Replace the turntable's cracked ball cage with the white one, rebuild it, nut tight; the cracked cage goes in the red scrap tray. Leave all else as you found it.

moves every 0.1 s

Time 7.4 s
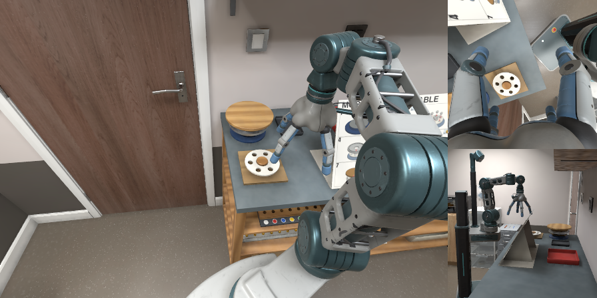C545 R553605360500600500411500454160t500407658i593500658m500593658r407500658e554548290 E472545

hold
E493501
E474502
E446504
E416506
E388508
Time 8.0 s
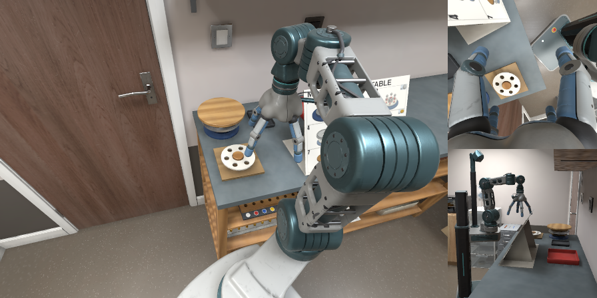C545 R527604368500600500422500437160t500407658i593500658m500593658r407500658e541548300 E461546

E366510
E350511
E342512
E342512
E350511
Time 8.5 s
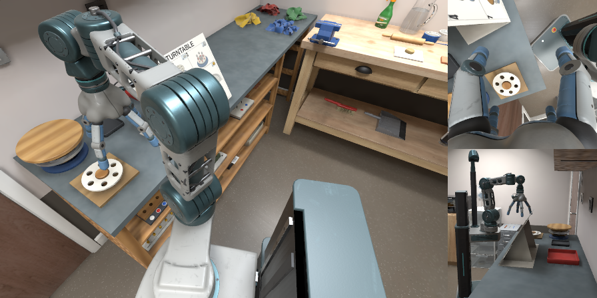C549 R418603347500600500491500400160t500407658i593500658m500593658r407500658e478547310 E415549

E365510
E388508
E417506
E449504
hold
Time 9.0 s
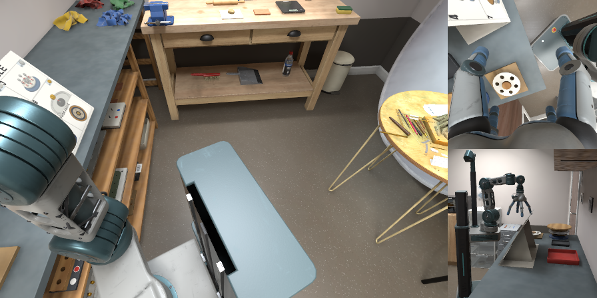C551 R367602284500600500548500412160t500407658i593500658m500593658r407500658e437546286 E382551

hold
hold
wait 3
E501500
E509499
E526498
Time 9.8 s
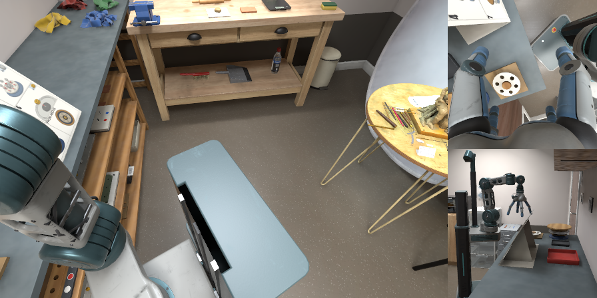C551 R366602281500600500550500413160t500407658i593500658m500593658r407500658e436546285 E380552

E550497
E576496
E601495
E624493
E643492
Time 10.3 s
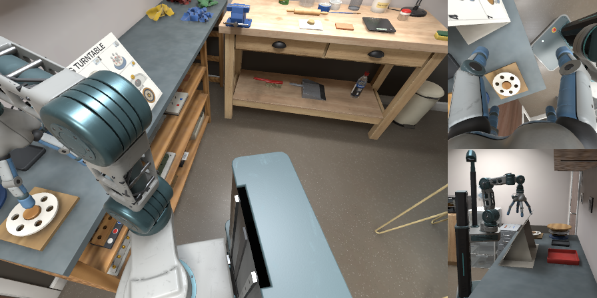C550 R399603331500600500509500400160t500407658i593500658m500593658r407500658e464547305 E405550

E657492
E667491
E672491
E672491
E666491
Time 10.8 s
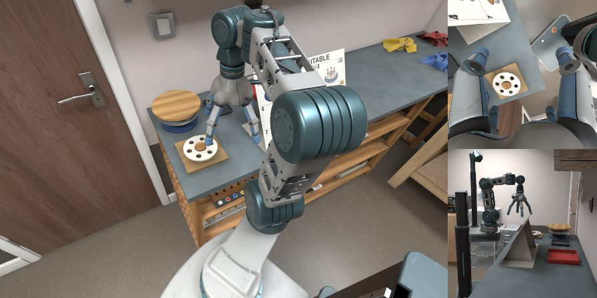C547 R517604370500600500427500432160t500407658i593500658m500593658r407500658e536547303 E457547

E655492
E640492
E620494
E597495
E571496
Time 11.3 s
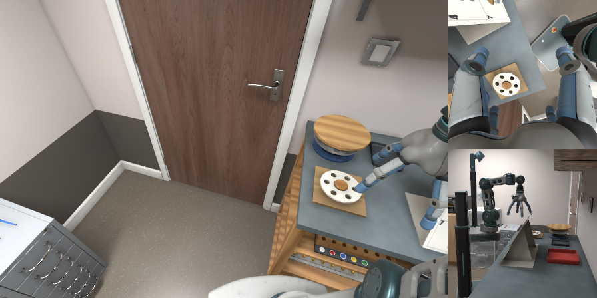C545 R607605320500600500400500500160t500407658i593500658m500593658r407500658e576548257 E500545

E543498
hold
hold
hold
hold
hold
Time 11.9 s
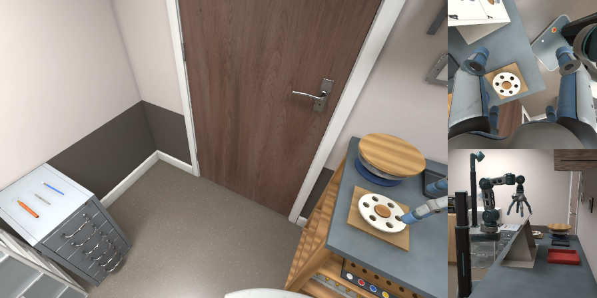C545 R619605302500600500401500515160t500407658i593500658m500593658r407500658e579548245 E509545

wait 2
R500496500e500496500
R500489500e500489500
R500480500e501482499
R500475500e501478499
R500474500e501477499
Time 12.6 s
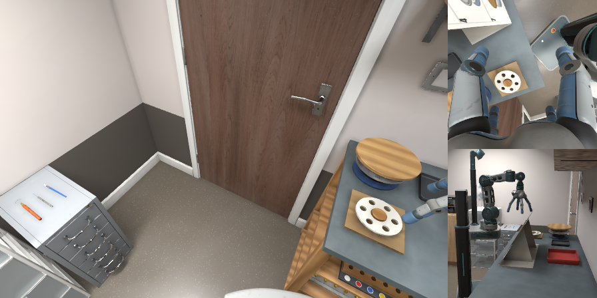C545 R620604302500600500401500515160t500407658i593500658m500593658r407500658e579547245 E509545

R500477500e500477500
R500484500e498481502
R499492500e498490502
Re500498500
hold
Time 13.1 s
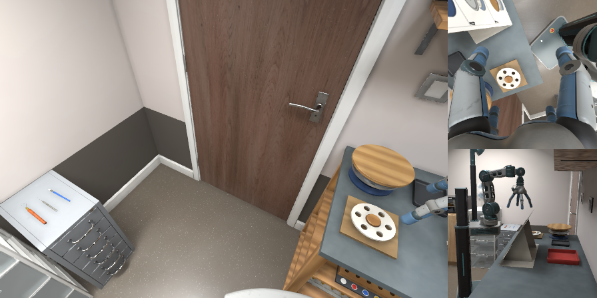C545 R619605302500600500401500515160t500407658i593500658m500593658r407500658e579548245 E509545

R501501500
hold
hold
B500500499
B499500495
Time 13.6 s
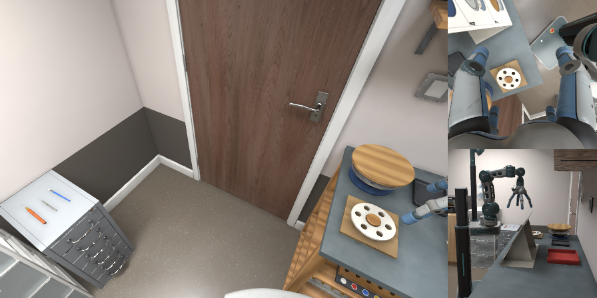C545 R620605302500600500401500515160t500407658i593500658m500593658r407500658e579548245 E509545

B498500489
B497500482
B496500476
B495500471
B494500467
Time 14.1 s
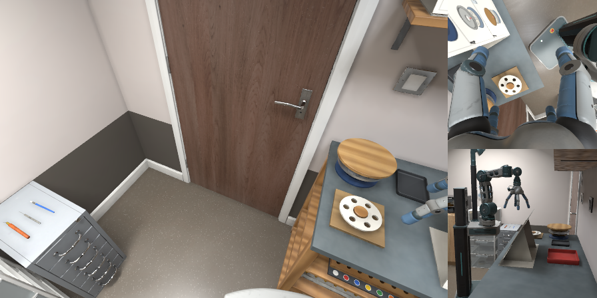C545 R620605302500600500401500515160t500407658i593500658m500593658r407500658e579548246 E509545

B493500462
R500500499 B492500456
B491500451
B490500447
B489501442
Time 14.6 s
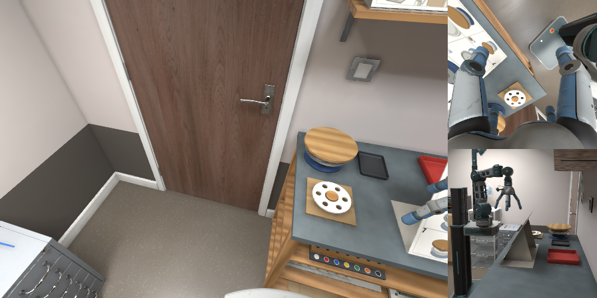C545 R620605302500600500401500515160t500407658i593500658m500593658r407500658e579548247 E509545

B489501438
B488501435
B487501432
B487501428
B487501425
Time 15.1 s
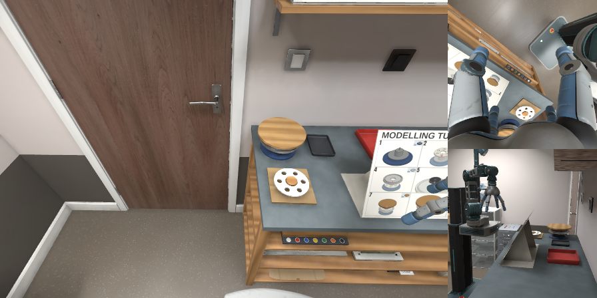C545 R620605302500600500401500515160t500407658i593500658m500593658r407500658e579548247 E509545

B486501423
B485501421
R500499499 B485501419
B485501417
B485501416
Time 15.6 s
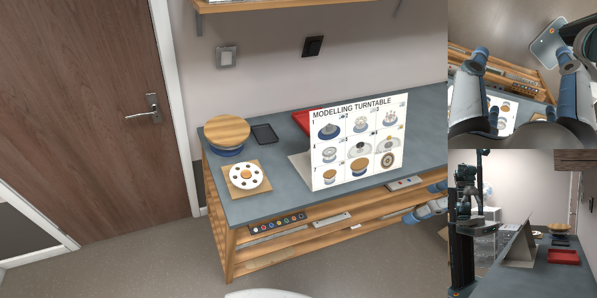C545 R620605302500600500401500515160t500407658i593500658m500593658r407500658e579548247 E509545

R500500500 B485502416
B485502416
B485502417
B485502418
B485502418
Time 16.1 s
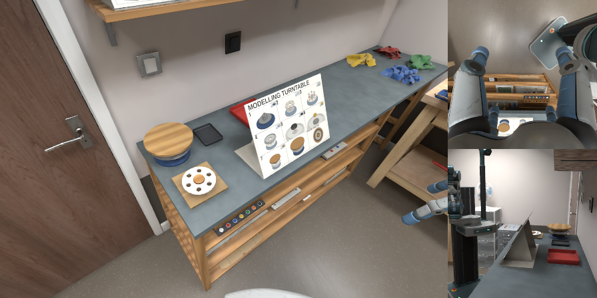C545 R620605302500600500401500515160t500407658i593500658m500593658r407500658e579548247 E509545

B485502420
B485501422
B486501425
B487501426
B487501429
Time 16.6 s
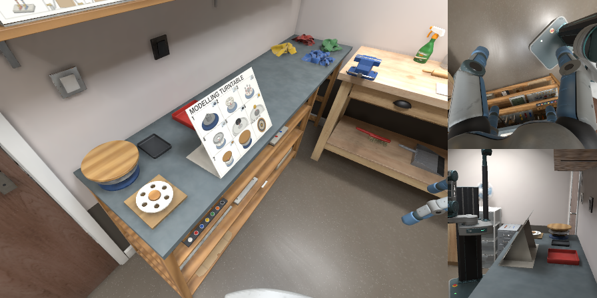C545 R620605302500600500401500515160t500407658i593500658m500593658r407500658e579548247 E509545

B488501432
B489501436
B489501439
B490501444
B491501448
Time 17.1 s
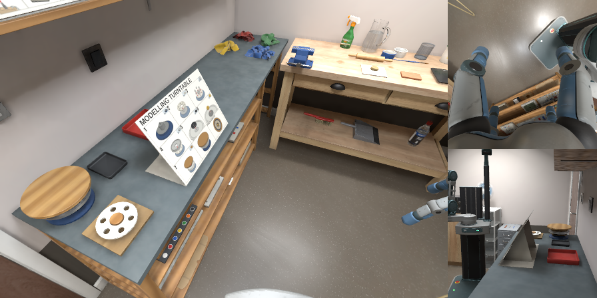C545 R620605302500600500401500515160t500407658i593500658m500593658r407500658e579548247 E509545

B491501453
B492501458
B493501463
R499500501 B494501467
B495501473
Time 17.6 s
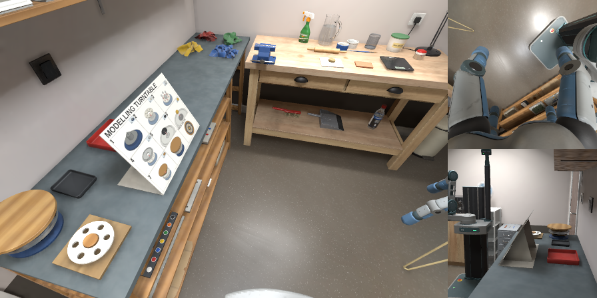C545 R619605302500600500401500515160t500407658i593500658m500593658r407500658e579548246 E509545

B497501479
B498501484
R500500502 B498501489
B499501495
B503501500
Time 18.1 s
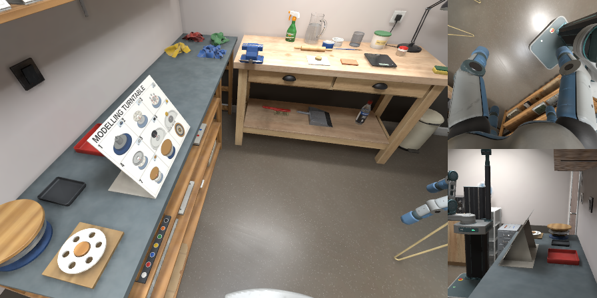C545 R620605302500600500401500515160t500407658i593500658m500593658r407500658e579548246 E509545

B509501502
B516501504
B523501504
B529501504
B535501504
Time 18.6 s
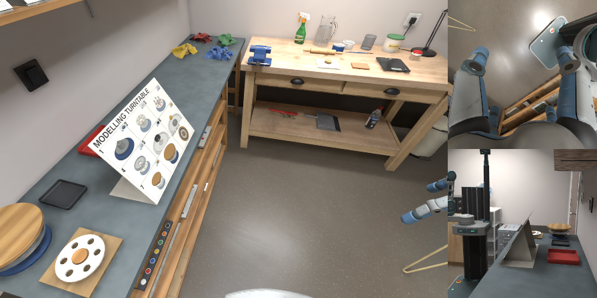C545 R619605302500600500401500515160t500407658i593500658m500593658r407500658e578548244 E509545

B542500506
B548500507
R500500501 B552500511
B556500514
B561500515
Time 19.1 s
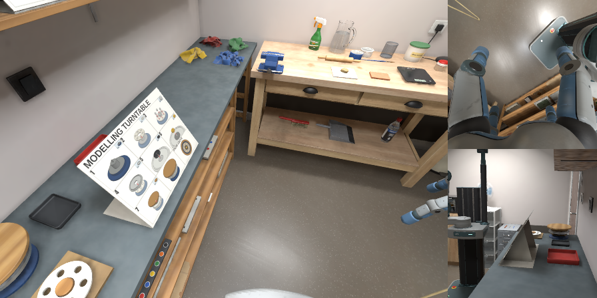C545 R619605302500600500401500515160t500407658i593500658m500593658r407500658e578548242 E509545

B565500518
B567501520
B568501521
B570500520
B570500520
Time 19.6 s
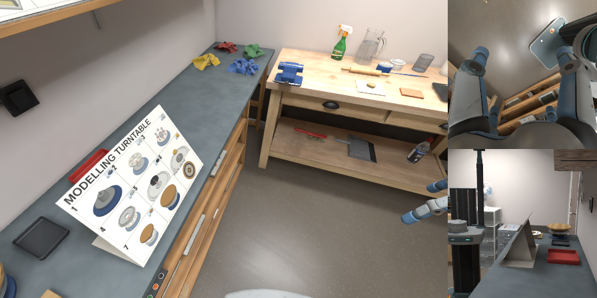C545 R619605302500600500401500515160t500407658i593500658m500593658r407500658e578548241 E509545

B570501523
B569501524
B568501522
B565501521
B562501520
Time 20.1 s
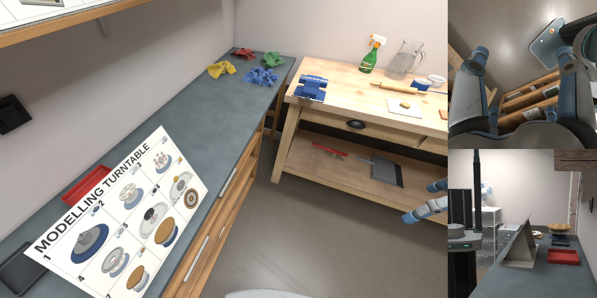C545 R619605302500600500401500515160t500407658i593500658m500593658r407500658e578548242 E509545

B558501518
B554501517
B549500516
B544500514
B538500513
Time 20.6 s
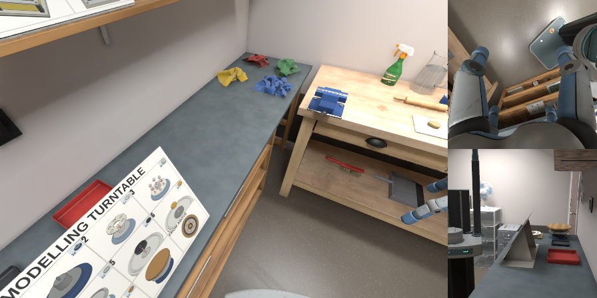C545 R619605302500600500401500515160t500407658i593500658m500593658r407500658e578548243 E509545

B532500512
B525500509
B518500507
B511500504
hold
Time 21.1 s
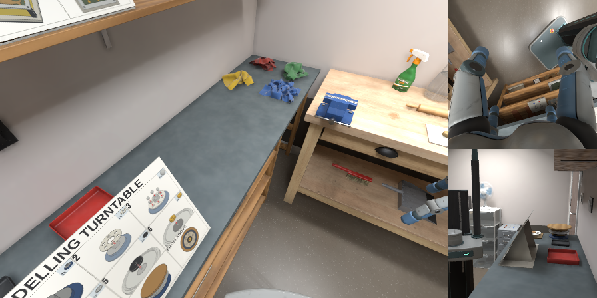C545 R619605302500600500401500515160t500407658i593500658m500593658r407500658e578548245 E509545

hold
hold
R495499513500499500500t500512500i488500500m500488500r512500500
R488497528e502501517
R480496542500498499500t500511500i489500500m500489500r511500500
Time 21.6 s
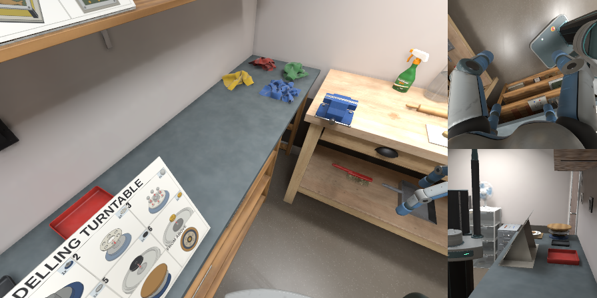C545 R616604310500600500401500514146t500418658i583500658m500583658r417500658e579548249 E509545

R473495550500497499500t500510499i490500499m500490499r510500499
R468494552500496499500t500511500i489500500m500490500r510500500
R463495552500496499500t500511500i489500500m500489500r511500500
R459496549500496499500t500512500i489500500m500489500r511500500
R456496546t500511500i489500500m500489500r511500500
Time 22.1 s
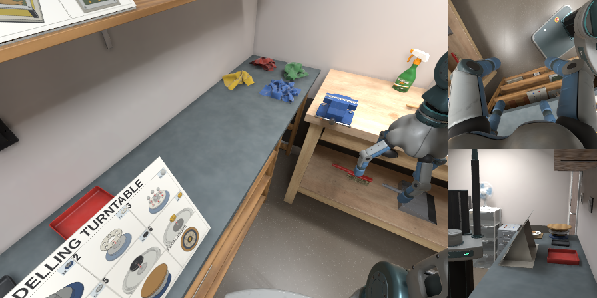C545 R597601337502600499400502508115t500434658i568500658m500568658r432500658e580548267 E509545

R453497542501497500500t500511500i489500500m500489500r511500500
R449497539501496500500t500512500i489500500m500489500r511500500
R447497535501496500500t500512500i489500500m500489500r511500500
R445497531501497500500t500512500i489500500m500489500r511500500
R443497527501497500500t500512500i488500500m500488500r512500500
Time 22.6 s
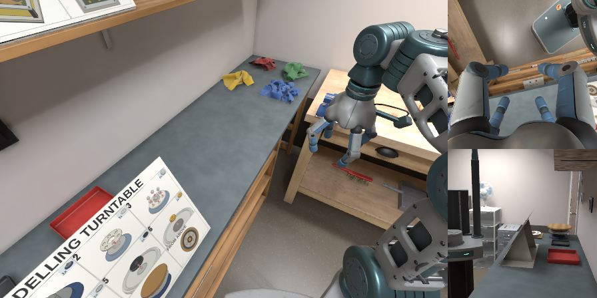C545 R569599356503600500400503502081t500452658i552500658m500552658r448500658e575548284 E509545

R441498524501497500500t500506500i488500500m500488500r512500500
R439498520501497500500t500506500i489500500m500489500r511500500
R438498516501497500500i494500500m500494500r506500500
R438498511501497501500t500505499i494500498m500494498r506500498
R437498508500497501500t500514496i481500494m500481494r519500494
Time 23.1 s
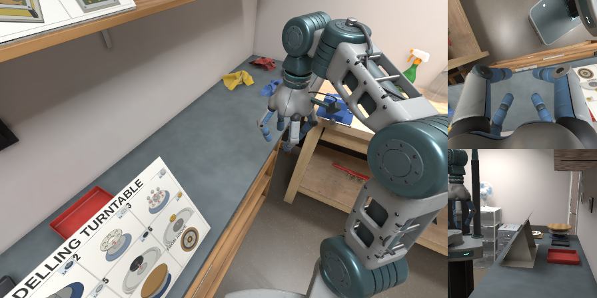C545 R537598364503600501400503497059t500461657i539500657m500540657r460500657e563549298 E509545

R436498503500496501500t500501500i499500500m500499500r501500500
R436499500t500497501r497500501
R437498495501497500500
R438498492501497501500
R438499488500497501500
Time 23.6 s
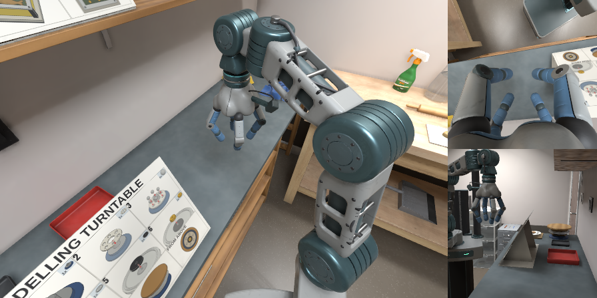C545 R503597363502600501400502491059t500461658i539500658m500539658r461500657e547550307 E509545

R438499484500497501500e468506510
R439499480500497501500
R442499477500497501500
R442499473500497501500
R443500470500497501500
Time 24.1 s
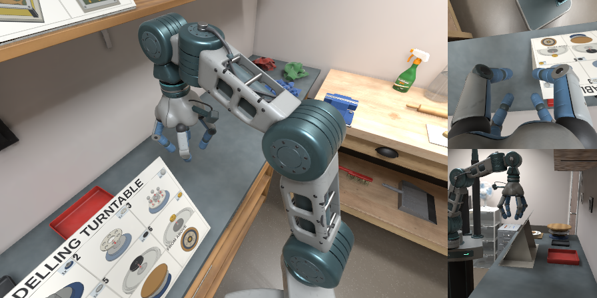C545 R471596350501600501401502486059t500461658i539500658m500539658r461500657e528553310 E509545

R446499467500497501500
R448499464500497501500
R450500461500497501500
R453500458
R456500455499497501500
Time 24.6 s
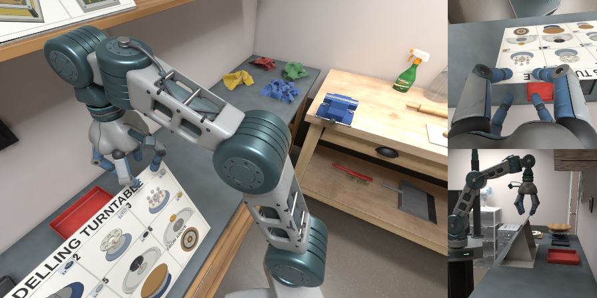C545 R444596330501600501402501482059t500461658i539500658m500539658r461500657e509555306 E509545

R457500453499497501500
R461500452499497501500
R466500454
R475500463500498500500
R484500474
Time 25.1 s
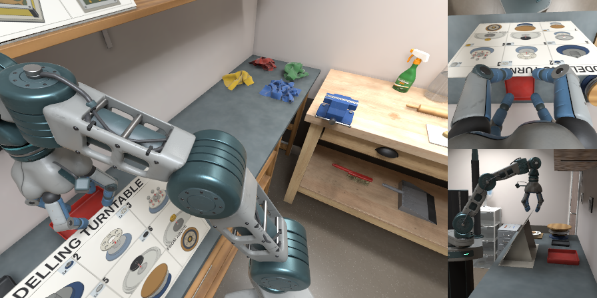C545 R427596308501600501403501477059t500461658i539500658m500539658r461500657e494557297 E509545

R492500487
hold
hold
R500500500
hold
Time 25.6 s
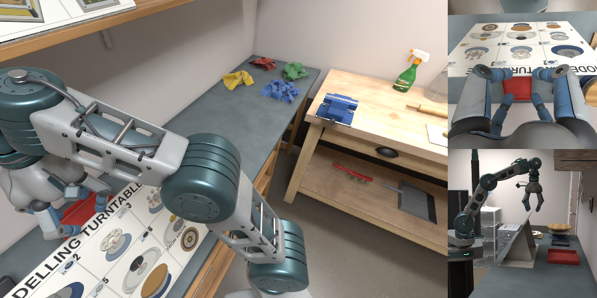C545 R425596305500600500403500477059t500461658i539500658m500539658r461500657e492557296 E509545

R503504499500499500500
R509512497
R513519496499499500500
R512522496
R509521496500499500500
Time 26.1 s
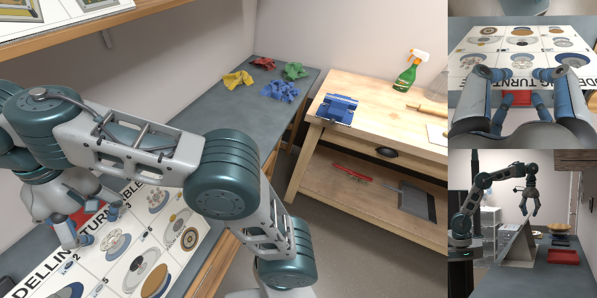C545 R430604304500600500403500476059t500461658i539500658m500539658r461500657e498556296 E509545

R506517496
R504511497
R502505499
hold
hold
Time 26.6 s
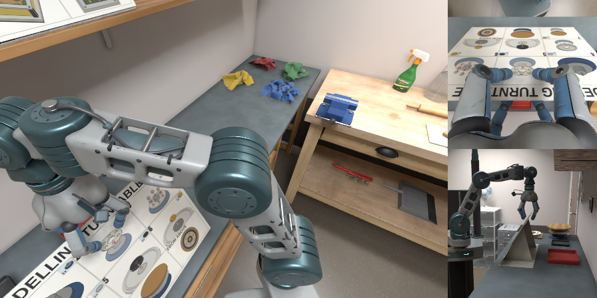C545 R431608303500600500403500475059t500461658i539500658m500539658r461500657e502555296 E509545

Rt500505500i495500500m500495500r504500500
hold
Rt500505500i495500500m500495500r504500500
Rt500505500i495500500m500495500r504500500
Rt500505500i495500500m500495500r504500500
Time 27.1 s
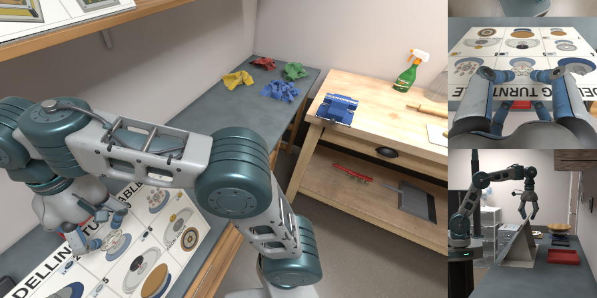C545 R431608303500600500403500475046t500468658i533500658m500533658r466500657e502555296 E509545

Rt500505500i495500500m500495500r504500500
Rt500505500i495500500m500495500r504500500
Rt500505500i495500500m500495500r504500500
Rt500505500i495500500m500495500r504500500
Rt500505500i495500500m500495500r504500500
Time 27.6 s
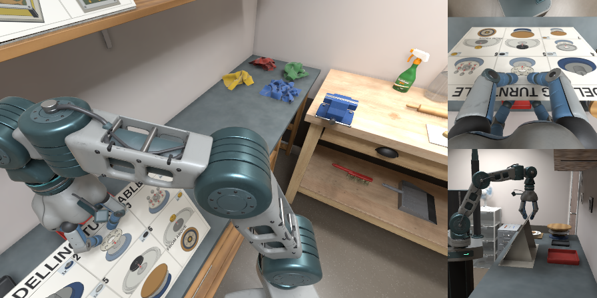C545 R431608303500600500403500475031t500476658i526500658m500526658r471500657e502555296 E509545

Rt500505500i495500500m500495500r504500500
Rt500505500i495500500m500495500r504500500
Rt500505500i495500500m500495500r504500500
Rt500505500i495500500m500495500r504500500
Rt500505500i495500500m500495500r504500500
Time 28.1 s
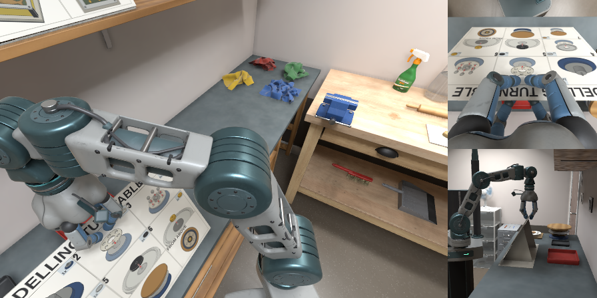C545 R431608303500600500403500475018t500483658i519500658m500519658r477500657e502555296 E509545

Rt500501500i495500500m500494500r504500501
Ri494500499m500500499r504500500
Ri499500500m500500499r505500500
Rt500502499i498500499m500497498r501500499
R500500500500500501500t500512494i482500491m500480491r516500492
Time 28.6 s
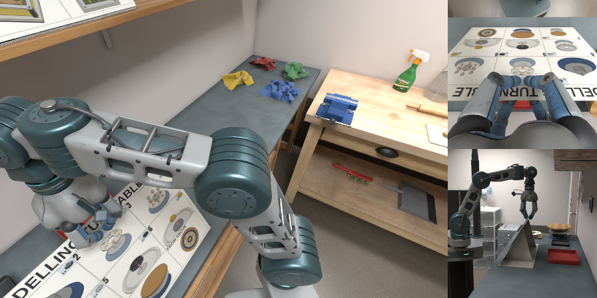C545 R431608303501600500403501475016t500484658i517500658m500519658r481500658e502555296 E509545

Rt500522487i467500478m500466479r531500480
Rt500528481i458500466m500458468r540500470
Rt500528481m500460469r537500472
Rt500527482m500461470r535500473
Rt500526483i460500468m500462471r534500474
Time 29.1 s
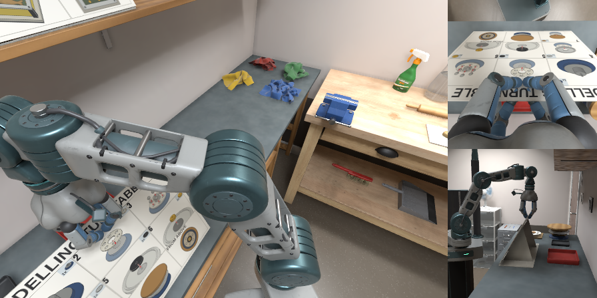C545 R432608302503600499403503475009t500486656i514500657m500514656r485500655e500555295 E509545

hold
hold
R506497498
R514493493
R519491490
R521490489
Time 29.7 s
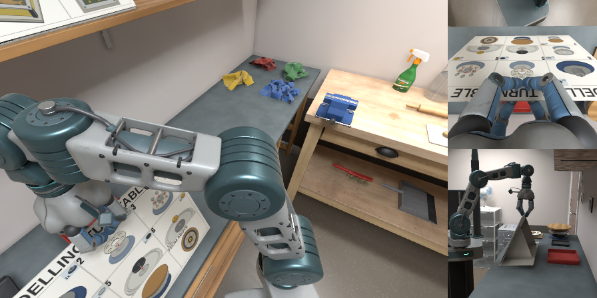C545 R437605299502600499403502476006t500488655i512500656m500513656r486500655e506553294 E509545

R522491489
R522491488
R523492488
R522493488
R521492488t500522485i464499470m501465472r531499476
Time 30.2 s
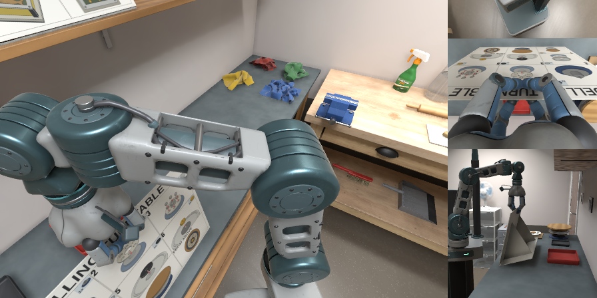C545 R449601292500600500403500475003t500490654i511500655m500511655r488500654e519550294 E509545

R519488490i464499470m501465472r531499477
R512481494i464499470m501465472r530499477
R505475498i464499470m501465472r530499477
R500475499i464499470m502465472r530499477
R499478499i464499470m502465472r530499478
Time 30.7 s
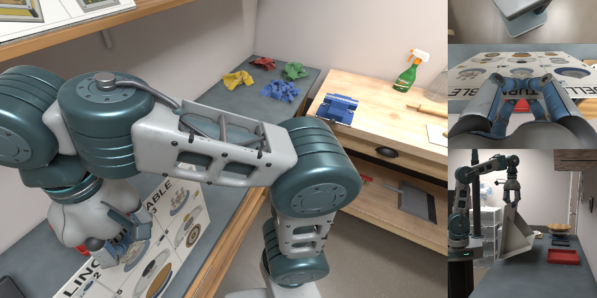C545 R454591289500600500403500475002t500490654i511500655m500511655r488500654e523549293 E509545

R500487499i464499470m502465472r530499478
Ri464499469m502465472r530499477
Ri464499470m502465472r530499478
Ri464499470m502465472r530499478
Ri464499469m502465472r530499478
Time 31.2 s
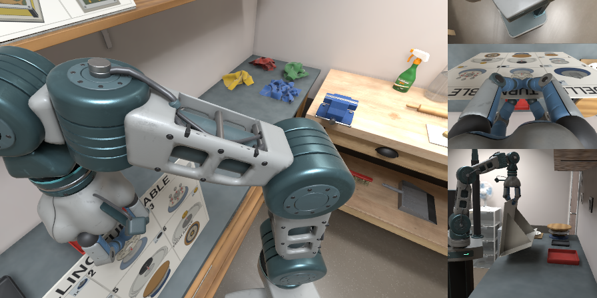C545 R454588289500600500403500475002t500490654i511500655m500511655r488500654e521549293 E509545

Ri464499469m502465472r530499478
Ri464499469m502465472r530499478
R501499501t501522485i463499469m502465472r529499478
Rt501522485i463499469m502465472r529499478
Rt501522486i463499469m502465472r529498479
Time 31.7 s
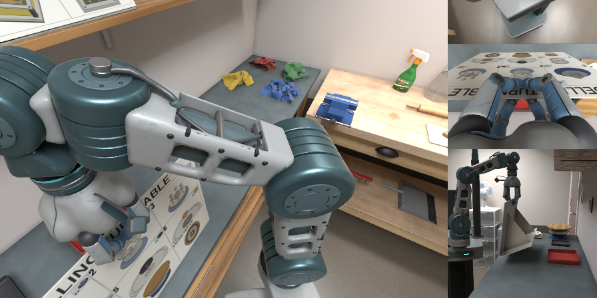C545 R454588289500600500403500475002t500490654i510500655m500511655r488500654e521549293 E509545

R500499500t501522486i463499469m502465472r529498479
Rt501522486i463499469m502465472r529498479
Rt501522485i463499468m502465471r529498478
R503499505t501522485i463499468m502465471r529498478
R509499513t501522485i463498468m502465471r529498478
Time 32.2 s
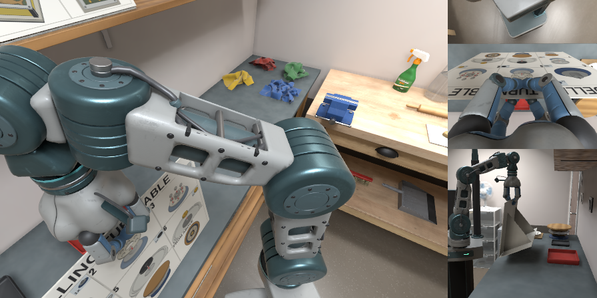C545 R454588290500600500403500475002t500490655i510500655m500511655r488500654e522549293 E509545

R515499523t501522485i463498469m502465472r529498479
R520499531t501522485i463498469m502465472r529498479
R522498536t501522485i463498468m503465472r529498479
R523499537t501522485i463498468m503465472r529498479
R524499538t501522485i463498468m503465472r529498479
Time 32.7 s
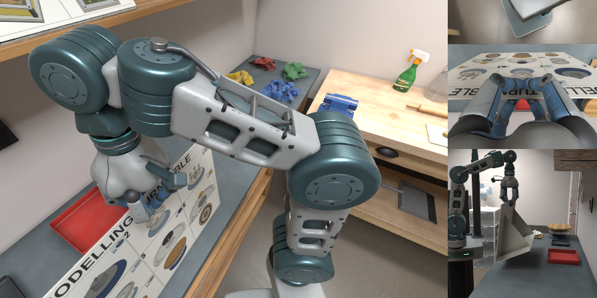C545 R464588306500600499403500475002t500490655i510500655m500511655r488500654e531548296 E509545

R524499538t501522485i463498468m503465472r529498479
R524499538t501522485i463498468m503465472r529498479
R524499538t501522485i463498468m503465472r529498480
R524499538t501522485i463498468m503465472r529498480
R524499538t501522485i463498468m503465472r529498480
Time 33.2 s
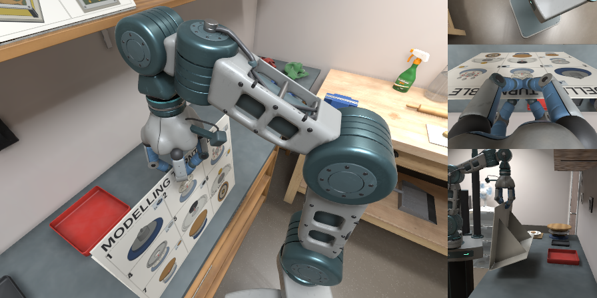C545 R477588327500600499403500475002t500490655i510500655m500511655r488500654e538548298 E509545

R523499538t501522485i463498467m503465472r528498479
R523499538501501500500t501522485i463498467m503465472r528498479
R524500538t501522485i463498468m503465472r528498480
R524500538t501522485i463498468m503465472r528498480
R524501538t501522485i463498468m503465472r528498480
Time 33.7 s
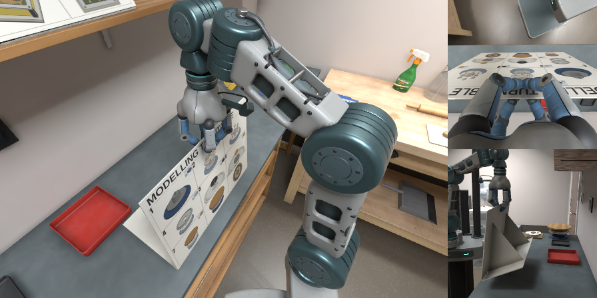C545 R489588347500600499403500476002t500490655i510500655m500511655r488500654e540549303 E509545

R523504538t501522485i462498467m503465472r528498480
R522507536t501522485i463498468m503465472r528498480
R521511533t501522485i463498468m503465472r528498480
R516515524t501522485i462498467m503465472r528498480
R509517514t501522485i462498467m503465472r528498480
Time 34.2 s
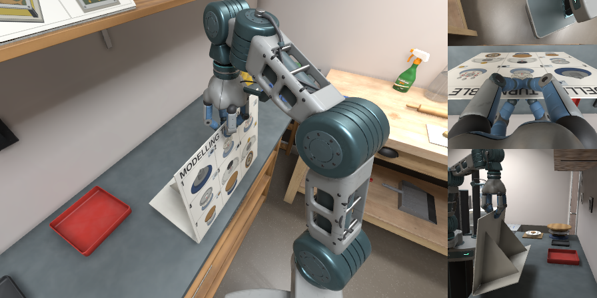C545 R500594365500600499403500476002t500490655i510500655m500511655r488500654e541551310 E509545

R503516505t501522485i462498467m503465472r528498480
R500514501t501522485i462498467m503465472r528498480
R500509500t501522485i463498468m503465472r528498481
Rt501522485i463498468m503465472r528498481
Rt501522485i462498467m503465472r527497480
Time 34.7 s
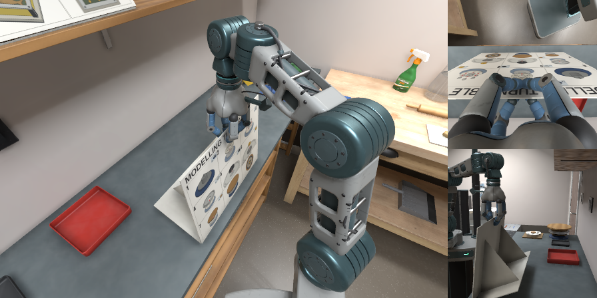C545 R501600366500600500403500476002t500490655i510500655m500511655r488500654e543551310 E509545

R500499499t501522485i462498467m503465472r527497481
Rt501522485i463498467m503465472r527497480
R500500500t501517489i470498477m503472480r521498486
Rt500506497i489499494m501490495r508499496
Rt500499500i501500500m500501500r499500500
Rt500497500i503500500m500503500r497500500
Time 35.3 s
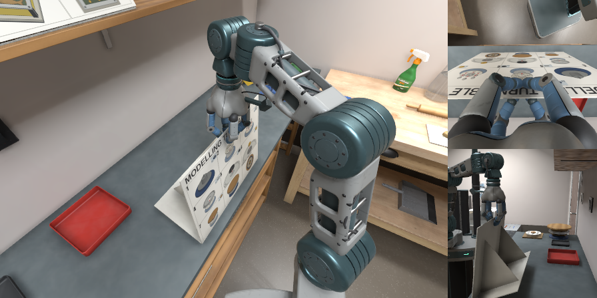C545 R501600366500600500403500476006t500488655i512500656m500513656r486500655e543551310 E509545

Rt500496500i504500500m500504500r496500500
Ri503500499m500503499
hold
hold
R499500501
R491501506
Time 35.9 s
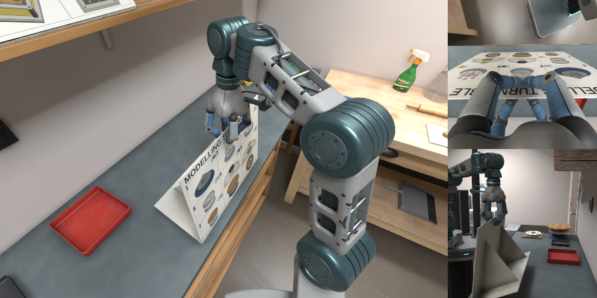C545 R501600367500600500403500476013t500485655i516500655m500517655r483500655e543551310 E509545

R482503511
R476505514
R475507514
R476508514
R477509514
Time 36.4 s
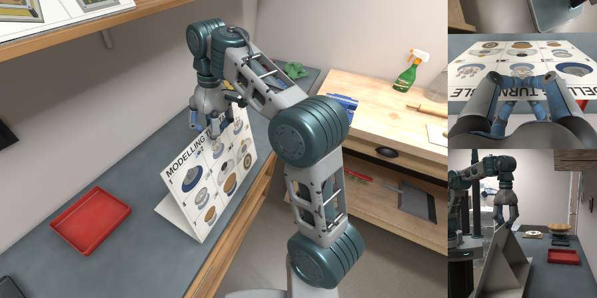C545 R490603373500600500403500476013t500485655i516500655m500517655r483500655e532555318 E509545

R477511514
R479511513
R483509511r500500499
R488507508t500493500i507500501m500506501r493500500
R493504504t500483501i515500501m500516501r483500501
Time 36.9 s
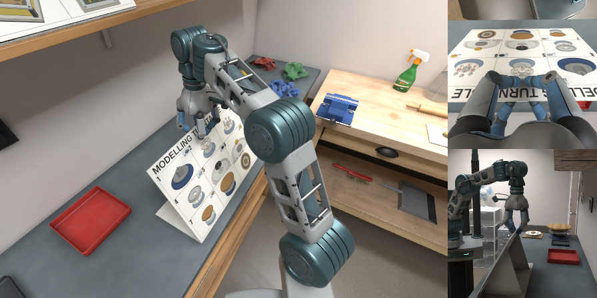C545 R479608380500600500403500476020t500481655i519500656m500520656r479500655e523560324 E509545

Rt500483502i516500502m500519502r480500502
Rt500490501i511500501m500517501r482500501
Rt500497501i505500501m500507501r494500501
Rm500499501r503500501
Rm500496500r506500501
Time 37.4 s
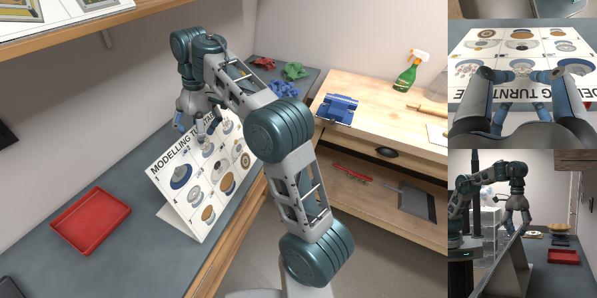C545 R479608380500600500403500476049t500468657i532500657m500535658r464500657e522560325 E509545

hold
hold
hold
R497492502t500493500i507500500m500506500r494500500
R494483504r493500500
R492477505r494500500
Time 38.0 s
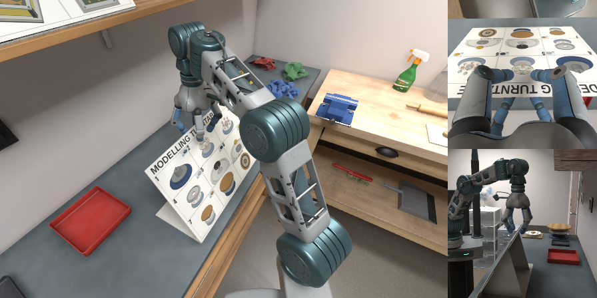C545 R478605381500600500403500476055t500463657i537500658m500537657r463500658e520561326 E509545

R493476504
R497478502
R499482500
R500490499
R500497500
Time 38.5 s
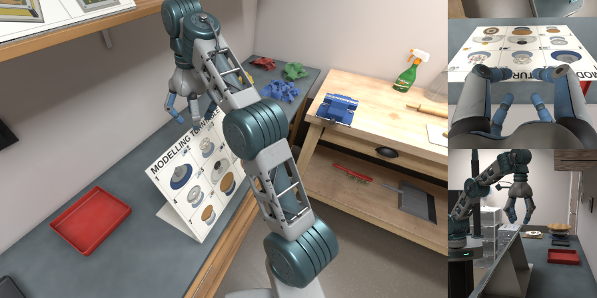C545 R476595382499600500403500476060t500461657i539500658m500539657r461500658e513564330 E509545

hold
hold
hold
R504499495
R508500490500501500500
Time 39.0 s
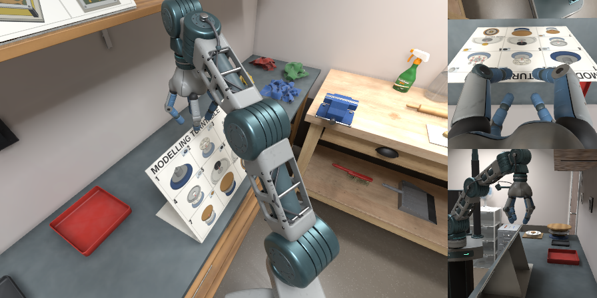C545 R477595380500600500403500476060t500461657i539500658m500539657r461500658e514563329 E509545

R516501482
R521504476500501500500e532477471
R524512472500502500500
R523519472
R517522480499501500500
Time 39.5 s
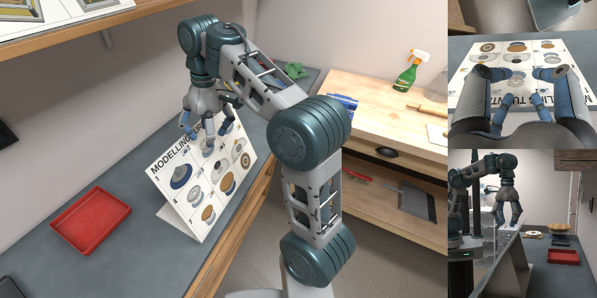C545 R487601368500600501402500479060t500461657i539500658m500539657r461500658e530553315 E509545

R510519489
R503512495
R501504498
hold
hold
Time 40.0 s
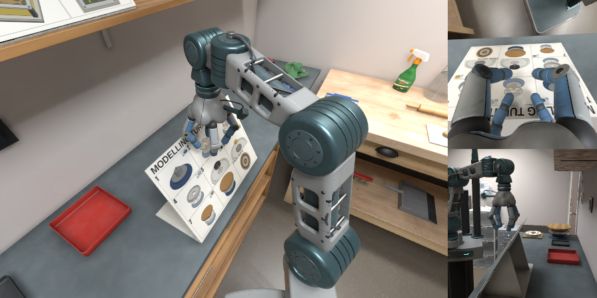C545 R489605366500600500402500479060t500461657i539500658m500539657r461500658e535552311 E509545

hold
B499500499
B493500498
B485500496
B477500493
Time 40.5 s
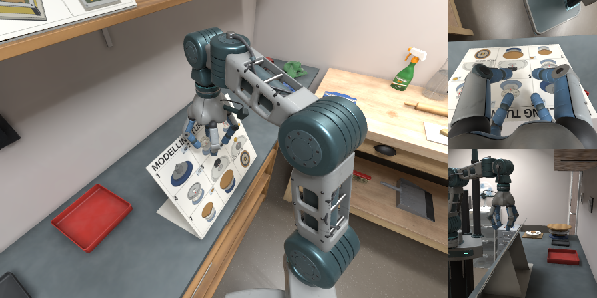C545 R489605366500600500402500479060t500461657i539500658m500539657r460500658e535552312 E509545

B470500491
B462500489
B455501487
B450501486
B445501487
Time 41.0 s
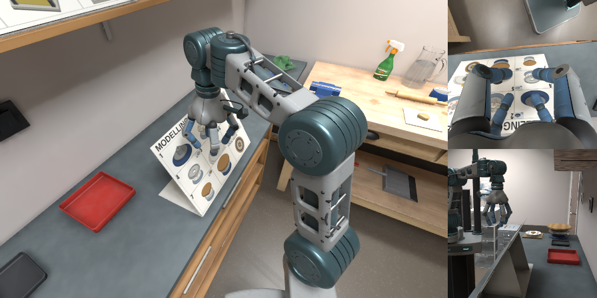C545 R489605366500600500402500479060t500461657i539500658m500539657r460500658e534552314 E509545

B440501486
B436501484
B433501483
B432501482
B431501482
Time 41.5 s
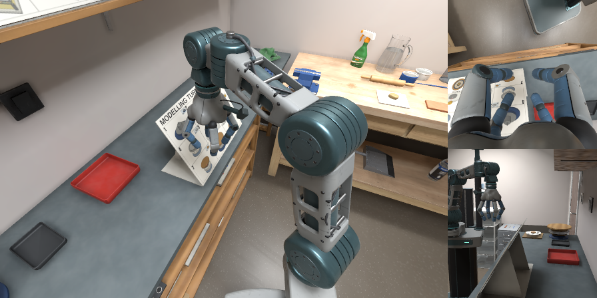C545 R489605366500600500402500479060t500461657i539500658m500539657r460500658e535552315 E509545

B431501482
B431501482
B433501483
B436501484
B440501485
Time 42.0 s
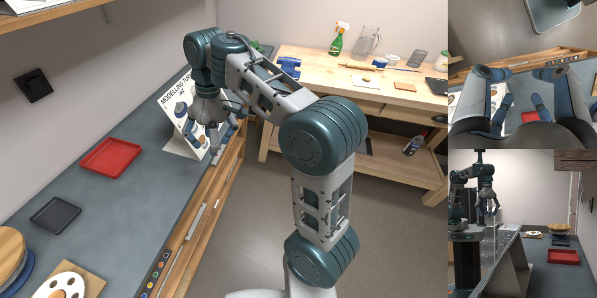C545 R489605366500600500402500479060t500461657i539500658m500539657r461500658e535552315 E509545

B444501486
B450501487
B456501489
B462501491
B469500493
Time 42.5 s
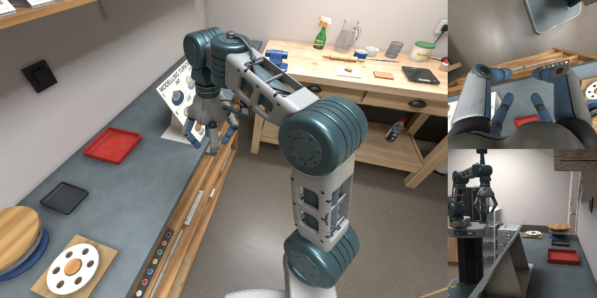C545 R489605366500600500402500479060t500461657i539500658m500539657r461500658e535552313 E509545

B476500496
B484500497
B492500497
B499500501
B503500508
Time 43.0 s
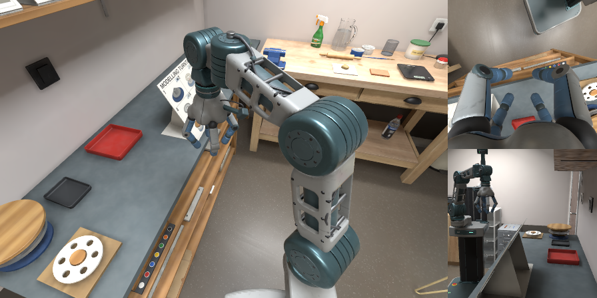C545 R489605366500600500402500479060t500461657i539500658m500539657r460500658e535552311 E509545

B506500517
B509500526
R499500500 B512501533
B515501541
R499500500 B517501547
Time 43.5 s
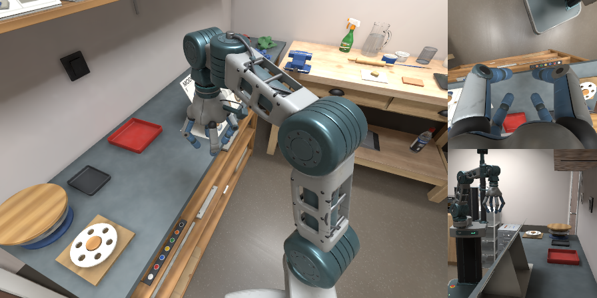C545 R489605366500600500402500479060t500461657i539500658m500539657r460500658e536552310 E509545

B519501553
B521501559
R499500500 B523502565
B524502570
B526502572
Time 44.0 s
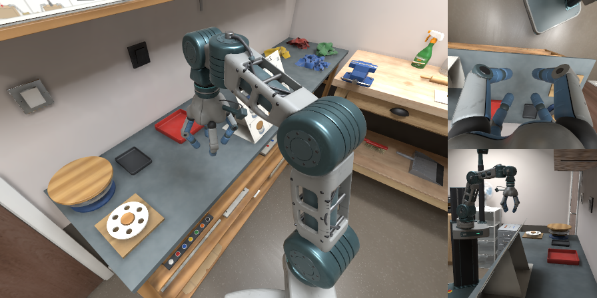C545 R488605366500600500402500479060t500461657i539500658m500539657r460500658e536552310 E509545

B527502574
B528502578
B528502580
R499500499 B528502580
B528503580
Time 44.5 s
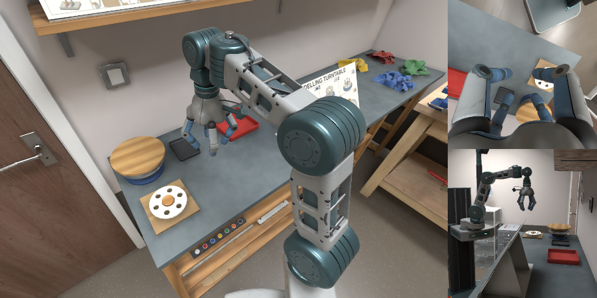C545 R488605366500600500402500479060t500461657i539500658m500539657r460500658e536552310 E509545

B528503579
B527502575
B526502570
B525502569
R500500500 B523502566
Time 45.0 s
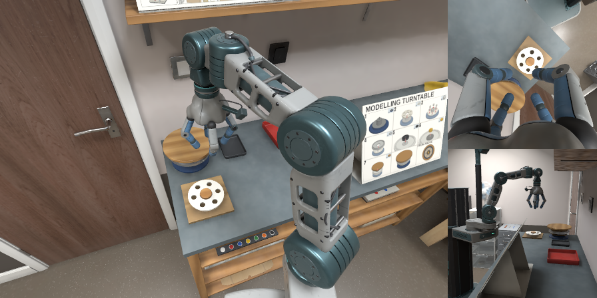C545 R488605366500600500402500479060t500461657i539500658m500539657r460500658e536552310 E509545

B521502560
B519502554
B517502547
B514501540
B511501533
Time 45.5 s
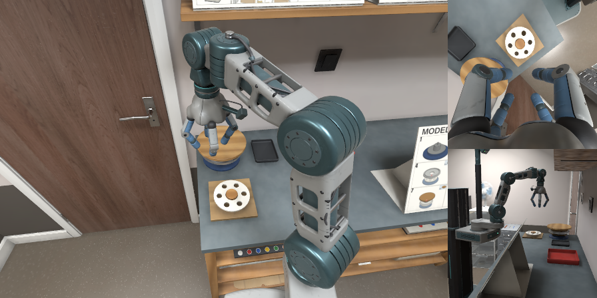C545 R489605366500600500402500479060t500461657i539500658m500539657r460500658e535552311 E509545

B509501527
R501500500 B507501520
B503501511
R502499500
hold
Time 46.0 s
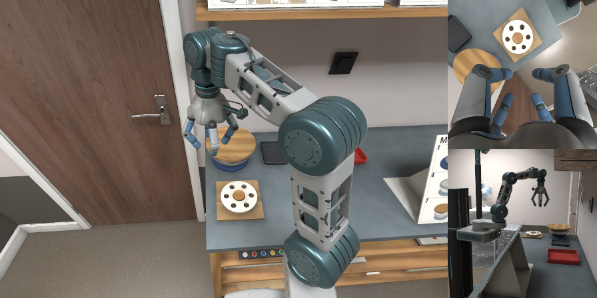C545 R489605366500600500402500479060t500461657i539500658m500539657r461500658e534552312 E509545

R500500500
hold
hold
hold
hold
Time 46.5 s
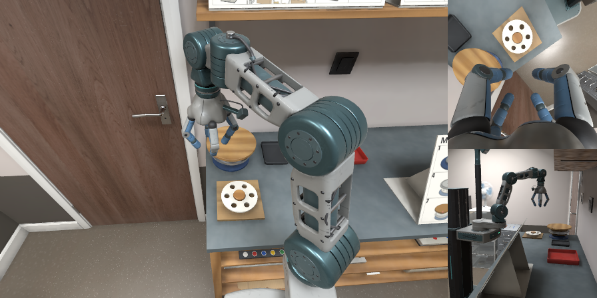C545 R489605366500600500402500479060t500461657i539500658m500539657r460500658e535552311 E509545

B500500500
Rt500489502i511500502m500511502r489500502
Rt500463502i537500502m500537502r463500502
Rt500441494i565500492m500565492r436500492
Rt500435482i570500481m500570481r432500481
Rt500454481i551500479m500551479r449500479
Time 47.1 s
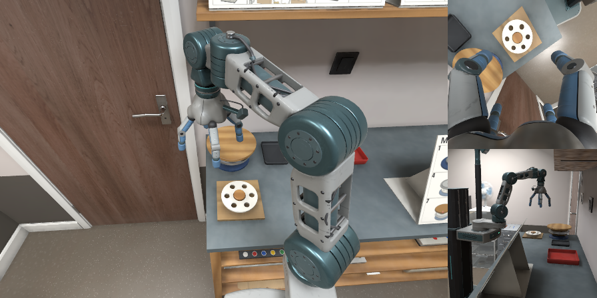C545 R489605366500600500402500479160t500404654i595500655m500595655r405500655e534552311 E509545

Rt500475485
hold
hold
R505508509502507501500t500505503i496500502m500496502r504500502e507503504
R510516518503515503500t500513509i487500508m500487508r513500508e516506509
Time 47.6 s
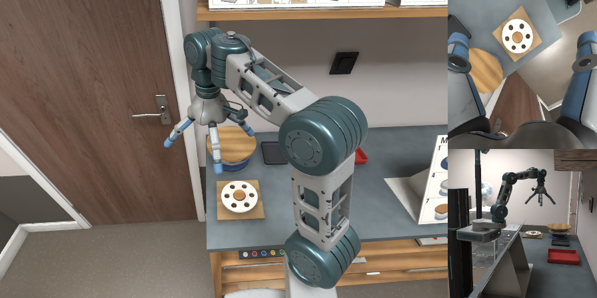C545 R490606367500600501402500483160t500382642i621500640m500621640r379500640e536552312 E509545

R515521523504520505500t500513509e520507508
R515523522504521506500t500511507i489500507m500489507r511500507e520505505
R514523520503522507500t500514508i490500507m500490507r510500507
R515521520502522508500t500512507i488500508m500487508r513500508
R516519518502522509500t500510506i488500508m500488508r512500508
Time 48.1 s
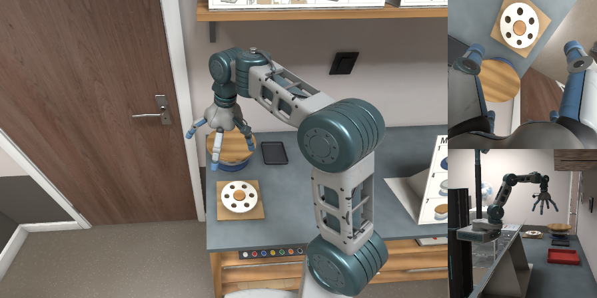C545 R497618379491599508403489521160t500403655i603500652m500603652r397500652e544555315 E509545

R515518515502522510500t500509503i488500506m500488506r512500506
R515515513501523510500t500514501i488500503m500489503r511500503
R515513512499523511500i488500501m500488501r512500501
R514511510498522512500t500510499i487500500m500487500r513500500
R514509508498522512500t500510499i488500500m500488500r512500500
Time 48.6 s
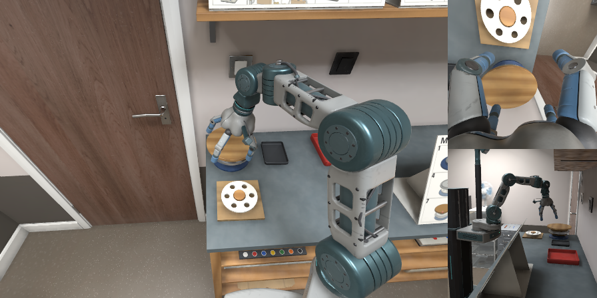C545 R504626386477596515423473558146t500420658i585500657m500585657r415500658e553554314 E509545

R514506506498522512500t500511500i488500500m500488500r512500500
R513505504497522512500t500512500i488500500m500488500r512500500
R513504503496522513500t500512500i488500500m500488500r512500500
R512503502495521513500t500512500i488500500m500488500r512500500
R512502500495521514500t500512500i488500500m500488500r512500500
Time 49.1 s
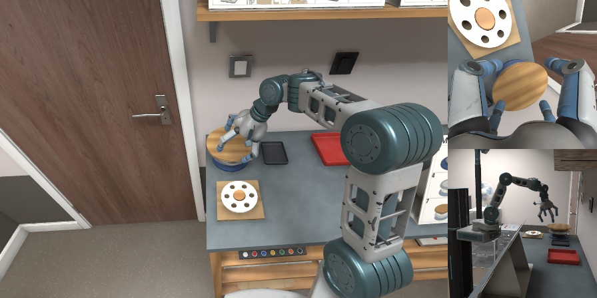C545 R510629388464591521460465585110t500438657i567500658m500567657r433500658e561553311 E509545

R512502499494521514500t500512500i488500500m500488500r512500500
R511502499494520514500t500512500i488500500m500488500r512500500
R510503499493519514500t500512500i488500500m500488500r512500500
R510504497493519514500t500512500i488500500m500488500r512500500
R511505497493520514500t500512500i488500500m500488500r512500500
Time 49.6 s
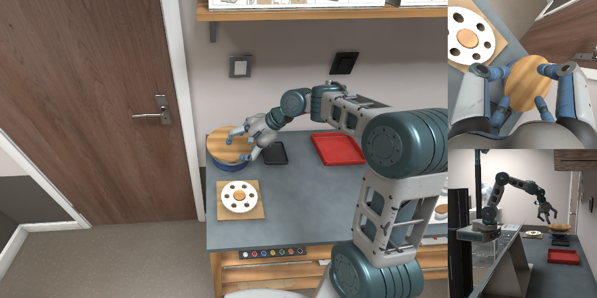C545 R515630388450582527503471596074t500457658i550500658m500550658r450500658e568552308 E509545

R511506496493519515500t500505500i488500500m500488500r512500500
R510508496492519515500t500502500
R510510496492519515500t500511497i485500496m500485496r515500496
R510511496492518515500t500503500i495500500m500496500r505500500
R511512496492518516500t500511496i483500494m500483494r517500494
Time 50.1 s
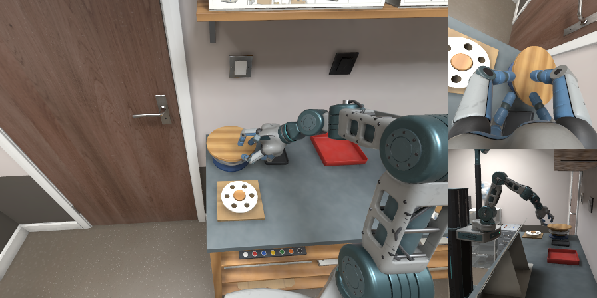C545 R520634386440572536543491590045t500469656i533500656m500533656r467500656e573552305 E509545

R512513496491518516500t500496502i502500502m500502502r498500502
R512513495491517516500t500496501
R511513495491517516500m500507503
R512513495491517516500
R512512496491517516500r499500500
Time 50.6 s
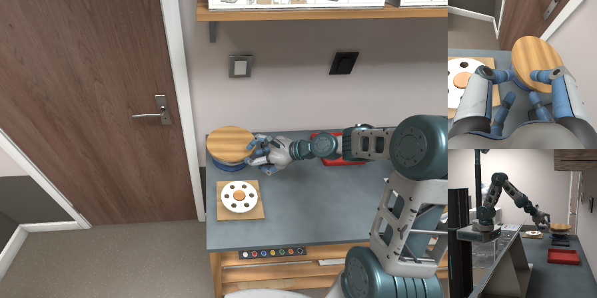C545 R526641384434560545568521570049t500465657i534500658m500534657r466500658e578554307 E509545

R513510495492517517500
R513509495492517517500
R514507495491517517500
R514505496491516517500
R514502497493514516500
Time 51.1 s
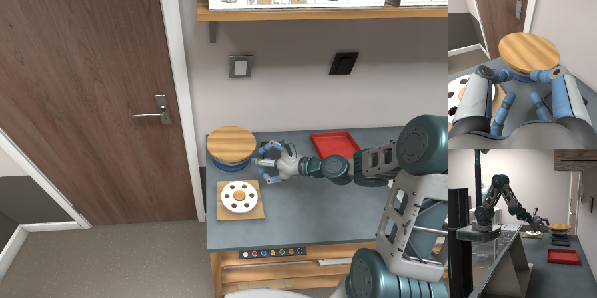C545 R534645382433547558574553542050t500465657i534500658m500534657r466500657e585557310 E509545

R511500497494511513500e511507500
R506500498497506507500
R501499499499502502500
R500500500
hold
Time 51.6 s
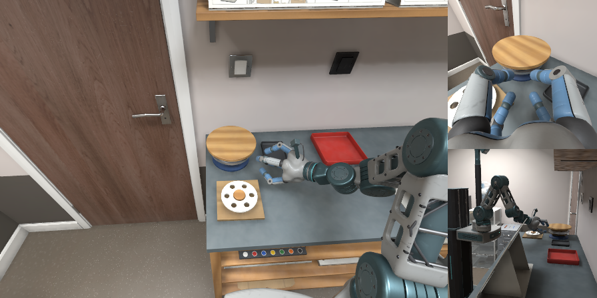C545 R537644381434542562570564531050t500465657i534500658m500534657r466500657e588559310 E509545

hold
hold
hold
R499500499
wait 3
R493502506
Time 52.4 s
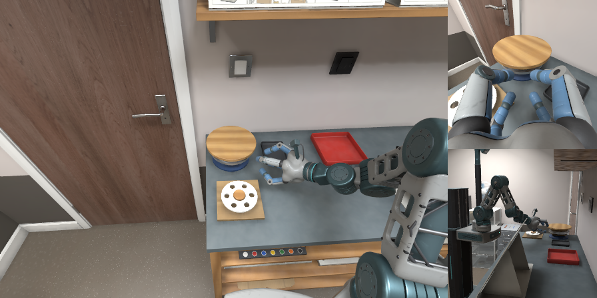C545 R536644381434543562571564531050t500465657i534500658m500534657r466500657e587559310 E509545

R485504514
R477506521
R475505523
R478503520
R483501516t500505500i494500500m500495500r505500500
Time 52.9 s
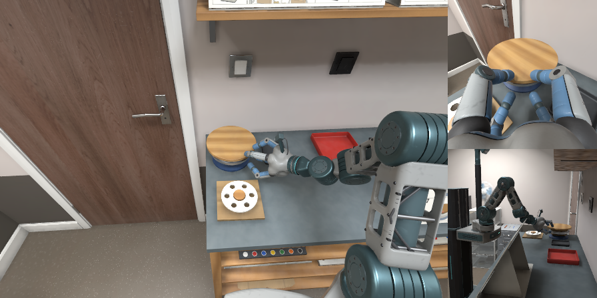C545 R526647391434543562570564531050t500465657i534500658m500534657r466500657e580561319 E509545

R487500512
R490500509t500505500i494500500m500495500r505500500
R495500505t500505500i494500500m500495500r505500500
Rt500505500i494500500m500495500r505500500
Rt500505500i494500500m500495500r505500500
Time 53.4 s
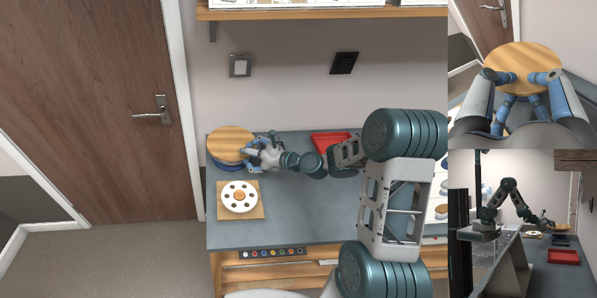C545 R522647395434543562570564531035t500473657i526500658m500527657r473500657e576561322 E509545

Rt500505500i494500500m500495500r505500500
R499500500t500505500i499500499m500495500r505500500
Rt500505500m500495500r505500500
Rt500501500i497500499m500499500r501500500
R500500500t500514492i475500487m500478488r521500488
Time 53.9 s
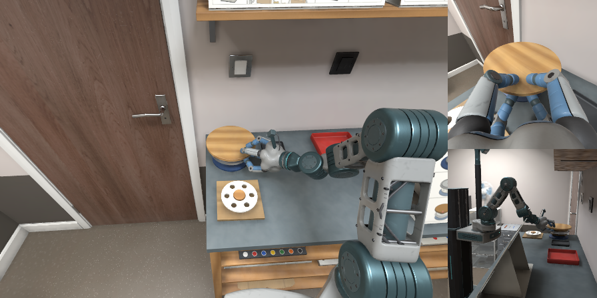C545 R521646395434542562570564531025t500478658i523500657m500522658r478500658e576561322 E509545

R500497501t500527482i457500471m500460471r540500471
R499493501t500535474i449500455m500450455r550500455
R498489502t500529480i455500464m500456463r544500463
R497488502t500525484i459500469m500459468r541500468
R496486503t500528482i456500463m500456463r544500463
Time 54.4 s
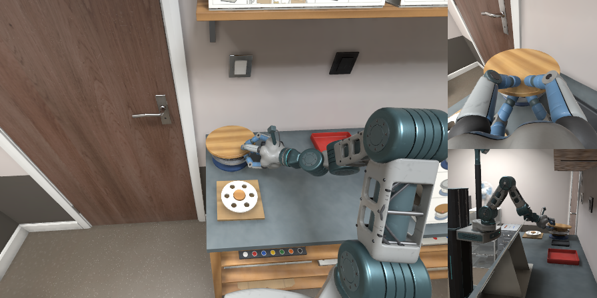C545 R520642396434541563570564532017t500482655i518500656m500518656r482500656e575559319 E509545

R495484504t500530478i453500457m500454458r546500458
R494483506t500526483i457500465m500459466r541500466
R494483506t500521487i463500473m500466474r535500474
R493482507t500520488i465500474m500467476r533500476
R492480508t500524485i460500469m500463471r537500471
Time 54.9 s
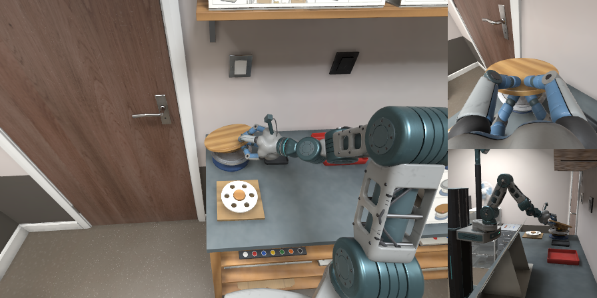C545 R517633399434543562570564531015t500483654i517500656m500516655r483500655e572555314 E509545

R495478505t500527482i456500463m500460467r540500467
R502477501t500530478i453500457m500457462r543500462
R518479498501502501500i453500456m500458463
R534482497501504501500r542500463
R545488495501505501500
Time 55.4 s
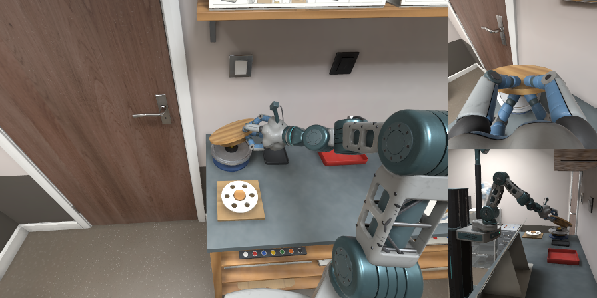C545 R523623399436543564572564528014t500483655i517500656m500515654r484500654e573552306 E509545

R549494492501505501500
R551498490501505501500
R550499489501506501500
R550499486500506501500e523500482
R549499484500506500500m501459464r542499464
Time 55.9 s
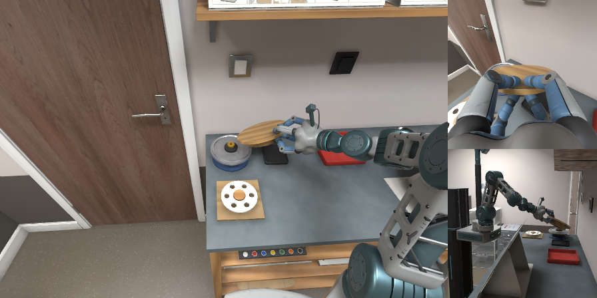C545 R550622394443543570574564521014t500483655i517500656m500515654r484500654e584551297 E509545

R549499482501506500500
R547500480501506501500
R546500478501506501500
R547500476501506501500i453499455m501459465r542499464
R545501474501506501500
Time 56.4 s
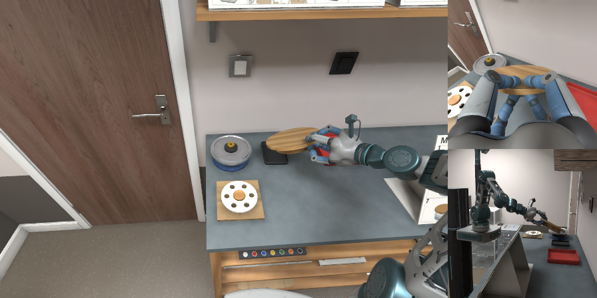C545 R575622383452542577576564512014t500483655i517500656m500515654r484500654e593551286 E509545

R543503473500506500500
R542504471500506500500i453499455m501459465r542499464
R541505469501506501500i453499454m501459465r542499464
R540507467501506501500i452499454m501459465r541499464
R537509466500506500500i452499454m501459465r541499464
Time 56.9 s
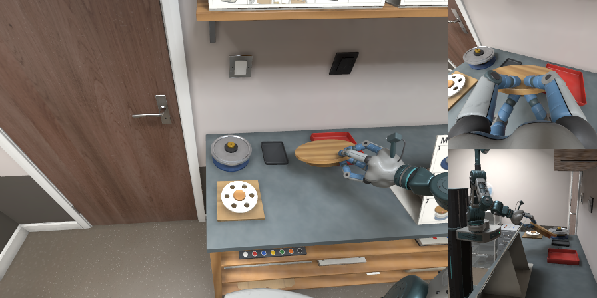C545 R598625368461542582577564504014t500483655i517500656m500515654r484500654e601552275 E509545

R535512465500507500500t500531478i452499454m502459465r541499465
R533514464501506500500i452499454m502459465r541499465
R530519465501506501500i452499454m502459466r541498465
R526522468501506501500i452499454m502459466r541498465
R517523476i452499454m502459466r541498465
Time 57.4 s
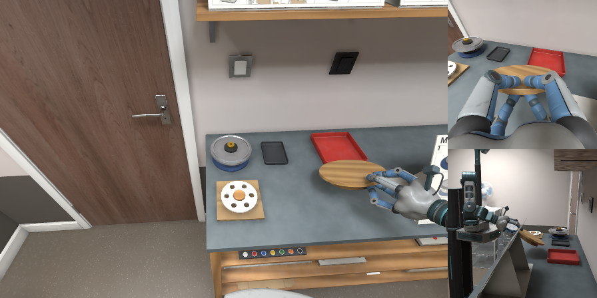C545 R615634350471542586577564495014t500483655i517500656m500515654r484500654e611555265 E509545

R510520486500502500500i452499453m502459466r541498465
R504512494i452499453m502459466r541498465
Ri452498453m502459466r541498465
Ri452498453m502459466r541498465
Ri452498453m502459466r541498466
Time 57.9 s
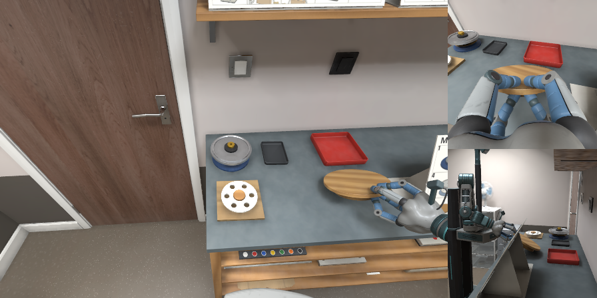C545 R618640346472543586577564493014t500483655i517500656m500515654r484500654e616557264 E509545

Ri452498453m502459467r541498466
R500501501502500501500i452498453m502460467r541498466
R500505501i452498453m502460467r541498466
R501508501t501531478i452498452m502460467r541498466
R501508501t501531478i452498452m502460467r541498466
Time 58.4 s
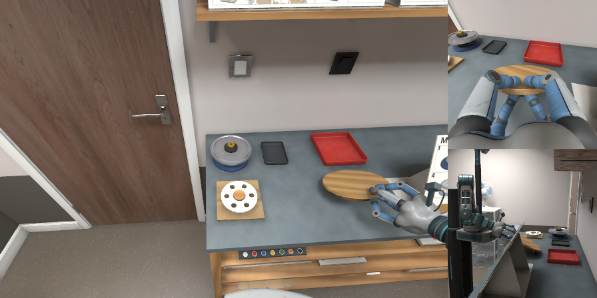C545 R618643346472542586576564493014t500483655i517500656m500515654r484500654e619559265 E509545

R501510497t501531478i452498452m502460467r541498466
R503514491t501531478i452498452m502460467r541498466
R504517487t501531478i452498452m502460468r541498467
R504517488t501531478i452498452m502460467r541498466
R503516491t501531477i452498452m502459466r541498465
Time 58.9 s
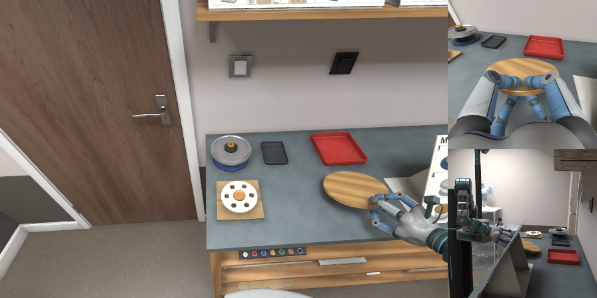C545 R620651342472541587576565494014t500483654i517500656m500516655r484500655e626565264 E509545

R502515493t501530478i452498452m502459465r542498464
R501515495498500499500t500516491i471499480m501476485r524499485
R501515495t500500501i500500501m500500499r500500499
R501515496t500498500i502500500m500501499r499500499
R501514497
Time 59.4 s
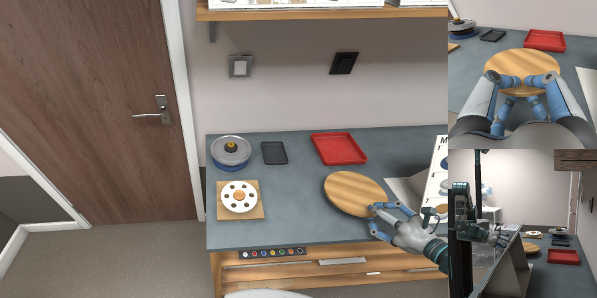C545 R620658339472541587576564494021t500482654i519500656m500522656r479500656e632571263 E509545

R501511498t500498500i501500500r502500498
R501509498i501500500m500497498
R501507499
R500503499m500496498r504500498
Rm500495498r505500498
Rm500495497r505500497
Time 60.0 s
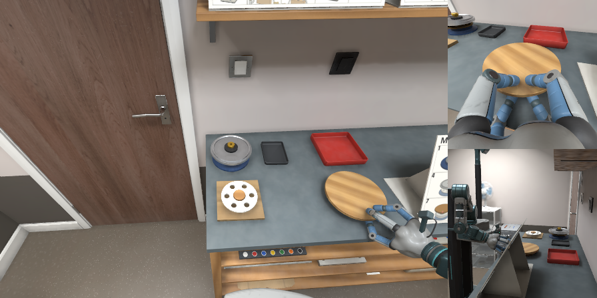C545 R621661338472542587577564494023t500480655i521500656m500522656r478500656e635573263 E509545

Rm500494497r506500497
Rt500493501i508500500m500501498r499500498
Rt500488502i511500500m500505499r495500499
Rt500486502i513500501m500508500r492500500
Rt500492502i508500501m500508502r491500502
R500500499t500499501i502500501m500506502
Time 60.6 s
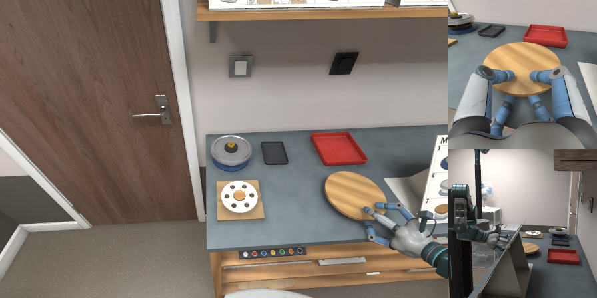C545 R621661338472542586577564494045t500466657i533500657m500529656r470500656e634573263 E509545

R503500490
R507499480m500502501r499500501
R508498474
R508498475t500504500i496500500m500497501r503500501
R506492481t500509497i486500495m500487496r513500496
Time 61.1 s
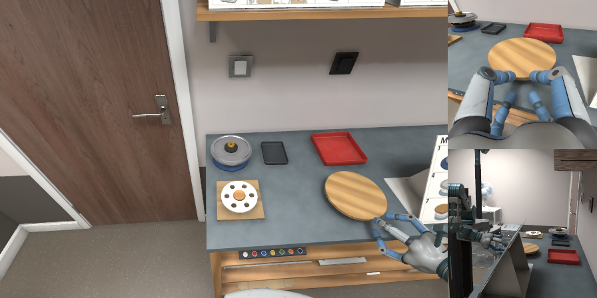C545 R624660327472542586577564493042t500470657i531500657m500530657r470500657e635573254 E509545

R502483489499500500500t500503500i497500500m500497500r503500500
R490471502497500500500t500511496i483500493m500483493r517500493e468471498
R478463514494500499500t500497502i504500502m500504502r496500502e450461506
R465466525490500499500i505500502e436459511
R455473532488501498500e431465511
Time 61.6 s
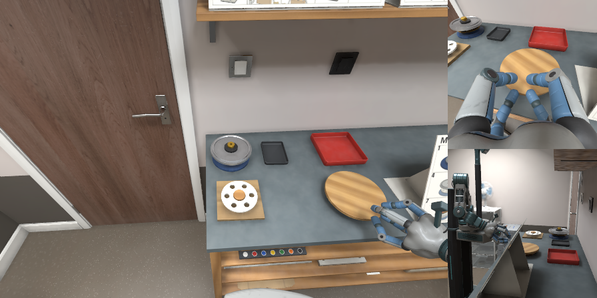C545 R614646333473552581577562486034t500473657i526500656m500526657r475500657e615557254 E509545

R450483536487501498500e434475507
R448491536486502498500e446484503
R448496537486502497500e459491502
R448496538486502497500e472495507
R447497539486502497500
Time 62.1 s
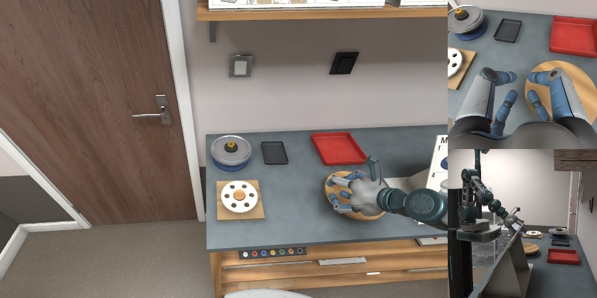C545 R587642352478572566579552469038t500471658i528500657m500528658r472500657e589549257 E509545

R447498539486502497500
R447499538486502497500
R447500538486502497500
R447500538486503497500
R447499539486503496500
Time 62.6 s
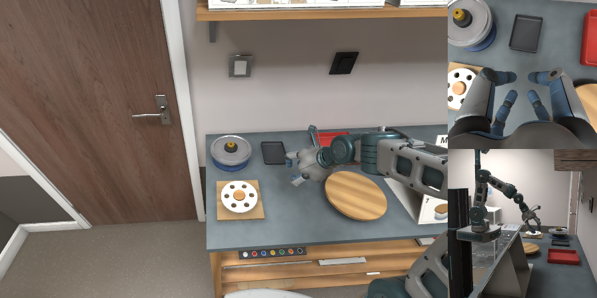C545 R559642372485588546580538454038t500471658i528500657m500528658r472500657e581549278 E509545

R447499538487502496500
R447500538487502496500
R447500538487502496500
R447500539486502496500
R448500539487503496500e456525562
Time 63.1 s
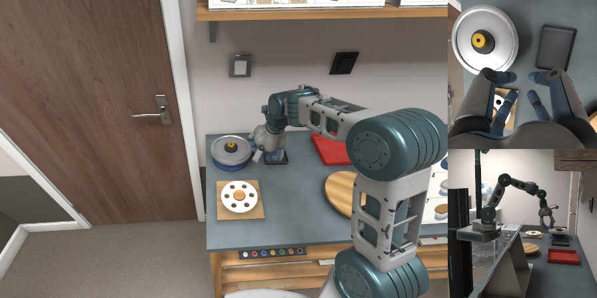C545 R531642392493597522580519443038t500471658i528500657m500528658r472500657e563555310 E509545

R448500539487503496500
R449500537488502496500
R451500535489502496500
R462500528491502497500
R474499519494501498500
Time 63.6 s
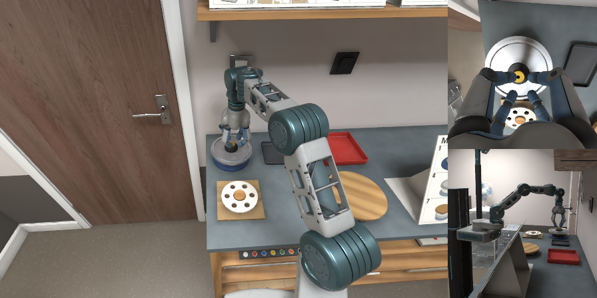C545 R508642408500600501578501438038t500471658i528500657m500528658r472500657e537572339 E509545

R488499510
hold
hold
hold
R500500501500500500500
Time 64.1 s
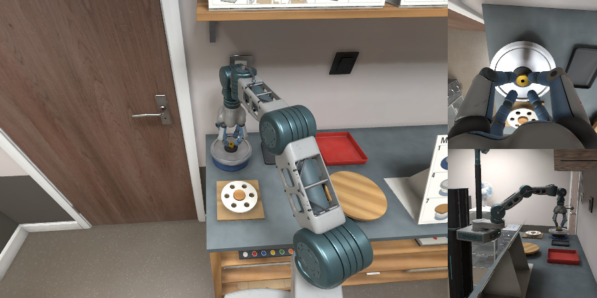C545 R505642410500600500578500438038t500471658i528500657m500528658r472500657e533575343 E509545

hold
hold
R500503500500508500500
R500507500500516500500
R500509500500519500500
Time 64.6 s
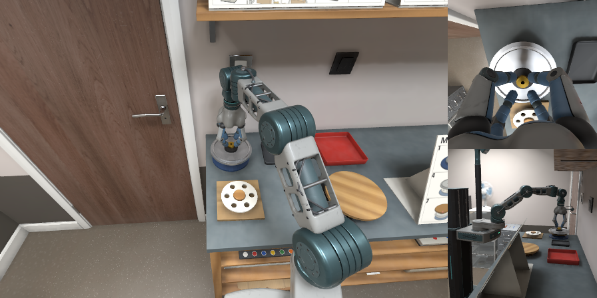C545 R505644410500600500568500427038t500471658i528500657m500528658r472500657e533576343 E509545

R501510499500517500500
R501510500500511500500
R500510500
R500507500
hold
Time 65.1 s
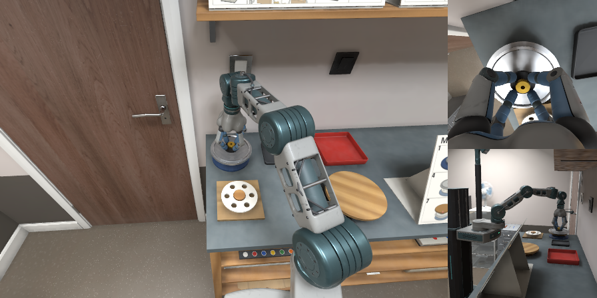C545 R506649410500600500558500418038t500471658i528500657m500528658r472500657e533576344 E509545

hold
Rt500506500i495500500m500495500r505500500
Ri490500500
Rt500506500i495500500m500495500r505500500
Rt500506500i495500500m500495500r505500500
Rt500501500i501500500m500497500r501500500
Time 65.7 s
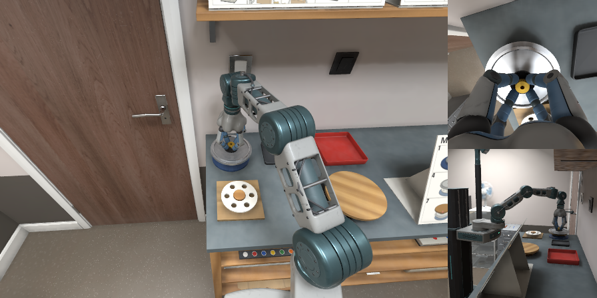C545 R506648410500600500558500418027t500478659i523500658m500524658r477500658e533576344 E509545

Rt500507496i489500495m500490495r510500495
Rt500512493i481500491m500483491r517500491
Rt500513493i480500490m500481490r518500491
Rm500482491
Rt500511495
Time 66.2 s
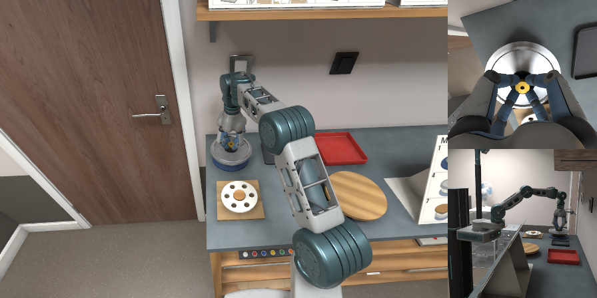C545 R506649410500600500558500418024t500479657i521500657m500522657r478500657e533576344 E509545

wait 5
R500498500
hold
hold
R500498499501476500500e503503499
R500498499501451500500
R500498500500440500500t500512495i480500490m500481490r518500491
R500498500500439500500t500514493i478500488m501479488r520500489
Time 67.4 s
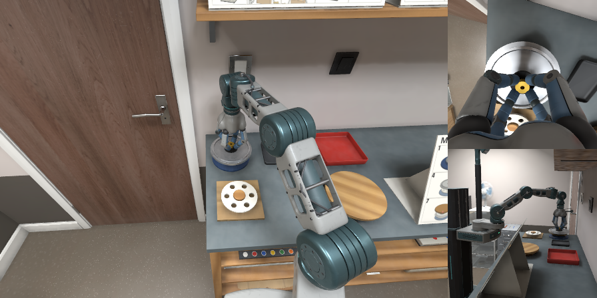C545 R505649410500600500593500462024t500479657i521500657m500522657r478500657e533577343 E509545

R500498500500438501500t500515493i476500487m501476487r523500488e505505501
R501498500500439501500t500516492i475500486m501475486r524500487
R500498500500439500500
R500498500500439500500
R500498500500439500500
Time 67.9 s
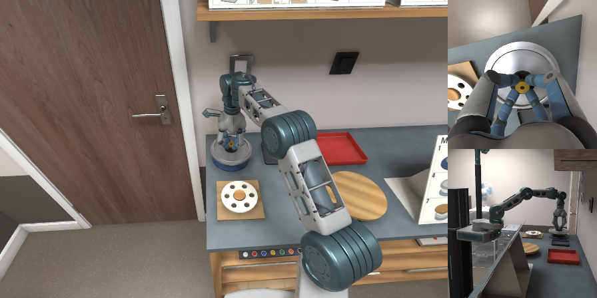C545 R506649410500600500581500559024t500479657i521500657m500522657r478500657e535579344 E509545

R500498500500439500500
R500498500500439500500e502506500
R500498500500439500500
R500498500500439500500
R500498500500439500500
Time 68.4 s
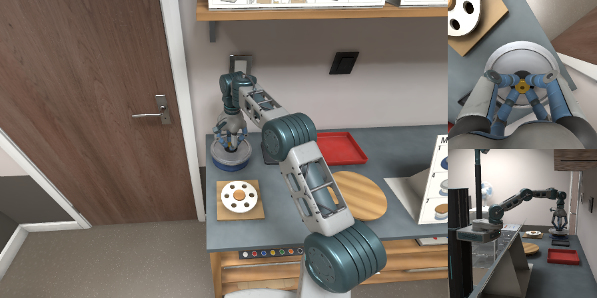C545 R506648410500600500471500596024t500479657i521500657m500521657r478500657e535581344 E509545

R500498500500439500500
R500498500500439500500e501506501
R500498500500439500500
R500498500500439500500
R500498500500439500500
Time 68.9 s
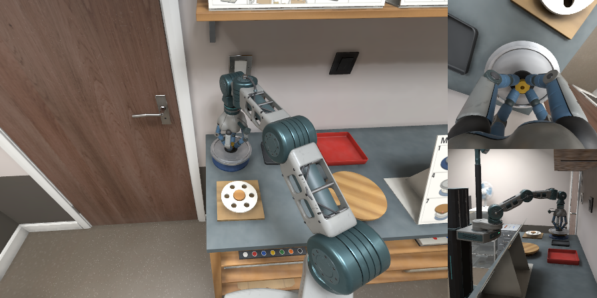C545 R506649410500600500401500516024t500479657i521500657m500521657r479500657e536584344 E509545

R500498500500439500500
R500498500501439500500
R500498500501439500500
R500498500500439500500e500505501
R500498500500439500500t500512494i481500490m501481490r518500490
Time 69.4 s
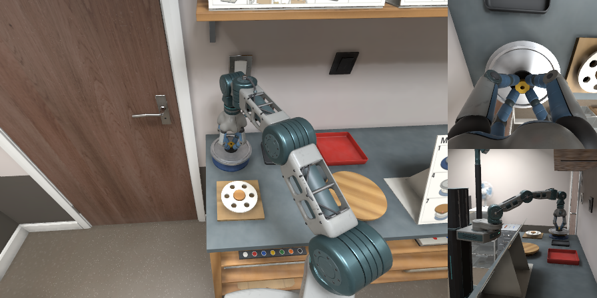C545 R506649410500600500443500418024t500479657i521500657m500522657r479500657e536585344 E509545

R500498500500439500500t500504498i493500497m500493497r506500497
R500498500500443500500t500499500i501500500m500501500r499500500e499502500
R500499500500464500500t500497500i503500500m500503500r497500500
Rt500495500i505500500m500505500r495500500
R500500499500498500500t500494500i506500500m500505500r494500500
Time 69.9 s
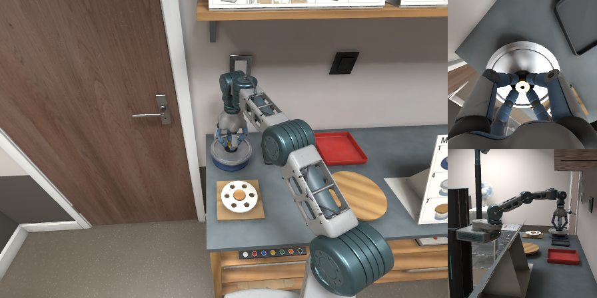C545 R506648410500600500516500401030t500476657i524500657m500525657r475500657e536587345 E509545

Rr496500500
Ri502500500m500502500
hold
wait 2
R500501500
hold
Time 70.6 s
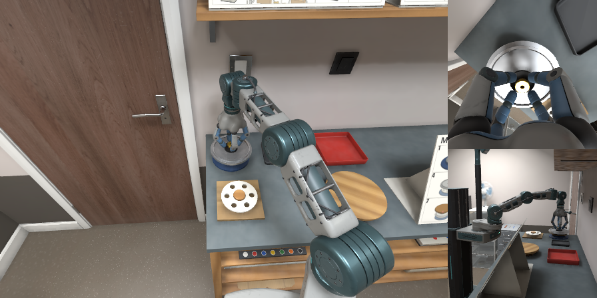C545 R506648410500600500516500401038t500471657i528500658m500529657r471500657e536587345 E509545

hold
hold
R500499500500525500500
R500499500500549500500
R500500500500559500500
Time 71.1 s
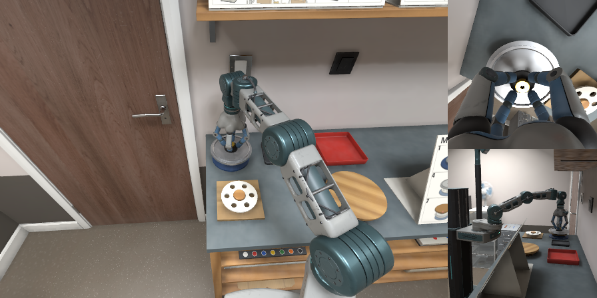C545 R506648410500600500471500404038t500471657i528500658m500529657r471500657e536586345 E509545

R501500500500560500500
R501500500500561500500
R500500500500561500500
R500500500500560500500e499498501
R500499500500560500500
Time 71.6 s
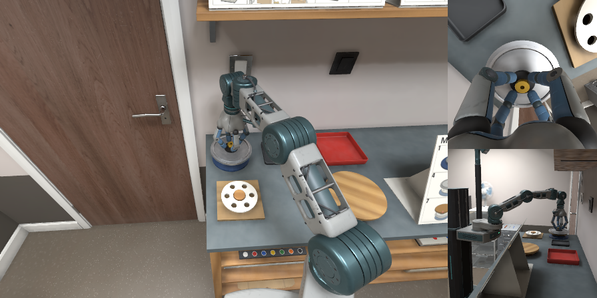C545 R506648410500600500401500483038t500471657i528500658m500529657r471500657e536584344 E509545

R500499500500561500500
R500500500500561500500e499499501
R500501500500560500500
R501500500500560500500
R500499500500560500500
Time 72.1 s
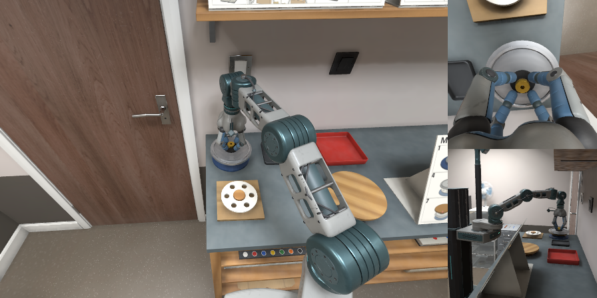C545 R506648410500600500442500581038t500471657i528500658m500529657r471500657e535583344 E509545

R500500500500560500500
R500500500500560500500
R501500500500561501500
R500500500500561501500e502498501
R500499500500560500500
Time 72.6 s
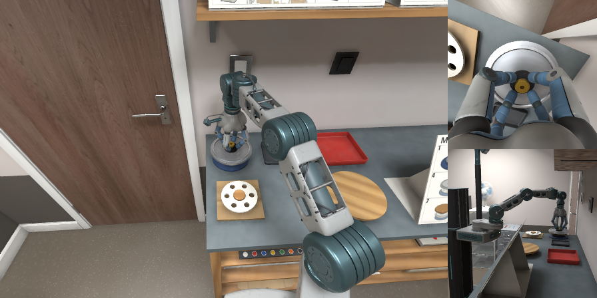C545 R506648410500600500547500588038t500471657i528500658m500529657r471500657e535581344 E509545

R500499500500560500500
R500500500500560500500e500497500
R501500500500561500500
R500500500500560500500
R499500499500560500500e499497500
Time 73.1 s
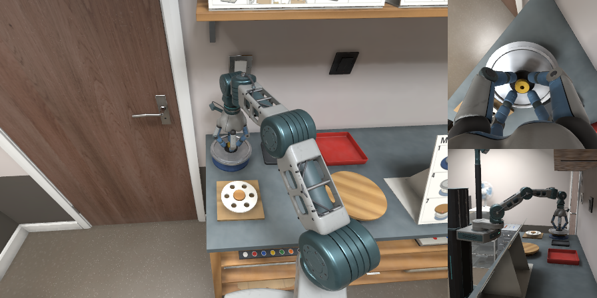C545 R506648410500600500600500497038t500471657i528500658m500529657r471500657e534579344 E509545

R500500500500561500500t500505500i495500500m500494500r505500500
R501500500500561500500t500510500m500490500r510500500
R500499500500552500500t500507500i495500500m500495500
R500500500500510500500t500505500i495500500m500495500r504500500e501500499
R501500500501466500500t500499500i495500500m500500499r497500500
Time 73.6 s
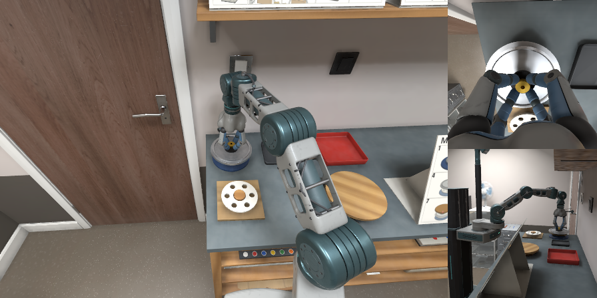C545 R506648410500600500579500439026t500478658i523500658m500523658r478500658e534577344 E509545

R501500500500444500500t500504499i495500498m500494498r505500498
R500500500500439500500t500509496i489500495m500487494r514500494
R499500500500438500500t500515493i483500491m500480491r522500490e502506501
R500500500500438500500i482500490m500480490r522500489
R500500500500439500500
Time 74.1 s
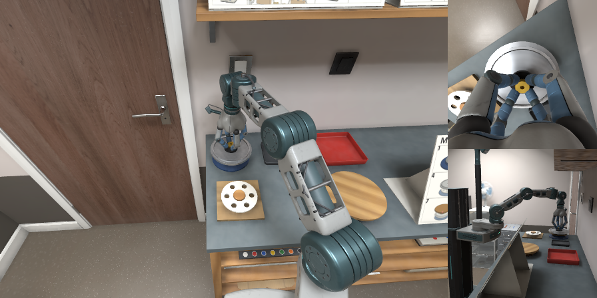C545 R506648410500600500590500544024t500479657i521500657m500521657r479500657e535580344 E509545

R500499500500439500500
R500499500500439500500i483500491m499481490e501505500
R500499500500439500500m499481490
R500499500500439500500
R500499500500439500500e502506500
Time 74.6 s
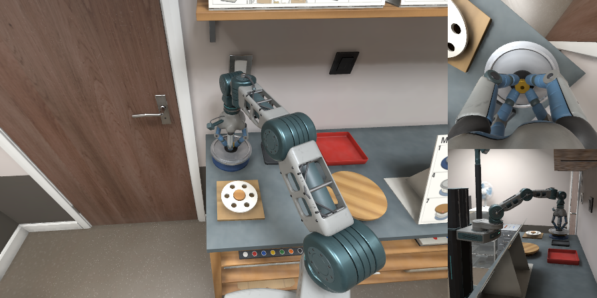C545 R506648410500600500500500600024t500479657i521500657m500521657r479500657e535581344 E509545

R500499500500439500500
R501499500500439500500
R500499500500439500500m499481490
R500499500500439500500m499481490e501505501
R500499500500439500500m498481490
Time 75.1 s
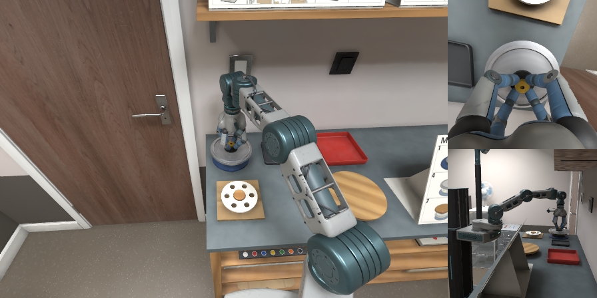C545 R506648410500600500415500553024t500479657i521500657m500521657r479500657e536583344 E509545

R500499500500439500500m498481490
R500499500500439500500m498481490
R500499500500439500500i483499491m498481490r521499489
R500499500500439500500i483499491m498481490r521499489
R500499500500439500500i483499491m498481490r521499489
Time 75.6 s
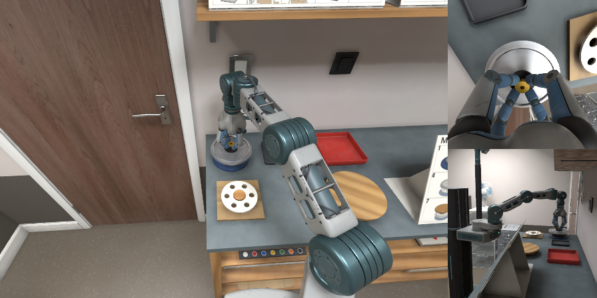C545 R506648410500600500422500437024t500479657i521500657m500521657r479500657e536585345 E509545

R500499500500439500500i483499491m498481490r521499489e499497499
R500499500500439500500t500510495i487499493m498485493r516499492
R500499500500439500500t500503499i495500498m499495498r505500498
R500499500500443500500t500499500i501500500m500501500r499500500e499500499
R500499500501464500500t500497500i503500500m500503500r497500500
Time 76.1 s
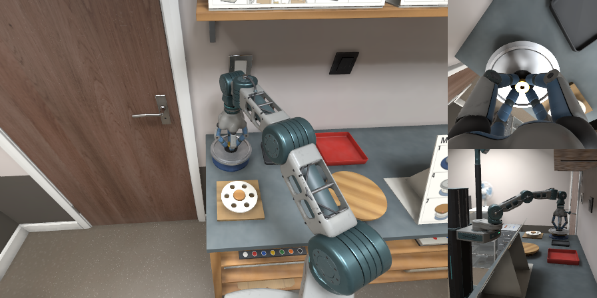C545 R506648410500600500516500401027t500477658i523500657m500523658r477500658e536585345 E509545

R500500500501486500500t500495500i505500500m500505500r495500500
Rt500494500i506500500m500506500r494500500
Rm500504500r496500500
Rt500498500i502500500
R500500500500513500500
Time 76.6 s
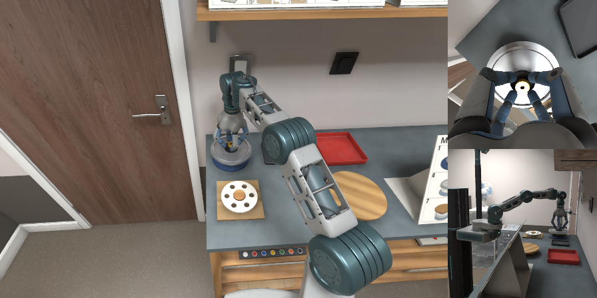C545 R506648410500600500520500402038t500471658i529500657m500529658r472500658e536585344 E509545

R500500500500535500500
R500500500500551500500
R500499500500556500500
R500500500500556500500
R500500500500557500500
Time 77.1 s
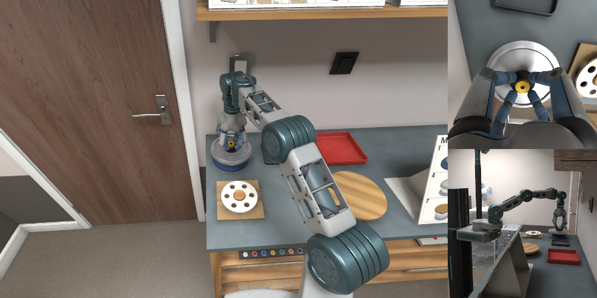C545 R506648410500600500441500419039t500471658i529500657m500529658r472500658e535583344 E509545

R500500500500557500500
R500500500500557500500
R500500500500557500500
R500499500500556500500
R501500500500556501500
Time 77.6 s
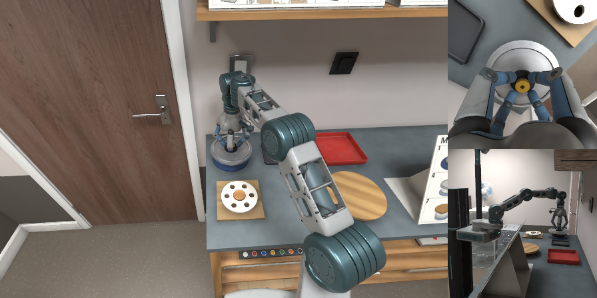C545 R506648410500600500402500521039t500471658i529500657m500529658r472500658e535581344 E509545

R500500500500557501500
R500500500500557500500e499501501
R500500499499557500500
R500500499500557500500
R501499500500556500500
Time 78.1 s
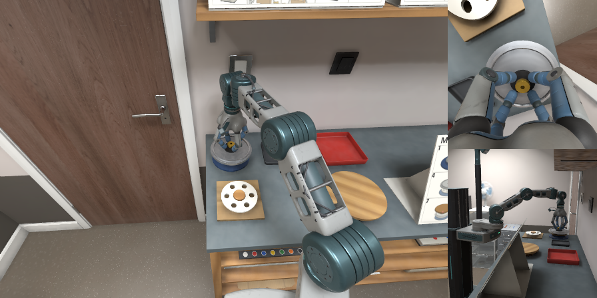C545 R505648410500600500469500595039t500471658i529500657m500529658r472500658e534580344 E509545

R500499500500556500500
R500500500500557500500
R500500500500557500500
R500500500500557500500
R500500500501556500500e500499499
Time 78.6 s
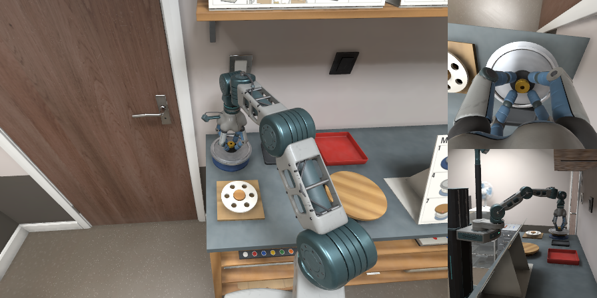C545 R506648410500600500567500574039t500471658i529500657m500529658r472500658e533578344 E509545

R501500500501556500500
R501500500500557500500
R500500500500557501500
R499500500500557500500
R500499500500557500500
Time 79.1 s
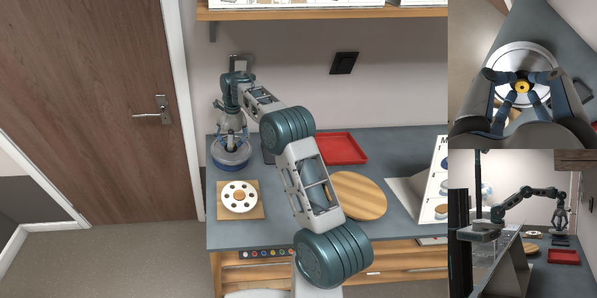C545 R505648410500600500598500479039t500471658i529500657m500529658r472500658e533576344 E509545

R500500500500557500500t500506500i490500500m500494500r505500500
R500500500500556500500
R500499500500530500500t500506500i495500500m500494500r505500500
R500500500500485500500t500506500m500494500r506500500e502503500
R500500499500452500500t500503499i495500498m500496498r504500498
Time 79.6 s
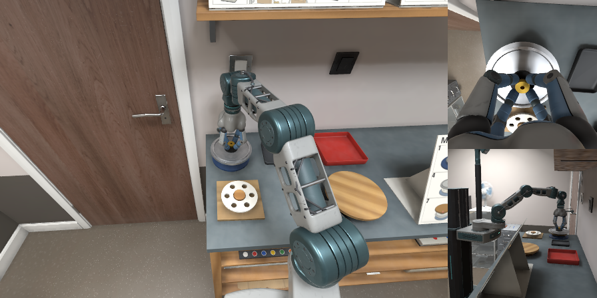C545 R506648410500600500584500446026t500478658i523500658m500523659r477500658e532575343 E509545

R500500499500440500500t500507496i487500494m500488494r511500495
R500500500500438500500t500511493i480500490m500482490r517500491
R500499500500438500500t500512493i478500489m500480489r518500490
R500499500500439500500t500512494m500481490e504507500
R501498500500439500500
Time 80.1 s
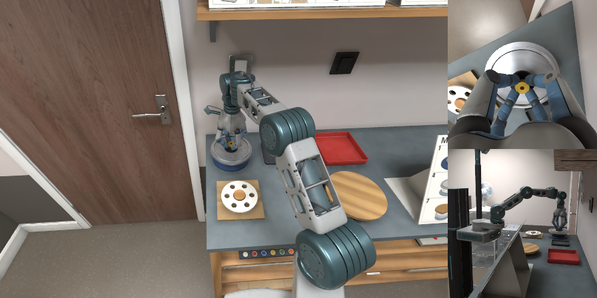C545 R506648410500600500585500552023t500479656i521500657m500521657r478500657e533577344 E509545

R501498500500439501500t500511495i480500490r518500491
R501499500500439501500
R501498500500439500500
R500498500500439500500
R500498500500439500500
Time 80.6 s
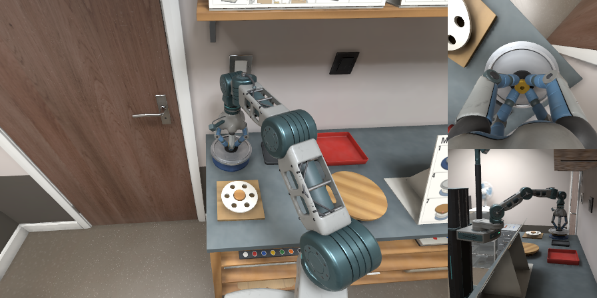C545 R506648410500600500490500599023t500479657i521500657m500521657r478500657e535579344 E509545

R500498500500439500500e502508501
R500498500500439500500
R501498500500439500500
R500499500500439500500
R500499500500439500500
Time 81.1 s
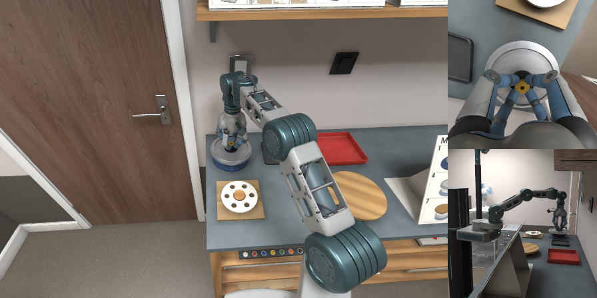C545 R506648410500600500406500534023t500479657i521500657m500521657r478500657e536582344 E509545

R500498500500439500500
R500498500501439500500
R500499500501439500500
R500498500500439500500
R500498500500439500500
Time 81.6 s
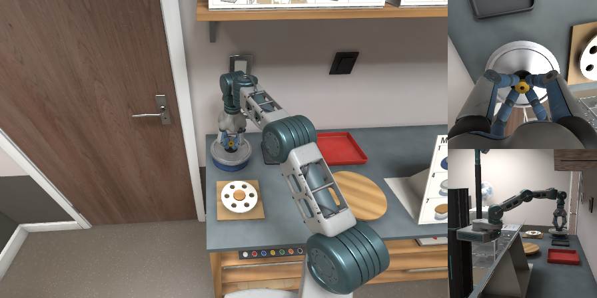C545 R506648410500600499429499430024t500479656i521500657m500521657r478500657e536583344 E509545

R500499500501439500500
R500499500501439500500t500506498i489500495m501490496r509500496
R500498500500439500500t500499500i501500500m500500501r501500500
R500498500500452500500t500498500i502500500m500502500r498500500
R500499500500476500500t500496500i504500500m500504500r496500500
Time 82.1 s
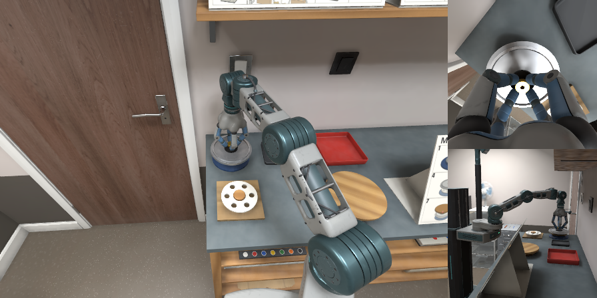C545 R506648410500600500518500402028t500477657i523500658m500524658r476500657e536585344 E509545

Rt500496500i504500500m500504499r496500500
Rr497500500
Rt500498500i503500500
R500500500500504500500t500498500i502500500m500502500r498500500
R500500500500525500500i502500500e500501500
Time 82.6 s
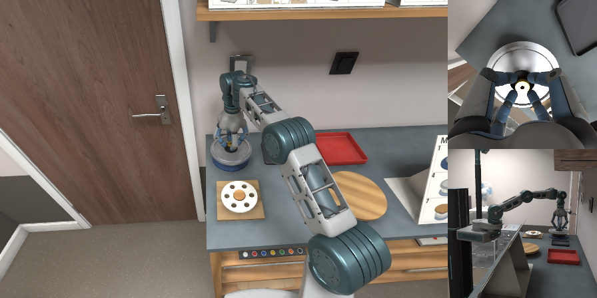C545 R506648410500600500514500401036t500473657i527500658m500528657r473500657e536585345 E509545

R500500500500547500500
R500500499500558500500
R500500499500561500500e501499499
R500500500500561500500
R501500500500561500500
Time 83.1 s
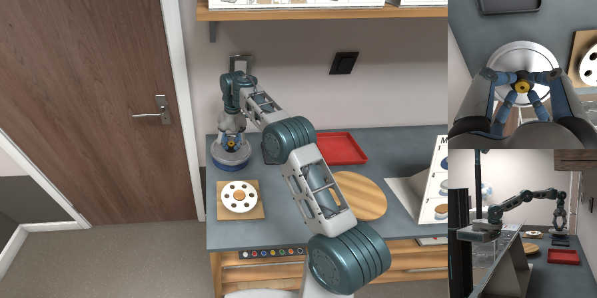C545 R506648410500600500420500440037t500472657i528500658m500528657r472500657e536584344 E509545

R500500500500561500500
R500500500500561500500
R500499500500561500500
R500499500500561500500e499499500
R500500500500561500500
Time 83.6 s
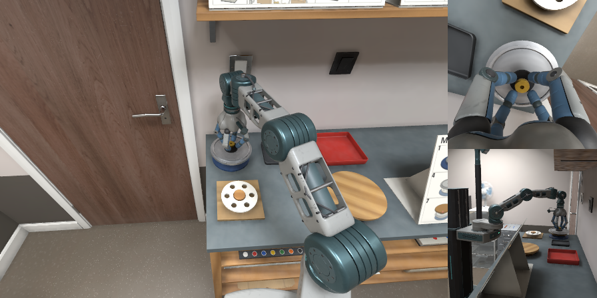C545 R506647410500600500412500547037t500472657i528500658m500528657r472500657e535581344 E509545

R501500500500561500500
R500500500500560500500
R500500500500560501500
R500500500500561501500
R501500500500561500500
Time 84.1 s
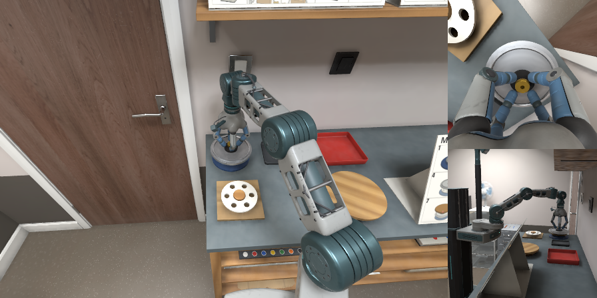C545 R506648410500600500503500600037t500472657i528500658m500528657r472500657e535579344 E509545

R500500500500561500500
R499499500500561500500e500499500
R501499500500561500500
R500500500500560500500
R500500500500560500500
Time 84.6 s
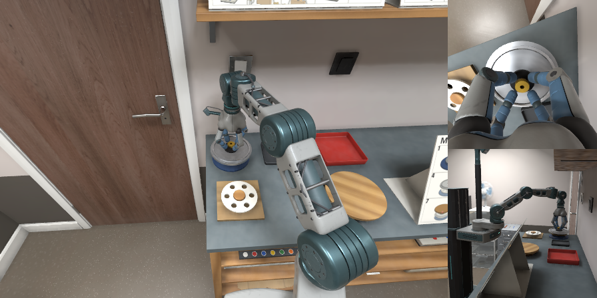C545 R506648410500600500591500541037t500472657i528500658m500528657r472500657e534578344 E509545

R500500500500561500500
R501500500500561500500
R500500500501561500500t500505500i494500499m500495500r505500500e499497499
R500500500501561500500t500510500m500490500r510500500
R500499500500553500500t500506501i495500500m500495500r504500500
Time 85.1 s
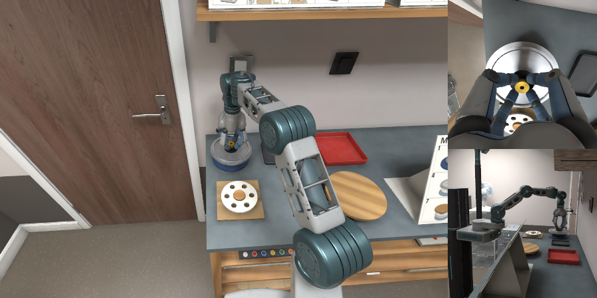C545 R506648410500600500577500436027t500477658i524500657m500523658r476500658e533576343 E509545

R500499500500511500500t500501500i496500500m500495500
R500500500500466500500t500502499i499500500m500498499r502500499
R500500500500443500500t500506497i493500497m500490496r510500496
R500500500500439500500t500512495i486500493m500483492r517500493e503506501
R500500500500439500500t500514493i482500490m500479489r521500490
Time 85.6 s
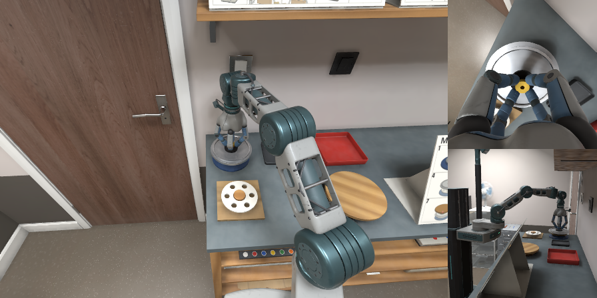C545 R506648410500600500600500500024t500479657i521500657m500522657r478500657e533576343 E509545

R501500500500439500500t500513494
R500499500500439500500
R500499500500439500500i484500492e503506500
R501499500500438500500
R500499500500438500500
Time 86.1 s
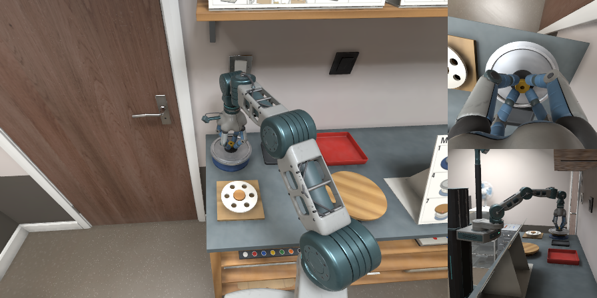C545 R506648410500600500543500590023t500479657i521500656m500521657r479500657e534579344 E509545

R500499500500439500500
R500499500500439500500e502506501
R500499500500439500500
R500499500500439500500
R500499500500439500500
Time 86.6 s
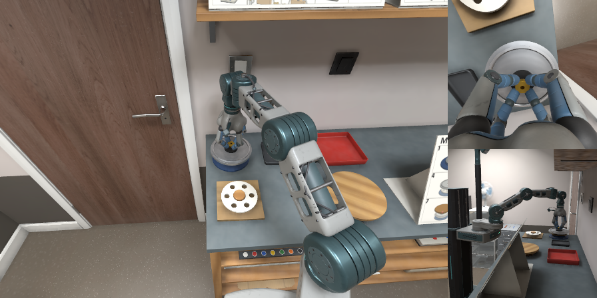C545 R506648410500600500437500578023t500479657i521500656m500521657r479500657e535581344 E509545

R500499500500439500500e501506502
R500499500500439500500
R500499500500439500500
R500499500500439500500
R500499500500439500500
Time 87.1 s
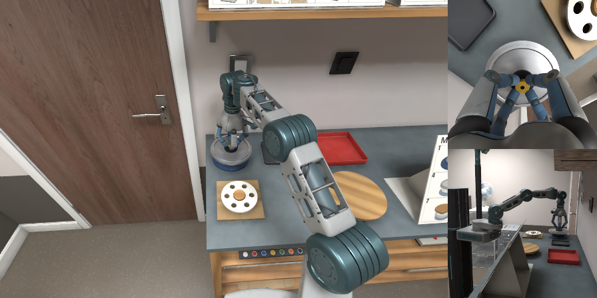C545 R506648410500600500403500477023t500479657i521500656m500521657r479500657e536582344 E509545

R500499500500439500500
R500499500500439500500
R500499500500439500500
R500499500500439500500t500509496i487500494m500485493r514500494e500502499
R500499500501439500500t500503499i496500498m500495498r505500498
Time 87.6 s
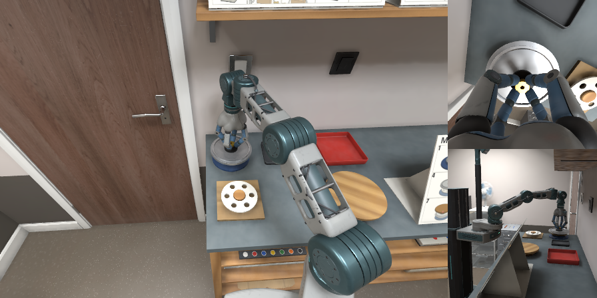C545 R506647410500600500478500402024t500479657i521500656m500522657r478500657e536585345 E509545

R500499500501443500500t500499500i501500500m500501500r499500500
R500500500500464500500t500497500i503500500m500503500r497500500
R500500500500486500500t500495500i505500500m500505500r495500500
Rt500494500i506500500m500506500r495500500
Rm500504500
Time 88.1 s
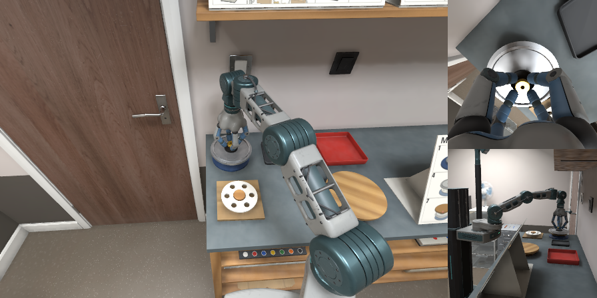C545 R506647410500600500522500402034t500474657i526500657m500527658r474500657e536586345 E509545

Rt500498500i502500501
R500500500500514500500
R500500500500538500500
R500500500500555500500
R500500500500560500500
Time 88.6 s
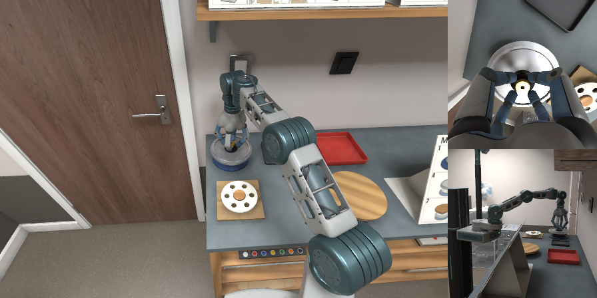C545 R506647410500600500465500406038t500472657i528500658m500529658r472500658e536584344 E509545

R500500499500560500500
R500500499500561500500
R500500500499561500500
R500499501499561500500e500501502
R500500500500561500500
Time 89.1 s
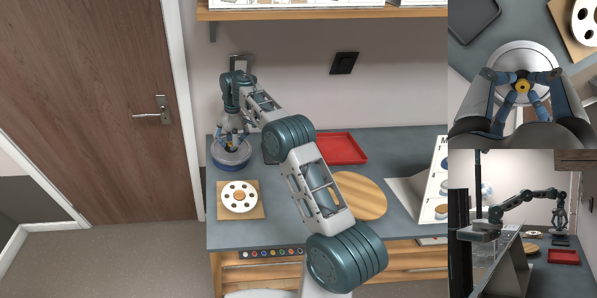C545 R506647410500600500400500491038t500472657i528500658m500529658r472500658e536583344 E509545

R500500500500561500500
R500500500500560500500e500498499
R500500500500560500500
R501500500500561500500
R500499500500561500500
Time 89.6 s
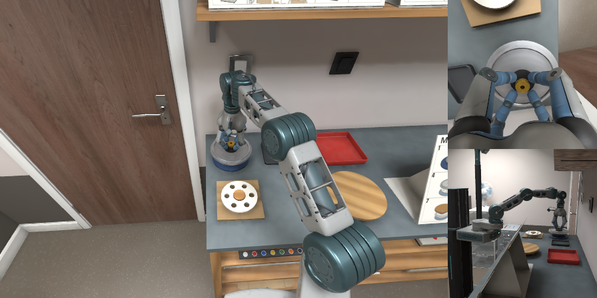C545 R506647410500600500449500586038t500472657i528500658m500529658r472500658e535581344 E509545

R500500500500561500500
R500500500500561500500
R501500500500561500500e501499499
R500500500500561500500
R500500499500561500500
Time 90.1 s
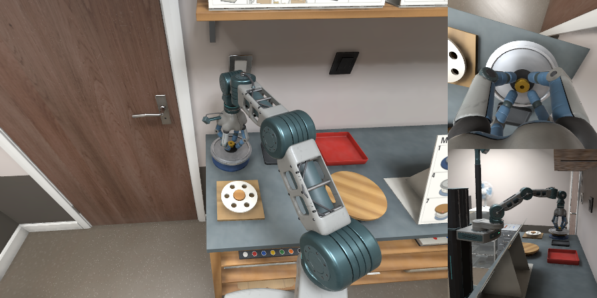C545 R506647410500600500555500583038t500472657i528500658m500529658r472500658e534579344 E509545

R500500499500560500500
R500499500501560500500
R500499500501561500500
R500500500500561500500e501499499
R500500500500561500500
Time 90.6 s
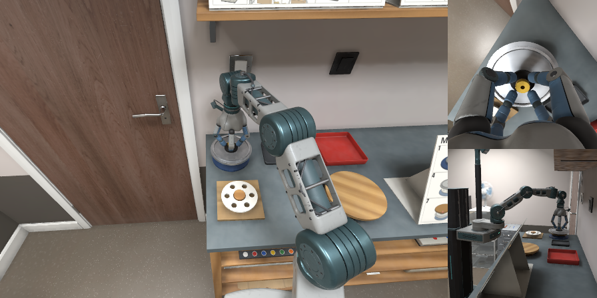C545 R506648410500600500599500487038t500472657i528500658m500529658r472500658e533577344 E509545

R501500500500561500500t500510500i495500500m500494500r505500500
R499499500500561500500
R500500500500534500500t500505500i494500500r505500500
R501500500500486500500t500499500i494500500m500494500r505500500
R502500500500452500500i499500500m500499500r505500500
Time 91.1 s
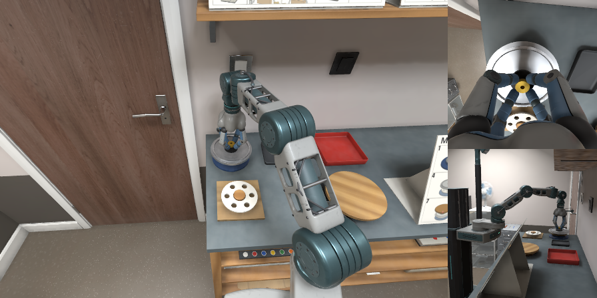C545 R506647410500600500585500448028t500476658i523500658m500523658r477500658e533576343 E509545

R500500500500440500500t500507497i494500497m500493497r507500497e503506500
R499500500500439500500t500514494i487500493m500488493r513500493
R501500500500439501500t500516493i480500490m500480490r519500490
R501499500500439501500m500481490r519500490
R501498500500439500500i482499491
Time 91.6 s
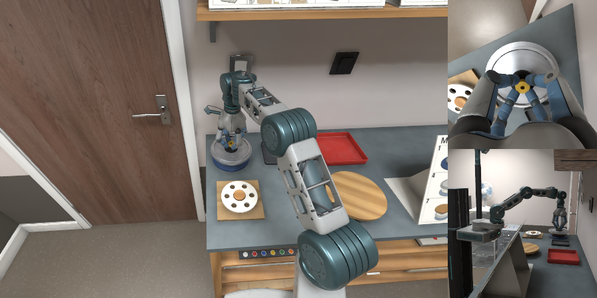C545 R506648410500600500584500554023t500479657i521500657m500522657r479500657e534578344 E509545

R500498500500439500500e502506501
R500498500500439500500i482499491
R500498501500438500500
R500499501500439500500
R500498501500439500500e501505500
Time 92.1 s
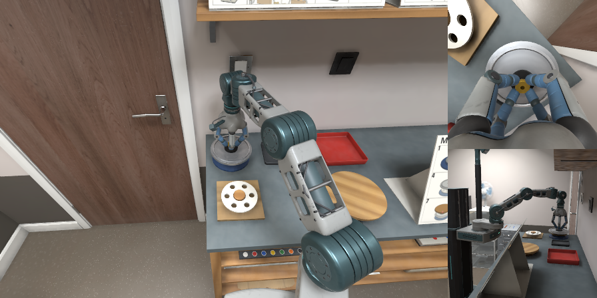C545 R506648410500600500488500599023t500479657i521500657m500522657r479500657e535580344 E509545

R500498500500439500500
R500498500500439500500
R500498500500439500500e501504500
R500498500500439500500
R500498500500439500500t500513494i482499491r518499490
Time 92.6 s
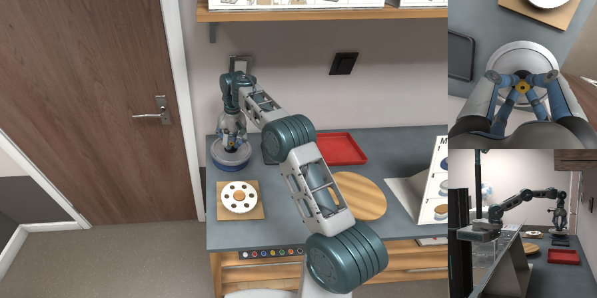C545 R506648410500600500405500532023t500479657i522500657m500522657r479500657e535583344 E509545

R500498500500439500500i482499491r518499490e500505500
R500498500500439500500i482499491r518499490
R500499500500439500500i482499491r518499491
R499500500500439500500i482498491m499482491r518499491e501504500
R500500499500439500500i482498491m499482491r518498491
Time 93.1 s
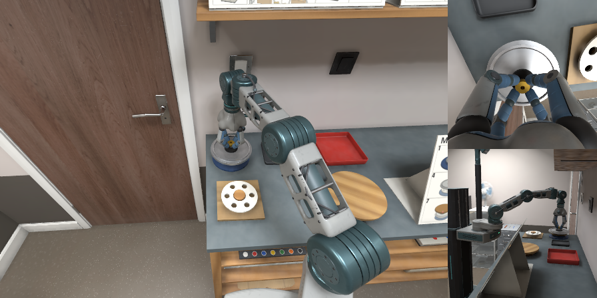C545 R506647410500600500430500428023t500479657i522500657m500522657r479500657e536584344 E509545

R501500499500439500500i482498491m499482491r518498491
R500500500500439500500i482498491m499482491r518498491
R499500500500439500500i482498491m499482491r518498491e500505501
R500499500500452500500i482498491m499482491r518498491
R501498500500476500500i482498491m499482491r518498491
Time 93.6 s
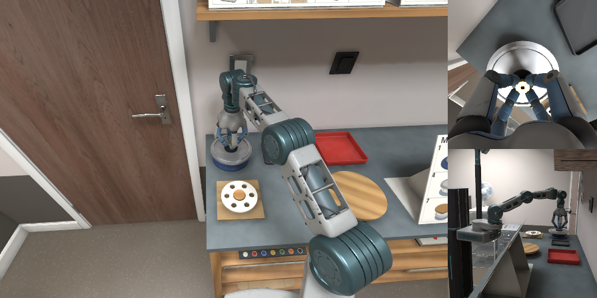C545 R506647410500600500521500402023t500479657i522500657m500522657r479500657e536585345 E509545

R500497500i482498491m499482491r518498491
R500498500t500511495i485498493m499484493r515498493
Rt500509496i488498494m499487494r512498494
Rt500510496i488498494m499487494r512498494
Ri488498494m499487494r512498494
R501499499i488498494m499487494r513498494
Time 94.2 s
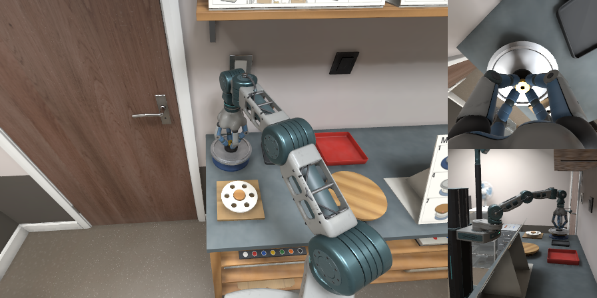C545 R506646410500600500522500403024t500479657i522500657m500522657r479500657e536585345 E509545

R504494494500503500500i488498495m499487494r513498494
R508488487500508500500i488498495m499487494r513498494e510484487
R516488474500515500500i488498495m499487494r513498494
R522492463500521500500t500511495i486497493m499485493r514497493
R527495456500525500500t500513494i484497492m499483492r516497492
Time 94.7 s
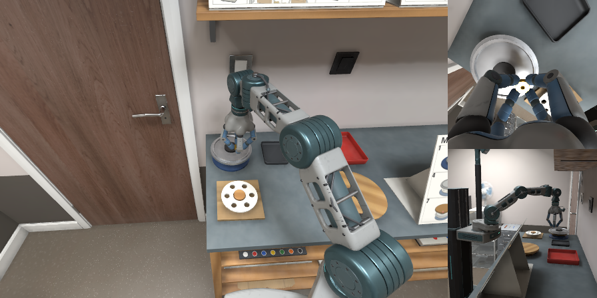C545 R513642398500600501498501400024t500479657i522500657m500522657r479500657e544577335 E509545

R527498455499526500500t500514494i482497491m499481491r518497491
R527501454499526500500i482497491m499481490r518497490
R527503455499526500500i482497491m499481490r518497490
R527504455499526501500i482497491m499481490r518497490
R526506455499526501500i482497491m499482491r518497491
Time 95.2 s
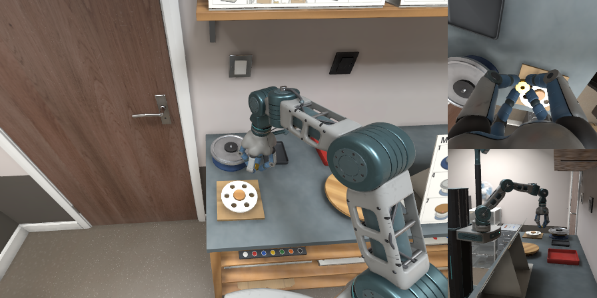C545 R527643374500600501451501413023t500480657i522500657m500522657r479500657e559564313 E509545

R527508455499526500500i482497491m499482491r518497491
R527510456499525500500i482497491m499482491r518497491e520488461
R526513457499525500500i482497491m499482491r518497491e518490462
R525516457499525500500i482497491m499482491r518497491e515491465
R524521460499523500500i482497491m499482491r518497491e513493467
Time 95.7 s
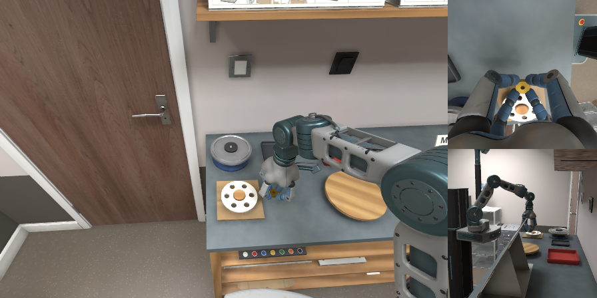C545 R541651350500600501417500444023t500480657i522500657m500522657r479500657e569558292 E509545

R522525463499521500500i482497491m499482491r518497491
R517528473499516500500i482497491m499482491r518497491
R510528484499509500500i482497491m499482491r518497491
R504523493499504500500i482497491m499482491r518497491
R502516497i482497491m499482491r518497491
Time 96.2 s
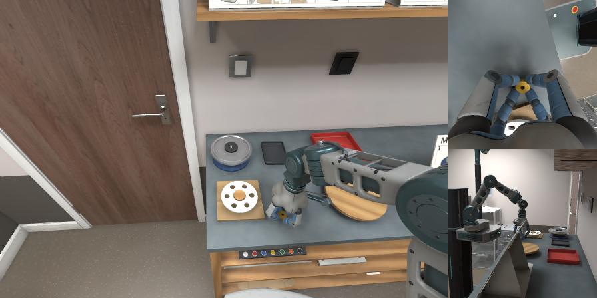C545 R547664340500600500407500462023t500480657i522500657m500522657r479500657e571558286 E509545

R501508499i483497491m499482491r518497491
Ri483497491m499482491r518497491
Rt500513493i483497491m499482491r518497491
Ri483497491m499482491r518497490
Ri483497491m499482491r518497490
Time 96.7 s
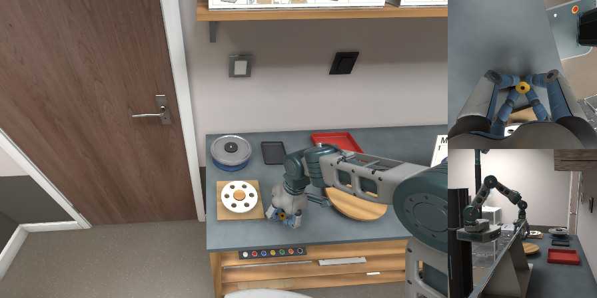C545 R548666340500600500407500462023t500480657i522500657m500522657r479500657e571558286 E509545

Rt500507497i491498496m499491496r509498496
Rt500500501i500500501m500499500r500500501
Rt500498500i502500500m500502500r498500500
Rt500496500i504500500m500504500r496500500
Rt500493499i506500499m500506499r494500499
Rt500493500i506500500m500506500r494500500
Ri503500500m500504500r497500500
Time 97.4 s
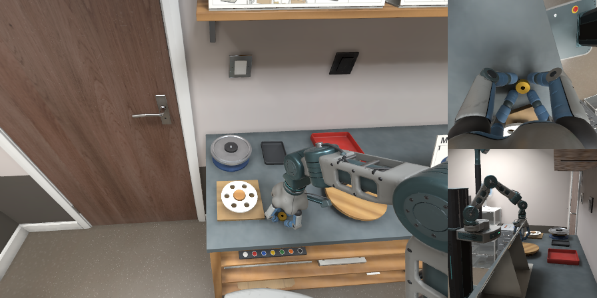C545 R548666340500600500407500462037t500472657i528500657m500528657r473500657e571558286 E509545

Rt500499500m500501500
R499493501i499500500m500498500r501500500
R498481503500501500500t500506498i491500497m500491497r508500497
R493471512500506500500t500510496i484500494m500484494r515500494
R484467527500512500500t500499501i501500501m500501501r498500501
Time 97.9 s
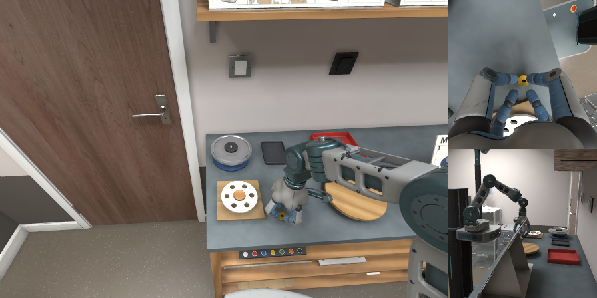C545 R546658342500600500406500465027t500476655i522500655m500522655r478500655e571557286 E509545

R476471540500518500500
R471478549500521500500
R469484552500523500500m500505501e480518545
R467489553500524500500e477523547
R467492553500524500500t500492500i509500500m500509500r492500500
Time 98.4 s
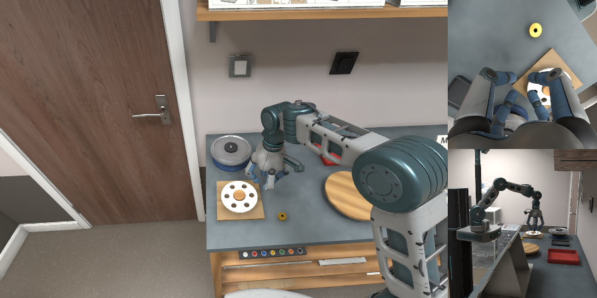C545 R532647367500600500400500503038t500472658i528500658m500528657r472500657e563563305 E509545

R467495554500524500500m500508500
R467497555501524500500t500490500i511500500m500510500r490500500
R467498555501524500500t500491500i510500500m500510500r490500500
R468499553501523500500i508500500r492500500
R469501551501523500500
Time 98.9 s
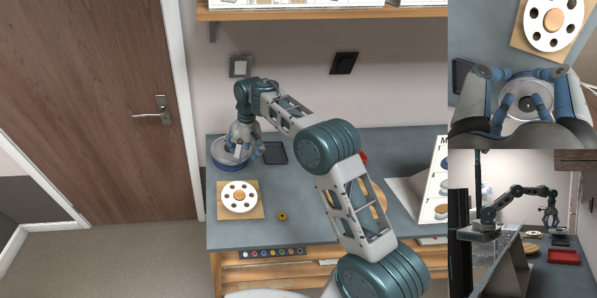C545 R515645395500600499411500545064t500458658i541500658m500541657r459500658e548576331 E509545

R473502544501520500500
R479501533501515500500
R487501520501509500500
R494500509
R499500502
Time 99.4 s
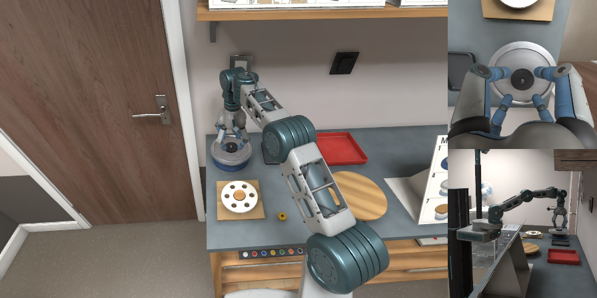C545 R506645410500600499424501565067t500457658i544500658m500543658r457500657e536584345 E509545

hold
hold
R500506500
R500511501
R500512501
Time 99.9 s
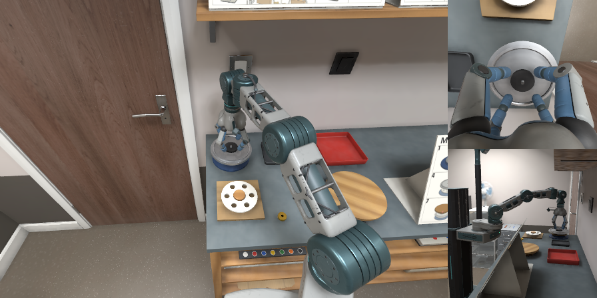C545 R506647410500600500424500564067t500457658i544500658m500543658r457500657e536584345 E509545

R500509500
R500505499
R500502500
hold
Rt500507500i494500500m500494500r506500500
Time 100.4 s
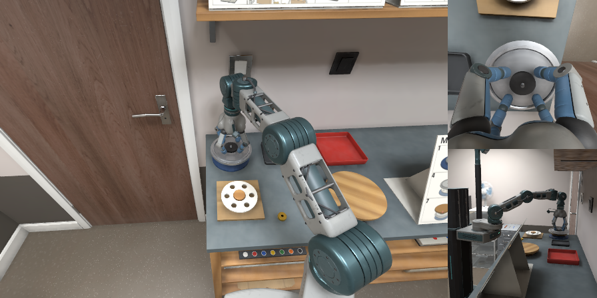C545 R506650410500600500423500564067t500457658i544500658m500543658r457500657e536585345 E509545

Rt500513500i487500500m500488500r512500500
Rt500513500m500488500r512500500
Ri488500500m500488500r512500500
Rt500500499i494500500m500495500r505500500
Rt500502499i498500499m500498499r501500499
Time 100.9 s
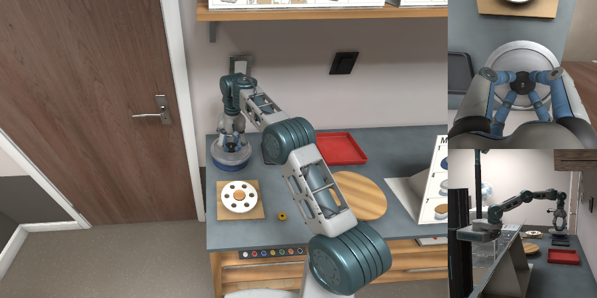C545 R506650410500600500423500564042t500470658i530500658m500530658r470500658e536585345 E509545

Rt500508497i490500496m500491496r509500496
Rt500509498i489500496m500490496r510500496
Rt500508498i489500496m500489496r510500496
Rt500506498i490500496r509500497
Rt500507497i489500495m500489496r510500496
Rt500508497i488500495m500488495r512500495
Rt500509497i487500495m500487495r513500495
Rt500510496i486500494m500486494r514500494
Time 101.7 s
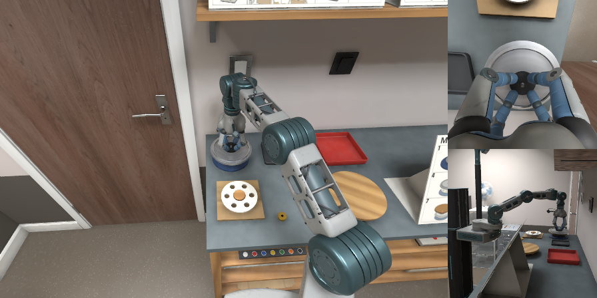C545 R506650410500600500423500564034t500474657i527500656m500527656r473500656e536585345 E509545

R500499500i484500493m500484494r515500494
R500495500t500511495i483500492m500483493r516500493
R500490500t500512495i482500492m500482492r518500492
R500487500t500513494i481500491m500481491r519500491
R505485500500503500500i480500490m500480490r520500490e501489498
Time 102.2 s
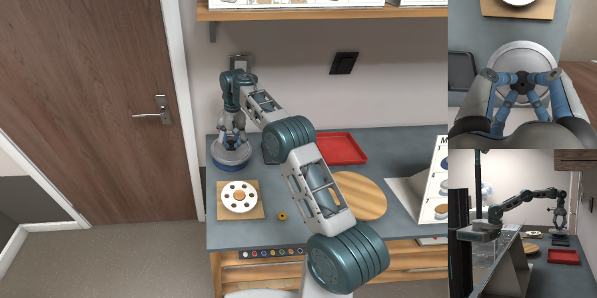C545 R506645410500600500424500565034t500474656i526500656m500527656r473500656e536584344 E509545

R514483500500508500500t500514494i479500490m500479490r521500490e506484496
R529484499500517500500e517485493
R544489497500526500500e527487492
R554495497500531500500e533488490
R556500497500533500500e534490490
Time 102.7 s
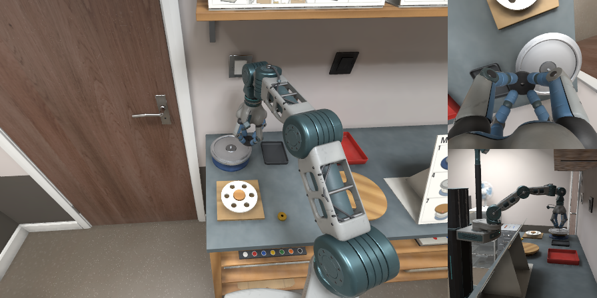C545 R526640409500600500456500590034t500474656i526500656m500527656r473500656e546576341 E509545

R556503497500533500500
R556504497500533500500
R556506497499533500500
R555508497499533500500
R554512497500532500500
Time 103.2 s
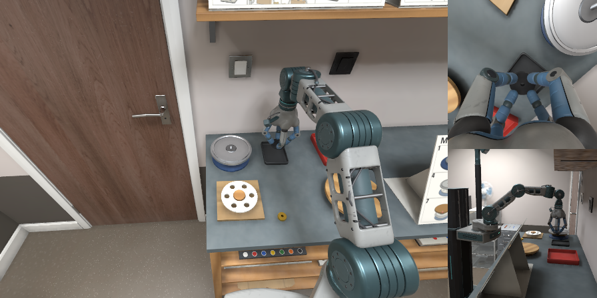C545 R555644408500600500516500599034t500474656i526500656m500527656r473500656e563573336 E509545

R554515497500532500500
R552519497500531500500e526505498
R550524498500529500500e526510500
R541529498500524500500
R529532499500517499500
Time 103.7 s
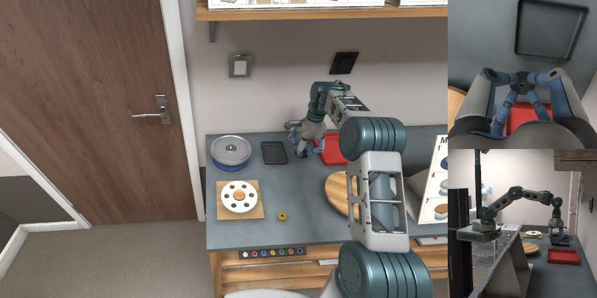C545 R580656406499600499563501578034t500474656i526500656m500527656r473500656e576576336 E509545

R516530499500510499500
R506522499
R502513499501501500500
hold
hold
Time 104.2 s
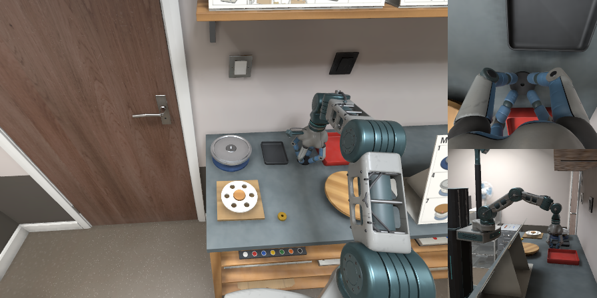C545 R583664406500600500567500574034t500474656i526500656m500527656r473500656e578579337 E509545

hold
Rt500507496i487500494m500487494r513500494
Rt500495500i502500499m500502499r498500499
Rt500487501i513500501m500512501r487500501
Rt500485501i515500501m500515501r485500501
Rt500487501i516500502m500515502r487500502
Rt500495501i507500501m500507501r494500501
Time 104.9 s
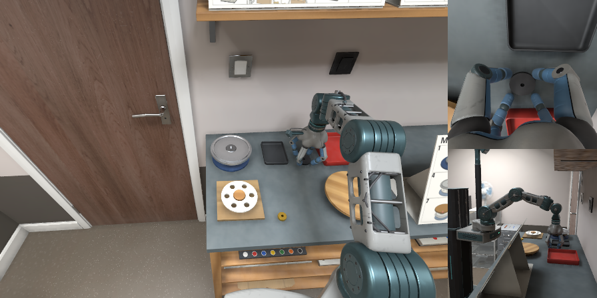C545 R583664406500600500567500574063t500459657i541500657m500541657r460500657e578579337 E509545

Rt500500501i501500500m500501500
R500498501t500504500i496500500m500496500r503500500
R499486502501500500500t500505498i492500498m500492498r507500498
R498473504503501501500t500503500i497500500m500497500r503500500
R492468509509502503500t500506499i492500498m500492498r509500498
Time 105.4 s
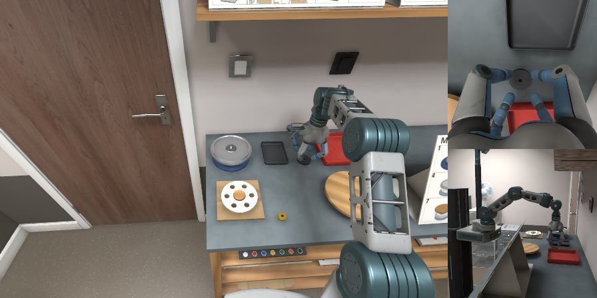C545 R582657408499600504568498573055t500463657i537500657m500536657r464500657e578577336 E509545

R484470513514503505500t500499501i501500501m500501501r499500501
R474475512517505509500t500499501
R465479508517506514500t500498500e508485474
R457483500515507520500t500499500
R451486492514508524500
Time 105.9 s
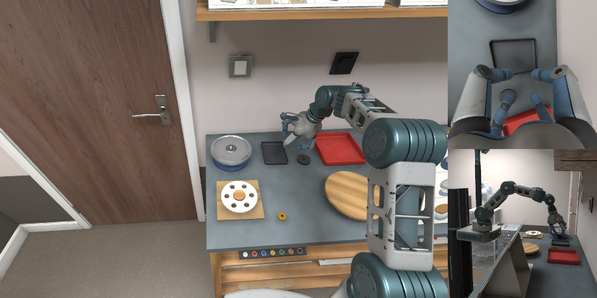C545 R565645412479592533577495564055t500463657i537500658m500537658r463500657e580568323 E509545

R446491485512510528500
R445496478509512531500
R447502472506513534500
R450508468504514536500
R457514465501515537500
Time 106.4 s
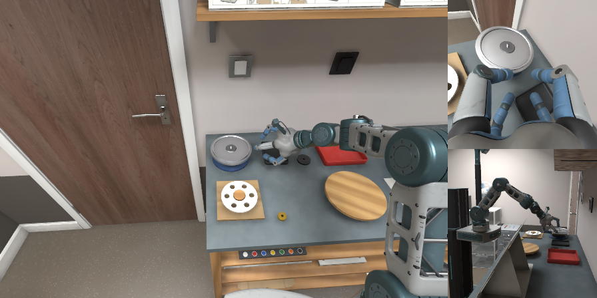C545 R536645400444564553582535545056t500462657i537500658m500537658r463500658e582562310 E509545

R465519465499516536500e504515497
R477521473498513528500e502518505
R488520482498508519500e503520511
R495513492499504510500
R499505497
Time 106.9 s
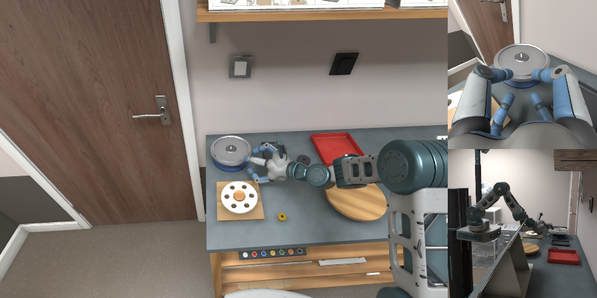C545 R527653390434542563570564531056t500462657i537500658m500537658r463500658e583570312 E509545

hold
hold
R500500500
R496503503
R490508509
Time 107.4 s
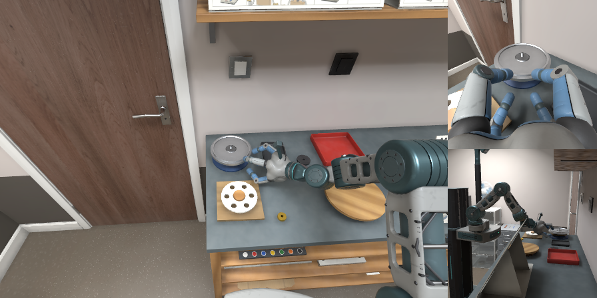C545 R526654391434542562570564531056t500462657i537500658m500537658r463500658e583571313 E509545

R486510513
R485507514
R486503513t500505500i495500500m500495500r505500500
R488502511
R492500508t500505500i495500500m500495500r505500500
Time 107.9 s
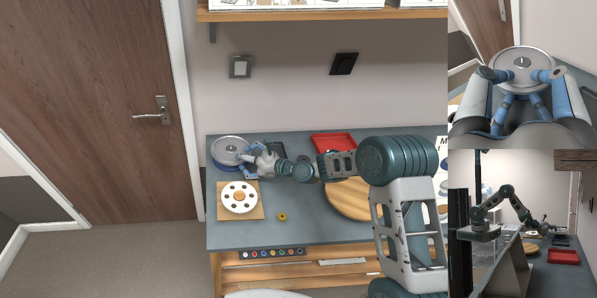C545 R519657397434542562570564531048t500467657i534500658m500533658r467500658e578574319 E509545

Rt500505500i495500500m500495500r505500500
Rt500505500i495500500m500495500r505500500
Rt500505500i495500500m500495500r505500500
Rt500505500i495500500m500495500r505500500
Rt500505500i495500500m500495500r505500500
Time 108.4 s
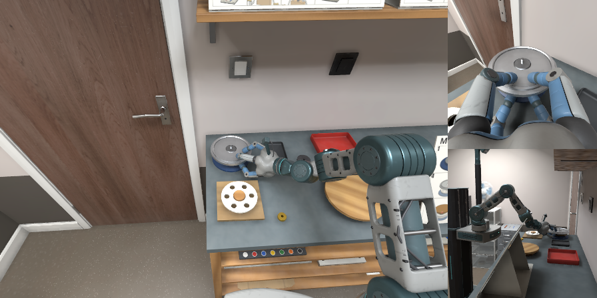C545 R519657398434542562570564531034t500474658i527500658m500527658r473500658e577574320 E509545

Rt500505500i495500500m500495500r505500500
Rt500505500i495500500m500495500r505500500
Rt500505500i495500500m500495500r505500500
Rt500500499i495500500m500495500r505500500
Rt500499500i499500500m500495500r501500500
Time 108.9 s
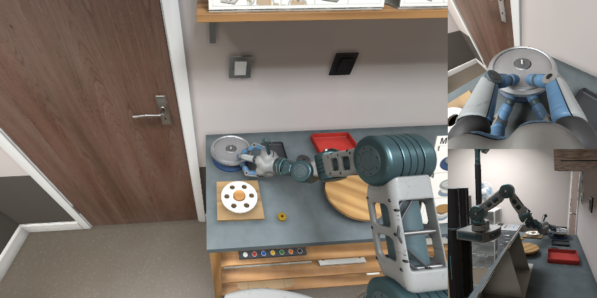C545 R519657398434542562570564531023t500479658i521500658m500521658r479500658e577574320 E509545

R500499500t500513493i481500490m500481490r519500490
R500497501t500527485i463500474m500464474r537500474
R499494501t500527484i460500471m500462471r538500472
R499493500
R500493500t500527483i459500468m500460468r540500468
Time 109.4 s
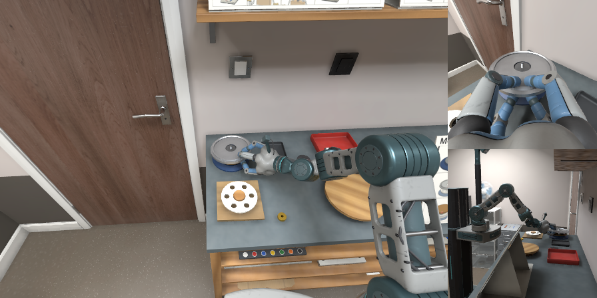C545 R518654398434541563570564532014t500483655i518500656m500517656r483500656e577573319 E509545

R499493501t500529480i456500463m500457463r544500463
R499493501t500532477i453500457m500454457r546500457
R499493501
R499491501t500528481i457500463m500458464r542500464
R500488500t500525484i461500469m500462470r538500470
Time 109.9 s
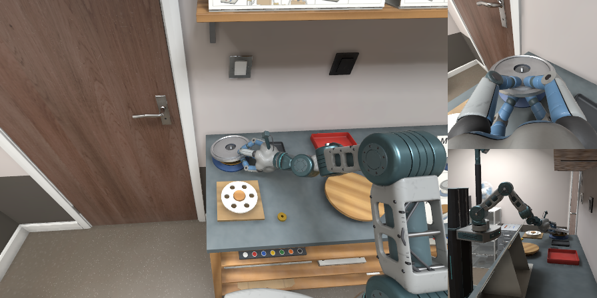C545 R518650398434543562570564531012t500484655i516500656m500516655r484500655e577570317 E509545

R501482499t500528481i458500463m500458464r542500464
R504473499t500531477i454500457m500455458r545500458
R514471499501502501500
R531476496501504501500t500531478r545500459
R546483493501505501500i455500458
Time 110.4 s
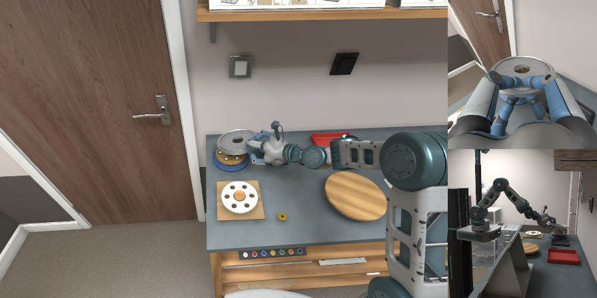C545 R527639397437544564572564528012t500484655i516500656m500515655r484500655e580563309 E509545

R551489490501506501500
R551495488501506501500e524501478
R550497486501506501500
R551498484501506501500
R550499482501506501500
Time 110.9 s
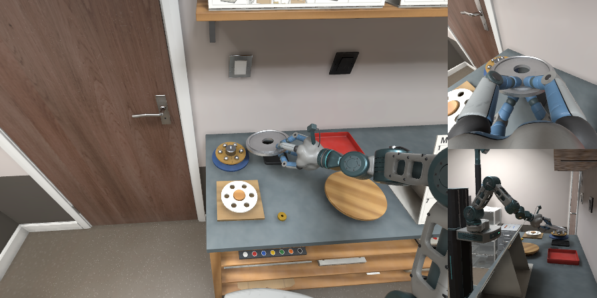C545 R554637390445543571575564519012t500484655i516500656m500515655r484500655e592561297 E509545

R548499480501506501500
R548498478501507501500
R547499476501507501500
R545499474501506501500
R544499471501506501500
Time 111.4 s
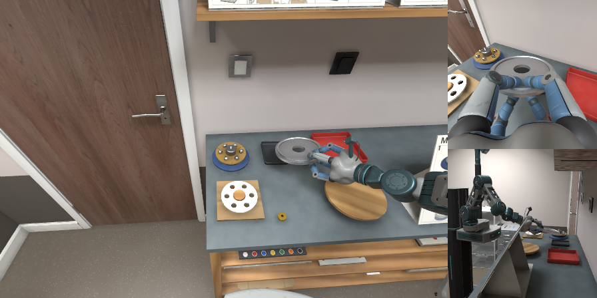C545 R579637378454543577576564510012t500484655i516500656m500515655r484500655e601559284 E509545

R543498469501507501500
R542499468501507501500e513501468
R540499466501507501500
R538499463501507500500
R536499462501507500500
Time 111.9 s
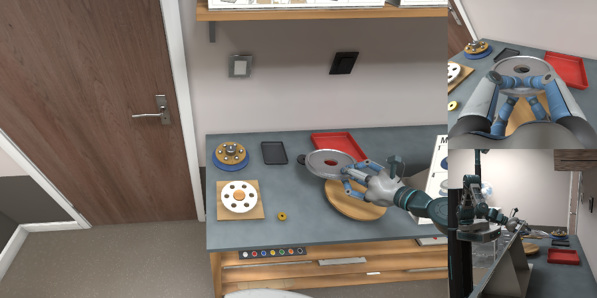C545 R601637360465544583577563500012t500484655i516500656m500515655r484500655e607559268 E509545

R535501461501507501500
R533502459501507501500t500530479i454500457
R531505458501507500500
R526509457501507500500
R522512463502506501500
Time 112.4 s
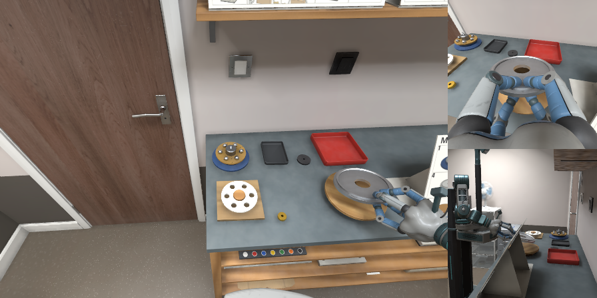C545 R618640338476543587577563490012t500484655i516500656m500515655r484500655e611559252 E509545

R515514473501504501500
R508512485501502501500
R502506494
R500501498501501500500
hold
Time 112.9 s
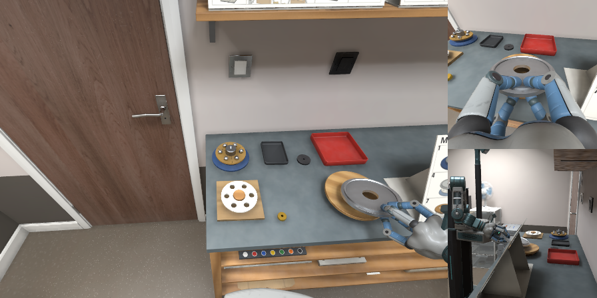C545 R621645332479543588576564487012t500484655i516500656m500515655r484500655e615562248 E509545

hold
R500498500502500501500
hold
R501501499
R501506499
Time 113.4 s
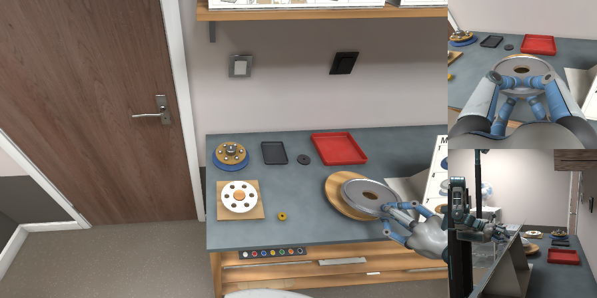C545 R621645332479543588576564487012t500484655i516500656m500515655r484500655e616562248 E509545

R501509500
R501509500
R500509499
R500510497
R500512497500500500500t500517490i470500479m500471480r529500480e507511500
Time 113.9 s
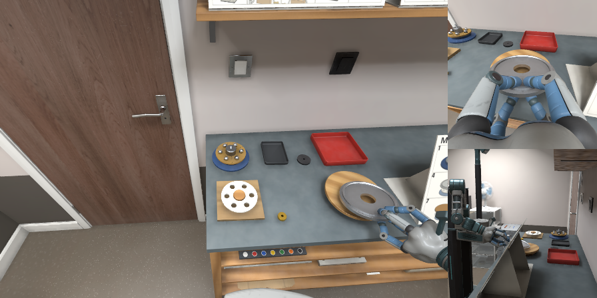C545 R622651332479542588576564488012t500484655i516500656m500516655r484500655e620566249 E509545

R500513497t500502499i497500498m500497498r503500498e506511500
R500513497t500498500i502500500m500502500r498500500e506509501
R500511499t500497500i503500500m500502499r498500499e505508502
R500508499t500499500i501500500m500499499r501500499
R500508499t500497500i503500500m500500499r500500499
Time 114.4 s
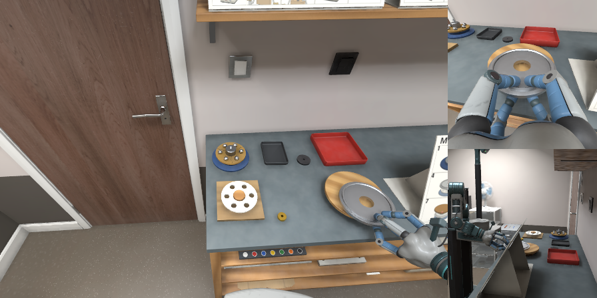C545 R622657331478542588576564488020t500482655i519500656m500521657r479500656e623571250 E509545

R500507499m500499499
R501503500500500500500i503500500m500499498
Rt500499500r501500498
Rt500499500m500498498
R500500499r502500498
Rt500493501i506500501m500505500r495500500
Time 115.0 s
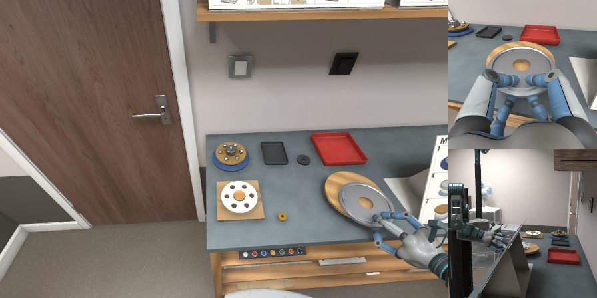C545 R622659331478542588576564488024t500479655i522500656m500521655r479500655e625573250 E509545

Rt500482502i515500501m500516501r485500501
Rt500484502i515500501m500519501r481500501
Rt500491502m500513502r488500502
Rm500505501
Rm500500501r500500501
R500499499
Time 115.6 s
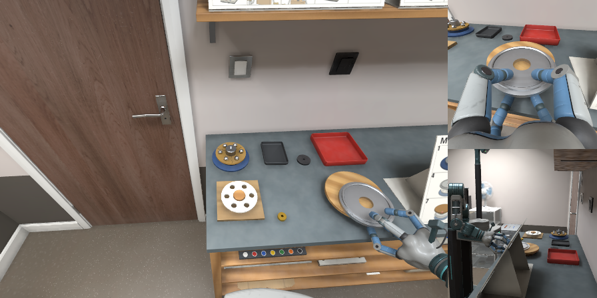C545 R622659331478542588576564488056t500463658i537500657m500538657r462500657e625573250 E509545

R502498491
R504496482
R506494476
R506493475
R505490479
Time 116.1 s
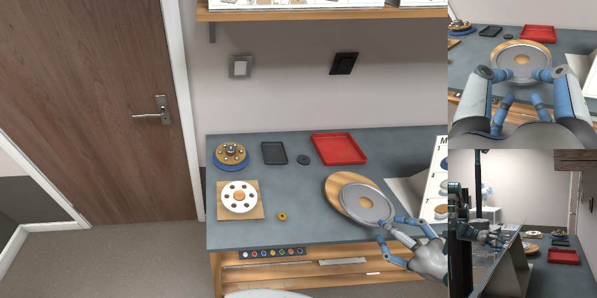C545 R624656322479542588576564488056t500463658i538500657m500537657r463500657e623571242 E509545

R502485486500499499500
R493476499498498496500
R483468511497496492500
R469470524495493486500
R458478533493490482500e443469512
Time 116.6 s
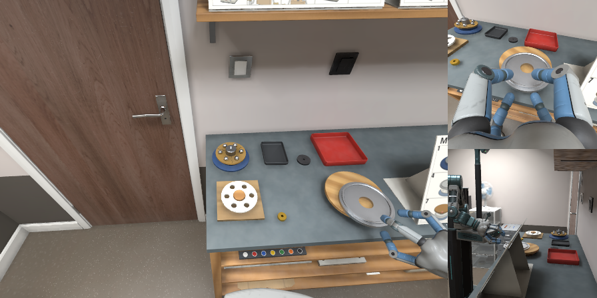C545 R618644323479548585584554490056t500463658i538500657m500537657r463500657e609558241 E509545

R453487538492488480500e445477510
R451493538492487479500e454484508
R451497538491486479500e465489508
R451498539491486480500
R450498538491485481500
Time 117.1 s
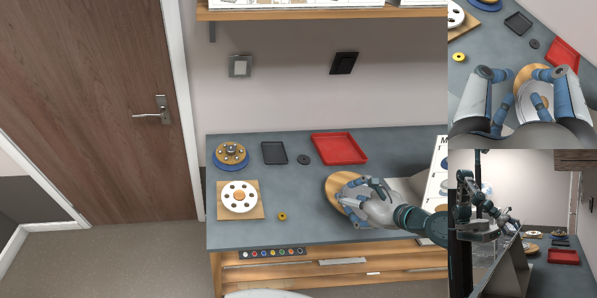C545 R592641343482568571598519507056t500463658i538500657m500537657r463500657e587550247 E509545

R451499539491484481500
R451499539491483482500
R450499539490483483500t500495499i504500500m500505500r495500500
R451499539490482484500t500491499i509500500m500509500r491500500
R451499539490481485500t500496499i504500500m500504500r496500500
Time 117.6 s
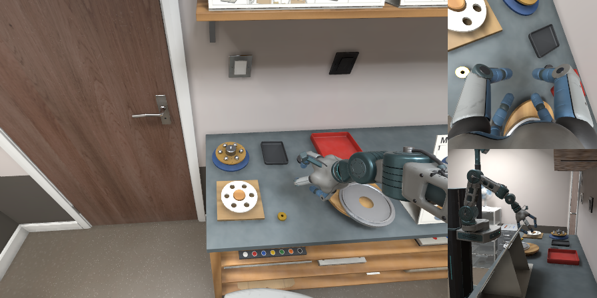C545 R566640363487584552593492537064t500459657i541500657m500541657r459500657e583550267 E509545

R451499539490481486500t500487500i513500500m500513500r487500500
R450500539490480487500t500495500i505500500m500505500r495500500
R450500539490479488500t500484500i516500500m500516500r484500500
R450500539490479489500t500496500i505500500m500505500r495500500e468520563
R451500540489479490500t500486500i515500500m500515500r485500500e464523563
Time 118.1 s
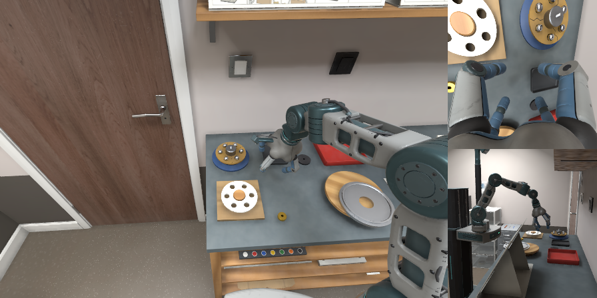C545 R540640383492595531569483571093t500444657i555500657m500555658r445500657e570556299 E509545

R451500539489479491500t500497500i505500500m500505500r495500500e460525564
R450500540489478492500t500486500i515500500m500515500r485500500e456526563
R450501539489478493500t500479500i522500500m500522500r478500500e452531563
R453507537490479494500
R458514534491481496500
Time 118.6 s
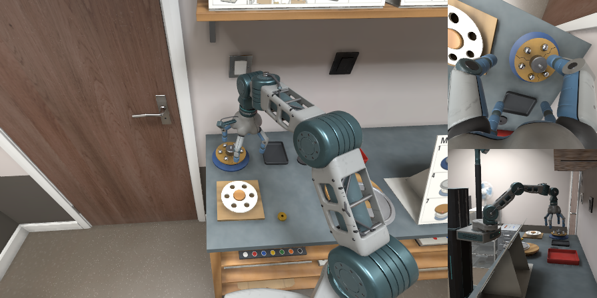C545 R514642403498600507533494594138t500421658i578500658m500577658r423500658e546572332 E509545

R470519524493487497500
R483520514496493498500
R494512506499497500500
R499504502
hold
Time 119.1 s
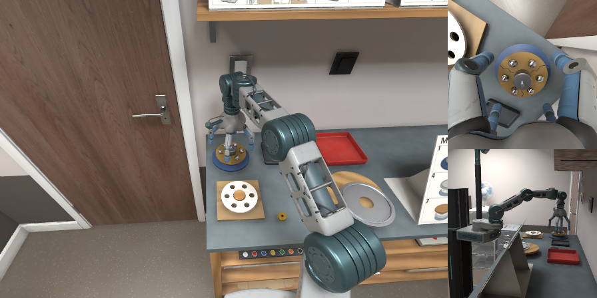C545 R505649410500600499520501598146t500418657i582500657m500582658r418500658e535582344 E509545

R500500500501500500500
hold
hold
hold
R500506500500508500500
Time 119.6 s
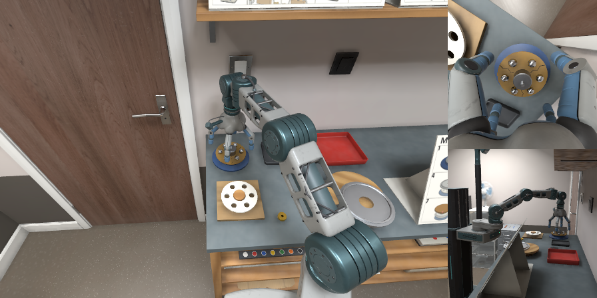C545 R505649410500600500520500598146t500418657i582500657m500582658r418500658e535582344 E509545

R501514501500517500500
R501519500500518500500
R501520500500515500500
R500518500500508500500
R500514500t500506500i494500500m500495500r506500500
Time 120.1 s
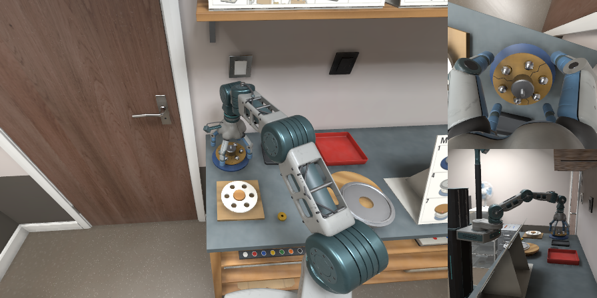C545 R506658410500600500544500590146t500418657i582500657m500582658r418500658e535584345 E509545

R500508500t500512500i488500500m500489500r512500500
Rt500512500i488500500m500489500
Rt500511500i488500500m500489500r511500500
Rt500499500i495500500m500496500r504500500
Rt500501500i499500500m500499500r501500500
Rt500507501i491500501m500492501r508500501
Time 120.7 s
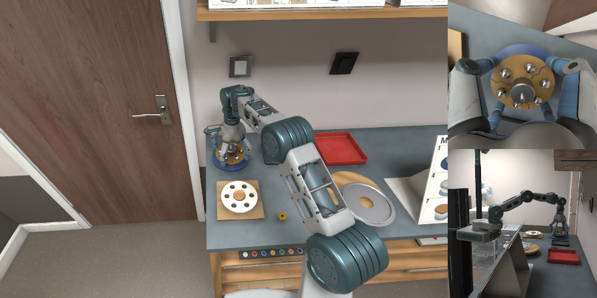C545 R506660410500600500544500590125t500429657i571500657m500573658r429500658e535584345 E509545

Rt500513501i483500501m500484501r516500501
Rt500515500i478500500m500478500r521500500
hold
Rt500514500
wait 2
R500495500
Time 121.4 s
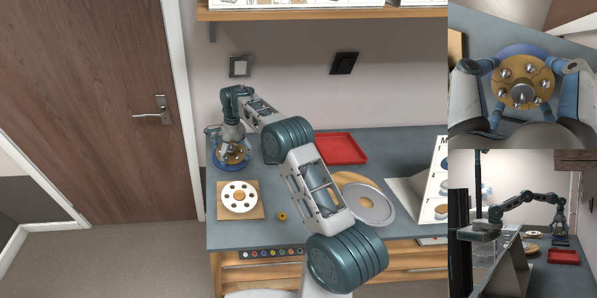C545 R506660410500600500544500590122t500430657i570500658m500572658r430500658e535584345 E509545

R500491500
R500487500
R500485500e501500499
R500484500e501500499
R501484500e501497498
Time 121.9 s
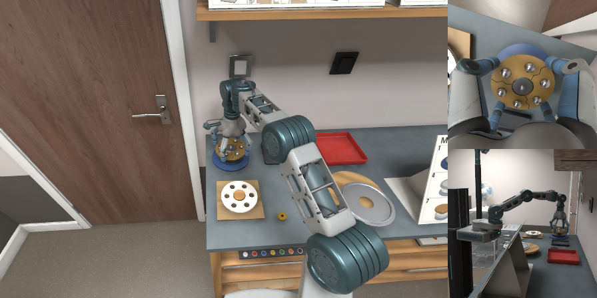C545 R506653410500600500544500590122t500430657i570500658m500572658r430500658e536583344 E509545

R504481497500499500500e503491496
R510480492500496500500
R523483483500490500500
R535489475500484500500
R541495470500482500500
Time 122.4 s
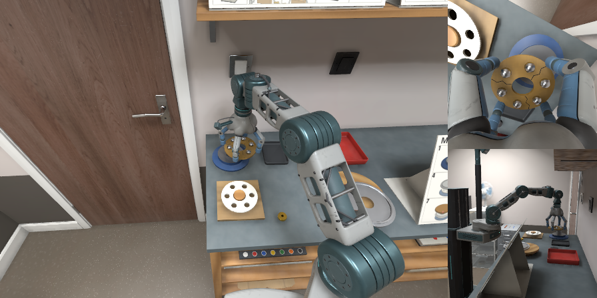C545 R517646402500600501527499596122t500430657i570500658m500572658r430500658e544575337 E509545

R541499469499481500500
R540501469499481500500
R541503470499481500500
R541505469499482500500
R540507470499482500500
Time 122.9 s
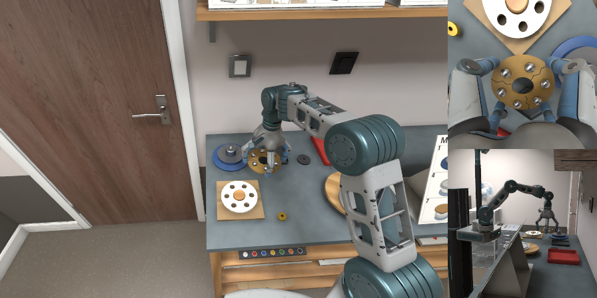C545 R538648386500600500493500600122t500430657i570500658m500572658r430500658e560566321 E509545

R540509470499482500500e526492472
R540512471500482500500e524493473
R538517472500483500500e521496476
R534521474499484500500
R525525481499489500500
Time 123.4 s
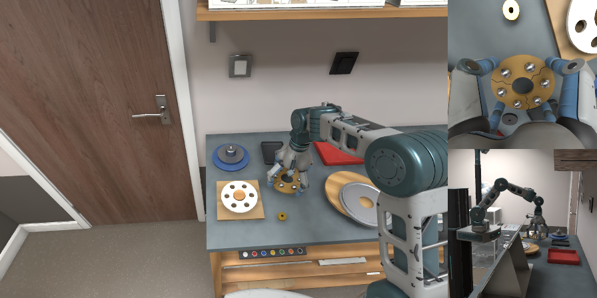C545 R558657371500600500462500593122t500430657i570500658m500572658r430500658e572562308 E509545

R515526489500494500500
R506521495500497499500
R502514498
R500506500
hold
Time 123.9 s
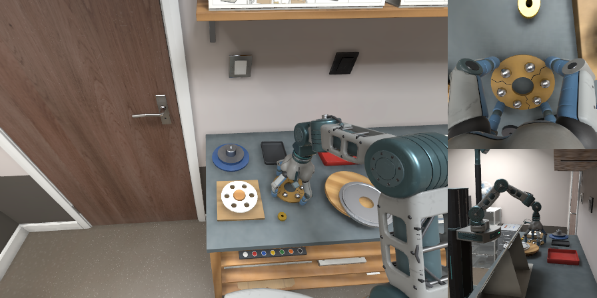C545 R560666369500600500458500591122t500430657i570500658m500572658r430500658e574564308 E509545

R500499500
hold
hold
R500500500t500507500i489500500m500489500r510500500
Rt500501500i501500500m500501500r501500500
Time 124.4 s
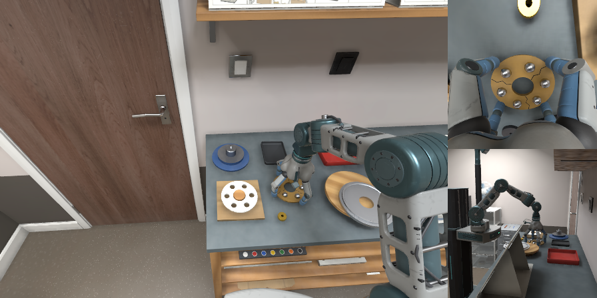C545 R561666369500600500458500591123t500430657i570500658m500572658r430500658e573564308 E509545

Rt500498500i502500500m500502500r498500500
Rt500496500i504500500m500504500r496500500
Rt500492500i507500500m500507500r492500500
Rm500505500r493500500
Ri504500500m500502500
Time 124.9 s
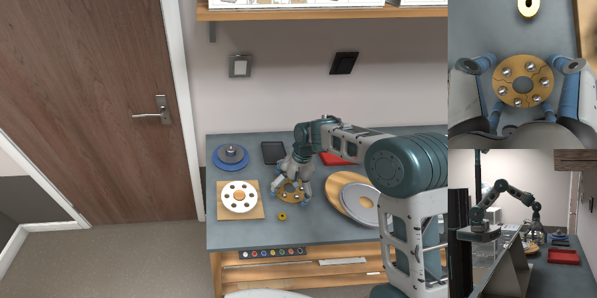C545 R561666369500600500458500591138t500422657i578500658m500579658r423500658e573564308 E509545

hold
R499493500t500496500i505500500m500504500r495500500
R499482499
R490474497500498500500
R473471494500496500500i501500500
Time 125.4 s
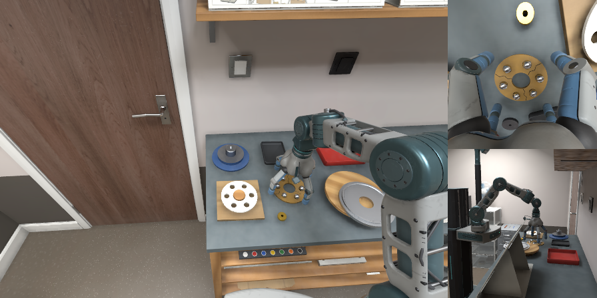C545 R557658368500600500457500590146t500418657i583500658m500582658r417500658e573562306 E509545

R457475490499494500500
R449482488499492500500
R445489486500491500500
R444494486500492500500
R445496486500492500500
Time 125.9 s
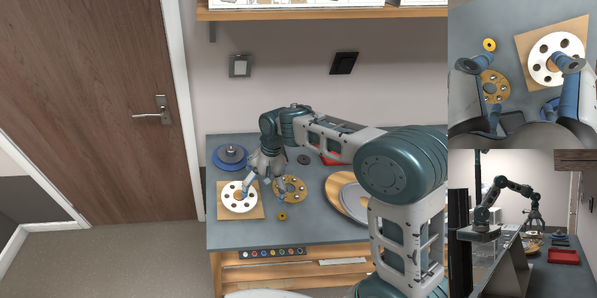C545 R530650362501600500445500583146t500418657i583500658m500583658r417500658e564558303 E509545

R447498488499492501500e478505505
R455500489499493501500e481507504
R467500492500495500500
R480500495500497500500
hold
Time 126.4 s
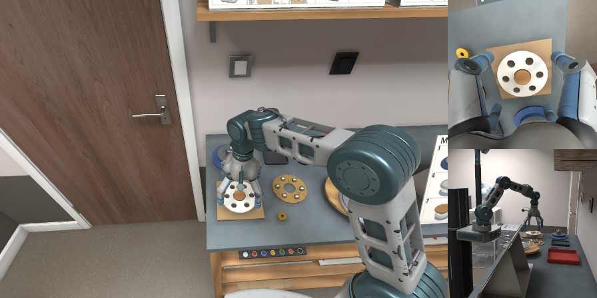C545 R512650357501600500437501578146t500418657i583500658m500583658r417500658e554560305 E509545

R499500500
hold
hold
R501510500
R501519500
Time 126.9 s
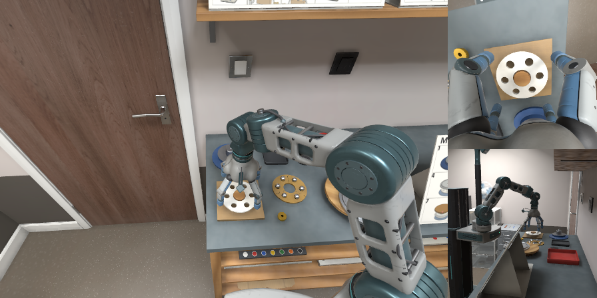C545 R512653357500600500437501578146t500418657i583500658m500583658r417500658e554560305 E509545

R501522500
R501520500
R501516500
R500511500
R500506500
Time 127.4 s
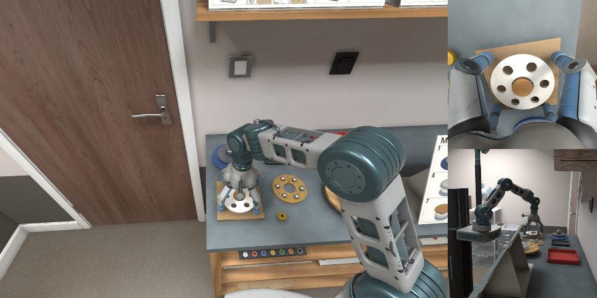C545 R512661357500600499437501578146t500418657i583500658m500583658r417500658e552563308 E509545

hold
hold
Rt500506500i494500500m500495500r505500500
Rt500512500i488500500m500488500r511500500
Rt500512500i488500500r511500500
Rt500511500i488500500m500489500r511500500
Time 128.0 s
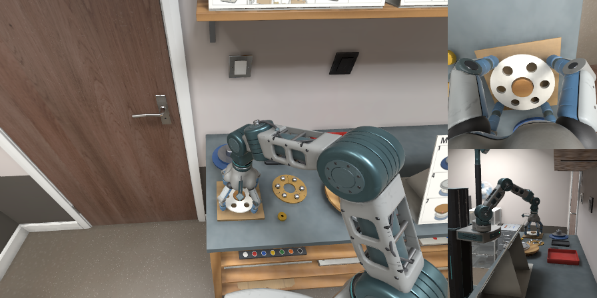C545 R512661357500600500437500578125t500429657i572500658m500573658r427500658e552563308 E509545

Rt500505500i495500500m500496500r504500500
Rt500501500i499500500m500499500r500500499
Rt500506501i492500501m500491501r508500501
Rt500511501i483500501m500483501r516500501
Rt500515500i478500500m500477500r521500500
Rm500478500r520500500
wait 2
R500497500
R500493500
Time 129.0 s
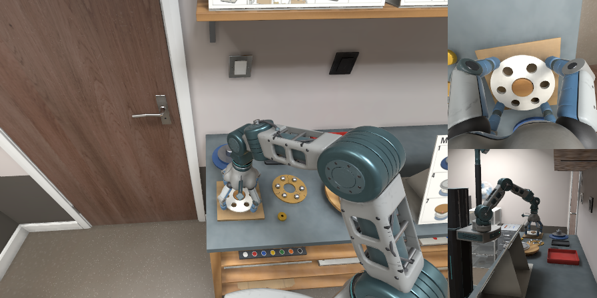C545 R512661357500600500437500578121t500431657i570500658m500571658r430500658e552563308 E509545

R500490500
R500489501
R499483506
R498477514500499500500
R497478529
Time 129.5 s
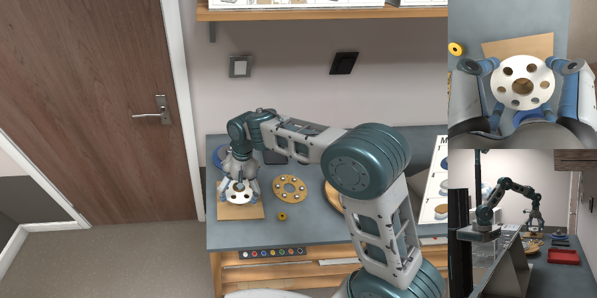C545 R511652362500600500436500577121t500431657i570500658m500571658r430500658e553561308 E509545

R495482542500499500500
R493487550500499500500
R493491552
R494495552501499500500e483523538
R494498553501499500500
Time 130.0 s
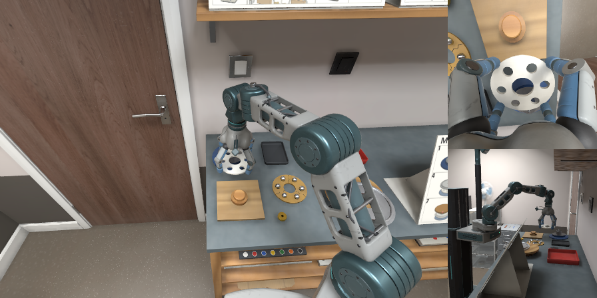C545 R508646388500600499435501576121t500431657i570500658m500571658r430500658e546569325 E509545

R494499552501499500500
R493500550501499500500
R494500541501499500500
R496500529
R498500515
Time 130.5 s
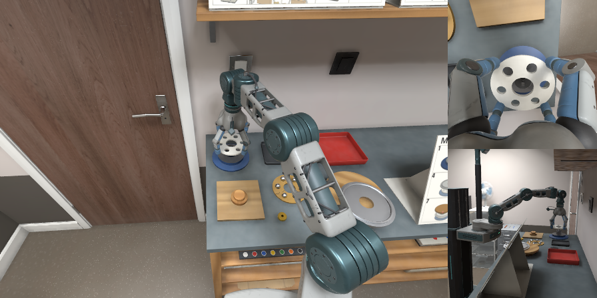C545 R506646409500600499434501575121t500431657i570500658m500571658r430500658e536581343 E509545

R499500505
hold
hold
hold
R500509500
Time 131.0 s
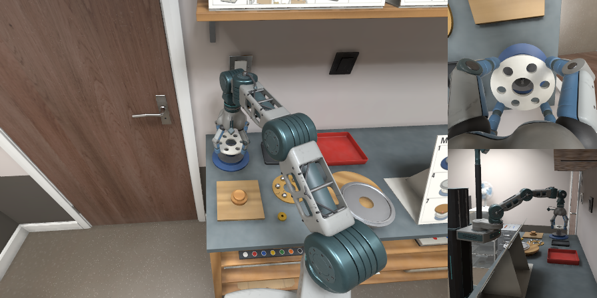C545 R506646410500600500434500575121t500431657i570500658m500571658r430500658e536582344 E509545

R500517500
R500518500
R500514500
R500512499
R500511500
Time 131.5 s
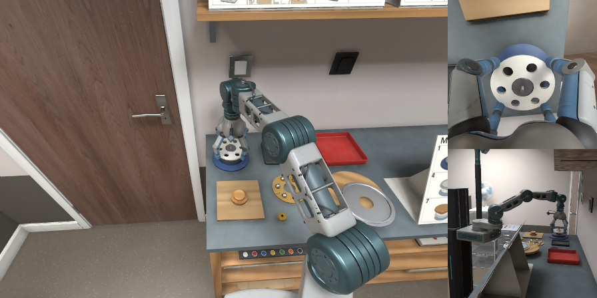C545 R506654410500600500434500575121t500431657i570500658m500571658r430500658e536584344 E509545

R500511500
R500511500
R500510500
R500509500e501507501
R500506500
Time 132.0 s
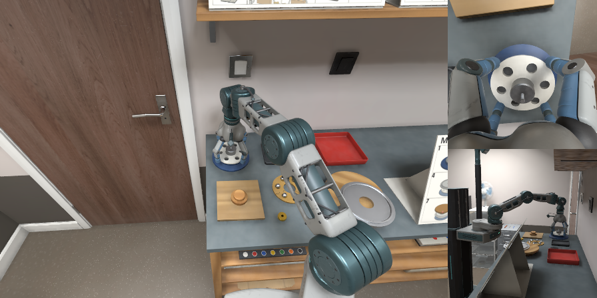C545 R506660410500600500434500575121t500431657i570500658m500571658r430500658e536586345 E509545

Ri479501500m501479500r520501500
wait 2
Rt500507500i489501500m500489500r510501500
Rt500499500i499500500m500499500r499500500
Rt500498500i502500500m500502500r498500500
Rt500496500i504500500m500504500r496500500
Rt500490500i509500500m500509500r491500500
Ri509500500m500509500
Rt500494500i505500500m500504500r495500500
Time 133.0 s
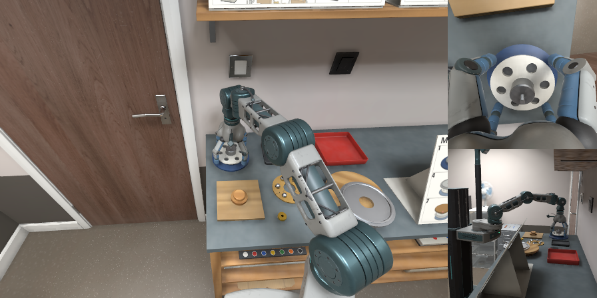C545 R506660410500600500434500575139t500421657i578500658m500579658r421500658e536586345 E509545

Rt500499500r499500500
R501495497
R502487493
R503476488
R503468484
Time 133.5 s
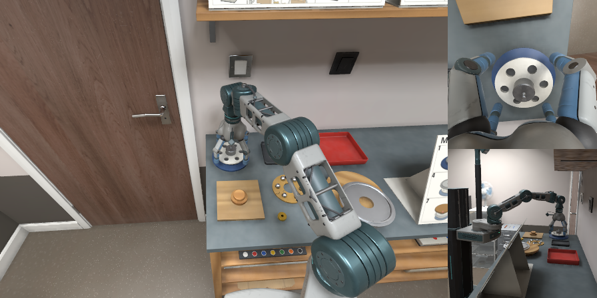C545 R506655407500600500434500575140t500420657i580500658m500580658r420500658e537583342 E509545

R505463481
R505463481
R504468484
R502476488
R502485492
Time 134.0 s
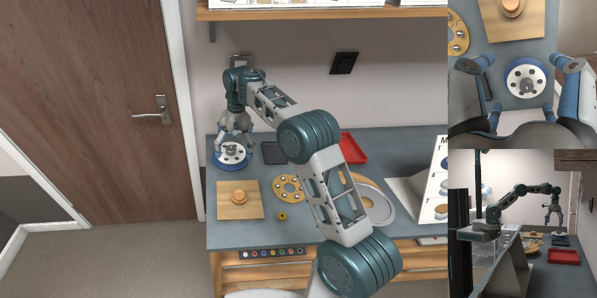C545 R508639399500600501434499575140t500420657i580500658m500579658r420500658e542572334 E509545

hold
hold
hold
hold
R500499500
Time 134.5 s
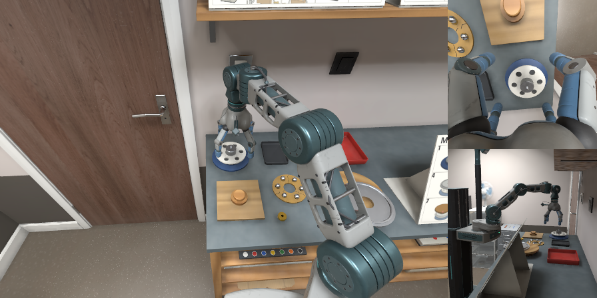C545 R509636397500600500434500575140t500420657i580500658m500579658r420500658e542572333 E509545

Rt500498500i507500499m500502500r493500499
Rt500493501i517500496m500507501r483500496
Rt500489500i532500489m500511500r466500488
Rt500489500i538500482m500511500r467500485
Rm500508499r476500487
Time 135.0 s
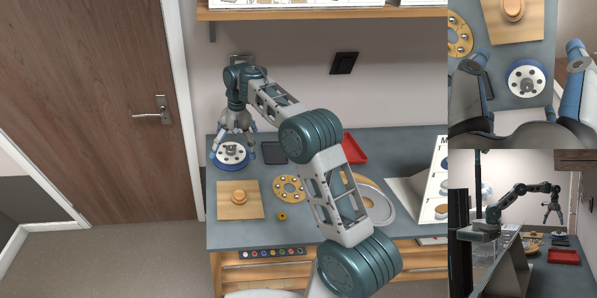C545 R509636397500600500434500575160t500408658i614500646m500591658r388500647e542571334 E509545

hold
Ri506500495r494500496
Rr495500497
R502500500t500506500m500494500r496500496
R508500497t500512500m500488500
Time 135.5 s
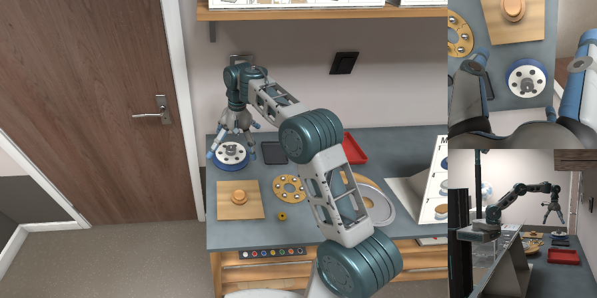C545 R509636397500600500434500575160t500410658i624500638m500590658r377500639e542571333 E509545

R516500494t500511500m500488500
R521500493500501500500t500511500m500489500
R522500493t500511500m500489500
R521500493500501500500t500511500m500489500e515497492
R521499493500501500500t500511500m500489500e516498490
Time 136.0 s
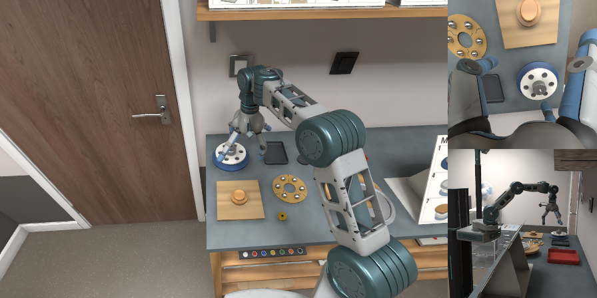C545 R520636394500600500435500576125t500429658i624500638m500573658r376500638e549569329 E509545

R521500493t500511500m500489500
R520501493500501500500t500511500m500489500
R520502493t500511500m500489500
R521501493500501500500t500511500m500489500
R521502493t500511500m500489500
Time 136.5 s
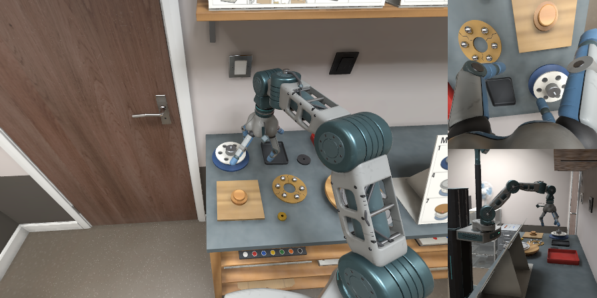C545 R531637390500600500436500577092t500446658i624500638m500557658r376500638e557566323 E509545

R521503494499501500500t500512496m500488500
R520504493t500512486m500488494
R521504493500501500500t500511480m500488485
R520505493500501500500t500512475m500489479
R520505494500501500500t500511482m500488475
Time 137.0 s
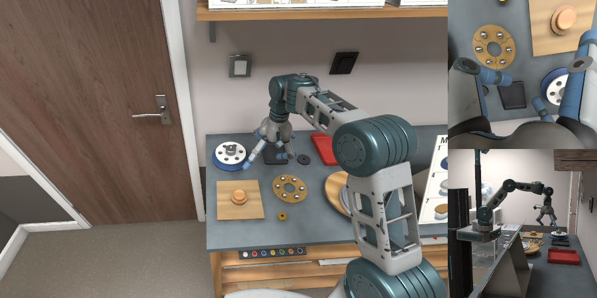C545 R542639387500600500437500578054t500466634i624500638m500539642r376500638e563564319 E509545

R519507494500501500500t500511490m500489482
R520507493500501500500t500509497m500489489
R520508493500501500500m500491496
R519508494500501500500t500504499m500498497
R518510494500501500500t500508494i497500502m500491492r502500502
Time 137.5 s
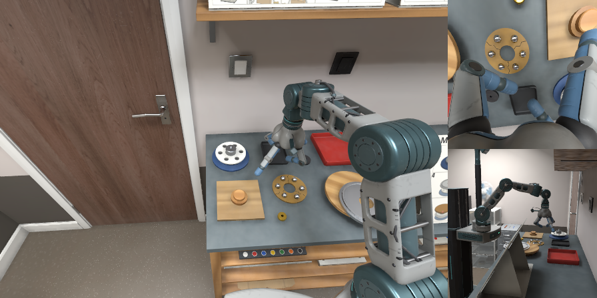C545 R551643383500600500439500579030t500476627i624500638m500526627r376500638e569563315 E509545

R517510494500501500500t500502498i499500500m500496497r501500500
R518511494t500505496i497500503m500490494r503500502
R517513495500501500500t500496503i502500498m500501504r499500499
R516514495
R515515495t500496503
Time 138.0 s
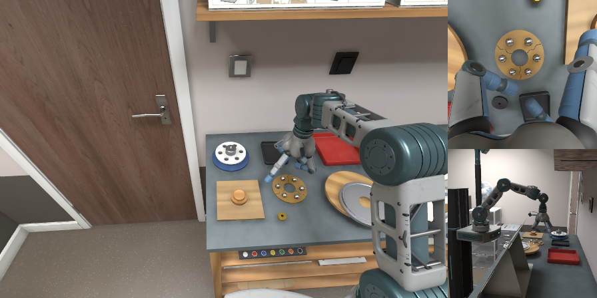C545 R561650380500600500440500580025t500478627i624500638m500522626r377500639e573563313 E509545

R514515495500501500500e507505498
R512517495e506507499
R510518497
R508519497
R506520498
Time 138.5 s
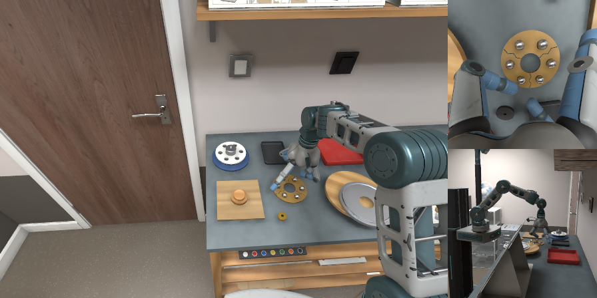C545 R566660378500600500441500580027t500477627i624500638m500523627r376500638e576566313 E509545

R504518498
R502511499
hold
R500500500
hold
hold
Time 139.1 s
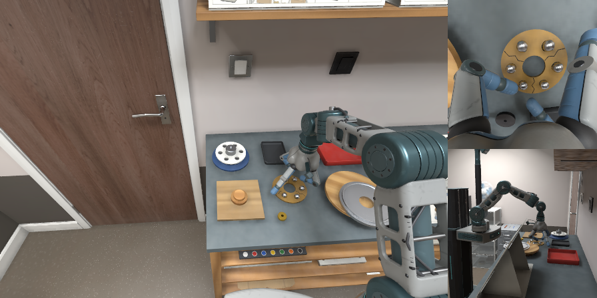C545 R567664378500600500441500580027t500477627i624500638m500523627r376500638e576567314 E509545

R499508501500499500500
R499517501500498500500
R499518501
R500514500
R500507499
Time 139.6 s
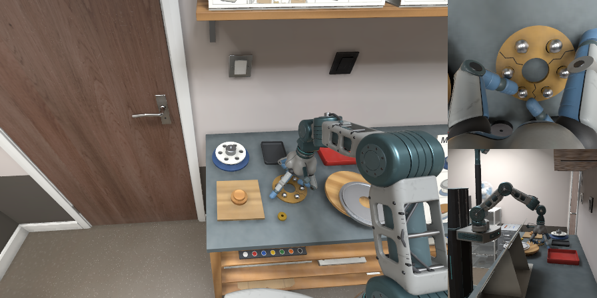C545 R567671379500600500439500579027t500477627i624500638m500523627r376500638e575570316 E509545

hold
hold
Rt500505500m500495500
hold
Rt500505500
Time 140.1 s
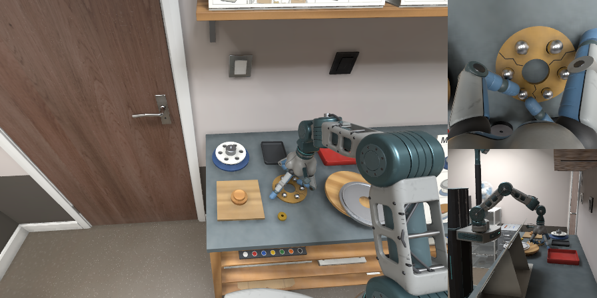C545 R567671378500600500439500579019t500481627i624500638m500519627r375500638e575570316 E509545

Rt500505500m500495500
Rt500505500m500495500
Rt500505500
Rt500501498i499500501m500498498r501500501
Ri498500502m500497497r504500503
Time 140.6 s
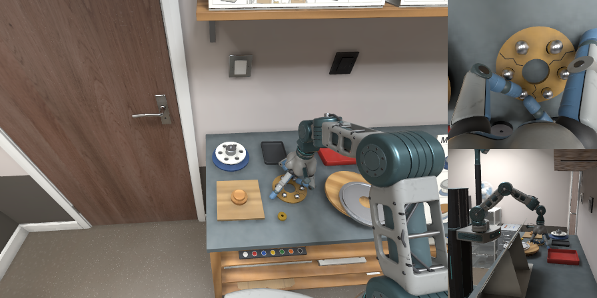C545 R567671378500600500439500579012t500485627i624500638m500516628r376500638e575570316 E509545

Ri497500503r504500504
Rt500503499m500496498r505500505
Ri497500503m500497498r506500505
Ri497500503r504500503
Rt500503498i497500503m500496497r503500503
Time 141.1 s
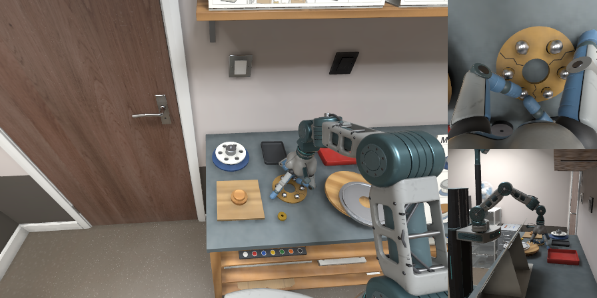C545 R567671378500600500439500579011t500485627i623500640m500516627r378500639e575569316 E509545

Ri496500503m500495496r507500505
hold
R500501501t500504497i496500504m500494495
R500498500i493500505m500493495r505500505
R500492500m500493494r504500503
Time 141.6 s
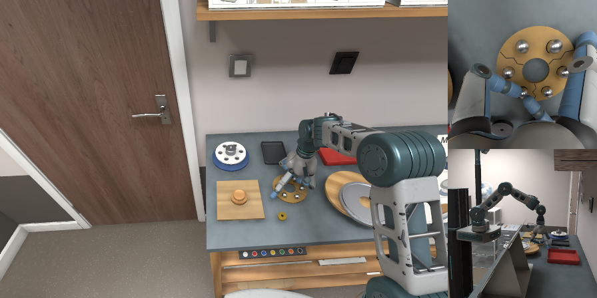C545 R567670378500600500439500579011t500485627i619500642m500515627r381500642e575569316 E509545

R497482501t500505496i493500505r505500504
R492471503500501500500i495500504m500492493r505500503
R480468507501503499500
R465472512501506499500i496500503m500491492r506500504
R453478515502508499500t500506495i495500503m500490491e477501508
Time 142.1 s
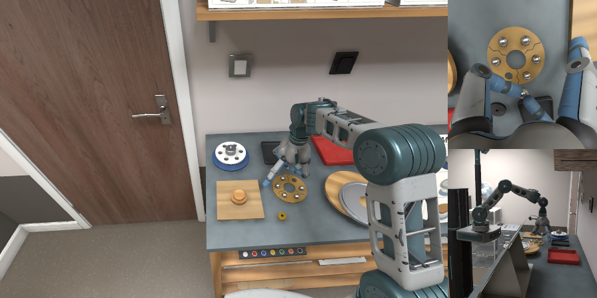C545 R559657381500600501443499582011t500486627i613500647m500515627r387500646e571565315 E509545

R449484516502508499500
R449489516502508499500i496500503r504500503
R448492518502508500500t500507494i497500502m500489490r504500503
R447495518502508500500
R447496517503509499500i497500502m500488489r503500502
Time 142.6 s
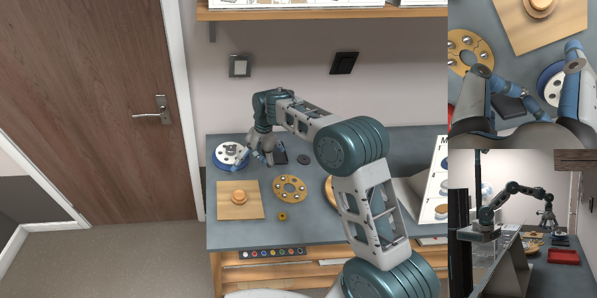C545 R528651391502600505458497591011t500486627i607500651m500515628r393500651e556568323 E509545

R447497517503509499500
R446499517503508500500t500508493i497500502m500487488e464514517
R450503516503508500500e464517517
R456508515503507500500i498500501m500486487r502500501e467517515
R468514510502505500500
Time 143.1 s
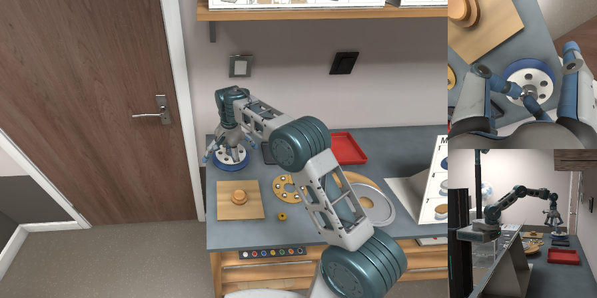C545 R503653400504600508472493596011t500485627i603500653m500515628r395500652e537576332 E509545

R486522505t500509492i498500501m500485486r503500501
R498523502i497500501m500485485r503500502
R502519500t500510491m500485484r504500502
R500511500i496500502r504500502
R500505500
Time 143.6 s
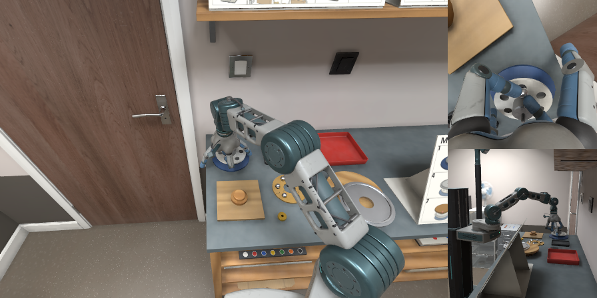C545 R501662400504600509473493596011t500486627i599500655m500515628r400500655e534580335 E509545

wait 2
Ri499500500r501500500
Rt500507494m500488488
Rt500503498m500496496
Rt500499500i501500500m500501500r499500500
Rt500498500m500502500
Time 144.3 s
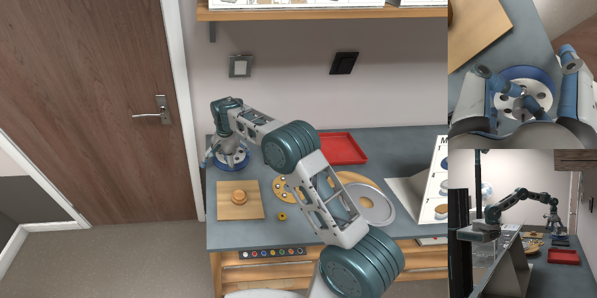C545 R501662400504599509473492596011t500485627i598500656m500515627r402500655e534580335 E509545

Rm500502500
Rt500498500i509500495r492500496
R500498500i515500491r485500491
R500486499i518500488r485500491
R502473497i514500490r486500490
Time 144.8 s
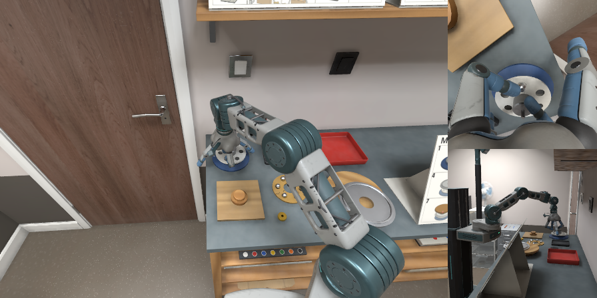C545 R501658400504599509472492596015t500483627i613500647m500517628r387500648e534579334 E509545

R514467491500499500500i511500491r488500491
R530469486499497500500i507500494r491500492
R546479480498495500500i505500496
R555492476497493500500r497500497e542485475
R559500474497493500500
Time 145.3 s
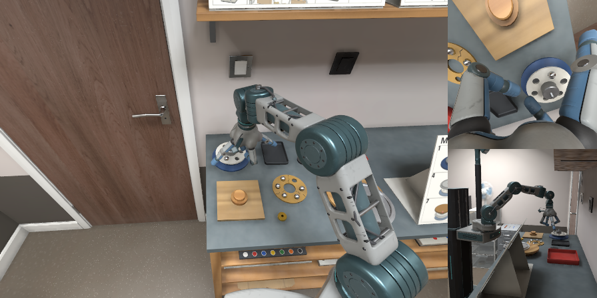C545 R521648391503600508464494593016t500483627i623500639m500517628r377500639e548569324 E509545

R560503473497493501500i501500499
R559506473496493501500i501500499r499500499
R559508474496493501500t500494500m500506500
R558511475497493501500
R557515475497493501500
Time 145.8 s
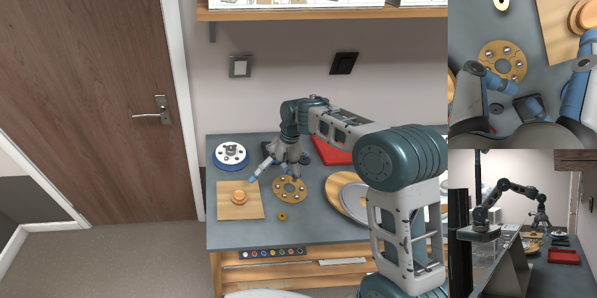C545 R552652377501600503452498588025t500478627i624500638m500522628r376500638e568563310 E509545

R554520476497494500500
R548524479498495500500
R534524485498496500500e515506494
R519522491e508508500
R507513496e503505500
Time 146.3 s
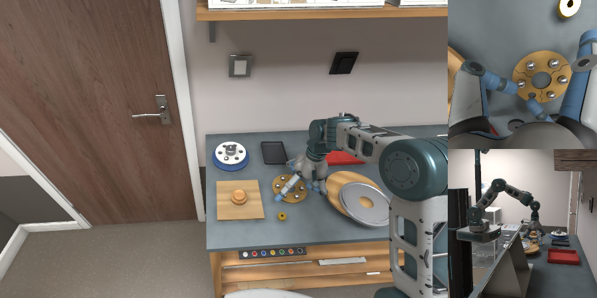C545 R571664368500600500446500584027t500477627i624500638m500523628r376500638e578564305 E509545

R502504499500500500500
hold
hold
hold
R500509500
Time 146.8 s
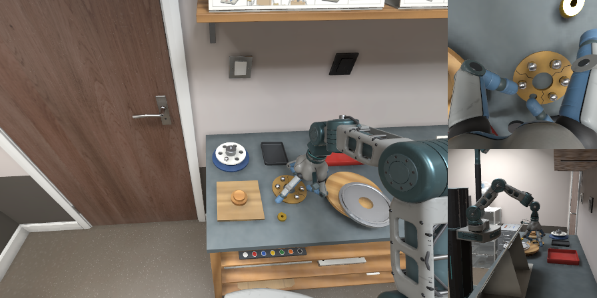C545 R571665368500600500446500584027t500477627i624500638m500523628r376500638e579565305 E509545

R500517500
R500519500
R500514500
R500507500
Rr499500499
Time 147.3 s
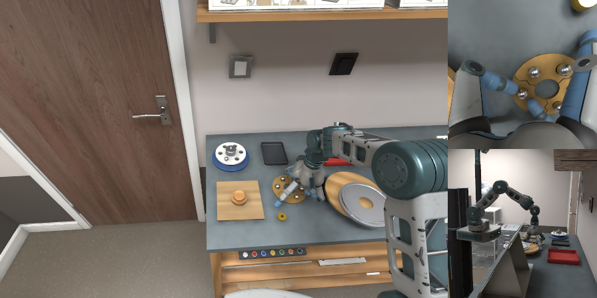C545 R571672368500600500446500584027t500477627i624500638m500523628r375500637e578567308 E509545

Ri499500502r499500499
Rt500505500i500500501m500495500r501500500
Rr501500501
Rt500505500m500495500
Rt500505500m500495500
Rt500505500m500495500
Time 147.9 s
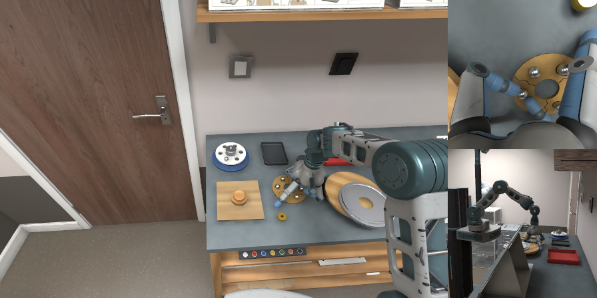C545 R571672368500600500446500584016t500483628i625500638m500518628r375500637e578567308 E509545

Rt500505500m500495500
Rt500501498m500497497
Ri498500502m500497496r503500502
Ri497500503r503500503
Rt500503499m500496498r504500504
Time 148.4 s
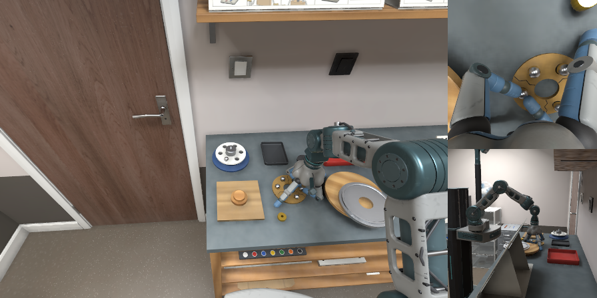C545 R571672368500600500446500584012t500485627i624500638m500515627r376500638e578567308 E509545

Ri496500503r506500505
Rr504500504
hold
Rt500503497i494500505m500495496r505500504
Ri495500504r504500503
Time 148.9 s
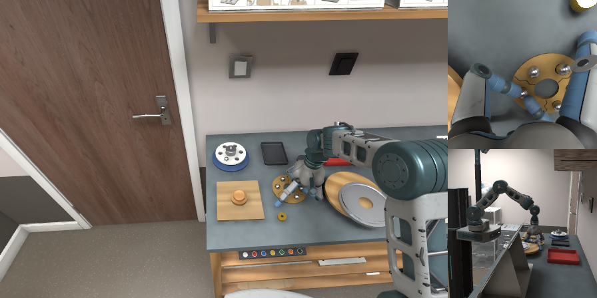C545 R571671368500600500446500584011t500485627i622500640m500515628r378500640e578567308 E509545

Rt500504497m500494495
R500498500i494500505r507500505
R500492500m500493494
R498483501500499500500
R494473503t500505496i494500504m500492493r504500503
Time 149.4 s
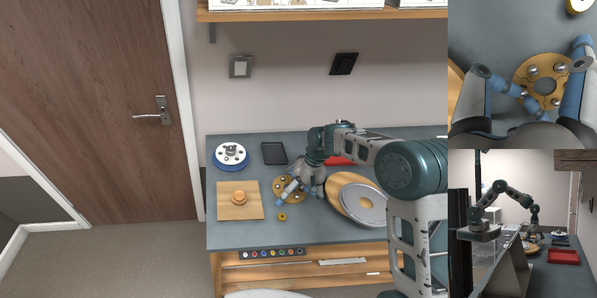C545 R571668368500600500446500584011t500485628i616500644m500515628r384500644e578566307 E509545

R484469509501498500500i494500504
R471472516501497499500t500506495i494500504m500491492r503500502
R461479521501495499500r503500503
R456484523501495499500i496500503m500490491r503500503
R454488524501495499500t500507494r504500503
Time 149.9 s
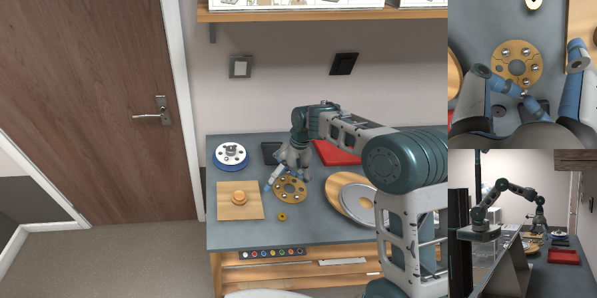C545 R555655377501600502440499580011t500486628i610500649m500515628r388500648e571563310 E509545

R453491525502495499500i497500502m500489490r504500503e474511521
R453494525502494499500
R453496524502494499500t500507493i497500502m500488489r503500502
R453497525502494499500
R453499525502495499500t500508492i497500502m500487488r501500500
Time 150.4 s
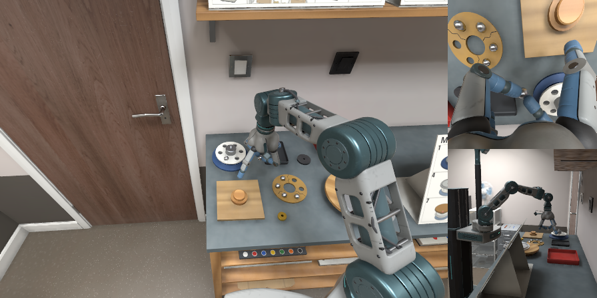C545 R530651390502600505432498574011t500486627i606500652m500515628r393500651e556568322 E509545

R453499525502495499500i497500501r501500500
R453500524502495499500i497500501m500486487r502500501
R453500524502494499500t500509492i497500501r505500503
R453500525502494499500i498500501m500485486r506500503
R457504523502495499500
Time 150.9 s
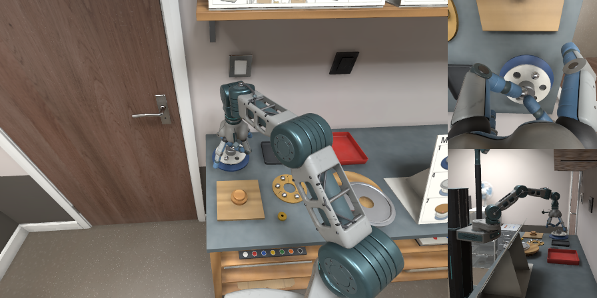C545 R505650403503600507425498566011t500486627i602500653m500516628r397500653e536576336 E509545

R463510519502496499500i498500502m500484484r504500502
R476516513502497499500e477518511
R490521506t500510491i497500502r503500501e492516505
R499522502
R501518500i499500500r502500501
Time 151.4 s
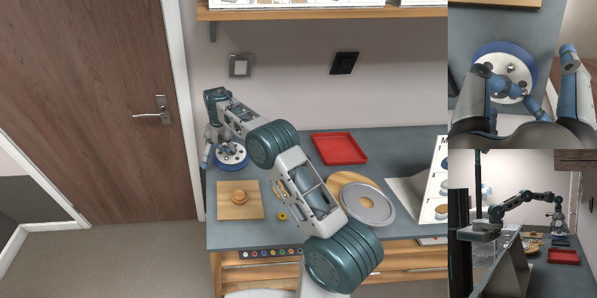C545 R494659409505600509422498563011t500486627i599500656m500515628r402500655e526585341 E509545

R500511500
hold
R501500500t500509492i499500500m500484483
hold
hold
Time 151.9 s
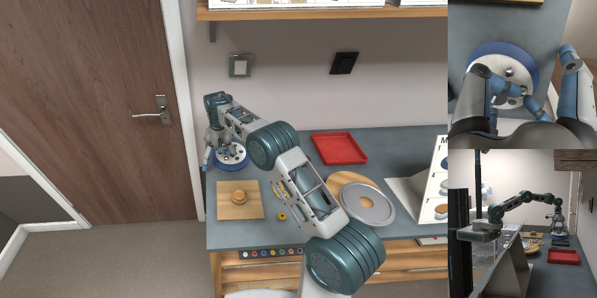C545 R495662409504599509422498563011t500486627i598500656m500515628r403500656e526586341 E509545

Rt500505496m500491492
Rt500501500i501500500m500500501
Rt500498500m500502500
hold
R500500500t500497500i507500496r492500496
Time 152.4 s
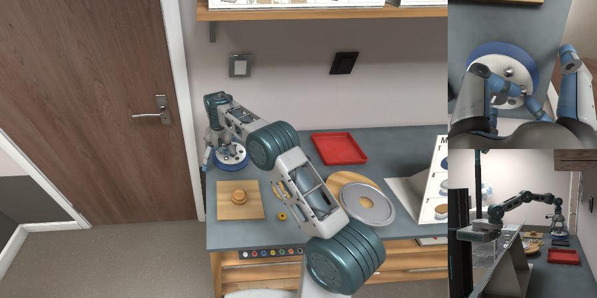C545 R495662409504599509422498563013t500485627i599500655m500517628r403500656e526586341 E509545

Ri515500491m500501499r484500491
R500493500i518500489r480500487
R499481499i514500490r484500489
R505471495500503500500i512500491r488500490
R516467491500508501500i508500493r492500494
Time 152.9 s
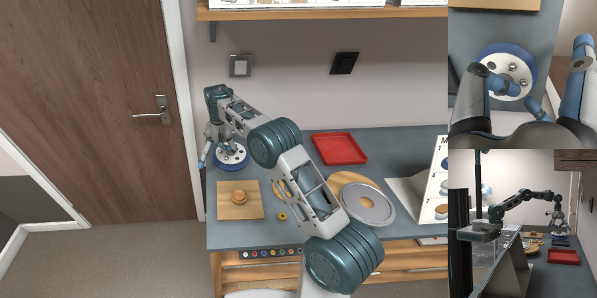C545 R496653408504599509424497565016t500483627i619500642m500517628r380500641e527582340 E509545

R531472486499514502500i506500495r495500496
R545484480498520502500r497500498
R552496476498524503500e547487477
R554502474498525503500i501500499e547491476
R555504474498525503500e544491476
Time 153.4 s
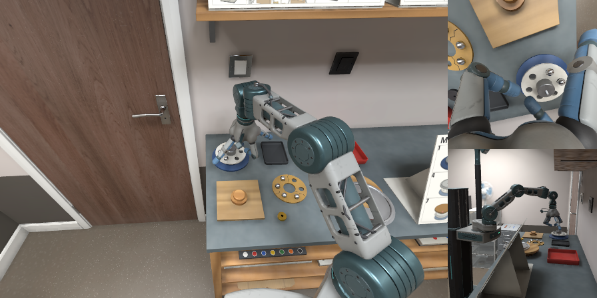C545 R520648397503600506455496589016t500483627i624500639m500517628r376500638e546574329 E509545

R554507475497525503500
R553511475497525503500t500494500m500506500
R553514475497525502500
R550518476497523502500
R545523479498521502500m500502500
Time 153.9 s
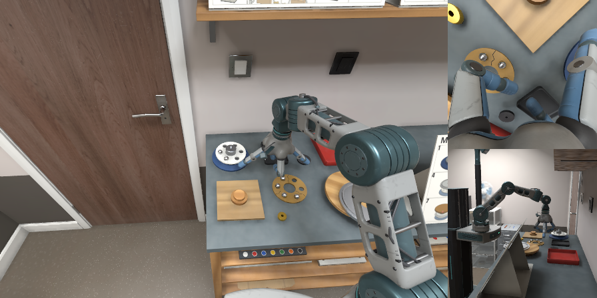C545 R548655384501600502499498600027t500477627i624500638m500523628r376500638e565569318 E509545

R535525484498516501500
R522524490498510500500
R510517496499505500500e505507500
R503507499
R501501499
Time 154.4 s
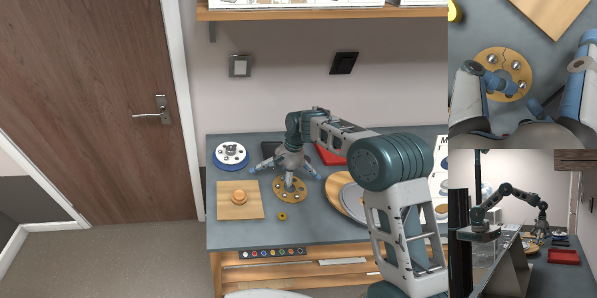C545 R556664380500600500512500599027t500477627i624500638m500523628r376500638e571570315 E509545

R500500500
hold
R500501500
R500508500
R499516499500499500500
R500518499
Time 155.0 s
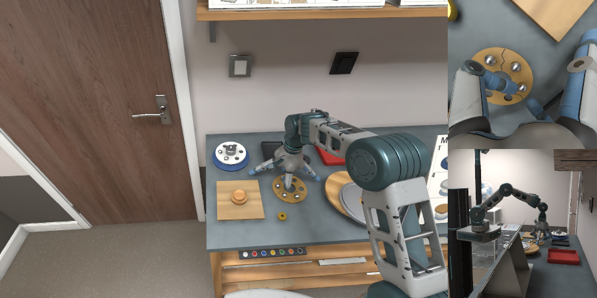C545 R556667380500600500512500599027t500477627i624500638m500523628r376500638e571572316 E509545

R500514500
R500507500
hold
Rr499500499
Rt500505500m500495500r501500500
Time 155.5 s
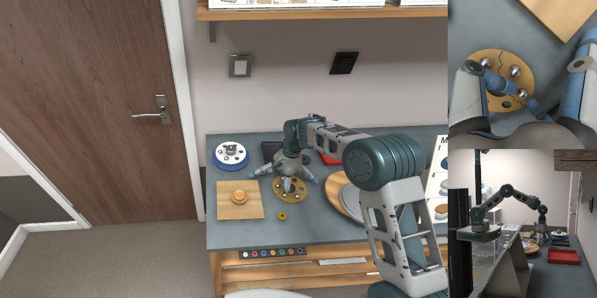C545 R556671380500600500511500599027t500477627i625500638m500523628r375500637e570573317 E509545

Rr501500500
Rt500505500m500495500r501500501
Rt500505500m500495500
Rt500505500m500495500
Rt500505500m500495500
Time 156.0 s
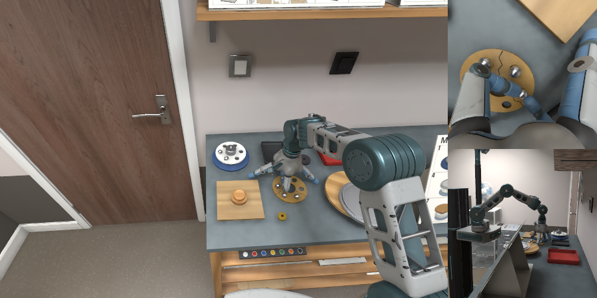C545 R556671380500600500511500599012t500485628i625500638m500516628r375500638e570573317 E509545

Rt500501498i499500501m500497497
Ri498500502m500497496r502500502
Ri497500503r503500503
Rt500503499i496500503m500496498r504500503
Ri496500503m500497499r504500503
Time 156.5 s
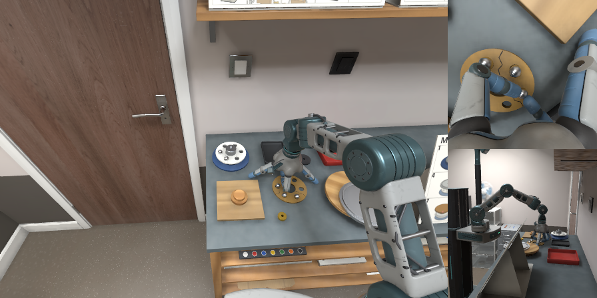C545 R556671380500600500511500599011t500485627i623500639m500515627r377500639e570573317 E509545

hold
Rt500503498i494500505m500496497r506500505
Ri496500504m500495496r504500504
hold
Rt500503497i493500505m500494495r507500505
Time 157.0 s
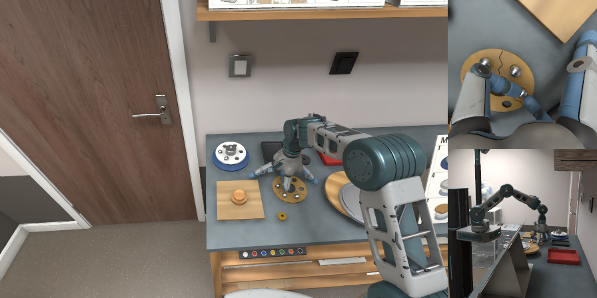C545 R556671380500600500511500599011t500485627i622500640m500515628r378500640e570573317 E509545

R500498500t500504497i495500504r505500504
R500493500
R499483501t500504496i493500505m500493494r507500505
R497472503500501500500t500505496i493500505m500492494r507500505
R489466509500505501500i493500505m500492493r506500505
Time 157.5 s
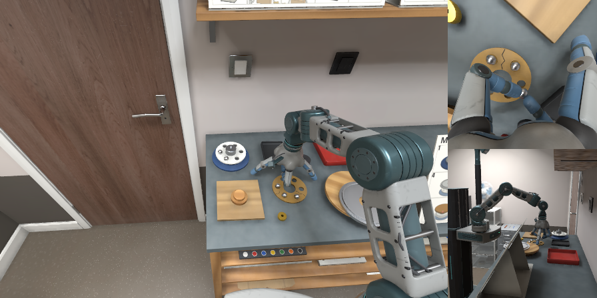C545 R555662380500600500513500599011t500486627i614500646m500515628r386500646e571570316 E509545

R478467519501510502500
R468473526501515502500t500506495i496500503m500491492r504500503
R463479530500517502500i497500502m500490492r501500500e483510522
R460486531500518503500i497500502m500490491r499500499
R460491532501518503500t500507494i497500502m500489490r501500500
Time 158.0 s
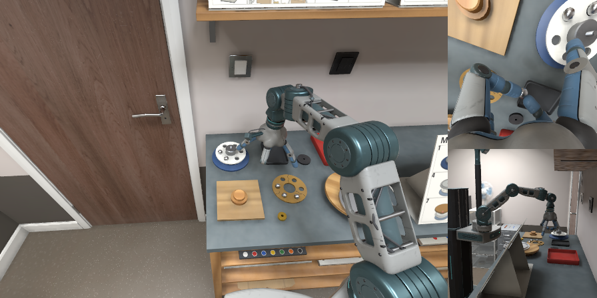C545 R537650395496600502541500591011t500486627i608500650m500515628r389500648e563572325 E509545

R459494533501518504500i497500502r504500503
R459497533501519504500
R463505530501517503500t500507493i497500501m500488489r505500503
R469515524500514503500t500508493i497500501m500487488r502500501
R479522516500509502500
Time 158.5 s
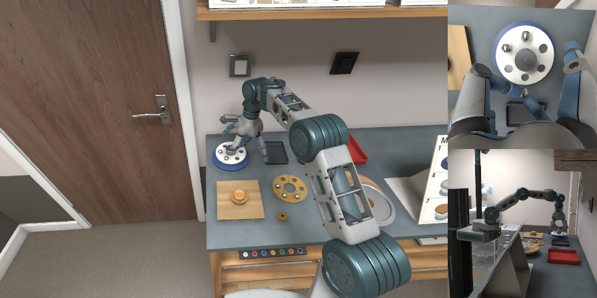C545 R518653410491600503566503575011t500486627i604500652m500515628r394500652e550579340 E509545

R491525508501504501500i498500501m500486487r502500501
R499523502
R501517500t500509492i497500502m500485486r504500502
R500511500
Rt500509491i497500502m500485485r504500502
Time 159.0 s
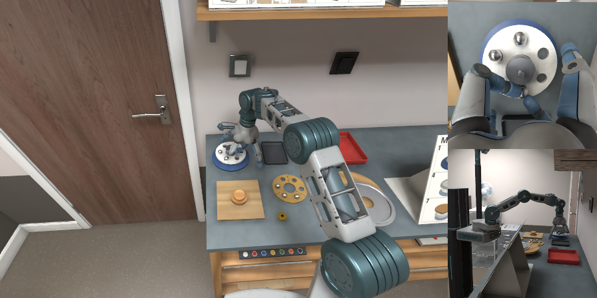C545 R516662411491599504567503574011t500486627i601500654m500515628r398500654e548583343 E509545

Rt500510491i497500501m500484484r504500502
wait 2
Rt500507493i499500501m500488488
Rt500503498i501500500m500496496
Rt500499500m500501500r499500500
Rt500497500m500503500
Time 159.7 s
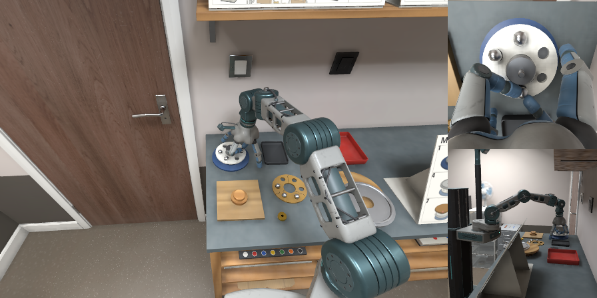C545 R516662411491599505567503574011t500486627i599500655m500515628r401500655e548583343 E509545

hold
Ri511500494m500502500r489500493
R500498500i515500491r487500492
R501488499i515500491r486500491e503500498
R503477498i514500490r486500490e504493496
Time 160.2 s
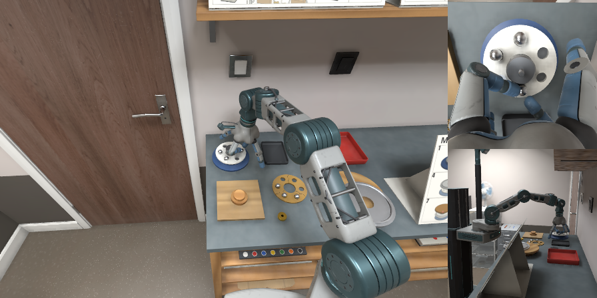C545 R516660411491599505567503574016t500483627i611500648m500518628r389500648e549583342 E509545

R508468491i512500491r488500491e508485491
R514467483499500499500
R524478470499500498500i505500495r495500496
R532491460498500497500
R536500455498499497500
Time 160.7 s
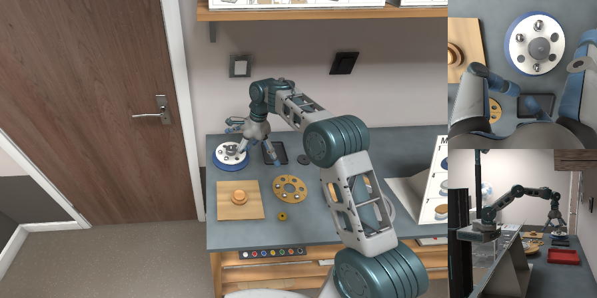C545 R524648401493600504567502574016t500483627i623500639m500518628r377500639e557573330 E509545

R536506456498499497500t500494500m500505499
R535512456498500497500
R534516458497500497500
R530522463498499497500m500502500
R525527469498499498500
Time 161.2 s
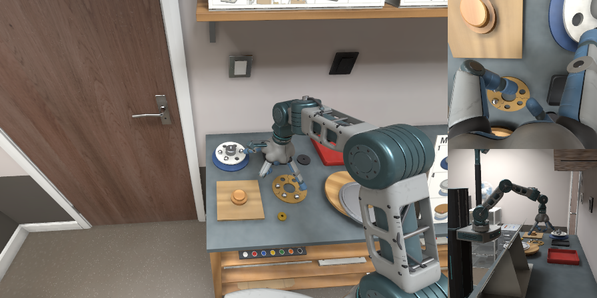C545 R544655377498600501566500575027t500477627i624500638m500522627r376500639e567565312 E509545

R517526479
R509521489499500499500
R503512496
hold
hold
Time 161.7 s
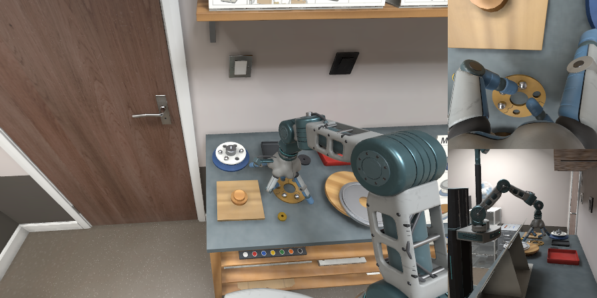C545 R549664371500600500566500575027t500477627i624500638m500523627r376500639e569565310 E509545

hold
hold
R500500500
R500502500
R500509500e500507502
R500516500500501500500
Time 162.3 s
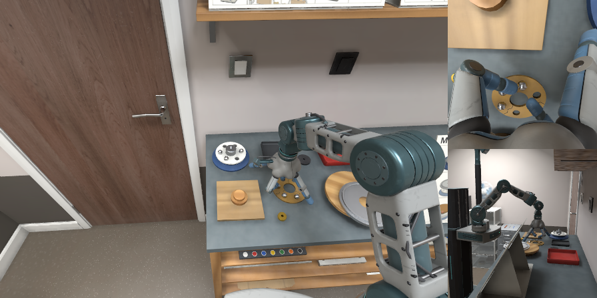C545 R549666371500600500566500575027t500477627i624500638m500523627r376500639e569566310 E509545

R500517499
R500514500
R500508500
hold
hold
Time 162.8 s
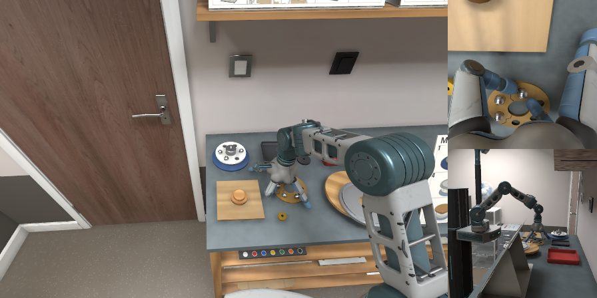C545 R549671371500600500567500574027t500477627i624500638m500523627r376500638e568568312 E509545

Rt500505500m500495500
hold
Rt500505500
Rt500505500m500495500
Rt500505500m500495500
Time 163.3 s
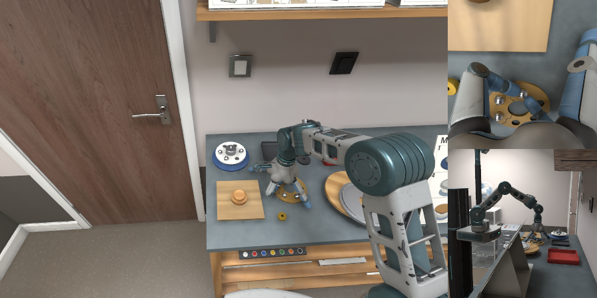C545 R549671371500600500567500574014t500484627i624500638m500517627r376500638e568568312 E509545

Rt500505500m500495500
Rt500501499m500498498
Rt500501498i498500502m500498497r502500502
Ri497500503r503500503
Rt500503498i496500503m500496497r504500503
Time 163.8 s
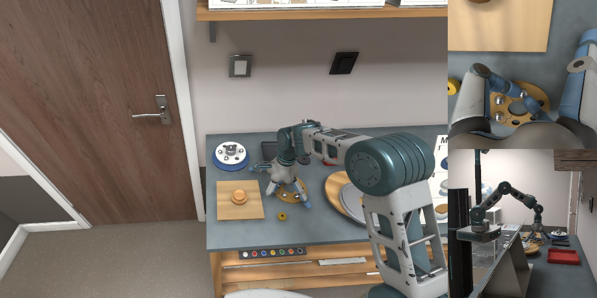C545 R549671371500600500567500575012t500485627i624500638m500515627r376500638e568568312 E509545

Ri496500503m500496498r504500503
hold
Ri494500505m500495497r506500505
Rt500503498i496500504r504500504
hold
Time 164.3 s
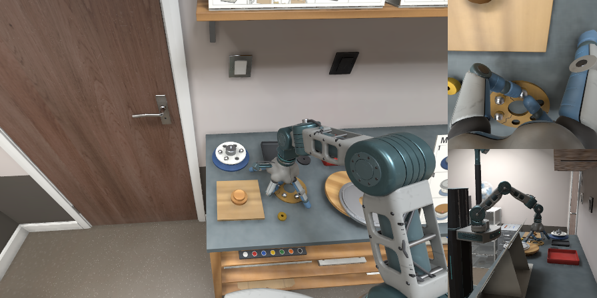C545 R549671371500600500567500575011t500485627i622500640m500515627r377500639e568568312 E509545

R500501500t500504497i493500505m500494495r506500505
Ri495500504m500493495r506500505
hold
R501501499i493500505m500492494r507500505
Rt500505496m500492493
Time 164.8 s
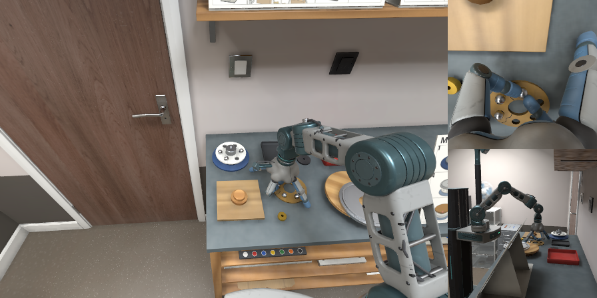C545 R549670371500600500567500575011t500485627i620500641m500515628r379500641e568568312 E509545

R500498500
R500493500t500506495m500491492r506500505
R499484501500499500500
R497474502i496500503m500490491r505500504
R490469508501495500500t500507494i496500503m500489490r507500505
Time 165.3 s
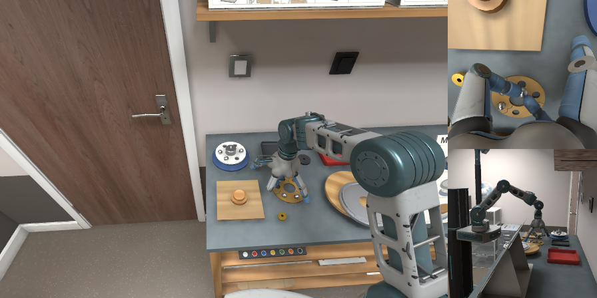C545 R548662372500600501566500576011t500485627i613500646m500515628r386500647e568565310 E509545

R478470518501490501500
R468476525502485501500i496500503m500488489r507500504
R463482529502483501500i495500503r505500503
R462487530503482501500t500508493i495500503m500488488r505500503
R461492531503482501500i495500503m500487488e479515524
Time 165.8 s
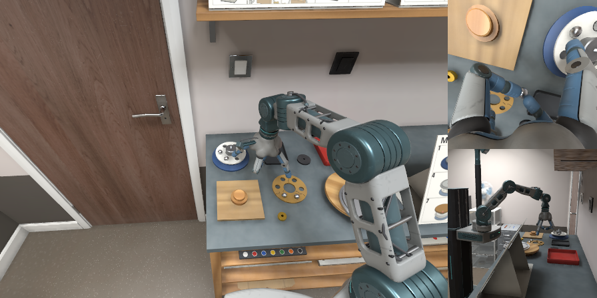C545 R531651386497600504541498591011t500485627i607500650m500515628r395500652e561566318 E509545

R460495532504482501500
R460498532504482501500t500509492i496500503m500486486r503500501
R464503528504483501500i496500503r503500501
R471511522503487500500
R482517514502492500500i496500502m500485485r502500501
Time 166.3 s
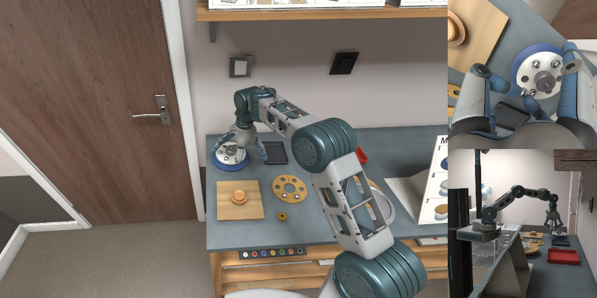C545 R512654400495600507514493599011t500485627i602500654m500515628r399500654e549575331 E509545

R492522507t500510491i498500501m500485484r502500502
R499520502501499501500
R501516500i498500501r503500501
R500510500501500500500
R500505500
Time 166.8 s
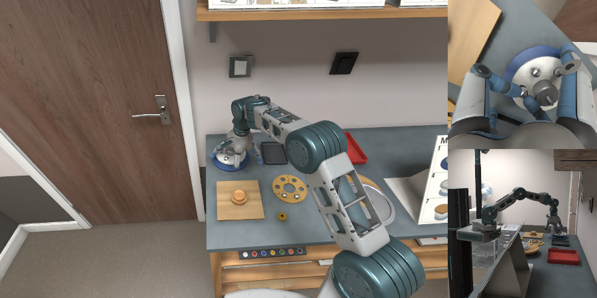C545 R511662401494599509512492599011t500485627i599500655m500515628r402500655e547579333 E509545

hold
hold
hold
Rt500505496m500491493
Rt500501500m500500501
Rt500498500m500502500
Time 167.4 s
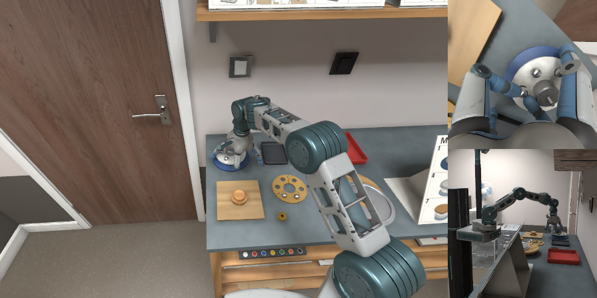C545 R512662401494599509512492599011t500486628i599500656m500515628r403500655e547579333 E509545

hold
hold
Ri502500499r498500499
R500493500t500499500i503500498m500501500r497500499
R501481499
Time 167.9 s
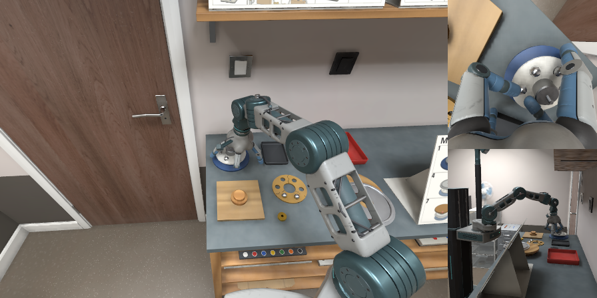C545 R512660401494599509512492599015t500483627i600500655m500517628r401500654e547579333 E509545

R506471494500501500500i511500493r489500494
R514467488499504500500i516500490r483500490e512487487
R526472480498507500500i517500488r482500489
R537484471497511500500i514500490r485500489
R544495465497513499500
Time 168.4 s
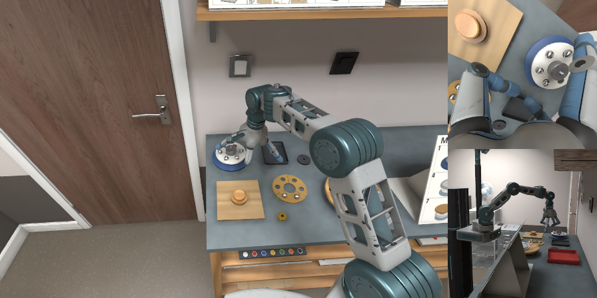C545 R524648391495600507524494597016t500483627i620500642m500517628r380500642e555570324 E509545

R547501464496513499500i505500496r494500495
R547505464496513499500i503500498
R546508464497513499500
R545510464497513499500t500494500m500506500
R545513464497513499500
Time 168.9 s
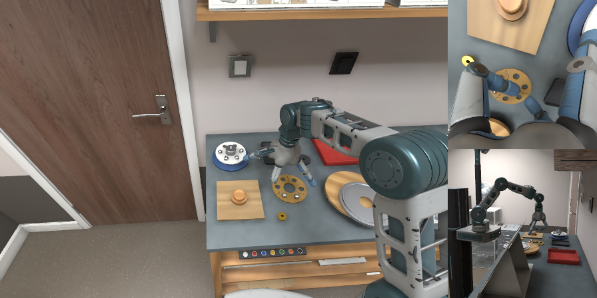C545 R549651372498600504547498588021t500480627i624500639m500520628r376500639e569562307 E509545

R542518467497512499500
R538523470497511499500
R529525477497508499500
R518523486498505499500
R508516494e501507499
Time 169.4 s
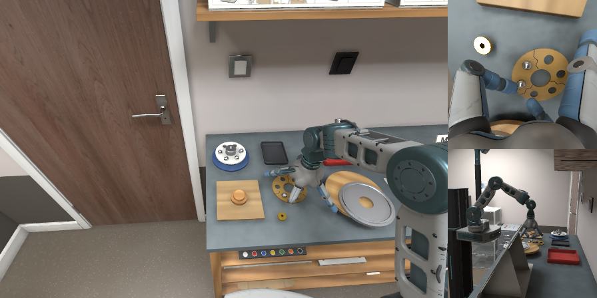C545 R564663360500600500560500580028t500477628i624500639m500523628r376500639e576560299 E509545

R503508498
hold
hold
hold
R499509500
R499517501
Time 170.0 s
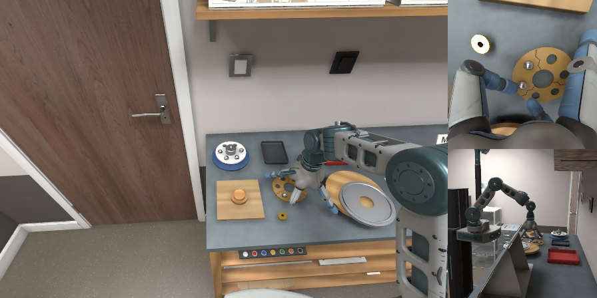C545 R565665359500600500559500580028t500477628i624500639m500523628r376500639e576561300 E509545

R499518501
R500513500
R501507499
Ri501500499
R500501500i501500499
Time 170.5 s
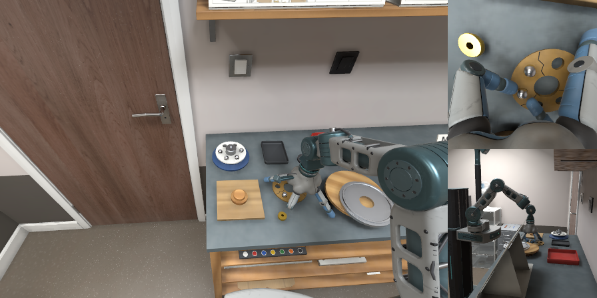C545 R565670359500600500559500580028t500477628i625500637m500523628r376500638e576563302 E509545

Rt500505500i499500500m500495500
Ri499500501
Rt500505500i499500501m500495500
Rt500505500m500495500
Rt500505500m500495500
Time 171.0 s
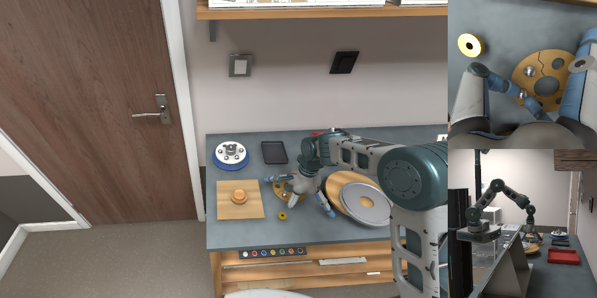C545 R564671359500600500559500580015t500484628i625500637m500517628r376500638e576563302 E509545

Rt500505500m500495500
Rt500501498m500497497
Ri497500502m500497496r502500502
R500501500500501500500i496500503r503500503
Rt500503499i496500504m500496497r504500503
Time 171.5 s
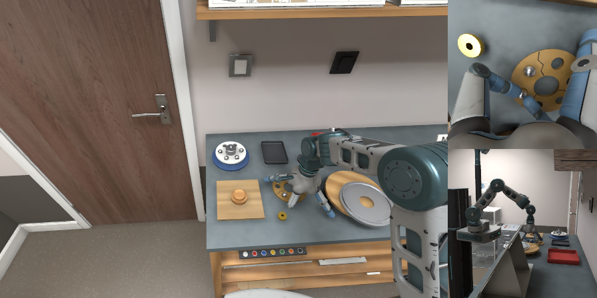C545 R564670359500600500560500580012t500485626i624500638m500515626r376500638e576563302 E509545

Ri496500504m500497499r504500503
Ri496500504
Rt500503498i495500504m500496498r506500505
Ri496500503m500495497r504500504
Ri496500503m500494496r504500504
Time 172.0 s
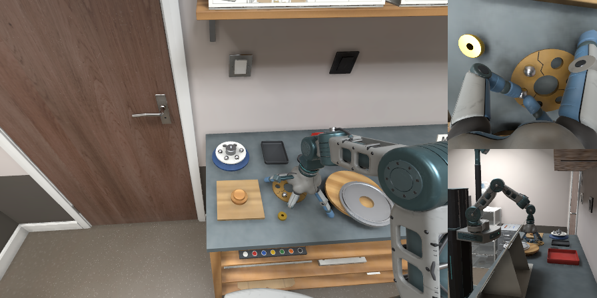C545 R564670360500600500560500580011t500485627i622500640m500515628r378500640e576563302 E509545

R500501501t500504497i493500505r507500505
Rm500494495r505500504
R501501500
Ri496500504m500492493r507500505
R500501500
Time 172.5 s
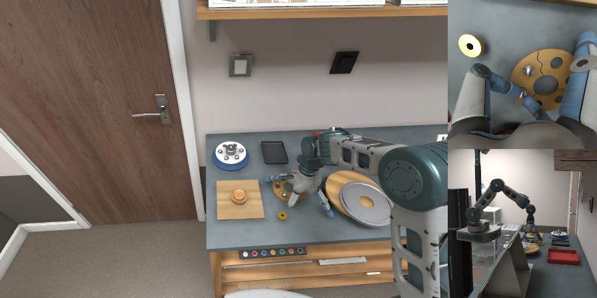C545 R564670360500600500560500580011t500485627i620500641m500515628r380500641e576563302 E509545

R500497500t500505496i495500504r507500505
R500491500t500506495i493500505m500491492
R498482502500499500500i494500505
R495472506500497500500i493500505m500490491r504500503
R487468515501493501500t500507494i493500505r504500503
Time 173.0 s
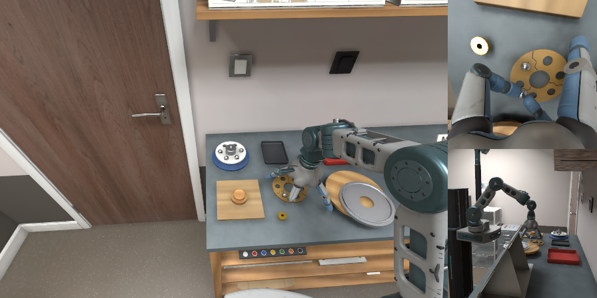C545 R563661361500600500558500582011t500485628i612500648m500515628r387500647e576561300 E509545

R476472527501487501500i497500502m500489491r504500503
R468479536500484501500i497500502m500489490r504500503
R464485540500482501500t500507493i497500502m500488489r505500503
R463489541501481502500t500508493r506500503
R463491541502481502500e482517533
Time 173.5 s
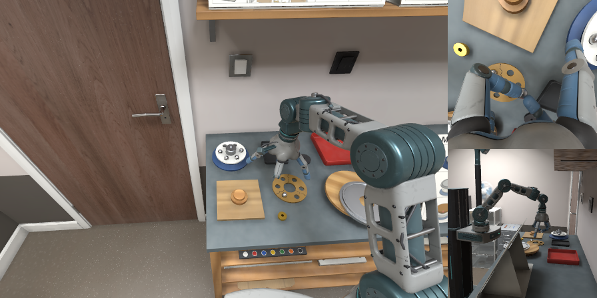C545 R545651381497600501529500596011t500486627i607500651m500515628r394500651e569564313 E509545

R463494541502482502500i498500501m500487488r504500503
R463496541503482502500t500508492m500486487
R463499542503481502500t500509492i498500501m500486486r503500502
R463499541503481501500i497500502
R463500541503481501500i496500502m500485485r503500501
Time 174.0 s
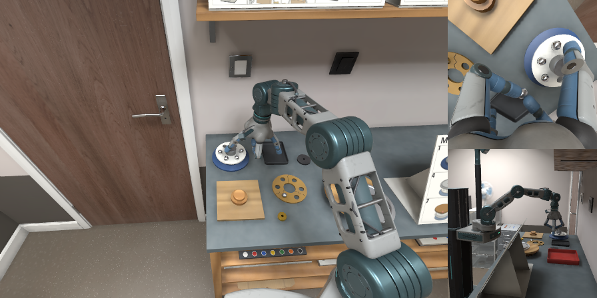C545 R526650403493600502495497600011t500486627i604500653m500515628r399500654e557575332 E509545

R463500541503481501500
R465503539503483501500t500510491m500484484r503500501
R469508535503485501500i497500501
R478515525502489501500i496500502r502500501
R489522512502495501500e493522510
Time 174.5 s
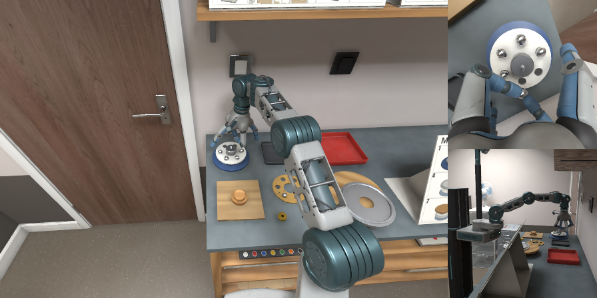C545 R510655420491600503468494595011t500486627i599500655m500515628r402500655e542587350 E509545

R498522503e502517502
R502518500
R500512500
R499506500500500500500
hold
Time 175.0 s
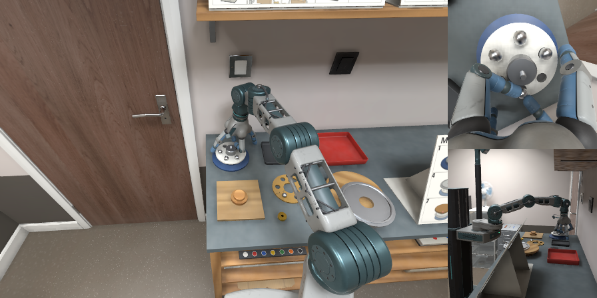C545 R510662420491599504468493595011t500486627i598500656m500515628r402500655e542593351 E509545

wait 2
Rt500505496m500491492
Rt500499500m500500499
Rt500498500m500502500
hold
Rt500498500i509500495r491500496
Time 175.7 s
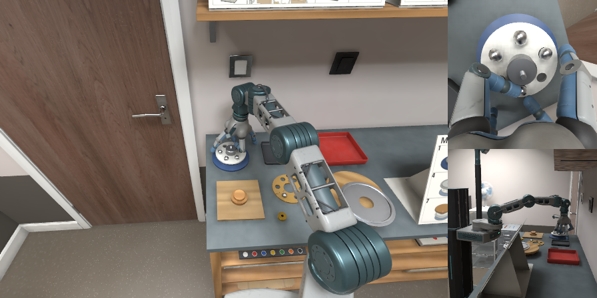C545 R510662420491599504468493595013t500484627i598500656m500516628r402500655e542593351 E509545

Ri515500491m500501500r486500492
R501492500i515500491r485500491
R502480499i514500490r486500490
R506470493500504500500i512500491r488500491
R514466482499510500500i510500492r491500493
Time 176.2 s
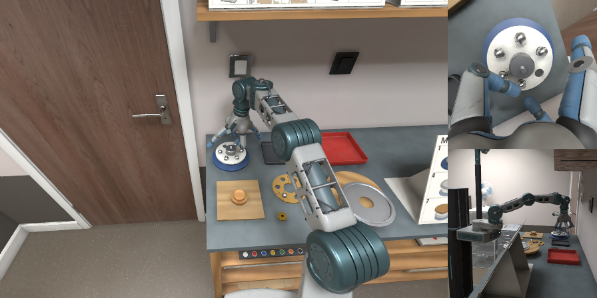C545 R511654419491599505470493595015t500483627i617500644m500517628r383500644e543588349 E509545

R524472469497518499500r494500495
R531485458496525499500i504500497r496500496
R535497451496529499500
R537502448496530499500
R537504449496530499500r499500500e529478455
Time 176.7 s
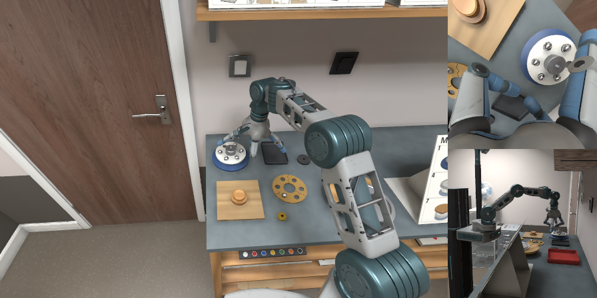C545 R527647397494600504515497599015t500483627i624500638m500517628r377500638e557572329 E509545

R536507450497530498500r501500501
R537511450497529498500t500494500m500506499r499500500
R536514450497529498500
R534518453497528498500m500505500
R531523457497525498500
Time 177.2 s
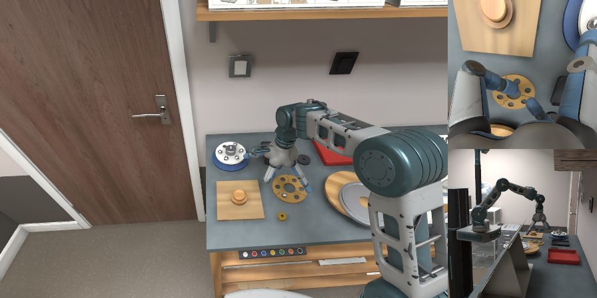C545 R546654371498600502564500577026t500478627i624500638m500522627r375500638e569562307 E509545

R524525467498520499500
R515524479499512499500
R507517490499506499500
R502508497
hold
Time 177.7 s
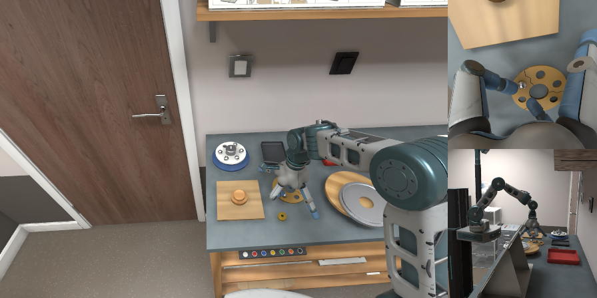C545 R553664361500600500579500561027t500477627i624500638m500523628r375500638e572561302 E509545

R500500500
R500500500
R500502500
R501509500
R501516500
R500517500
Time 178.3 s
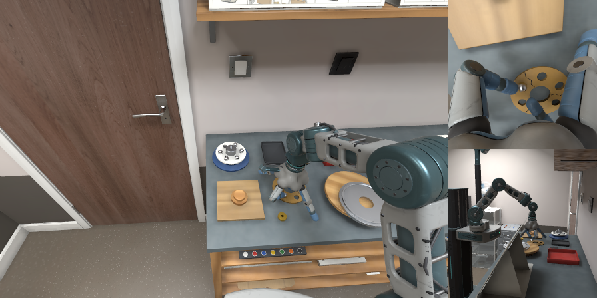C545 R554668361500600500579500562027t500477627i624500638m500523628r375500638e571563303 E509545

R500514499
R500507500
hold
R500501500
Rt500505500m500495500
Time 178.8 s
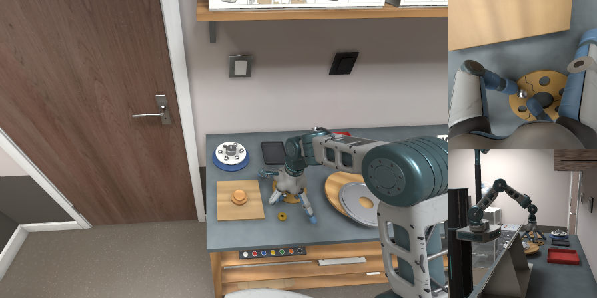C545 R554671361500600500579500562027t500477627i624500638m500523628r375500637e571564305 E509545

hold
Rt500505500m500495500
Rt500505500m500495500
Rt500505500m500495500
Rt500505500m500495500
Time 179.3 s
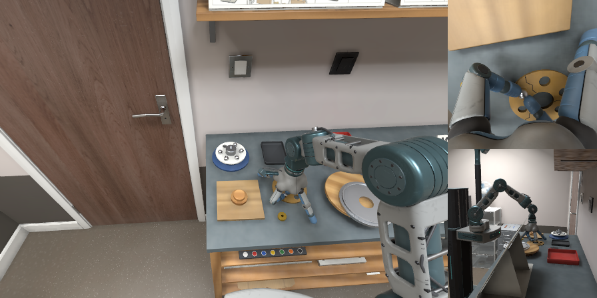C545 R554671361500600500579500562012t500485628i624500638m500516628r375500637e571564305 E509545

Rt500501498m500497497r501500501
Ri498500502m500497496r503500502
Ri497500503r503500503
Rt500502499m500496498r504500504
Ri496500503m500497499r506500505
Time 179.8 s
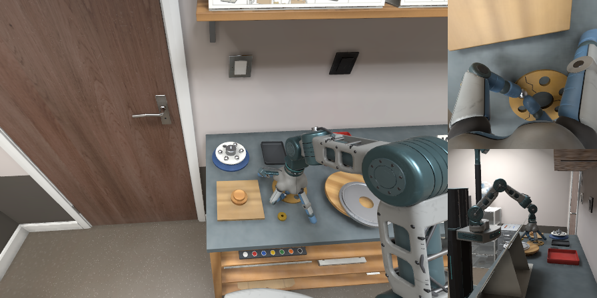C545 R554671361500600500579500562011t500485627i624500638m500515627r376500639e571564305 E509545

Rt500503499i496500503r505500504
Ri496500504m500496497
Rt500503498i493500505r507500505
Rm500495496r506500505
R500501500
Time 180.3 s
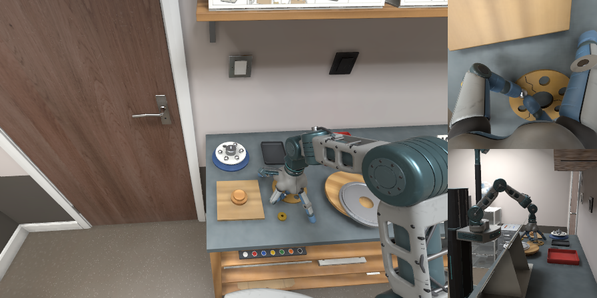C545 R554671361500600500579500562011t500485627i622500640m500515627r379500640e571564305 E509545

R500500500t500504497i495500504m500494495r505500504
Ri497500503m500493494r506500505
hold
R500501500t500505496i496500504m500492494r506500505
R500497500i493500505m500492493r507500505
R500491500
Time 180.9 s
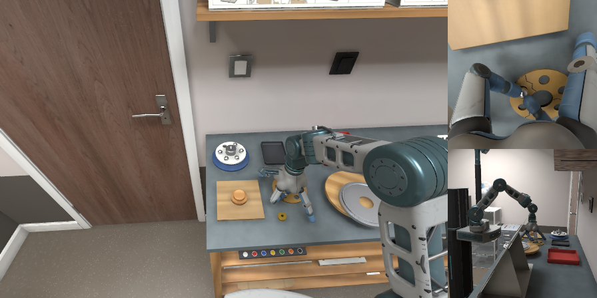C545 R554669361500600500579500562011t500485627i618500643m500515628r383500644e571563304 E509545

R498481502500499500500t500506495i493500505m500491492r507500505
R495470506500498500500i495500504m500490491r505500504
R487466514500495500500
R477469525501491499500t500507494i495500504m500489491r506500504e490502511
R468474535501488498500i493500504m500489490e482509522
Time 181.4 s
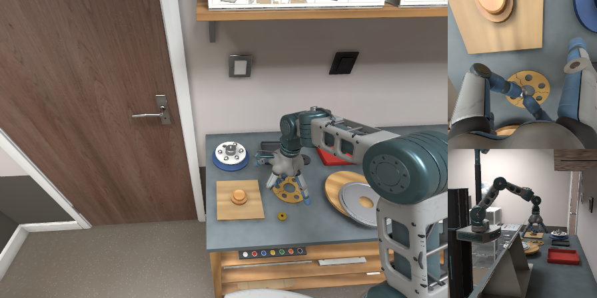C545 R547654369501600501572499569011t500485627i610500649m500515628r391500650e569561304 E509545

R463480538501486498500
R463486539501486498500t500508493i496500502m500488489r504500502
R462490540501486498500i497500502m500487488r504500502
R462491541501486498500
R461493541501485497500t500509492i497500502m500486487r503500502
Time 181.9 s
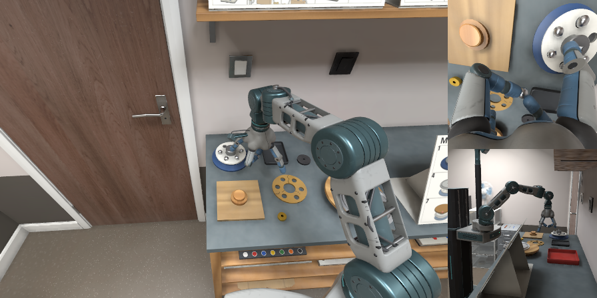C545 R527647390504600502552496586011t500485627i604500653m500515628r396500653e555568322 E509545

R461495541501485497500
R461497541501486497500i497500502m500486486r503500502
R462499541502486498500
R462502541502485498500t500510491i497500501m500485484r503500501
R465508537501486497500
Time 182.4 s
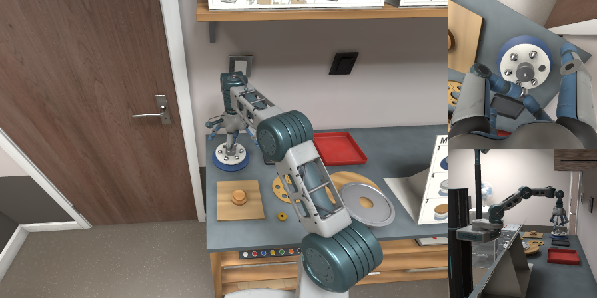C545 R509646410506600504529494596011t500485627i601500655m500515628r400500655e531578341 E509545

R469518532501489497500r502500501
R478525523502492498500i498500501r502500501
R492528512
R500525504
R502520501e507513503
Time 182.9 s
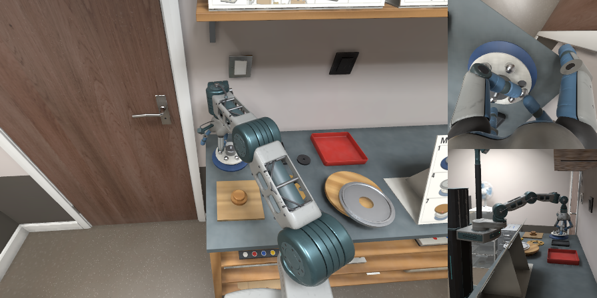C545 R499659419508600505517493598011t500485627i598500656m500515628r402500656e518588349 E509545

R500513500
R501506500500500500500
hold
hold
hold
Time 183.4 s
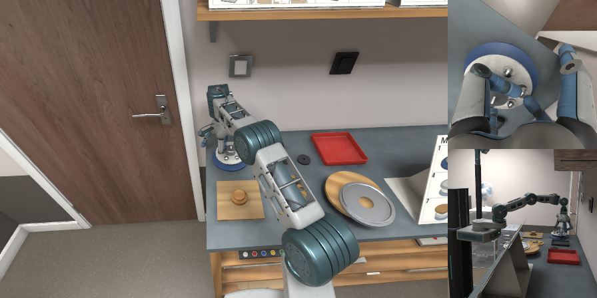C545 R499662419508599506517493598011t500485627i598500656m500515628r402500656e519591350 E509545

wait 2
Rt500505496m500491492
Rt500501499m500499499
Rt500498500m500502500
hold
Ri506500497r494500497
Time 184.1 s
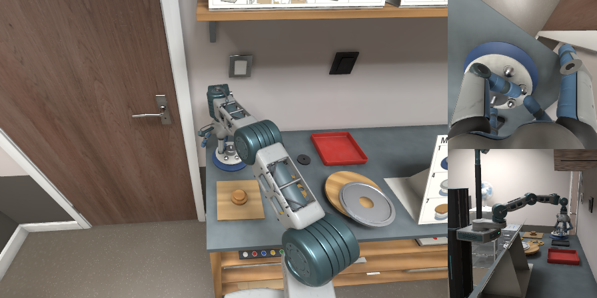C545 R499661419508599506517493598012t500485627i598500656m500516628r402500656e519591350 E509545

Rt500499500i515500491r485500492
R500495500t500499500i515500491r482500489
R499485499i514500491r485500490
R499475497i512500491r490500492
R500466492499500501500i510500492m500500499r491500492
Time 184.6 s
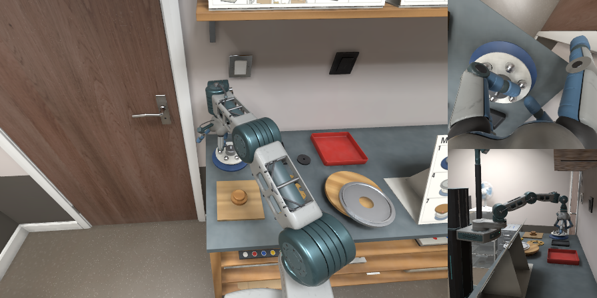C545 R499656419508600506517493598015t500483627i615500645m500517628r383500644e518588349 E509545

R503464486498500503500i508500493r493500494
R507467477497500504500i505500496
R509473474496500505500
R507480477496500505500r499500499
R504488485497500503500
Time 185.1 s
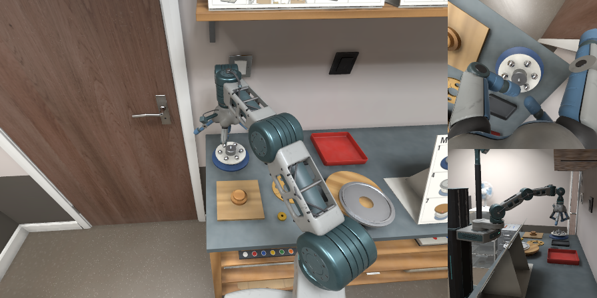C545 R502640409501600502517498598015t500483627i624500638m500517627r376500638e529581343 E509545

R501495493
hold
hold
hold
R501500500
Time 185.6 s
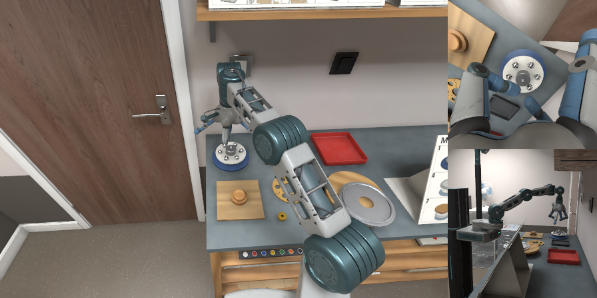C545 R502639407500600500517500599015t500483627i624500638m500517627r376500638e530582342 E509545

R501500500
R503499499500500499500
R505498497e505486496
R505499494501500498500e508479490
R505499490e509476487
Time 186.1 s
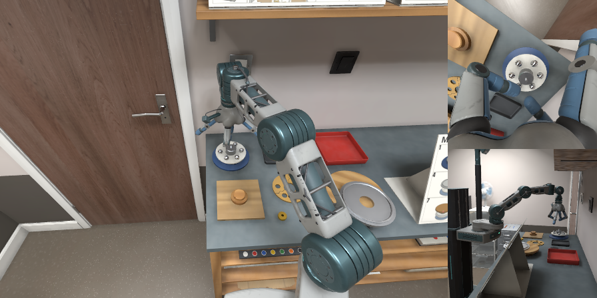C545 R504639405502600501517499599015t500483627i624500638m500517627r376500638e532577340 E509545

R502499486500500501500e512477488
R501501485499500502500e512482489
R499500488499500502500e508487491
hold
R500500498
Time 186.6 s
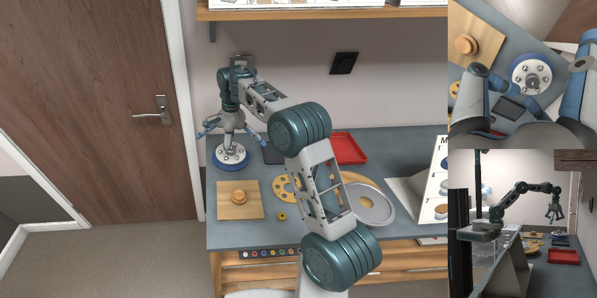C545 R504639400501600500517500598015t500483627i624500638m500517627r376500638e536568335 E509545

hold
hold
R500500500
R500499500
R500494500
R500489500
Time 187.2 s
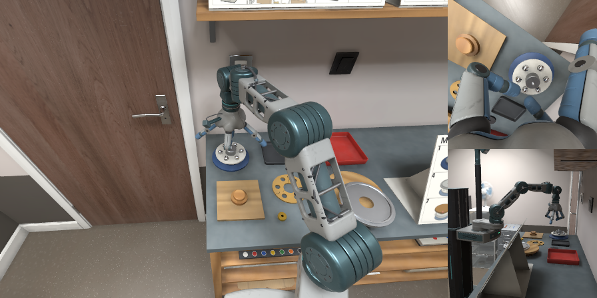C545 R504638399500600500517500598015t500483627i624500638m500517627r376500638e536568335 E509545

R500492500
hold
hold
Rt500499502m500501502
Rt500487514m500513514
Rt500456527i499500500m500549528r501500500
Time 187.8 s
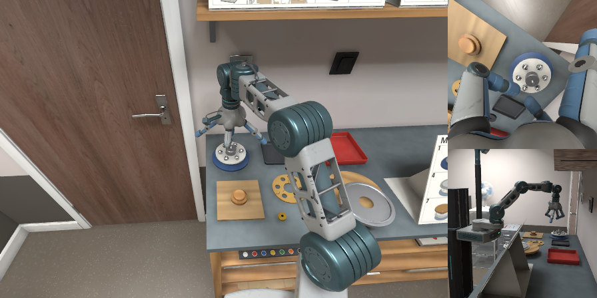C545 R504636399500600500517500598020t500480631i624500638m500519631r376500638e536568335 E509545

Rt500424521i498500501m500585519r502500501
Rt500415499m500587501
Rt500437485
Rm500533484
Rm500514491
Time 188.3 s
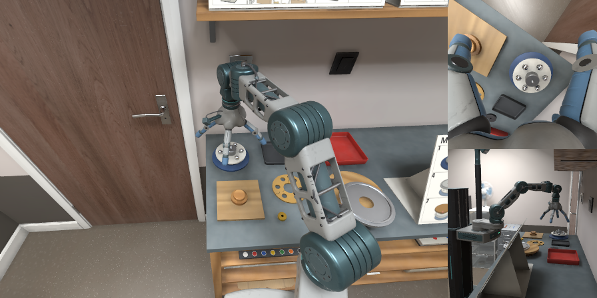C545 R504636399500600500517500598160t500381641i622500639m500615644r378500639e536568335 E509545

hold
R502497501t500508504i492500505m500491505r508500505
R510489502500501501500t500513509i487500509m500487509r513500509
R520483504500503501500m500487509r513500509
R533484505500505502500t500511508i489500507m500489508r511500508
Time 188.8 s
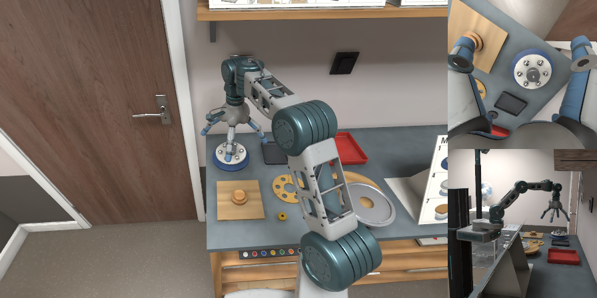C545 R508632400500600500519500598160t500389647i612500646m500610647r389500646e538567335 E509545

R542490506500506502500t500513508i491500505m500486509r510500507
R548496505500506502500t500515509i485500509m500486508r515500509
R548499502500506503500t500514506i487500508m500486506r515500507
R548500499500507504500t500512503i489500506m500487503r514500505
R549500496500508504500t500511501i489500503m500489501r512500502
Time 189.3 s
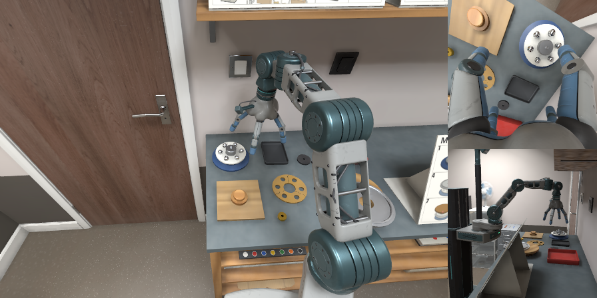C545 R532629402495600501530501595160t500410658i595500656m500591657r407500657e554563332 E509545

R548500493500508504500t500512500i489500501m500488500r513500501
R547500491500508504500t500511500i488500500m500488500r512500500
R547500489500508505500t500511500i489500500m500488500r511500500
R547500487500509506500t500511500i489500500m500488500r510500500
R546500483500510507500t500511500i489500500m500488500r511500500
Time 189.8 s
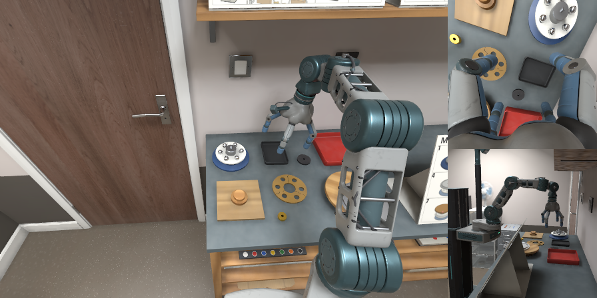C545 R557629397487599503544503590127t500427658i578500658m500573658r425500658e569559326 E509545

R545500480500510507500t500511500i489500500m500488500r511500500
R543500478500510507500t500511500i489500500m500488500r510500500
R542501476500511508500t500511500i489500500m500488500r511500500
R540501473501512509500t500511500i489500500m500488500r511500500e529496476
R539500470501512509500t500512500i489500500m500488500r511500500e529496473
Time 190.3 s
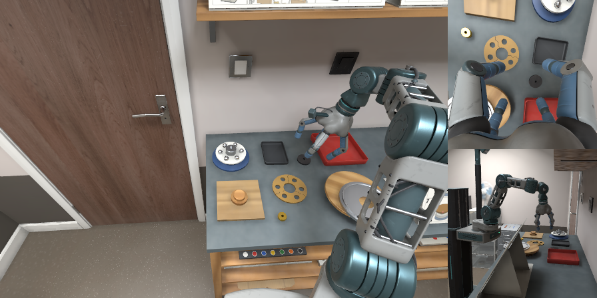C545 R578629387476597507559509580096t500443658i564500658m500558658r439500658e583556314 E509545

R537500467502513510500t500512500i488500500m500488500r511500500
R535501466502514511500t500512500i488500500m500488500r512500500
R533501464502516511500t500506500i488500500m500488500r513500500
R531501462503517512500t500506500i488500500m500494500r512500500
R528500460504518513500t500504500i489500500m500496500r506500500
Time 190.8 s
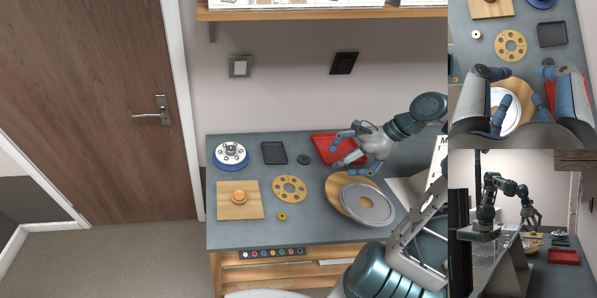C545 R597629367460589522577520560061t500459658i545500658m500539658r458500658e595553297 E509545

R527501458505519513500i494500500m500498500r505500500
R525502457506521514500t500502499i498500499m500497499r504500499
R523504457507522515500t500501500i498500500m500499500r502500500
R522507457508524515500
R521510457508525515500i498500500
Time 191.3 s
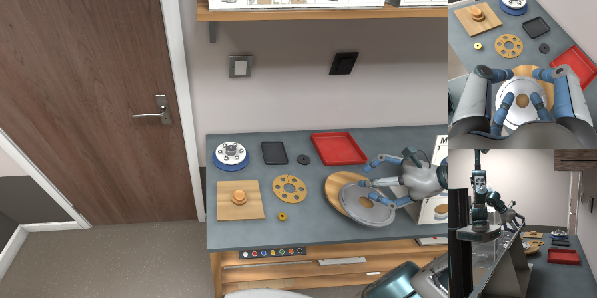C545 R609630348453575546588534534056t500463657i539500658m500537657r463500658e600551276 E509545

R519514458509525515500
R519518461509525515500
R518522463509525514500
R517527465509524513500
R515533469508521510500
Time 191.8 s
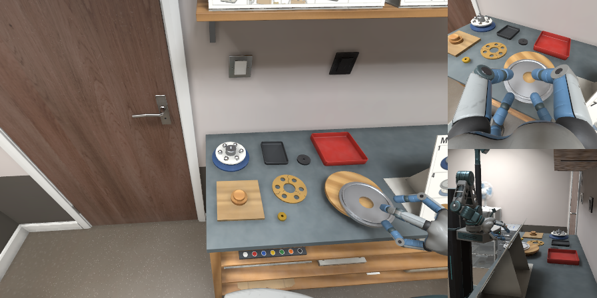C545 R621640326467551580582557498056t500463658i538500658m500538658r462500658e613554257 E509545

R512537475506517508500
R507534485504511505500
R503526492502505503500
R501514497500502501500
R500505499
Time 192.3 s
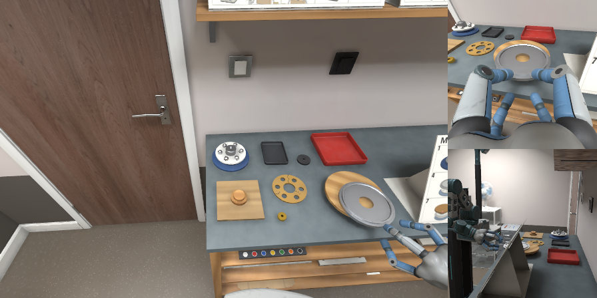C545 R624655318478542588576564488056t500463658i538500658m500538658r462500658e630566245 E509545

hold
hold
R500501502
R498505509
R497509517
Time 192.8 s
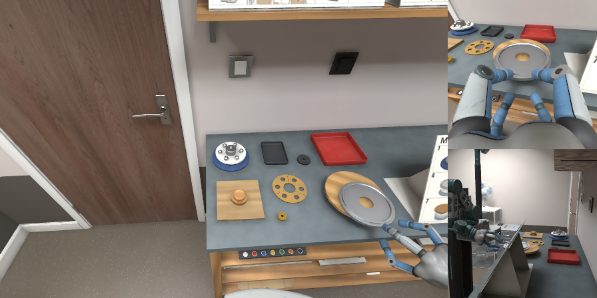C545 R624656320478542588576564488056t500463658i538500658m500538658r462500658e631567247 E509545

R496508521
R495505521t500506500i495500500m500494500r506500500
R495502518
R496500514t500506500i495500500r506500500
R498500508t500506500i495500500m500494500r506500500
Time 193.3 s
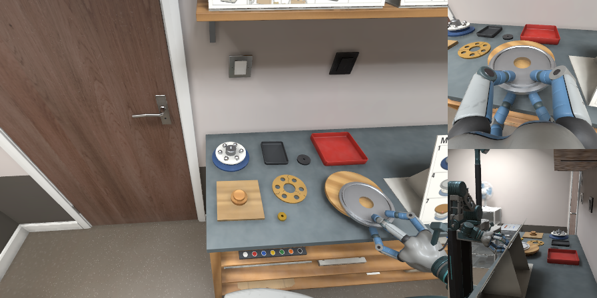C545 R622659330478542588576564488045t500469658i533500657m500532658r468500658e633569256 E509545

Rt500506500i495500500m500495500r506500500
Rt500506500i495500500m500494500r506500500
Rt500506500i495500500m500494500r506500500
Rt500506500i495500500m500494500r506500500
Rt500506500i495500500m500494500r506500500
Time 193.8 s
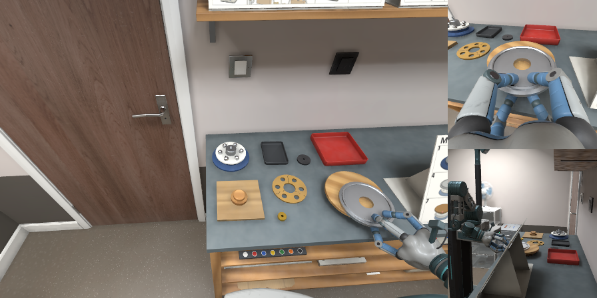C545 R622659331478542588576564488028t500477658i526500657m500524658r476500658e633569256 E509545

Rt500501500i495500500m500494500r506500500
R500500500i495500500m500494500r506500499
Rt500499499i495500500m500494500r502500499
Rt500506498i495500498m500494497r507500497
R500497500t500521489i474500484m500473483r528500483
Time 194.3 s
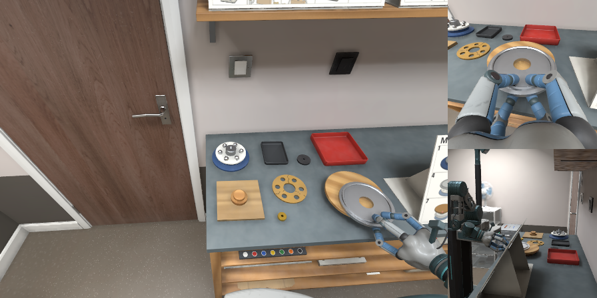C545 R622659330478542588576564488020t500479658i521500658m500519658r481500658e633569256 E509545

R500493500t500533479i457500466m500457464r545500464
R500490501t500537473i452500456m500450452r551500452
R500489501t500535474i454500459m500451454r549500454
R500488501
R499489501i455500460m500453456r547500456
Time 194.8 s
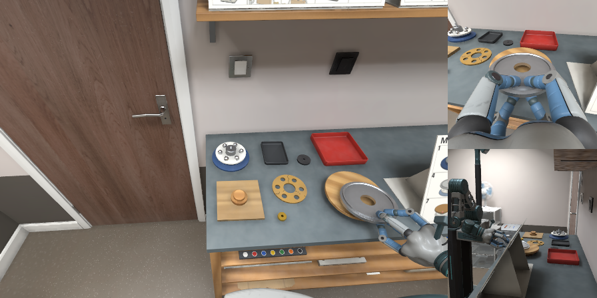C545 R622653331478541589575565489014t500482656i517500655m500515656r485500656e629566256 E509545

R499489501
R499489502
R498485504
R497480506500499500500
R491477516501497500500e479488506
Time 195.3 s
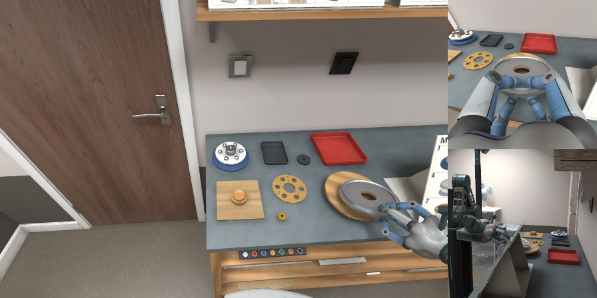C545 R621645334478543587576564487012t500483655i516500655m500515656r486500656e621559258 E509545

R484477530501495500500t500533477i456500461e480491513
R476481539501493500500e483495520
R472486542502493500500e488499524
R469492543502493500500e491502526
R467494542502492500500e493503529
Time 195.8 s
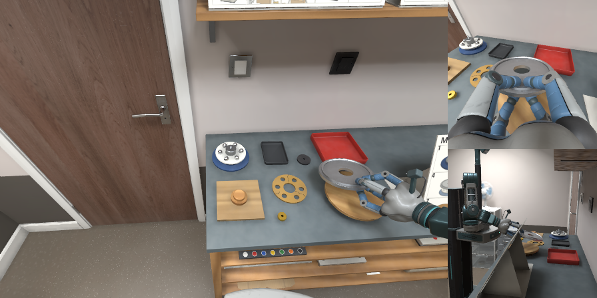C545 R607639354467544584577564497012t500483655i516500655m500515656r486500656e612556268 E509545

R464496540502492500500e493503532
R462498539502493501500e492503534
R461499537501493501500e490503533
R459498535501493500500
R458498532502493500500
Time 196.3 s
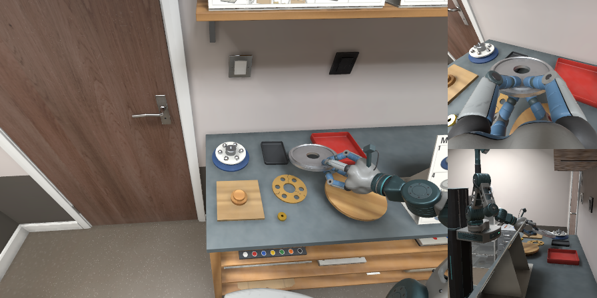C545 R586638374456544578577564507012t500484655i516500655m500515656r486500656e605556285 E509545

R456498531502493500500
R455499528502494501500
R453499526502494501500
R453499524501494500500
R452498522501493500500
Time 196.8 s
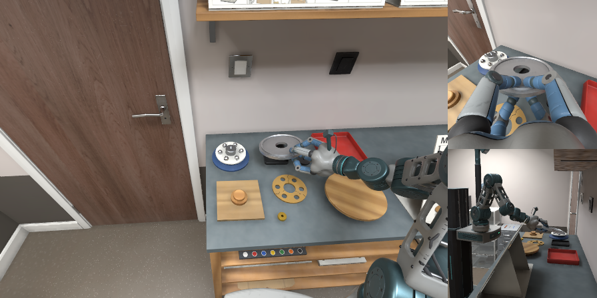C545 R561638388447544573575564517012t500484655i516500655m500515656r486500656e595557300 E509545

R450498519501493501500
R450498517502494501500
R449499515502494501500
R448499513501494501500t500532477m499454455
R449501511501494501500
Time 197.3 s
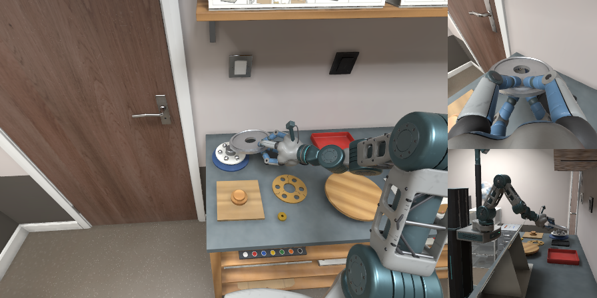C545 R533639397438543566572564525012t500484655i516500655m500515656r486500656e582557312 E509545

R451502509502494501500
R460506505501495501500e482506516
R472508502501497501500e488508513
R486506501e494506509
hold
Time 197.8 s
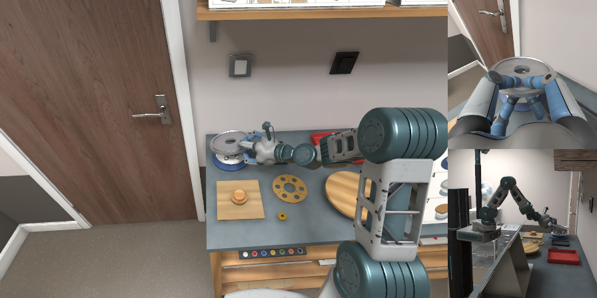C545 R517642399434543562571564530012t500484655i516500655m500515656r486500656e573559320 E509545

hold
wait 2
R500498499
hold
hold
R500498500
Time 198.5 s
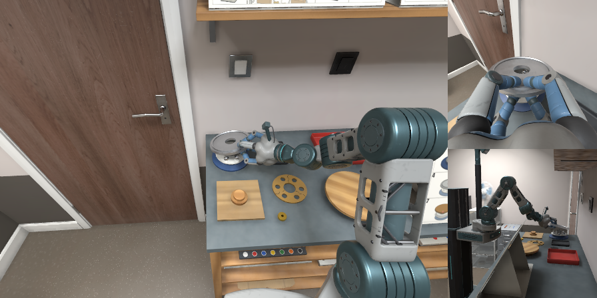C545 R517642399434543562571564530012t500484655i516500655m500515656r486500656e573559320 E509545

hold
R501498500502500502500
R501498499
R500501500
R499510500t500531478m499454455
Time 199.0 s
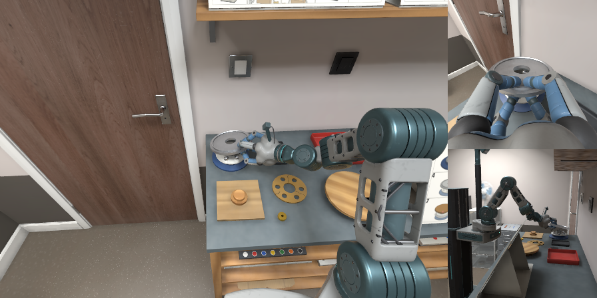C545 R517643399434542563570564531012t500484655i516500655m500515656r486500656e573560321 E509545

R499516501m499454454
R501515501
R502511499
R503509497
R503508496500500500500t500520488i471500480m499467476r532500477
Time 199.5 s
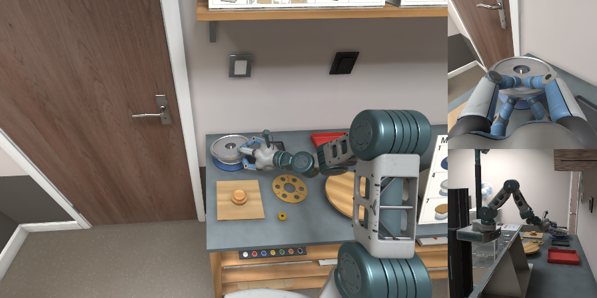C545 R518650399434541563570564531012t500483655i516500655m500515656r486500656e574565326 E509545

R503508497t500504498i495500497m500494497r506500497
R502509497t500498500i502500500m500502500r498500500
R502508499t500496500i504500500m500503499r497500499
R501506499t500499500i501500500m500499499r501500499
R501505499t500498500i502500500m500500499r500500499
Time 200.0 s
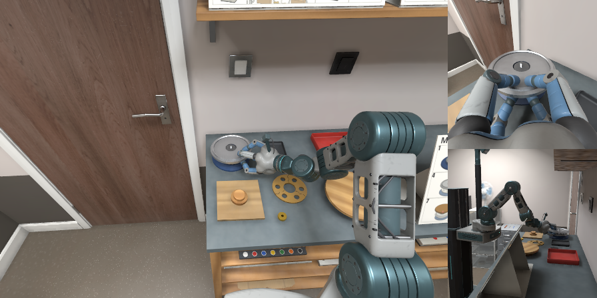C545 R519654398434542563570564531020t500480655i519500655m500520657r480500657e575567328 E509545

R501505499t500498500i502500500m500500499r500500499
R501504499t500497500
R500503499t500498500i502500500r501500498
R500502499t500501500m500499499
Rm500499499r501500499
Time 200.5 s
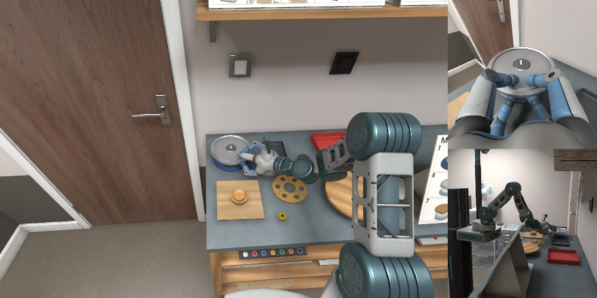C545 R519656398434542563570564531023t500478655i522500655m500521656r480500656e575569330 E509545

hold
Ri499500500r502500499
Rt500496501i504500501m500504500r496500500
Rt500484501i514500501m500517500r483500500
Rt500482501i515500502m500520500r480500501
Rt500488501m500514501r485500501
Rt500496501m500505501r495500501
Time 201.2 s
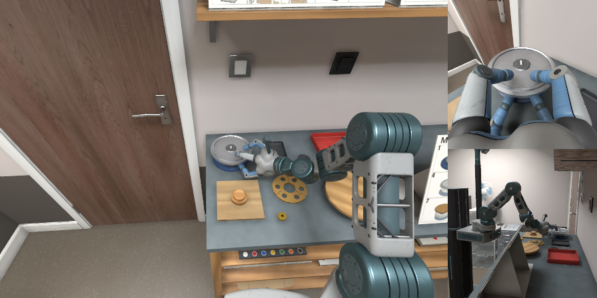C545 R519656398434542563570564531056t500462657i535500657m500538656r462500656e575569330 E509545

Rm500500501r500500501
Rt500501500
R505499495
R511497490i501500500
R517494484
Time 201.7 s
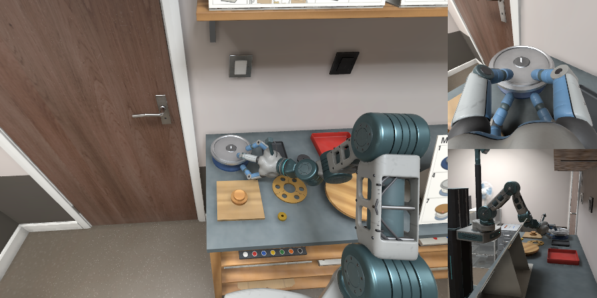C545 R522655395434542563570564531056t500463657i537500657m500538657r462500657e577568328 E509545

R520494481
R518494483
R514496487
R507498493
hold
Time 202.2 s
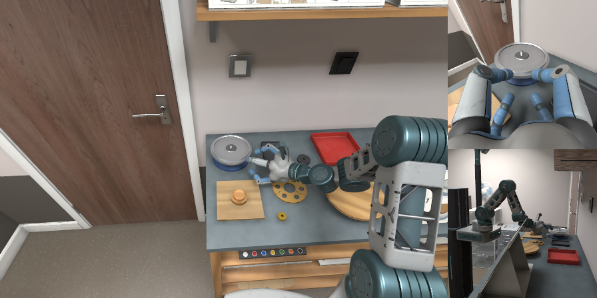C545 R529653389434542563570564531056t500463657i537500657m500538657r462500657e583566322 E509545

R501500500
hold
hold
R504489502499499497500
R510479504498497492500
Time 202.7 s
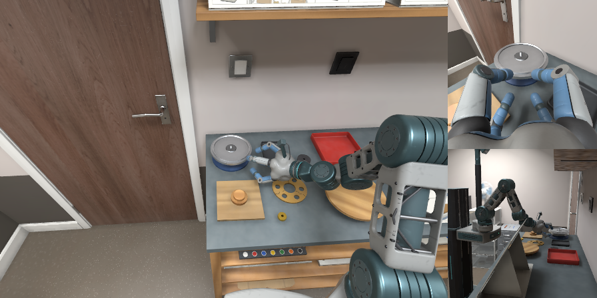C545 R530650389435544561572562531056t500463657i537500657m500538657r462500657e583564320 E509545

R524477508496494483500
R537481514493492475500
R546486517490490470500
R548491518489488469500t500497500i503500500m500503500r497500500
R549498519488486470500
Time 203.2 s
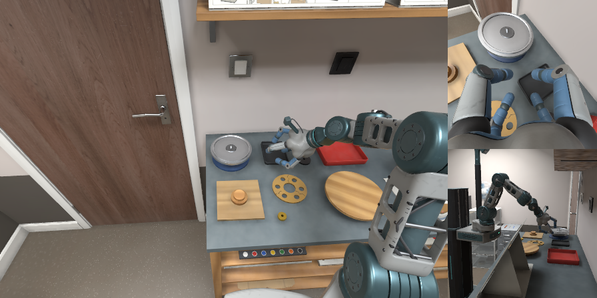C545 R552643396454578542587529540059t500461657i538500657m500539657r461500657e581555309 E509545

R548503519487485471500t500494500i506500500m500505500r495500500
R548508518485484471500r496500500
R547512518484483473500
R544519518484484476500
R539524516485485479500
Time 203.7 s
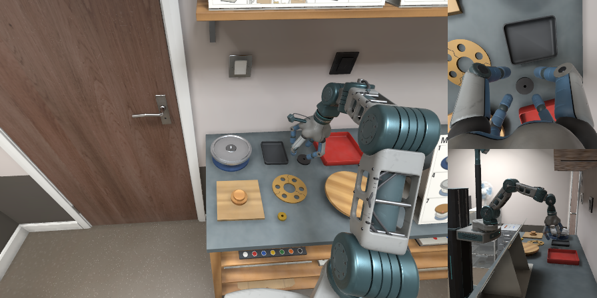C545 R577650404489599509579503561068t500456657i544500657m500543657r457500657e578564327 E509545

R526525510489489485500
R513522505493494491500
R506513502497497495500
hold
hold
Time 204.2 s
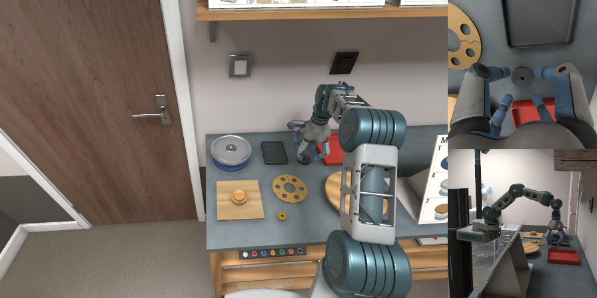C545 R583657406500600500574500567068t500456657i544500657m500543657r457500657e575572337 E509545

R499501500
hold
hold
hold
R500501500
hold
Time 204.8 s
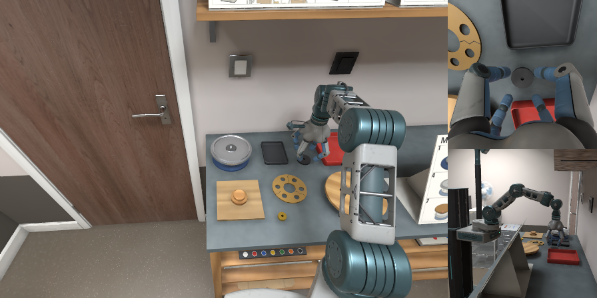C545 R583657406500600500574500567068t500456657i544500657m500543657r457500657e574572337 E509545

hold
hold
R500508500e503505501
R500516500
R501517500
R500513500
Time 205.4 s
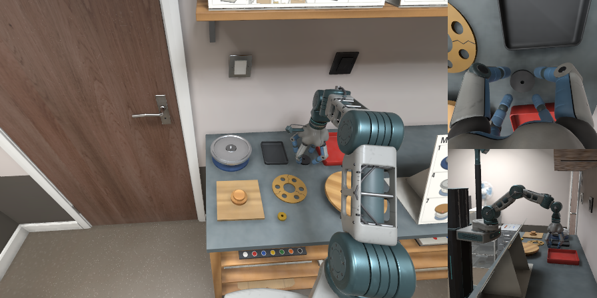C545 R583663406500600500574500567068t500456657i544500657m500543657r457500657e575574338 E509545

hold
R500502500
hold
Rt500506500i495500500m500495500r506500500
Rt500512500i489500500m500488500r512500500
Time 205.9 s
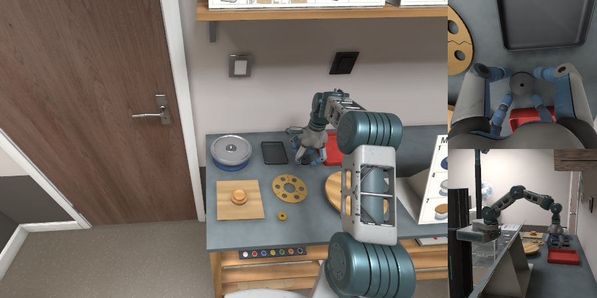C545 R583664406500600500574500567063t500459657i542500657m500541657r459500657e575575339 E509545

Rt500512500i489500500r512500500
Rt500512500i489500500m500488500r512500500
Rt500505500i496500500m500495500r505500500
Rt500504500i496500500m500495500r499500500
R500501500t500501500m500499500r501500500
Rt500506498i491500497m500491497r510500496
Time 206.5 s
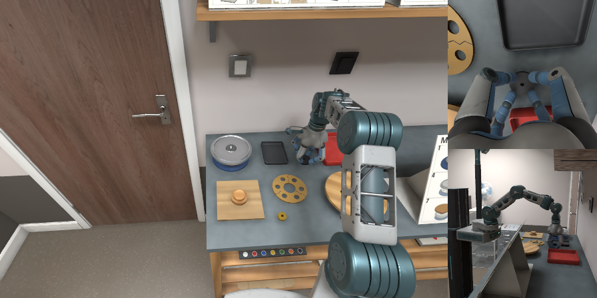C545 R583664406500600500574500567038t500472658i530500657m500529657r469500658e575575339 E509545

Rt500512495i483500493m500482492r521500492
Rt500516492i477500489m500476488r525500488
Rt500515493i479500490m500477489
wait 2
R498491500500499500500
R494480501500496500500
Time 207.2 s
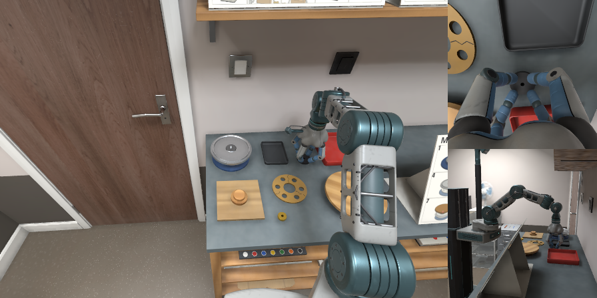C545 R583662406500600500573500568033t500474657i526500656m500527657r474500657e575574338 E509545

R482471502500489500500
R470469503500482500500
R460472504500476500500
R455477504500473500500
R451483505499471500500
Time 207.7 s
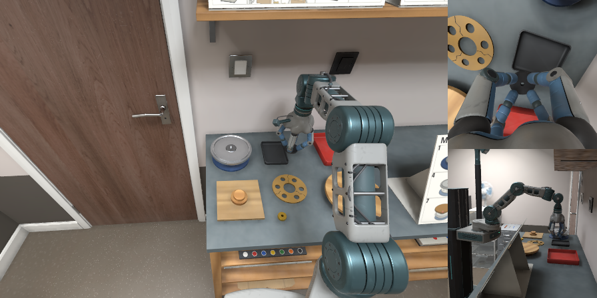C545 R564647408500600501542499591034t500474657i526500656m500527657r474500657e566569337 E509545

R450487505499470500500
R449489505500470500500
R450491505500470500500
R449493505500469500500e475508508
R448495505500469500500e475511508
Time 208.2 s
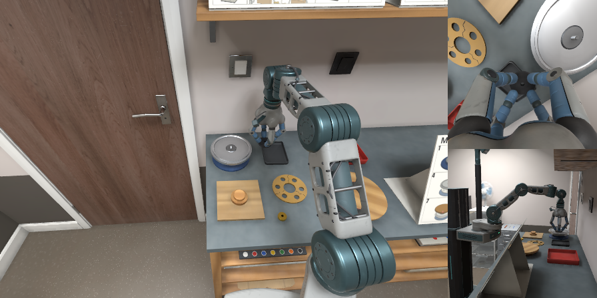C545 R537643411500600500486500599034t500474657i526500656m500527657r474500657e553571340 E509545

R449496505500469500500e472511509
R449498505500469500500
R449500505500470500500
R453500505500472500500
R464500504500478500500
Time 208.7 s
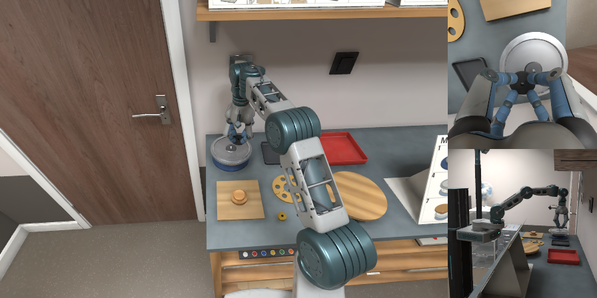C545 R511642413500600500436500577034t500474657i526500656m500527657r474500657e537577345 E509545

R476500502500485500500
R487500501500492501500
R493499501500496501500
hold
R499500500500499500500
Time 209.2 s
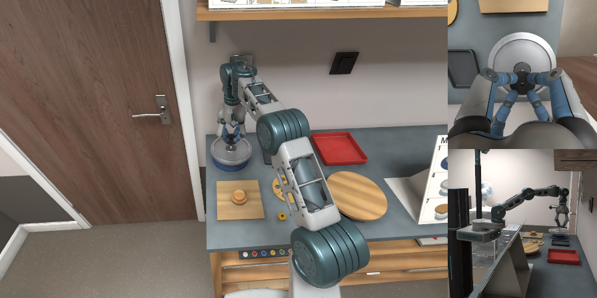C545 R506642414500600500428500569034t500474657i526500656m500527657r474500657e532580347 E509545

hold
hold
R500503496
R500506491
R501506489
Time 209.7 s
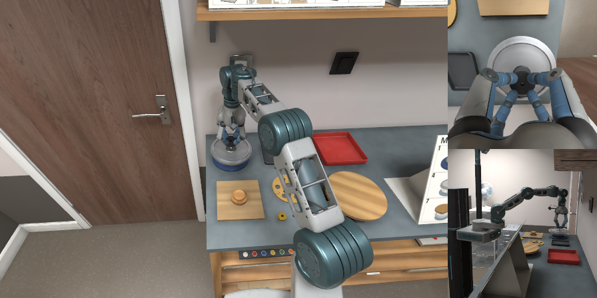C545 R505644411500600500428500569034t500474657i526500656m500527657r474500657e533579345 E509545

R501505491
R500508495
R500510498
R500511500
R500510500
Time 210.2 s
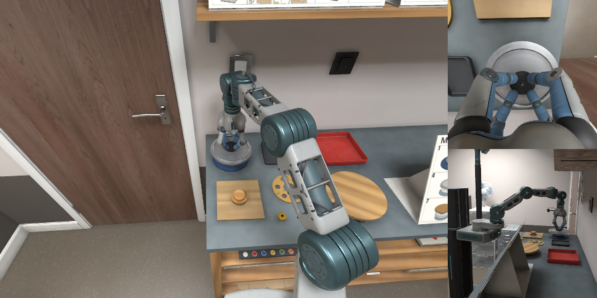C545 R505648410500600500428500569034t500474657i526500656m500527657r474500657e534578344 E509545

R500506500
hold
hold
R500501500t500512494i482500491m500480490r520500490
Rt500502498i494500497m500493496r507500496
Rt500490500i509500500m500508500r492500500
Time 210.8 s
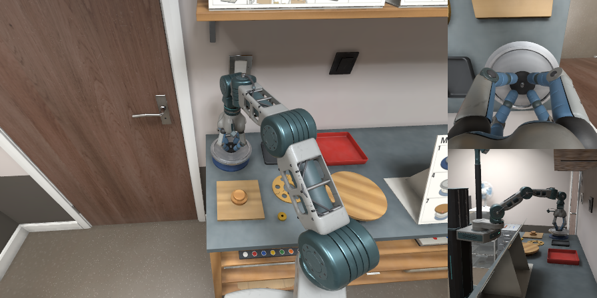C545 R506649410500600500428500569034t500474656i526500656m500527657r474500656e534578344 E509545

Rt500486501i514500501m500514501r486500501
Rt500485502i516500502m500516502r484500502
Rt500493501i509500501m500509501r490500501
Rr496500500
hold
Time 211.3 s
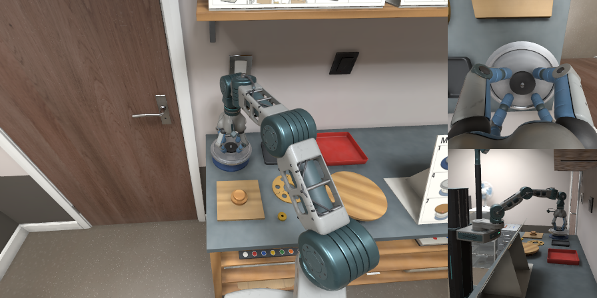C545 R506650410500600500428500569062t500459657i541500657m500541658r459500657e534578344 E509545

R501494498500499500500t500512500i489500500m500488500r512500500
R503483494500497500500r511500500
R511479483500492500500t500507500i489500500m500493500r511500500
R521484466500483500500t500504498i493500498m500493497r507500498
R530491452500477500500t500502500i497500500m500498500r502500500
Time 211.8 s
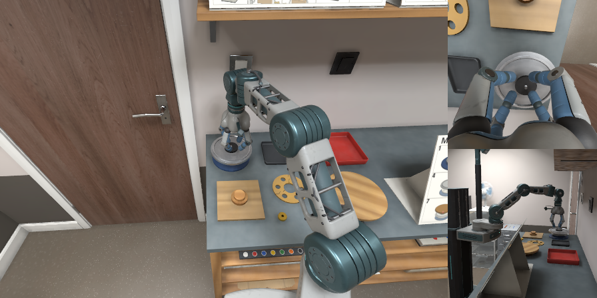C545 R510643402500600500419500559041t500470657i529500657m500530657r471500657e540571336 E509545

R532496447500474500500t500506498i493500497m500491497r507500497
R532500446499473500500t500511496i485500494m500484494r515500494
R532502446499473500500t500499501i502500501m500501501r498500501
R533504445499473500500i506500503r495500503
R533506445499473500500i509500504
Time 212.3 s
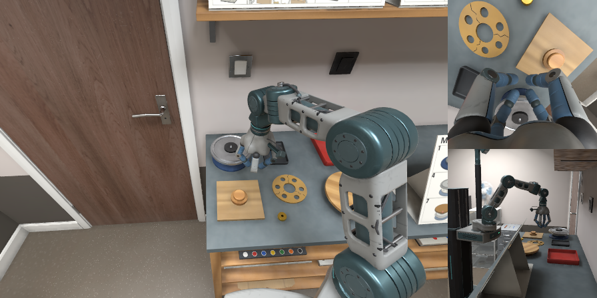C545 R527643374500600501401500514031t500474657i525500656m500524656r475500656e558557312 E509545

R532509447499474500500
R532512448499474500500
R530517449499475499500r499500500
R528522453499477499500
R522523463499482500500
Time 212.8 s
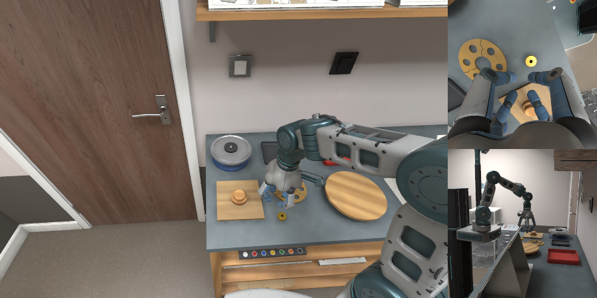C545 R542650349500600501404500472037t500472658i528500657m500528657r472500657e571550290 E509545

R514522477499488500500
R507517489499494500500
R502508496
hold
hold
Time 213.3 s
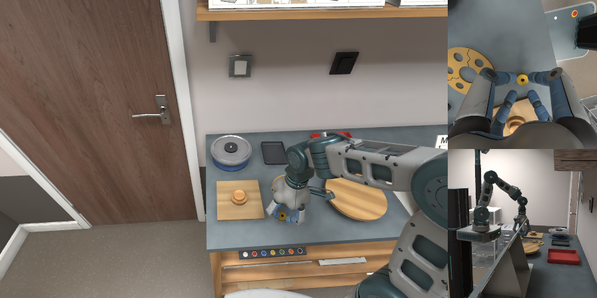C545 R547658340500600500410500457037t500472658i528500657m500528657r472500657e573550287 E509545

hold
R500509501
R501518500
R500519500
R500513500
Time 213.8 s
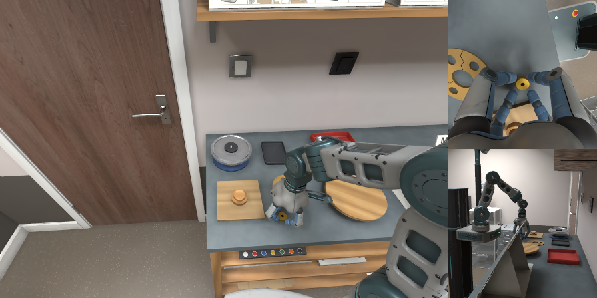C545 R547664340500600500410500457037t500472658i528500657m500528657r472500657e571551291 E509545

R500506500
R500502500
hold
Rt500505500i494500500m500495500r506500500
Ri490500500r510500500
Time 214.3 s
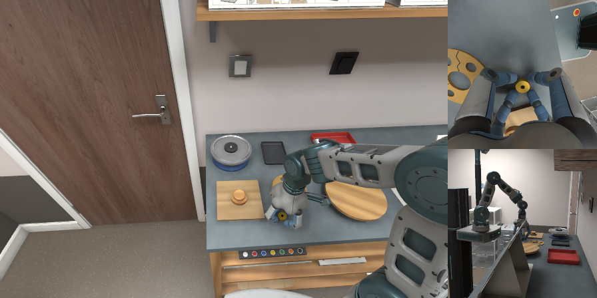C545 R547665340500600500410500457033t500474658i526500657m500526658r474500657e571552292 E509545

Rt500506500i495500500m500495500r505500500
Rt500506500i500500499m500495500r505500500
Rt500503500i501500500m500495500r500500499
Rt500504498i491500497m500493497r509500497
Rt500509495i483500494m500486493r516500493
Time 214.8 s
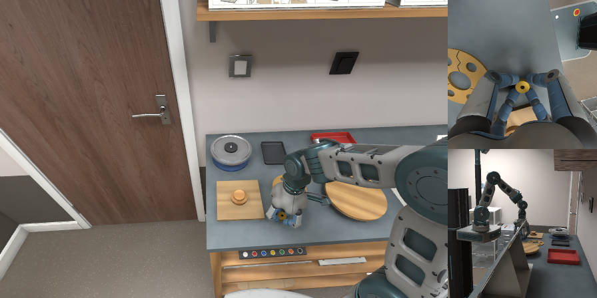C545 R547665340500600500410500457025t500478658i522500657m500522658r478500658e571552292 E509545

Rt500511494i481500492m500483491r519500491
Rt500511494
Ri482500491m500483491
Rr519500491
Rr519500490
Rt500511495i481500491m500482491
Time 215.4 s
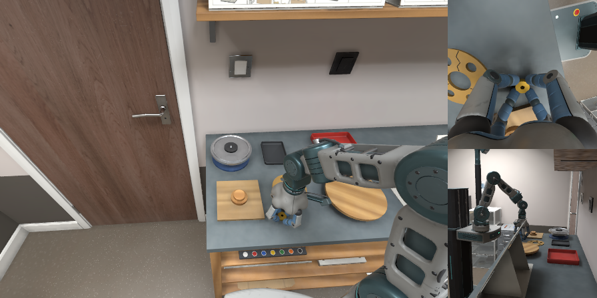C545 R547665340500600500410500457024t500479657i521500657m500521657r479500657e571552292 E509545

Ri481500490
R500494501t500512495i480500490m499481490r520500490
R498484503500498500500m499481490e505500491
R493476511500495500500e502500495
R487471522500490500500e498500504
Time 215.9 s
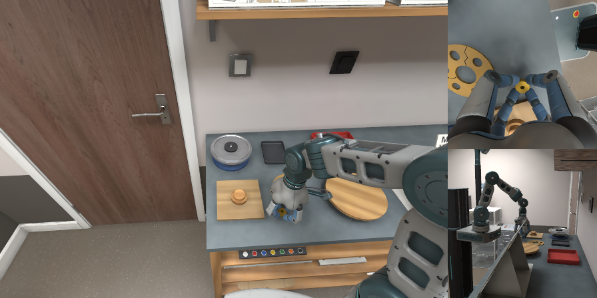C545 R546659342500600500411500454024t500479657i521500657m500521657r479500657e572551290 E509545

R480471533500485500500e491503517
R477476539500482500500
R475482543500481500500
R474486545500481500500
R473489545500481500500
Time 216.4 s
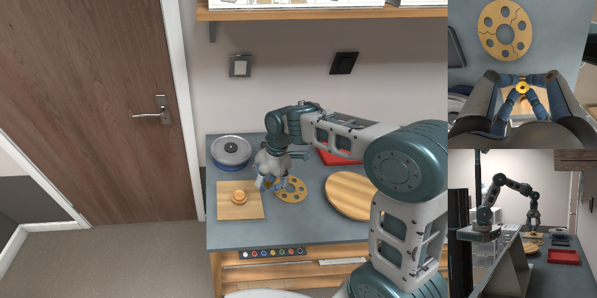C545 R534648362500600499430499429024t500479657i521500657m500521657r479500657e564555303 E509545

R473491544501480500500m499481490
R473493544501480500500m499481490
R473494545501480500500m499481490
R472496546501480500500m498481490
R472498546501480500500m498481490
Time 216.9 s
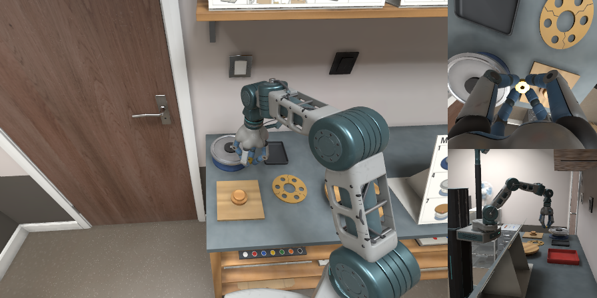C545 R520644387500600499461499408024t500479657i521500657m500521657r479500657e551564324 E509545

R473499545501480500500t500511495m498481490
R474500544501480500500m498481490
R477500538501483500500m498481490
R483501527501488500500m498481490
R490500516501493500500m498481490
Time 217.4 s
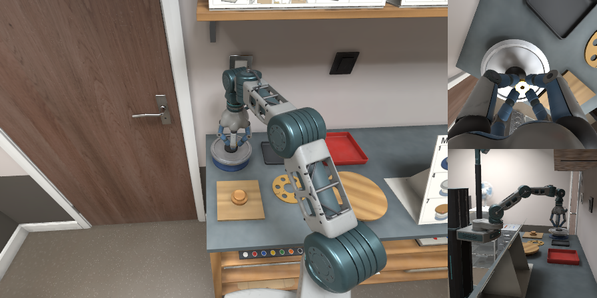C545 R507644407500600499492499400024t500479657i521500657m500521657r479500657e537576341 E509545

R496499509502496500500m498481490
R498499505m498481490
R499500502m498481490
R499500501500500500500i480500489m498481490
Rm498481490
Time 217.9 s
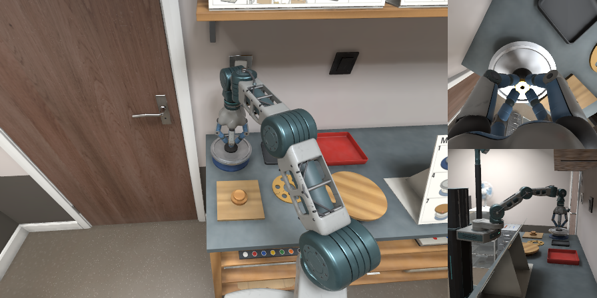C545 R506644410500600500496500400024t500479657i521500657m500521657r479500657e534578343 E509545

Rm498481490
Rm497481490
Rm497481490r519500490
R500500500500499500500m497481490
R500502500500493500500m497481490
R500505500500487500500m497481490
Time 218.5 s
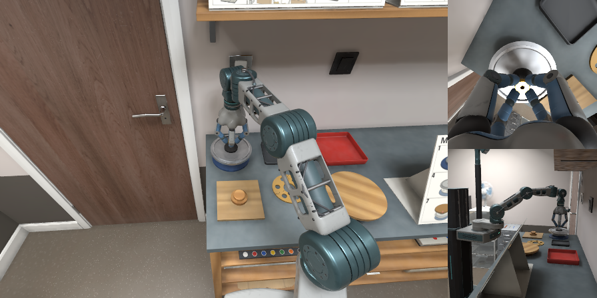C545 R506644410500600500500500400024t500479657i521500657m500521657r479500657e534578344 E509545

R500506500500486500500m497481490
R500505499500488500500m497481490
R500506499500492500500m497481490e502505500
R500507500500501500500t499511495m497481490
R500505500500525500500t499511495m497481490
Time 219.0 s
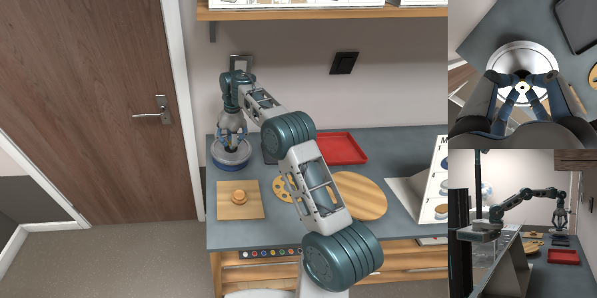C545 R506647410500600500515500401024t500479657i521500657m500521657r479500657e535580344 E509545

R500501500500548500500t499511495i480500490m497481490
R500501500500559500500t499511495m497481490
R500501500500561500500t499511495m497481490
R500501500500561500500t499511495m497481490
R500501500500561500500t499511495m496481490
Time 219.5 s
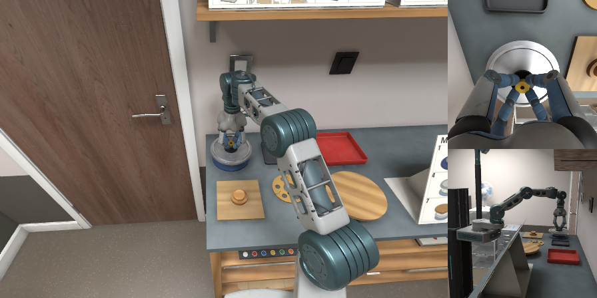C545 R506648410500600500425500434023t500479657i521500657m500521657r479500657e534578344 E509545

R500501500500561500500t499511495m496481490
R500501500500561500500t499511495m496481490e499499500
R500501500500561500500t499511495m496481490
R500501500500561500500t499511495m496481490
R500501500500561500500t499511495m496481490
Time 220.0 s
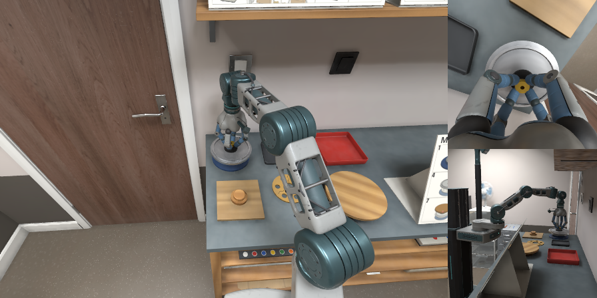C545 R506647410500600500408500539023t500479657i521500657m500521657r479500657e533576343 E509545

R500501500500561500500t499511495m496481490
R500501500500561500500t499511495i481500490m496481490
R500501500500561500500t499511495m496481490
R500501500500561501500t499511495m496481489
R500501500500561501500t499511495m496481489r520500490
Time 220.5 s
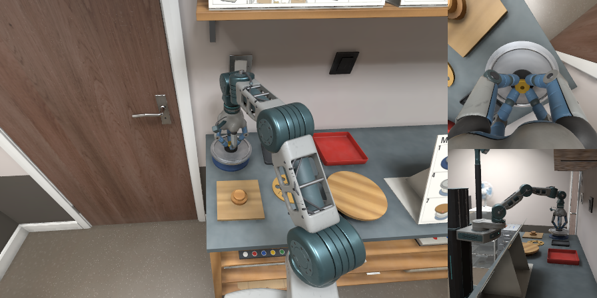C545 R506647410500600500495500600023t500479657i521500657m500521657r479500657e531573343 E509545

R500501500499561500500t499511495m496481490e498499501
R499501500499561500500t499511495m496481490r519500490
R500501500500561500500t499511495m496481490
R500501500500561500500t499511495m496481490
R500500500500561500500t499511495m496481490
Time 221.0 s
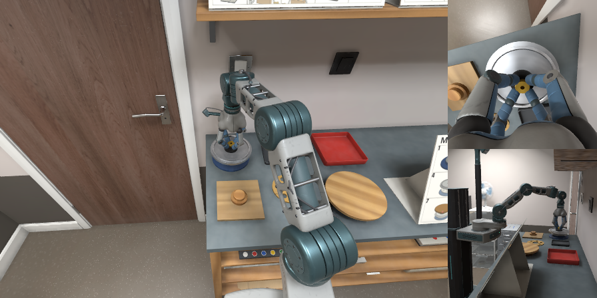C545 R506648410500600500588500547023t500479657i521500657m500521657r479500657e529572343 E509545

R500500500500561500500t499511495m496481490e497498499
R500501500500561500500t499511495m496481490
R500501500500561500500t499511495m496481490
R500500500500561499500t499511495m496481490
R500500500500557499500t499511495m496481490
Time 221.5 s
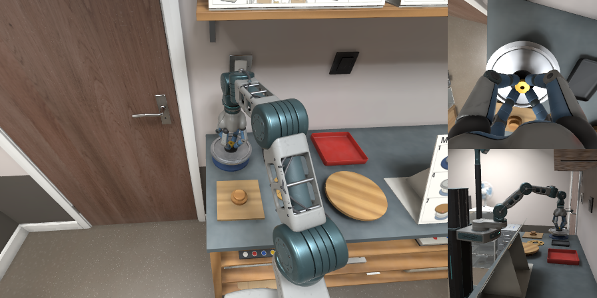C545 R506648410500600500581500441023t500479657i521500657m500521657r479500657e527570342 E509545

R500501500500537500500t499511495m496481490
Rt499511495m495481490
R500500500500502500500t499511495m495481490r520500490
Rt499511495m495481490r519500490
Rt499511495m495481490
R500501500t500505498i490500496m498490496r510500496
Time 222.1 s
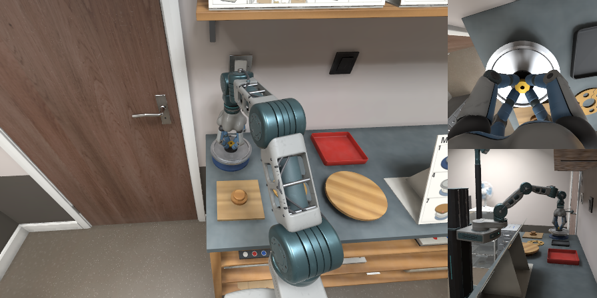C545 R506648410500600500558500418024t500478657i522500657m500522657r479500657e526570342 E509545

Rt500499500i499500500m500499500r501500500
Rt500498500i502500500m500502500r498500500
Rt500496500i504500500m500504500r496500500
Rt500495500i505500500m500506500r494500500
Rt500495500i505500500m500506500r494500500
Rt500497500m500503500r496500500
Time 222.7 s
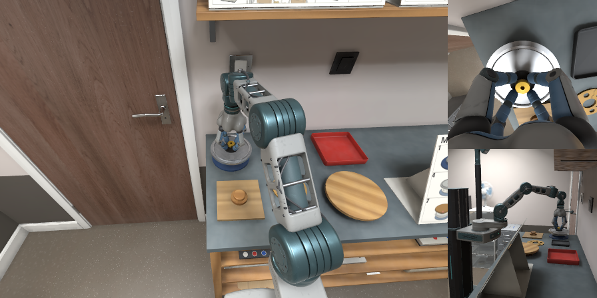C545 R506648410500600500558500418037t500472657i528500658m500528657r472500658e526570342 E509545

hold
R500499500500487500500
R500499500500463500500
R500500500500446500500
R500500500500441500500e508503502
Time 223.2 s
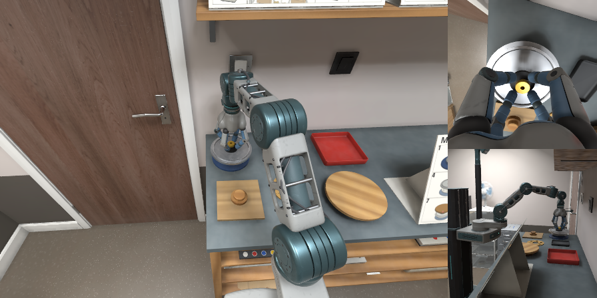C545 R505648410500600500593500462038t500471657i529500658m500528657r471500658e527570342 E509545

R500500500500440500500
R501500500500440500500
R500500500500440500500
R499500500500440501500
R500500500500440501500
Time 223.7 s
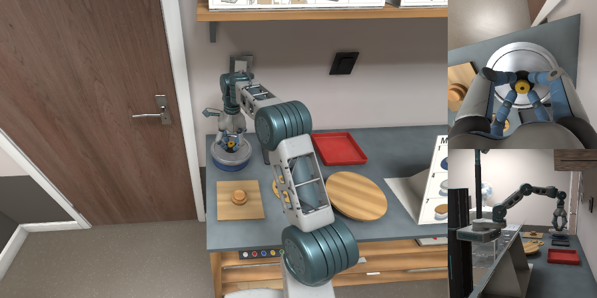C545 R505648410500600500575500566038t500471657i529500658m500528657r471500658e530572343 E509545

R500500500500440500500
R500500500500440500500
R500500500500440500500
R501500500500441500500e505506501
R500500500500440500500
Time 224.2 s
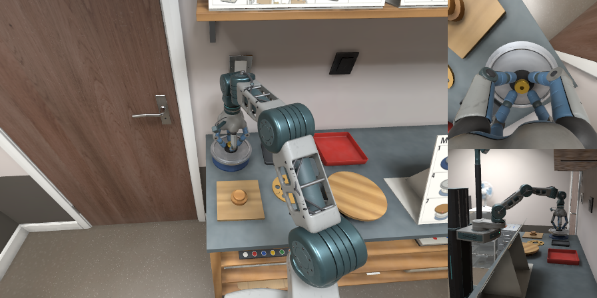C545 R505648410500600500475500597038t500471657i529500658m500528657r471500658e532574343 E509545

R500500500500440500500
R500500500500440500500
R500500499500440500500
R500499500500440500500
R500500500500440500500
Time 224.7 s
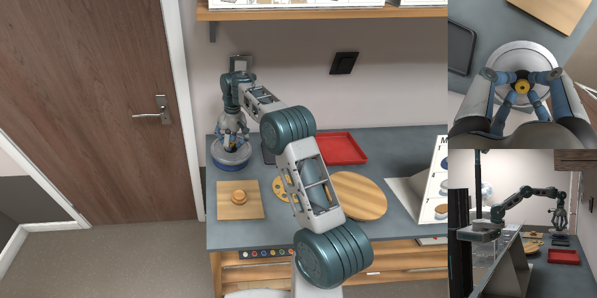C545 R505648410499600500402500521038t500471657i529500658m500528657r471500658e533576344 E509545

R500500500500441500500
R501500500500441500500
R500500500501440500500
R499500500501440500500
R500500500500440500500e503507500
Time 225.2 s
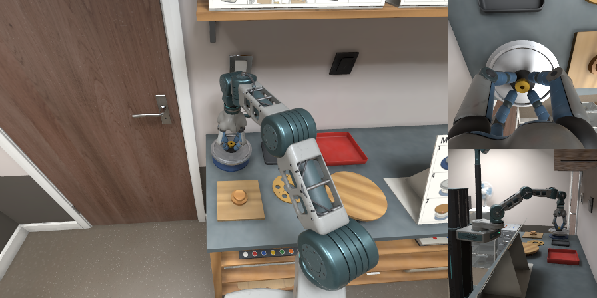C545 R505648410500600500437500422038t500471657i529500658m500528657r471500658e534578344 E509545

R501500500500440500500t500510500i490500500m500490500r506500500
R500500500500440500500
R499500499500467500500t500505500i495500500m500495500
R500500500500514500500m500501500r506500500
R500500500500548500500t500504498i495500498m500495498r503500498
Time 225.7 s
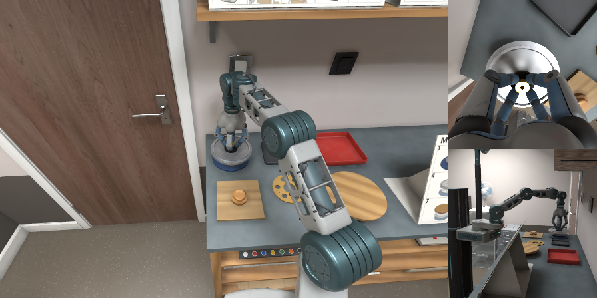C545 R506648410500600500473500404028t500477658i523500658m500524658r477500658e535580344 E509545

R500501500500560500500t500509496i487500494m500487494r510500495
R500500500500561500500t500514494i480500490m500479490r517500491e499498500
R500500500500561500500t500515493i478500489m500478489r519500490
R500500500500561500500
R499499500500562499500r518500491
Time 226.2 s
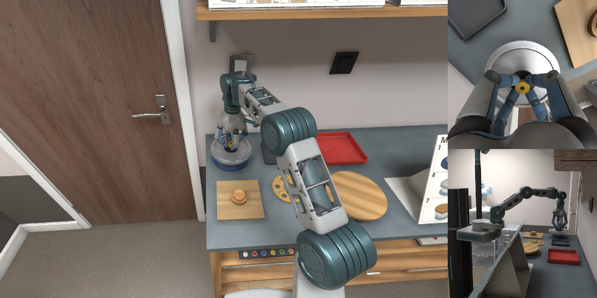C545 R506648410500600500402500482023t500479657i521500657m500521657r479500657e534577344 E509545

R499499500500561500500
R500499500500561500500e500498500
R500499500500561500500
R500500500500561500500
R500499500500561500500
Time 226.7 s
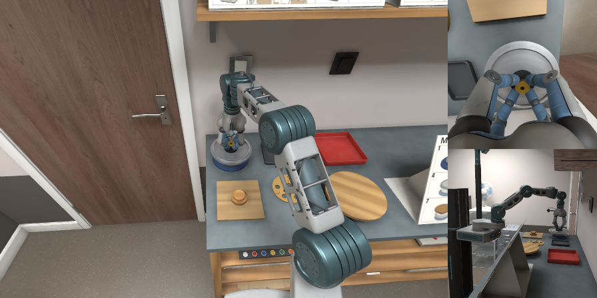C545 R506648410500600500442500581023t500479657i521500657m500521657r478500657e533575343 E509545

R500499500500561500500
R500500500500561500500
R500499500500561500500
R500499500500561500500e498498500
R500499500500561500500
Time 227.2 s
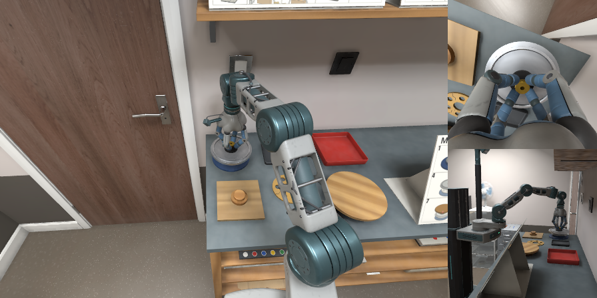C545 R506648410500600500548500588023t500479657i521500657m500521657r479500657e531573343 E509545

R500499500500561500500
R500500500500561500500
R500499500501561500500
R500499500501561500500
R500499500500561500500
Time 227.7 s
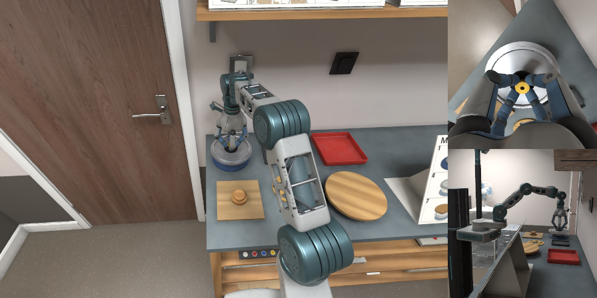C545 R506648410500600500600500495023t500479657i521500657m500521657r479500657e529571342 E509545

R500499500500561500500
R500499500500561500500t500507497i489500495m500489495r509500496e497499500
R500499500500561500500t500499500i499500500m500499500r499500500
R500500500500548500500t500498500i502500500m500502500r498500500
R500500500500524500500t500496500i504500500m500504500r496500500
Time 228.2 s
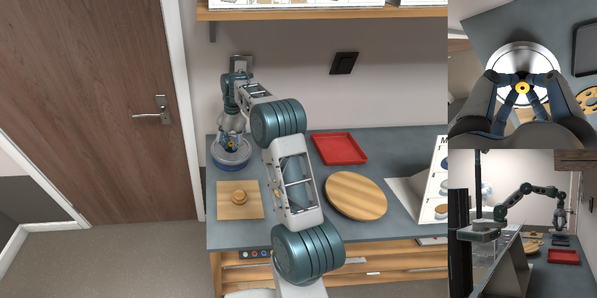C545 R506648410500600500551500414028t500477657i523500658m500524658r476500657e527570342 E509545

R500500500t500494500i506500500m500506500r494500500
Ri506500499m500505499
R499500499500500500500i504500500r498500500
Ri501500500m500501500
R500500500
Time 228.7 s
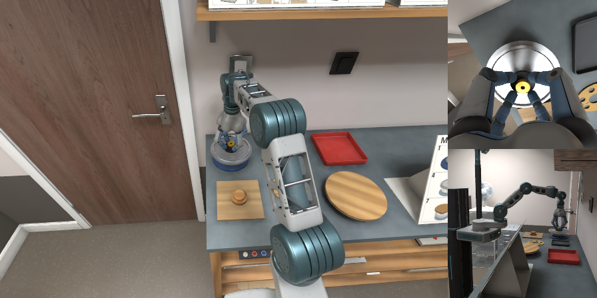C545 R505648410500600500549500413039t500471658i529500658m500529657r472500657e526570342 E509545

R501500500500496500500
R501500500500477500500
R500500500500456500500
R500500500500445500500
R500500500500443500500
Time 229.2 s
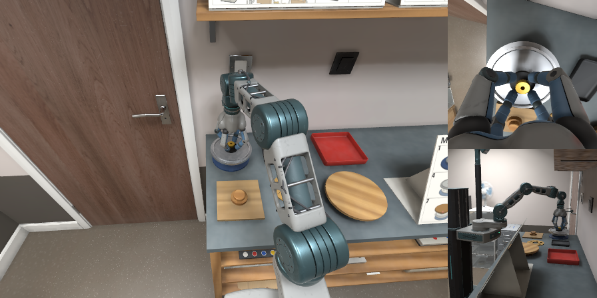C545 R505648410500600500592500460039t500471658i528500658m500529658r472500657e527571342 E509545

R500499500500443500500
R500500500500443500500
R501500500500444500500
R501500500500444500500e507505501
R500500500500444500500
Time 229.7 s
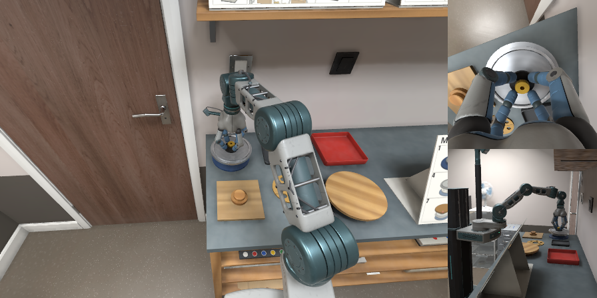C545 R506648410500600500581500559039t500471658i528500658m500529658r472500657e530572343 E509545

R500500500500443500500
R499500500500443500500
R500500500499443500500
R501500500499444500500
R500500500500444500500
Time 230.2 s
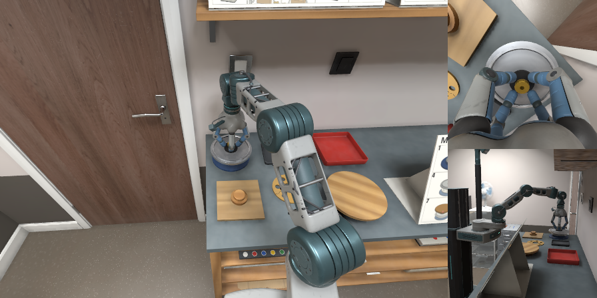C545 R505648410500600500490500599039t500471658i528500658m500529658r472500657e531574343 E509545

R500500499500443500500
R501500500500443500500
R500500500500444500500e505506500
R500500500500444500500
R500499500500443500500
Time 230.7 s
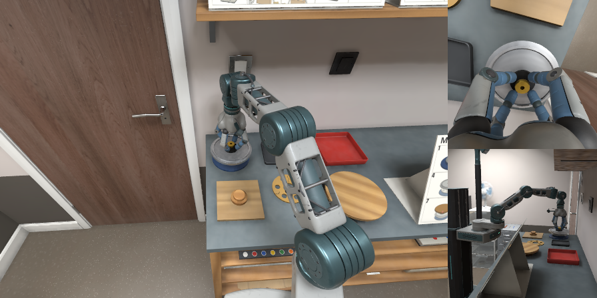C545 R505648410500600500409500541039t500471658i528500658m500529658r472500657e533576343 E509545

R500500500500443500500
R500500500500444500500
R500500500500444500500
R500500500500443500500
R500500500500443500500
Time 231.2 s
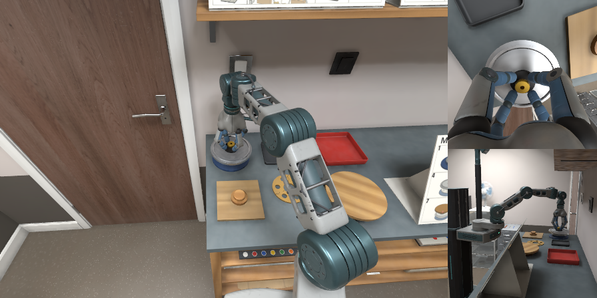C545 R506648410500600500419500441039t500471658i528500658m500529658r472500657e534578344 E509545

R500500500500444500500e503507500
R500500500500444500500t500505500i494500500m500494500r505500501
R500500500500443500500r510500501
R500500500500451500500t500505500i494500500m500494500r505500500
R500500500500491500500t500505500i494500500m500494500r506500500
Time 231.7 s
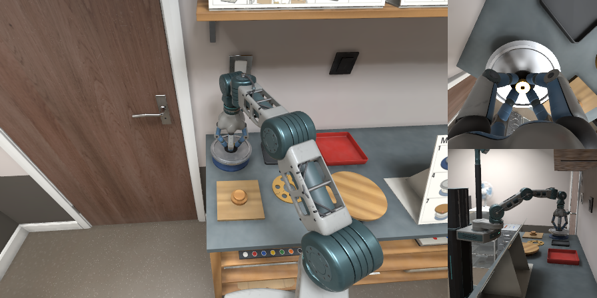C545 R505648410500600500497500400028t500476658i524500658m500524658r477500658e535580344 E509545

R501500500500535500500t500505500i499500499m500499500r501500499
R500500500500557500500t500504498i492500496m500492496r510500496
R500500500500561500500t500508495i485500492m500485492r517500491e499497500
R500500500500561500500t500512493i478500489m500479489r523500488
R500499499500562500500
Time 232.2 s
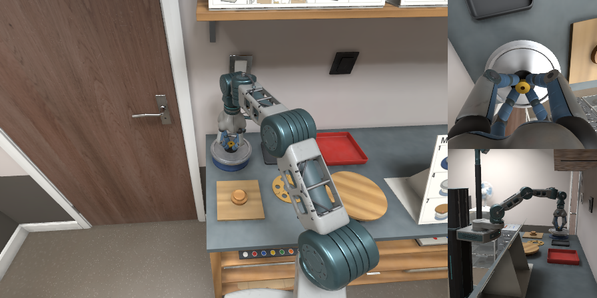C545 R505649410500600500413500450024t500478657i523500657m500522657r479500657e534578344 E509545

R500499499500562500500r521500489e499497500
R500499499500561500500
R500499499500561500500i480500490
R500499499500561500500
R500499499500561500500
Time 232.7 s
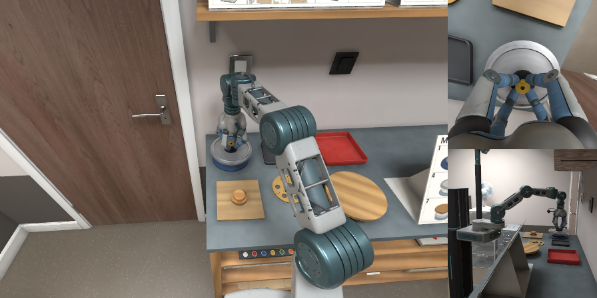C545 R506649410500600500418500557024t500478657i522500657m500522657r479500657e533576343 E509545

R499499499499561500500
R499499500499561500500e497499501
R499499500500561500500
R499499500500561500500
R499499500500561500500
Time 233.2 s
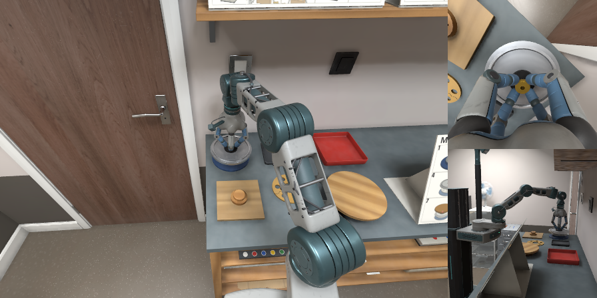C545 R506649410500600500516500599024t500478657i522500657m500522657r479500657e531574343 E509545

R499499500500561500500
R499499500500561500500e498498499
R499499500500561500500
R499499501500561500500
R499499501501561500500
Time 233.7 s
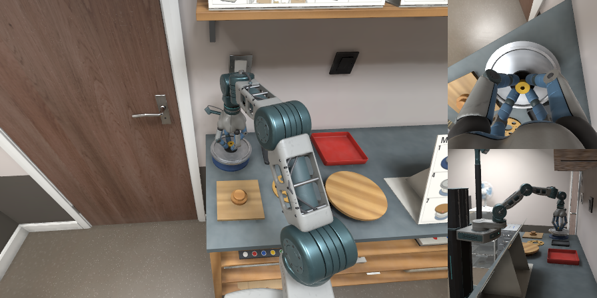C545 R506649410500600499596500528024t500478657i522500657m500522657r479500658e529572343 E509545

R499499501501561500500
R500499501500561500500
R500499501500561500500t500508496i485500493m500485493r516500492e498498500
R500499501500561500500t500503499i495500498m500495498r506500498
R500499501500557500500t500499500i501500500m500501500r499500500
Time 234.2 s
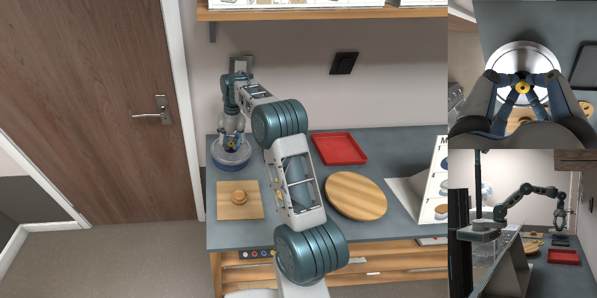C545 R505649410500600500568500426026t500478657i523500658m500523658r479500658e527571342 E509545

R500499501500536500500t500497500i503500500m500503500r497500500
R500500500501514500500t500495500i505500500m500504500r495500500
hold
Rt500498500r497500500
Rt500499500m500502500r497500500
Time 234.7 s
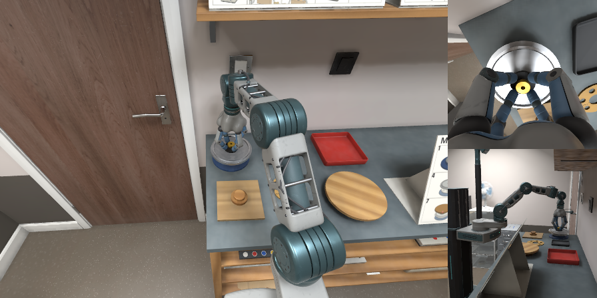C545 R505649410500600500550501413035t500473657i528500658m500527658r474500658e527570342 E509545

R501500500499487500500
R501500500500465500500
R500500500500449500500
R500499500500444500500t500499501
R500500500500444500500
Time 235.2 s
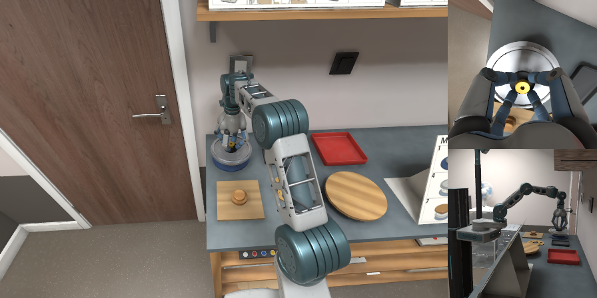C545 R506649410500600500595500470037t500472657i528500658m500528658r472500658e528571342 E509545

R500500500500443500500
R500500500500443500500
R500500500500443500500e506505501
R501500500500444500500
R501500500500444500500
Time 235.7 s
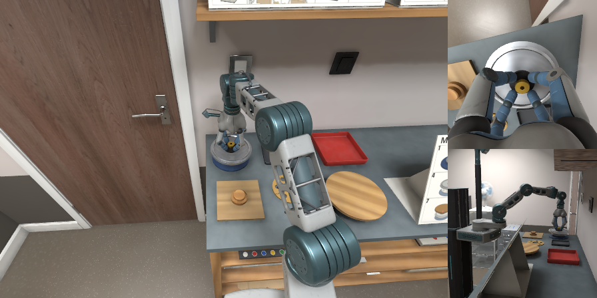C545 R506649410500600500574500567038t500471658i528500658m500528658r472500658e530573343 E509545

R499500500500443500500
R499500500500443500500
R501500500500444500500
R501500500500444500500
R500500500499443500500e504506501
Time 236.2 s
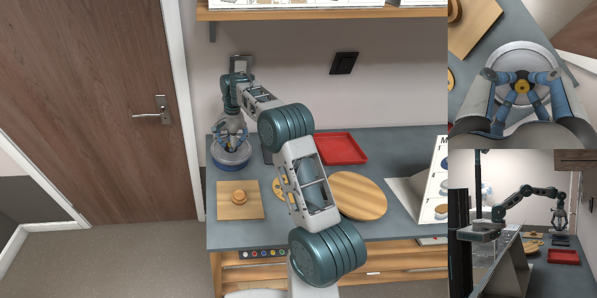C545 R506649410500600500489500599038t500471658i528500658m500528658r472500658e532574343 E509545

R500499500499443500500
R500500500500444500500
R499500499500444500500
R500500500500443500500
R500500500500443500500
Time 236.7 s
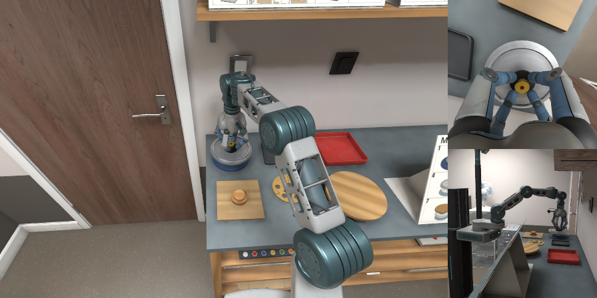C545 R506649410500600500405500530038t500471658i528500658m500528658r472500658e533576344 E509545

R500500500500444500500e503506500
R500500500500444500500
R501500500500443500500
R500500500500443500500
R500500500500444500500
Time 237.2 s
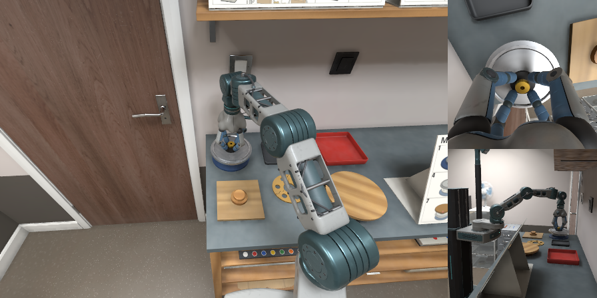C545 R506648410500600500426500433038t500471658i528500658m500528658r472500658e534578344 E509545

R500500500500444500500
R500500500500443500500t500506500i494500500m500494500r506500500
R500499500500443500500e502505499
R500500500501469500500t500506500m500494500r506500500
R500501499500515500500t500500499i494500500m500494500r500500499
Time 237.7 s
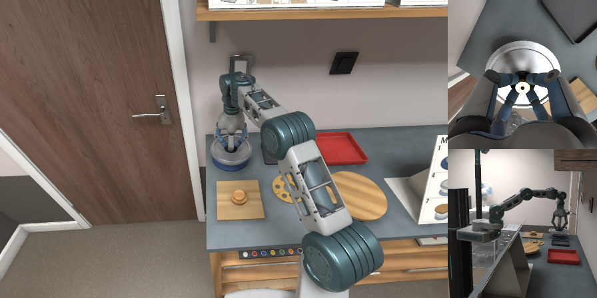C545 R505649410500600500493500400027t500477658i524500658m500523658r477500658e534580344 E509545

R500500500500549500500t500503498i496500498m500496498r504500498
R500500500500560500500t500508496i490500495m500490495r511500495
R500500500500562500500t500512495i484500491m500484491r518500492
R500500500500562500500t500513494i481500490m500480489r520500490
R500499500500561500500m500481490e499498501
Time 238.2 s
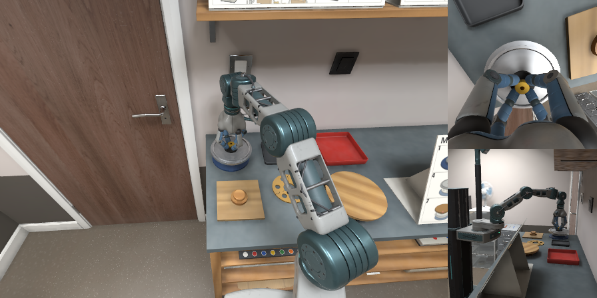C545 R506649410500600500408500460024t500479657i521500657m500521657r479500657e534578344 E509545

R500499500500561500500
R500499500500561500500
R500499500500561500500
R500499500500561500500
R500499500500561500500e499499500
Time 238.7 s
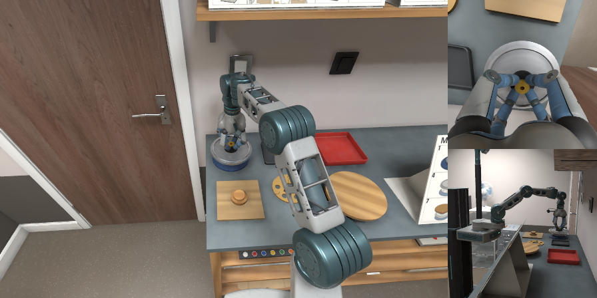C545 R506649410500600500424500565023t500479657i521500657m500521657r479500657e533576343 E509545

R500499500500561500500
R500499500500561500500
R500499500500561500500
R500499500500561500500
R500499500500561500500
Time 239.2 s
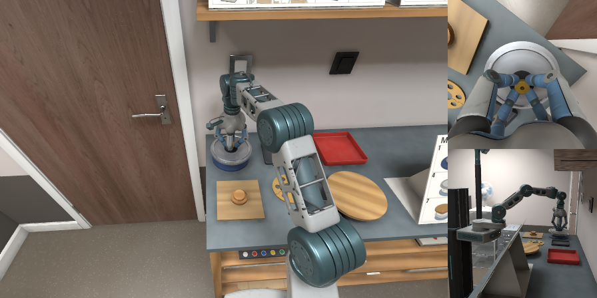C545 R506649410500600500526500597023t500479657i521500657m500521657r479500657e531574343 E509545

R500499500500561500500
R500499500500561500500
R500499500500562500500e499498500
R500499500500562500500
R500499500500561500500
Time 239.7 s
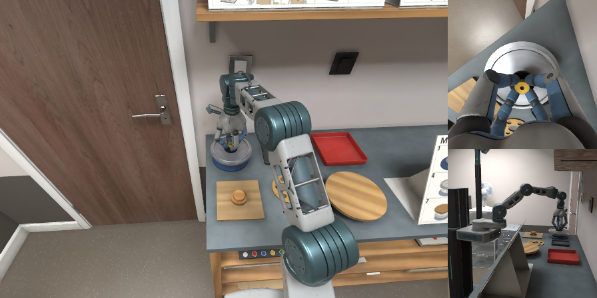C545 R505649410500600500598500518023t500479657i521500657m500521657r478500657e529573343 E509545

R500499500500561500500
R500499500501561500500
R500499500501561500500t500506498i491500496m500490496r510500496
R500499500500561500500t500501500i499500500m500501500r500500501
R499499500500548500500t500498500i502500500m500502500r498500500
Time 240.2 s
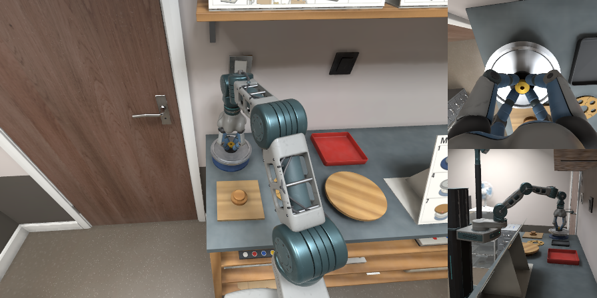C545 R506649410500600500561500420026t500478657i522500657m500523658r477500658e527571342 E509545

R499500500500524500500t500496500i504500500m500504500r496500500
R500500500t500496499i504500499m500503499r496500499
hold
Rt500498500i502500500m500502500r498500500
R500500499500496500500i502500500m500502500r498500500
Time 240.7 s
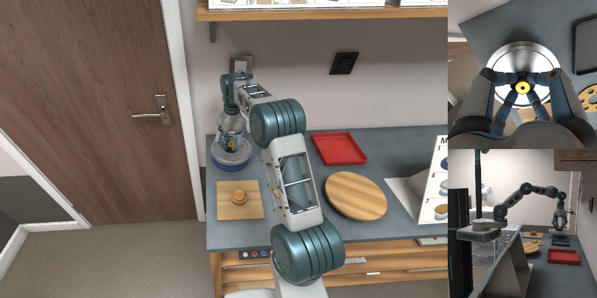C545 R505649410500600500551500414034t500473657i527500657m500526657r473500657e526570342 E509545

R500500500500477500500t500498501
R500500500500456500500
R501500500500445500500i501500501
R501500500500443500500e508505501
R500500500500443500500m500501500
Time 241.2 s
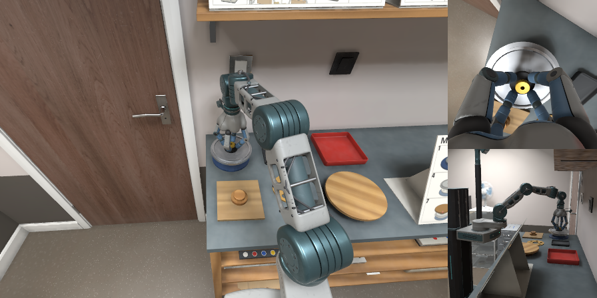C545 R506649410500600500598500481037t500472657i528500658m500528657r472500657e528571343 E509545

R500500500500443500500
R499499500500443501500
R500500499500443500500
R501500500500444500500
R500500500500444500500
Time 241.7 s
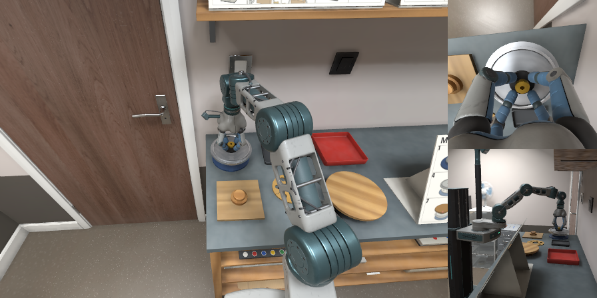C545 R505649410500600500565500576038t500472657i529500658m500529657r472500657e530573343 E509545

R500500500500443500500
R501500500500443500500
R500500500499443500500
R500500500500443500500e505507502
R500500500500443500500
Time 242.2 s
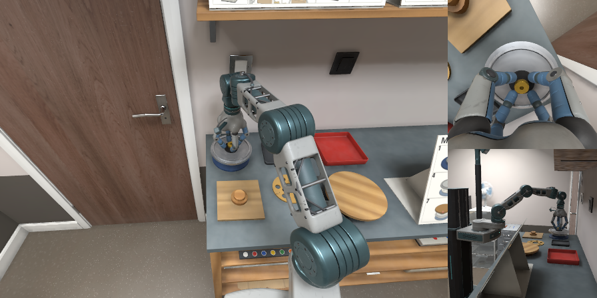C545 R506649410500600500467500594038t500472657i529500658m500529657r472500657e532575343 E509545

R501500500500443500500
R500500500500444500500
R499500500500444500500
R500500500500443500500
R500500500500443500500
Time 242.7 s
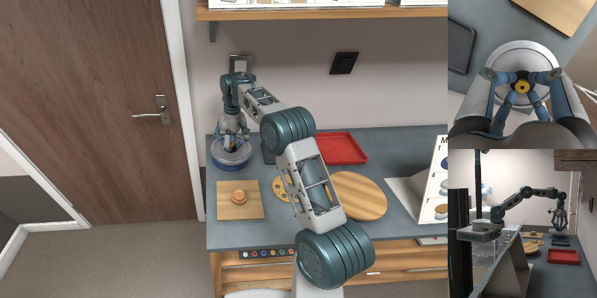C545 R505649410500600500402500518038t500472657i529500658m500529657r472500657e533577344 E509545

R500500500500443500500
R500499500500443500500t500506500i494500499m500495500r505500500
R500500500500443500500t500510500m500490500r509500500
R500500499500451500500t500505500i495500500r506500501
R500500500501490500500t500501500i496500500m500496500r504500500
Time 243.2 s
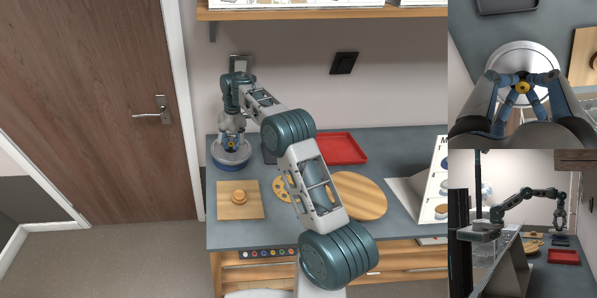C545 R505649410500600500426500433026t500477658i523500657m500523658r477500658e534578344 E509545

R499500500501532500500t500499500i496500501m500501500r499500500e500500499
R500500500500553500500t500504498i497500498m500495498r504500498
R500500500500557500500t500510496i489500495m500488495r512500495
R500501500500557500500t500514494i483500491m500480491r520500491
R500500500500557500500t500514494i481500490m500479490r521500490
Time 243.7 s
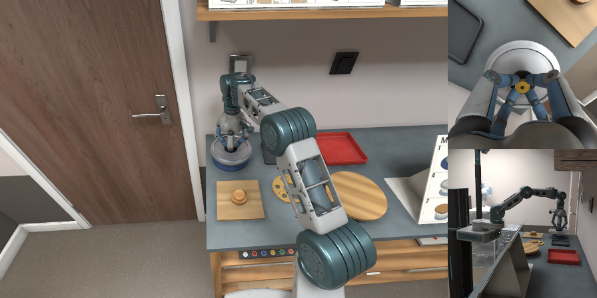C545 R506649410500600500402500521024t500479657i522500657m500521657r479500657e534577343 E509545

R500500500500557500500r520500490
R500500500500557500500
R500500500500557500500m500480490r519500490
R500500500500557500500e498499501
R500500500500558500500
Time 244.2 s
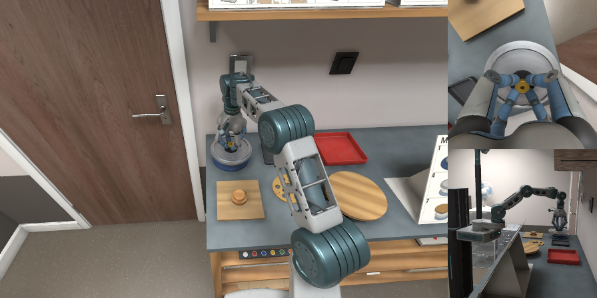C545 R506649410501600500470500595023t500479657i522500657m500521657r479500657e532575343 E509545

R500500500500557501500
R499500500500557501500
R499500500500557500500
R499500500500557500500
R500500500500557500500
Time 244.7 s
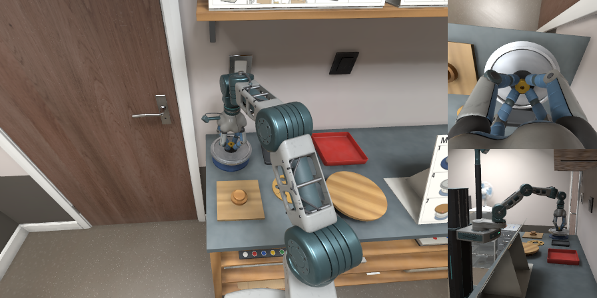C545 R506649410500600500568500574023t500479657i522500657m500521657r479500657e530573343 E509545

R500500500500557500500
R500500500500557500500e499499500
R500499500500558501500
R500499500500558501500
R499500500500558500500
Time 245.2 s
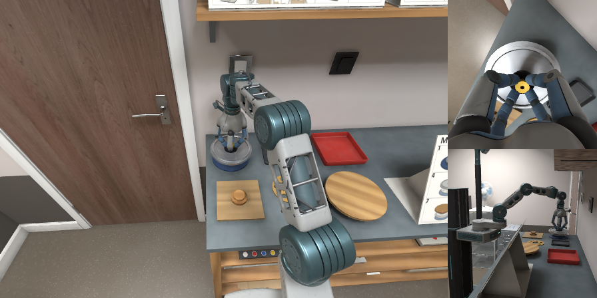C545 R506649410500600500598500479024t500479657i522500657m500521658r479500657e529572343 E509545

R499500500500558500500
R500500500500558500500
R500500500500554500500
R500500500500535499500
R501500500500514500500
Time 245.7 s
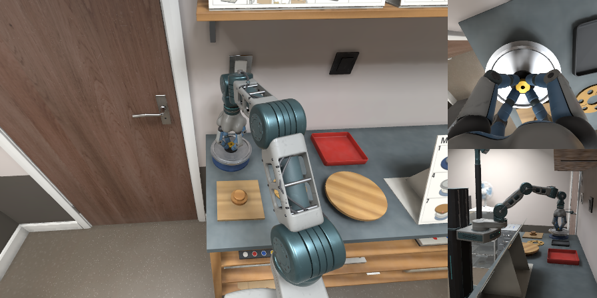C545 R505649410500600500552500415023t500479657i522500657m500522658r480500657e526570342 E509545

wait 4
Ri480500490m500479489r518500491
hold
hold
Rt500506497i490500496m500489495r509500496
Rt500501500i501500500m500500501r501500500
R501500500t500498500i502500500m500502500r498500500
R501500500t500496500i504500500m500504500r496500500
Rt500493499i507500500m500508499r493500499
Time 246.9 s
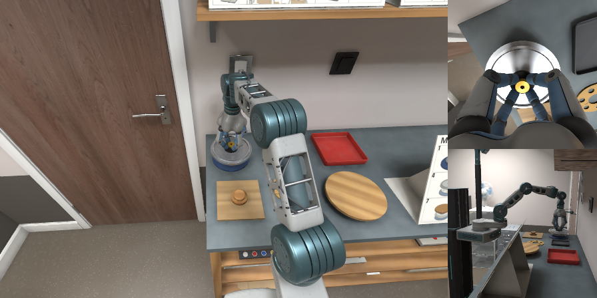C545 R506649410500600500550500413028t500476658i524500657m500523658r477500657e527570342 E509545

Rt500493499i506500500m500508499r493500499
Rt500496500i503500500m500505500r495500500
Rm500501500
R501493500
R504482501500499500500
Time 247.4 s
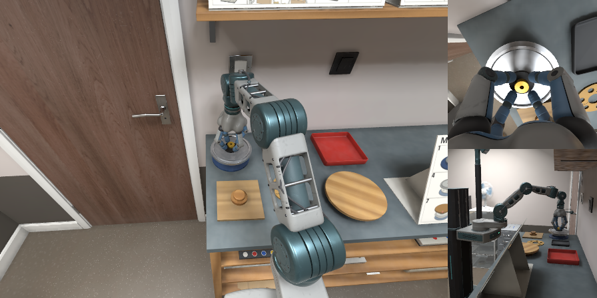C545 R506648410500600500550500413041t500470657i529500657m500530657r470500657e527570342 E509545

R517476503501497500500
R536479507501494501500
R553487508501491502500
R560495506501490503500e542497500
R561498502501490504500
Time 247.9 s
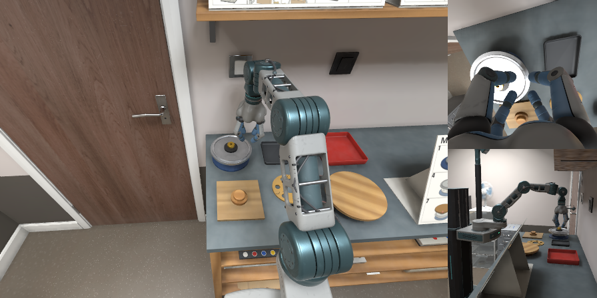C545 R526639413497600502560503420040t500470657i529500657m500530657r470500657e540567341 E509545

R562499498501490505500
R562500494502489505500
R562501489503489505500
R561500485504490506500
R560500481504490507500
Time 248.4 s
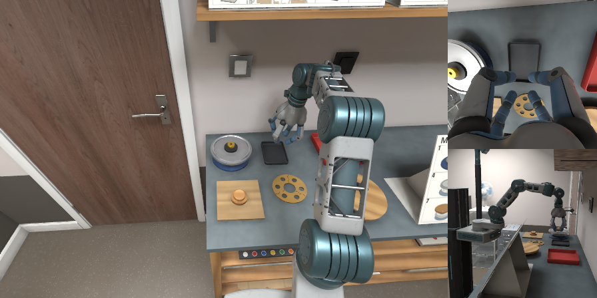C545 R558639409488599505574512434040t500470657i529500657m500530657r470500657e562564336 E509545

R558500477505490507500
R556500472506491508500
R553500467507491509500
R552500463508491509500
R548501459510492509500
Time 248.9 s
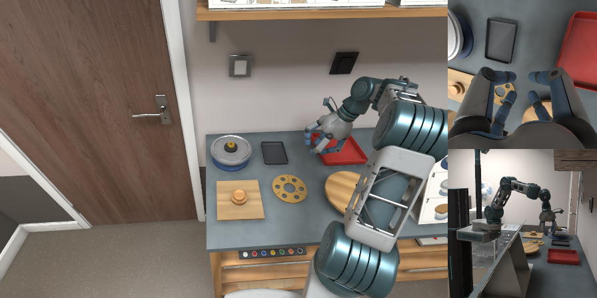C545 R587639394473595513581530450040t500470657i529500657m500530657r470500657e583560322 E509545

R545501455512493509500e538492460
R541500452514494509500e535492456
R538500449516496509500e531493454
R533501446518498508500
R530502444520499507500
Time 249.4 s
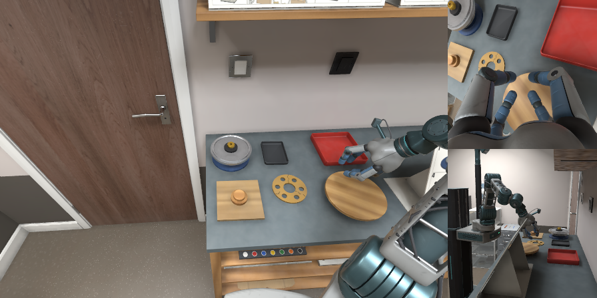C545 R608639369457583535579553470040t500470657i529500657m500530657r470500657e600555298 E509545

R527504442522501506500
R524508442524504504500
R521514442525507501500
R519521444525510499500
R516530450522511498500
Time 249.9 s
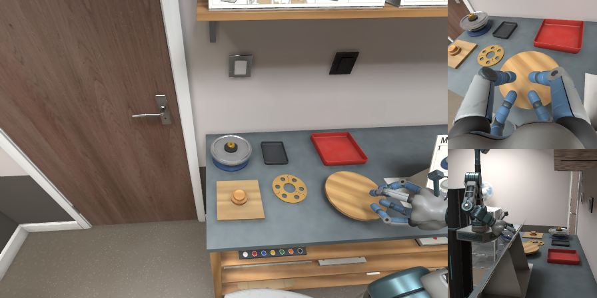C545 R620644339460557571575565490040t500470657i529500657m500530657r470500657e614556271 E509545

R514537458518511497500
R509537470513508497500
R504532483507504498500
R501522493502502498500
R500510498
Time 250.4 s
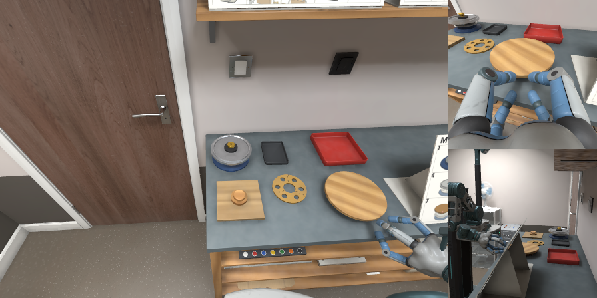C545 R625660326472542586576564494040t500470657i529500657m500530657r470500657e635572254 E509545

hold
hold
hold
hold
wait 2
R499500500
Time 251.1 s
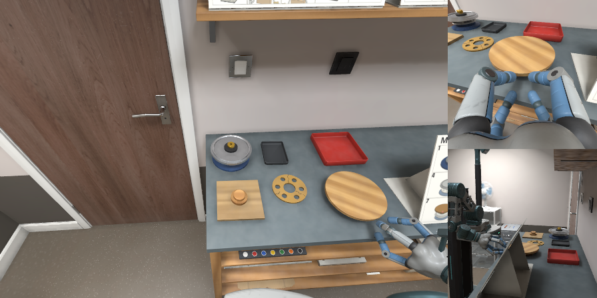C545 R625661326472543586577564493040t500470657i529500657m500530657r470500657e635571254 E509545

hold
hold
hold
R497500510
R494500519
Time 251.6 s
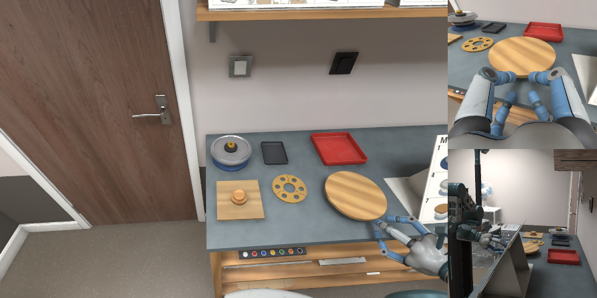C545 R624661329472542586577564493040t500470657i529500657m500530657r470500657e635571255 E509545

R492500522
R493500519t500505500i496500500m500495500r504500500
R495500515
R496500513t500505500i496500500m500495500r504500500
R498499508t500505500i496500500m500495500r504500500
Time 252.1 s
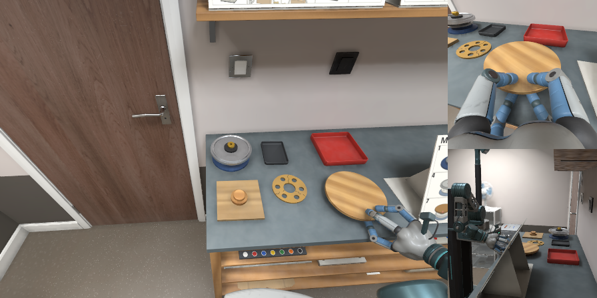C545 R621661337472543586577564493031t500475657i526500657m500525657r474500657e634572264 E509545

Rt500505500i496500500m500495500r504500500
R500500500t500505500i496500500m500495500r504500500
Rt500499500i496500500m500500499r504500500
Ri496500500m500501499r499500500
Rt500509496i490500495m500487494r511500495
Rt500524487i470500481m500466480r531500481
R500498500t500534477i455500462m500451461r547500462
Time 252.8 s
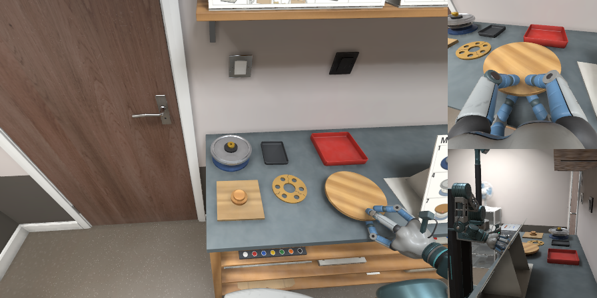C545 R621661338472542586577564494022t500480657i520500656m500521657r479500657e634572264 E509545

R500495501t500536474i452500458m500449455r549500457
R500492501499500500500i453500458m500450456
R499489502r547500458
R499487504m500452457
R498485506m500453458r545500460
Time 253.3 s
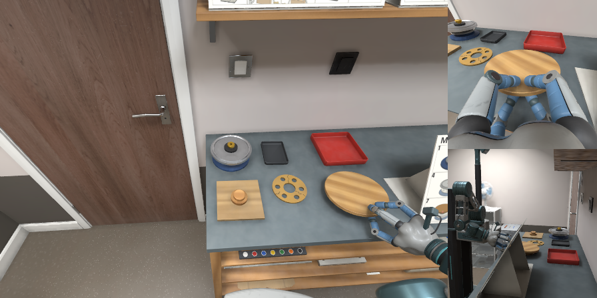C545 R620656339472540587576565495016t500482656i518500656m500517656r483500655e631569265 E509545

R497483507
R497483508
R497482509
R496481511t500533477m500455460r543500462
R496479510
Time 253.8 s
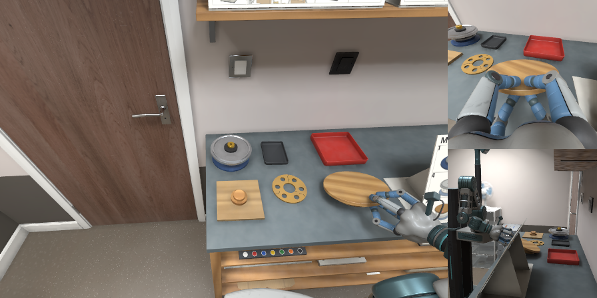C545 R619647343472543586576564493014t500483655i518500656m500515655r484500654e621560269 E509545

R497478506i454499458r542499464
R494474509501499500500t500533476i454499457m500457462r541499465
R487470518501497500500
R479470528501495500500
R473475533502494501500
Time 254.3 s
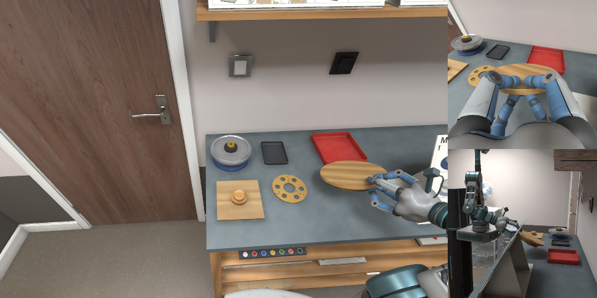C545 R613633352469544584577564496013t500483656i518500656m500515654r485500654e607553274 E509545

R470480536502494501500
R467484536501494500500i454499457m501457463r541499465
R464486536501494500500i454499457m501457463r541499466
R462489534502494500500i454499457m501457463r541499466e484498518
R462491532502494500500i454499456m501457463r541498465
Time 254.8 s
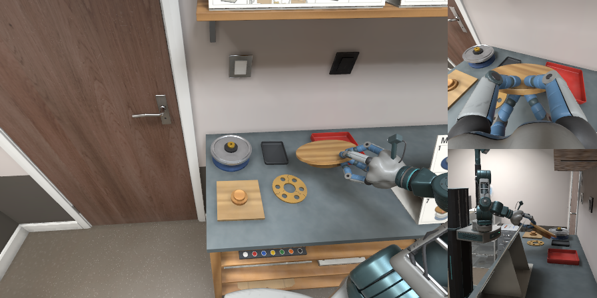C545 R595625371459543580577564505013t500483656i518500656m500515655r485500654e595551285 E509545

R460492530501494501500i454498456m501458463r541498466
R457493529501494501500i454498456m502458464r540498466
R456495527501494500500i453498456m502458464r540498466
R456496525502494500500i453498456m502458464r540498466
R455497523502494500500i453498455m502458464r540498466
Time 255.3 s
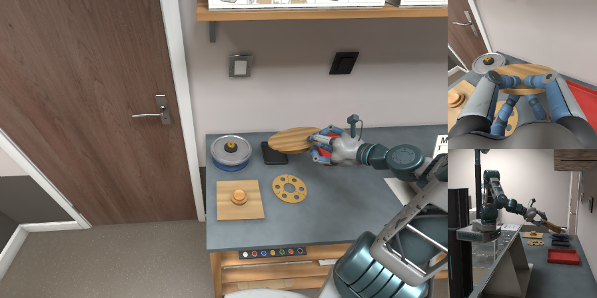C545 R572623386450543575576564514013t500483656i518500656m500515654r485500654e585550295 E509545

R454498521501494500500i453498455m502458464r540498466
R453498519501494501500t501533475i453498455m502458464r540498467
R451498517501494501500t501533475i453498455m502458464r540498467
R451499515501494501500t501533475i453498454m502458464r540498467
R450499513501494500500t501533475i453498454m502458464r540498467
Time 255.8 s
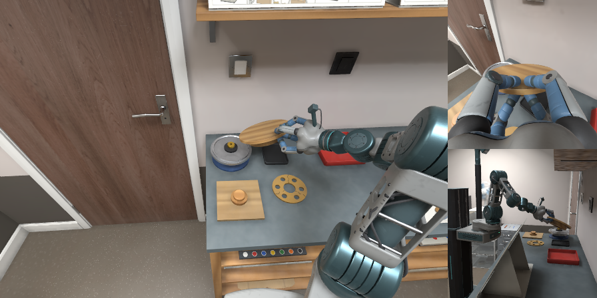C545 R546622396442543569573564522013t500483656i518500656m500515654r485500654e574550304 E509545

R450499511501495500500t501533475i453498454m502458465r540498467
R450499509501495501500t501533475i453498454m502458465r540497467
R451500507501495501500t501533475i453498454m502458465r539497468
R458502505501495501500t501533475i453498454m502459465r539497468
R467503503501496500500t501533475i453498454m502459466r539497468
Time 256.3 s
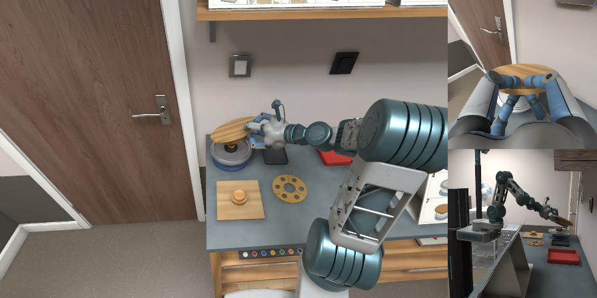C545 R520623401435543563571564529013t500483656i518500656m500515655r485500654e563551310 E509545

R481503501t501533475i453498453m503459466r539497468
R493501500t501533475i453498453m503459466r539497468
R499500499501500501500t501534475i453498453m503459466r539497469
Rt501534475i453498453m503459466r539497469
Rt501534475i453498453m503459467r539497469
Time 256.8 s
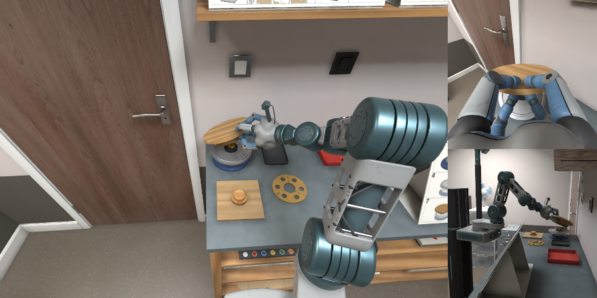C545 R515625401434543562571564531013t500483656i518500656m500515655r485500654e561551312 E509545

R501500500501500501500t501534475i453498453m503459467r539497469
R502505499t501534475i453497453m503459467r539497470
R502511499t501534474i453497452m503459467r539497469
R501513499t501534474i453497452m503460467r538497469
R500512498t501534475i453497452m503460468r538497470
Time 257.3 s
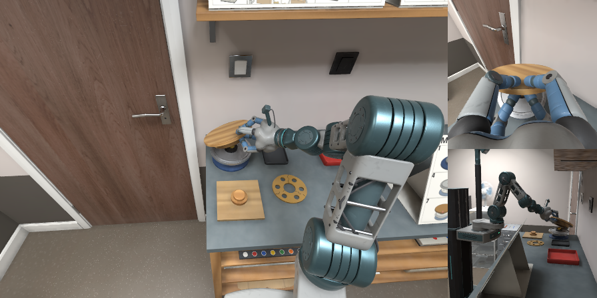C545 R516629401434543562571564531013t500483656i518500656m500515655r485500654e562552315 E509545

R503511496501500501500t501534475i453497452m503460468r538497470
R507513493t501534475i453497452m503460468r538496471
R509515493t501534475i452497452m503460468r538496471
R507516493t501534474i453497451m503460467r538496470
R505516494t501533475i453497452m503459467r539496469
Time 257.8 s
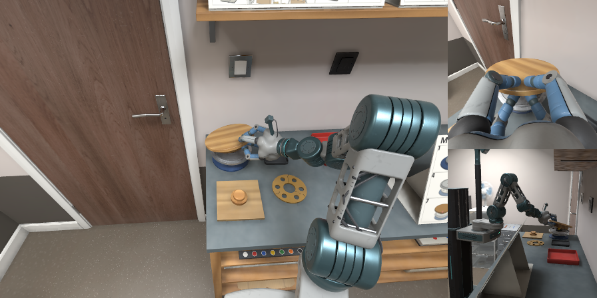C545 R518636398434541563570564532014t500483655i517500655m500516655r484500654e566555320 E509545

R504516495499500499500t501526483i461498467m503467477r531497479
R504515497t500509496i485499492m501487494r512499494
R503514497t500499500i501500500m500500499r500500499
R503514497t500497501i503500501m500501499r499500499
R502513498t500499500i501500500m500498498r502500498
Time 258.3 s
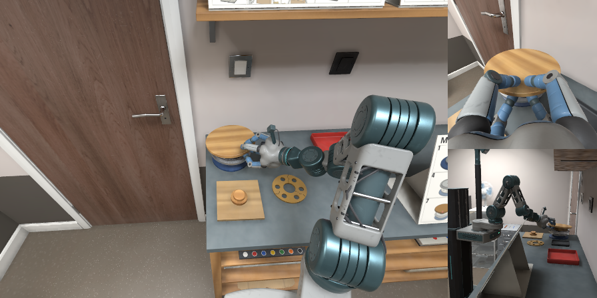C545 R521643396434541563570564531020t500482655i519500655m500520657r479500656e571558325 E509545

R502511498t500498500i502500500m500499498r501500498
R501509498i502500500
R501505499t500499500r502500498
Rt500499500m500497498r503500498
Rm500496498r504500498
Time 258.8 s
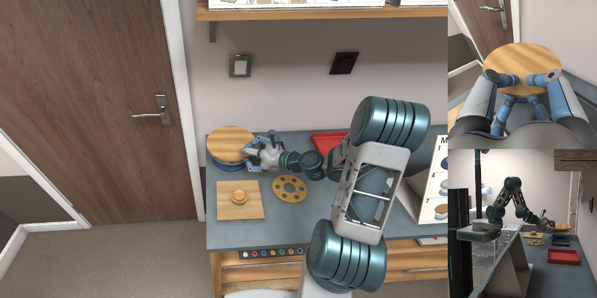C545 R521647395434542562570564531024t500479656i522500656m500522656r477500656e572560328 E509545

Rm500496497r504500497
Rm500496497r505500497
Rt500491501i509500501m500506499r495500499
Rt500488501i512500501m500509499r491500500
Rt500487502i514500502m500511501r489500502
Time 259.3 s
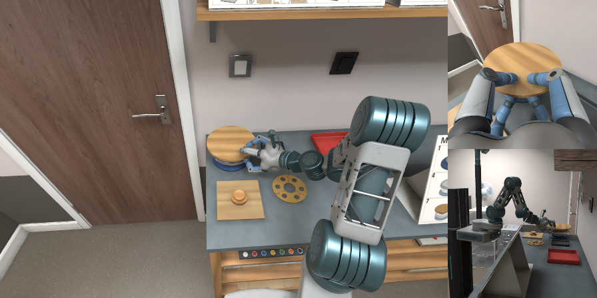C545 R521647395434542562570564531035t500471656i528500656m500525655r475500654e572560328 E509545

Rt500495501i506500501m500507502
R503500497t500500501i501500501r497500502
R511499489i498500500
R520499481m500500501r500500501
R529499473
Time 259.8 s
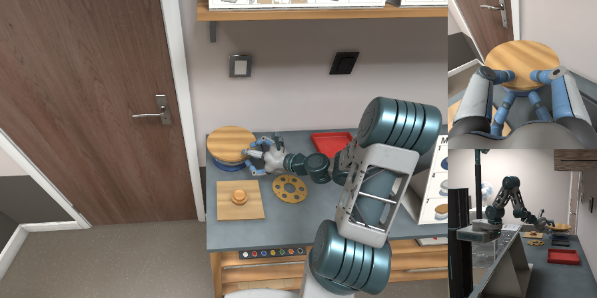C545 R526647391434543562571564531046t500467658i533500657m500532657r468500657e576560325 E509545

R530493473
R523480479e515487464
R512468488e502482456
R505459494e492481452
R501459499t500491500i509500500m500510500r491500500e489485456
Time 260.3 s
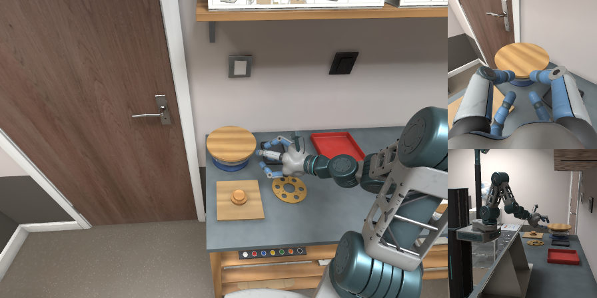C545 R535635382434542562571564531046t500467658i533500657m500532658r467500657e581552306 E509545

R500467501t500479500i521500500m500522500r479500500e493491466
R500477500t500475500i525500500m500526500r474500500e497495478
R500489500i519500500e500498490
R499497500
Rr496500500
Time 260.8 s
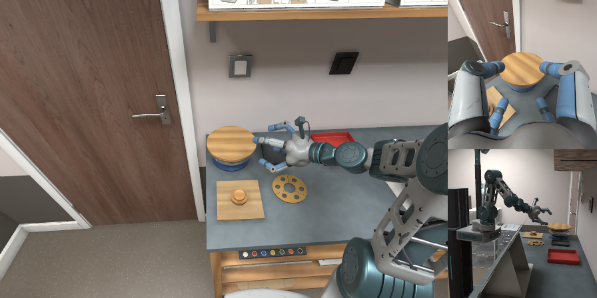C545 R535624382434543562571564531098t500441658i558500658m500558658r442500658e579550295 E509545

hold
hold
R500497499501497494500
R500494498503494487500
R499492496504490479500
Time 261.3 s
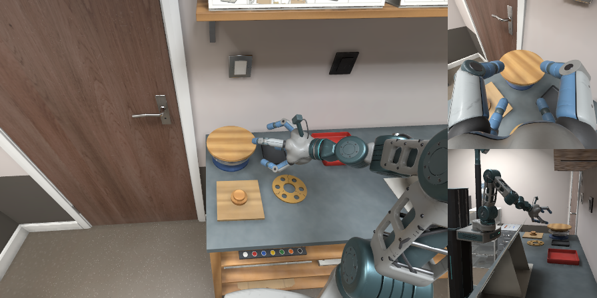C545 R536623381436549560576554537100t500441658i559500658m500559658r441500658e577549292 E509545

R499493495505486472500
R500493495505482469500
R500494494504480469500
R500496494503478470500
R499496494502476471500
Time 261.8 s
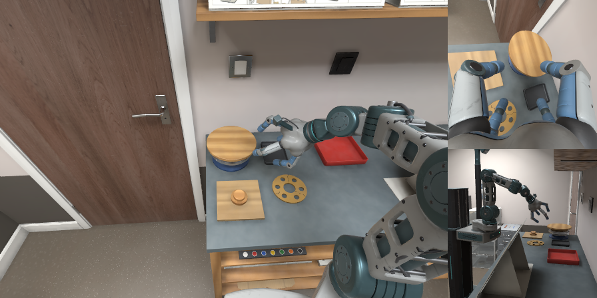C545 R536621378452576545573506568100t500441658i559500658m500559658r441500658e571548283 E509545

R499497495501475472500
R498498495499473474500
R498498495498472475500
R498499495496471476500
R498500494495470477500
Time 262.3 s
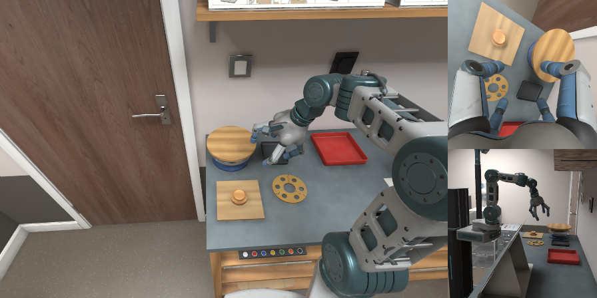C545 R536620374474594524527484595100t500441658i559500658m500559658r441500658e566548289 E509545

R498500495493470479500
R498500495492470481500
R499501495491471483500
R499501496491476486500
R498501497493482490500
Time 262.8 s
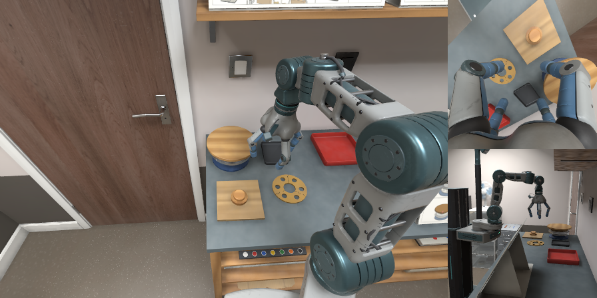C545 R536619371497600503475497597100t500441658i559500658m500559658r441500658e559549300 E509545

R498501499496490495500
R500501499
hold
R500501500500500499500
hold
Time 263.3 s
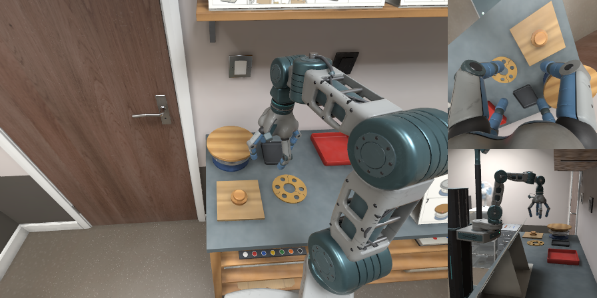C545 R536620371500600500469500595100t500441658i559500658m500559658r441500658e557549302 E509545

hold
hold
Rt500499500i502500500m500501500r498500500
Rt500492502i515500501m500508502r486500501
Rt500480502i538500497m500520502r462500497
Rt500472500i549500490m500529500r451500490
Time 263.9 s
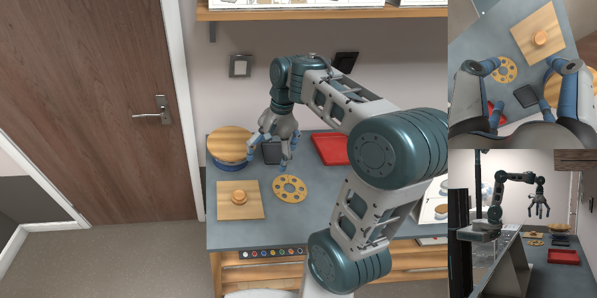C545 R536620371500600500470500595126t500427660i582500658m500572660r418500658e557549302 E509545

Rt500477498i543500486m500526498r457500486
Rt500485498i529500485r473500487
Rr485500490
Ri511500491r488500491
hold
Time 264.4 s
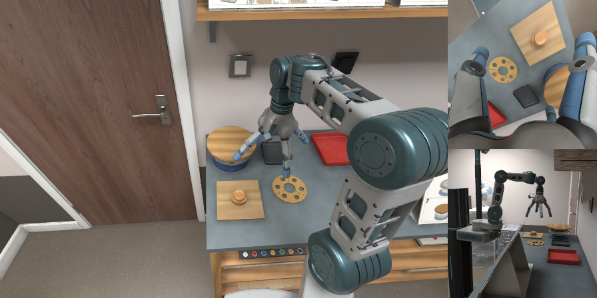C545 R536620371500600500470500595160t500407658i621500641m500593658r379500641e557549302 E509545

R503500499500498500500t500509500m500490500
R511500498500494500500t500512500m500488500
R518500496500491500500m500489500
R521500495500489500500t500510499m500489499
R520501495500489500500t500510500m500489500
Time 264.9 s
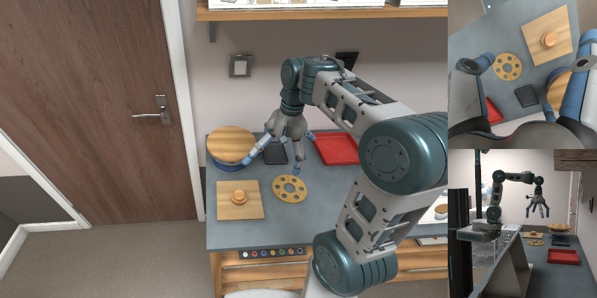C545 R544620369500600500456500590136t500422658i624500638m500578658r376500638e560549299 E509545

R520504495500489500500t500511500m500489500
R520506496500489500500t500511500m500488500
R519507496500490500500t500511500m500489500
R518510496500491500500t500511500m500489500
R517512496500491500500t500511500m500488500
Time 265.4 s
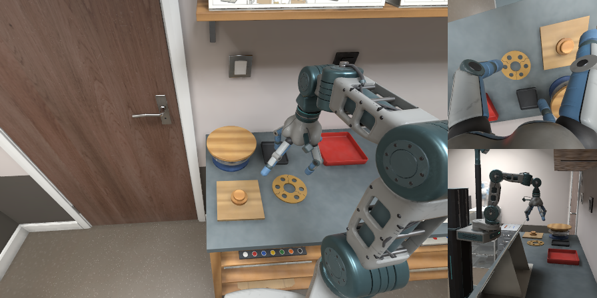C545 R554624367500600500440500580103t500439658i624500638m500561658r376500638e565548296 E509545

R516513496500492500500t500511500m500488500
R515514496500493500500t500512500m500488500
R513516497500493500500t500512494m500488495
R512517497500493500500t500513484m500488486
R511517497500494499500t500512477m500489480
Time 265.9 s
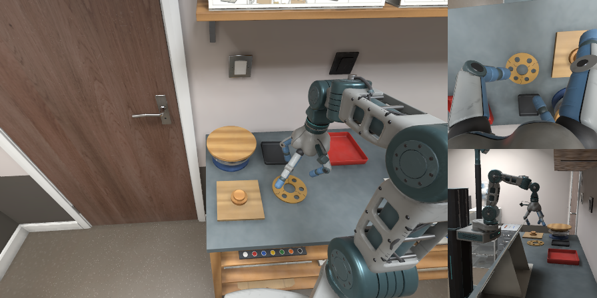C545 R561633365500600500430500571064t500459647i624500638m500542650r376500638e568549296 E509545

R511517497500495499500t500509483m500489484
R510518498500495500500t500509497i497500503m500483492r502500502
R509519498500495500500t500502493i501500500m500496488r500500499
R508520498500496500500t500504496i498500502m500492496r501500501
R506519498500497500500t500496497i501500499m500507497r499500499
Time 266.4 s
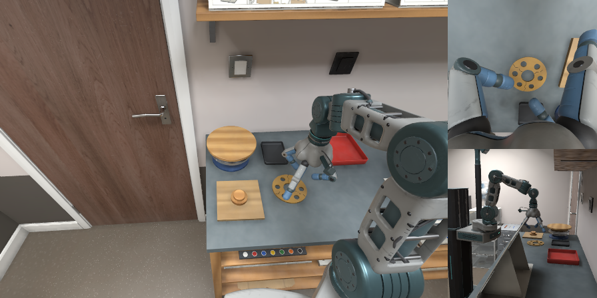C545 R566643364500600500424500565042t500469632i623500639m500529633r377500639e570549298 E509545

R506520498500497500500t500501499m500498498r501500500
R506520499501497500500t500509493i498500502m500487489r503500502
R505520499501498500500t500500499i501500499m500501500r500500499
R504520499500498500500t500498497m500505496r498500498
R503521499500498500500t500494500r498500499
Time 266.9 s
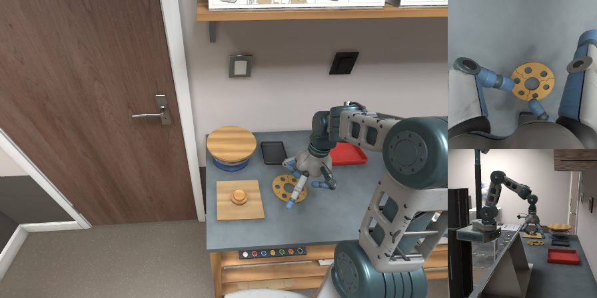C545 R568654363500600500421500561043t500469629i623500639m500530629r377500638e571550302 E509545

R502521500r498500499
R502520500m500502499
R502519500
R501516499500499500500
R500508500
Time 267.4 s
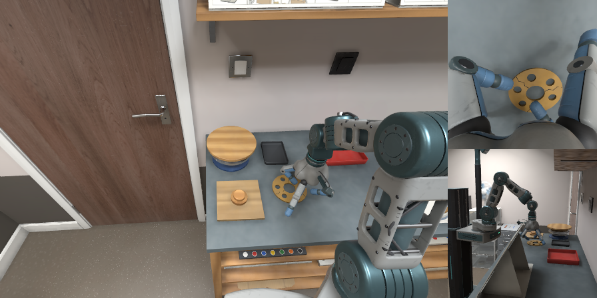C545 R569663363500600499420500560047t500467629i624500638m500533627r376500638e571552307 E509545

hold
R500500500
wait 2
R500506500
R500515500
R500518500
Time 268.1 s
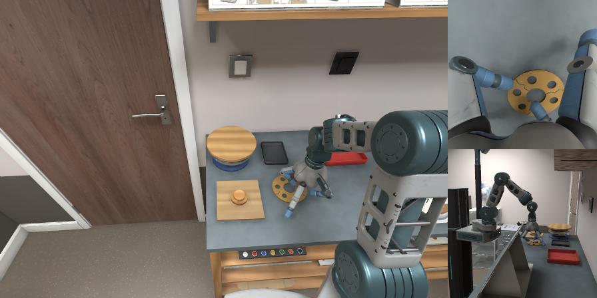C545 R569665363500600500420500560047t500467629i624500638m500533627r376500638e571553310 E509545

R500515500
R500512500
R500511500
R500507500r499500499
R500505499500500500500t500503499m500497500r502500502
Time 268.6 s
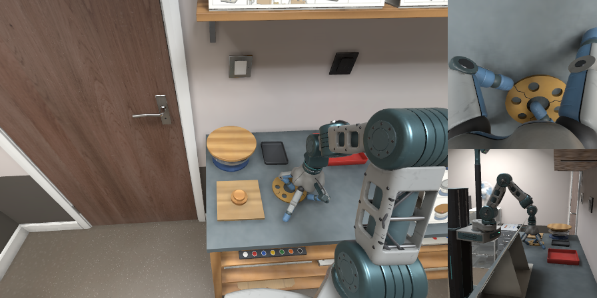C545 R569672364500600500420500560047t500467629i626500636m500533627r373500635e571555313 E509545

Rt500504499m500495500
Rt500505499
Rt500505499m500495500
Rt500505500m500495500
Rt500505500m500495500
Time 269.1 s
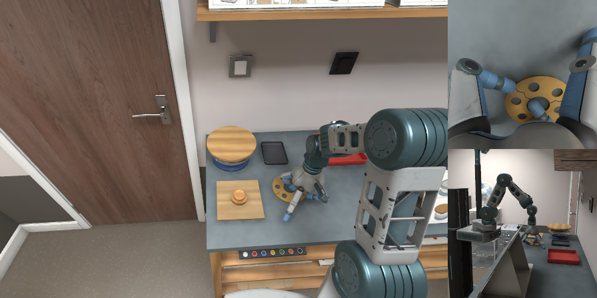C545 R569672363500600500420500560034t500474627i627500636m500527627r373500635e571555313 E509545

Rt500505500m500495500
Rt500501500m500498500
Rt500501499i497500503m500498498
Rt500502497i494500505m500495495r506500506
Rt500504497i493500507m500494495r507500507
Ri493500506
Rr507500507
hold
Ri493500507
hold
R500502499
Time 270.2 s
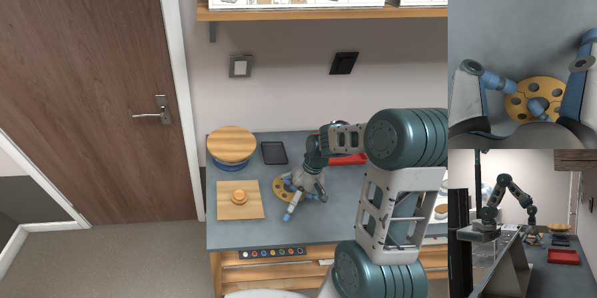C545 R569672363500600500420500560031t500476628i626500636m500525628r374500636e571555313 E509545

R500496499
R498486498
R493473496500498500500i493500506m500493495r507500506
R484464492500495500500i492500506r508500506e499490471
R472464485500492500500
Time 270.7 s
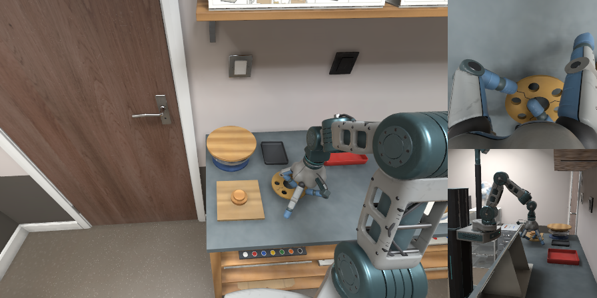C545 R566662361500600500418500557031t500476628i617500644m500525628r383500644e570552305 E509545

R463469480500489500500i493500505r507500505
R455476477499487500500i493500505m500493494r507500505
R452482475499486500500i493500505r507500505
R451488474499486500500i493500505r507500505
R451492474499486500500i495500503r507500504
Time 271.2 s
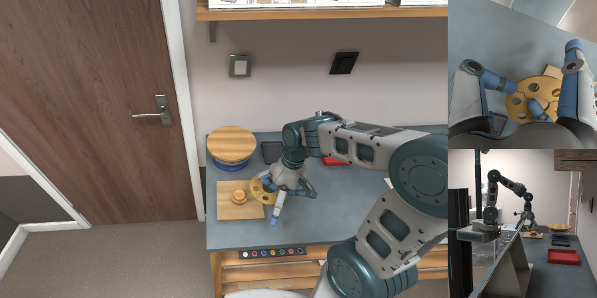C545 R543650349501600501407500537031t500476628i607500651m500525628r393500651e567548291 E509545

R451496474499485501500t500503498i498500501r504500502
R455498476499486501500i501500499r501500500
R464500480499490501500i499500500r502500501
R476500487500493500500i498500501r503500502
R489500494i496500502r504500502
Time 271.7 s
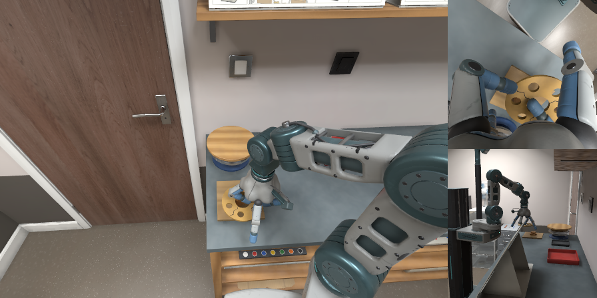C545 R522649338501600500401501517031t500476628i604500653m500525628r398500654e563548290 E509545

Ri496500502r502500501
R500500500499500501500
hold
Ri497500501r501500500
hold
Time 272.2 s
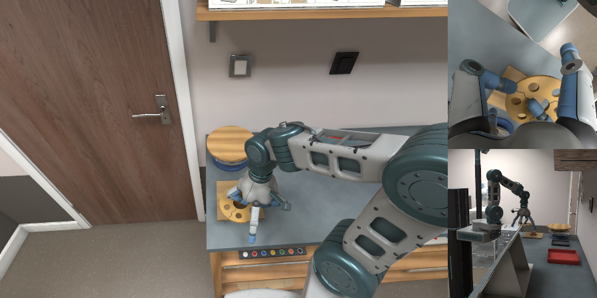C545 R522649338500600500401500516031t500476628i600500655m500525628r400500655e563548290 E509545

B498500496
Ri499500501r502500501 B495500487
B490500475
B485500464
R501499499 B482501454
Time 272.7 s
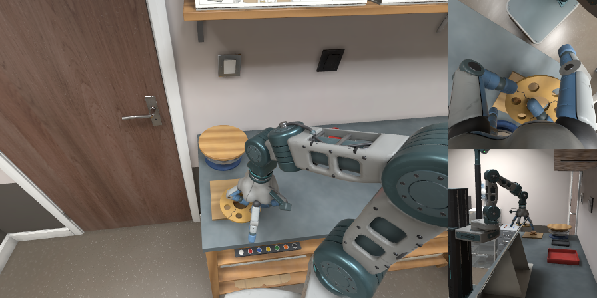C545 R522649338500600500401500516031t500476628i598500656m500525628r403500656e562548290 E509545

B478501446
B475501439
B472502433
R500500500 B470502427
R501500500 B469502426
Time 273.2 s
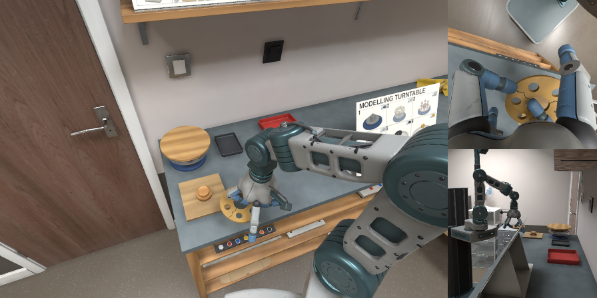C545 R522649338500600500401500516031t500476628i598500656m500525628r403500656e563548290 E509545

B469502424
B468503422
B468503424
B470502429
B472502434
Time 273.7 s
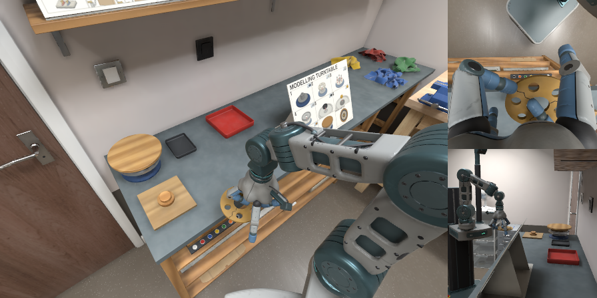C545 R522649338500600500401500516031t500476628i598500656m500525628r403500656e563548290 E509545

B474502438
B477502445
B481501455
R499500501 B485501465
B489501474
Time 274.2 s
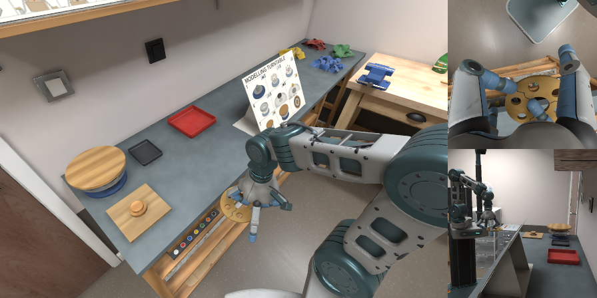C545 R522649338500600500401500516031t500476628i598500656m500525628r403500656e563548290 E509545

R499500500 B493501483
R499500500
B505501497
B513501495
B522500488
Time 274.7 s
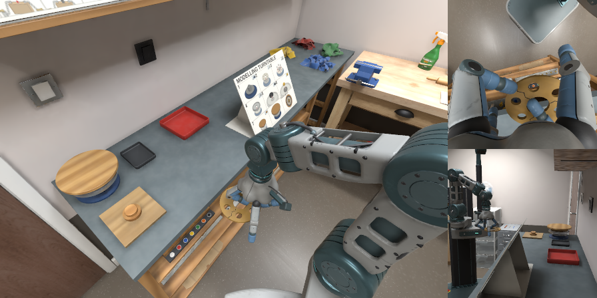C545 R522649338500600500401500516031t500476628i598500656m500525628r403500656e563548291 E509545

B530500482
B537500479
B544499477
B551499473
B556499472
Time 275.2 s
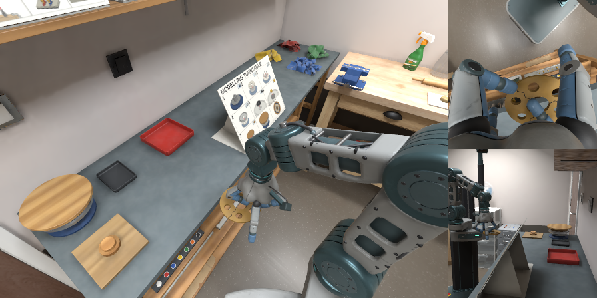C545 R522649338500600500401500516031t500476628i598500656m500525628r403500656e563548291 E509545

B560498471
B564498468
B567498468
B568497468
B569497468
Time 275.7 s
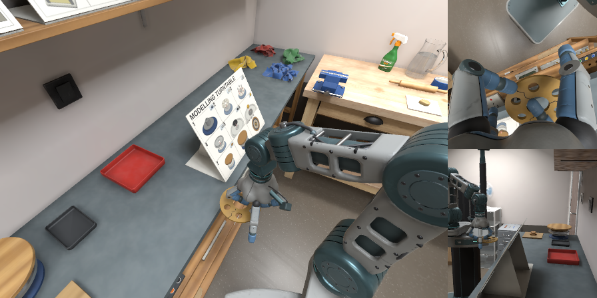C545 R522649338500600500401500516031t500476628i598500656m500525628r403500656e564548294 E509545

B568497470
B566498472
B564498473
B560498474
B555498476
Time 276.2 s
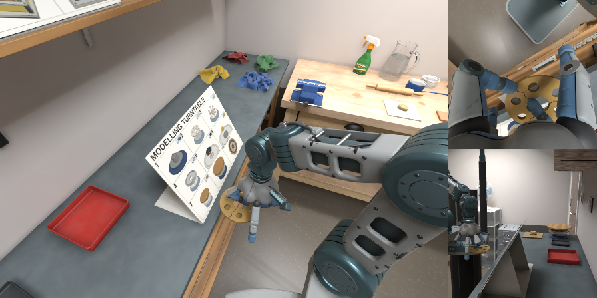C545 R522649338500600500401500516031t500476628i598500656m500525628r403500656e563548290 E509545

B549498480
B542499483
B535499486
B528499489
B520499492
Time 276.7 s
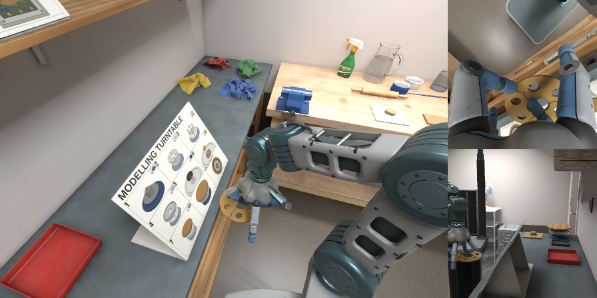C545 R522649338500600500401500516031t500476628i598500656m500525628r403500656e563548290 E509545

B511499497
hold
hold
hold
hold
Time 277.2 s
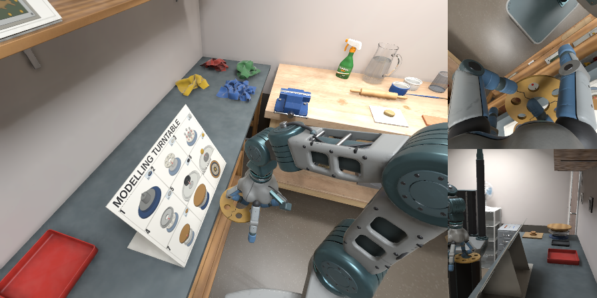C545 R522649338500600500401500516031t500476628i598500656m500525628r403500656e563548290 E509545

hold
hold
R497499497500499500500 B500500500
R493497493500497500500
R487495487500495500500
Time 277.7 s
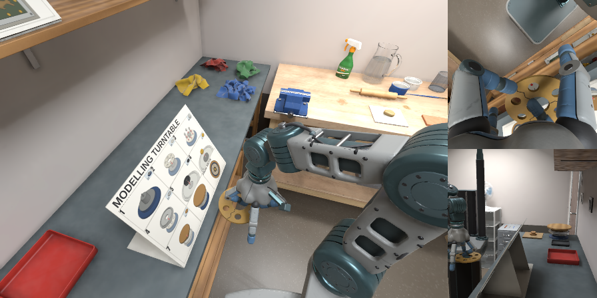C545 R520648336500600500401500514031t500476628i598500656m500525628r403500656e563548290 E509545

R482493482499494500500
R477492477499492500500
R474491473499490500500i501500499m500492493
R472490471499490499500
R473490471499490499500
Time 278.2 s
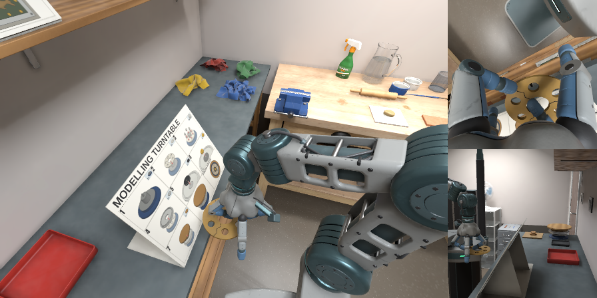C545 R508644324501600499400501499031t500475628i598500656m500525627r403500656e562548289 E509545

R473491471499490500500t500503498i499500500m500493494
R473491470499490500500
R473490470499490499500
R473491470499491499500
R475491469499491499500
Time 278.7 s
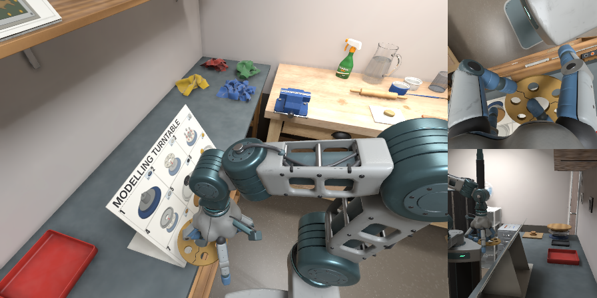C545 R494639308503600499402503482031t500475628i597500656m500525627r403500656e558548292 E509545

R476491468500491499500
R475491468500492498500
R476492468500492498500
R476492468500492498500
R477492467501493498500
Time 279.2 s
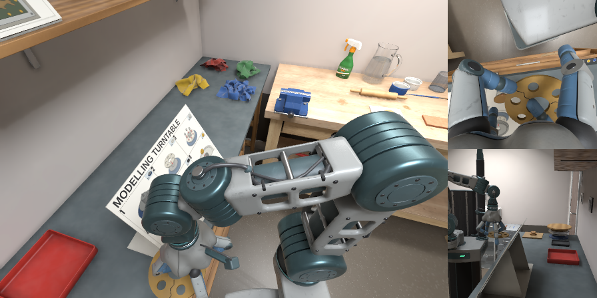C545 R482635293506600500405506468031t500475628i597500656m500525627r403500656e546548295 E509545

R477493466502494498500
R477494466502494498500
R477496466503495497500
R475498468503496498500
R470500475503497499500
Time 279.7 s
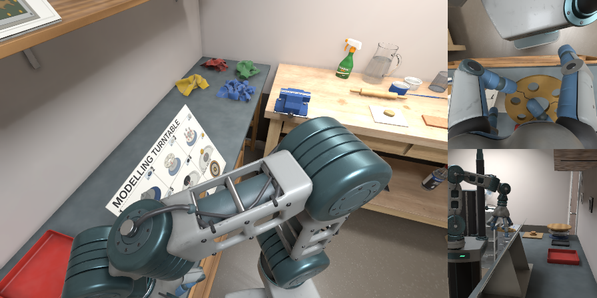C545 R469632273511599506410513458031t500475628i597500656m500525627r403500656e527548291 E509545

R466502483503498500500
R463505493503498501500
R461507501502498503500
R461508507500498504500
R461508511500497503500
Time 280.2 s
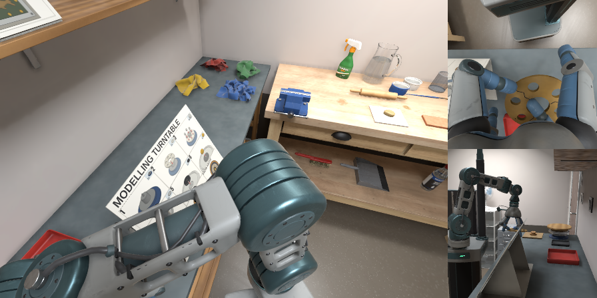C545 R449634270510599510411513456031t500475628i597500656m500525627r403500656e509550284 E509545

R462508514500497503500t500504497m500494495
R463508515499498503500
R463508517499498503500
R463508518499498502500
R464509518499499502500
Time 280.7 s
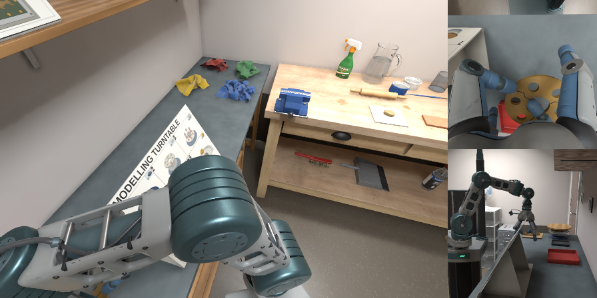C545 R431638277506599509413510452031t500475628i597500656m500525627r403500656e493555283 E509545

R465509519499499502500
R466510521
R466510521499500501500
R466510522
R467511522499500501500
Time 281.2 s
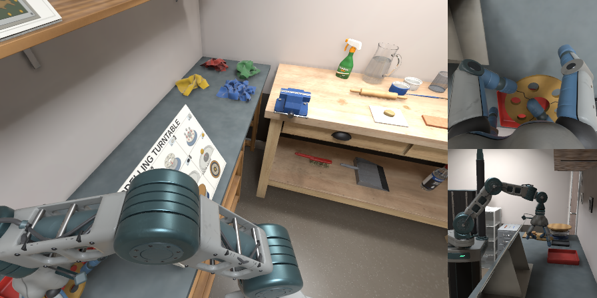C545 R410644288506600507413508451031t500475628i597500656m500525627r403500656e477564284 E509545

R468512522499500500500
R468512524499501500500
R469512525500502499500
R470512525500502499500
R474512521500502499500m500494496
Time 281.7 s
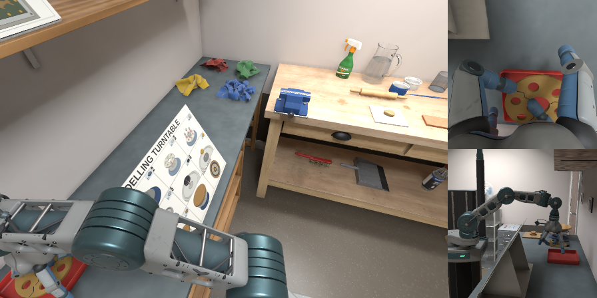C545 R394650301508600505413510453031t500475628i597500656m500525627r403500656e458577286 E509545

R480510518500502499500
R489505510501502500500
hold
hold
hold
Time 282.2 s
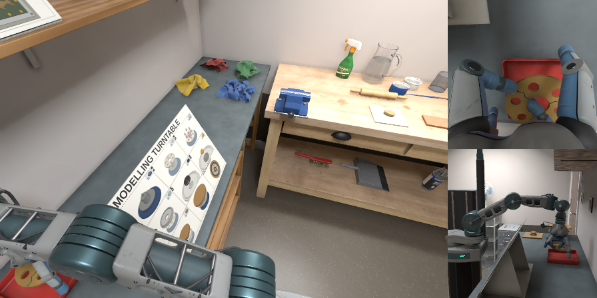C545 R388653305509599505411510455031t500475628i597500656m500525628r403500656e450583284 E509545

hold
R504510503500499500500
R507520504
R506523504e510511516
R502521500
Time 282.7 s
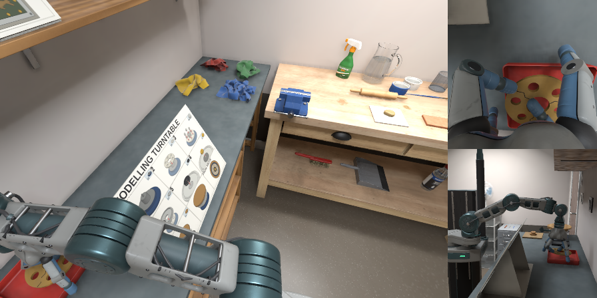C545 R390660306510599505412511454031t500475628i597500656m500525628r403500656e453585288 E509545

R500517499
R500513501
hold
R500501500
hold
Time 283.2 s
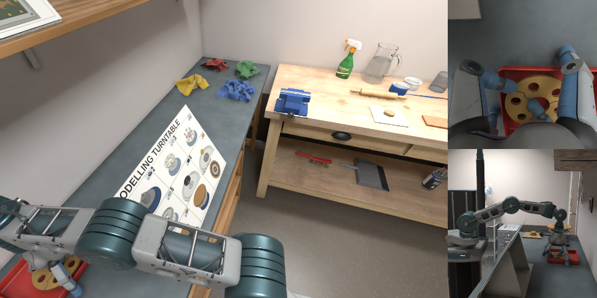C545 R390666307510599505412511454031t500475628i597500656m500525628r403500656e453588290 E509545

hold
hold
R500500500t500502499m500497498
Rt500501500m500501500
Rt500498500m500502500
Rt500495500m500504500
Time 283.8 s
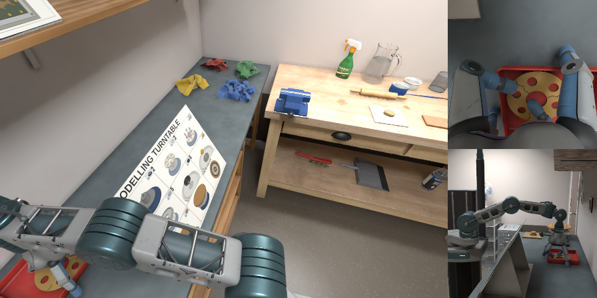C545 R390666307509599505412511454032t500475628i597500656m500526628r403500656e453588290 E509545

Rt500491501i510500495m500508500r490500495
Ri518500490r484500491
Ri518500489r483500490
Ri516500489r486500490
R501493500i511500491r489500492
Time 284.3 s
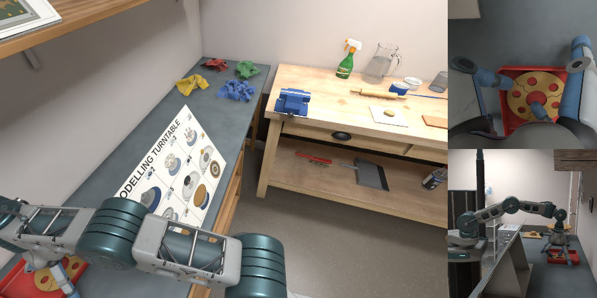C545 R390666307509599505412511454048t500467629i617500644m500533628r384500645e453588290 E509545

R501481500i508500493r492500493
R504469499500499501500i505500496r493500494
R511461496499500502500
R519458495498500504500
R524458493497500505500
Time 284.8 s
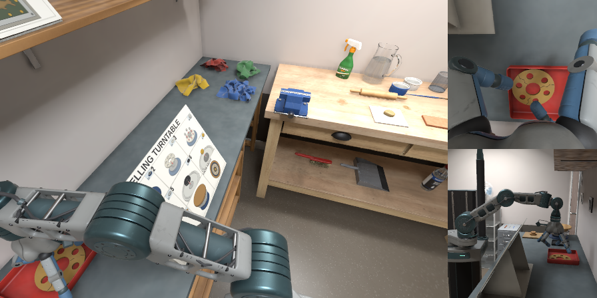C545 R395648305504600503412506453048t500467629i624500638m500534628r376500639e461578291 E509545

R524464493497500504500
R519472494497500503500
R511483496498500502500
R505493498
hold
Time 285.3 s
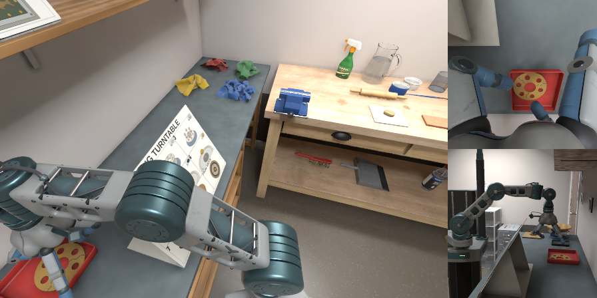C545 R402637302500600501412500453048t500467629i624500638m500534628r376500638e474569294 E509545

hold
hold
R500500500499507500500
R500500500500514500500
R500500501500520500500
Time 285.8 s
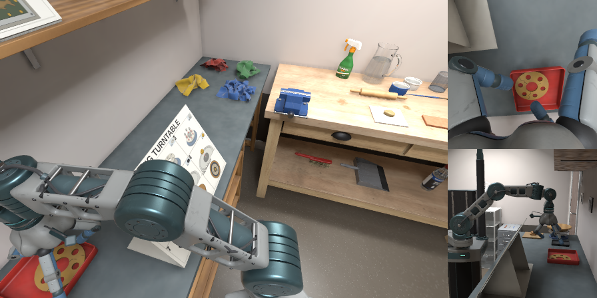C545 R402638302500600500406500466048t500467629i624500638m500534628r376500638e474569294 E509545

R500500500500522500500
R500500500500519500500
R500500500500514500500
R501499500500508500500
hold
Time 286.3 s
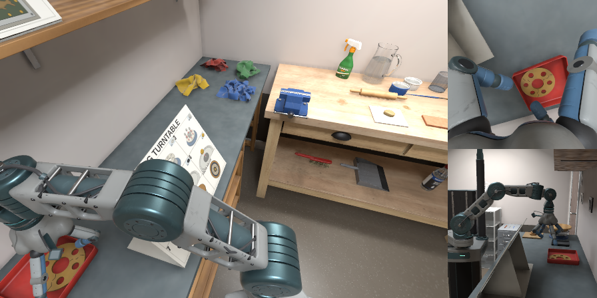C545 R402638303500600500400500492048t500467629i624500638m500534628r376500638e473569294 E509545

hold
R500500500
hold
Rt500498503i499500501m500502503r501500501
Rt500486517i492500507m500514518r508500507
Rt500468527i481500514m500536529r519500514
Rt500451524i474500516m500549526r526500516
Rt500455511i477500513m500542514r523500513
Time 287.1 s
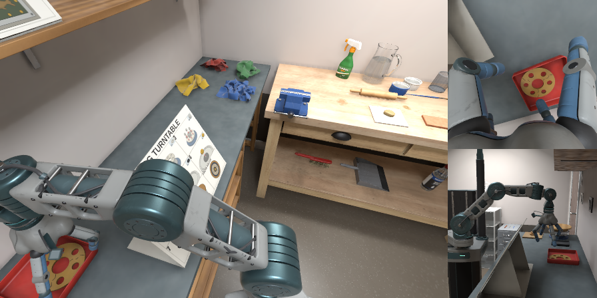C545 R402638303500600500400500492110t500435656i608500650m500564655r392500650e473569294 E509545

Rt500472502i485500507r515500507
Rm500515499
hold
hold
Re501508503
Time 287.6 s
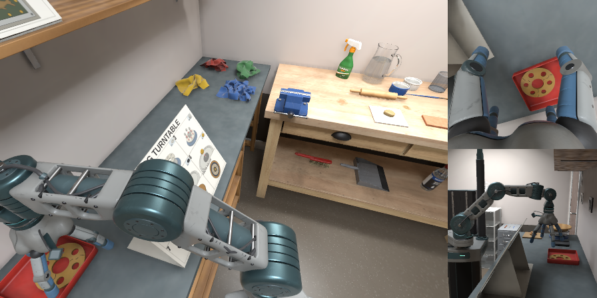C545 R402638303500600500400500491160t500407658i594500657m500594658r406500657e473569294 E509545

Re501514505
Re501517505
Re500518505
Re500518505
Re499519504
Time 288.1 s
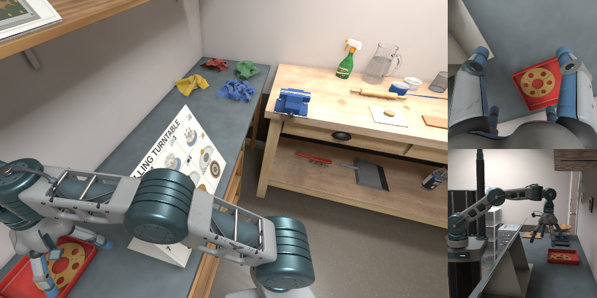C545 R402638303500600500400500491160t500407658i594500657m500594657r406500657e474577296 E509545

Re499521503
R501497498t500508500i491500500m500491500r509500500
R506487494502500501500t500512500i487500500m500487500r513500500e503519505
R512476491503499502500i488500500r512500500e508519504
R517470494503499502500t500510500i489500500m500489500r512500500e513502499
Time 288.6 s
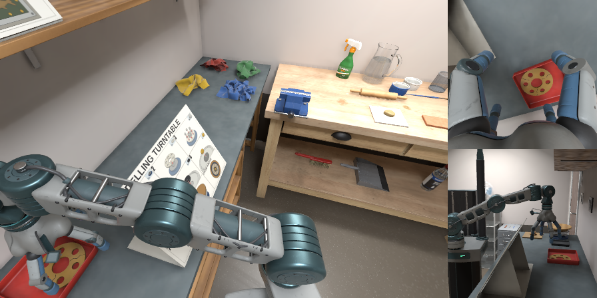C545 R404632301499600503400499491146t500418658i582500658m500583658r418500658e475586298 E509545

R517466491502498501500t500510500i488500500m500489500r512500500
R516465492502497501500t500510500i488500500m500489500r512500500
R516464497501497500500t500510500i489500500m500489500r512500500
R517463500500497499500t500510500i489500500m500489500r512500500
R516463503500497499500t500510500i489500500m500489500r512500500
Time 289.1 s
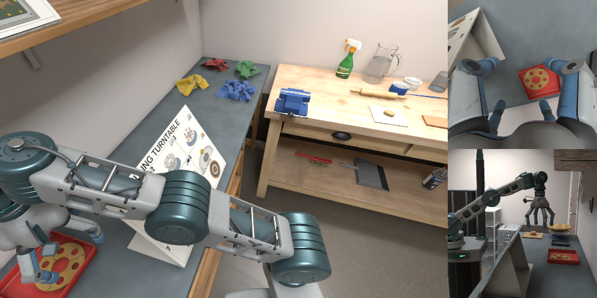C545 R413613298497600505401497486116t500433658i567500658m500568658r434500658e481576296 E509545

R516464507500496499500t500510500i489500500m500489500r512500500e509473500
R516466512500496498500t500511500i488500500m500489500r512500500e509472501
R515469517501497497500t500511500i488500500m500489500r512500500e507475502
R515472521t500512500i488500500m500488500r512500500e504480504
R515476526501499497500t500512500i488500500m500488500r512500500e504485505
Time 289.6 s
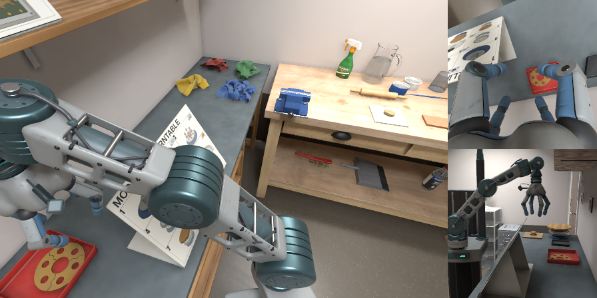C545 R421596305499600506402500481083t500450658i550500658m500552658r452500658e486563297 E509545

R516481531502499497500t500508500i494500500m500488500r505500500e503488506
R515487533503500498500t500507500i494500500m500494500r505500500e505490507
R516491535503500498500t500503499i497500499m500497499r503500499e506493509
R517495536502499498500t500511497i484500496m500486496r516500496
R517499536502498499500t500501500i498500500m500498500r502500500
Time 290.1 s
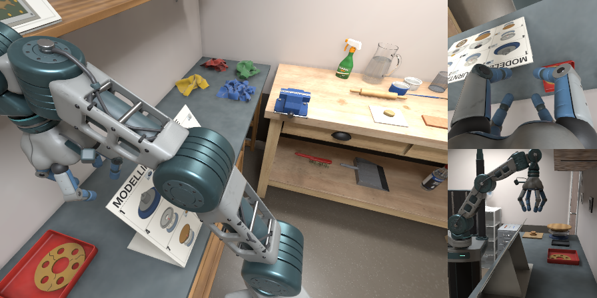C545 R430589323503600509402505479059t500461657i539500657m500539657r462500657e489559302 E509545

R517502536501497499500
R518502536501497500500t500496501
R518504536500496500500
R520505535499494500500i501500500m500501500r498500500
R520505535498493500500
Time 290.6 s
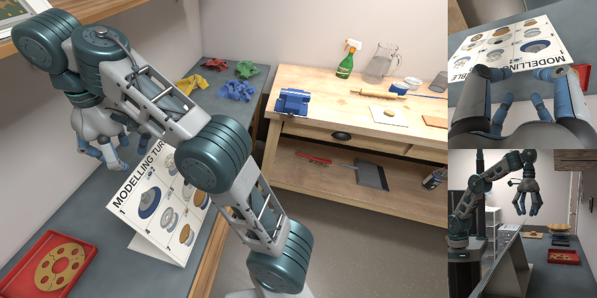C545 R439591342503600509404505472060t500461657i539500658m500539658r461500657e495559310 E509545

R520505534497492501500
R520505534496492501500
R520505533496491501500
R518504528496491501500
R514503521497493501500
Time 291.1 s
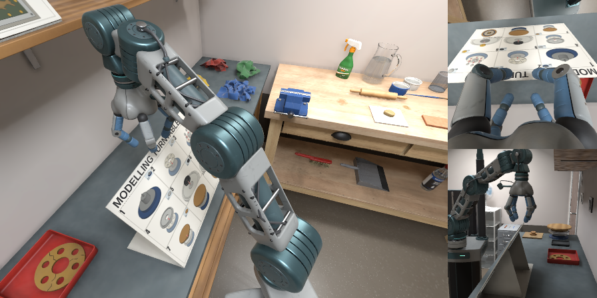C545 R450594359500600501410501457060t500461657i539500657m500539658r460500657e500561318 E509545

R507502511
R502501503500499500500
hold
hold
R497509500
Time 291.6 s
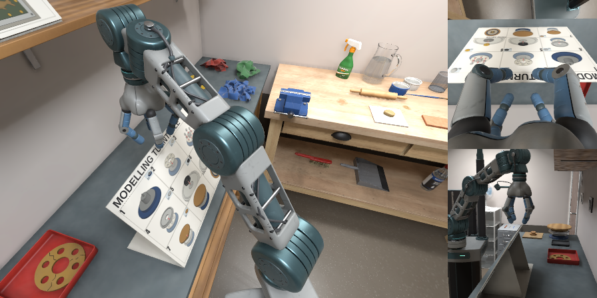C545 R451594362500600500411500454060t500461657i539500657m500539658r460500657e500562319 E509545

R494519500500499500500
R498524499
R505524497
R508520497
R507514498
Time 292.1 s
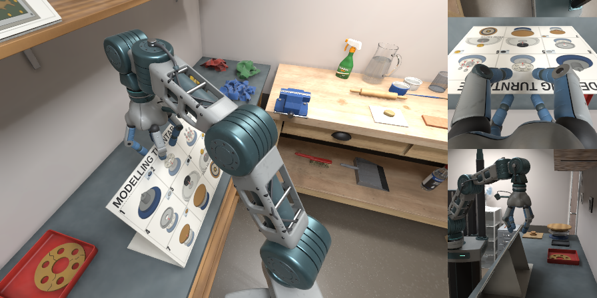C545 R452606361500600500412500453060t500461657i539500657m500539658r460500657e506560318 E509545

R503508499
hold
hold
Rt500505500i495500500m500495500r505500500
hold
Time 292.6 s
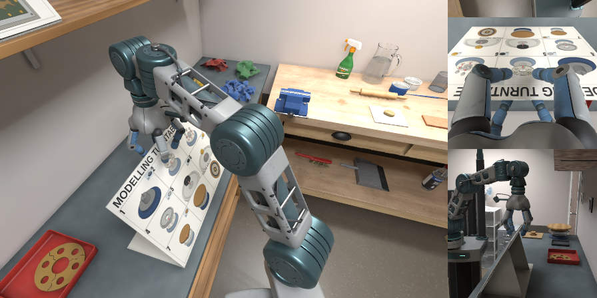C545 R453608361500600500412500453058t500461657i539500657m500539658r461500657e508559317 E509545

Rt500505500i495500500m500495500
Rt500505500i495500500m500495500r505500500
Rt500505500i495500500m500495500r505500500
Rt500505500i495500500m500495500
Rt500505500i495500500m500495500r505500500
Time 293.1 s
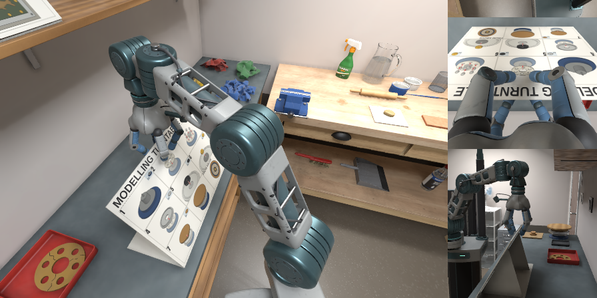C545 R453608361500600500412500453042t500470657i531500657m500531658r469500657e508559317 E509545

Rt500505500i495500500m500495500r505500500
Rt500505500i495500500m500495500r505500500
Rt500505500i495500500m500495500r505500500
Rt500505500i495500500m500495500r505500500
Rt500505500i495500500m500495500r505500500
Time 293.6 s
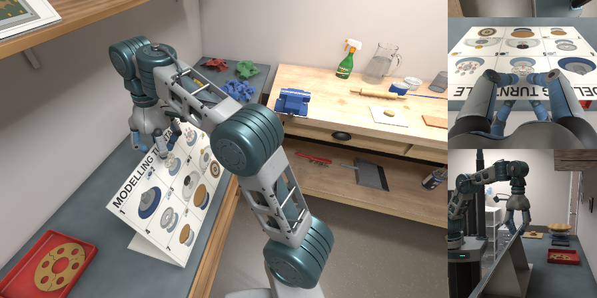C545 R453608361500600500412500453027t500478658i524500657m500524658r476500657e508559317 E509545

Rt500505500i495500500m500495500r505500500
Rt500505500i495500500m500495500r505500500
Rt500505500i495500500m500497500r505500500
Rt500505500i495500500m500500499r505500500
Rt500500499i495500500r499500500
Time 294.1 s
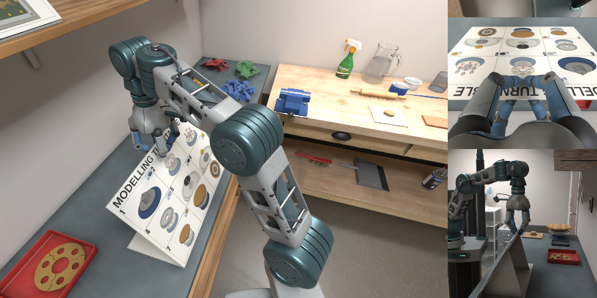C545 R453608361500600500412500453017t500484658i517500658m500520658r481500658e508559317 E509545

Rt500500499i495500500r499500499
Rt500507497i493500497m500491497r510500496
Rt500517491i477500485m500475487r527500485
Rt500526484i464500472m500462475r540500473
Rt500528481i461500467m500460470r542500468
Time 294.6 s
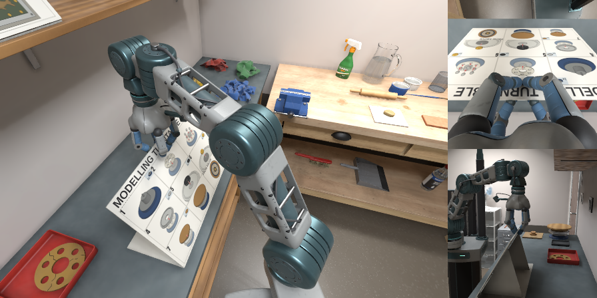C545 R453608361501600500412501453012t500486656i514500657m500517656r483500657e507560318 E509545

Ri461500469m500462472r540500471
Ri462500470r538500471
Ri463500470
hold
hold
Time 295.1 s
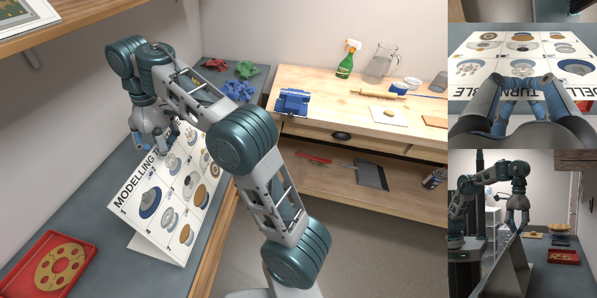C545 R454607361504600499412503453009t500487656i513500656m500515656r485500656e506560319 E509545

R505497498
R515493495
R521490493
R522490492i465499472m501465473r537499472
R523491492
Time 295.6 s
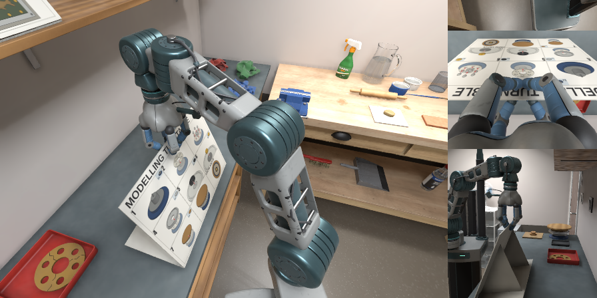C545 R463603358502600500412502453006t500489655i511500655m500514655r487500656e515556315 E509545

R524491492
R525492492i466499473m501467474r535499473
R524493492
R523492493500500501500i466499473m501468474r534499473
R520489494i467499473m501468475r534499473
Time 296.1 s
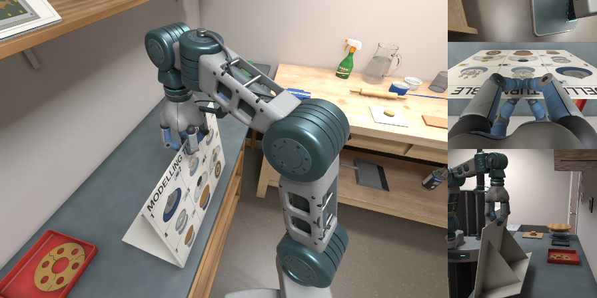C545 R475599354500600500412500453003t500490655i510500655m500512654r488500655e528551309 E509545

R512481496t501523484i467498474m502468476r533498474
R505475498i467498474m502469476r533498474e498502503
R500475500t501523484i467498474m502469476r533498474
R500479501t501523484i467498474m502469476r533498474
R500486500t501524484i467498474m502469476r533498474
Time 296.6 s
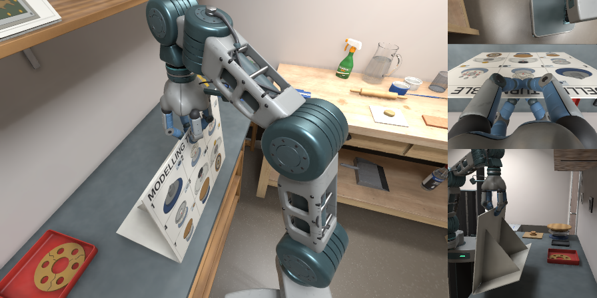C545 R478588353500600500412500453003t500490655i510500655m500512654r488500655e528552309 E509545

Rt501524483i467498474m502469476r533498474
Rt501524484i467498474m502469476r533498475
Rt501524483i467498473m502469476r533498474
Rt501524483i467498473m502469476r533498474
R499499494t501524483i467498473m502469476r533498474
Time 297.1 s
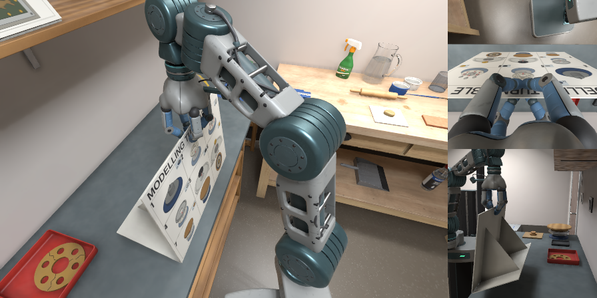C545 R478588353500600500412500453003t500490655i510500655m500512654r488500655e527552309 E509545

R496499485t501524483i467498473m502469476r533498474
R492499474t501524483i467498473m503469476r533498474
R489499465t501524483i467497473m503469476r533497474
R488499459t501524483i467497473m503469476r533497474
R488499457t501524483i467497474m503469477r533497475
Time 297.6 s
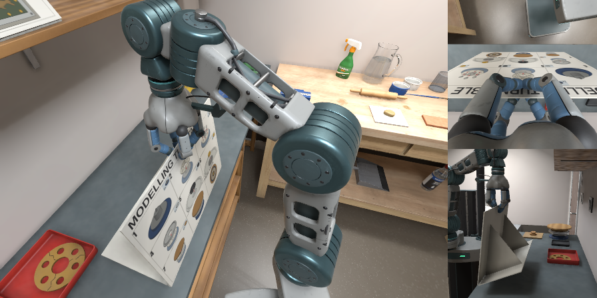C545 R473588336500600501412500453003t500490655i510500655m500512654r488500655e530550303 E509545

R487499457t501524483i467497474m503469477r533497475
R487499457t501524483i467497474m503469477r533497475
R487499457t501524483i467497474m503469477r533497475
R487498456t501524483i467497473m503470477r532497475
R487498456499501500500t501524483i466497473m503470477r532497475
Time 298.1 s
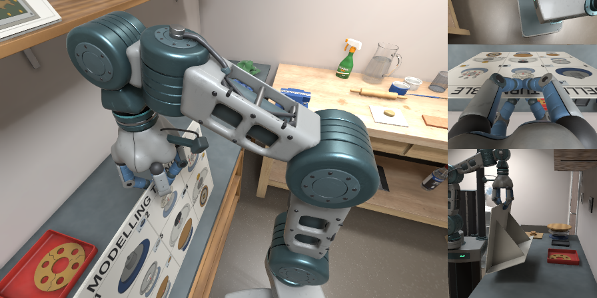C545 R466588313500600501411500454003t500490655i510500655m500512654r488500655e531548296 E509545

R487499457t501524483i466497473m503470477r532497475
R487499457t501524482i466497473m503470477r532497475
R487499457t501524482i466497473m503470477r532497475
R487499456t501524482i466497473m503470477r532497475
R487500456t501524483i466497473m503470477r532497475
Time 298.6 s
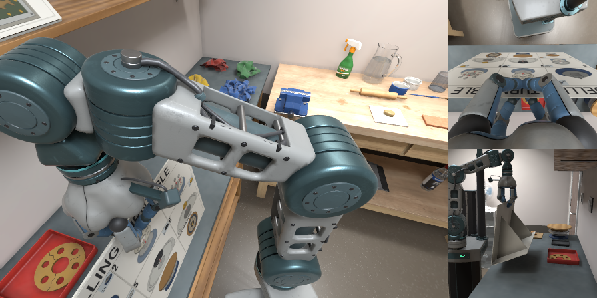C545 R459588290500600500411500454003t500490654i510500655m500512654r488500655e527548293 E509545

R487502457t501524482i466497473m504470477r532497475
R487504458t501524482i467497473m504470477r532497475
R488507459t501524482i466497473m504470477r532496475
R489511462t501524482i466497473m504470477r532496475
R492515472t501524482i466496473m504470477r532496475
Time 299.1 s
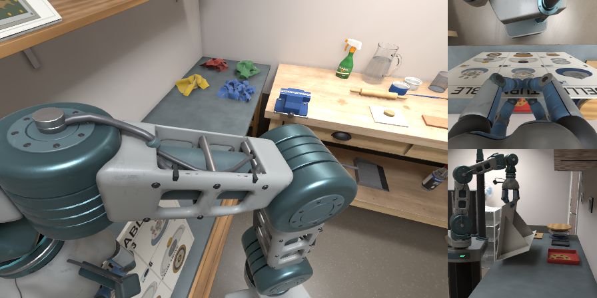C545 R452592269500600500411501454003t500490654i510500655m500512654r488500655e519548289 E509545

R495517484t501524483i467496474m504470478r532496476
R499516494t501524482i467496474m504470478r532496476
R500514498t501524482i466496473m504470478r532496476
R500509500t501524482i466496473m504470478r532496476
Rt501525482i466496473m504471478r532496476
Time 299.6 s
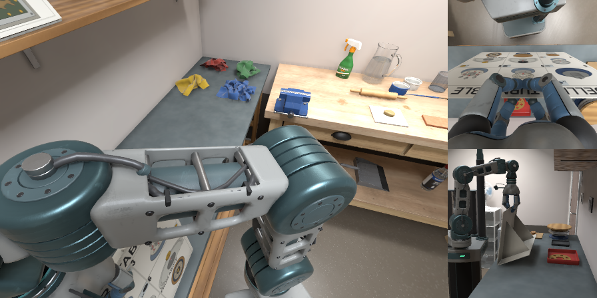C545 R451599266500600500411500454003t500490654i510500655m500512654r488500655e518548288 E509545

R501500500t501525482i467496474m504471478r532496476
Rt501525482i467496473m504471478r531496476
Rt501525482i466496473m504471478r531496476
Rt501519487i473497481m503477484r525497483
Rt500507496i490499494m501492495r509499495
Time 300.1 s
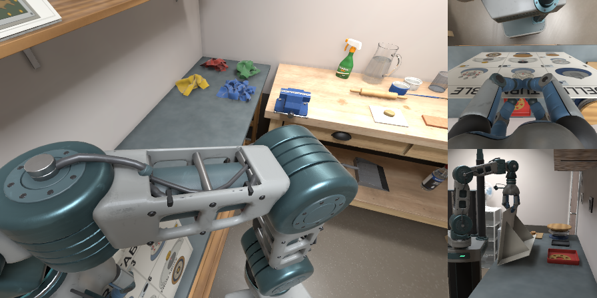C545 R452600266500600500411500454003t500490655i510500655m500512654r488500655e519548288 E509545

Rt500499500i501500500m500501500r499500500
Rt500497500i503500500m500503500r497500500
Rt500496500i504500500m500504500r496500500
hold
R500500500
hold
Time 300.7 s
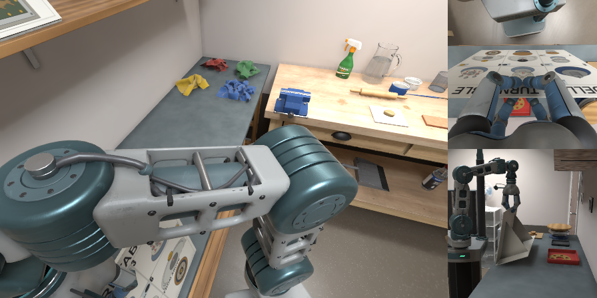C545 R451599266500600500411500454013t500485655i515500655m500517655r483500656e519548288 E509545

R499501500
R490501503
R480502507
R474505509
R473507509
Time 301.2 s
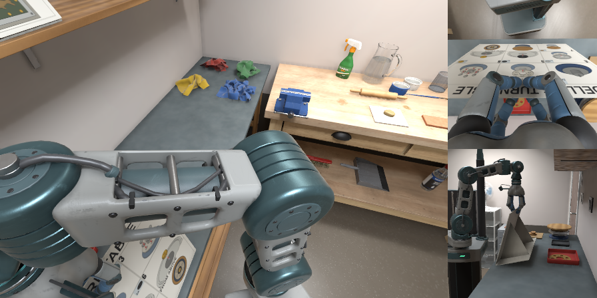C545 R444601269500600500411500454014t500485655i515500655m500518655r483500656e513549287 E509545

R474508508
R474509508
R474510509
R476511509
R481510507m500499499r501500499
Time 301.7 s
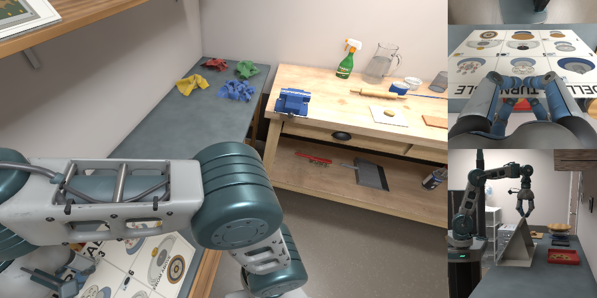C545 R429606274501600500411501454014t500485655i515500655m500518655r482500656e501552285 E509545

R486507504t500493500i507500500m500506500r494500499
R493504502t500483501i517500501m500516501r485500500
Rt500481502i520500501m500518502r483500501
Rt500489502i519500501m500510502r490500502
Ri508500501m500502501
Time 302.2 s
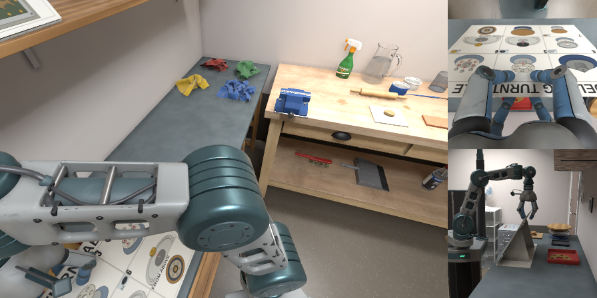C545 R427608274500600500411500454048t500467657i536500657m500534657r467500656e497553285 E509545

Ri500500501m500499501
Ri496500501
Ri496500500
hold
hold
R496491502t500493500i506500500m500507500r493500500
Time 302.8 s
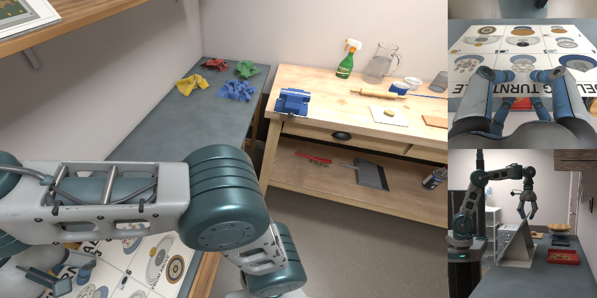C545 R427608274500600500411500454047t500467657i533500657m500533657r467500657e497553285 E509545

R492483503
R492478502t500495500
R494476501
R497478501
R499482501
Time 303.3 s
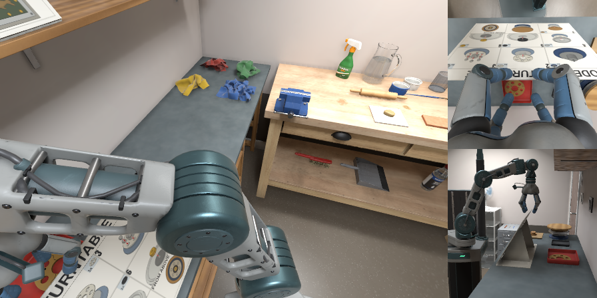C545 R423597275500600500411500454060t500461657i539500657m500539657r461500657e492553283 E509545

R500490500
hold
R500500500
hold
hold
R509495497
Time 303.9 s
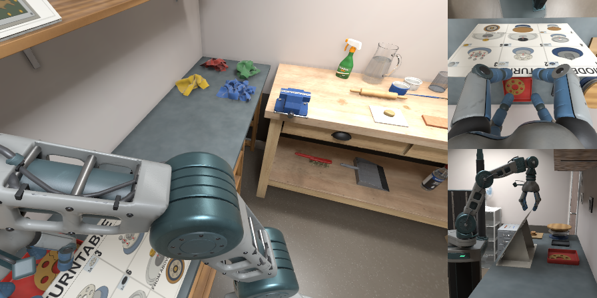C545 R423594276500600500411500454060t500461657i539500657m500540657r460500657e491554283 E509545

R520491493
R532490490
R538492487
R542496486
R544498486t500494500i506500500m500506500r494500500
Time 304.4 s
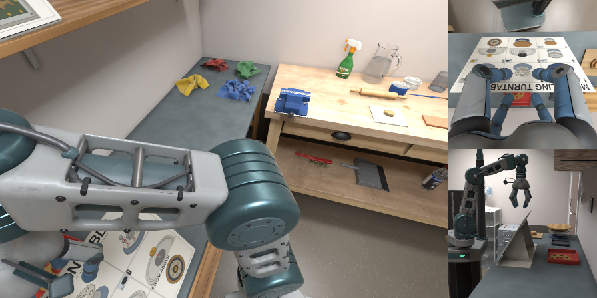C545 R439591270499600500411500454060t500461657i539500657m500540657r460500657e506549285 E509545

R543499487t500482500i518500500m500518500r482500500
R540500487t500471500i529500500m500529500r471500500
R532500489t500464500i537500500m500536500r464500500
R523500492t500463500i539500500m500539500r461500500
R512500496i528500499m500528499
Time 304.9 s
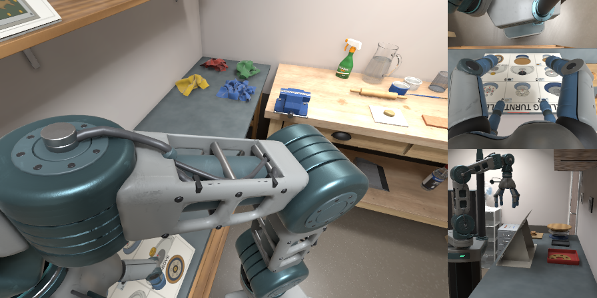C545 R458590264499600500411499454139t500419658i578500659m500577659r423500658e522548289 E509545

Rt500487499
hold
hold
hold
hold
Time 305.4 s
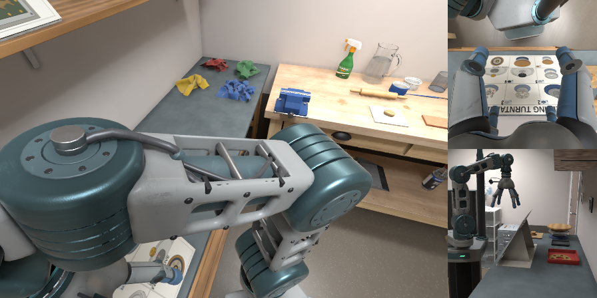C545 R459590264500600500411500454160t500407657i593500657m500593657r407500657e522548289 E509545

hold
hold
hold
hold
hold
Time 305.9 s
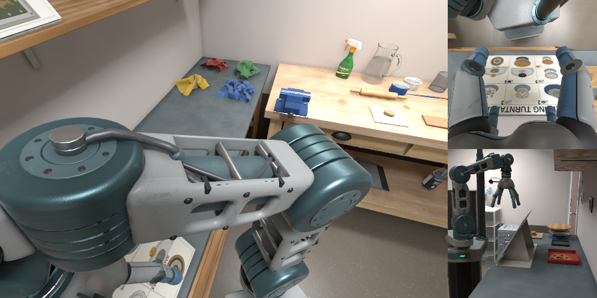C545 R459590264500600500411500454160t500407657i593500657m500593657r407500657e522548289 E509545

hold
hold
hold
hold
hold
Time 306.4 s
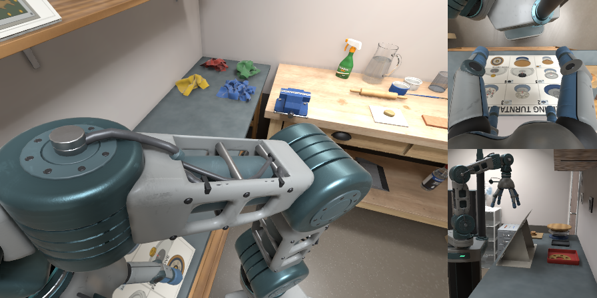C545 R459590264500600500411500454160t500407657i593500657m500593657r407500657e522548289 E509545

done
